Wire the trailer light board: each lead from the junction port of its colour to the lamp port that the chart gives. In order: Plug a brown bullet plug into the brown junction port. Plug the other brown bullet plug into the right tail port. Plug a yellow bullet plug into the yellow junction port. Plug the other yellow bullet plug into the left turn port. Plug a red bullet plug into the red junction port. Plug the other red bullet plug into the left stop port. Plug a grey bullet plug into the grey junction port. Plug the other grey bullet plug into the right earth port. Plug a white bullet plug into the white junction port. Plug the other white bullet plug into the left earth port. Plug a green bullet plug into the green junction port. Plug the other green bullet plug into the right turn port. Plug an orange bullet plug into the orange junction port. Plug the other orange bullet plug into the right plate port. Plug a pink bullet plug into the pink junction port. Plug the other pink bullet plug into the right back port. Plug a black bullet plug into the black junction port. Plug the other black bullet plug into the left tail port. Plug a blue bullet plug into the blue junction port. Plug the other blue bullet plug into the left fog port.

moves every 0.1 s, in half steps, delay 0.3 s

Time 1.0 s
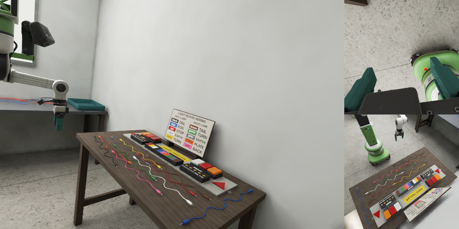C509 R349589509500600500561500421094e278520469

hold
B502500500
B507501501
B513501503
B519502504
B525503504
B530503505
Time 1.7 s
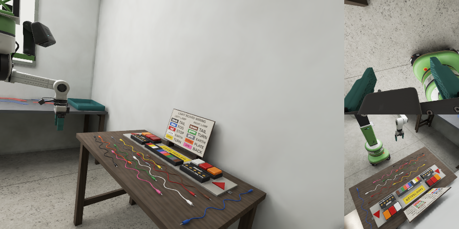C509 R350589511500600500561500421094e278520470

B534503506
B537504507
B539505507
B540505507
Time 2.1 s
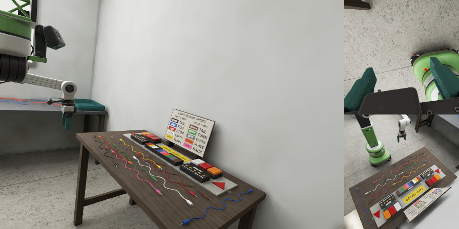C509 R357589520500600500563500422094e285520478

B539504507
B538504507
B536504506
B532503505
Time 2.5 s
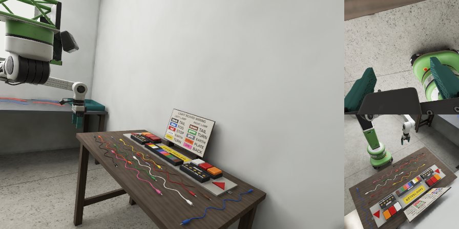C509 R366589534500600500564500423094e294520490

B528503505
B523502504
B517502503
B510501502
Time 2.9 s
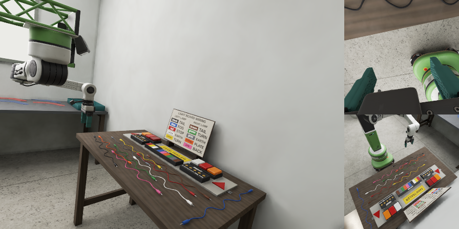C509 R373589546500600500566500425094e303520501

hold
hold
hold
hold
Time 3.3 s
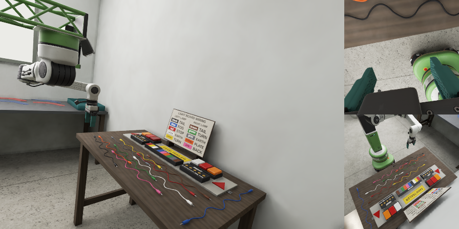C509 R376589552500600500566500425094e308520507

hold
hold
R514488525510506493460
R529478552521512485460
R538472566528516483460
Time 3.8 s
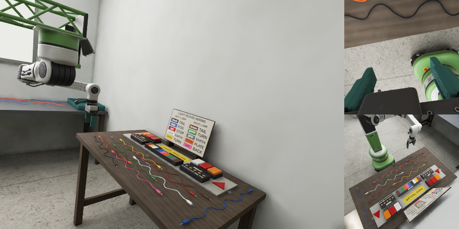C509 R376589552500600500566500425094e308520507

R543470570530516481500
R545468571532516482460e505512504
R545468569532516482460e505512504
R547468569533516480460e507516504
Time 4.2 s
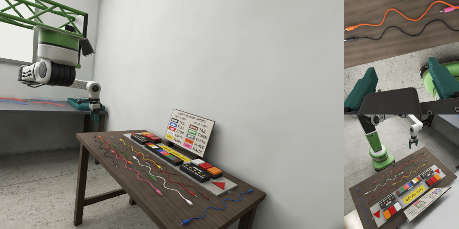C509 R383584562511598514560505420084e308521507

R548470567533514480462
R548470567532514482500
R550472566534514482500
R555474565534512481500
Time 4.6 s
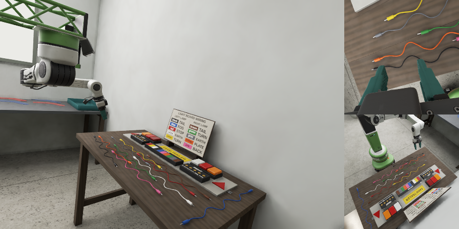C509 R392578577527590534552517416048e310524508

R557476564534510481500e520534510
R557478564536510483500
R560482562536510483500
R564486559536508483500
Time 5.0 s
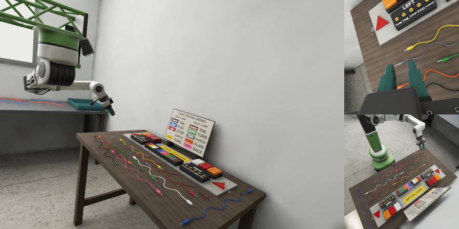C509 R404572591542575551547530417024e313531510

R567486558536504483500
R569488557538502484500
R569490557538502484500
R572488553537500485500
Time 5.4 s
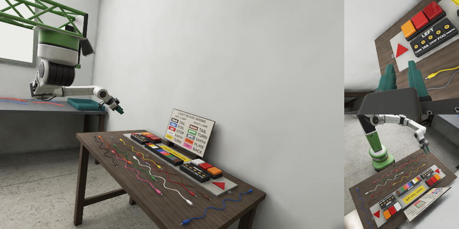C509 R417568605554554565546545424024e320539514

R575486552537498485500
R580486549538496484500
R581484543538492484500
R583482536537490487500
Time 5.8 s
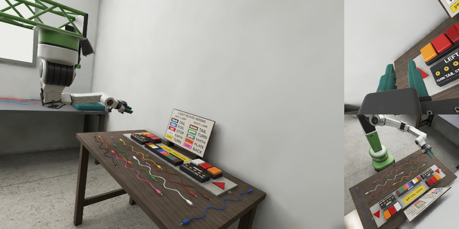C509 R432566616559529575551559437024e332550518

R582480527536488489500
R584476513537486494500
R585476501538486498500
R579472491536484506500
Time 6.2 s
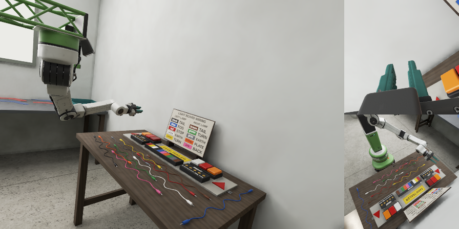C509 R449561626557501582560568457024e353564519

R575472484532480511500
R572472474529480514500
R567474469524480517500
R560476465521478520500
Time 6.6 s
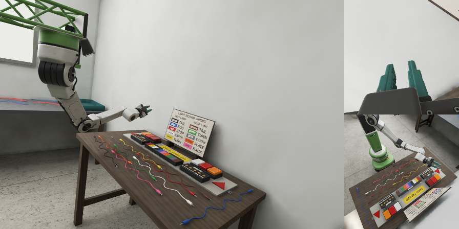C509 R466555626549479585562576483024e381576513

R559484458516476523500
R555494453511476528500
R552502446506476531500
R543512441500474529500e573502425
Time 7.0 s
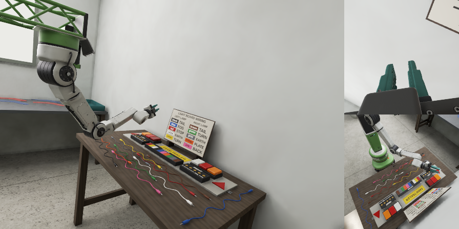C509 R480550619540470587552585506024e405580502

R536518439494474529500e557502429
R526520435488476528500e539506436
R529524427486480527500
R517526430484478527500
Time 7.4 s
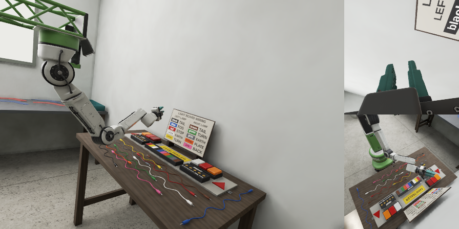C509 R491552608530475592530594516024e422582487

R500528442482476526500
R501530436482478526500
R516528419482484528500
R517526417481484530500
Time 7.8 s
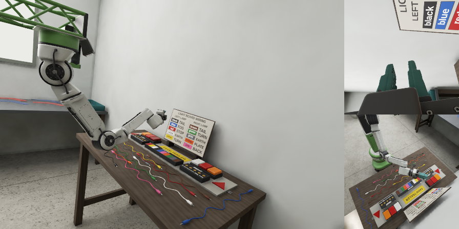C509 R495557593518490598507599509024e428583475

R502530432479482530500
R501530438479484530500
R511526432479488531500
R517524432477490531500
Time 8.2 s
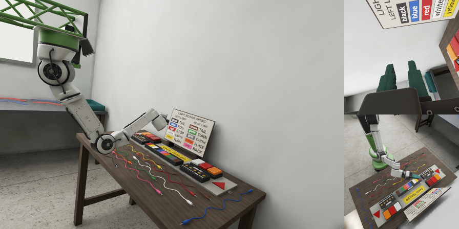C509 R496564578506506600486599495024e430584466

R515524438477490531500
R512524443477490531500e532480476
R509520444475492528500
R510518449474494528500
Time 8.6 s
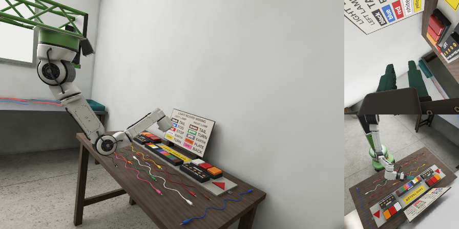C509 R498570564494522597465591478024e433583461

R507518452475494530500
R504518455475494530500
R501516459473496530500
R497516466473496530500
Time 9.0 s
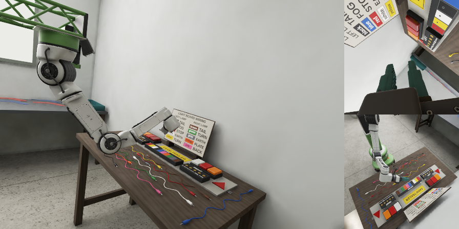C509 R500574553482536592448576460024e439579457

R492516471474496528500
R484514475474496528500
R479516480473498530500
R475516485473498530500
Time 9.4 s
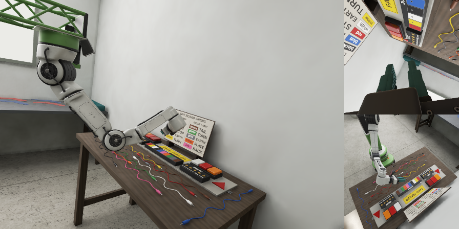C509 R500578544470547583435553446024e445574455

R470516488474498528500
R467514491474498528500e510488503
R465518492474498528500
R475514493482498520500
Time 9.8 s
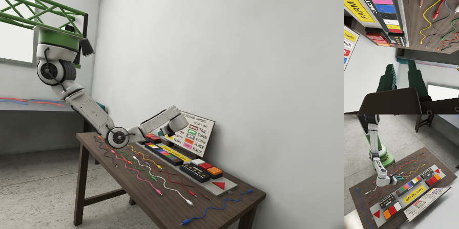C509 R495582540458555572427527437024e448571456

R488506497492498508500
R496500499498500501500
hold
hold
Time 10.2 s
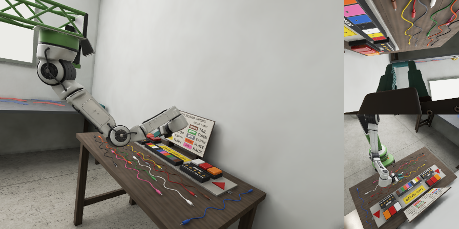C509 R490585539448557563425504434024e449569456

R507516496498500499500
R514536494496500499500
R519558493494498498500
R518574495492498498500
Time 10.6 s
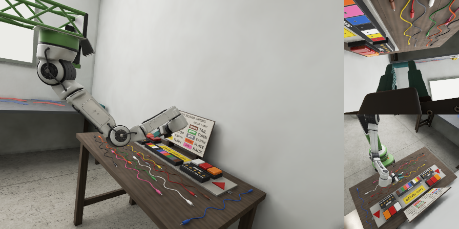C509 R489585539448558563425504434024e449569456

R511584499491500495500
R501586504493500496500
R493578509494500498500
R493564510
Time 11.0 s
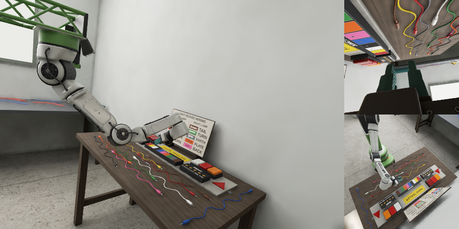C509 R493599537447561559426501433024e450568458

R493548509499500498500
R494536507499500498500
R496518505
R498506501
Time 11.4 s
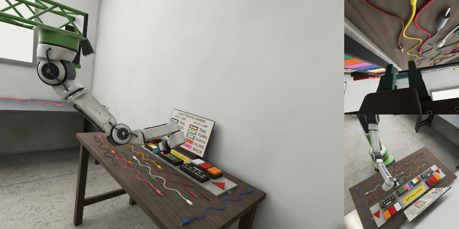C509 R492614539448563557426500433024e449569462

hold
hold
R486506515500502500500e495506496
R471514531e485514500
R465522538500502500500
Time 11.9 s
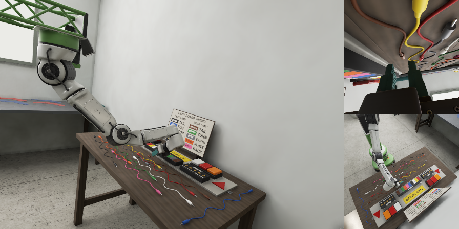C509 R491618540449564557426500433024e448570463

R468526535500502500500
R474526526
R483526518
R491518510
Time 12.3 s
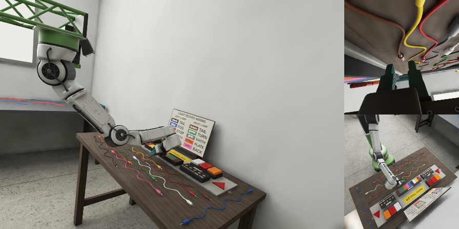C509 R487621545449564557425500434024e445572464

R495510505
R499504502
hold
hold
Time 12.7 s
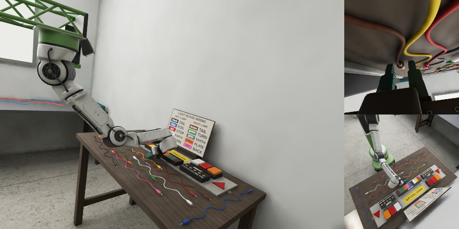C509 R483626549449564558425500434024e443574466

R498504499500500500477
hold
hold
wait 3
R500500500
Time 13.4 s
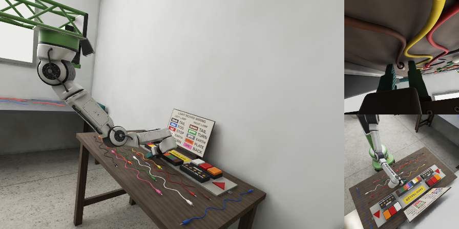C509 R482626549449564558425500434021e443574466

R500478500
R502450499499500498500
R509424496498496491500
R514416496500488485500
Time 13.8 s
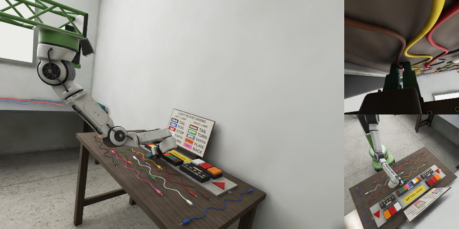C509 R482626550449564558425500434010e443574466

R516426494500482477500
R517440492497478472500
R517450492498478470500e522478494
R519454491498478468500e523478492
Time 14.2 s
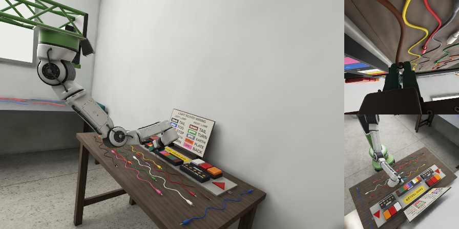C509 R484612549452567556427504432009e444573464

R522460489498476468500
R523462492498476468500
R525464490498478468500
R528466489498478468500
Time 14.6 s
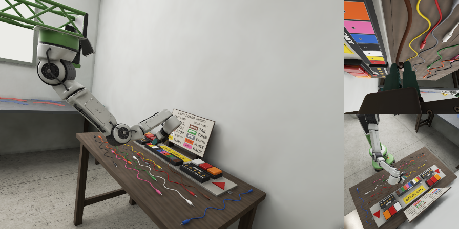C509 R488601547459578547441518421009e448569463

R528470489498478468500
R530472488498478468500
R533476486498478468500
R532478488498478468500
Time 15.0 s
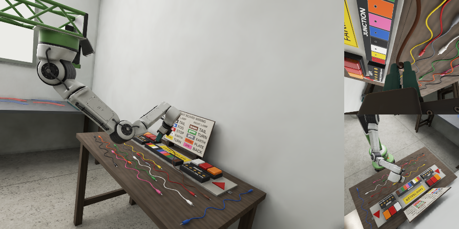C509 R493593545471587540461528412009e452565462

R532482488496478468500
R533486486496478468500
R535488487498478468500
R535492487498478468500e508492477
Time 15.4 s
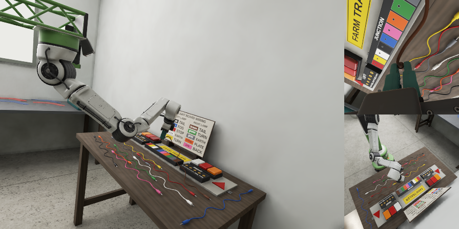C509 R500588543486592536484534407010e455562460

R534496489498476468500
R535498487498476468500
R534502489498478468500
R532504488498478468500
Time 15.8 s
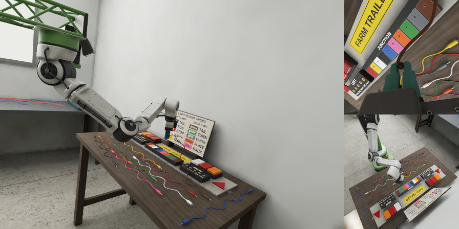C509 R508586540503594533507533406010e457560457

R532510488498478468500
R532514488498478468500
R530518490498478468500
R528520489498478468500
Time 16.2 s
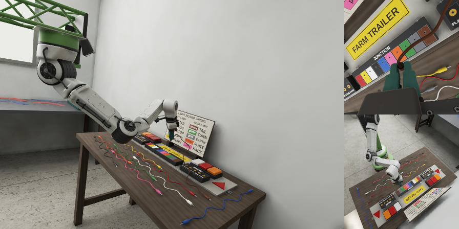C509 R515586537519592533530527409010e456561452

R528524489498478468500
R527530491498478468500
R527540493498478468500e478524473
R525552490499480473500e477526477
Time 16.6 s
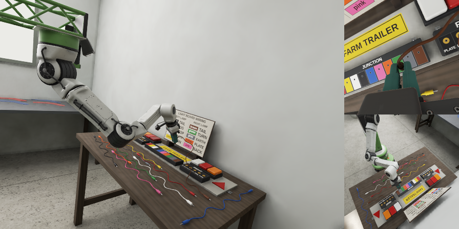C509 R522590535534587537550516415010e454564447

R519560493500488484500e478524488
R512562495500496492500
R507552498
R502540499500500500500
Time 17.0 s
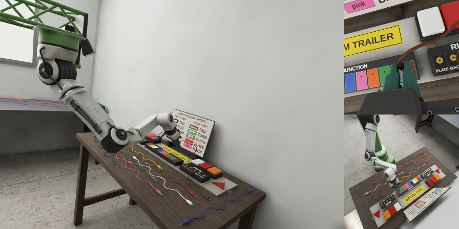C509 R527598533546578542565502424010e449569442

R500520500
hold
hold
hold
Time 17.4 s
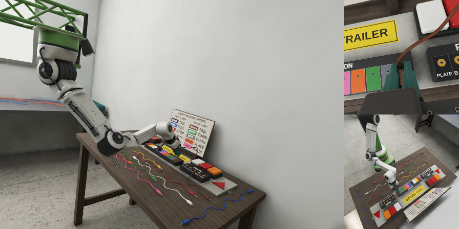C509 R529610533548576543567500426009e446573443

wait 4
R500502500
R500504500
R500508500
R500510500
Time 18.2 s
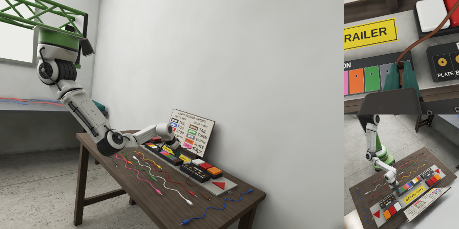C509 R529610533548577543567500426009e446573443

R500512500
R499516498499500502500
R499522498
R497528497497500503500
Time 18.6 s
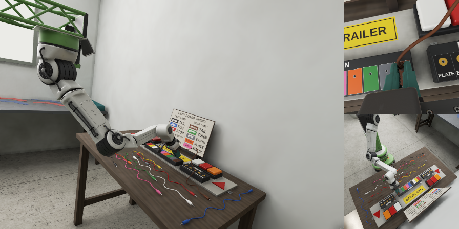C509 R529612533548577543567500426009e445574443

R497528497
R497530497495500505500
R497530497
R497526497
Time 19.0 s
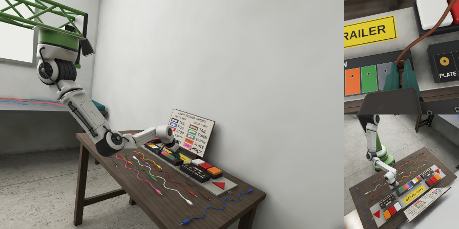C509 R529614533548576544567500426009e445574443

R497514497
R498504499497502503500
R500500500499502502500
R500496500500500500500
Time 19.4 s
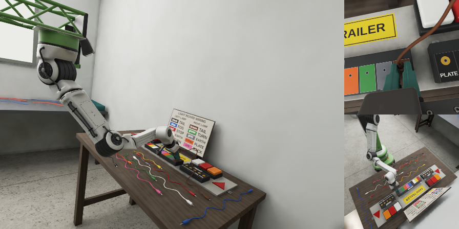C509 R529615532548576544567500426010e444575444

hold
hold
R502494501501500498511
hold
hold
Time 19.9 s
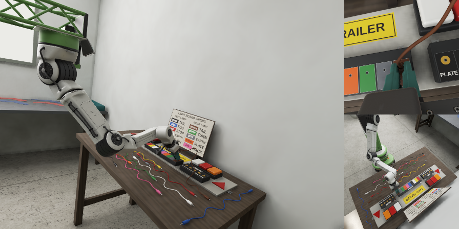C509 R529615532547577543567500426009e445575444

hold
hold
R498502499
R493494494500500500504e499498489
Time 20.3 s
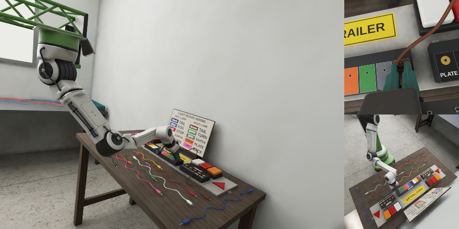C509 R529615533548577543567500426012e445575444

R486478484e496500478
R482460466499500502500e493502465
R479450448496496501500e494500455
R487450442487490501500
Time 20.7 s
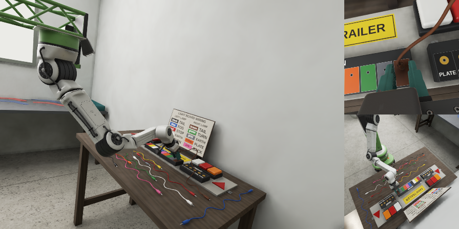C509 R529613532548576543567500426024e445574443

R494462448477482502500
R502474455470478502500
R505478458470476502500
R507482460470476502500
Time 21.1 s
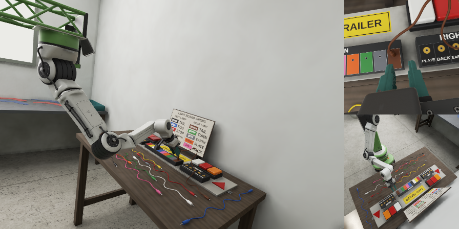C509 R525604521546579540571495429024e444574434

R509484459470478502500
R511484460470478502500
R513486460470478502500
R514490458468476502500
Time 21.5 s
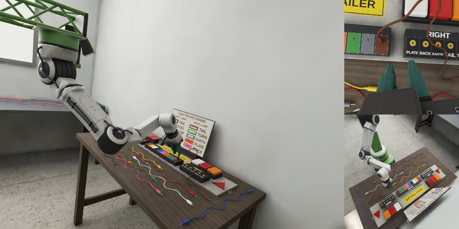C509 R526599513539588529582482445024e451565430

R516492459468476502500e529452493
R518492459470478502500
R518494457470478502500
R518494459470476502500
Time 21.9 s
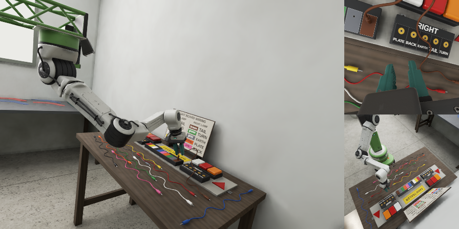C509 R529597504534593515590473465024e457555428

R520496460470476502500
R521498460470478502500
R522502458469478500500
R523504461469478500500
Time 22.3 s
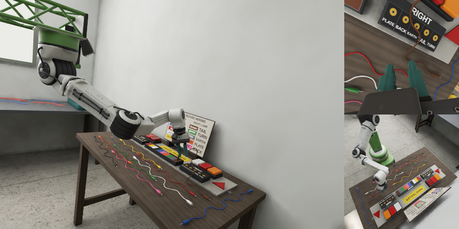C509 R533596495531595500594469487024e462546428

R523506463470478502500
R522506465470476502500e511472511
R523508463470476502500
R524508465471478500500
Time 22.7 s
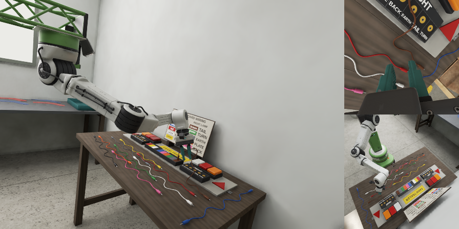C509 R538596487532593484595470510024e465541429

R524512467471478500500
R523514469471476500500
R521516470470476502500
R521518470470478502500
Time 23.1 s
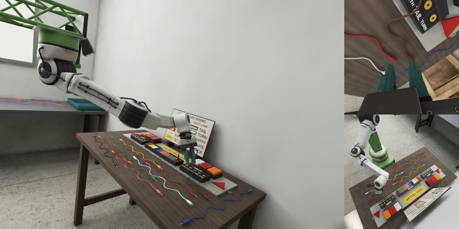C509 R543599479534589469591476532024e467536432

R522520473471478500500
R522524475469476500500
R522528475468476502500
R522536473475480501500
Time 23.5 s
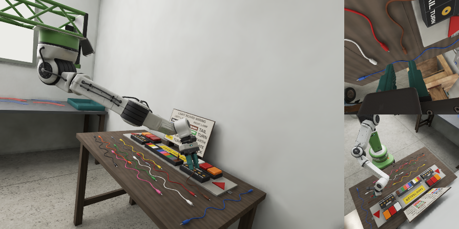C509 R548602472540581457584486552024e468535436

R523548471485488500500
R520550474494494500500
R513542483
R507528490
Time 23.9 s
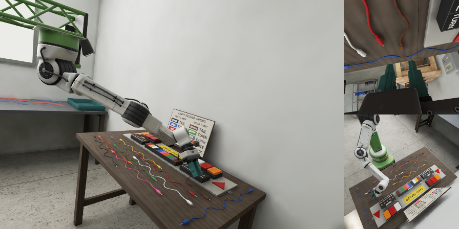C509 R553609467546572448575499566024e468537441

R503512497
hold
hold
hold
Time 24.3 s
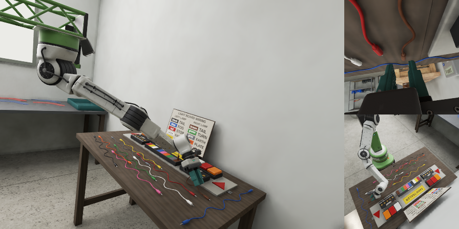C509 R556617463547571447574500567024e466543445

R514508487500504500500
R528516473500508500500
R532524467500510500500
R528528466500508500500e488522582
R520528474e478528594
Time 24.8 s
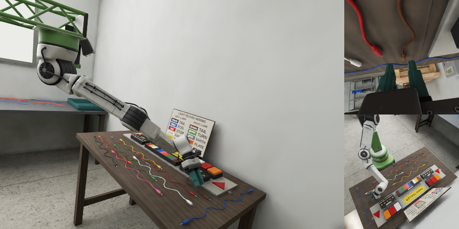C509 R557618462547571447575500566024e466543446

R515512492e479520577
R508502500501500498500e491504541
Re500494515
hold
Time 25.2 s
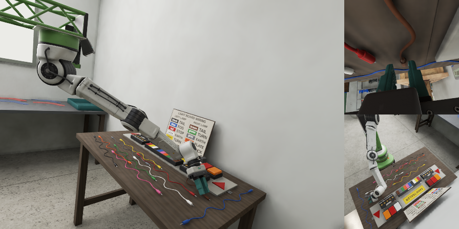C509 R562624456543571444579501562024e462548463

hold
hold
hold
hold
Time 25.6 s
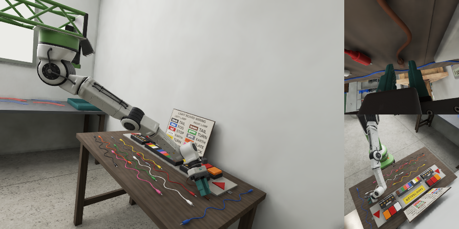C509 R564624455544571445579500562024e461549468

hold
R498502499
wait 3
Re493510509
R498498499 B501500500
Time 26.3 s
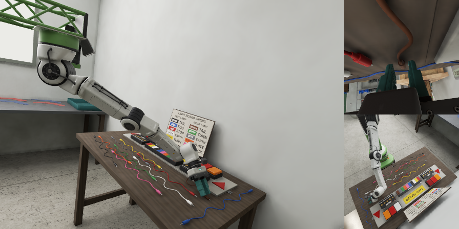C509 R563625456544571445579500562024e461549468

R494500498 B503499500
R491500495 B504499500
R491500495 B505499500
R491498495 B504499500
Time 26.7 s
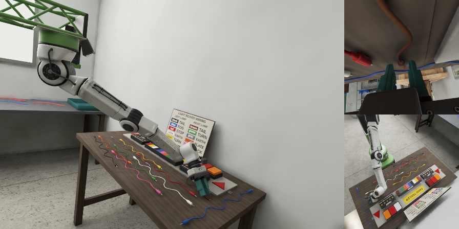C509 R563625456544571445579500562024e460551470

R493498496 B504499500
hold
R498500499
hold
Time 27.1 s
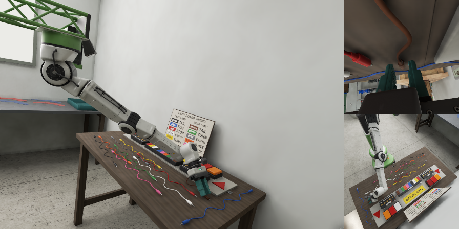C509 R563625456544571445579500562024e457556477

hold
hold
hold
R503502497495500496500
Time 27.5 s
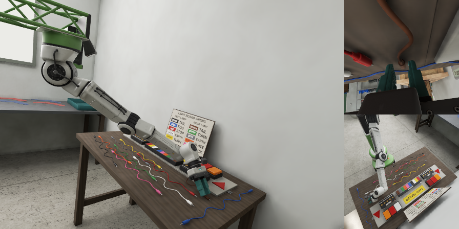C509 R563625456544571445579500562024e456558479

R508506494491500493500
R506508493493500494500
R505506497
hold
hold
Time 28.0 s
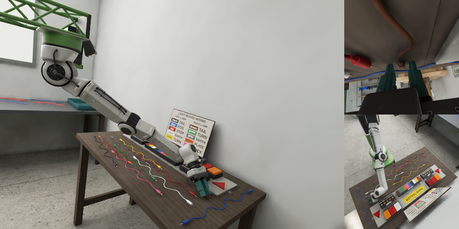C509 R564626455545568442579500562024e457557476

hold
R501502498500500500475
hold
hold
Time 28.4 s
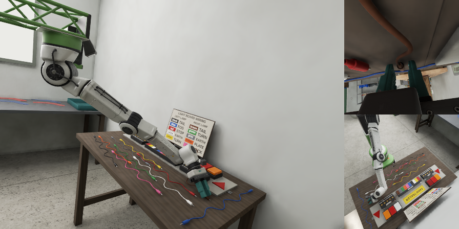C509 R564626455546567441579500562024e459556473

hold
hold
hold
hold
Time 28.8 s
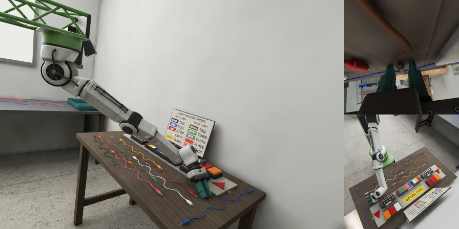C509 R565626455546567441579500562024e459555473

hold
R498502499
hold
hold
hold
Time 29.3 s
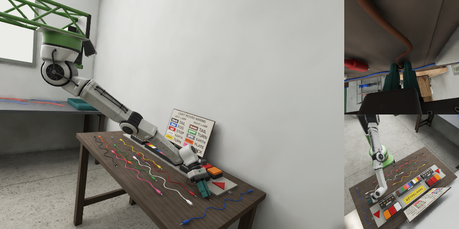C509 R565626455546567441579500562010e460555473

R498502499502502501500
R496502499504504501500
R496500501504504501500
R496502501504504501500e510490486
R496502501502504501500e519482470
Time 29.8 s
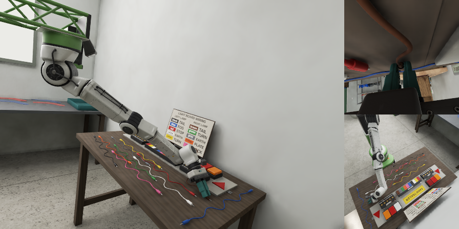C509 R565626455546567441579500561010e460555472

R498498501504504501500e522478458
R499494504504502501500e523472461
R500488506506504500500e527460462
R498476508506508500500e528450460
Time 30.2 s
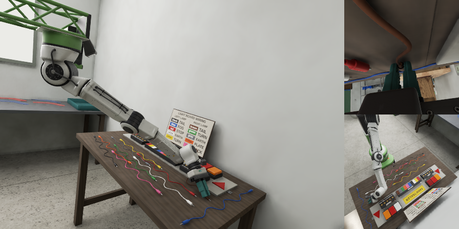C509 R564626455544568441581499559010e461553470

R493464510508508500500e530446452
R494450513511506499500e528444445
R494442513511506499500
R495440511509504498500
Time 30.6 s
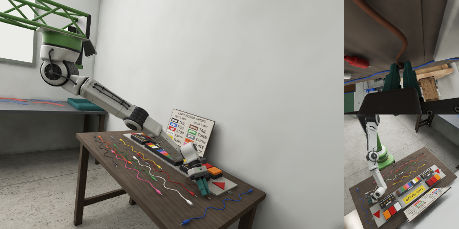C509 R564624456542570442583496556010e467545462

R493440510508504500500
R494444507506502500500
R494452507506502500500
R495462505
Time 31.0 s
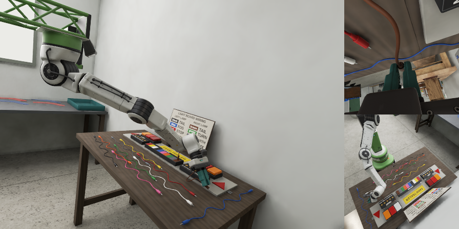C509 R563612459541573446585492552010e472533450

R495474503502500501500
hold
R501498498
hold
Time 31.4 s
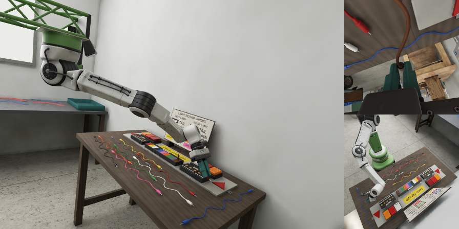C509 R561602460540576448585489551010e473526443

hold
R490468514515510498500
R480436528528518497500
R474420534534522497500
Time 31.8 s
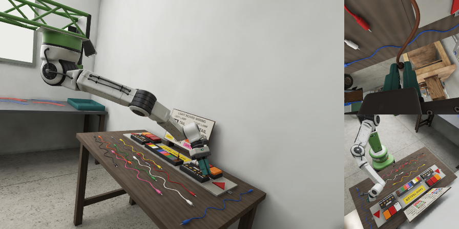C509 R561601460540576449585489551010e474525443

R471422538534522499500
R467420536532524498500
R463418535532524498500
R463414537534522499500
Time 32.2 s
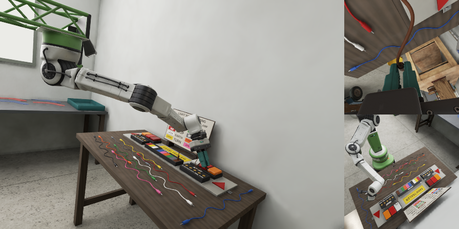C509 R558590465537583458590480539010e474518436

R461412537534522499500e490458460
R459410534534522497500
R459410534532524498500
R463412535532524498500e489468472
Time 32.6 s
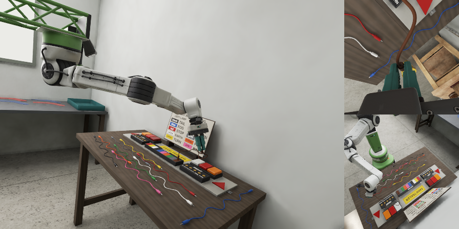C509 R550573473533590473594472518010e472510427

R468416539534522499500e490470476
R475420539534522499500
R480426542534522499500
R490434545532522496500
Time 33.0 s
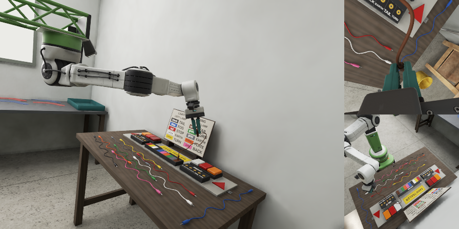C509 R542554481532594489595468495010e470503420

R499444548532522496500
R512456555532522496500
R525466559532522496500e508504523
R539480561532522496500
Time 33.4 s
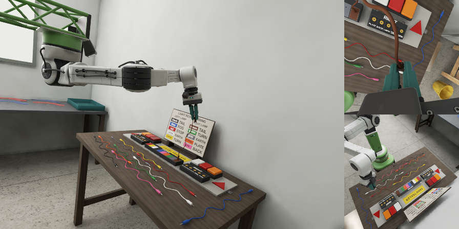C509 R538538490533594507591470472010e469500417

R550492566534520497500
R560506569534522497500
R565518566532522496500e515536550
R568532562532522496500
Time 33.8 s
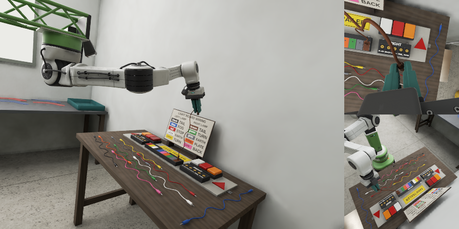C509 R543531502537590523584477451010e471501422

R567546556532522496500
R563566549528520495500
R556582536522514496500e501554540
R539598515511508497500
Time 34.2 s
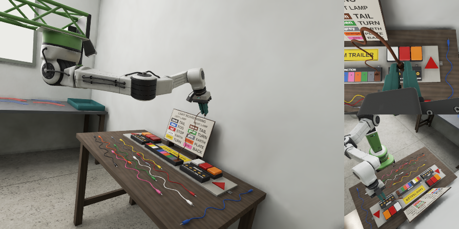C509 R556534516543582538575490434010e474509433

R524606494
R506610477
R493608465501500498500e485562471
R484600452
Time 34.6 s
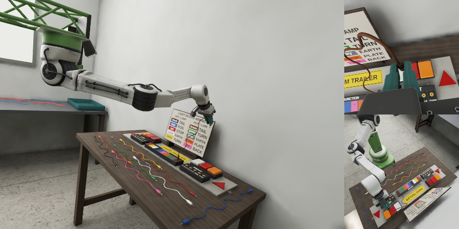C509 R568551523549575545567500426010e474520442

R479594442
R473588432
R470582429e465554438
R472582438e466550451
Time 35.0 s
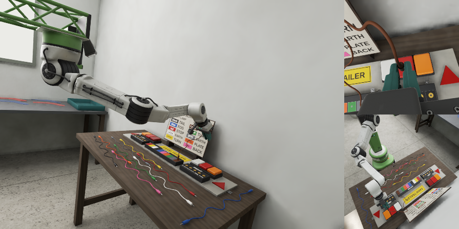C509 R568574517550574545567500426010e471534437

R477586454e469546471
R485582473
R493570488
R497554497
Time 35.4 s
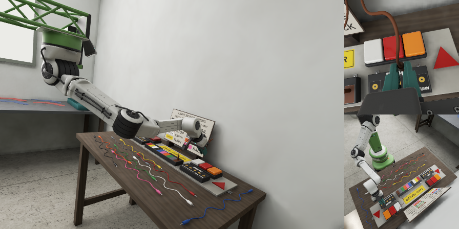C509 R562592503550574545567500426010e463546425

R498540501
R498520499
hold
hold
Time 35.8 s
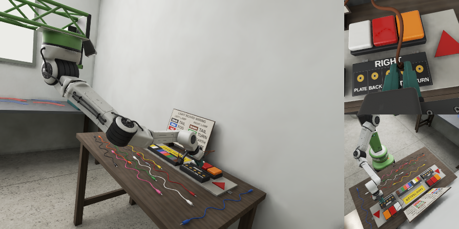C509 R560607499550574545567500426010e459554426

hold
hold
hold
R502498501
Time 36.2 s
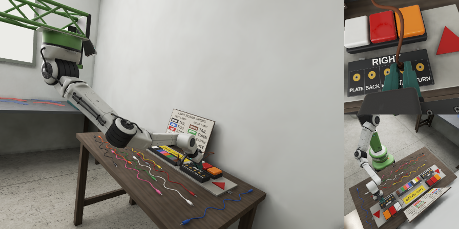C509 R560610499550574545567500426010e459555426

hold
R500498500
hold
hold
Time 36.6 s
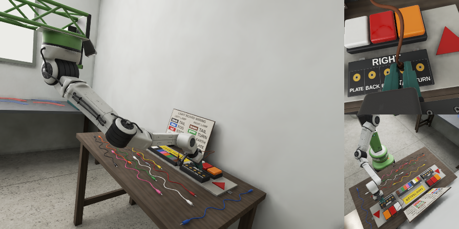C509 R560610499550574545567500426010e459555427

R498502499
R498506499
R498508499
R500508500
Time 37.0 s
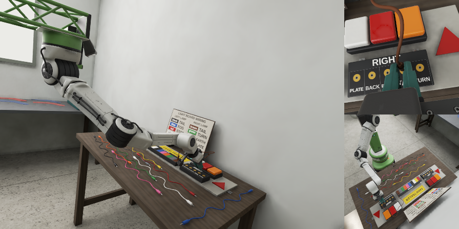C509 R560610499550574545567500426010e459555427

R501512498
R499516498499500502500
R497520497
R497524497497500503500
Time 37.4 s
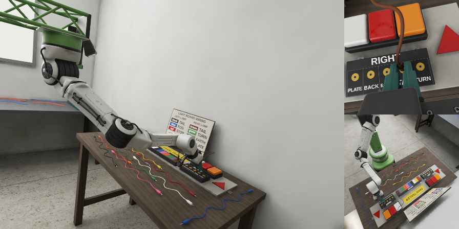C509 R560612499550574545567500426010e459555427

R497524497
R497526497495500505500
hold
R497518497
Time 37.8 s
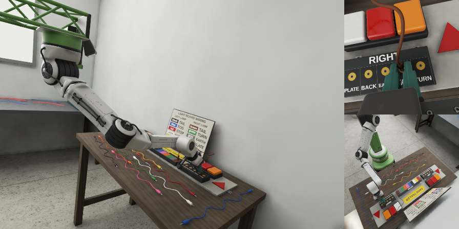C509 R560615499550574545567500426010e458556428

R497512497497502503500
R498504499e502494499
R498498499499500502500e505492495
R500496500500500500500
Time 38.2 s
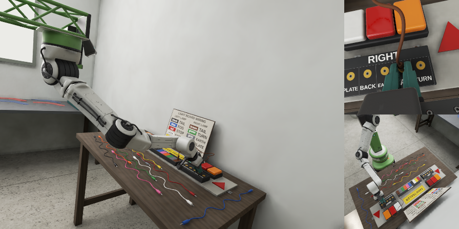C509 R560615499550574545567500426010e458556428

R500494500
hold
hold
R500494500502500499510
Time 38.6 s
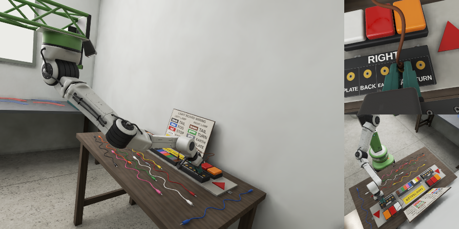C509 R560615499550574545567500426010e459556428

hold
hold
hold
hold
hold
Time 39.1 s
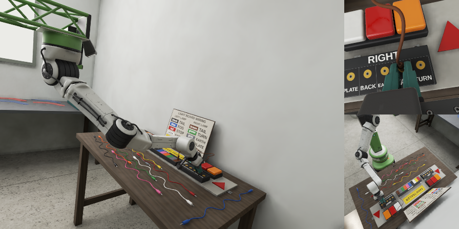C509 R560615499550574545567500425013e459556428

R493492496500500500503
R480476488
R461462485498498501500
R441452488494496500500
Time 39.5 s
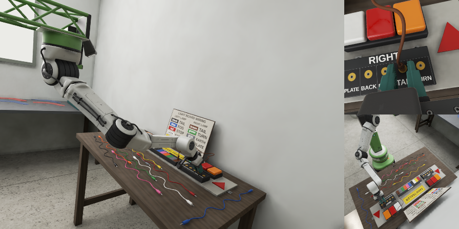C509 R560614499550574545567500426023e459556427

R435452494485490500500
R442464500475484501500
R453474504468480504500e523454486
R458480509466480503500e530448498
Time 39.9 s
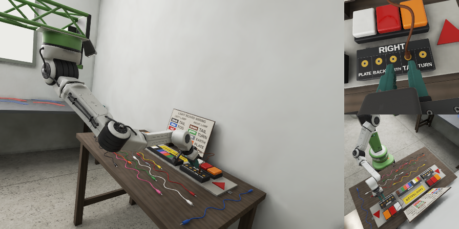C509 R550606496549575544568498427023e455557419

R460482510466480503500
R457484513466478503500
R459486513466478503500
R458488517466480503500
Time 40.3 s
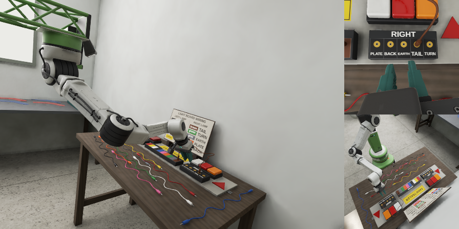C509 R540600498543585532578483439023e457550415

R458488517466480503500
R457490519466480503500
R459492522466480503500
R459494522466480503500e525462544
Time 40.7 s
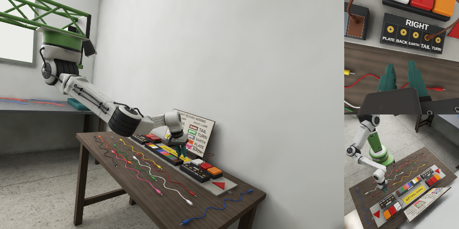C509 R531597501538591516586472458023e463541418

R459494522466480501500e524462548
R458496524466480503500
R460498526468480504500
R460500526468480504500
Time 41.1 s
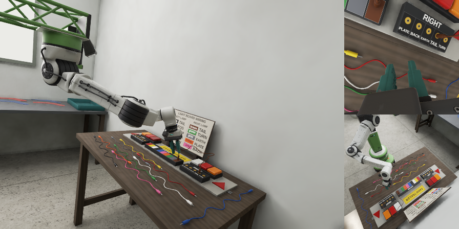C509 R522596505535594498591465479023e468533426

R462502525466478501500
R462504525466480503500
R464506525466480503500
R464508525466480501500
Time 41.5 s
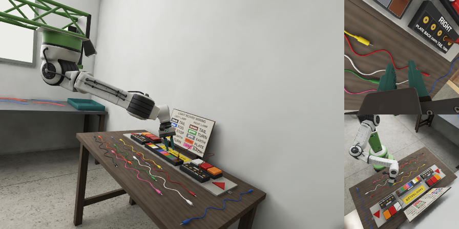C509 R514596511535592481594465502023e472528438

R466510526466480501500
R468510524466480503500e495492569
R471512523468480504500e493494571
R473516522468480502500e491482578
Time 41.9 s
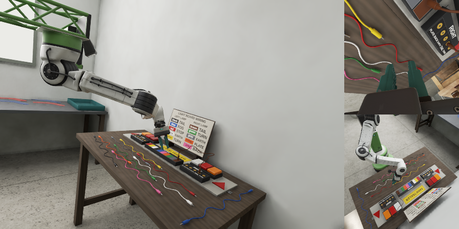C509 R506597516538585464592469525023e474526453

R474518520466480501500e486482581
R478518521466478501500e481496576
R481520517466480503500
R481524516468480504500
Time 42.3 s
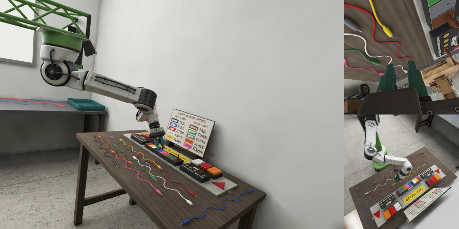C509 R500601521543575450587479545023e472524469

R484534514472482503500
R485550510479486500500
R491554504485492500500
R497548497
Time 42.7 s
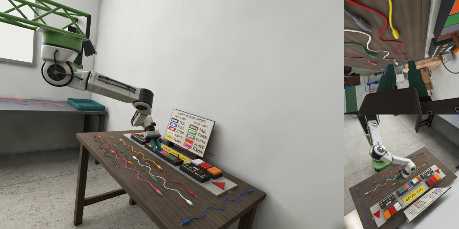C509 R496605525550563440579494560023e468525484

R501530496
R502514499
hold
hold
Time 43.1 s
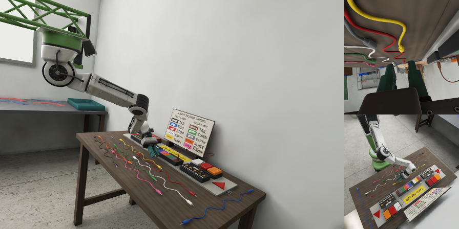C509 R494616525553557437576500565023e462534491

hold
R513506485500502500500
R525514472500504500500e506502485
R531524463500506500500e505506483
R530526467
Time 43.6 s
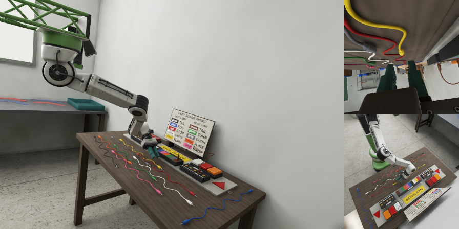C509 R495617525553557438576500565023e462535491

R522528473
R516526481
R509520490
R505512495
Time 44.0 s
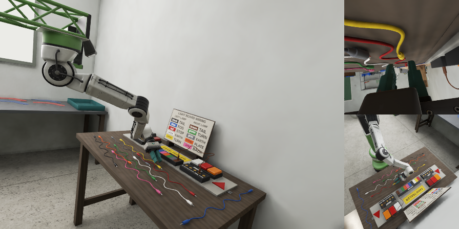C509 R500621519551557436578500562023e463537487

hold
hold
R498502499500500500477
hold
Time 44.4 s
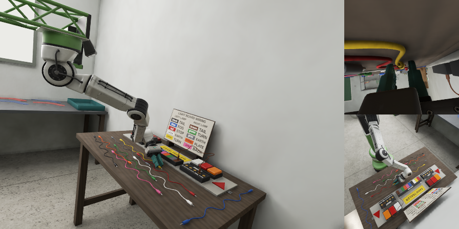C509 R503626516551557436578500562023e462539486

hold
hold
hold
hold
R500498500
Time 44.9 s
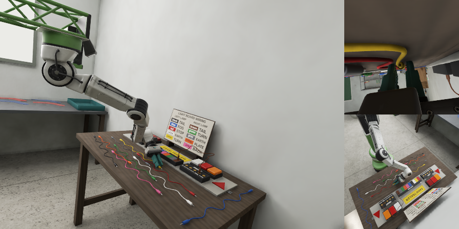C509 R503626516551557436578500562013e462540486

R499476502
R498448506502502501500
R499426512508506500500e525446486
R495418519515510498500
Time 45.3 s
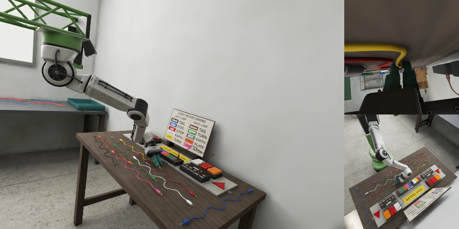C509 R503625516551557436578500562009e462540486

R492424523523516498500
R491440525528520497500
R492452527530522498500
R491454531530522498500
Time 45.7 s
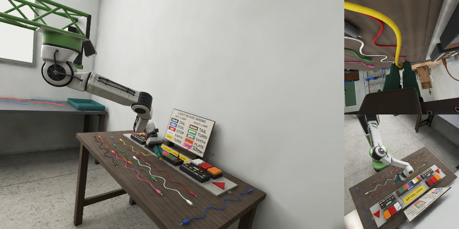C509 R502610519548562438581494558009e467530483

R489458530532522498500e511474484
R488462534532522498500
R487464538532522496500
R487466540532522496500
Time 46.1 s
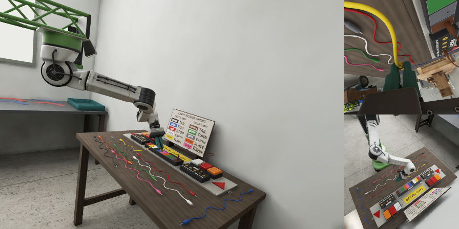C509 R500600525540574446589482542009e470523478

R486470542532522498500
R488472544532522498500
R485476548532520498500
R485478548532520496500
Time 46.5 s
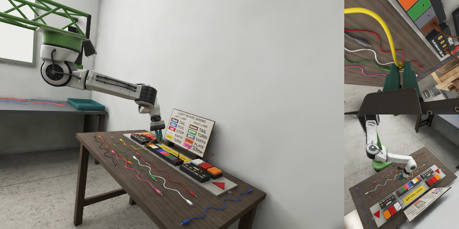C509 R497592533534585459594472521009e471520475

R487482548532522496500
R487486548532522498500e500504500
R486490550532520498500
R486492550532520496500
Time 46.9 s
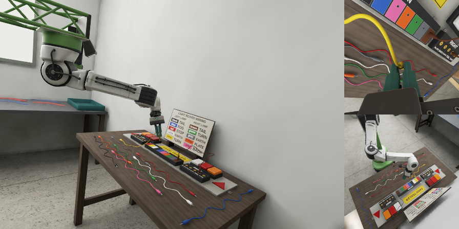C509 R494587543531592475595468499009e472520473

R485496548532522496500
R485498548532522498500
R487502548532522498500
R487506548532520496500
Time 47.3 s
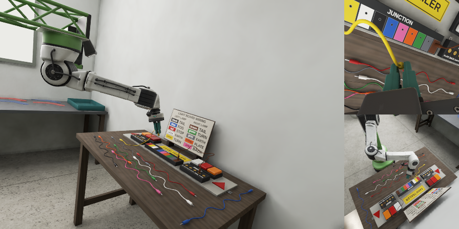C509 R491585554530595492592469476009e472522473

R487510546532520496500e494528500
R487512546532522496500
R488518544532522498500
R486522542532520498500
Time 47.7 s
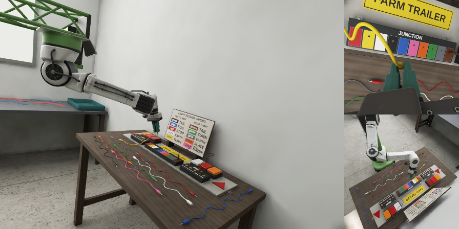C509 R488586564532594510586475456009e470529473

R489524539532520496500
R490530537532520496500
R490544535530520496500
R490554535528518497500e472558505
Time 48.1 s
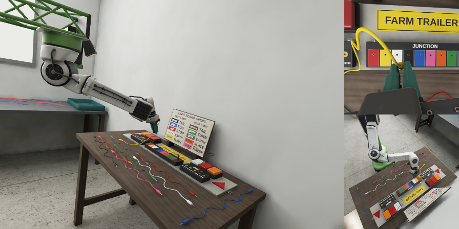C509 R486590574536590525577487438009e468537473

R492560529517512499500e475546510
R497560518e478534513
R499552510502500499500e483524508
R499538504
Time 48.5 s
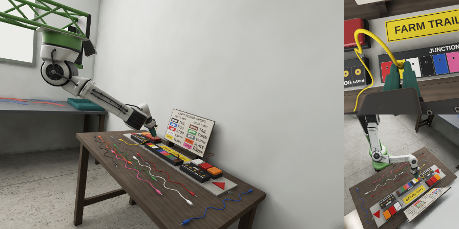C509 R484600581542583538568499426009e463549473

R498520499
hold
hold
hold
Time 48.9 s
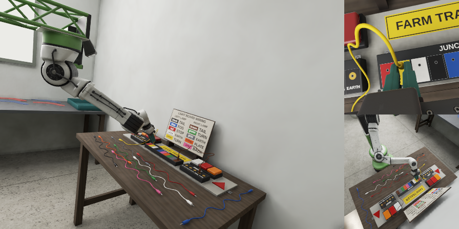C509 R484610583543582539567500426009e459555475

R501502498
R501504498
R500508500
R500508500
R498512499
R498516499499500502500
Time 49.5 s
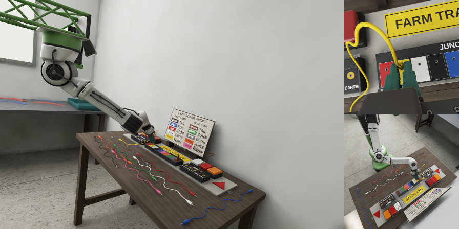C509 R484611583543582539567500426009e458555475

R499522498498500501500
R497526497497500503500
R497526497
R497528497
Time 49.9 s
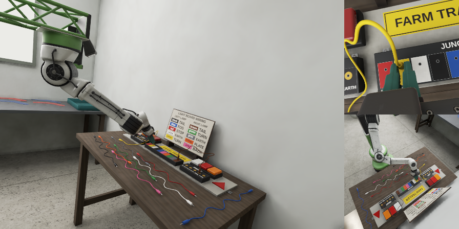C509 R484613583543582539567500426009e458556475

R497526497495500505500
R497518497
R497510497497500503500
R499502498e504492501
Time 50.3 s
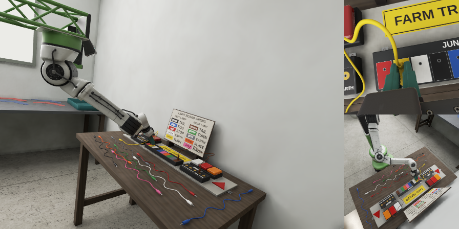C509 R484615583543581539567500426009e457558475

R498498499499500502500e506492502
R500494500500500500500
R500492500501500498500
hold
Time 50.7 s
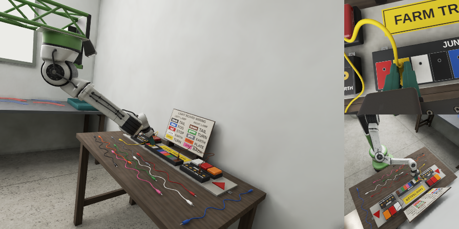C509 R484615583542582539567500426009e457557476

hold
R500492500502500499511
hold
hold
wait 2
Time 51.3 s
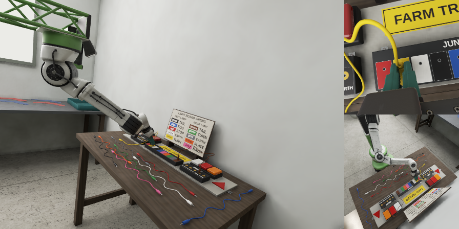C509 R484615583542582539567500426009e457557476

hold
R497502497500500500504
R488486490
R477466485499502502500
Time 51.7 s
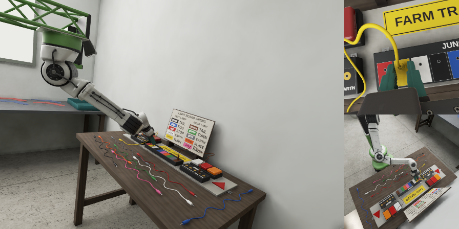C509 R484614583543581539567500426020e458557475

R461448483498504506500
R448444486499506510500e510486494
R451452490498512520500
R457466496498518529500
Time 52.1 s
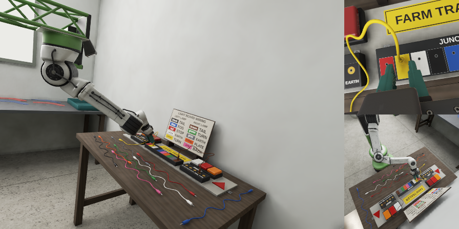C509 R480609581542582539567501425024e458557474

R462476502497522532500
R465480505497522532500
R465482507499522533500
R465484507499522535500
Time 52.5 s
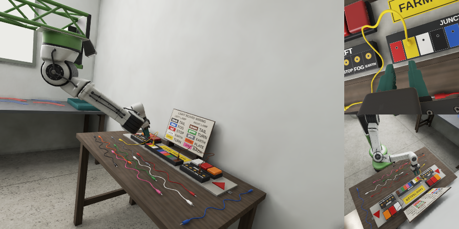C509 R470600579532588534558511419024e459554474

R464488509499520535500e495496519
R466488511499520533500
R466490511499520533500
R465494513499520533500
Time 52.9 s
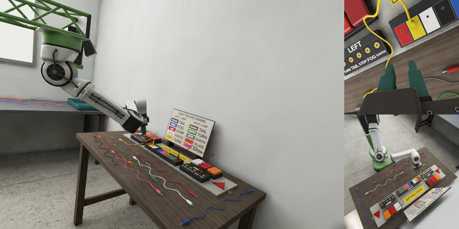C509 R463597581514594529540522411024e458555478

R467494514497522532500
R467496514497522532500
R467498516499520533500
R467502516499520533500
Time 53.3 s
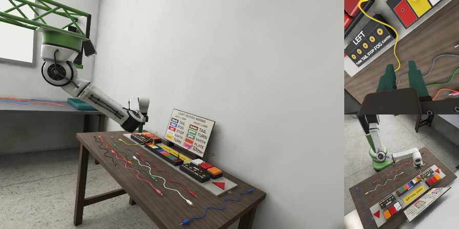C509 R456595584495596528520528406024e456555482

R469502516499520533500
R468504518499520533500e490510507
R470508519499522533500
R470510517499522533500
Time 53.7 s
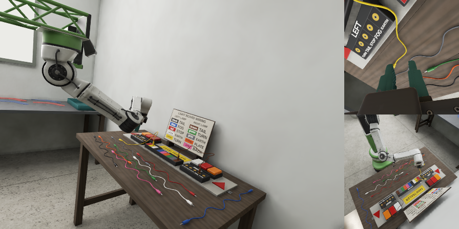C509 R449595587477593529498529404024e453557486

R470512517499520533500
R474514518499520533500
R474514520499522533500
R474518518499522533500
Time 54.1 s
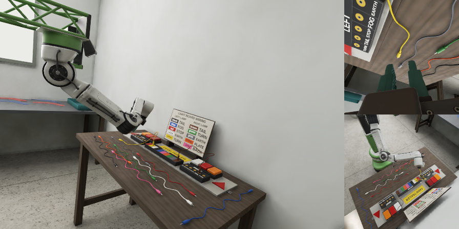C509 R442597591459585533476525406024e450560488

R477520516500520531500
R479522517500520531500
R477526516499520533500
R479532517499520533500
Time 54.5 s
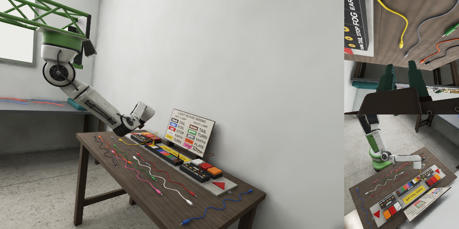C509 R437601595445574540456516411024e446564489

R476542518499516525500
R474550520500510515500
R477550514e484504512
R487538511e493500510
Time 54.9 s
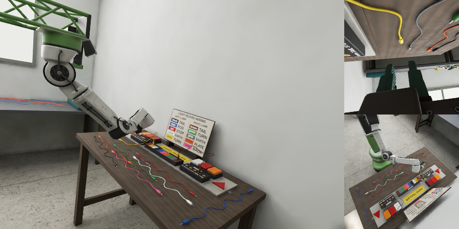C509 R432607598436560548442503419024e441569489

R495520505e496500507
hold
hold
R500500500
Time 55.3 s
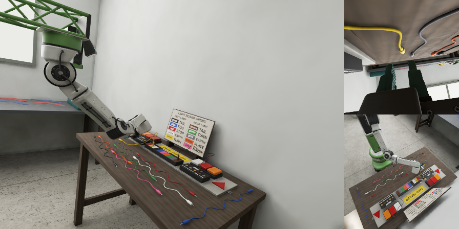C509 R428617601435557550439501420024e437571492

R498500501
R482506512
R469516522
R461524529498498499500
R461526527
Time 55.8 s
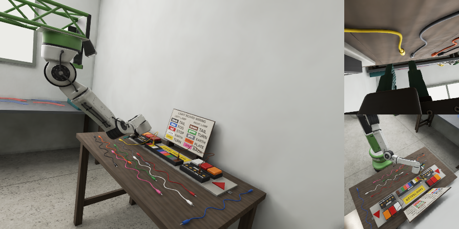C509 R428617602435557550439501420024e437571492

R469526521
R480528513
R489520509
R495512505
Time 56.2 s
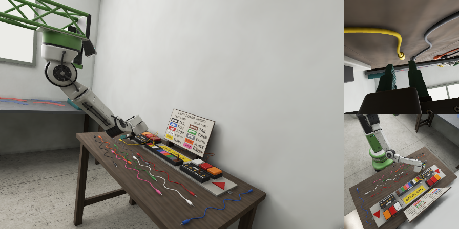C509 R420621607435558549440500420024e433570498

hold
hold
R500502500500500500475
hold
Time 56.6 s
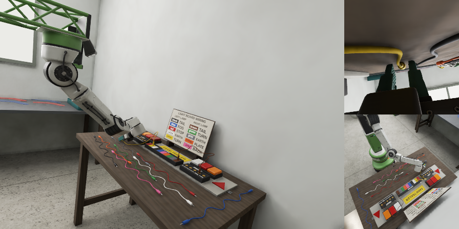C509 R417626609435558549440500420024e430569501

hold
hold
hold
hold
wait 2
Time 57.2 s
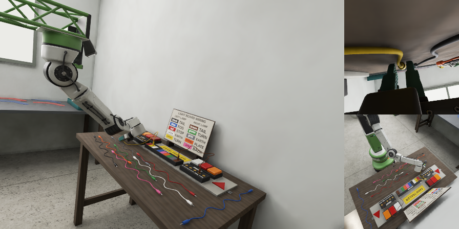C509 R418626609434558549440500420013e430569501

R498498499
R500476500
R502446499
R507420498502496494500e529492479
R509408496502490486500
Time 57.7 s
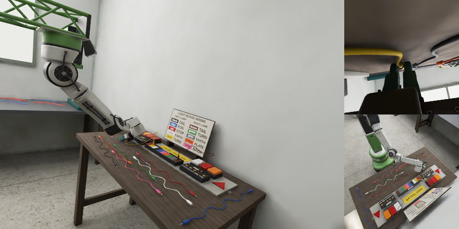C509 R417626609435558549440500420010e430569501

R514408496500484477500
R514414496500480471500
R516420494501478467500
R517422492501478467500
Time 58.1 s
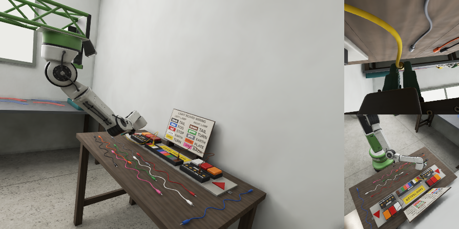C509 R419611609436561547443504418010e435568498

R519420491503480468500e534448512
R519418491503480468500e534444512
R520416489501478467500e529442514
R518414488501478467500e526440518
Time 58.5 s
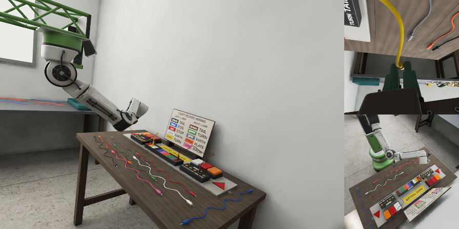C509 R422594608445574539458516411010e442560500

R516410486501478467500e525436515
R518408486501480467500e523432515
R520410489501480467500e520428518
R519412491501478467500
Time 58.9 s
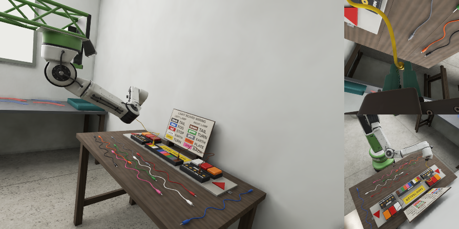C509 R426576605460585533477525406010e448547503

R522416494501478467500
R527420499501480467500
R534430505501480467500
R539438511503480468500
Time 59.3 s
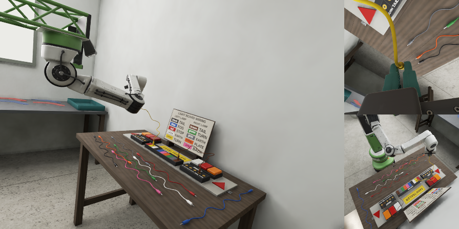C509 R431557603477593528499529404010e453533506

R545448519503478468500e499440512
R553460525501478467500e494444515
R561474536501480467500e487456517
R564488545503480468500e484466520
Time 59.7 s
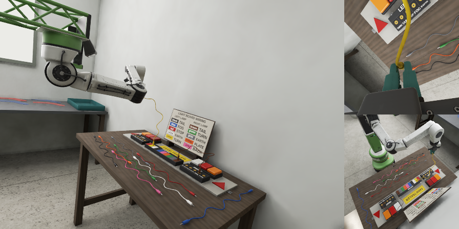C509 R437541604496596527521528406010e453519510

R569502550503480466500
R572516553503480466500
R567530556503480468500
R563542557503478468500
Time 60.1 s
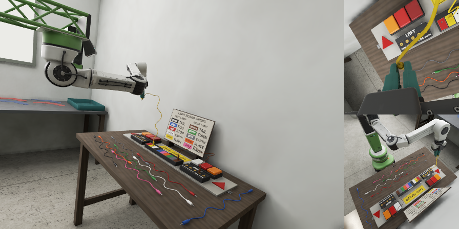C509 R450535611514595529541521411010e451509514

R553556556503478466500e475520524
R542572551503482468500e473532522
R519590543502488478500e471542523
R495604534503492490500
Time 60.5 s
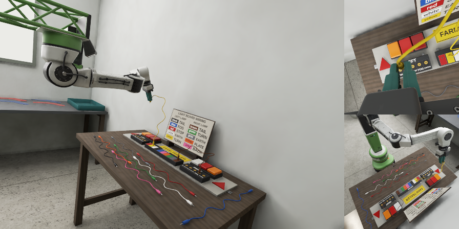C509 R464541623532589533558510419010e445509519

R469606521501496496500
R454604508
R440598500
R431592495e487550494
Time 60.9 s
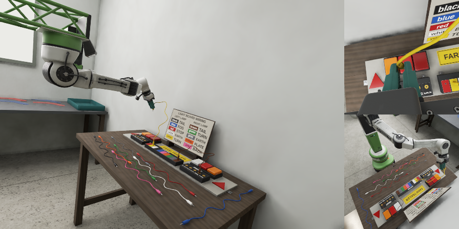C509 R469558632542582538567500425010e439517524

R422584491e487548494
R420580488e485546494
R433582488e481548495
R449584488e478544496
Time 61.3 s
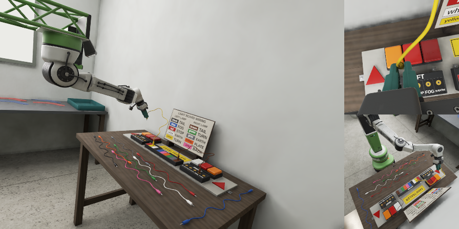C509 R458579633543582538567500426010e435529524

R472580490
R489570495
R499554496
R501538498
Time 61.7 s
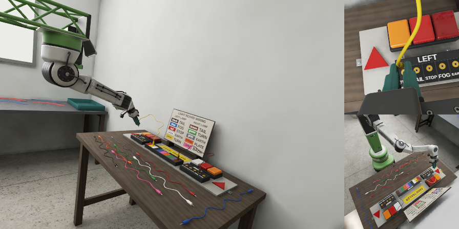C509 R443597630543582538567500426010e431539524

R500520500
hold
hold
R501498498
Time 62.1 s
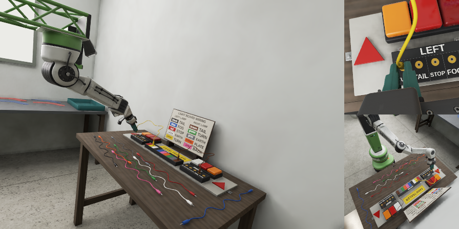C509 R442609629543582538567500426010e427545524

hold
hold
hold
hold
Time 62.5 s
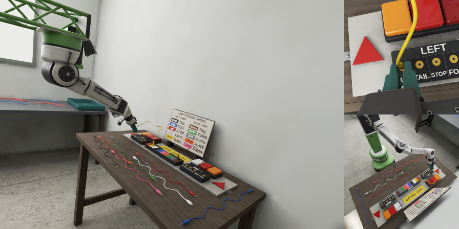C509 R442610629543582538567500426010e426545524

R498502499
R498506501
R498510501
R498510499
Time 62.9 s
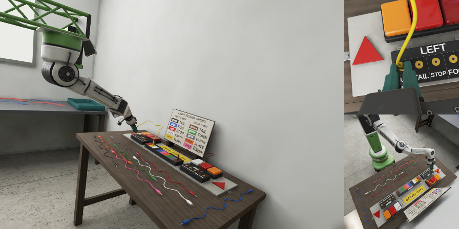C509 R442610629543582538567500426010e426545524

R501512498
R499516498
R496522499499500502500
R496524499497500503500
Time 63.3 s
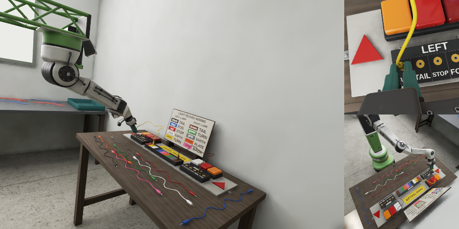C509 R442612629543582538567500426010e425546524

R497524497
R495528496
hold
R497518497496500505500
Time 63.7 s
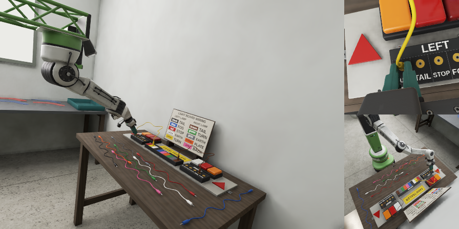C509 R442614629543582538567500425010e424547524

R497512497
R497504497499498504500e508496502
R498500499500498500500e508492500
R498496499500500500500e504494501
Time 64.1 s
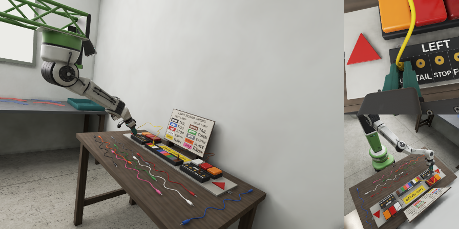C509 R442615629543582538566500425010e423548524

R498494501
hold
hold
R498494499502500501510
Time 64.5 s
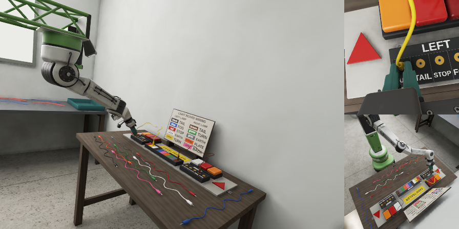C509 R442615629543582538567500426010e424547524

hold
hold
hold
hold
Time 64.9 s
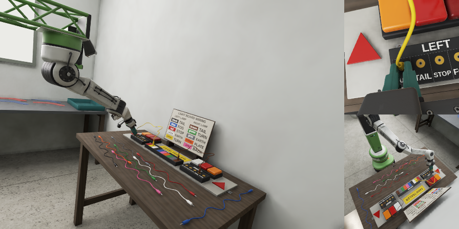C509 R442615629543582538567500425010e424547524

R500496500
R497492495498500499503
R490476483
R489458464
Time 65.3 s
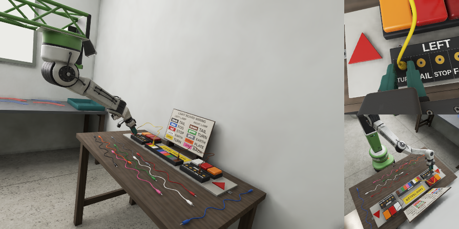C509 R441615629542582539567501426020e425547524

R493448442501502504500
R498450431501508513500
R504460435502516521500e560502448
R508470442500522529500
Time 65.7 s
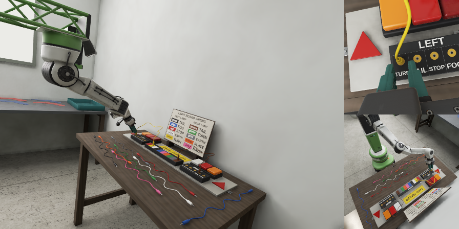C509 R440610626543582538567500426023e430546521

R511478447499524533500
R513482447501522534500
R513484446502522532500
R517486445502522532500e531514448
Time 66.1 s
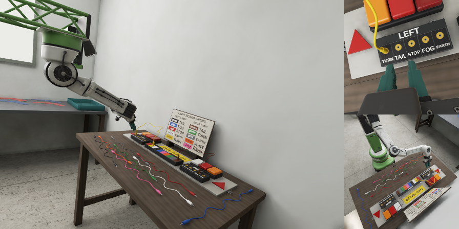C509 R440601612535587536558510419023e443547509

R517488445502522532500
R522488444502522532500
R522490444499522533500
R524492442499522533500
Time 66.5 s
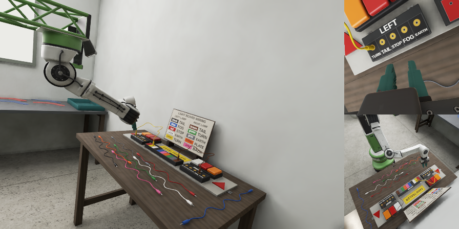C509 R443597601519593532541523411023e450550498

R525494440502522532500e513524439
R527496441502522532500e511522439
R526498443502524532500e506524441
R526500443500522531500
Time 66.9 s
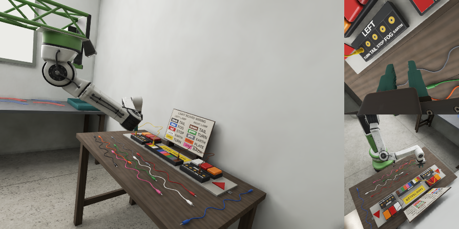C509 R448595589501595532519531407023e454556486

R528500443500522531500
R528504443502522532500
R528506445502522532500
R527508447502522532500
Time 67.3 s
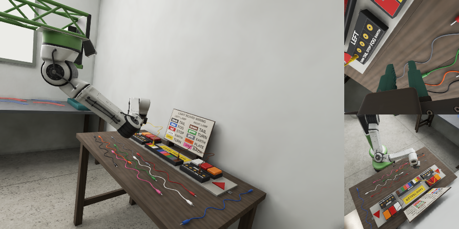C509 R454595576485593534496534406023e455561473

R528510450502522532500e492520454
R528512452502522532500
R528512452500522531500
R525514455500522531500
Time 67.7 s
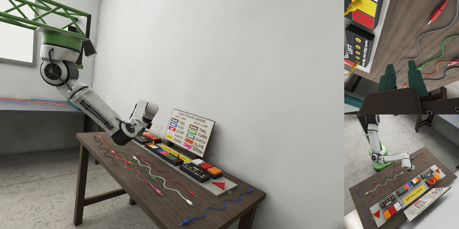C509 R460596565470587539472531409023e453567462

R524516459502522532500
R523520463502522532500
R522520465502522532500
R519522468502522532500
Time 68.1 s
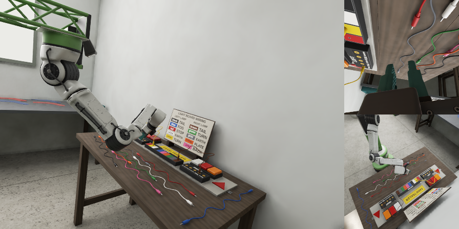C509 R466599554458578546451523416023e450572454

R516526471502522532500
R516536473501518527500
R513550477501512519500
R506554485501508511500e489508495
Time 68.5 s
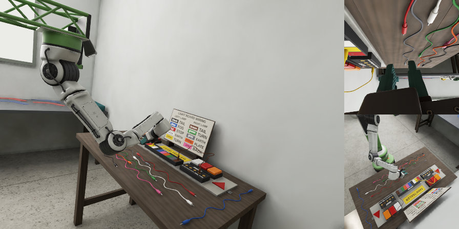C509 R470603547449566555434511426023e446576449

R499546496e492506498
R498530499
R498514501
hold
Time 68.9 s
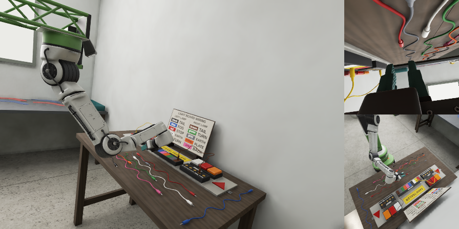C509 R473613542445557561426500433023e442579447

hold
R486508515500502500500
R473516530500504500500
R465524536498504499500
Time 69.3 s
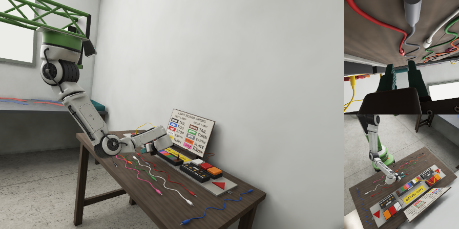C509 R473617542445557561426500433023e441580448

R468526535498504499500
R474528528
R483526518
R492518508
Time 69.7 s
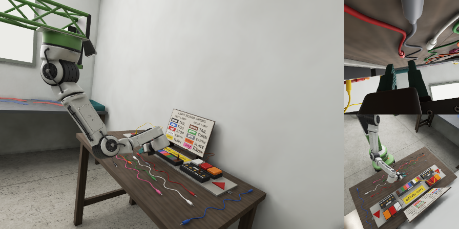C509 R468620547447558562424500435023e439582450

R495512505
hold
hold
R498502499500500500477
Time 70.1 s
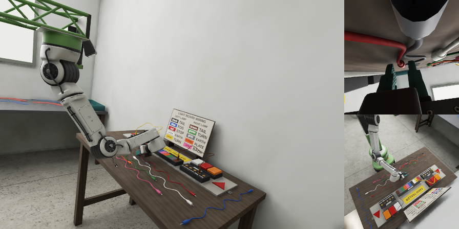C509 R464625552447558562424500435023e436584452

hold
hold
hold
hold
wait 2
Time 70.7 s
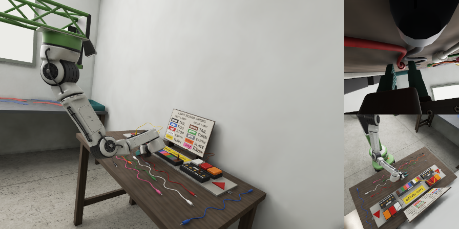C509 R464626552447558562424500435021e436584452

hold
R499498502
R499476502
R501448502
R502426507500496492500e521484491
R503416513500488485500
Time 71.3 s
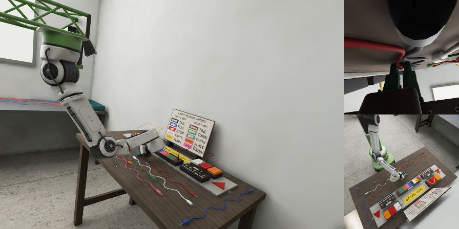C509 R464626552447558562424500435010e436584453

R502426515498482477500
R501442517497478472500
R501452517498478468500
R503454518498478468500
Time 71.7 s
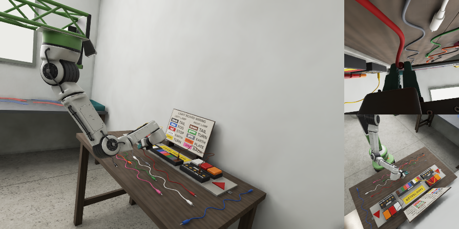C509 R464612553448561560426504433010e440581451

R505458520498478468500
R506460522498476468500
R506464522498476468500
R506468522498478468500e533458524
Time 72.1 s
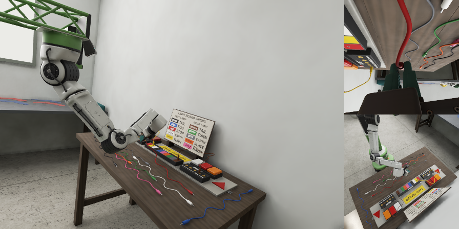C509 R465601557454573551440518422010e447574455

R508470525498478468500
R508472525498478468500
R507476527498478468500
R510478525498478468500
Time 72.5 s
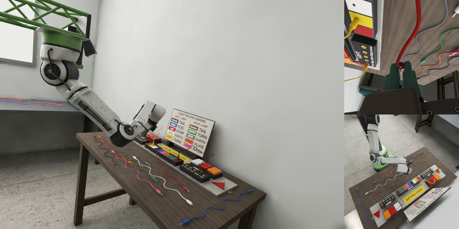C509 R466593562465583543460528413010e454566460

R511482528498478468500
R511486528498478468500
R509488527498476468500
R511490526498478468500
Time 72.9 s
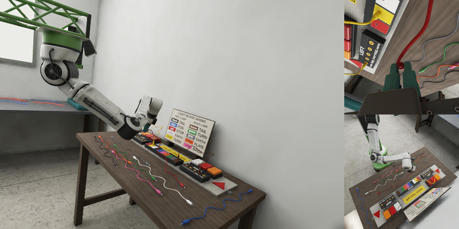C509 R468588568478590537483534407010e459558466

R511496526498478468500
R511498526498478468500e508474523
R511502526496478468500
R512506524498478468500
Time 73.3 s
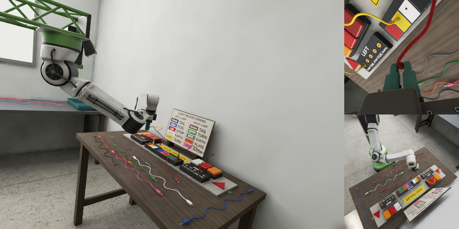C509 R470585573494594533507533406010e461552472

R510510524498476468500
R511512522498476468500
R511516522498478468500
R511520522498478468500
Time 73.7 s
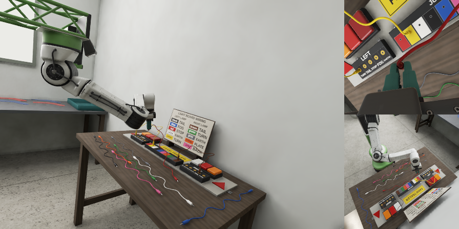C509 R473586579511594532529527408010e462548476

R509524519498478468500
R510530517498478468500e498502506
R510540517498478468500e496506505
R512550518500480471500e490514506
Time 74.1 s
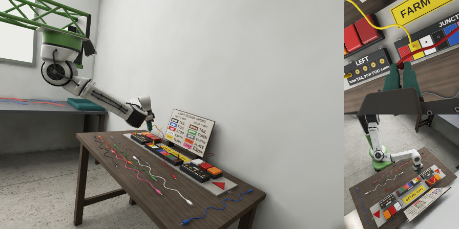C509 R475590584527590533550517415010e462547479

R508562517499486483500
R503564511500494494500
R501552504
R500538500
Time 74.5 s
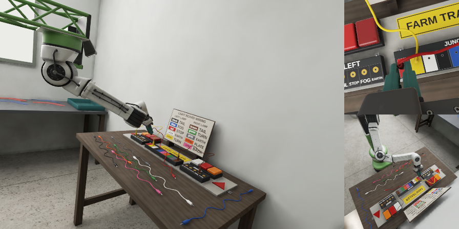C509 R477598588541583537565502424010e460549481

R500520500
R500508500
hold
hold
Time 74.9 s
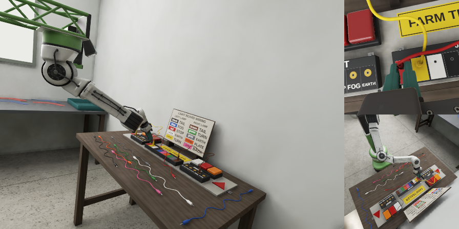C509 R478609589543582539567500426010e457554482

R500502500
R500506500
R498508501
R498508499
R501512498e501500502
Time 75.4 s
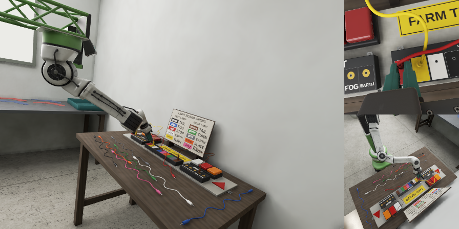C509 R478611589542582538567500426010e456554482

R501518498
R499522498498500501500
R497524497497500503500
R497526497
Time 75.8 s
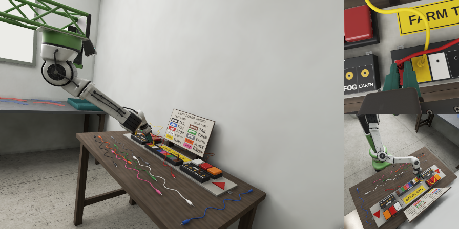C509 R478613589543582539567500426010e456555482

R495526496
R495522496495500505500
R497520497495500505500
R497514497
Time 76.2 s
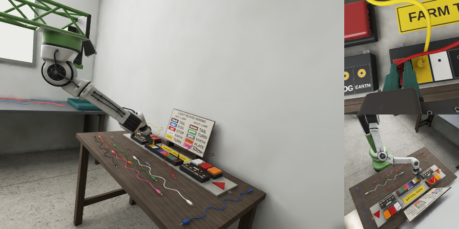C509 R478615589543582539567500426010e455556482

R499506498498500501500
R498500499
R500498500500500500500
R500496500
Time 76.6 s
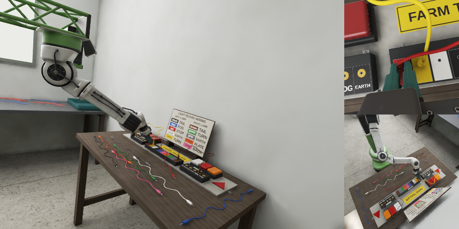C509 R478615589543582538567500426010e455556482

hold
hold
R500496500500500500510
hold
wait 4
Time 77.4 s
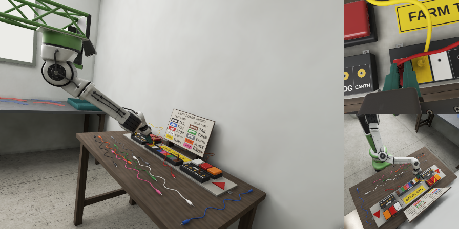C509 R478615589542582538567500426010e455556483

R495492495500500500504
R488474484e513492483
R487456465498498499500e522486467
R493444444494496500500e530478450
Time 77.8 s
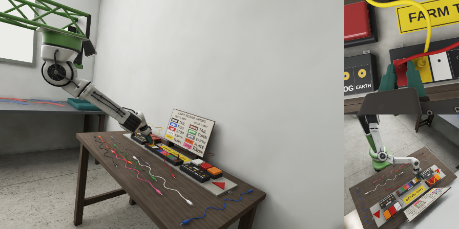C509 R478615589542582538567500426020e455556482

R499446435486492504500e534468451
R507460438475486508500e534456468
R516470444469480508500e532446482
R519476447467478507500
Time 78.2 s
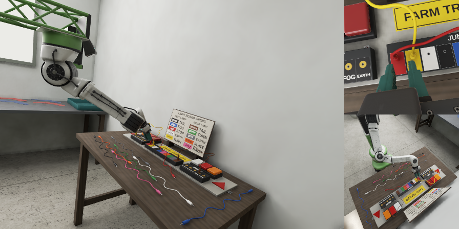C509 R476607582542583537568499427024e460553476

R521478446466480509500
R521482446466480509500
R528484445467480507500
R530486444467480507500e515452498
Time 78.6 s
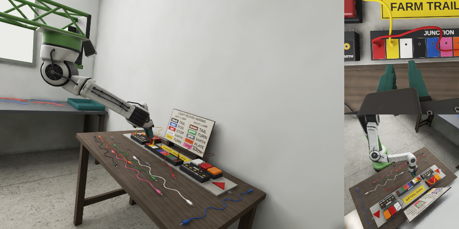C509 R479600570534591525577489437024e466543470

R531490442466480509500
R533492441466480509500
R534494443467480507500
R536496444467478507500
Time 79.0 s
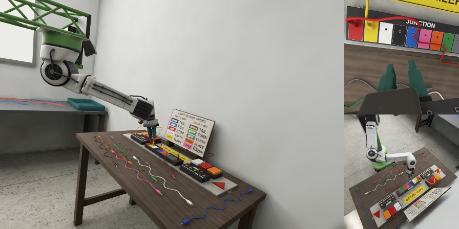C509 R484596558526596507586480454024e470534469

R536500444467478507500
R538502444467480507500e503476513
R538504444467480507500e501478517
R538506444467480507500e500484516
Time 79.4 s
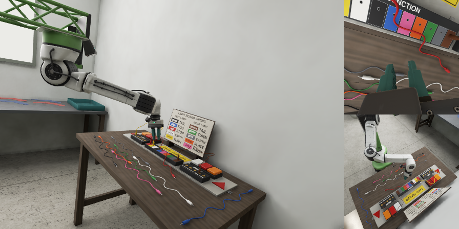C509 R491595546520597486593477473024e471527469

R536510446467480507500
R537512450467480507500
R536514452467480507500
R536518454469478508500
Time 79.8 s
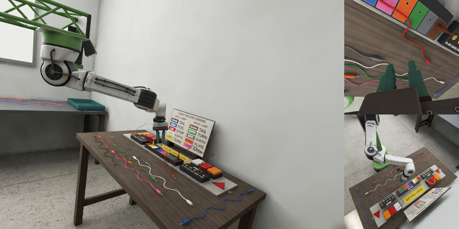C509 R500596534518592466597478494024e472523472

R534520453469478506500
R533522457467480505500
R532526461467480507500
R530532461467478507500e482524536
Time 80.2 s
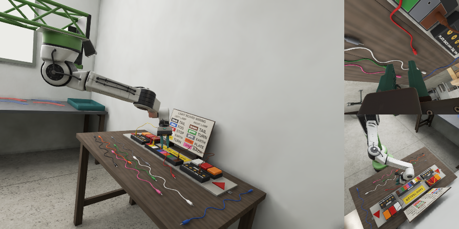C509 R507600523520583448598485513024e470524476

R528540460474482505500
R527548462482490503500
R522552467491494502500
R513544477
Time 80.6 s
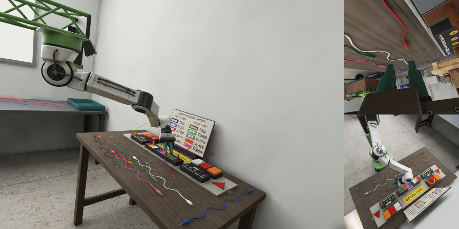C509 R514605514525570432595496531024e467529483

R506528487
R504514495
R501502498
hold
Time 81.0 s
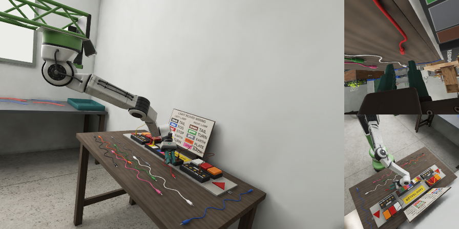C509 R519616508527564428593501536024e464537485

hold
R507506481
R517516463500502500500
R519524453
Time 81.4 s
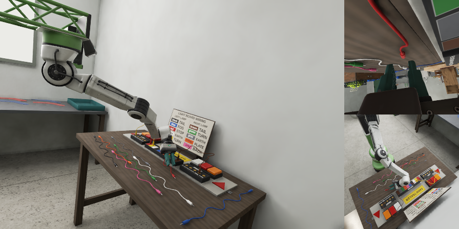C509 R519617507528564428593500536024e464538485

R516528457
R514526464e502510486
R511526476
R505518489
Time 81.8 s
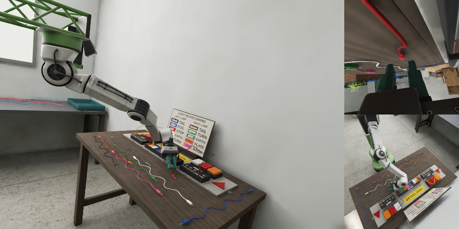C509 R522620501527564428594500535024e464540481

R502512494
hold
hold
R501502498500500500476
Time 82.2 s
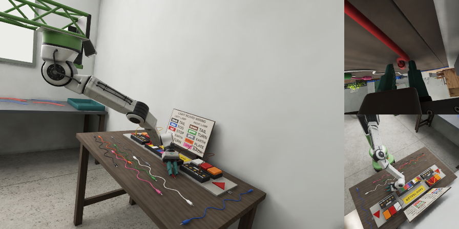C509 R524626495527564428594500535024e464542479

hold
hold
hold
hold
hold
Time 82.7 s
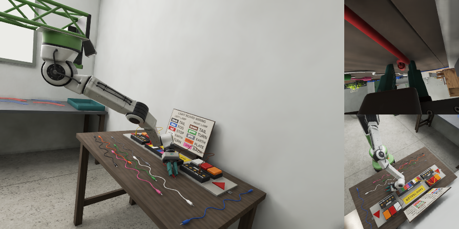C509 R524626495527564428594500535021e464543480

R498498499
R498476501
R496448505502502501500
R490424514504502499500
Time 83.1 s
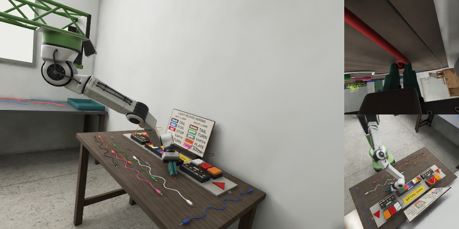C509 R524626495527564428594500535010e464543480

R480412526507504498500e530432475
R472410542516510496500e525430478
R462416554524516496500e520438481
R454424562529518493500
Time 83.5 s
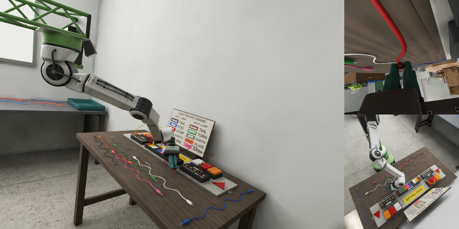C509 R523614497527565429594499535010e468536475

R448430568531518492500e511442489
R442436573531518494500e508440502
R439440577528518495500e502448507
R435446577528518495500
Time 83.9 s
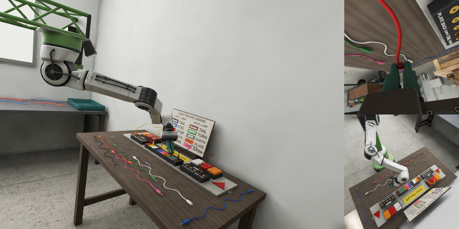C509 R514597509523576440597489524010e472522470

R433446577529518493500
R432446574527516493500
R430446574526516495500e498476514
R430446572526514495500
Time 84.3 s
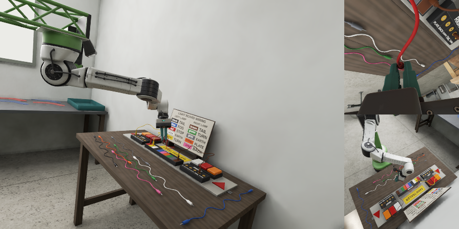C509 R501585525521586454598481508010e473512470

R429444568526514495500
R428444563524514494500e495478519
R428442563524514494500e493476525
R427442563524514494500e491472525
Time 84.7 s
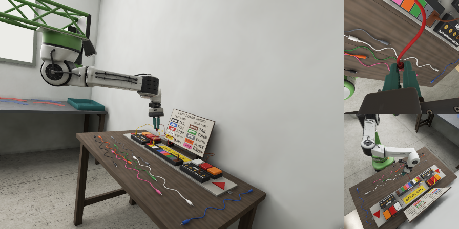C509 R486573541521593470597476493010e473507473

R429440561524516494500
R428438563526516495500
R432434564526514495500
R434438565526514495500e483474537
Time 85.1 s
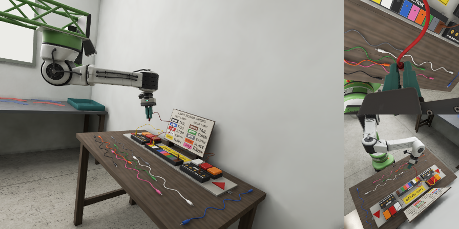C509 R471561554523596485594474478010e471502477

R437438570529516493500e480472540
R442436573531518492500e478474542
R452440576531518492500e475478545
R468444578533518493500
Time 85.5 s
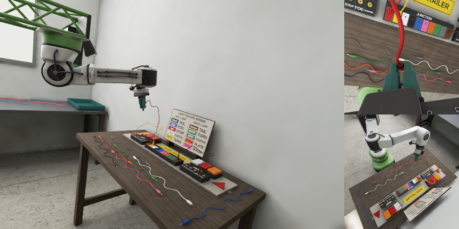C509 R457547568526597501590476462010e468497485

R482450580533518493500
R505462580533518493500
R523472583534518491500e481500532
R547484584534518491500e486522529
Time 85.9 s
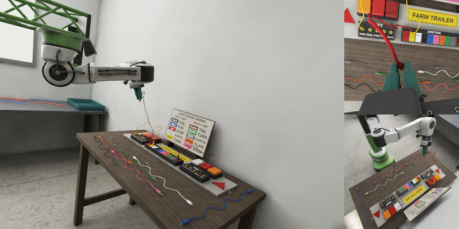C509 R448535585533593519582482446010e463492494

R566496585531518492500
R577512580527516493500
R583522575522512494500
R583538567516506496500e485534525
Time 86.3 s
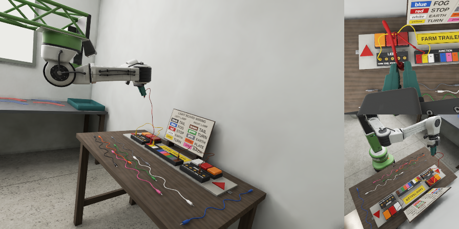C509 R454530602542584535573492432010e459493501

R577554559509502496500e479532531
R559572548
R539592538501500498500
R516602523e481554522
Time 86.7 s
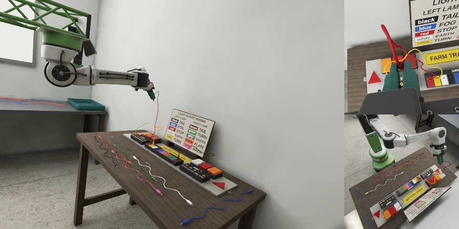C509 R471536618547577542567500426010e455501508

R495610511e488556507
R478610498e495560496
R463608492e495562495
R450598486e496556491
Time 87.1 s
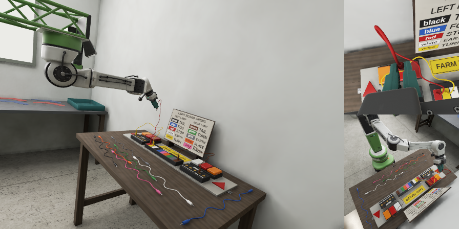C509 R477555625548577543567500425010e450511514

R441592481e496552491
R436586476e497548489
R433582473
R442582476
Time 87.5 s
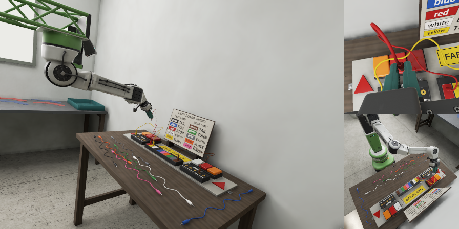C509 R469577623548576543567500426010e449524513

R456584479
R475578487e485540496
R490568493e484532500
R497552497e485524500
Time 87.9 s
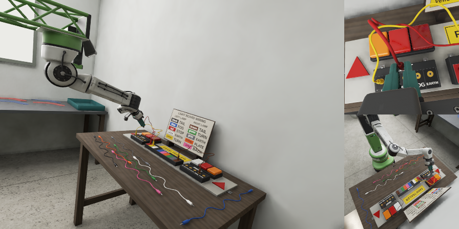C509 R456595618548577543567500426010e448535511

R499538498
R501520498
hold
hold
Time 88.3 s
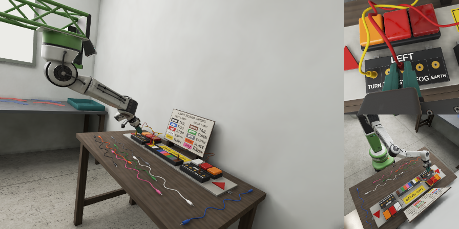C509 R453608617548577543567500426010e444542511

hold
hold
hold
hold
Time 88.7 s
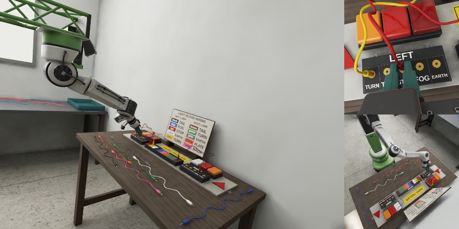C509 R454610617548577543567500426010e443544511

R500502500
R498506499
R498510499
R498510499
R500512500
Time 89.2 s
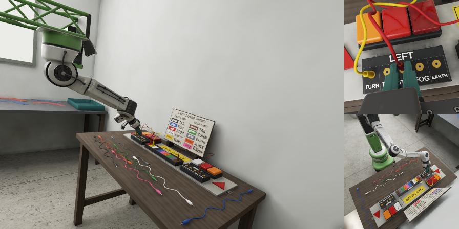C509 R454611617548577543567500426010e443544511

R501516498499500502500
R499520498
R497526497497500503500
R497526497
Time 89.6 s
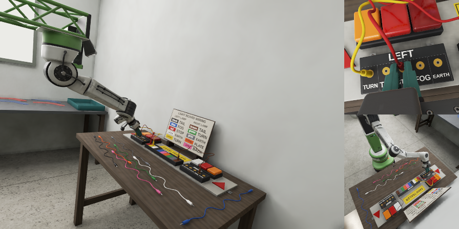C509 R453613617548577543567500426010e442545511

R497528497
hold
hold
R499512498
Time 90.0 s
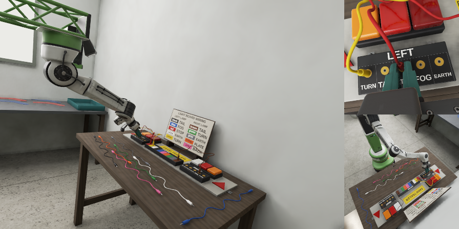C509 R453615617548577543567500426010e441547511

R499504498497500503500e503492503
R500500500499500502500
R500496500500500500500
R500496500501500498500
hold
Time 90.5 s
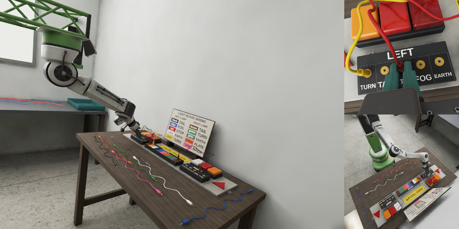C509 R453615617548577543567500426010e442546511

hold
R500496500500500500510
hold
hold
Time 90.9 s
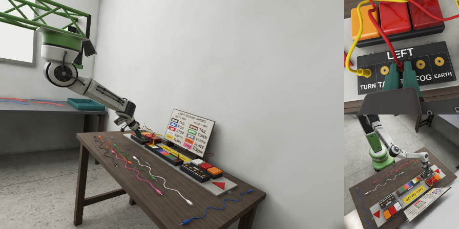C509 R453615617548577543567500426010e442546511

hold
hold
hold
R499498498500500500503
R488484490
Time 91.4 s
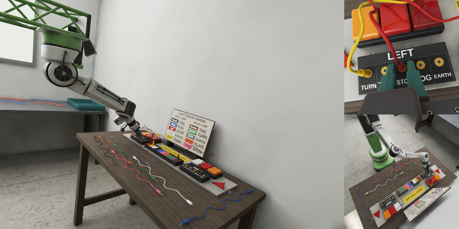C509 R453614617548577543567500426020e442546511

R476468481
R461454470501504504500
R451450466501508511500e526484482
R454458473500512521500
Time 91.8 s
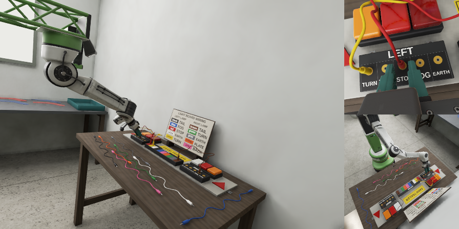C509 R452612616548577543567500426023e443546511

R464472482501518527500
R471482486502522532500
R470486488501522534500
R472486490501520534500
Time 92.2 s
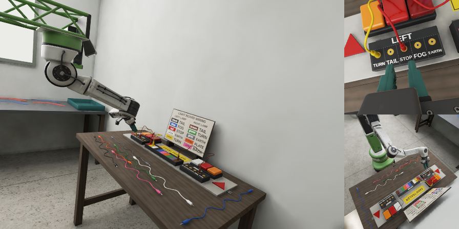C509 R443603610542581541561507421023e448543507

R472488490501520534500
R474490491502522532500e502506492
R474492491502522532500
R473492492502520532500
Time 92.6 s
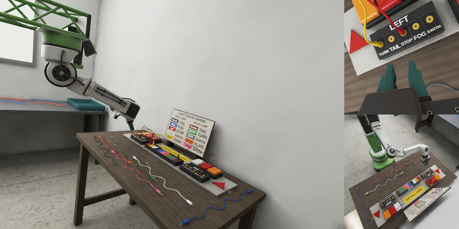C509 R436600607528589536545521413023e448545505

R473494492501520534500
R473496492501520534500
R475496493502520532500
R476498495502522532500
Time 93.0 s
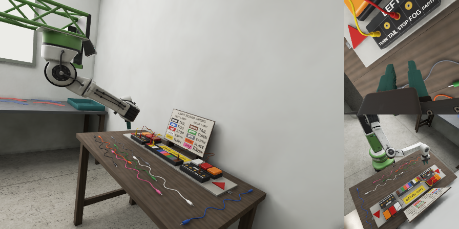C509 R431598605511593534524531408023e448547503

R476500495502522532500
R476504495501520534500e499522483
R476504495501520534500
R478504496502520532500
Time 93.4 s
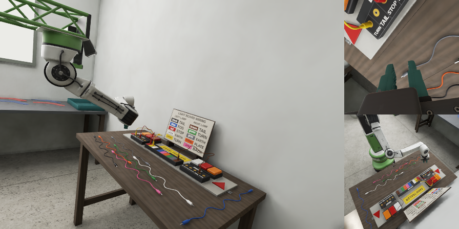C509 R425598604494594535501535406023e447552501

R478506498504522532500
R480508498502522532500
R482508499502520532500
R482510499502520532500
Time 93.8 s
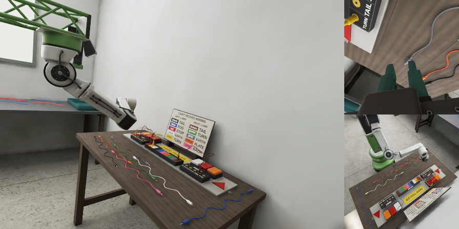C509 R421599603478590538479534408023e446557497

R484512500503520534500
R484514500503522534500e484532477
R485516500502522532500
R485516502502520532500
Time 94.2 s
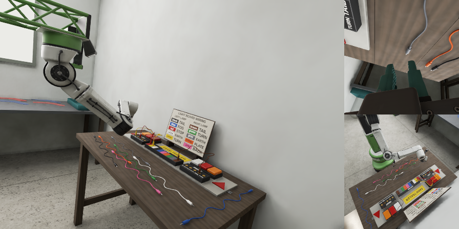C509 R417601603463582544458527414023e443564493

R485518502502520532500
R487518503502520532500
R487522503502520532500
R486532504503518528500
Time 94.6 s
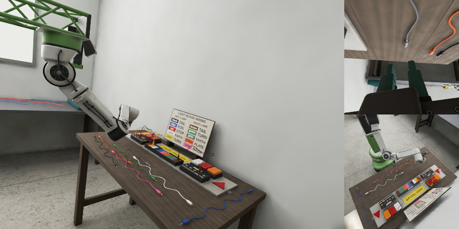C509 R413605604452571552439516422023e439571488

R481542507502514521500
R483544508501508511500
R488536507
R493520504
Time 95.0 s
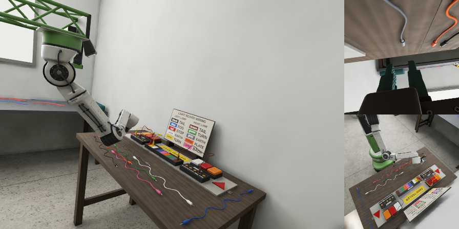C509 R410611604446559560427502431023e433578484

R498506501500500500500
hold
R500500500
R498502501
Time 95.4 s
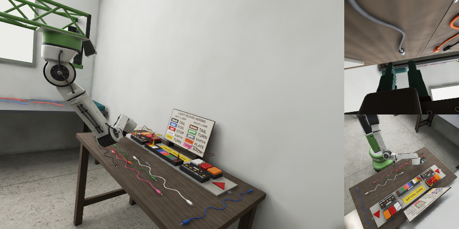C509 R408617606445557561426500433023e429581485

R486508515e503492513
R474514528
R466522534
R468526533
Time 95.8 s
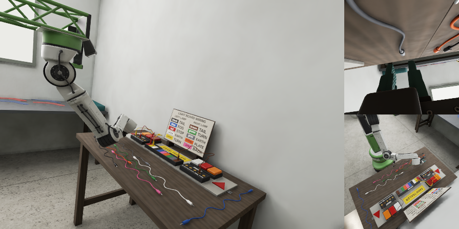C509 R408618606445557561425500433023e429581485

R477528525
R483526516
R491518510
R496510505
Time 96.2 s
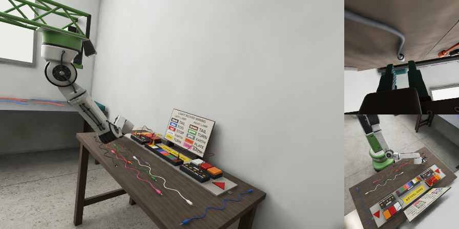C509 R401623613445557561426500433023e427579491

R499504502
hold
hold
R498504499500498500476
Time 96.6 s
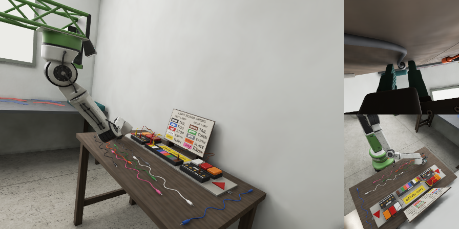C509 R400626615445557561426500433024e425578494

hold
hold
hold
hold
hold
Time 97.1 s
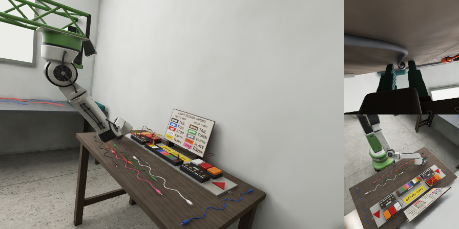C509 R400626615445557561426500433023e425578495

hold
hold
R500490500
R505464497
R517436490499498496500
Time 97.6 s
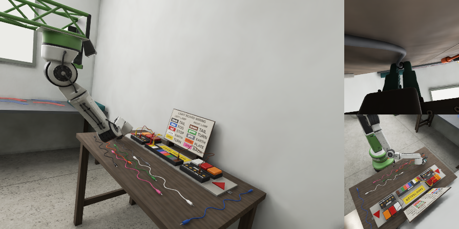C509 R400626615445557561426500433010e425578495

R533420480499494489500e540484484
R543422473499486481500
R546434469499480475500
R549446466498478470500
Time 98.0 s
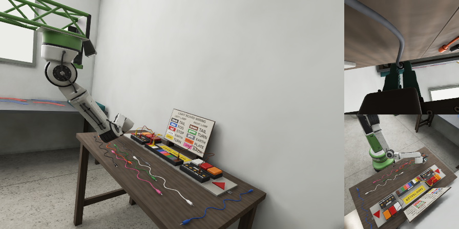C509 R402617614446559560427502432010e427578493

R556452464498478468500
R563456461498476468500e550458491
R566460458496476468500e551456489
R571462453496478468500e548458484
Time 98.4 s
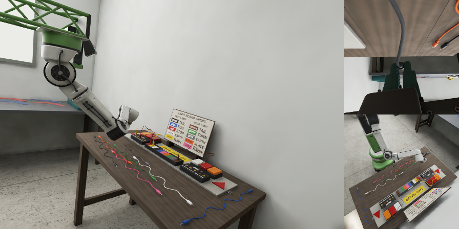C509 R412603607450569552438514423010e437572491

R574464452498478468500e545462479
R580468450498476468500e544462475
R583472448496476468500e541462472
R585474447496478468500e540462470
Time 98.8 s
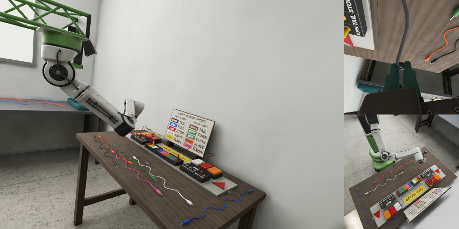C509 R427595598460581544457526414010e447564488

R588476446498478468500e537466465
R590480444498476468500e534468460
R591484442498476468500e533470457
R593486443498478468500e529472456
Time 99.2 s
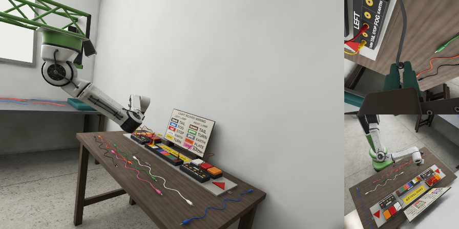C509 R445589586474589537479532408010e456556482

R595490443499478466500e525476453
R592494445497478466500e522478452
R590498444496478468500e518482451
R590500446498478468500e516482449
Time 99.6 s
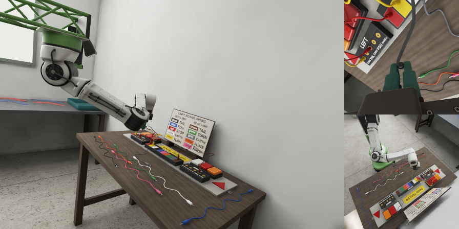C509 R465586574490594533503533406010e463549472

R590504446498478468500e513488447
R585508447498478468500e508492448
R582512450499478466500e506494450
R579516454499478466500e501500451
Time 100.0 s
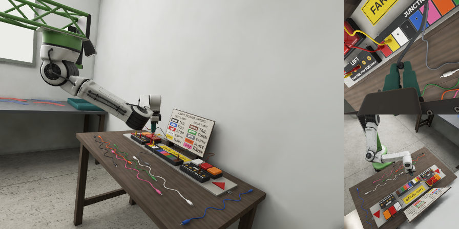C509 R484586562507595531526528408010e467545462

R575520454498478468500e499504452
R570524457498478468500e496506453
R565528460499478466500e493510457
R562536463498478468500
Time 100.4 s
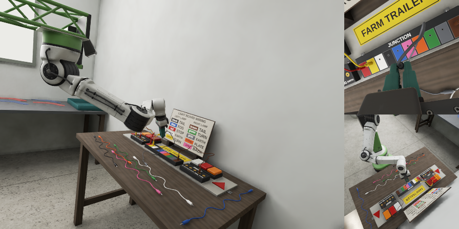C509 R501589552524591533547518414010e468544451

R562548465499480473500
R554556469499486481500
R540560476501494490500
R523554486e490520497
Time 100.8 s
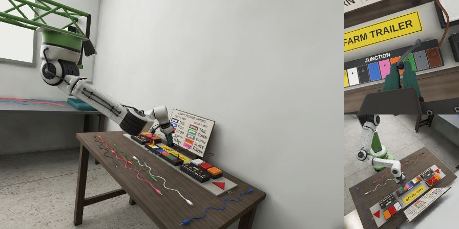C509 R516596543539585537563504423010e467546441

R510544493
R505528497
R500514500
hold
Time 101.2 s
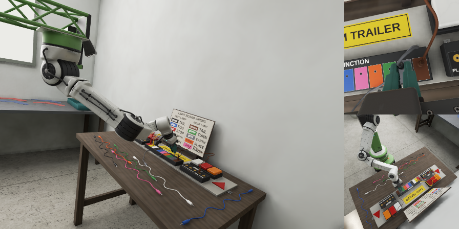C509 R523608539543582539567500426010e464552438

hold
R500502500
R500506500
R498508499
R498508499
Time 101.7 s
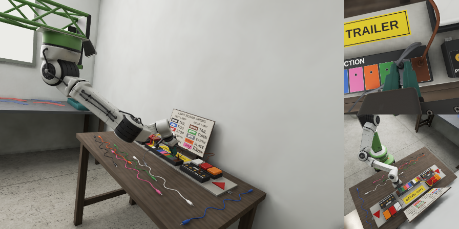C509 R523611539543582539567500426010e463553439

R498512499
R498516499498500501500
R498522499
R497528497497500503500
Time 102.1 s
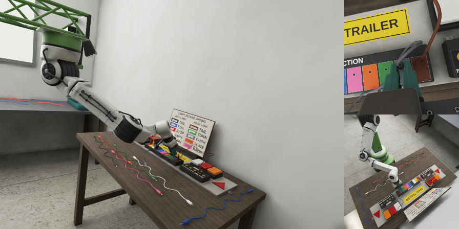C509 R523612539543582539567500426010e462554439

R497528497
R497530497496500505500
R497524497
hold
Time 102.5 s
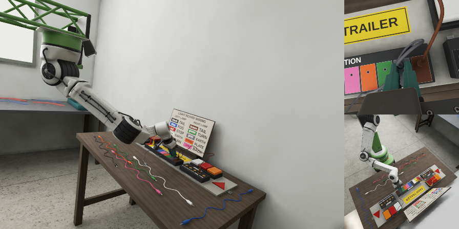C509 R523614539543582539567500426010e462555440

R497514497
R496506499497502503500
R498500499498500501500
R498498499500500500500
R500496500
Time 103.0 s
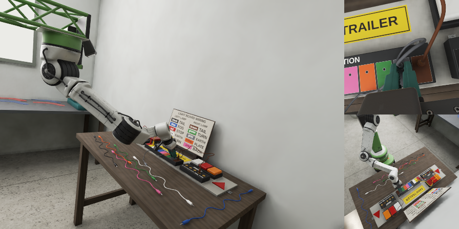C509 R523615539543582539567500426010e461556440

hold
hold
R500496500500500500510
hold
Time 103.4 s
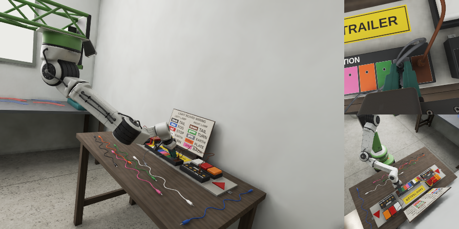C509 R523615539543582539567500426010e461556440

hold
hold
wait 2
R493492496500500500504e501494490
R482476489e502490478
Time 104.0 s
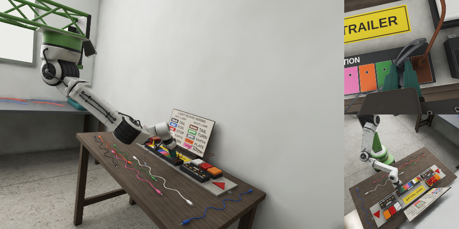C509 R524615539542582538567500426016e462556440

R468458481498498499500e503486466
R451446476494496500500e505478460
R446448477485492502500
R453460481476484504500
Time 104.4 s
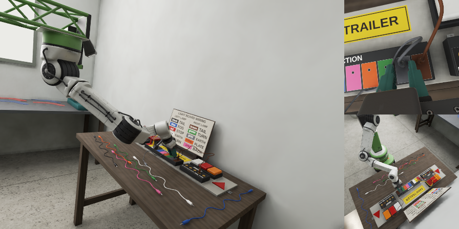C509 R522612538543582538567500426024e462555438

R462472487469480506500
R465478490465480505500
R465480492465478505500
R465484492467478505500
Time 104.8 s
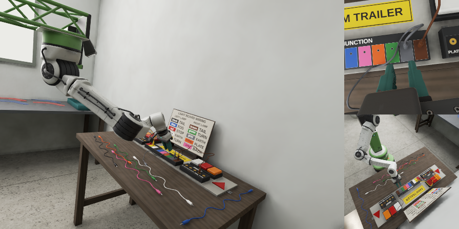C509 R512602533540586533572494431024e464548432

R466486495467478505500
R466488497467480505500
R466488497467480505500e516454546
R466492497465480505500
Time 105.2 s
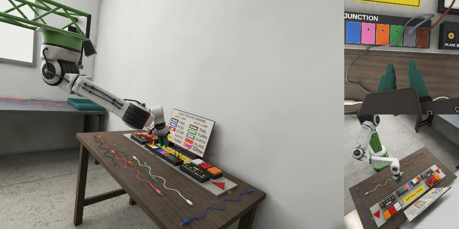C509 R504598531532593517582481446024e470537438

R468494497465480505500
R467496499467480505500
R467496499467478505500
R467498499467478505500
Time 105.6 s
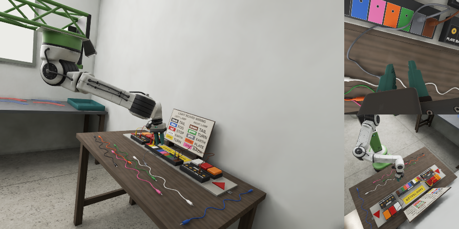C509 R497596531528596498590473465024e473528447

R467502499467480505500
R469504500467480505500
R471506500468480504500
R471508500468480504500e489488561
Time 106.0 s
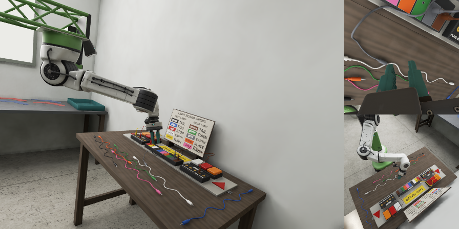C509 R490596531526594479595471486024e474523459

R472510503467478505500e487472569
R475512501467478505500e484472572
R477514502468480504500e479482567
R477516500468480504500e475484568
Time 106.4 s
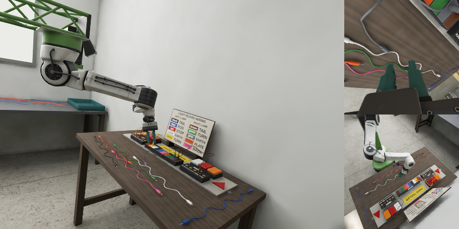C509 R484597531528588461596473508024e472521471

R479518500467480505500e472500569
R481520501467480505500e471518560
R484522500467480505500
R485524500468478504500
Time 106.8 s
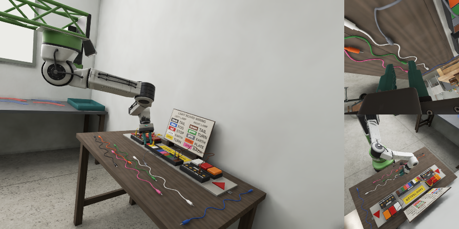C509 R479600531532577446594481528024e468516486

R487536496472480503500
R490548493481486503500
R494554490487492503500
R499546489
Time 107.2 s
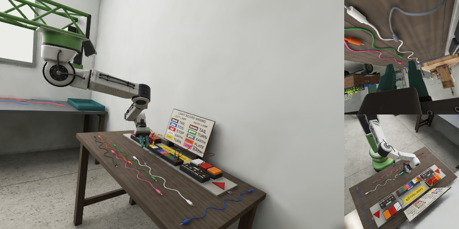C509 R475605531539564434589494546024e461521498

R500530492
R501514496
hold
hold
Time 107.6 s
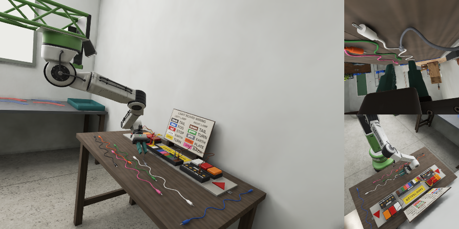C509 R474615529543557430585501552024e457530502

hold
R511506482500504500500e506496493
R522514465500510500500
R528522458500510500500
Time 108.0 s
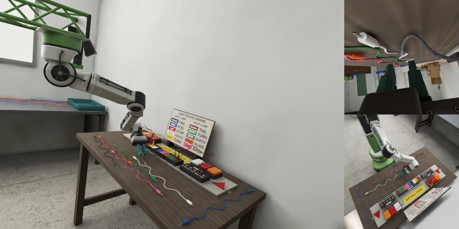C509 R474617529543557430585500552024e457532502

R525528461500508500500
R521528469
R516524480
R508520488
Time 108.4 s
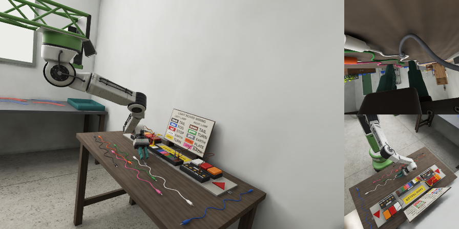C509 R478621522539557428588500547024e458532498

R504512495
R502504499
hold
R501502498500500500476
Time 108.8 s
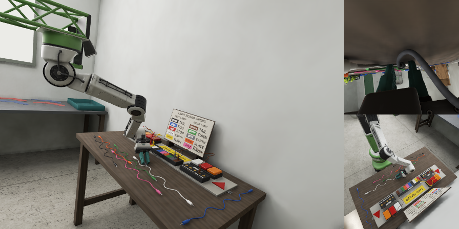C509 R481626518538557427589500546024e459536495

hold
hold
hold
hold
hold
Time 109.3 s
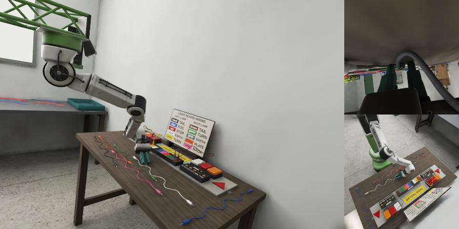C509 R481626518538557427589500546017e459536495

R501498498
R501476498
R505448497502502501500e520458487
R511422497506504500500e531436478
R519410493511508497500e537426465
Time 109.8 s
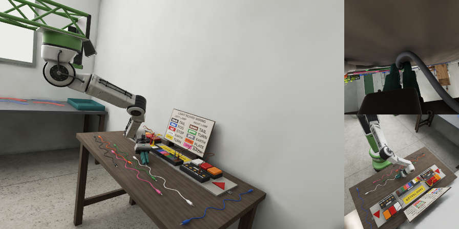C509 R481626518538557427589500546009e459536495

R527408487518512497500e540422447
R532412482526518495500e540424432
R535416479531520494500e535424418
R539418478533520495500
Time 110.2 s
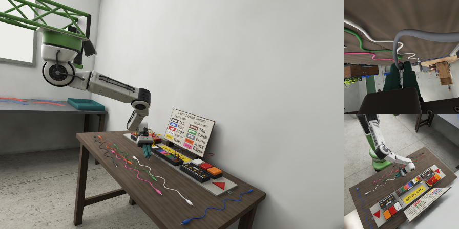C509 R484612517536560429590497544009e465524490

R542420476533520495500
R544424475531520494500
R544418475531520494500e508440413
R545416473533520495500e501438413
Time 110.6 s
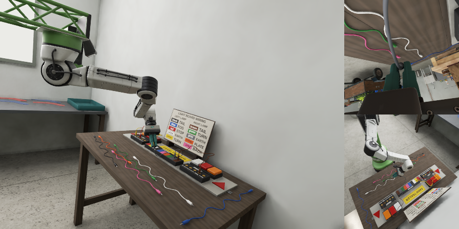C509 R491593513530573439594485529009e473508473

R545414471533520495500e496446416
R547412474533520495500e491452419
R546412475532520496500e488458424
R546412476533520495500e484460429
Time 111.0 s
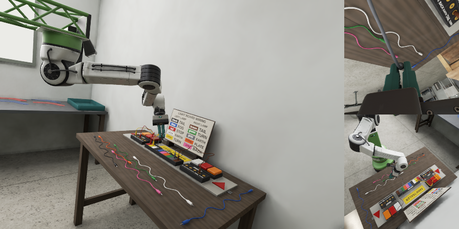C509 R500576507526585454597476511009e474495455

R548416478531520494500e483468435
R548418484531520494500e482472445
R550422491533520495500
R552428498533520495500
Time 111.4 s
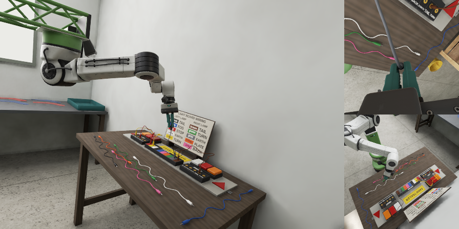C509 R510557502524593472596473490009e472486438

R554438507533520495500
R558446516533520493500
R561458525533520493500e502504501
R564470539531520494500
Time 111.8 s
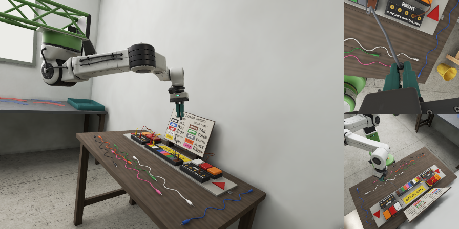C509 R521541500525596491592474469009e469482428

R567482552531520492500
R570496561533520493500
R571510567533520493500e517542542
R569524571533520493500e516544546
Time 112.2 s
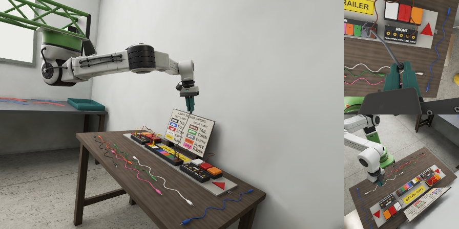C509 R534531505529595509584480450009e469483428

R566538568533520493500e515552544
R561554563531518492500e515558544
R552574552522514494500e511564543
R542590535516510496500e507564535
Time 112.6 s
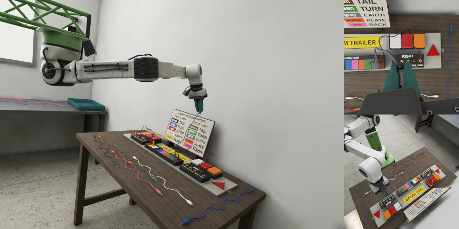C509 R549533519536590527575490435009e473491438

R528602512e503564518
R515606490e499566498
R501606473e494562476
R492604460e492554460
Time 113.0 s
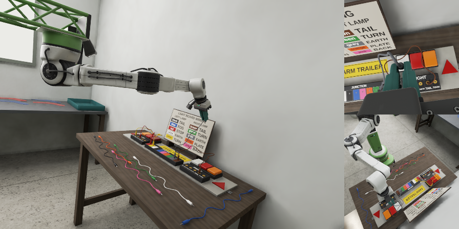C509 R561547529542583538567500426009e475504447

R483598448e488556445
R477590440e483554435
R473584434e481548433
R471580432e477544433
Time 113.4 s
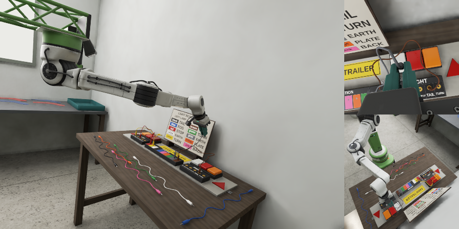C509 R562570525543582538567500426009e475517443

R474582443e475548447
R478586459e476550466
R486580477e482546489
R493568490e488538505
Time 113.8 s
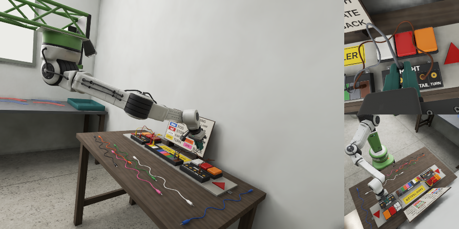C509 R557588511543582538567500426009e471528429

R497552497e493528510
R500538500e495522511
R499520502e498512508
Re499504502
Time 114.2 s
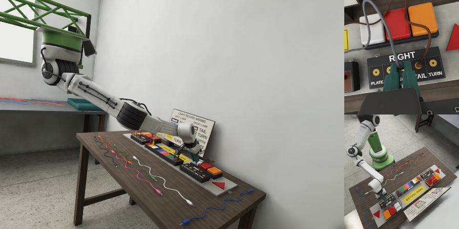C509 R554605505542582538567500426009e467537426

hold
hold
R501502498
R501508498
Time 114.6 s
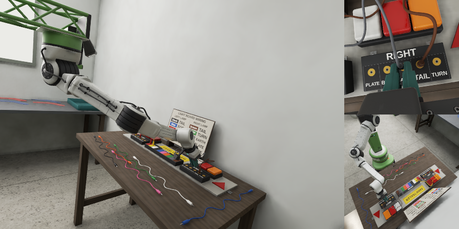C509 R554610505543582538567500426009e467540428

R500510500
R498510499
R498512499
R498516499
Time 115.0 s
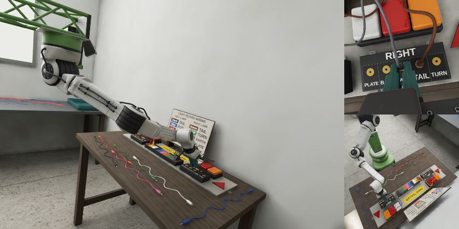C509 R554612505543582538567500426009e466541428

R498522499499500502500
R499526498497500503500
R497526497
R497528497
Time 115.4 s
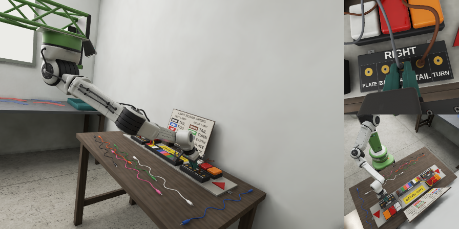C509 R554614505543582538567500426009e466542428

R495522496
hold
R497514497
R497506497
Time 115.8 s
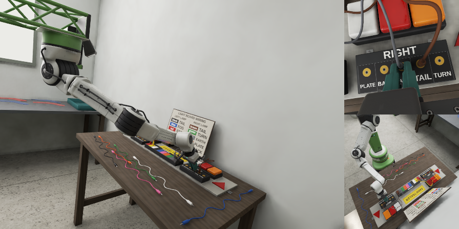C509 R554615505543581539567500426009e466543429

R498502499498500501500e504490501
R498498499500500500500e502492499
hold
hold
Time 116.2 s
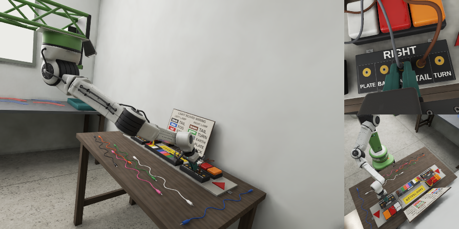C509 R554615505543582538567500426009e466543429

hold
R498496499500500500511
hold
hold
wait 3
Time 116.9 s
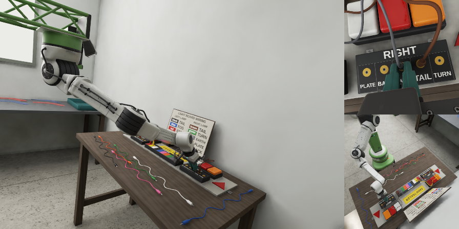C509 R554615505543582538567500426009e466543429

R495490495500500500504
R487474486
R475458470498500499500
R464446457496496501500
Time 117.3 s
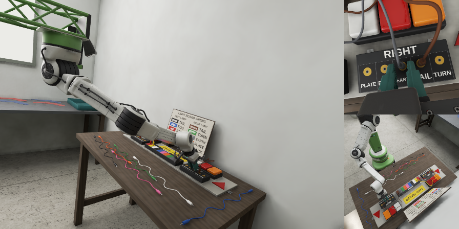C509 R553615505543582539567500426024e466542429

R464448451487490503500
R471458457477484502500e506440464
R477472464470478502500e513436485
R481478466468476502500e514440496
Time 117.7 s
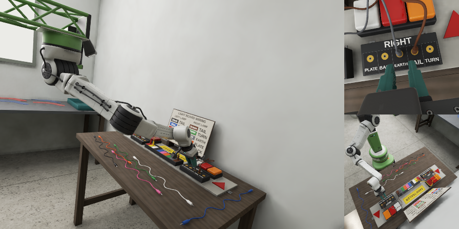C509 R548606498542583537568498427024e464539419

R482482466468476502500
R484484467468478502500
R484486467468478502500
R485486465468478502500
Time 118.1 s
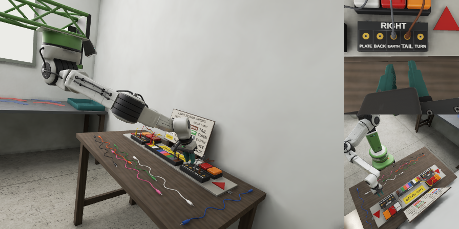C509 R543600490537590525579484440024e465527413

R485488465468478502500
R484490467466478501500
R486492467466478501500
R487494465468478504500e510462517
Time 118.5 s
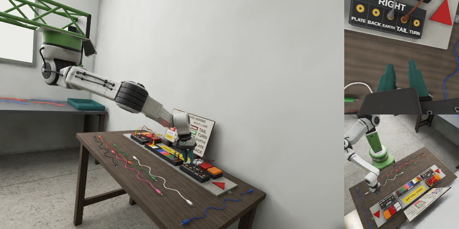C509 R540597482533594509587473459024e467518414

R489494466468478502500
R488496468468478502500
R489500466468478502500
R491502466468478502500
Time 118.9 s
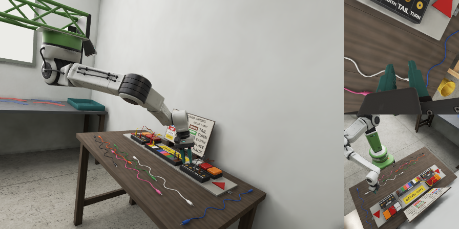C509 R537595475532594492593467482024e469510416

R490504470468478502500
R492504471468478502500
R492506469468478502500
R492508471468476502500
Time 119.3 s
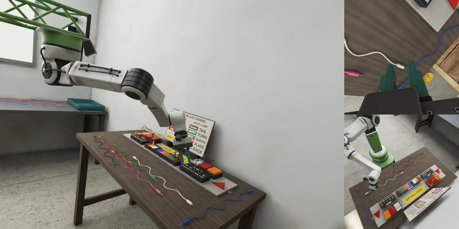C509 R535596468534591475594466505024e470505419

R493512473468476502500e503514505
R495512472469478500500
R495516474469478500500e501540498
R496516476468478502500e498556493
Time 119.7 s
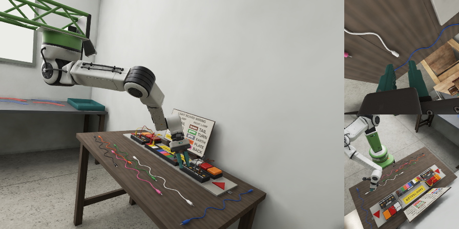C509 R533597462538584461591471529024e471503422

R496520476468478502500e497554495
R498520477469478500500e496544499
R500524479469478500500e494550498
R500526479468478502500e490562497
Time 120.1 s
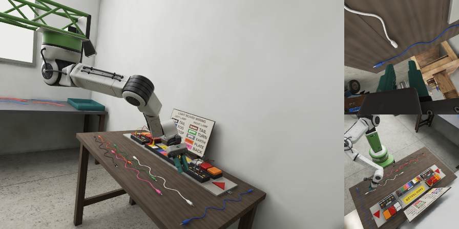C509 R532601457545574450585481549024e471511422

R502538478473480501500e486568492
R506548472480486498500e480576490
R507554475488492499500e479568492
R507544483e483550495
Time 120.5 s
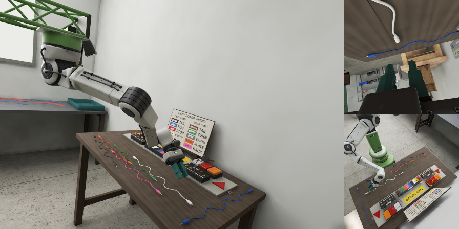C509 R532606452553562442576495565024e469522421

R505530489e487536496
hold
R500502500
hold
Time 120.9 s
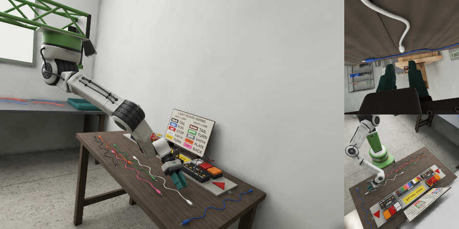C509 R533616447557557440573500569024e466536420

hold
R511506489500504500500
R525516476500508500500e493520504
R533524470500508500500e486534504
R529528471499506502500e489532509
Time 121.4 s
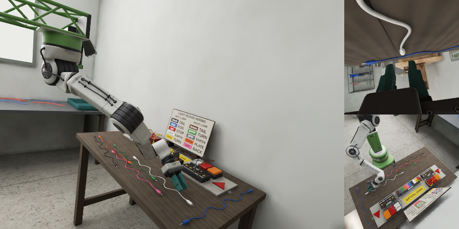C509 R534617447557557441573500569024e465538419

R523526477
R516524488
R508520492
R505512495
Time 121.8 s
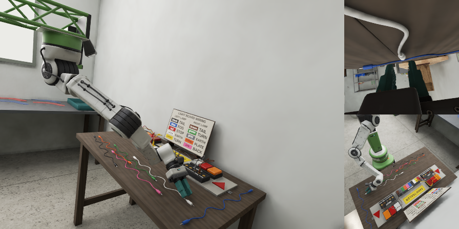C509 R540622441553557437576500565024e463544421

R502504499
hold
R500504500502500501476
hold
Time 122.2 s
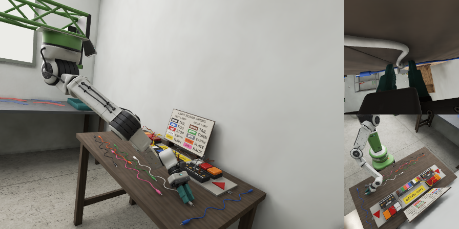C509 R542626439553557437576500565024e463546423

R500504500500500500500
hold
hold
hold
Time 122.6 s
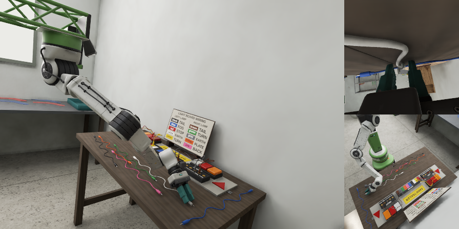C509 R542626439553557438576500565024e462546423

hold
hold
R498500499
R498478501
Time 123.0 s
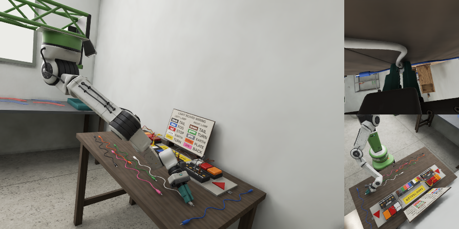C509 R542626440553557437576500565010e463546423

R495450509502500501500
R491426525506504500500
R482420541515510500500
R480426550523516498500e511466491
R477440554528522497500
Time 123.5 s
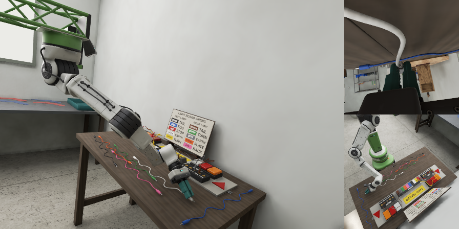C509 R541619441553558438576499565009e463544421

R475450560532524498500
R474454565532522498500
R472458571532522498500
R468462576532522498500
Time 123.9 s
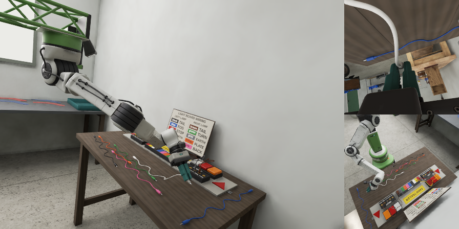C509 R537605452546568443584488553009e465537418

R467464580532524498500
R466466586532524498500e507508529
R464470592532522498500e509504534
R464472594532522498500e514484531
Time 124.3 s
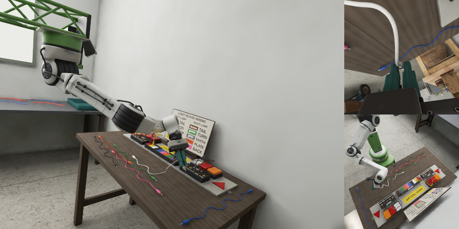C509 R531596468539580454591476535009e465538421

R463476596532522498500e519466530
R462478599532522498500e515478535
R459482601534522499500e506506539
R459486603534522499500
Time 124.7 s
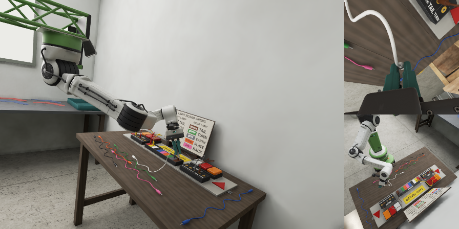C509 R523590487533588467594469512009e467538427

R459488603532522498500
R459492603532522498500
R461496601532522496500e493528546
R462500599532522496500e493526546
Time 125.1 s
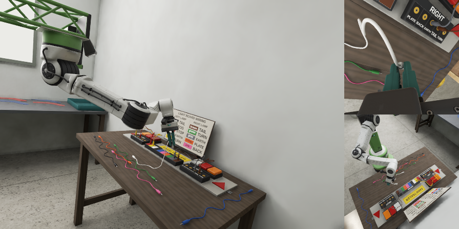C509 R515586509530594484594468489009e469537436

R462502599532522496500
R463506598534522499500
R464510594534522499500
R467514590532522496500e479536540
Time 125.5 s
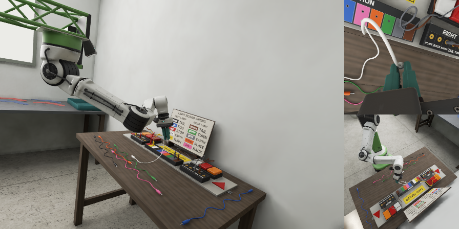C509 R506585531531595501590471466009e468544447

R468518585532522496500e473544538
R469522581534522497500e465554538
R471528575534522497500
R474532570532522496500
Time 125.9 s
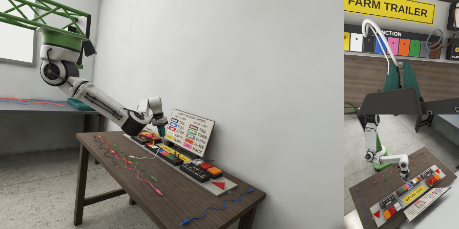C509 R499588551534592518582480446009e464551457

R475542568528520497500
R475552566523516498500
R480558550515510498500e470528525
R486558534e479518517
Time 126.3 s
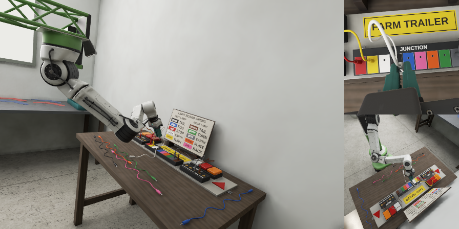C509 R493594566540586533571494430009e457562464

R495550517e485512510
R496538507e489510503
R499520502
hold
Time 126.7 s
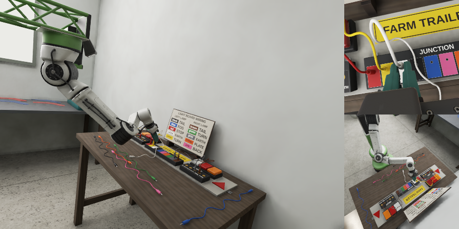C509 R490606576543582538567500425009e450568470

hold
hold
hold
hold
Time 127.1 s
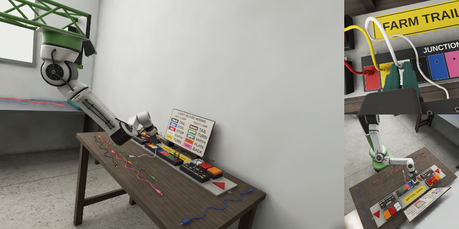C509 R489610577543582538567500425009e449570471

hold
hold
R498502499
R499506498
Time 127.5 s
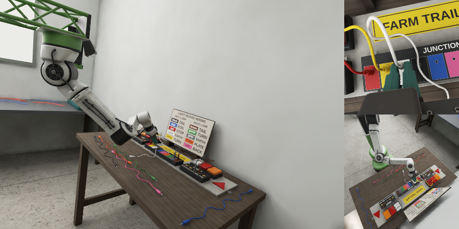C509 R489610577543582538567500425009e449570471

R499508498
R501508498
R498512499
R498518499
R498522499499500502500
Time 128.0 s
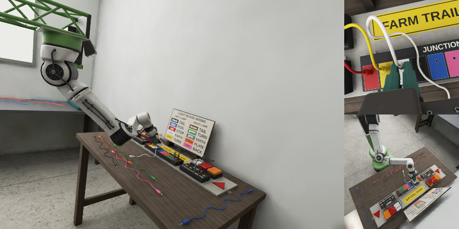C509 R489611577543582538567500425009e448570471

R497526497497500503500
R497526497496500505500
R497528497
R497522497
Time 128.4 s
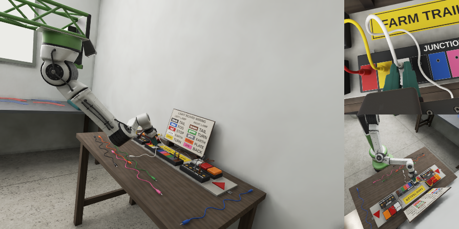C509 R489614577543582538567500426009e447571471

R497518497
R497512497497500503500
R498504499498500501500
R498498499
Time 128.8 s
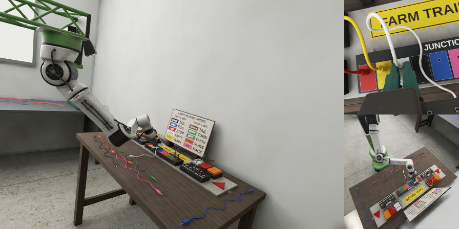C509 R489615577542582539567500426009e447572471

R500496500500500500500
R500494500
hold
hold
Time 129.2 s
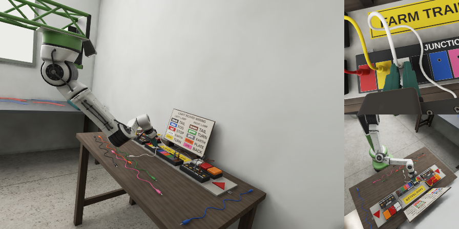C509 R489615577542582538567500426009e447572471

R500494500501500498511
hold
hold
hold
hold
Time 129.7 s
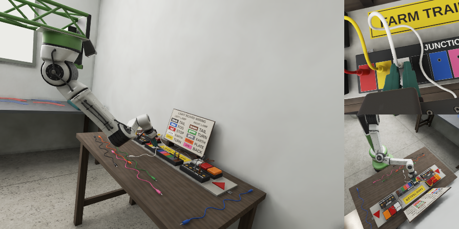C509 R489615577542582538567500426009e447572471

hold
R493494494500500500504
R485478486e506500485
R474460474499500502500
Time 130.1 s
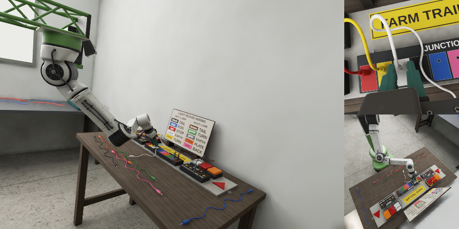C509 R489614577543582538567500426020e447572471

R461448462496500505500
R455448459492504512500
R461460462487508523500
R465470468483508531500e518478511
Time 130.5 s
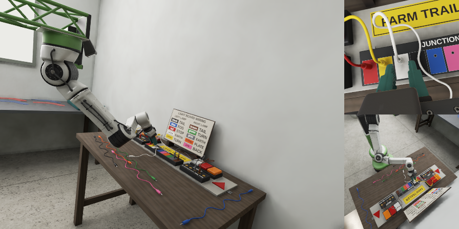C509 R486610574543582538567500426024e448572468

R469476471482508534500e519474516
R469480471482508534500e516478517
R469484471481508532500
R471486471481508532500
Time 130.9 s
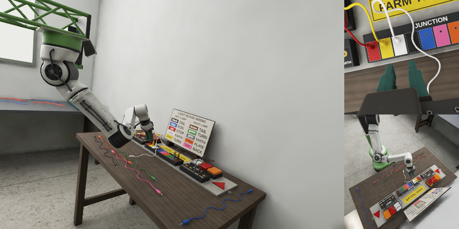C509 R478601566532590530563504423024e449571467

R473490472483508533500e511480513
R473494470483508533500e519474505
R475494472483508533500e525468501
R475498472483510533500e525468501
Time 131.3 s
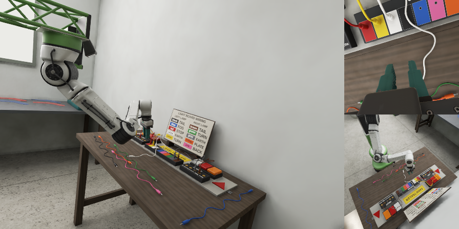C509 R472597560510598517557508418024e452567470

R475500472483508533500e523470500
R476504473483508533500e521472500
R478504475483508533500e518472501
R480506476483508533500e516472502
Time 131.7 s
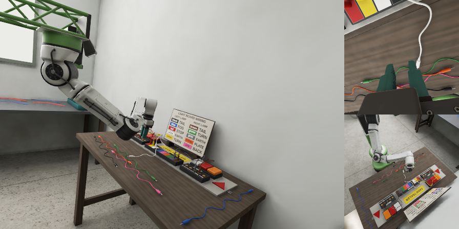C509 R466596554487599504550510414024e456561470

R479512478483508533500e513476504
R481514478483510533500e513478506
R483516481483510533500e509480511
R484518481483508533500e506480514
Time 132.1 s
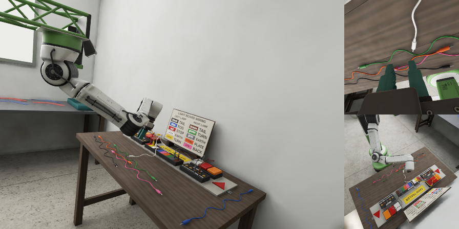C509 R461598548464593493542510410024e460555470

R486522484483508533500e505482520
R488524484481508532500e500484529
R489526487483508531500e496488536
R491534487486508527500e493490540
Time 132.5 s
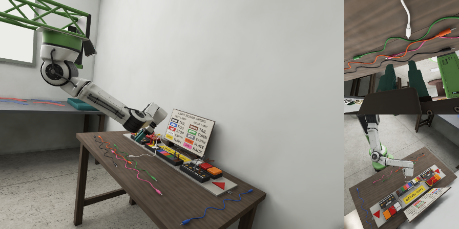C509 R457601544442580485534507406024e462551472

R491546487488506522500e489494540
R493550490492504512500e486500536
R495544495e487506525
R499530498
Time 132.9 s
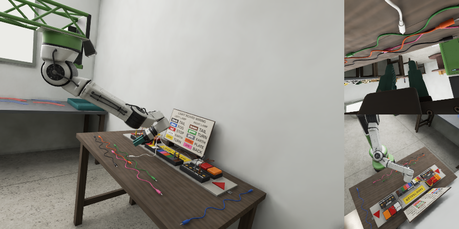C509 R455608541425562480527502404024e461548479

hold
hold
hold
R499520496
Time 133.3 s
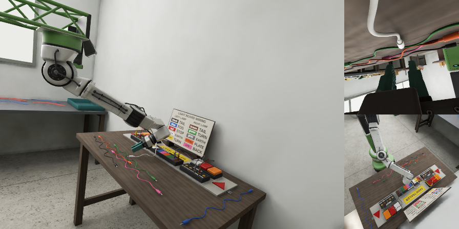C509 R454617540421557479525500403024e459549485

R500538494
R499542496
R501532498
R501522498
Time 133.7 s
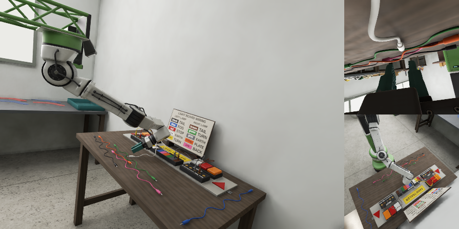C509 R454618539421558479525500403024e458549485

R500512500
hold
hold
hold
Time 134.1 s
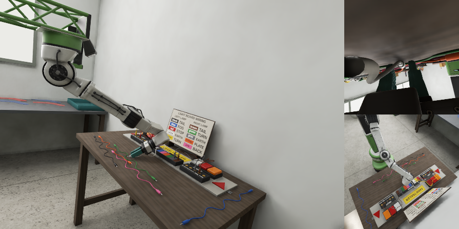C509 R454626539421557479526500403024e454552490

R500502500500500500475
hold
hold
hold
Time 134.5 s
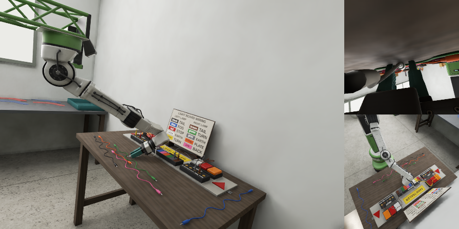C509 R454626539421557479526500403024e453552491

hold
hold
hold
hold
hold
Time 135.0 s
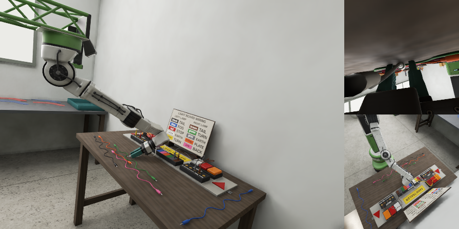C509 R454626539420557479526500403020e453552492

hold
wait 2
R499476502
R498448506501500498500
R499418510504498495500e545468444
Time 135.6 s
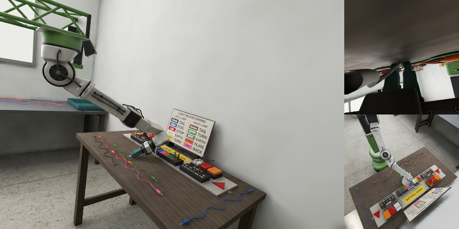C509 R454626538421557479526500403010e453552492

R498404516505498491500e546458448
R497398524509496482500e542450454
R496398530515492475500e536446460
R494398538519492470500e532440474
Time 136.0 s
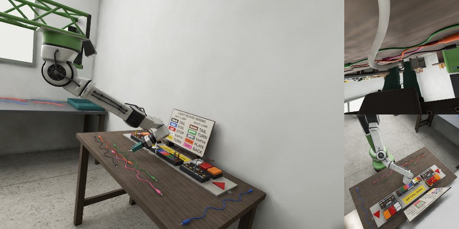C509 R454614540423560479527501404010e459549484

R493400542517492469500
R492402543517492469500
R492402545517492469500
R492400545517492469500e511430513
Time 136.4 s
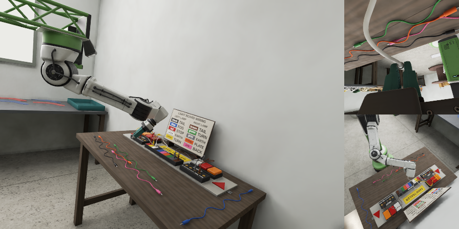C509 R453592547437576483532505405010e467537475

R493400546517492469500e507426519
R493400546516492471500e502428523
R495400546516492471500e497430524
R499398549517492469500
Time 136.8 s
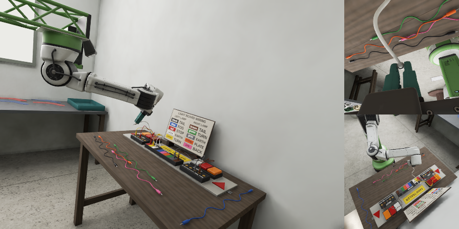C509 R452571557457590490539508408010e470523476

R504400553517490467500
R513406558519490468500e484432535
R521414560519492468500e481432530
R534426563519492468500
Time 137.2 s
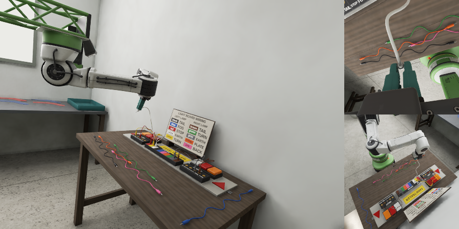C509 R451549567479598499547510412010e470508482

R545440569518490466500
R561462573518492466500
R572480576520492466500e481486530
R584502577520490466500
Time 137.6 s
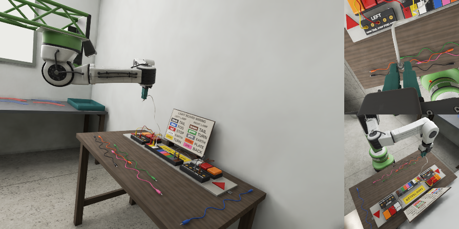C509 R457532581502599512555509417010e466494489

R589520575518490466500
R584542571517492467500
R577560565519492470500e495542517
R562580555515494475500
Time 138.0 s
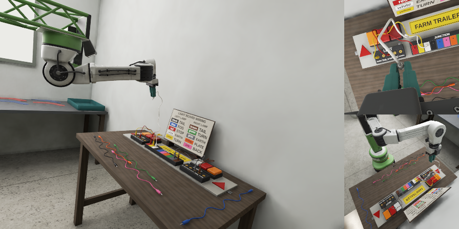C509 R473529597525593526562505422010e462491496

R543594541511496482500
R517608528
R498614514e495562511
R477614502e498558501
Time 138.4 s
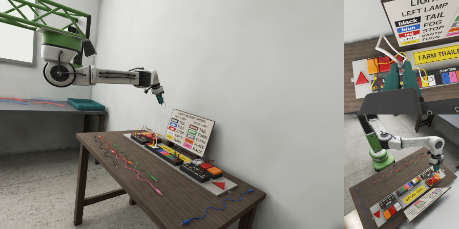C509 R487542610541584537567501425010e460500502

R465608492e500558492
R450604484500500500500e501560488
R441596480e501554488
R434588475
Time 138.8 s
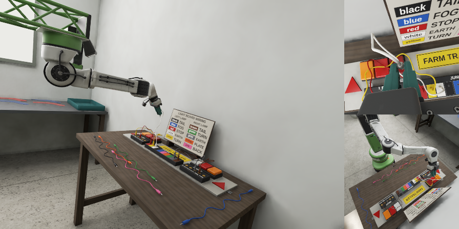C509 R486565612542582538567500426010e458513504

R433584473
R440586475
R454588479e488552492
R473582486e487542496
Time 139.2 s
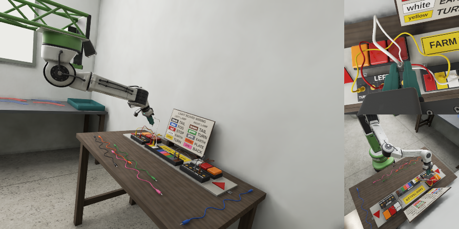C509 R473585608542582539567500426010e459525501

R488570492e485536500
R499554498e487530501
R501538498e491518502
R500520500e495508503
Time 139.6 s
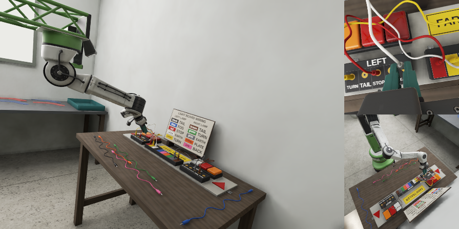C509 R465603604543582538567500426010e456536500

Re498504501
hold
hold
R501502498
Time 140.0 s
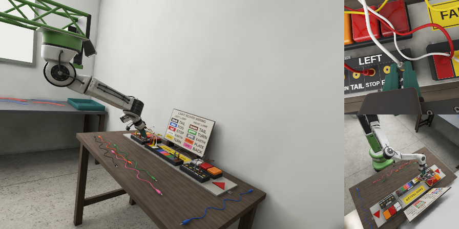C509 R465610604542582538567500426010e454540500

R501508498
R500510500
R498510499
R498512499
R499516498
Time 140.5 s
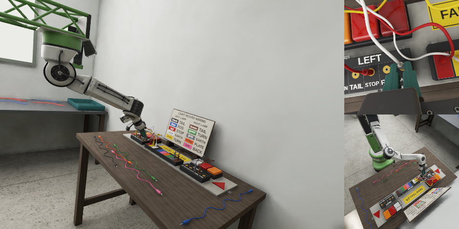C509 R465611604542582538567500426010e454541500

R499522498498500501500
R497528497497500503500
R497526497
R497530497496500505500
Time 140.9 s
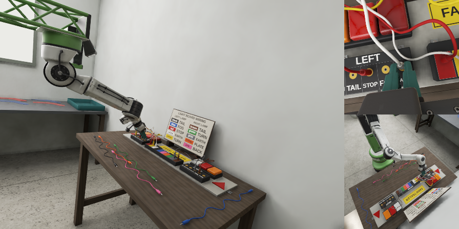C509 R465613604543582539567500426010e453543500

hold
hold
R497514497
R499506498497500503500
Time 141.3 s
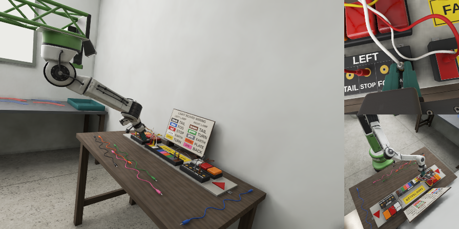C509 R465615604543582539567500426010e452544500

R499500498498500501500
R500496500500500500500
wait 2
R500496500501500498510
Re502492501
hold
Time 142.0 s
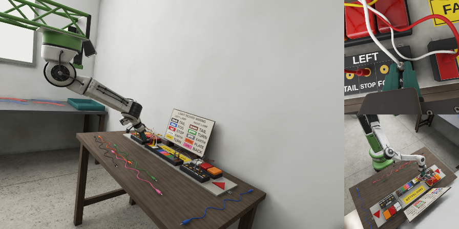C509 R465615604542582538567500426010e452544500

hold
hold
hold
R499498498500500500503
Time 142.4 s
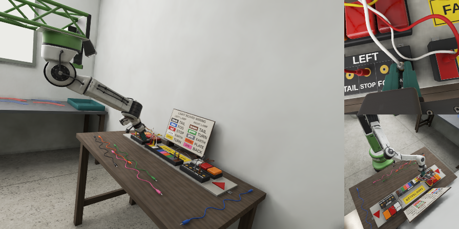C509 R465615604543582538567500426011e452543501

R491484489
R481466480
R468450466501502504500
R458446455500506508500e531478465
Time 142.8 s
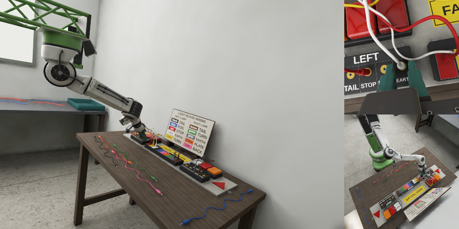C509 R464614604543582538567500426023e453543500

R460454456499512518500e525482470
R468466466501518527500e518494474
R473476472502522532500e511506476
R475480472502524532500e508508477
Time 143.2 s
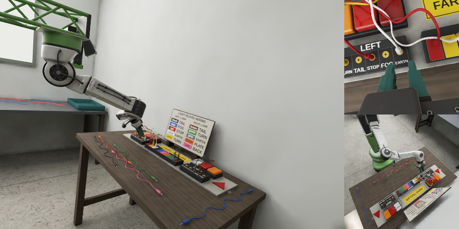C509 R457604596540583538565503424023e458540494

R476482473502522532500e508506477
R478484473501522534500
R476486473499522533500
R476488475500522531500
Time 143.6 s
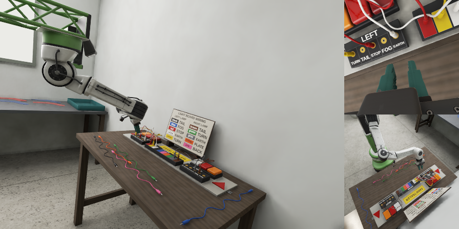C509 R452599590526590534549517415023e461540489

R478490475502522532500
R478492473502522532500
R478494473502522532500
R478496473502522532500e501522467
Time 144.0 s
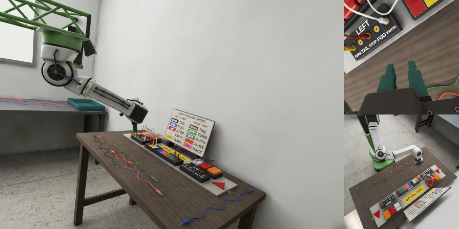C509 R447596584510595531529527408023e462543484

R480496474502522532500
R480498476502522532500
R480500476502522532500
R482502476500522531500
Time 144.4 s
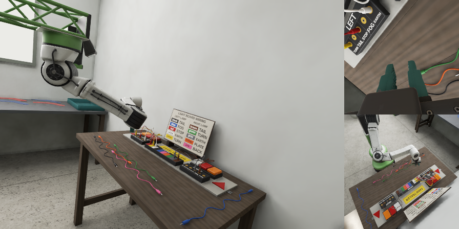C509 R442595579493594532507533406023e462549476

R482504476502522532500
R481506478502522532500
R485508479502522532500
R483510481502522532500e481534464
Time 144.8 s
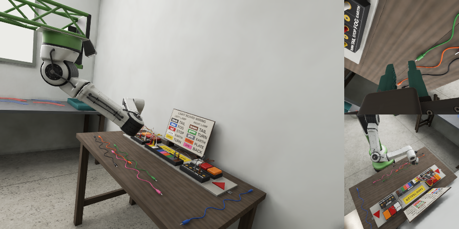C509 R438595573476590536484533407023e460555469

R484512481502522532500
R486514484502522532500
R486516484502522532500
R485518486500522531500
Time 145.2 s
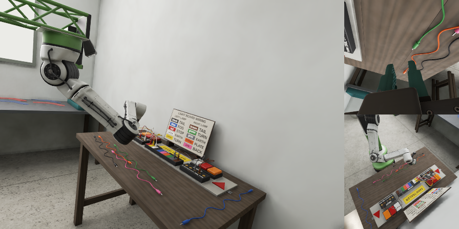C509 R434597569463583542461528412023e456564461

R487520488500522531500
R489522489502522530500
R488524490502522530500
R488530492502520530500
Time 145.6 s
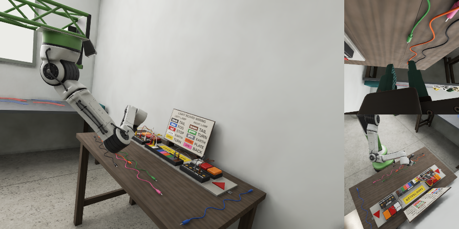C509 R432601566452572550442517420023e449573453

R485544496502516523500
R482552497500510515500e460528489
R483550501500504508500e476516497
R490540506499502502500
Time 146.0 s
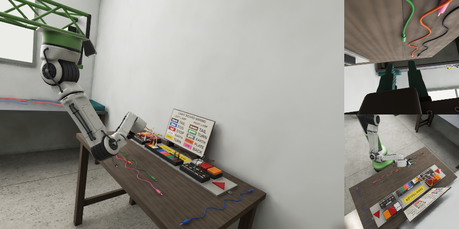C509 R429607564446560559428504431023e438582448

R495522505
hold
hold
R486508515500504500500
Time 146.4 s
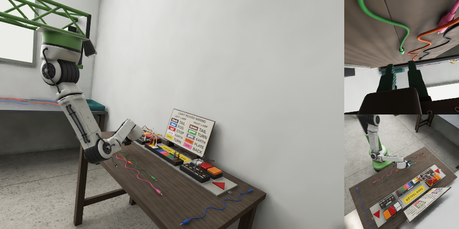C509 R426617565445557561426500433023e432587447

R471516529500508500500
R463524535500508500500
R468526535500508500500
R475528528
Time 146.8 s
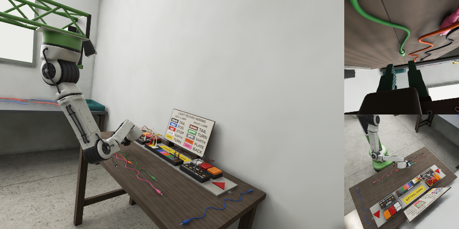C509 R424618567446557562424500435023e431587448

R484526519
R491518510e500500506
R495512505
hold
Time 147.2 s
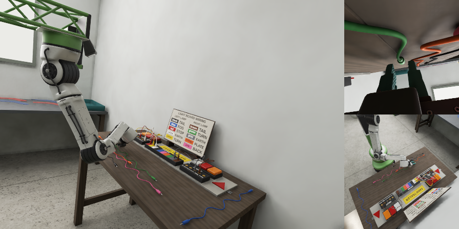C509 R418624573449557564422500438023e426590452

R498504499
R498504499500500500477
hold
hold
hold
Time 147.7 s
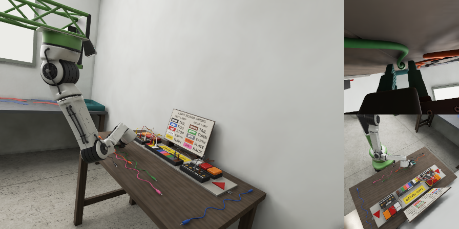C509 R417626574449557565422500438023e426590453

hold
hold
R498500499
R501476498
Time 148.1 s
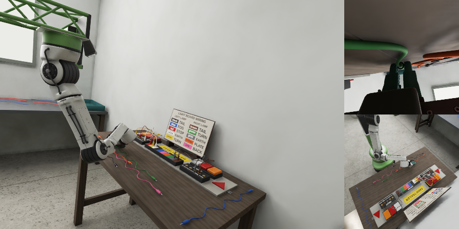C509 R417626574449557565422500438010e425590453

R507448498499498498500
R520426495498494491500
R532418490498488485500e562462503
R539426488498482477500e573452506
R541440488497478472500e572448510
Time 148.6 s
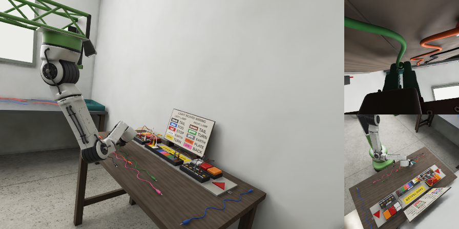C509 R418621574449558564422500438010e427590453

R541452488498476470500e565446512
R546454486498476468500e559444510
R550458485498476468500e556444507
R554462484498478468500e554442509
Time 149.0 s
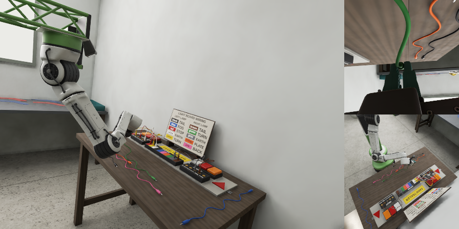C509 R425606572452567557431511429010e441581454

R559464483496478468500
R564466480496476468500
R566470481496476468500
R568474479498478468500
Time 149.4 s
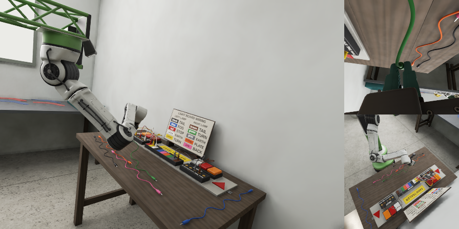C509 R436597569460578548448524418010e453569456

R570476480498478468500
R572478479496476468500e531448494
R572482479496476468500e527448491
R573486477496478468500e522456489
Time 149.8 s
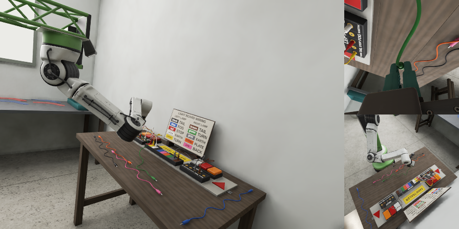C509 R450590565472587541470532410010e461557457

R575488477496478468500e518462486
R574492479498476468500
R574496479498476468500
R572500479496478468500
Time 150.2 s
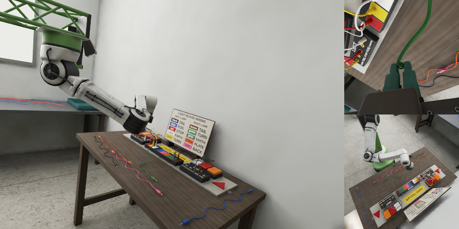C509 R465586560487593535494535406010e467547455

R572500479496478468500
R570506480498476468500e508480479
R570510480499476466500e506484479
R566512481499478466500e503490476
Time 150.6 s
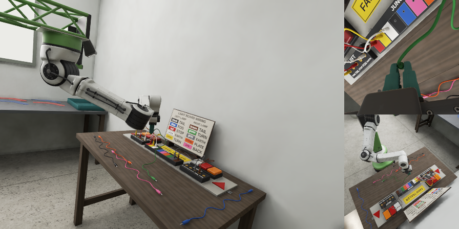C509 R481585555503595532518531407010e469541452

R561516482496478468500
R561522484496478468500
R556526485498476468500
R552530485498476468500
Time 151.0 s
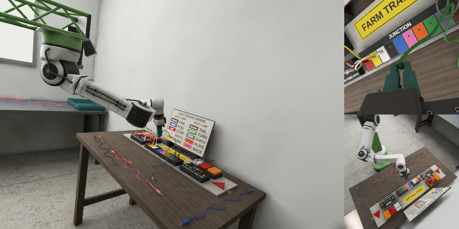C509 R496587551520592533541523411010e470538447

R552540483498478468500
R549552487499482473500e490522485
R541560488499488483500
R529560492
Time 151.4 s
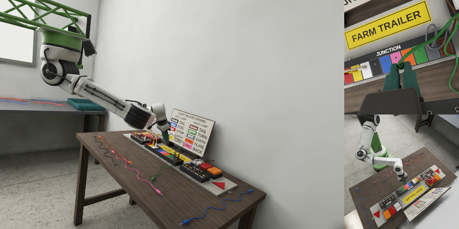C509 R508593548535587535559509420010e469540443

R514552496
R504538499
R500520500
hold
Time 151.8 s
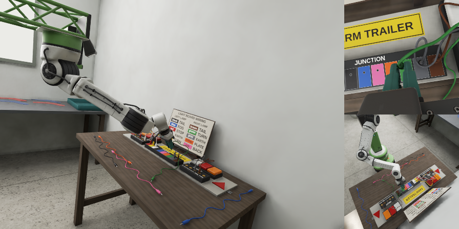C509 R517605545542582538567500426010e467545442

hold
hold
hold
R501502498
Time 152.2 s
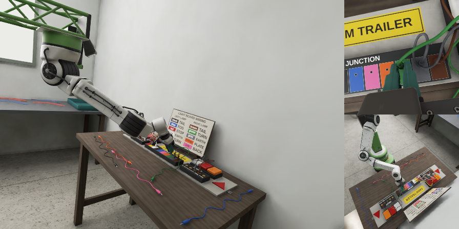C509 R518610545542582538567500426010e466548443

R501506498
R500508500
R500510500
R500512500
R498516499
R499522498499500502500e499504504
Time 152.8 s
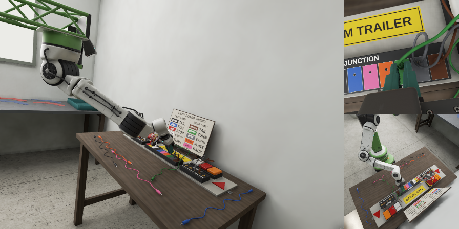C509 R518612545542582538567500426010e466549443

R497526497497500503500
R497526497
R497528497
R497522497
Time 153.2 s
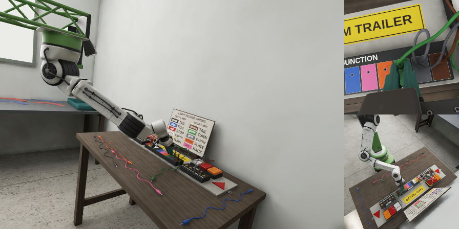C509 R518614545543582539567500426010e465550443

R497520497
R497514497
R499506498497500503500
R498500499498500501500
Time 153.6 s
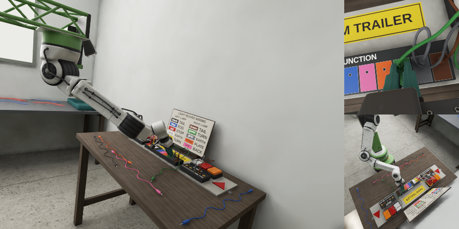C509 R518615545543582539567500426010e465551443

R500498500500500500500
R500496500
hold
hold
R500496500500500500510
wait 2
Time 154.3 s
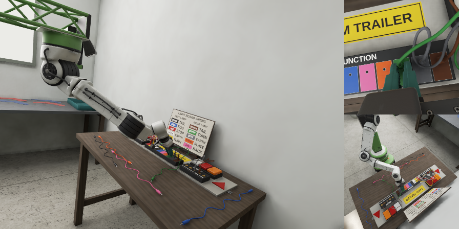C509 R518615545542582539567500426010e465551443

hold
hold
hold
R495492495500500500504
R485476486
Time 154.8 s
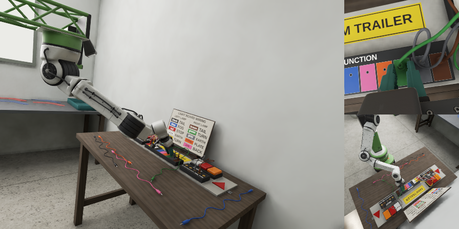C509 R518615545542582539567500426020e465550443

R477458471498500501500e506478462
R469444456495498503500e511462451
R468446450487496509500
R472458453477492514500
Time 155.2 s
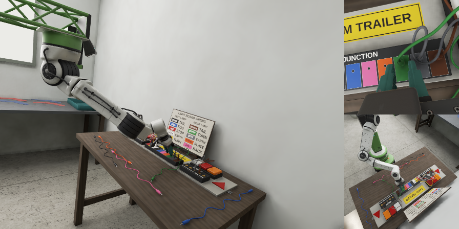C509 R516611543542582539567500426024e465550441

R478470461470490519500
R482476462467490520500
R484478462467490520500
R486482461467488520500
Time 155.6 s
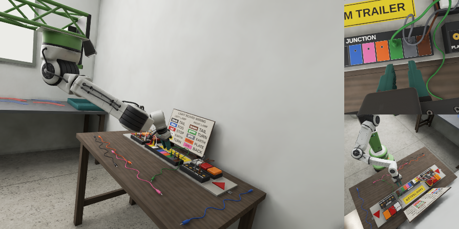C509 R510601533535589530570496429024e468540433

R488484461467488520500
R488488461467490520500e514450533
R488490461467490520500e512458539
R488494459467490520500
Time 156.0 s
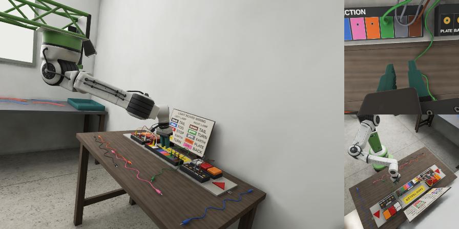C509 R507597525520597510577491436024e472527436

R490496462467490520500
R490500462467490520500
R492504462468490518500
R492506460468490518500
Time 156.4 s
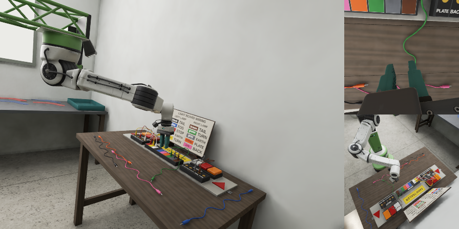C509 R504596517506599488583489445024e474519443

R494508463468490518500
R493510465467490520500
R493516465467490520500e495508555
R495518467468488518500e494500560
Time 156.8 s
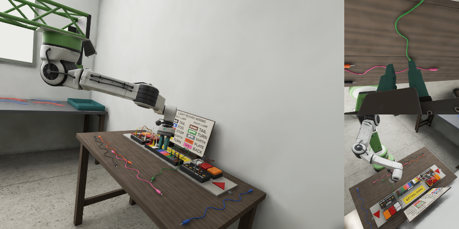C509 R502597509494593465588489454024e475518451

R496520468468488518500e491506564
R496522470468490518500e486520565
R495526472468490518500e481540561
R495530472470490519500
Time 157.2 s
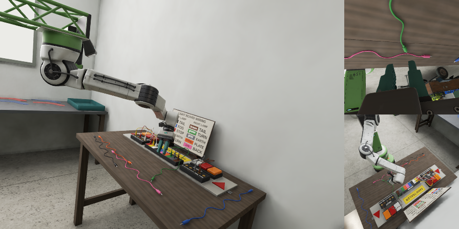C509 R501600501485581443593492464024e474519462

R495538472473490515500
R496548470480492511500
R495552472490496506500
R496544478
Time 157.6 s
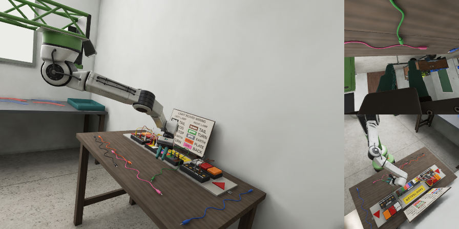C509 R500606495479563426596498472024e470526475

R497528489
R499514496
hold
hold
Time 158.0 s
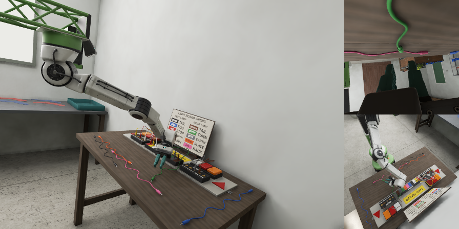C509 R499616490479557421597500474024e466536479

hold
R493506481
R488516461500498500500e517492463
R488522453
R489526457
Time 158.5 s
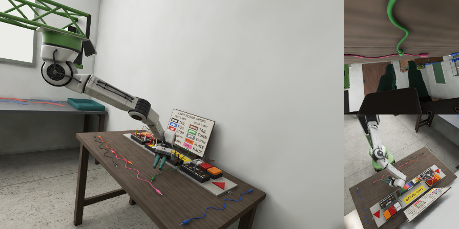C509 R499617490479558421597500474024e466538479

R491528466
R492526477
R495520488
R498512493
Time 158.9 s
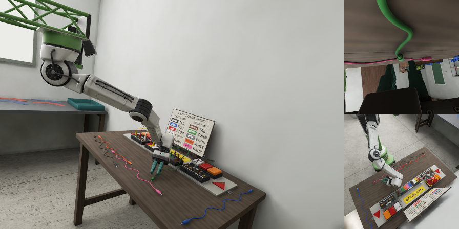C509 R497623480480557421597500475024e468537471

hold
hold
R501502498500498500476
hold
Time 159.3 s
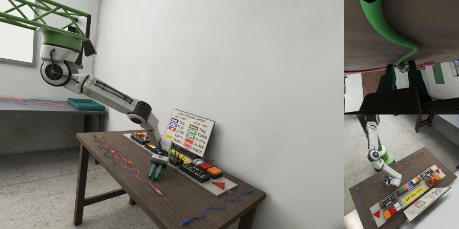C509 R496626478480557421597500475024e468540469

hold
hold
hold
hold
hold
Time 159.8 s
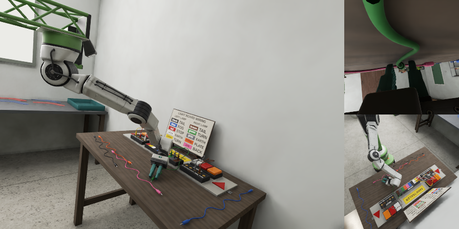C509 R496626478480557421597500476024e468540469

hold
R500488500
R500464500
R506432502502502499500
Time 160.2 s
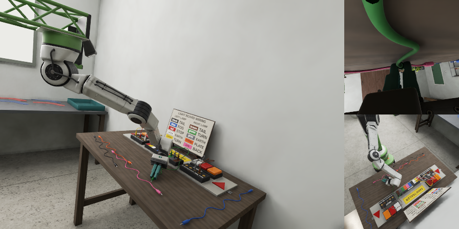C509 R496626478480557421597500476010e468540469

R514412502507504496500e526426459
R522402504515506490500e527412447
R526402505525508486500e523408434
R529404506530512483500e514408427
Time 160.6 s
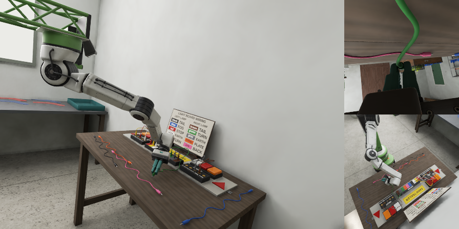C509 R497616478480559422597499475009e470534465

R535406510532512482500e508398440
R539406511532512482500e500398448
R542404512532512482500
R543406510532512482500
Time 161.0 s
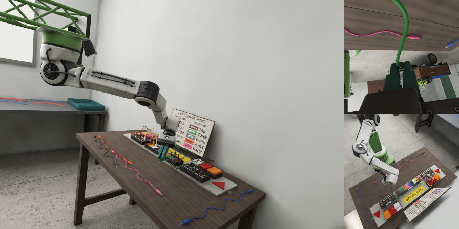C509 R503596479483574435595494469009e475515452

R544404512533510480500
R546404513533510480500e483444448
R547406517533510480500e484460452
R550410520532512482500e486472461
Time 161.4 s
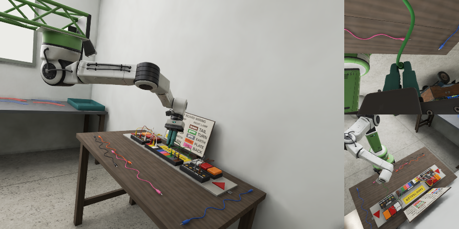C509 R512575482490589456590489459009e474497440

R553416525532512482500e487476472
R557424533533510480500e489478480
R558434539533510480500e494488490
R564446547533512480500e500498500
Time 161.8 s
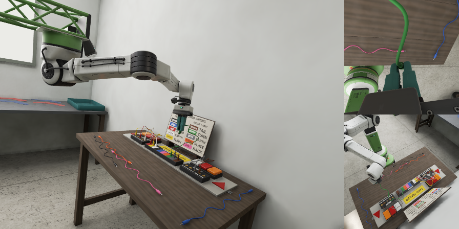C509 R522556486501598479585488449009e471488430

R569458557533512480500e505510512
R573474566533510480500e510518524
R577490575533510480500e513528535
R579506580533510480500e515540542
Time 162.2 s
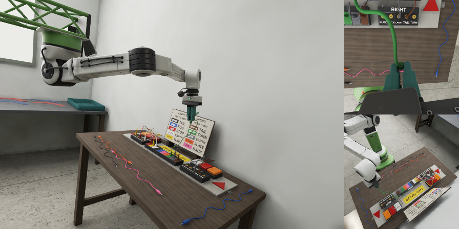C509 R535542495515599502579489439009e470485429

R577522582533512480500e513550541
R575540575533512480500e514560539
R572558564531510479500e510568532
R563578540523508484500e508574529
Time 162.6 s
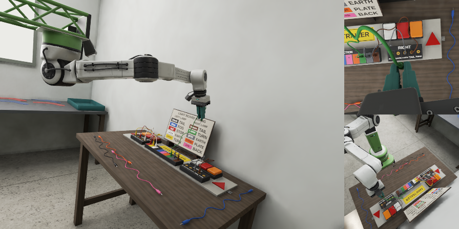C509 R552541511529593523572494431009e473490436

R549594511513504491500e504568524
R534602482505502495500e502564509
R518604459e498562485
R506598441e494554463
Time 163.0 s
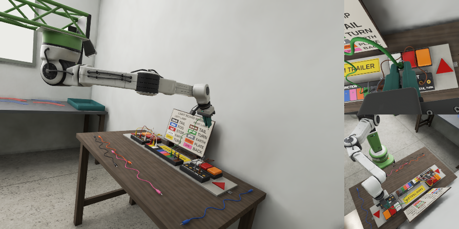C509 R566554522541583537567500426009e475504444

R496592431e490548447
R490584425e484546437
R485578419e483542435
R483578427e479542442
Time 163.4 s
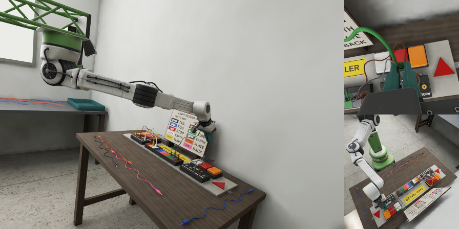C509 R570575512543582538567500426009e475516442

R483584441e484546462
R486582461e484546481
R491576481e489542501
R495562495e494534513
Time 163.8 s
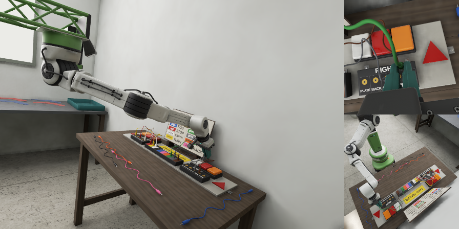C509 R567593496543582538567500426009e471526429

R498548499e496526515
R500530500
hold
hold
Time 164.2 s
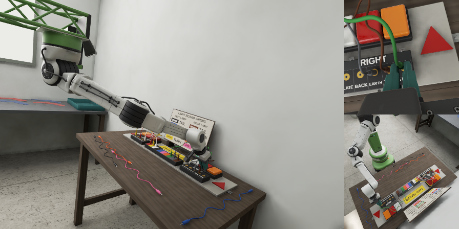C509 R565608493542582538567500426009e469535428

hold
hold
hold
hold
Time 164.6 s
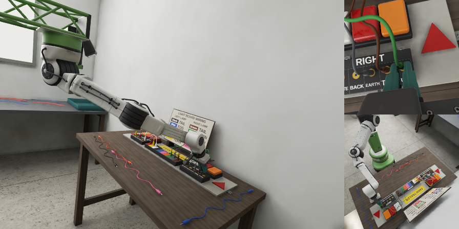C509 R565611493543582538567500426009e468537430

hold
R498502499
R498506499
R498508499
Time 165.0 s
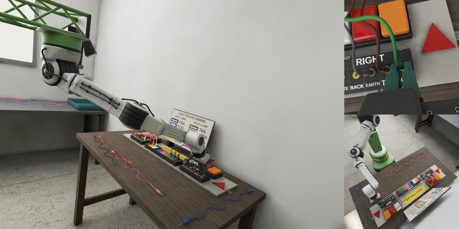C509 R565611493543582538567500426009e468537430

R500508500
R501512498
R499518498
R496522499499500502500
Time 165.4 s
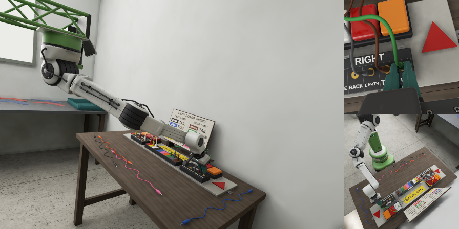C509 R565612493543582538567500426009e468537430

R496524499497500503500
R494526498
R495526496496500505500
R495522496
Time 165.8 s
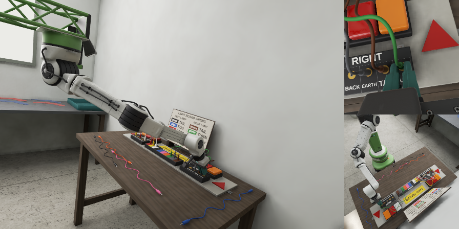C509 R565614493543582539567500426009e468539431

R494520498
R496514499497500503500
R496506499498500501500
R498500499
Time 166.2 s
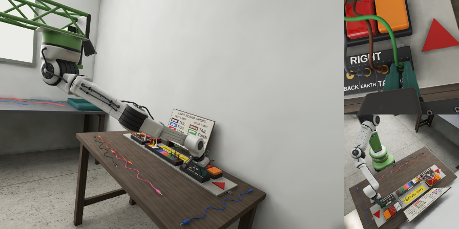C509 R565615493542582539567500426009e468540432

R498498499500500500500
R498496499
hold
hold
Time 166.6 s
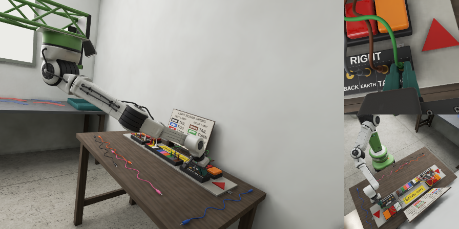C509 R565615493542582538567500426009e468540432

R500496500500500500510
hold
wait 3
R498500499
R492492498500500500504
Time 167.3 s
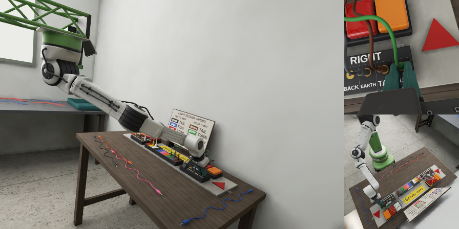C509 R565615493543582538567500426010e468540432

R479476494e496484462
R457462496e490478437
R434456507
R414458520500504506500
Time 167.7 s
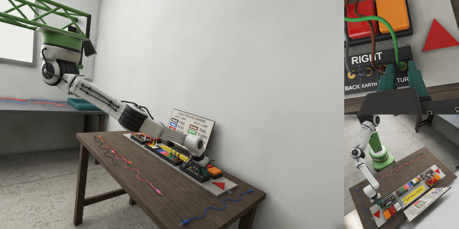C509 R564614493543582538567500426024e468540431

R404462531502510515500
R401470541502514523500e492488475
R403476544502518530500e500486492
R402478545502522532500e505488504
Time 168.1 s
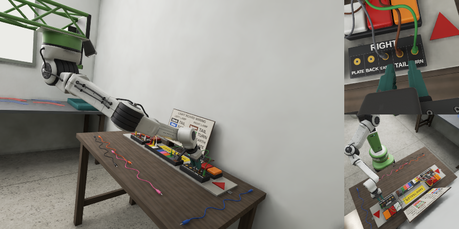C509 R552606494542583538566501425024e464536417

R401480551501522534500e509490513
R397484556501522534500e509496519
R397486556502522532500e510500524
R397488558502520532500
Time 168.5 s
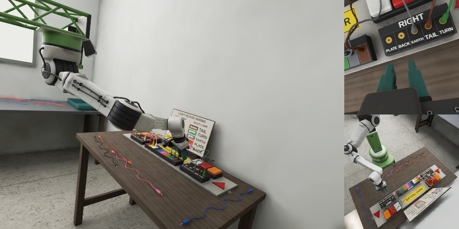C509 R531600502531589534554513417024e464534413

R397490558502520530500
R398492559500520529500e507514533
R398492561500520529500e510512540
R400494561501518527500e508516540
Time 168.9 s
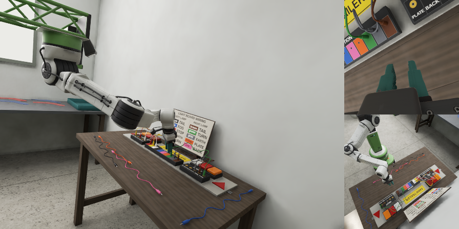C509 R509597514515594532536525410024e465534418

R400496561503518528500e505522543
R400496561503518528500e502526544
R400498561501518527500e500528546
R400500561501520527500e497532549
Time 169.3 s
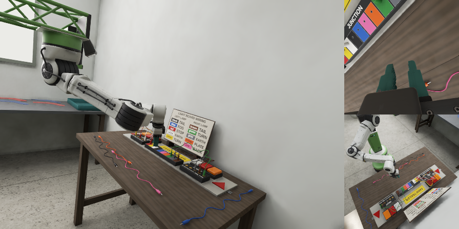C509 R488595527500595531516531406024e467537425

R399500563503520528500e494532550
R401502564503518528500e492534550
R404504562501518527500
R403506564501520527500
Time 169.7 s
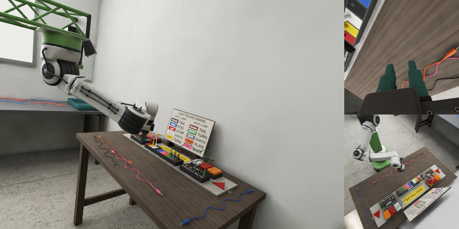C509 R466595540486593533496533406024e467543435

R403506564503520528500e477544552
R403508564503520528500e473544551
R403510564502520530500e470548550
R403512564502522530500e464552548
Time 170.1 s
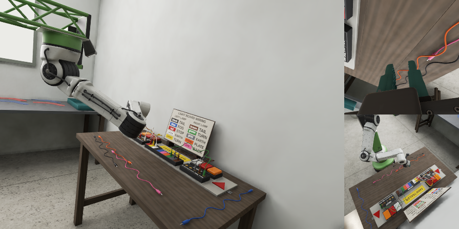C509 R446596554472589537476531408024e465552447

R407514565502522530500e458552546
R410516564504522532500e453552543
R412520563504522532500e448554537
R417520558502522532500e443554532
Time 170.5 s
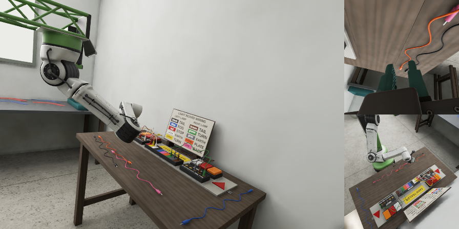C509 R425598568460581543457525413024e458561458

R422522555502524532500e441552527
R427526552502522530500e439550525
R429534553503520528500e437546524
R434538550503516519500e443534528
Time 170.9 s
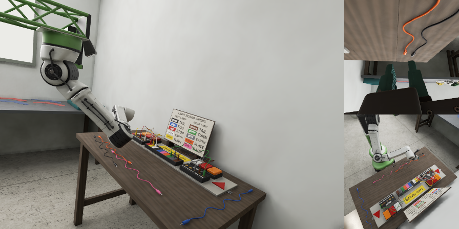C509 R406602582450570551439513422024e447572467

R445542543501508511500e457522529
R458540530e470512527
R476536520e481508517
R487526511502502499500e489504509
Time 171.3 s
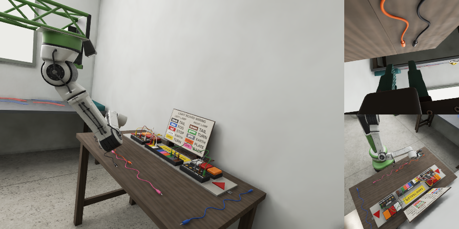C509 R391609593445559560427501432024e435581473

R495514505e495502503
Re498500499
hold
hold
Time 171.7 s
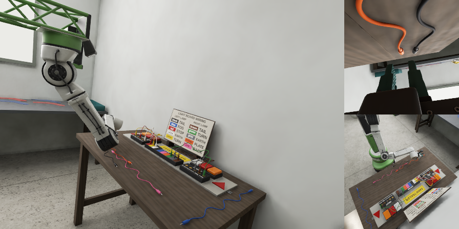C509 R385617598445557561426500433024e430583477

R487506515
R473514530
R465522536
R470526533
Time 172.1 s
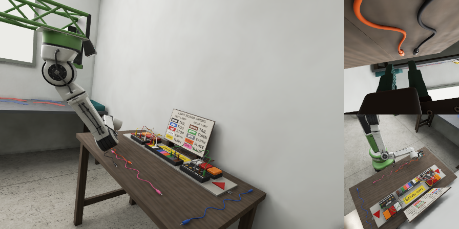C509 R384617598445557561426500433024e430583477

R476528527500500500500
R483526518
R491520510
R497512503
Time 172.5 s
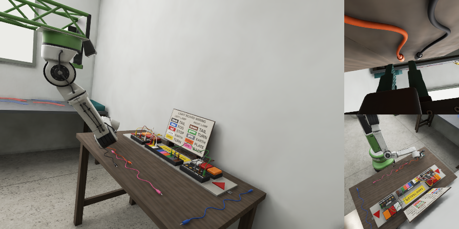C509 R378622606445557561426500433024e426582485

R498504499
hold
R498504499500500500476
hold
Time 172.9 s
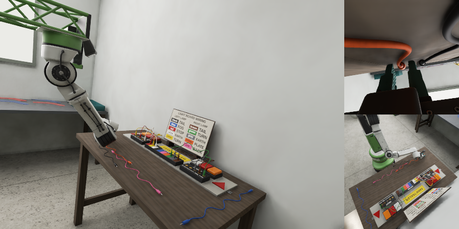C509 R376626608445557561426500433024e424582488

hold
hold
hold
hold
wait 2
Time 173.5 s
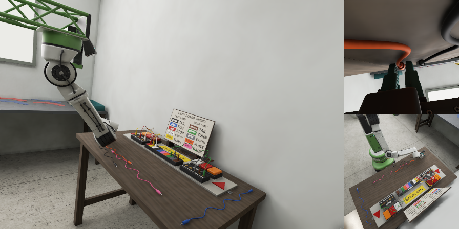C509 R376626607445557561426500433012e424582488

R500498500
R504478499e514492502
R509450496499498498500
R526426489500494494500
R542418483499490487500
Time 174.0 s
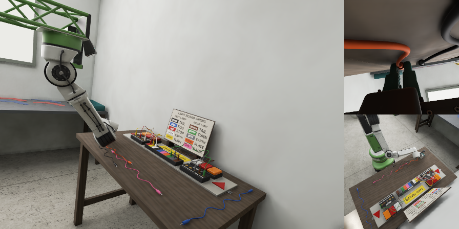C509 R376626607445557561426500433010e424582488

R552426479498484479500e562454503
R554440478498478470500e566442510
R559450475498476468500e562440509
R564454472498476468500e559440504
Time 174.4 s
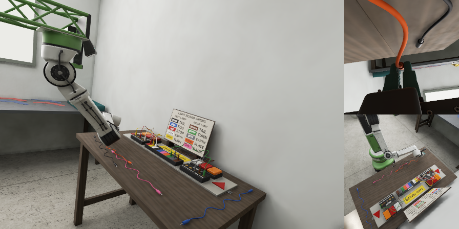C509 R381612605446560559428504431010e431578487

R569458469498478468500e556440499
R576460467496478468500e553440496
R582464467496476468500e550440491
R586466466498476468500e549440487
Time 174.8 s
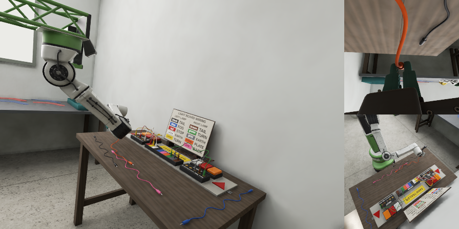C509 R394601600452572550443517420010e444566488

R589470463498478468500e547440480
R592472461498478468500
R596474460498476468500
R601478459497478466500
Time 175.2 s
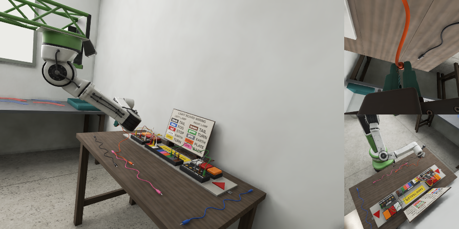C509 R411593593463583542463528412010e455554486

R601482458497478466500e534448468
R599486457498478468500e531450463
R601488458498478468500
R601492459498476468500
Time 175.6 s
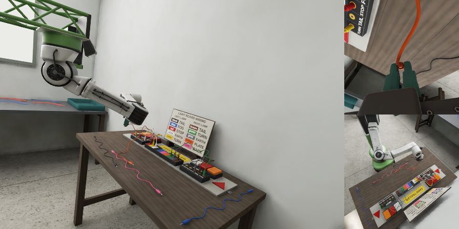C509 R431588584477591536485533407010e463543480

R601498459496476468500e519468462
R601498459499478466500e518470459
R598502461499478466500e514478458
R596506460498478468500e511482460
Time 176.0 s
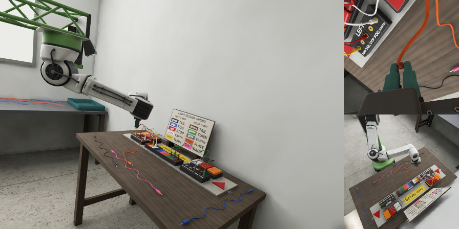C509 R453585575494595532509533406010e469534471

R593510464498478468500e509484461
R589514463498478468500e507490460
R584518465499478466500e504496462
R579522468499478466500e502500463
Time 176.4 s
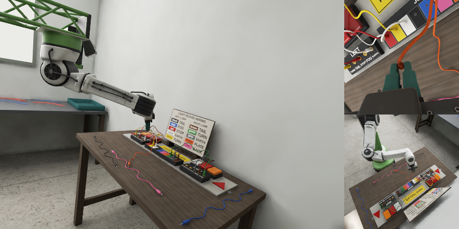C509 R474586567511594531532526409010e472529463

R575526471498478468500e499506465
R570532472498478468500e498514470
R568542473500480471500e495522472
R565550475501482475500
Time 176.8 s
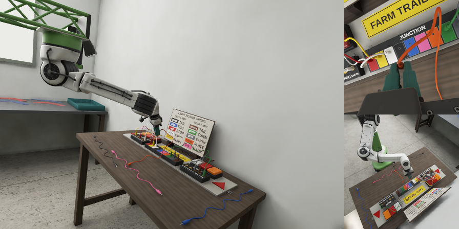C509 R492590559528590533552515416010e473528454

R552558479500490485500
R533560486500496494500
R518550495
R507536496e495518505
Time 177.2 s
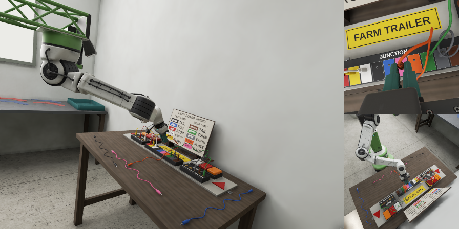C509 R507599554541583538566502425010e472532448

R501520498
hold
hold
hold
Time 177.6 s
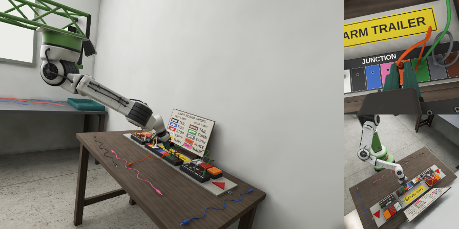C509 R512610552542582538567500426010e470538448

hold
hold
R500502500
R501506498
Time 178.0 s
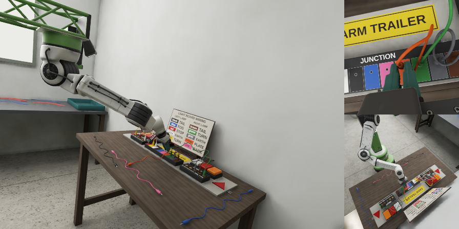C509 R512611552542582538567500426010e470539449

R500510500
R500510500
R498512499
R499516498
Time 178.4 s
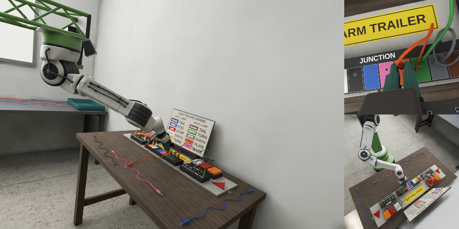C509 R512611551542582538567500426010e470539449

R499524498498500501500
R497528497497500503500
R497528497496500505500
R497530495
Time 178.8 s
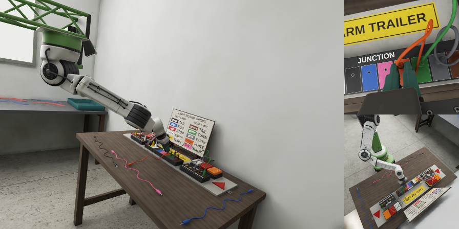C509 R512614552543582539567500426010e469541449

R497528495
hold
R497514497
R497506497497502503500e503492505
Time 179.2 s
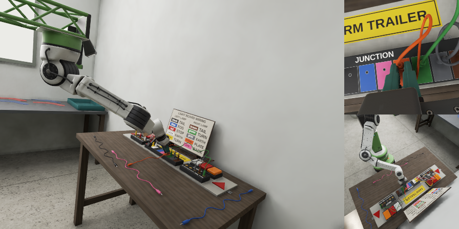C509 R512615552542582539567500426010e469542449

R499500498498502501500
R500498500500500500500
R500496500
hold
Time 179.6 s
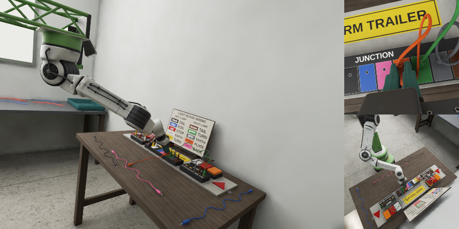C509 R512615552542582539567501426010e469542449

hold
R500496500501500498510
hold
hold
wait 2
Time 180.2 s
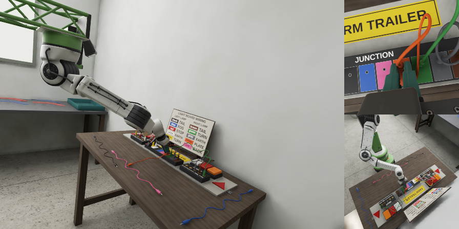C509 R512615552542582538567500426010e469542449

hold
R493492494500500500504
R483474485
R470456475498500501500
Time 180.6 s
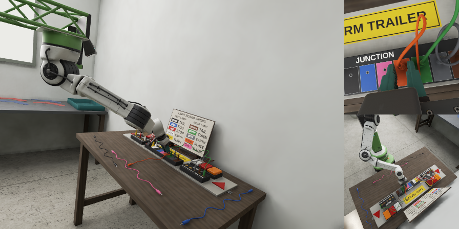C509 R512615552543582539567500426020e469542449

R455444467494500507500e514454464
R450446463486498513500
R455456467476496518500
R460470472470496525500
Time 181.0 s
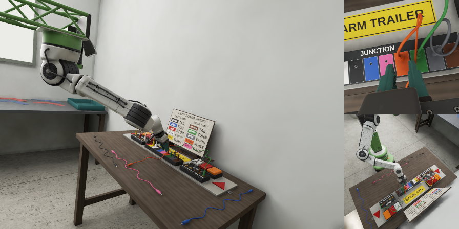C509 R507608548542583538567500426024e470539445

R461476477470496527500
R461480477469494529500e511442536
R463482477469494529500e508450540
R463486477470496527500e505460543
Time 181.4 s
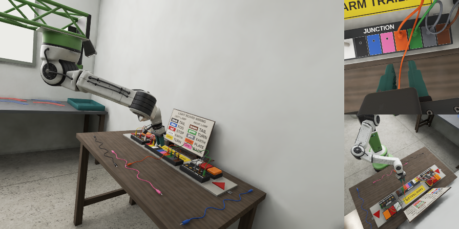C509 R498600541529593524569497428024e473526443

R460488479470496527500
R462492479470494527500
R464496480470494527500
R464500482470496527500
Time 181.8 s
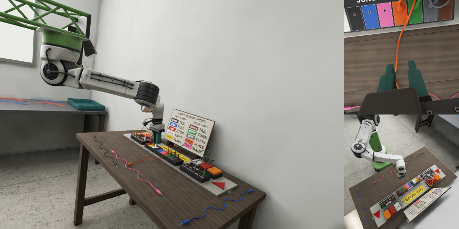C509 R490597536509600504572496431024e475515451

R466504480468496526500
R468508481470496527500
R468510481470496525500e490512557
R470512481470494525500
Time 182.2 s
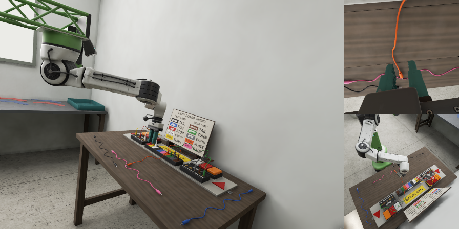C509 R483596532490598481576495435024e475513460

R469516483470494525500
R471520484470496527500
R474524482470496527500e474536563
R476526483470496525500e469526574
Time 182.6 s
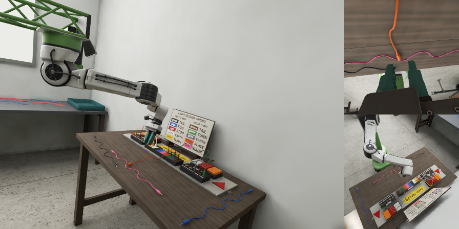C509 R476599528473588460579496439024e473516471

R477530485470494525500e458528584
R479538486473494522500e452538574
R478548481481496516500
R481550480489498509500
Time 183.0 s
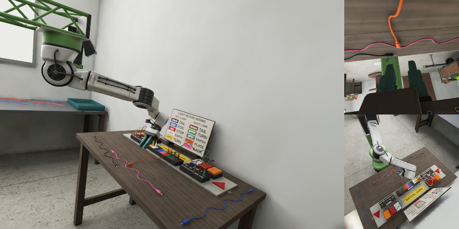C509 R471604524459570441581499441024e467523485

R486546484495500503500
R490532491
hold
hold
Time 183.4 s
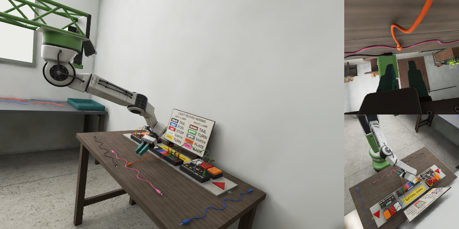C509 R466614521454557432583500444024e459533496

R502500501500500500500
R500500500
hold
hold
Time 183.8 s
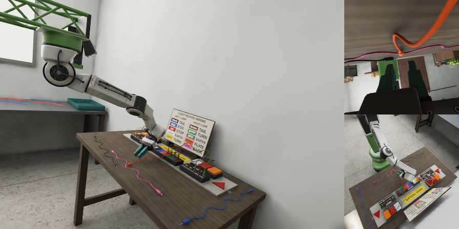C509 R465617520454557432582500443024e458536496

R488506482500502500500
R476516466500504500500e526490459
R471522457500504500500
R469526460500504500500
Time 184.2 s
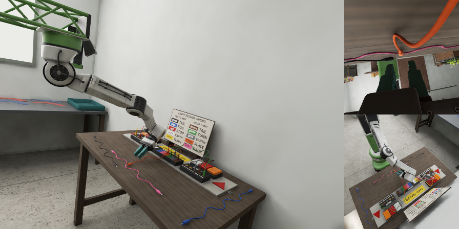C509 R465617520454557432582500443024e458536496

R476528468
R483526479
R491520489
R495512495
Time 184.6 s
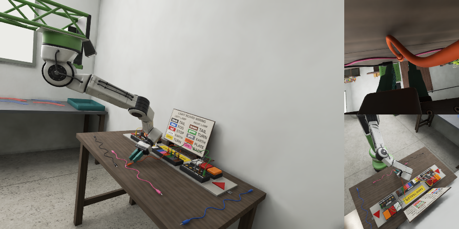C509 R459622511452557434581500441024e463536487

hold
hold
R499502498500500500476
hold
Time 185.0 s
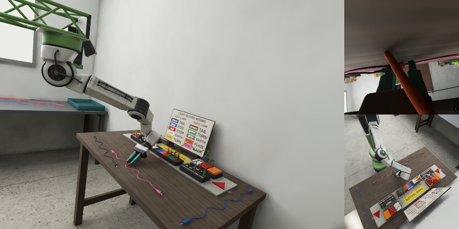C509 R457626509452557434581500441024e463538485

hold
hold
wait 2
R500488500
R502462499
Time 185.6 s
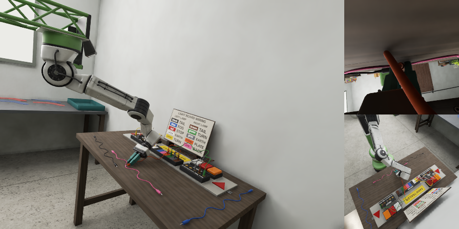C509 R457626509451557434581500441011e464538485

R509432498503500497500e527442476
R518412497505502495500e532422465
R528400497511502491500e534412451
R537398496519502484500e534402439
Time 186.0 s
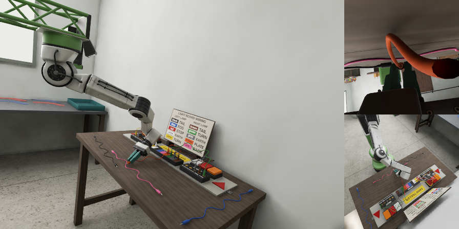C509 R458621509452558434581500441010e465536483

R545400494524504480500e529392427
R550402491525504478500
R556404493525504476500
R560406494525504476500
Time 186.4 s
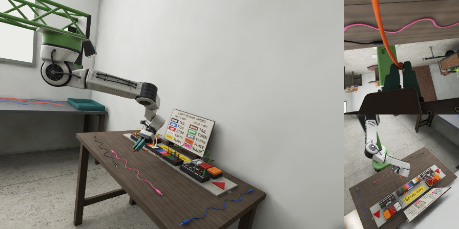C509 R464600508457569441580499440010e472517473

R562406494527504478500e494416432
R561406496527504478500
R561406496525504478500
R563406497525504476500
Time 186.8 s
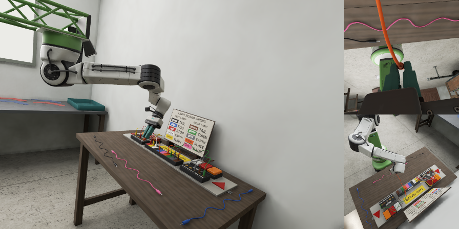C509 R477580506469585458578497437010e474497457

R564406501525504476500
R567406504527502476500e486474444
R572410512528502475500e494500448
R576414517528504475500e497510460
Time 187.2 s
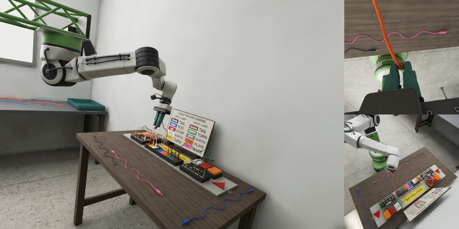C509 R490560506484596476575496434010e471482444

R579424528528506475500
R585434538530504473500
R588450549530504473500e503504505
R591466563530504473500e509512521
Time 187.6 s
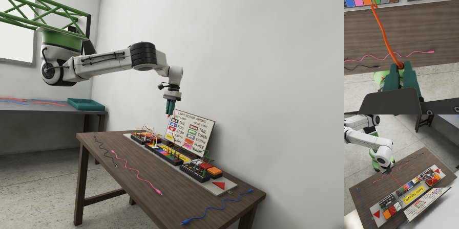C509 R506540509502600496573496431010e469479433

R591486575528504473500e513524535
R590504581528504475500e515536542
R585522582528504475500e517546542
R582538579526504474500e517558542
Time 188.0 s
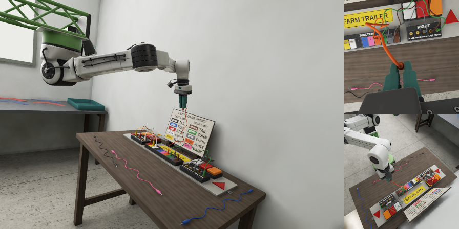C509 R525531520521596517570498428010e470480434

R572558570522502479500e515564542
R561580556517502484500
R545596533511502491500
R528608510e506568516
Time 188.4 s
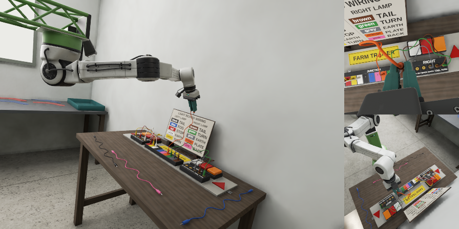C509 R543536537537587533567499426010e473489444

R512612487e504560493
R500612471e499560475
R490606456e497560458
R482600445e494554446
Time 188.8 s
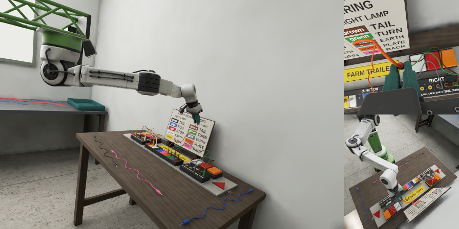C509 R552556542542582538567500426010e475504450

R476594435
R472584430
R471584434
R473586447e480552453
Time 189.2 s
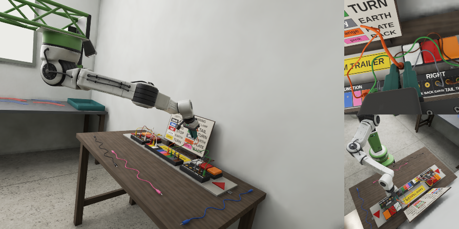C509 R549579532543582538567500426010e475516442

R481586464e482548474
R488578482e487546494
R495564495
R498548499
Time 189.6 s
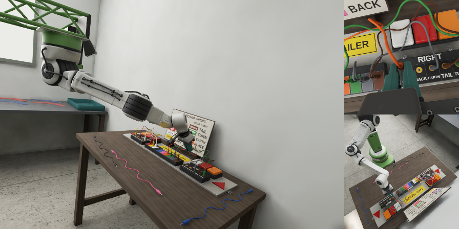C509 R543597519542582539567500426010e471528429

R500528500
R498512499
hold
hold
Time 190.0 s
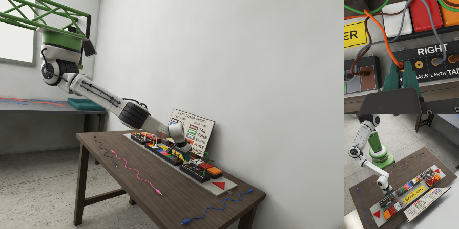C509 R543610518542582539567500426010e468536429

hold
R500502500
R499506502
R499508502
R500508500
R499512498
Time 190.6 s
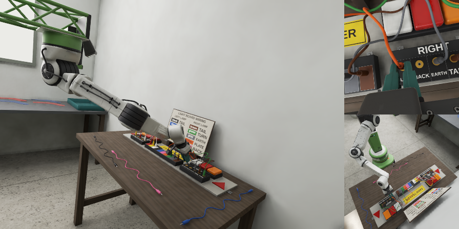C509 R542611518542582538567500426010e468538430

R498516499
R498524499498500501500
R496528499497500503500
R497528497497500503500
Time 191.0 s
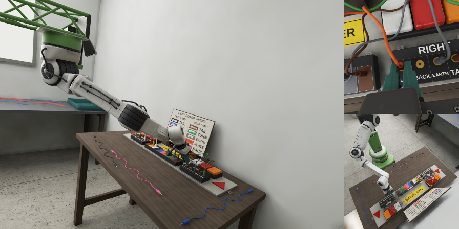C509 R542612518543582538567500426010e468539430

R497530497
hold
hold
R496512499
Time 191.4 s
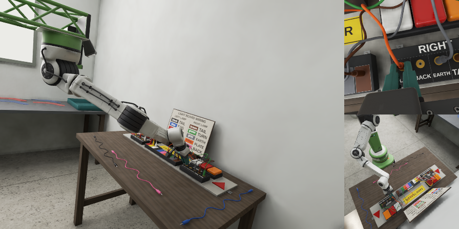C509 R542614518543582539567500426010e467541431

R496504499497500503500e507488506
R498500499499500502500
R500496500500500500500
hold
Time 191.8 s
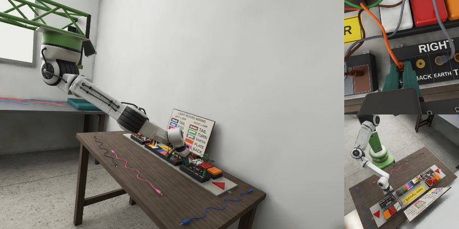C509 R542615518543582539567500426010e467541431

hold
R500496500500500500510
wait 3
R498496499
R498500499
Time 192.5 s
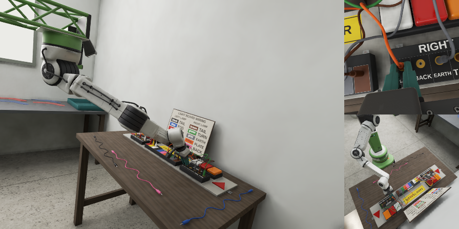C509 R542615518542582538567500426010e468540431

R498498499500500500503
R490484491
R479466480
R463452463498498499500
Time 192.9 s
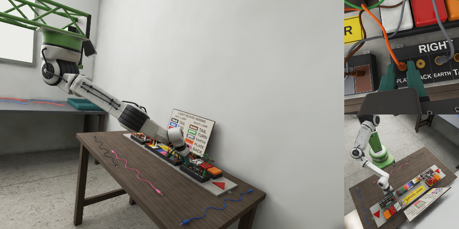C509 R542615518542582538567500426020e468540431

R451446453494494500500
R453454454483488501500e499442450
R460466458472482503500e511424476
R467476464468478502500e514426494
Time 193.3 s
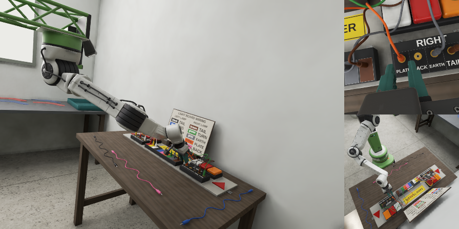C509 R538609514542582538567499426023e466537423

R470480465468476504500e514430502
R470482467468476504500e512436508
R470484467466478501500e511438511
R470484467468478502500
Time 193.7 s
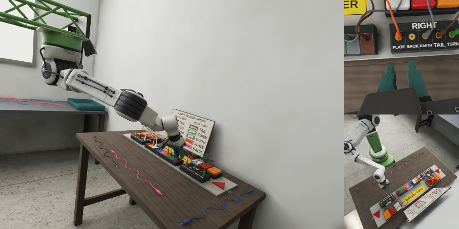C509 R529601505538588529575488435023e467524416

R470488465468478504500
R470486465468478502500
R468492464468478502500
R470494465468478502500
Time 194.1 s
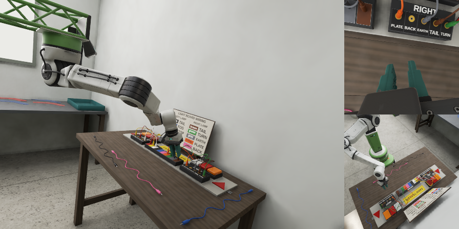C509 R523597498533593513585476453023e469511417

R472494465466478503500
R472496467466478503500e506462524
R472498467468478502500e505464526
R472500467468478502500
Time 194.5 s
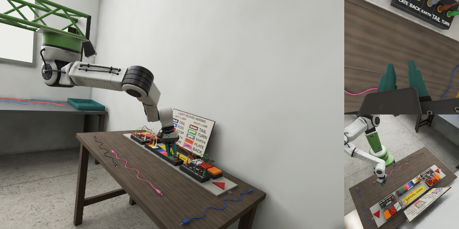C509 R516595490532595497591469474023e470502419

R472504467468478502500
R474504468468478502500
R476506468468478502500e505506518
R477508471468478502500e506520510
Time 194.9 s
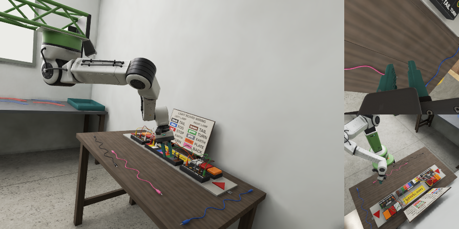C509 R510595483532592479594466498023e471495425

R477510471468478502500e506520516
R479512471468478502500e506530510
R480514474468478502500e504548499
R481516472468478502500e504548501
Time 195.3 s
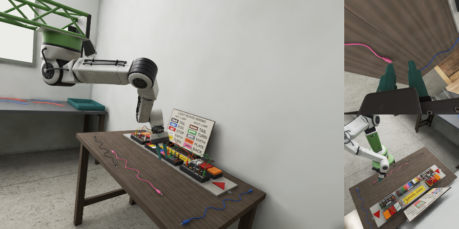C509 R505596476536586464593470521023e472496428

R482518474468478502500e505532520
R486520477468478502500
R487522478468478502500
R489524478468478502500
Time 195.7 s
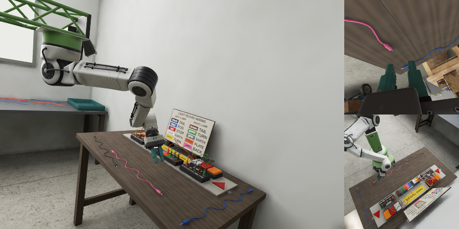C509 R501599470542577451588479542023e473504429

R489530478468480502500
R494542478477484500500
R497552474485490500500e498552508
R500550477e494556486
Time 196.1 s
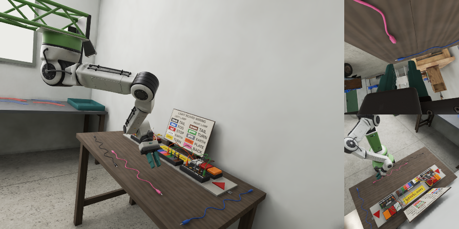C509 R498604465550565442580492560023e474508436

R502540484e493546481
R502522492e495528488
R501506498
hold
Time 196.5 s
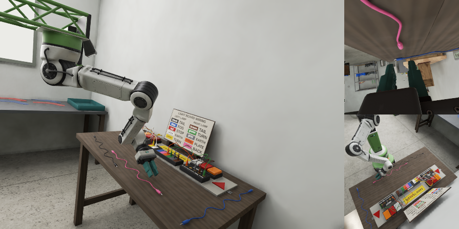C509 R497614460555557439575500567023e474518439

hold
R514508487e496508484
R526516474e492516469
R532524465e489526464
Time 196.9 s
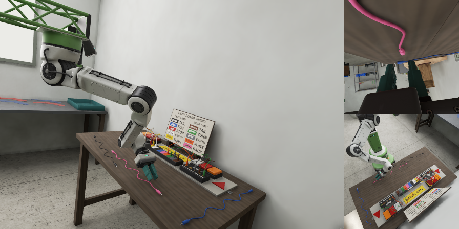C509 R497617459555557439575500567023e473521437

R531526469e488530468
R525528476e488530476
R517526484e490528485
R508520492e490526485
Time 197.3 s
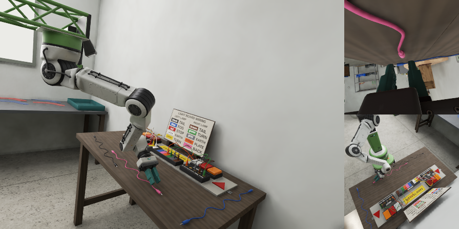C509 R502620455554557439575500566023e472524432

R504512495e492518485
Re495512495
hold
hold
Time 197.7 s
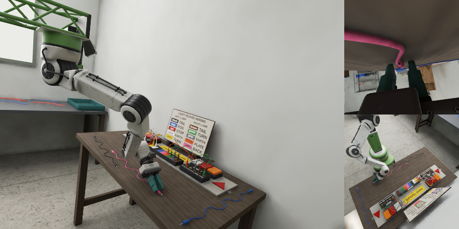C509 R506626451554558439575500567023e470530428

R501502498500500500477
hold
hold
hold
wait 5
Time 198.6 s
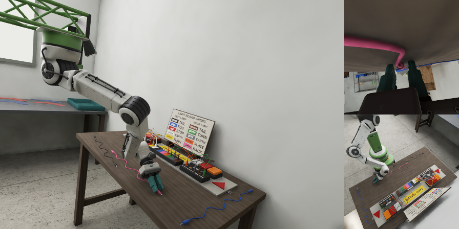C509 R506626451555557439575500567023e469532427

hold
R500498500
R499478502e494500478
R500450506e493492467
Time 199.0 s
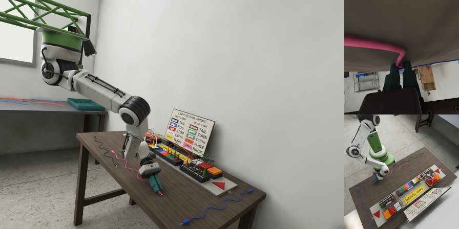C509 R506626451555557439575500567010e469532427

R501426519506506500500
R501416534515510498500
R499426541523516498500
R501440542527520499500e504466493
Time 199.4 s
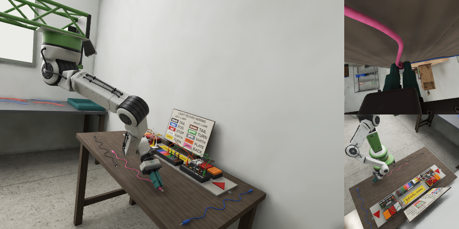C509 R506619452554558439575500566009e468531423

R500452546532522498500e504470495
R499456549532524498500e500482492
R500460554532524498500e499496496
R500462558532522498500
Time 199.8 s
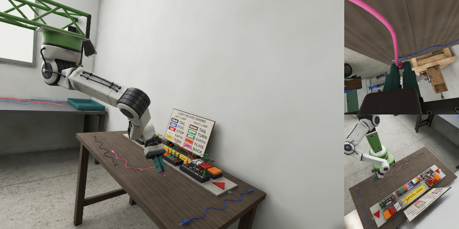C509 R506604461548568444582488555009e469523420

R499464562532522498500
R498466566532522498500
R499470570532522498500
R501472573532522498500
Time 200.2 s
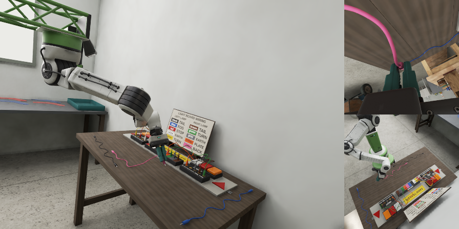C509 R506596473540579454590476536009e469521419

R500476575532522498500
R499480577532522498500e505514526
R499484577534522499500
R501484579534522497500
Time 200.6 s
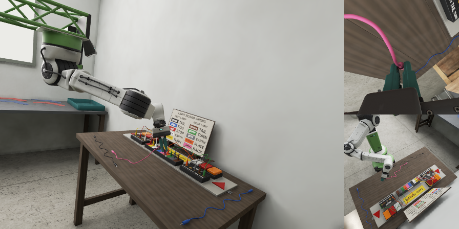C509 R506589488534588468594469514009e470524423

R501488579532522496500
R499492579532522498500
R499496579532522498500
R499498579532522498500e498526531
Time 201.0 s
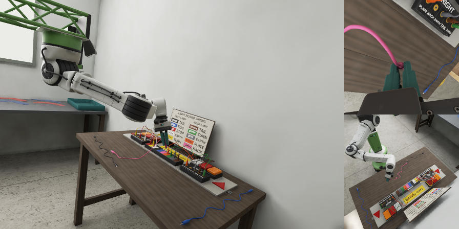C509 R506586504532594484594467490009e470529429

R499502577532522498500e496528530
R500506575534522497500
R501510573534522497500e484554529
R499514570532522498500
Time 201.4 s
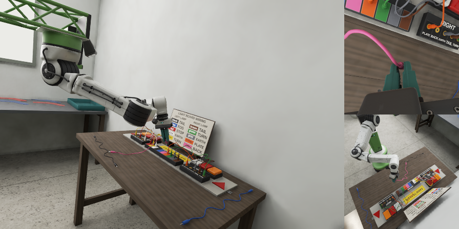C509 R506585521531595501590471468009e470534436

R498518566532522498500
R499522564532522496500
R500526560532522496500
R499530556532522498500
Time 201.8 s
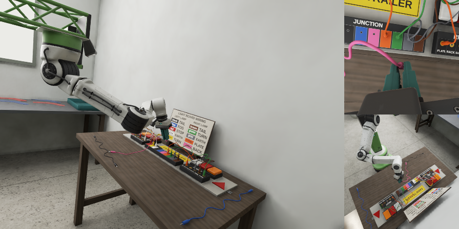C509 R506588537534592518583480447009e468544443

R500540554532522498500
R500552554528518497500
R500560544517510499500e475538524
R500560529507504498500e484524520
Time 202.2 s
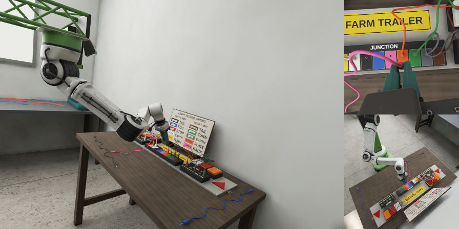C509 R506594549539586533572493431009e463555448

R500552515e488518513
R498538506
R500520500
hold
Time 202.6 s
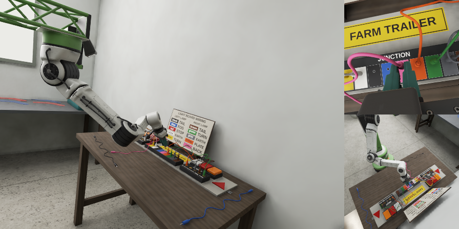C509 R506607558543582539567500426009e457563453

hold
hold
R500502500
R500506500
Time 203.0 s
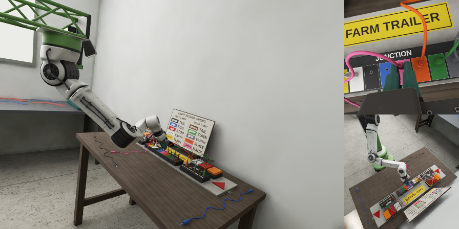C509 R506611558543582539567500426009e455566454

R500508500
R498508499
R499512498499500502500
R499518498
R499522498497500503500
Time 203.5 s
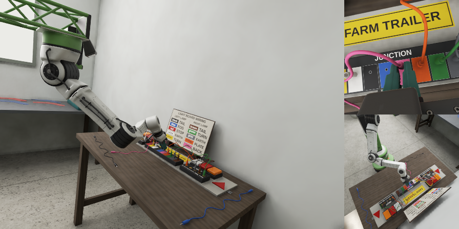C509 R506612558543582539567500426009e455566454

R497526497
R497528497
R497530497
R497522497496500505500
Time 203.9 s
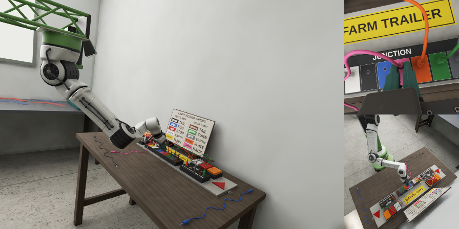C509 R506614558542582539567500426009e454567454

hold
R496514499
R496506499497502503500
R498502499498500501500
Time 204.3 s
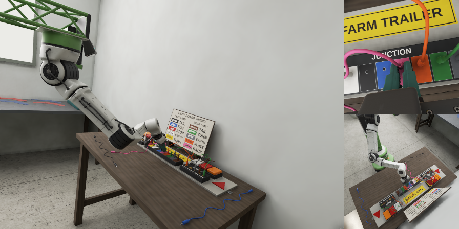C509 R506615558542582539567500426009e454568454

R500498500500500500500
R500496500
hold
hold
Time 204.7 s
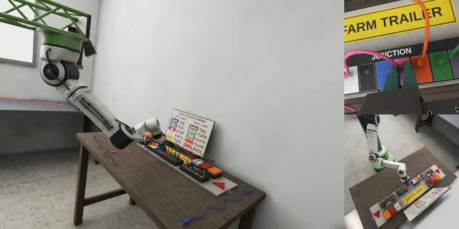C509 R506615558542582539567500426009e454568454

R500496500501500498511
hold
hold
R500496500500500500500
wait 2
R493492496500500500504e502496492
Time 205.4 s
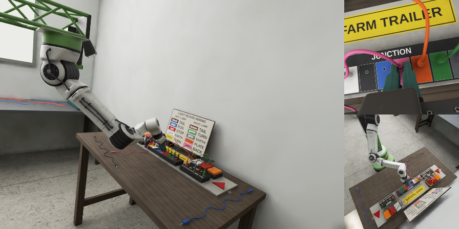C509 R506615558543582538567500426009e454568455

R482476489e503496482
R468460481499500502500e503498474
R451446476497500503500e502498471
R442446476492502512500e506490485
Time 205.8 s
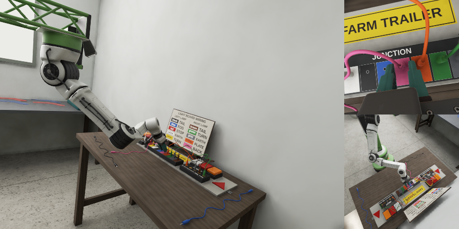C509 R506614558543582538567500426024e454567454

R441456481487506523500e515480506
R446466485481508530500
R449472490479508531500
R448478492480506534500
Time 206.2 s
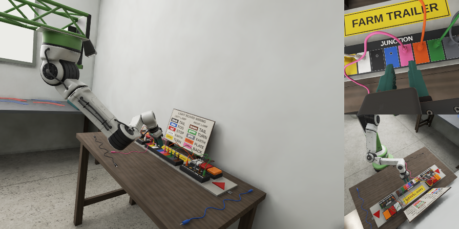C509 R497604553540584536567501426024e455566449

R448480494480506534500
R448484494480508534500
R445486495481508532500e513474535
R445490495481508532500e523458529
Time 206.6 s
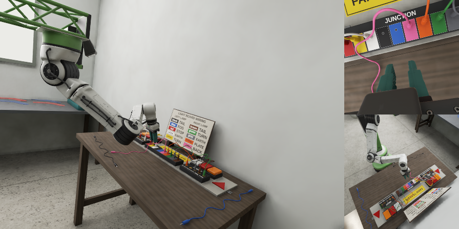C509 R485598551521595523562505422024e458561455

R447492498481506532500e528446525
R447496498480506534500e526446526
R447500498480508534500e522448527
R449502498481508532500e517452528
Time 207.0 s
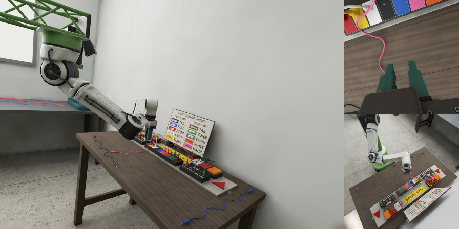C509 R474595549498600508556508417024e462555462

R448506500481508532500e510464530
R450508501481508532500e505472533
R450512501481506532500e497488534
R452512499481506532500e488504534
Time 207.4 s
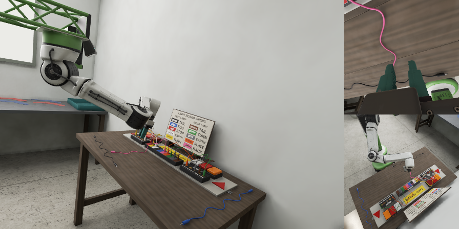C509 R463595549475597495549508413024e466544467

R454518500481508532500e484512535
R456522500481508532500e486502536
R458524501483508533500e485506537
R462528502483508533500e477520537
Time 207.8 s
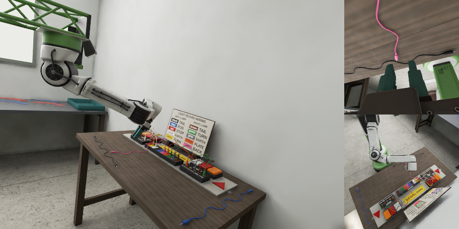C509 R452598549453586483543506410024e466542474

R463534500481506532500e467530543
R463542498484506527500e468532539
R464550496489504516500
R468552495496502507500
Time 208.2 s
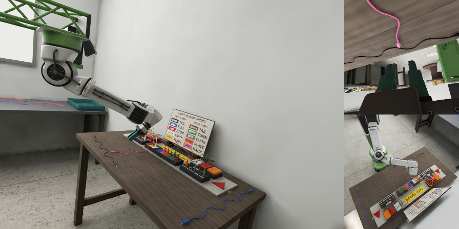C509 R443603550432569476536503407024e462544482

R476544495
R488528497
R496512499
hold
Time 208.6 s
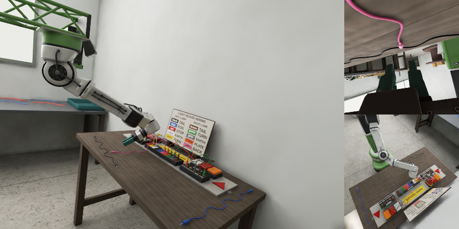C509 R436613549423557473533500406024e456551488

hold
hold
R481506493500502500500
R463516485
R453524481500504500500
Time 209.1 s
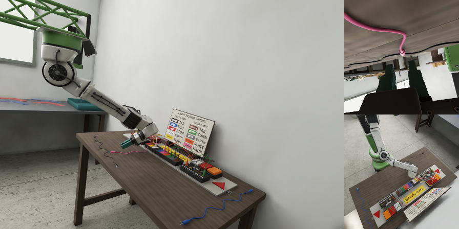C509 R434617549423557473533500406024e455553488

R455526481
R467528485
R476526489e496512491
R487520494
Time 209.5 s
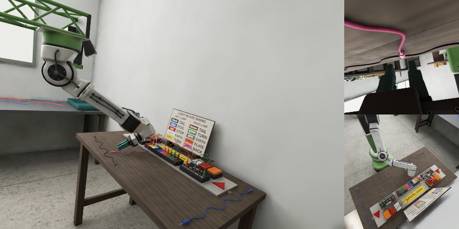C509 R428620546422557474532500405024e455557483

R494512498
hold
hold
hold
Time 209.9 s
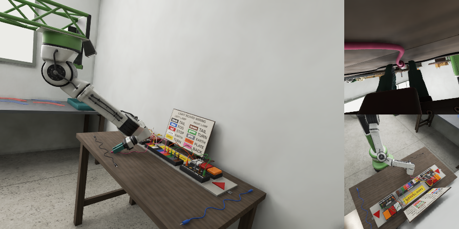C509 R423626544422557474531500405024e454560480

R498502499500502500476
hold
hold
hold
hold
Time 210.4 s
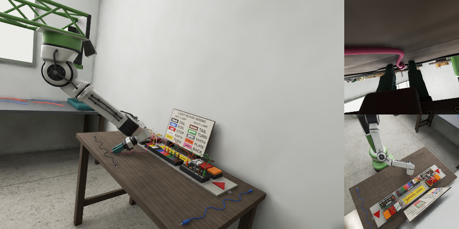C509 R422626544422557475531500405024e453560480

hold
hold
hold
R501490498
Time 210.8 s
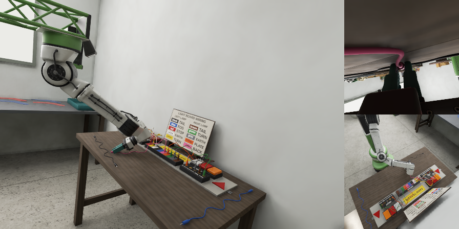C509 R422626544422557475531500405011e453561480

R503464497
R512434495501498496500
R524416490504498495500
R538410482507498490500e542452460
R553412473511496482500
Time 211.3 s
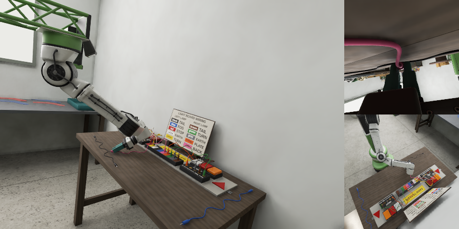C509 R423623544422557475530500405009e455560478

R563416468513494475500
R570424464514492473500
R577430461516492473500e535438441
R580434458516492473500e537416442
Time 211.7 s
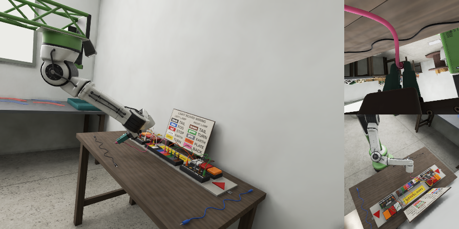C509 R430605540428565477532502405009e463550469

R583434457516494473500e531414440
R583436457515494475500
R583436457515494475500
R581434456513494475500
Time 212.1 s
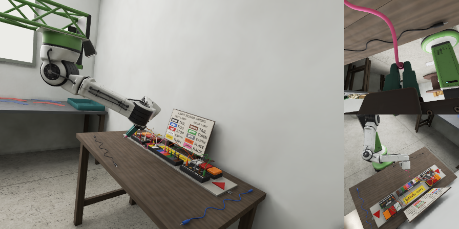C509 R446589532444581482538506408009e471536457

R580432458514494473500
R580434460514492473500e501446444
R582432460515492475500e499420444
R583430463516494473500e495420443
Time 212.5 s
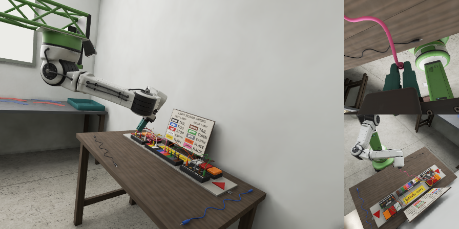C509 R464575522461592490544508410009e474524443

R584428467516494473500
R585430472516494471500
R591432480517494469500
R594434489517492467500
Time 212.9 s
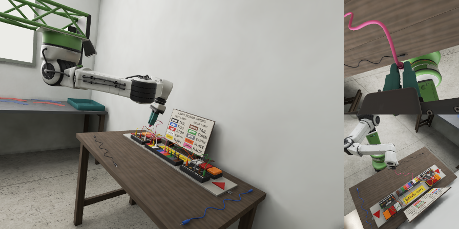C509 R482561514480598499550509414009e473509431

R599440503519492468500e494478484
R601450516519492468500e500492500
R601462532520492466500e506514516
R600476551520492466500
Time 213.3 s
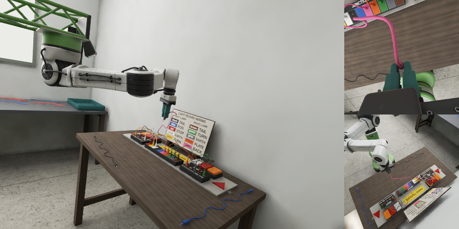C509 R501546509502599510556508418009e471503423

R596488564517494467500
R591500575517494469500
R586516580516494473500e513528560
R581530581515494477500e510528563
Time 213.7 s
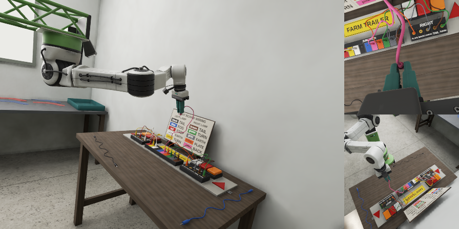C509 R522538516524594525563505422009e472505426

R573546572511496484500e508530569
R564568559505498491500e504536569
R552586535e498546553
R535600508e495554526
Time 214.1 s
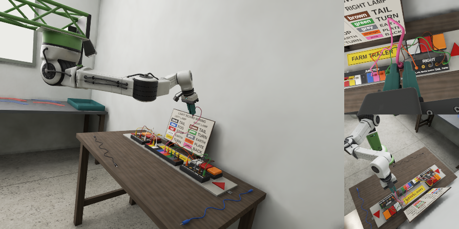C509 R541540531539585536567501425009e475509438

R520606481e493560496
R506606462e490558470
R498600448e486556453
R490592437e481556441
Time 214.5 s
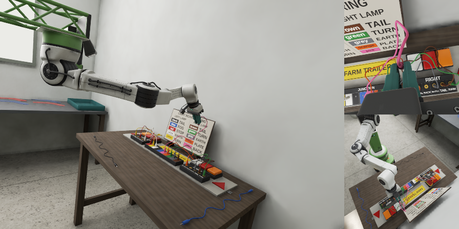C509 R553556539542582538567499426009e475518449

R484584429502500501500e478558436
R482578424e473556432
R480580430e471552440
R482584445e473550457
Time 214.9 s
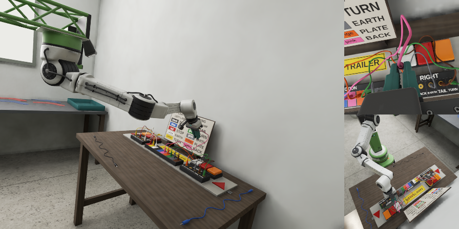C509 R553578528543582538567499426009e472530441

R485582465e475546478
R490574483e482538497
R495562495
R498548499
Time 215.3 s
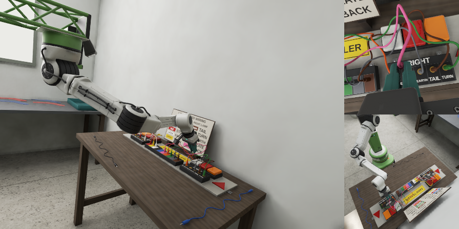C509 R549595514542582539567500426009e466542428

R498528499
R498512499
hold
hold
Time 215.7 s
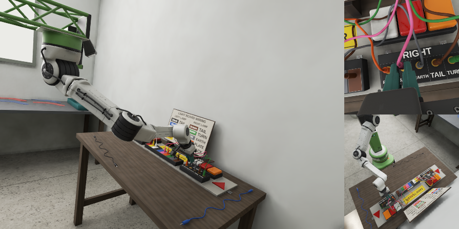C509 R548609512542582539567500426009e463549429

R500502500
R500506500
R500508500
R500508500
R499512498
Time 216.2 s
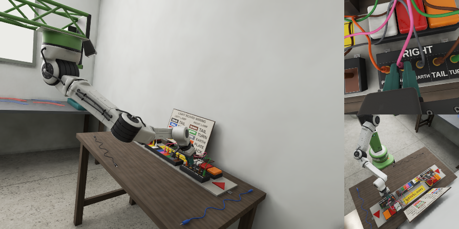C509 R548611512542582539567500426009e463550429

R499518498498500501500
R496524499
R496522499497500503500
R496524499
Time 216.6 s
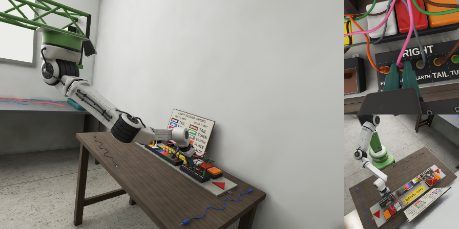C509 R548612512543582539567500426009e462551430

R496522499
hold
hold
R496512499
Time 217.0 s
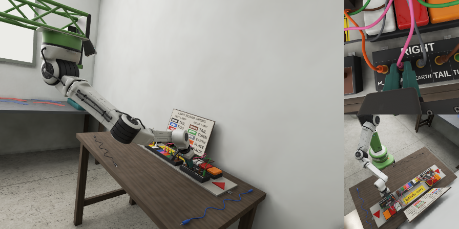C509 R548615511542582538567500426009e462552431

R498506499497500503500
R498500501499500502500
R499496502500500500500e502494499
Re502492499
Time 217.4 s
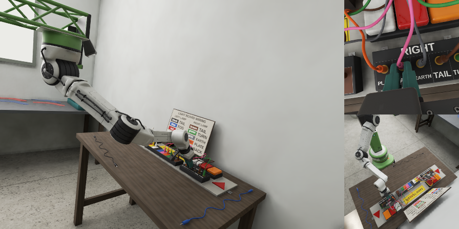C509 R548615511542582538567500426009e462552431

hold
hold
hold
R499496502502500499511
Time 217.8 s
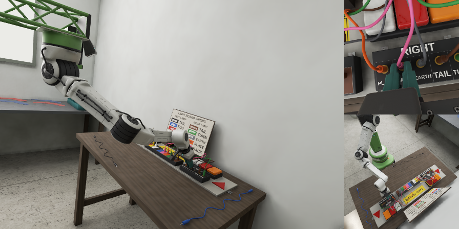C509 R548615511542582538567500426009e462552431

hold
R499496502500500500500
R499496502500500500500
hold
R501500498
R493490494500500500504
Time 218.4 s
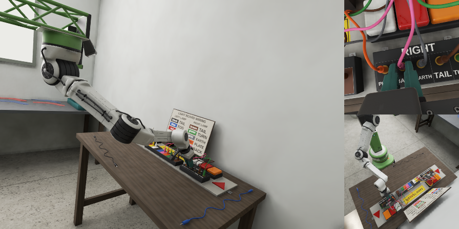C509 R548615512543582538567500426018e462551431

R482476489
R463462483
R442454484
R427454486493494502500e486488444
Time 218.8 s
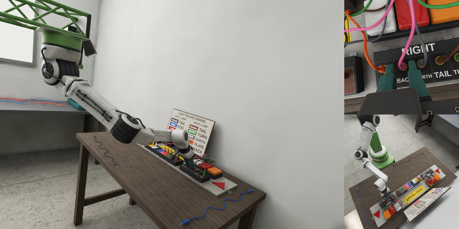C509 R548614512543582538567500426024e462552430

R420460490481486503500e501470459
R421468493472482505500e513458477
R427476494467480505500e519454491
R431480495467480505500e521454500
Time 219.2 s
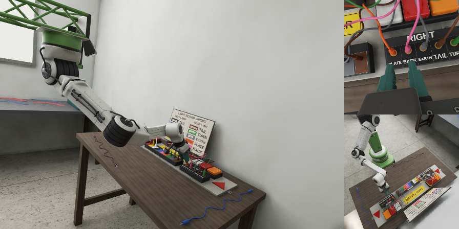C509 R537605508542583538568499427024e459551419

R430482499467478505500e523456508
R427484501467478505500e523456515
R425488502467478505500
R422488503467480505500
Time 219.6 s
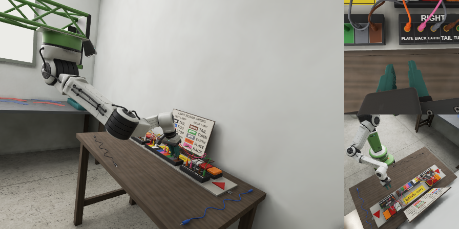C509 R521599507535590524577486438024e462542416

R422490505467480505500
R422492505467478505500
R422494505468478504500
R421494507468480504500e522470556
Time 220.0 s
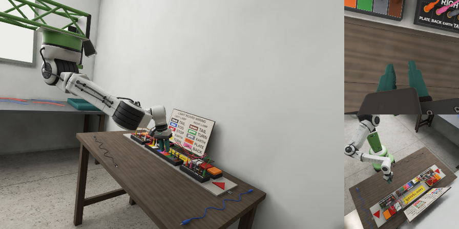C509 R505596507530595507586476456024e466534420

R419496507467480505500
R421500507467480505500
R423502508467480505500e518464578
R425504508468480504500e518442592
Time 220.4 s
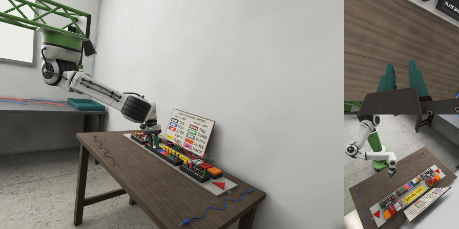C509 R488595508528595489592470476024e471528429

R425504508468480504500e513430603
R427506509467480505500e503440607
R429508509469480506500e494464602
R431512508469480506500e486482602
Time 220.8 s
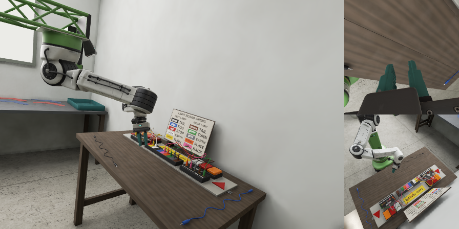C509 R472595510528592471595470497024e474520446

R433512508468480504500e479484604
R437514510468480504500e471500604
R442516507467480505500e466496601
R446520506469480506500e461500595
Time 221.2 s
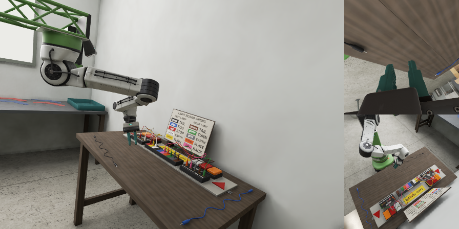C509 R457598512531584455595475518024e474512468

R452520507470480504500e457516588
R455524504468480504500
R456530502468480504500e449530577
R458538501474482503500e447526572
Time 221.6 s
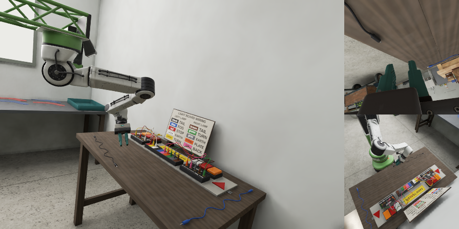C509 R444601513536573442591485538024e466511490

R465548499482488503500e457534550
R475550493491494502500
R488544490
R498530493
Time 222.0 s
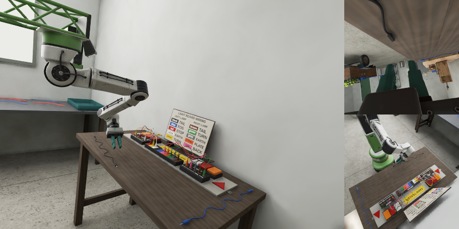C509 R435607514544559432585497552024e456517507

hold
R500502500
hold
hold
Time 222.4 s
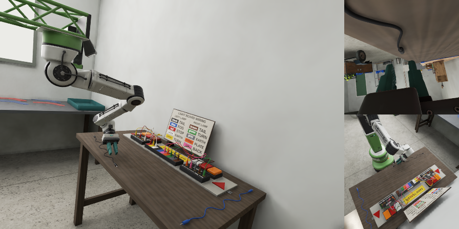C509 R432617513545557431584500555024e452525510

R511506482500498500500
R524516465499496502500
R528524458499496502500
R525528461502496501500
R519528468
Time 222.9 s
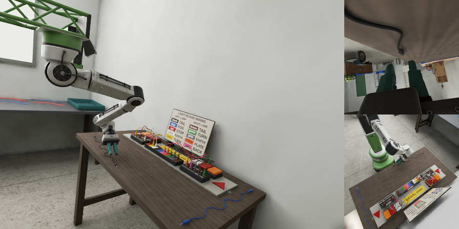C509 R433618512546557432583500555024e453525509

R515526477e502510494
R507518490e498508499
R505510497
R502506499
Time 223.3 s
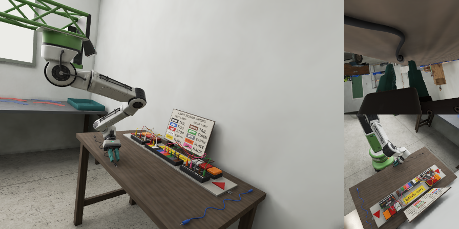C509 R438623503547558433582500557024e456528503

R501502498
hold
R501502498500500500476
hold
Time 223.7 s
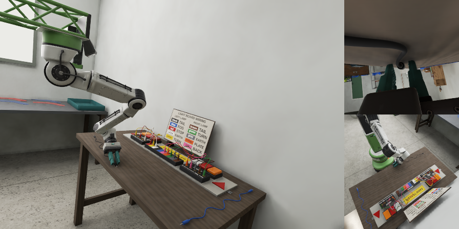C509 R439626502547558433582500557024e456529503

hold
hold
hold
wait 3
R500490500
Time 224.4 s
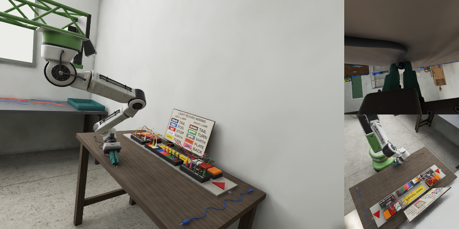C509 R439626502547557433582500557010e456529503

R502464501
R509438507504502499500
R516420517509506498500
R521420522517512499500e525424478
R522434525524518496500
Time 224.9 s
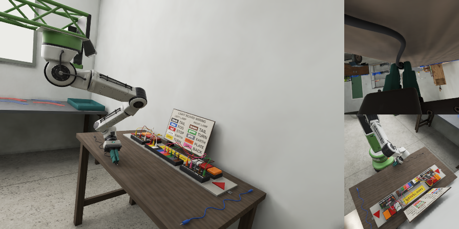C509 R440621502547558433582500557009e457527503

R524446525528522497500
R525452530532522496500
R528456533532520496500
R532460536532520496500
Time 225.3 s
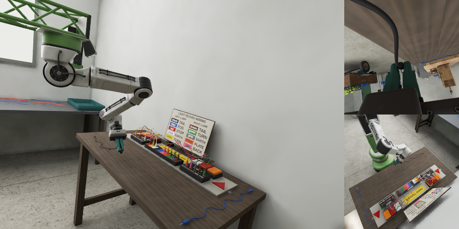C509 R444606507542566438587490548009e463512497

R533462536530522496500
R535466539530522496500
R536468543532520496500e511468460
R537470546532520496500e508470465
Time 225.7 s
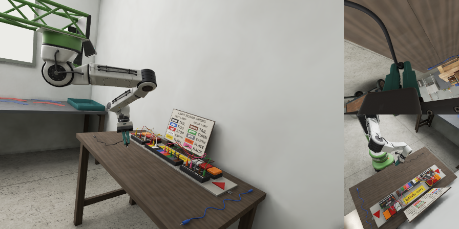C509 R450597514534579449593479530009e468501487

R539474548532520496500
R540478549532520496500
R540480549532522496500
R540484551532522496500
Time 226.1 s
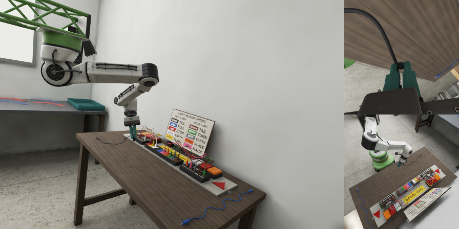C509 R458590524530588463595472510009e470494478

R542488551532520496500e506504477
R542490551532520496500e505506481
R540494551532520496500
R540498551532520496500
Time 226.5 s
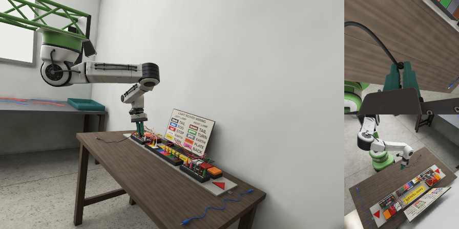C509 R467586534528594480594470488009e472494472

R540500551532520496500
R538504550532520496500
R537508548532522496500e505532489
R535512545532522496500e502534492
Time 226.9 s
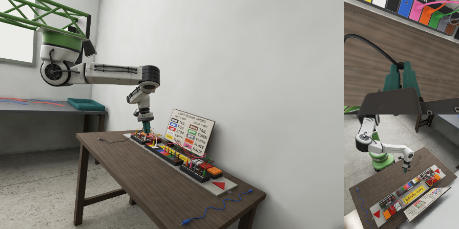C509 R476585545528596498590473467009e473497468

R535516545533520495500
R534522543531520494500
R530520542532520496500
R527528539532520496500
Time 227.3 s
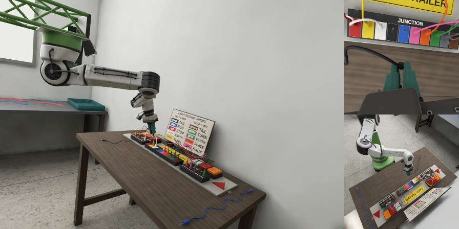C509 R483588555532593516583481447009e474504466

R527538537530520496500
R525550536528520495500e487574501
R522558531522514496500e485568510
R517562521511506497500e484556512
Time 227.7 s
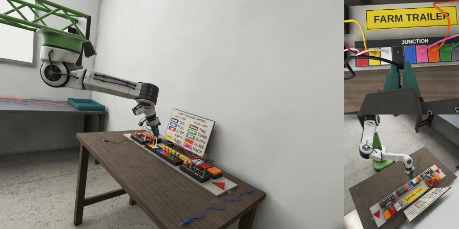C509 R490593564538587531573492432009e474517464

R511558513e486544513
R504544507e489530509
R499530502e494516507
Re498508501
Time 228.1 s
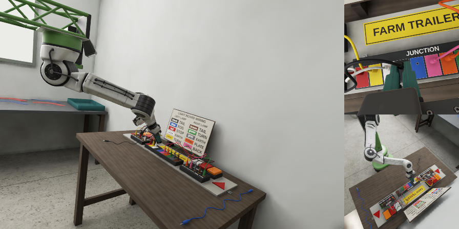C509 R495605570543582538567500426009e471531465

hold
hold
hold
R501502498
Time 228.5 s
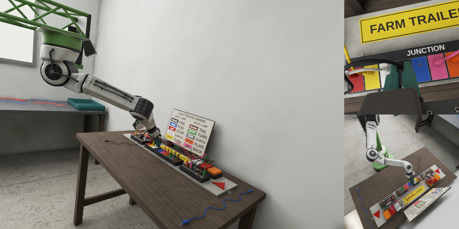C509 R495611571543582538567500426009e470535467

R501506498
R501508498
R500508500
R498512499499500502500
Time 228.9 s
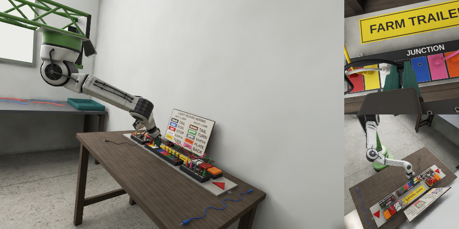C509 R495611570543582538567500426009e470535467

R498518499
R499522498
R497524497497500503500
R497526497
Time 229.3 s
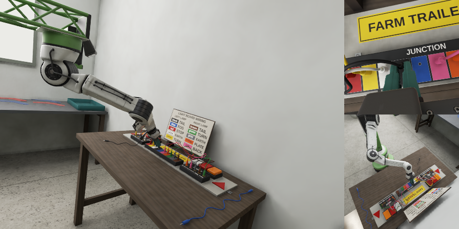C509 R495613570542582538567500426009e469537467

R497526497
hold
hold
R497514497
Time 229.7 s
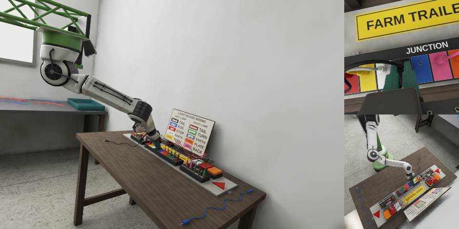C509 R495615570543582538567500426009e469539467

R499506498497500503500e502492507
R499502498499500502500e503492503
R500498500500500500500
R500496500
hold
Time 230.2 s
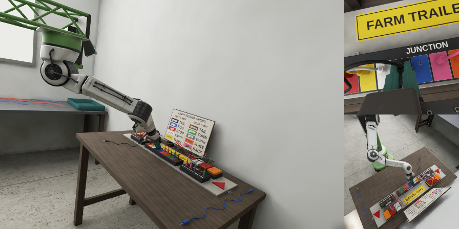C509 R495615570542582538567500426009e469538467

hold
R500496500501500498511
hold
hold
hold
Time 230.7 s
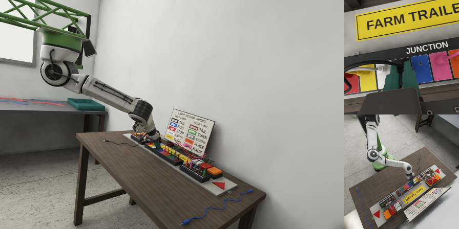C509 R495615570542582538567500426009e469538468

hold
hold
R493492496500500500504
R482476489
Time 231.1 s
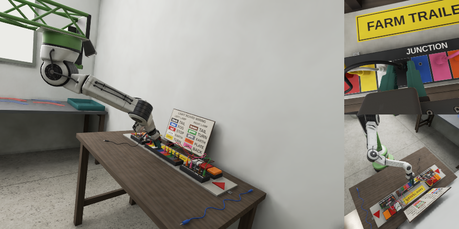C509 R495615571543582538567500426020e469538468

R467458485499502502500
R448446486498502506500e511472482
R436448491497506512500e511462499
R434458498492510523500e506466514
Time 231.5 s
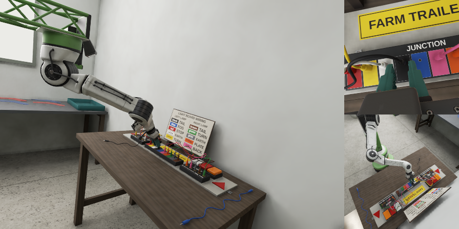C509 R492611569543582538567500426024e469537466

R439468504489512530500e504470524
R442474507488514534500
R443478509488514534500
R440482513488514534500
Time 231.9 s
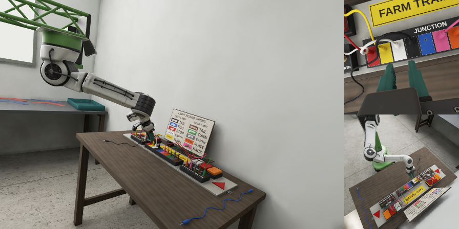C509 R480601568534588533563505422024e471530465

R442484513488514534500
R440486514488514534500e492492535
R439490516488514534500e490496537
R439492518488514534500e488504536
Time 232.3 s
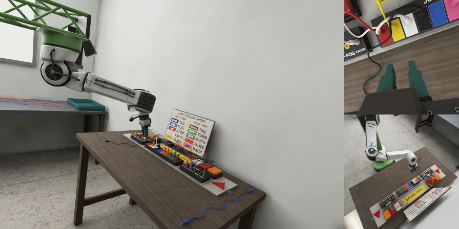C509 R467597570514596523552513416024e471527471

R439494518488514534500e486510536
R438496520489514532500e484514535
R438500520489514532500e483518533
R440504521488514534500e480522534
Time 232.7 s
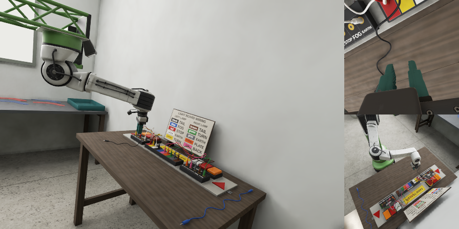C509 R454595573492599515539517409024e469526479

R442504521488516534500e480520534
R442506521489514532500
R444510522491514533500
R444514522491514533500
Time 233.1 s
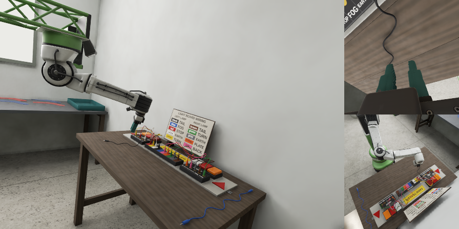C509 R441595578469595508525517405024e465530486

R447516520488514534500
R448518521488514534500
R453522520489514532500
R455524519491514533500
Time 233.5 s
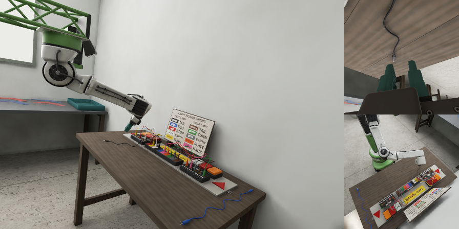C509 R429598583447585506511514402024e460536493

R455528519491516533500
R458534517489516532500
R458540517491512526500
R459548513495506517500e461524529
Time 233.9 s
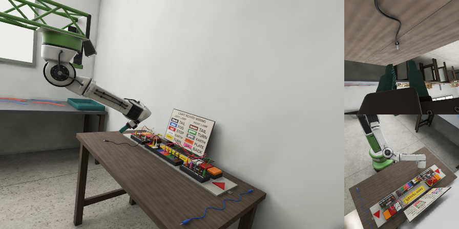C509 R419603587429570506498507400024e454544499

R466548509
R478542506
R487528503
R494512500
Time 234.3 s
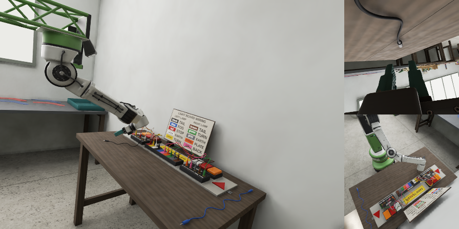C509 R411612590418557508490500400024e445551504

R500502500
hold
hold
R481506501500502500500
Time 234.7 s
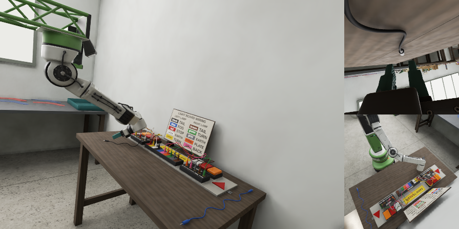C509 R408617591418557508490500400024e441553507

R460516503500504500500
R449524503
R453526504500502500500
R462528502
R475526501
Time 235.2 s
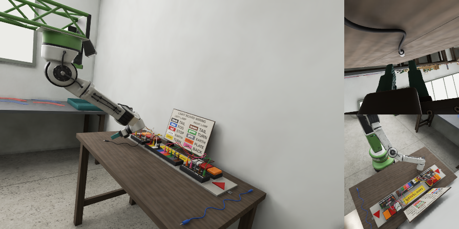C509 R404619591419557509489500401024e441555506

R487520501
R494512500
hold
hold
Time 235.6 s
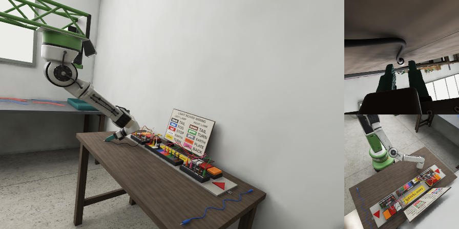C509 R396625592419557510488500401024e437558506

R498504499500500500476
hold
hold
hold
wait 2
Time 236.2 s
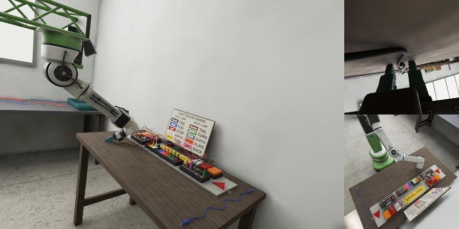C509 R396626592419557510488500401024e436559507

hold
hold
R498498499
R498478499e519488493
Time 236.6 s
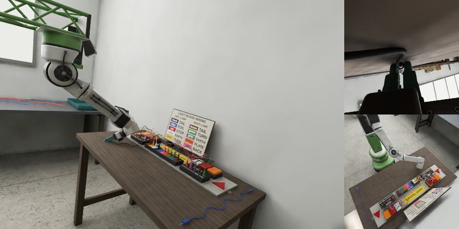C509 R396626592418557510488500401010e436559507

R502450499501500498500
R515422498502498494500
R522408496503494488500
R531404494506490479500
R535408493508488471500e551430489
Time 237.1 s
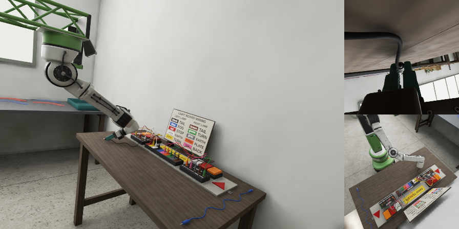C509 R396621592419558510488500401010e440557505

R541412493511486468500e547422494
R546416492511484468500
R550416493509484467500
R550414493510484465500
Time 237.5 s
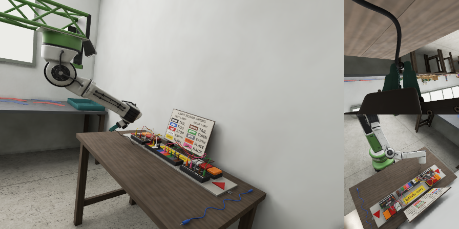C509 R402602591428569508494506400010e450546501

R552412494512486466500e526420495
R554412494511486468500e522418496
R553412496509484467500e516418496
R552412500510484465500e509422498
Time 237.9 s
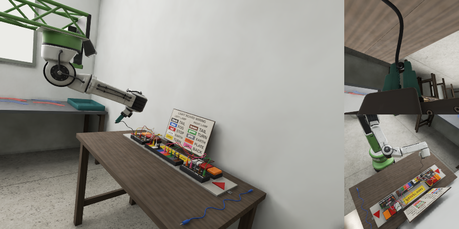C509 R412584589446584507508513401010e458530500

R555414503512486466500e507426496
R557420505512486466500e503428497
R559428510510486465500
R562428517510484465500
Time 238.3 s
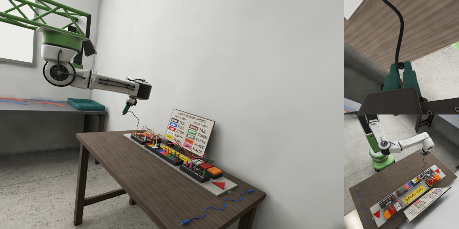C509 R423565588468594509523517404010e462513499

R566440523510484465500
R572452531512486466500
R578464540512486466500e489468509
R582476548512486466500e487476515
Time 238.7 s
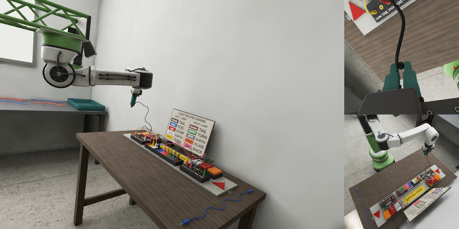C509 R436549591491599515538517409010e461499499

R584490555512486466500e486492521
R587506561512486466500e484510527
R586520565512484466500e484522529
R577534567512484466500e481528530
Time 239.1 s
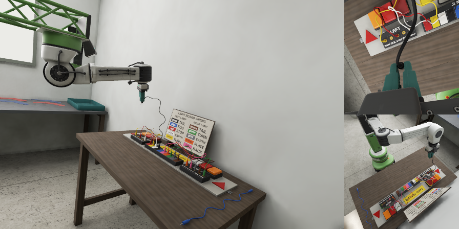C509 R453540599513597523551513415010e459492501

R565554566511486468500e480544534
R549568563509490474500e476554535
R520586553507494483500e470556539
R491600541504496493500e471562536
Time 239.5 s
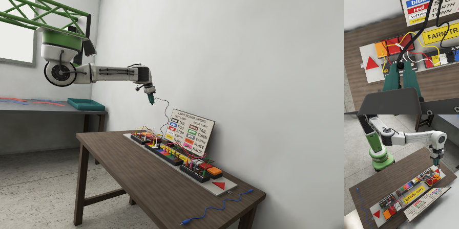C509 R470544612533589532562505422010e455496507

R465602528e475560528
R448600517e478554519
R434594507
R425582500
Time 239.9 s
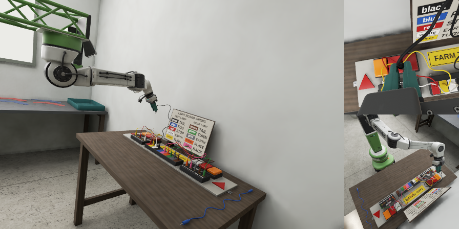C509 R476561623543582538567499426010e449507515

R421580495
R421576493e483538508
R432580489e481540507
R451584490e479544507
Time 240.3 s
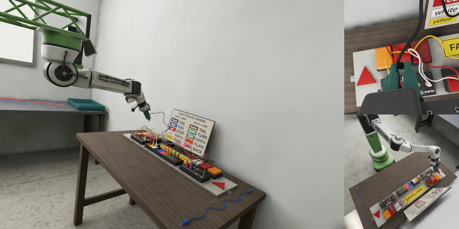C509 R463580625543582538567500426010e445518518

R473578492
R490568493
R497552495
R499538498
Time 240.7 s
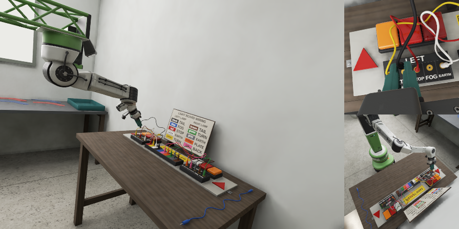C509 R449598624542582538567500426010e441527520

R502518501
hold
hold
hold
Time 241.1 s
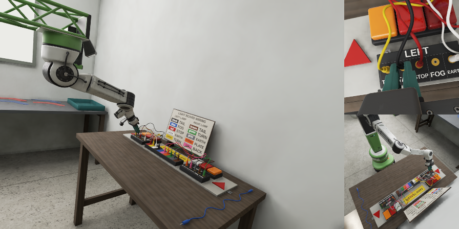C509 R448610623542582538567500426010e438535520

hold
hold
hold
hold
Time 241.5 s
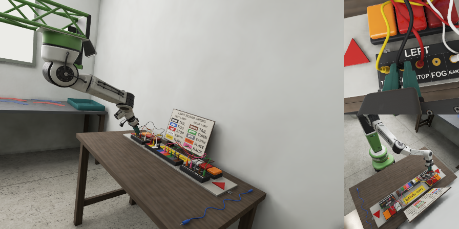C509 R448610623542582538567500426010e437536520

hold
hold
hold
hold
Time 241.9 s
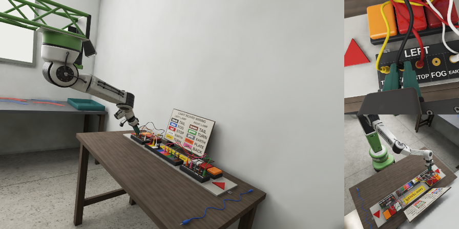C509 R448610623542582538567500426010e438536520

R498502499
R498506501
R498508501
R498508499
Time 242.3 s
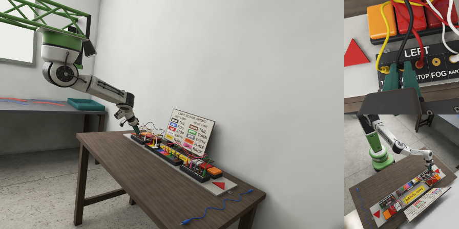C509 R448610623542582538567500426010e438536520

R499512498
R498516499
R496524499498500501500
R497528497497500503500e488508505
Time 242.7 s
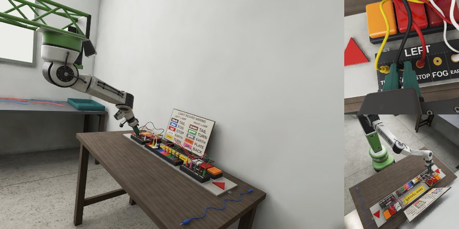C509 R448612623543582538567500426010e437537521

R495528496e491506504
R495532495496500505500
hold
R497524497
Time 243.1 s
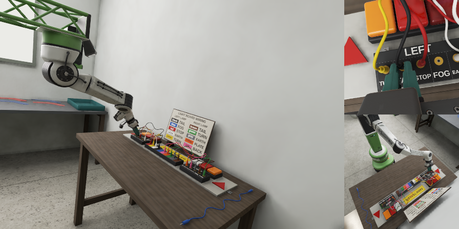C509 R448614623543582538567500426010e435538521

R497514497
R497506497497500503500
R498500499499500502500
R498498499500500500500
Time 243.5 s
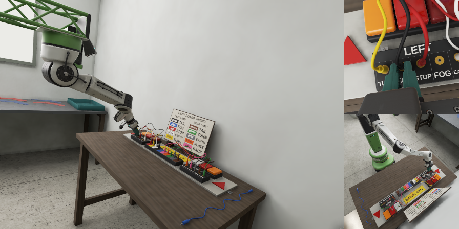C509 R448615623543582538567500425010e435538521

R498496499
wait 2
R498496499502498501510
hold
R498496499500500500500
hold
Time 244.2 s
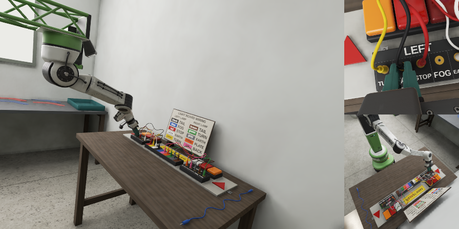C509 R448615623543582538567500425010e435538521

hold
hold
R499494498500500500504
R494486492
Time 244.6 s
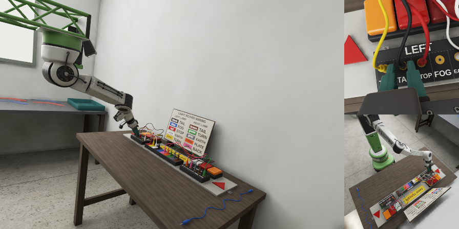C509 R447615623542582538567500426020e435538521

R487470486
R478452481e531468486
R472432475e535460485
R465416469e538452482
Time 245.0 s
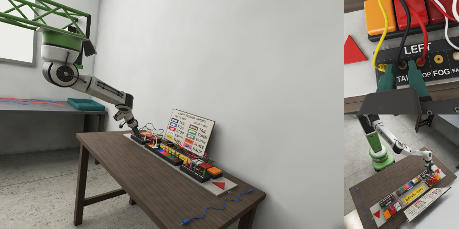C509 R447613622543582538567500426024e437537520

R465408468e536448483
R471412471e528450487
R479428480e519456491
R485450487
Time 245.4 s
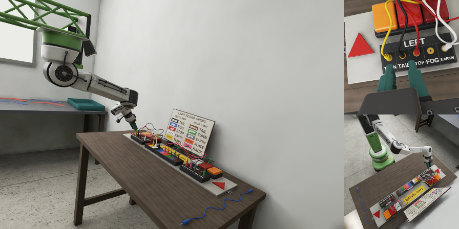C509 R441600617542582539567500426024e444529517

R491472493
R497488497
hold
hold
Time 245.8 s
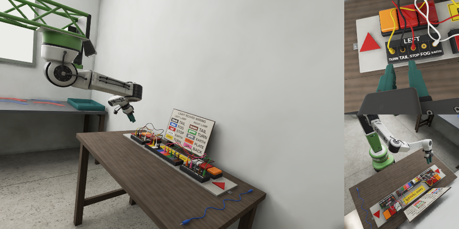C509 R436585613543582539567500426024e449520515

hold
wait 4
R500500500 B501496500
B503486500
R501500498 B506471500
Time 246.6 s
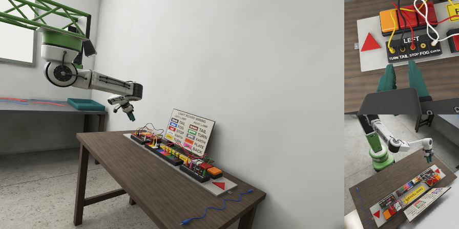C509 R436583612542582538567500426024e449520515

B509458500
B511450500
B511447500
B511448500
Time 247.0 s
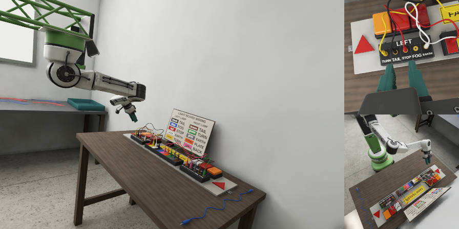C509 R443584607543582538567500426024e454520511

B510454500
B508464500
B505476499
hold
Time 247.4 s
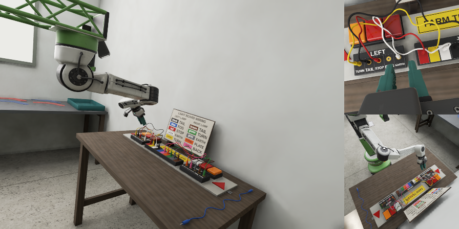C509 R462583593543582538567500426024e473520497

hold
hold
hold
hold
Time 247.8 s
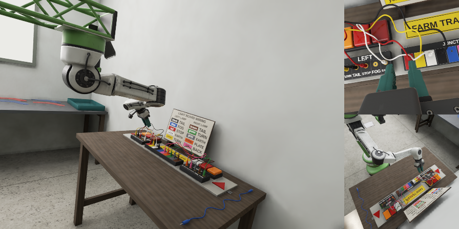C509 R469583587542582538567500426024e483520490

hold
R508500479
R519500455497500503500
R529500431493500509500e548490445
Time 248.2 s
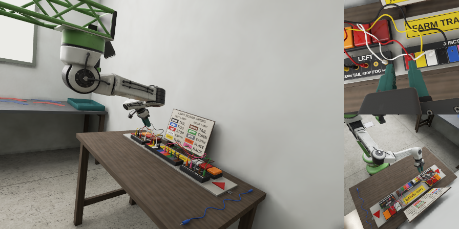C509 R469584587543582538567500426024e482520490

R534500414490500514500e554490434
R538500400485502519500e558486418
R539502395482502522500e552488417
R540502393482502522500e550486410
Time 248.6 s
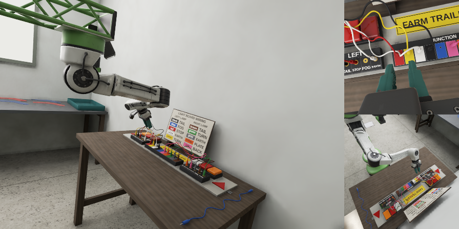C509 R474584577539585536567500426024e488519483

R541500391482500522500e545484406
R539504388482500520500e538488407
R539502390482502520500e530492405
R538504392482502520500e524494407
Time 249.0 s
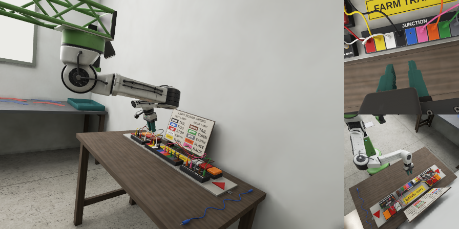C509 R482584554526593525566501425024e500517465

R540504393482502520500e519486408
R539508390482500520500e514492411
R541504391485500519500e509490407
R541504391485502519500e504488410
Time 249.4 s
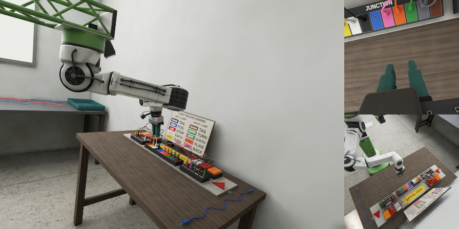C509 R490585531512598513565502424024e507515445

R540508393485502519500e500486417
R538510392483500518500
R538508392483500518500
R540508393485502519500
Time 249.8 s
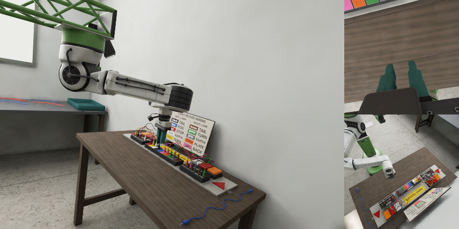C509 R499586508499600501564502423024e509513425

R540510393485502519500
R538512392483500518500e488492445
R538514392483500518500e488494453
R539514395485502519500e488498459
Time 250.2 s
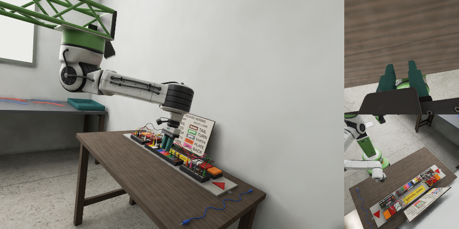C509 R507588485485598490564502423024e507512409

R539516395485502519500e490502468
R539520395482500520500e491504473
R538520394482500520500e494510484
R538522394480502521500e495514488
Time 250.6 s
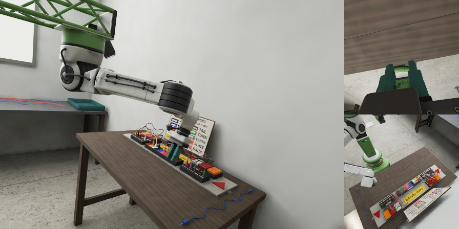C509 R515592462471594479563502422024e504511398

R539526397480502521500e501520504
R538532400479500523500e505528518
R535534402479500525500e511526536
R534544408479500525500e514532554
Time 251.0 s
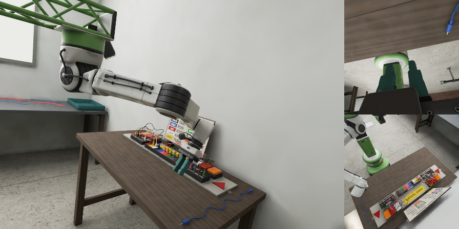C509 R523597439457584468562501421024e503513393

R534548416480500521500e511546559
R526554435486500513500
R519554453492500506500
R510550472
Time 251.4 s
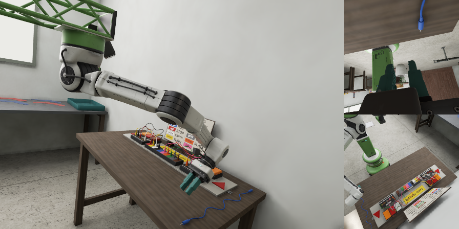C509 R531605419442569457561501421024e504519400

R504542487
R503524497
R502508501501498498500
hold
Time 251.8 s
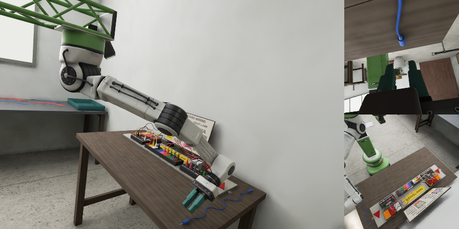C509 R534615410438564454560501420024e504531407

hold
R501520496500498500500
R502536494
R499540496500498500500
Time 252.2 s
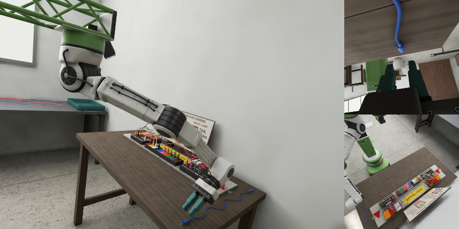C509 R535617409439564454561500421024e504533408

R501532496
R501522498
R500512500
hold
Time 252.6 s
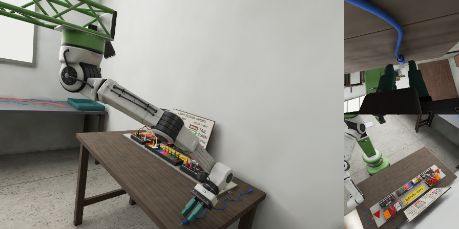C509 R535624409440564453562500421024e503538412

hold
R500504500
R500504500501498498476
hold
hold
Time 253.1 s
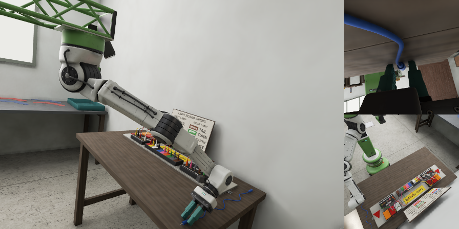C509 R535626408439564453562500421024e502541414

hold
hold
hold
hold
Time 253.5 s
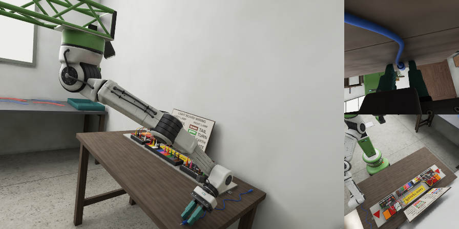C509 R535626408440564452562500422023e502541414

hold
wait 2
R499478498e507474481
R497450497e511448460
R495418495e512428443
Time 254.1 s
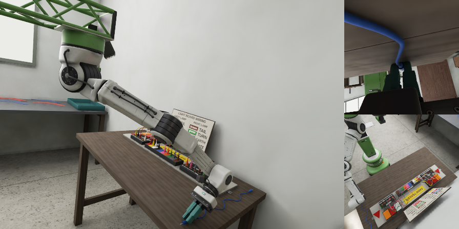C509 R535626409440564452562500422009e502540414

R490404491e507420438
R485394488e501414436
R478392483e496416439
R472392482e487410440
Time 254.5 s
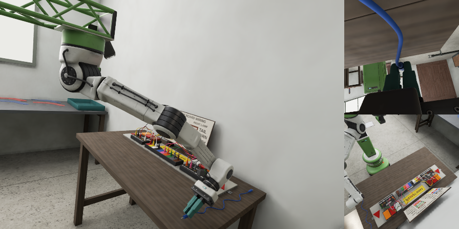C509 R534617408441565452563500422009e504531406

R468392481
R464394482e481390464
R457398484e479392471
R453398489499502502500e470406467
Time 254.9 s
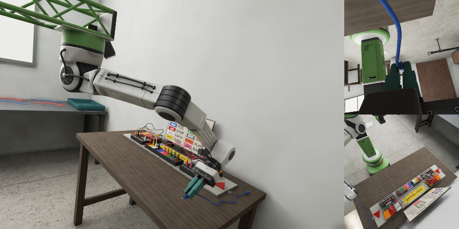C509 R530595405441565452563499422009e503512393

R448400494e464414465
R441404504e462416473
R438408516e463418484
R433420533e467430493
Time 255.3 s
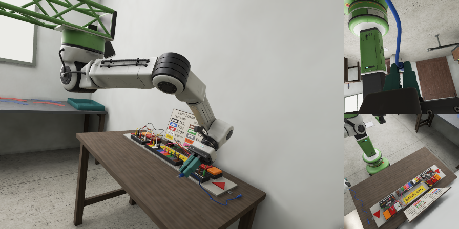C509 R521573401441565452563499422009e497491384

R428432549e474446497
R428446565502500501500
R431458576502500499500
R432472587508502494500e497492503
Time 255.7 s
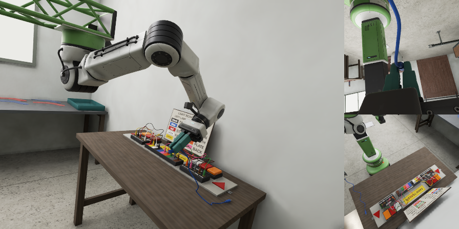C509 R508554404441565452562499422009e489474380

R435482592514502487500e502514492
R437490593517500482500e507526489
R440494598518500480500e517534498
R445500601520500481500e525536513
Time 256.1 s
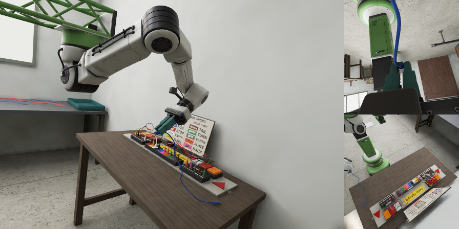C509 R493545420443567453563499422009e487467382

R448504604520500481500e529524531
R450508605520500479500e534530541
R452508607520500479500e537526554
R456510608520500479500e533510567
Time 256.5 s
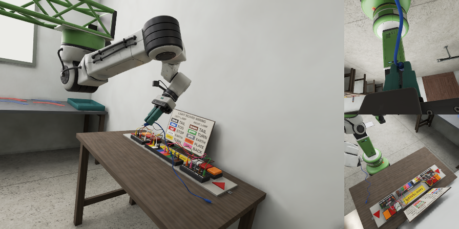C509 R481544439453580462563500423009e490472382

R459512611520500479500e532504579
R463514612522500479500e535524582
R467516613523500477500e533528590
R472520615523500477500e523512598
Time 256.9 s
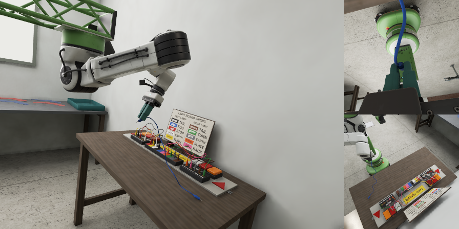C509 R471546461467590473564500423009e497476393

R478522616523498477500
R485526616523498475500
R490530618524500473500
R501534616526500474500
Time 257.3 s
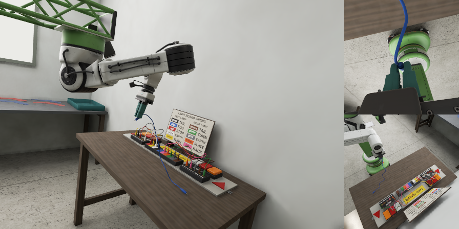C509 R464549484483598486564500423009e503479413

R510538615526498474500
R522544610526498472500
R531548606526498472500e494532575
R543552599524498471500e495540565
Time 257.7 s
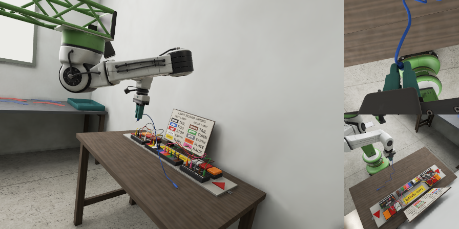C509 R462556508501600502565500424009e504480434

R554556592524500471500e498550551
R562560584524500473500e499562541
R566562578523498475500e499566533
R567566572523498475500e499572527
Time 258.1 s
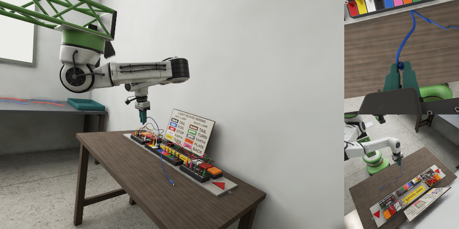C509 R468566530521596519566500425009e503487450

R567568566521498475500e497574524
R563572563518498478500
R562574561515498483500e489572524
R557576555509498490500e487564523
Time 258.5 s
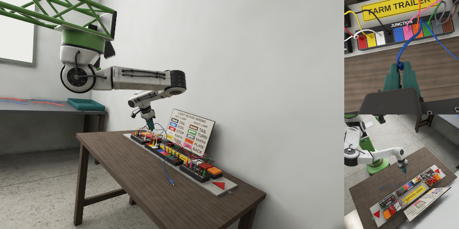C509 R482579546537587533566500425009e503500457

R549576549506500493500e482562526
R535574537e483556524
R524562525
R513552514
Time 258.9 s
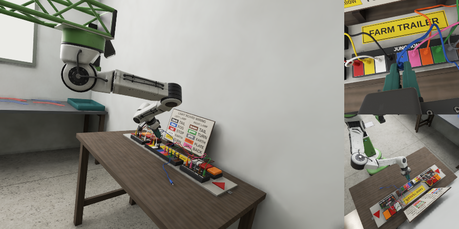C509 R495594558547578542567500426009e501514463

R506538508
R501520502
R500508500
hold
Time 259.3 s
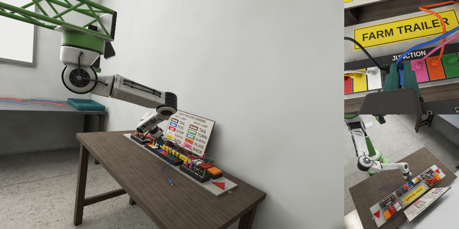C509 R501608564548577543567500425009e498525467

hold
hold
hold
R500498500
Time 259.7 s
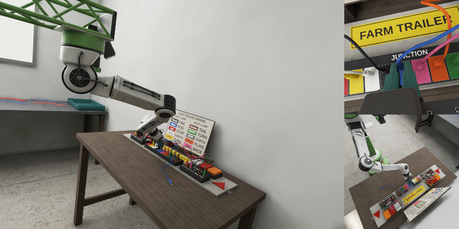C509 R501610564548577543567500426009e497527467

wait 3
R500504500
R500508500
R500510500
R499510498
R499512498e497502503
R499516498499500502500
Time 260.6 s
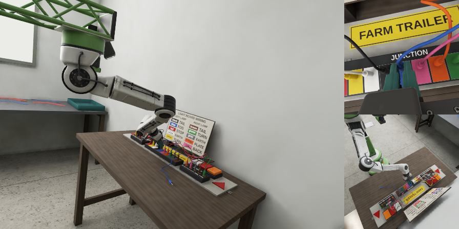C509 R501611564548577543567500426009e497528467

R499522498497500503500
R497528497
R497528497497500503500
R497530495
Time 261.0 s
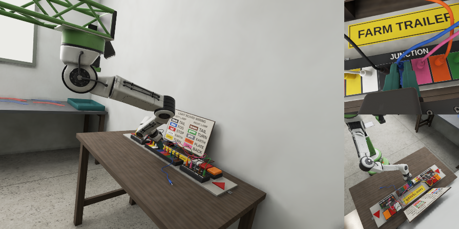C509 R501613564548576543567500426009e496529467

R497522497
R497520497495500505500
R497514497
R499506498497500503500
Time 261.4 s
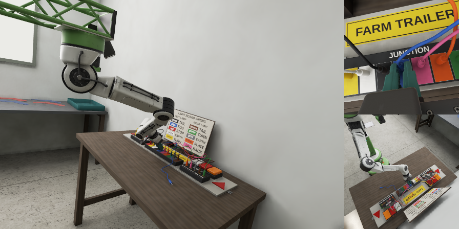C509 R501615564548576543567500426010e496531467

R501502498499500502500
R500498500500500500500
hold
R500496500
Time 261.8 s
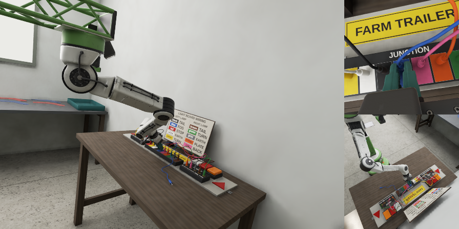C509 R501615564548577543567500426010e496531467

hold
hold
R500496500501500498510
hold
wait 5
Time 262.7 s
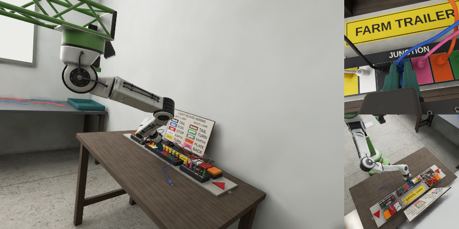C509 R501615564548577543567500426010e496531467

hold
R494492492500500500504e505488497
R486476482e511478491
R480460466498500501500e519466476
R478448446493496502500e527452464
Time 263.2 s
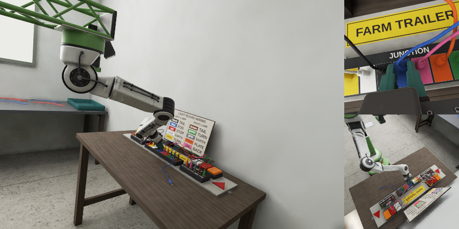C509 R501615564548576543567500426020e496530467

R482450439486492505500e526438466
R489460443476486506500
R495472451467482506500
R500478454465482507500
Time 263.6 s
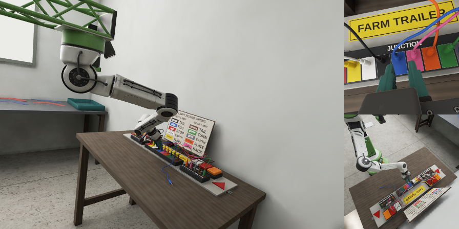C509 R497607557547578542568499427024e500523463

R503480453464482509500
R505482454464482509500
R505484452466482509500e492438508
R507486452467482507500
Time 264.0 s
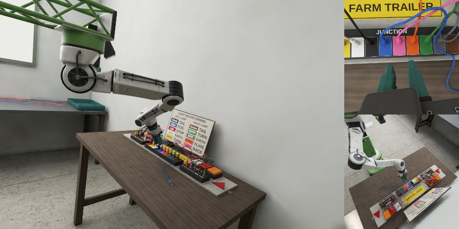C509 R496601546539587530576487436024e503509460

R509488451465482507500
R511490451465482507500
R513492452465482507500
R513494452467482507500e500498500
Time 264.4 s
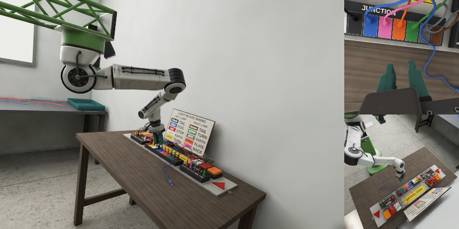C509 R497597536531594512585478452024e501496460

R513496454466482509500e502510499
R513500452464484509500e501514504
R515500452465482507500e497508512
R517502453465482507500e494502515
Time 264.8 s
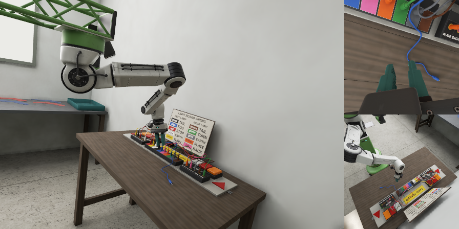C509 R499596526526596492591473470024e500491461

R517506455467482507500
R516508457467482507500
R517510455465482507500
R516512459465482507500e499536512
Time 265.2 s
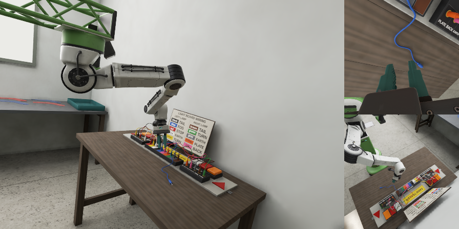C509 R503596515522593470596474489024e500493462

R517514461467482506500e502546509
R517516461467482507500e496538515
R516518463467482507500
R516522465465482507500
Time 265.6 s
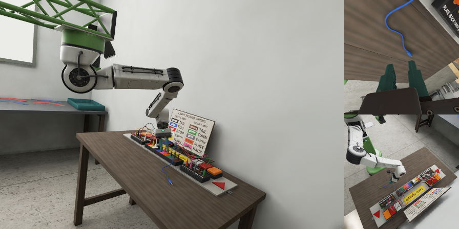C509 R506598506523584451597479508024e499498466

R517524467465482505500
R515528469467480507500
R517536467471484507500
R518548464482490503500
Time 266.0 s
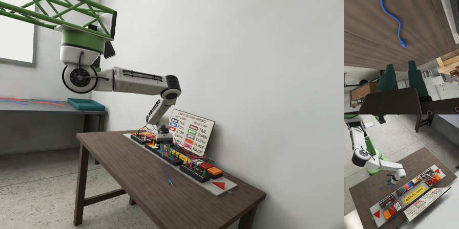C509 R510602498526571435596489525024e498506470

R513552466491494502500
R509544475e504546485
R506530487e505536483
Re503516490
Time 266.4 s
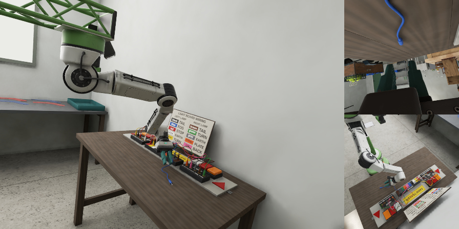C509 R514610491531558425593499537024e495516473

hold
hold
hold
R507508483
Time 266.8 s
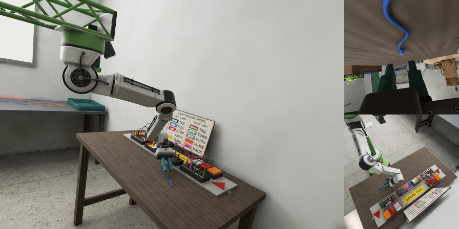C509 R515617487531557424592500538024e496523471

R513516466
R517524459
R516528463e511524468
R512528470e509534467
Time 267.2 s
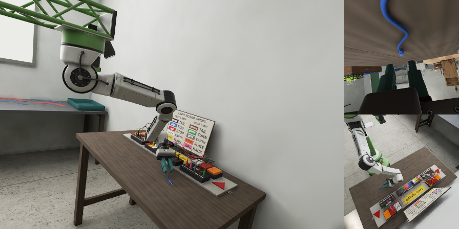C509 R516618485531557424592500538024e496523470

R510526478e504530476
R505518489e500520492
R502512494
hold
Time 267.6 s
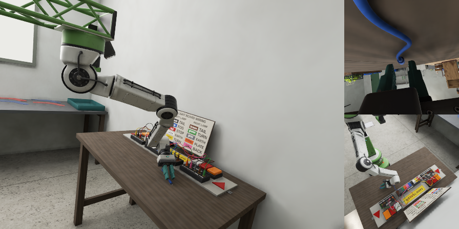C509 R519624478531558424592500538024e499528463

hold
R501504498500500500476
hold
hold
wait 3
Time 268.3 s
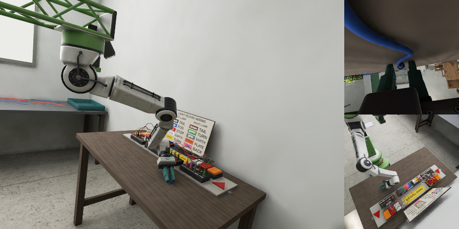C509 R520626477531557424592500538024e499530462

hold
hold
R499500498
R498478499
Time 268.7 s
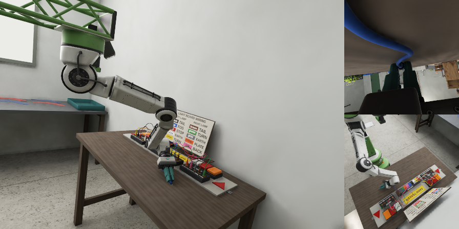C509 R520626477531557424592500538010e499530462

R496450505
R491424518504504499500
R483414531507506498500e512434495
R471414544516510496500e509428498
R464420556524516494500
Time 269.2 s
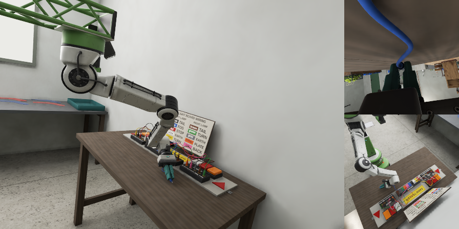C509 R519621478532558425592500539010e500526461

R457428567529518493500
R453436572531520494500
R448442577531520494500
R445446580531518494500e491458518
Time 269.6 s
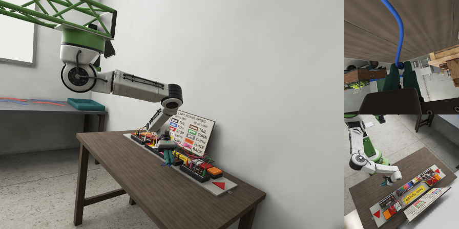C509 R514603487528565430595493531010e502512460

R442448583531516494500
R440448581529518493500
R439448579529518493500
R437450578526516495500e484474529
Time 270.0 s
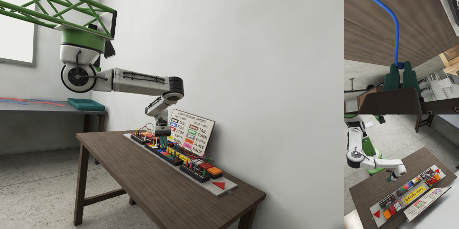C509 R503591503523579443597483515010e502504462

R437448578526516495500e481470530
R436446576526516495500e479468532
R434444573526516495500e477468531
R436442574527514493500
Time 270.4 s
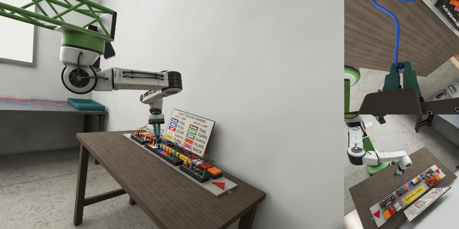C509 R490580520521588458597476499010e499498467

R438442574529516493500
R438440574529516493500
R440438575529516493500e468468533
R444438576529516493500e466468534
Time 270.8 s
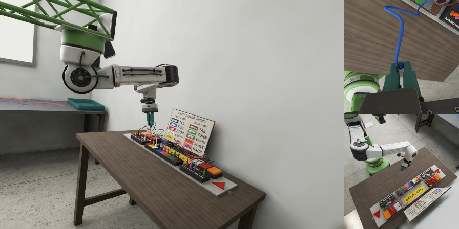C509 R476568536521594473595474483010e494491474

R451438580531518494500e467472530
R459440582533520494500e464474532
R469444583533518493500e467480528
R481450582533518493500e470486527
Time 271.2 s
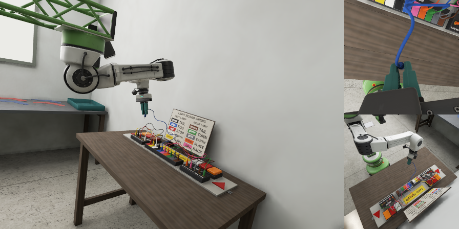C509 R463555552524597491590475466010e487485481

R500460583533518493500e473490524
R514468583533518493500
R535476582533520493500
R554486583533520493500
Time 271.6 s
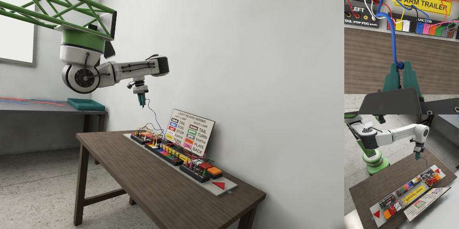C509 R457543570528595510583481448010e480481488

R571500582531516492500e494526515
R582512579529514491500e494528515
R584524573522512494500
R581538566514508495500
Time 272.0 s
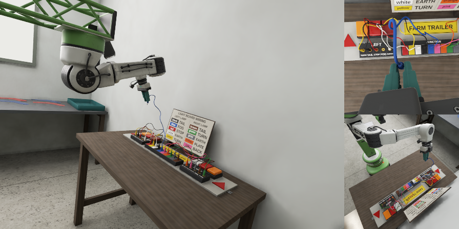C509 R463537588536589527574491433010e476483493

R570558561507502498500
R552576554e466564534
R522594539e464564532
R494602528501500498500e466564526
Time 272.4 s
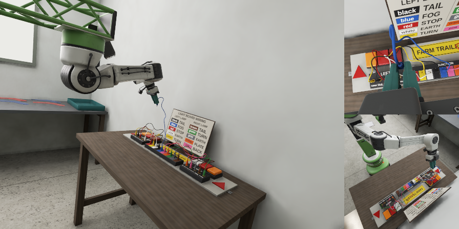C509 R480542604542583537567499426010e472491498

R471606515e471562523
R452602508e473554513
R440592500
R431586493
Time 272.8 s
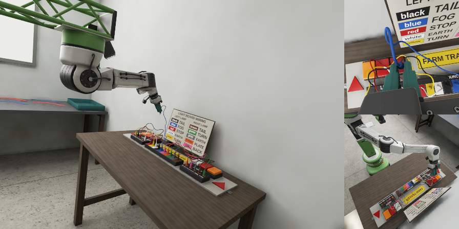C509 R486560613543582538567500426010e465505505

R424582489
R425578487e478538506
R435580486e476538506
R452582487e477544502
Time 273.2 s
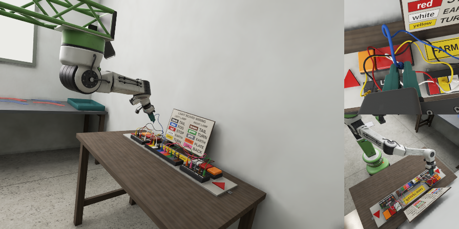C509 R474580614543582538567500426010e460516508

R474580491e475548501
R489568495e475542501
R499552496
R501538498
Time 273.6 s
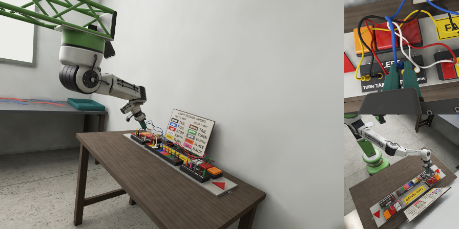C509 R460598611543582538567500426010e455525509

R502520501
hold
hold
hold
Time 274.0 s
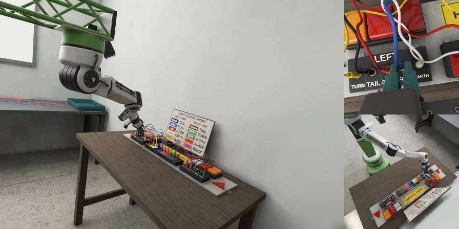C509 R459610610543582538567500426010e450532509

R498502499
R498506499
R498508499
R498508499
R498512499
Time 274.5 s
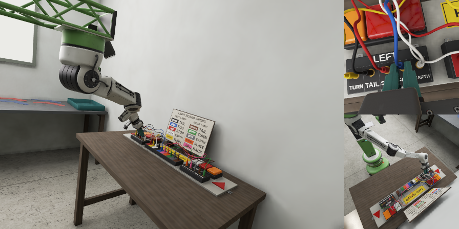C509 R459611610543582538567500426010e449533509

R498516499499500502500
R499522498499500504500
R497526497
R497528497497500503500
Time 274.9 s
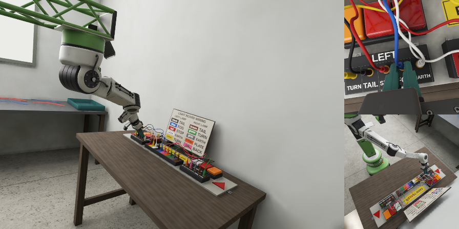C509 R459613610543582538567499426010e448535509

R495528496
R495524496
R495522496
R497516497
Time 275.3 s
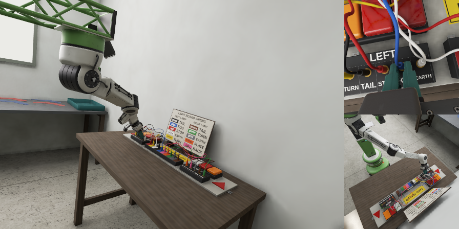C509 R459615610543582538566499425010e446537509

R497508497499498504500
R499502498499498502500
R498500499
R498498499500500500500
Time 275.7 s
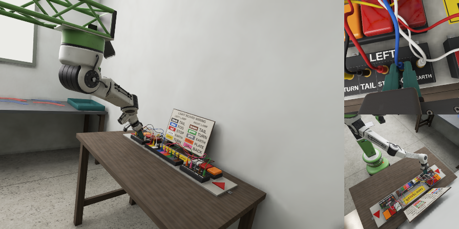C509 R459615610543582538566499425010e446537509

hold
hold
R498498499499500502510
hold
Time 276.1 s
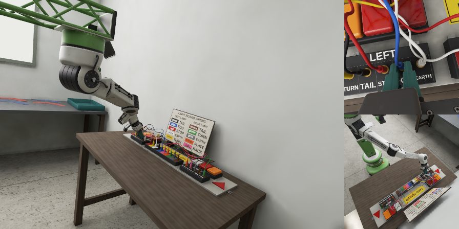C509 R459615610543582538567499426010e447537509

hold
hold
R502498499500500500504
R497490495e513486499
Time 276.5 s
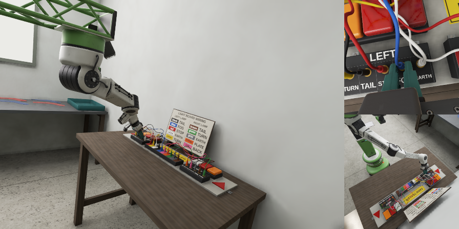C509 R459615610543582538567500426017e447537509

R490478491e523476498
R482460483e539466494
R473444476e546456492
R469422471e548444492
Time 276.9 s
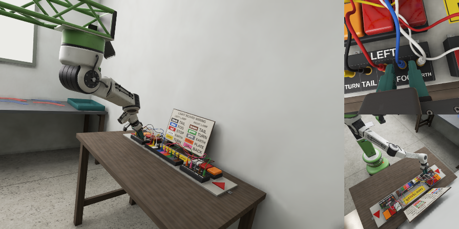C509 R458614610543582538567500426024e448535509

R465410470e544440489
R469408471500500500500e538442490
R473418476e527448491
R480438484e513460497
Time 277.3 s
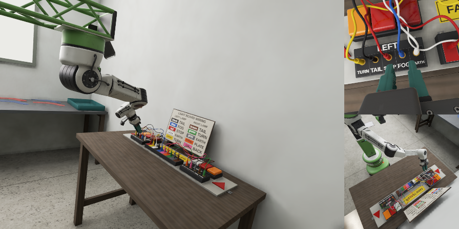C509 R452600605543582538567500426024e457526507

R488460490e507474498
R495480495
hold
hold
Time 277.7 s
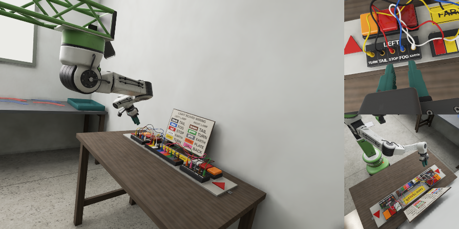C509 R447585600543582539567500426024e463515506

hold
hold
hold
hold
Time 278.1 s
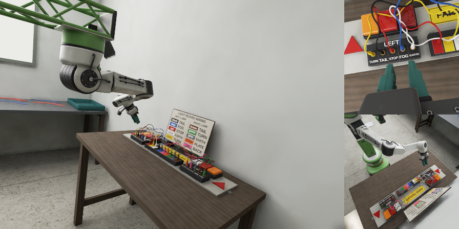C509 R447584600543582538567500426024e464514505

hold
hold
hold
hold
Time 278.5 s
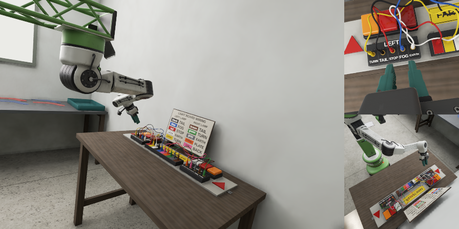C509 R447584600543582538567500426024e464514505

done
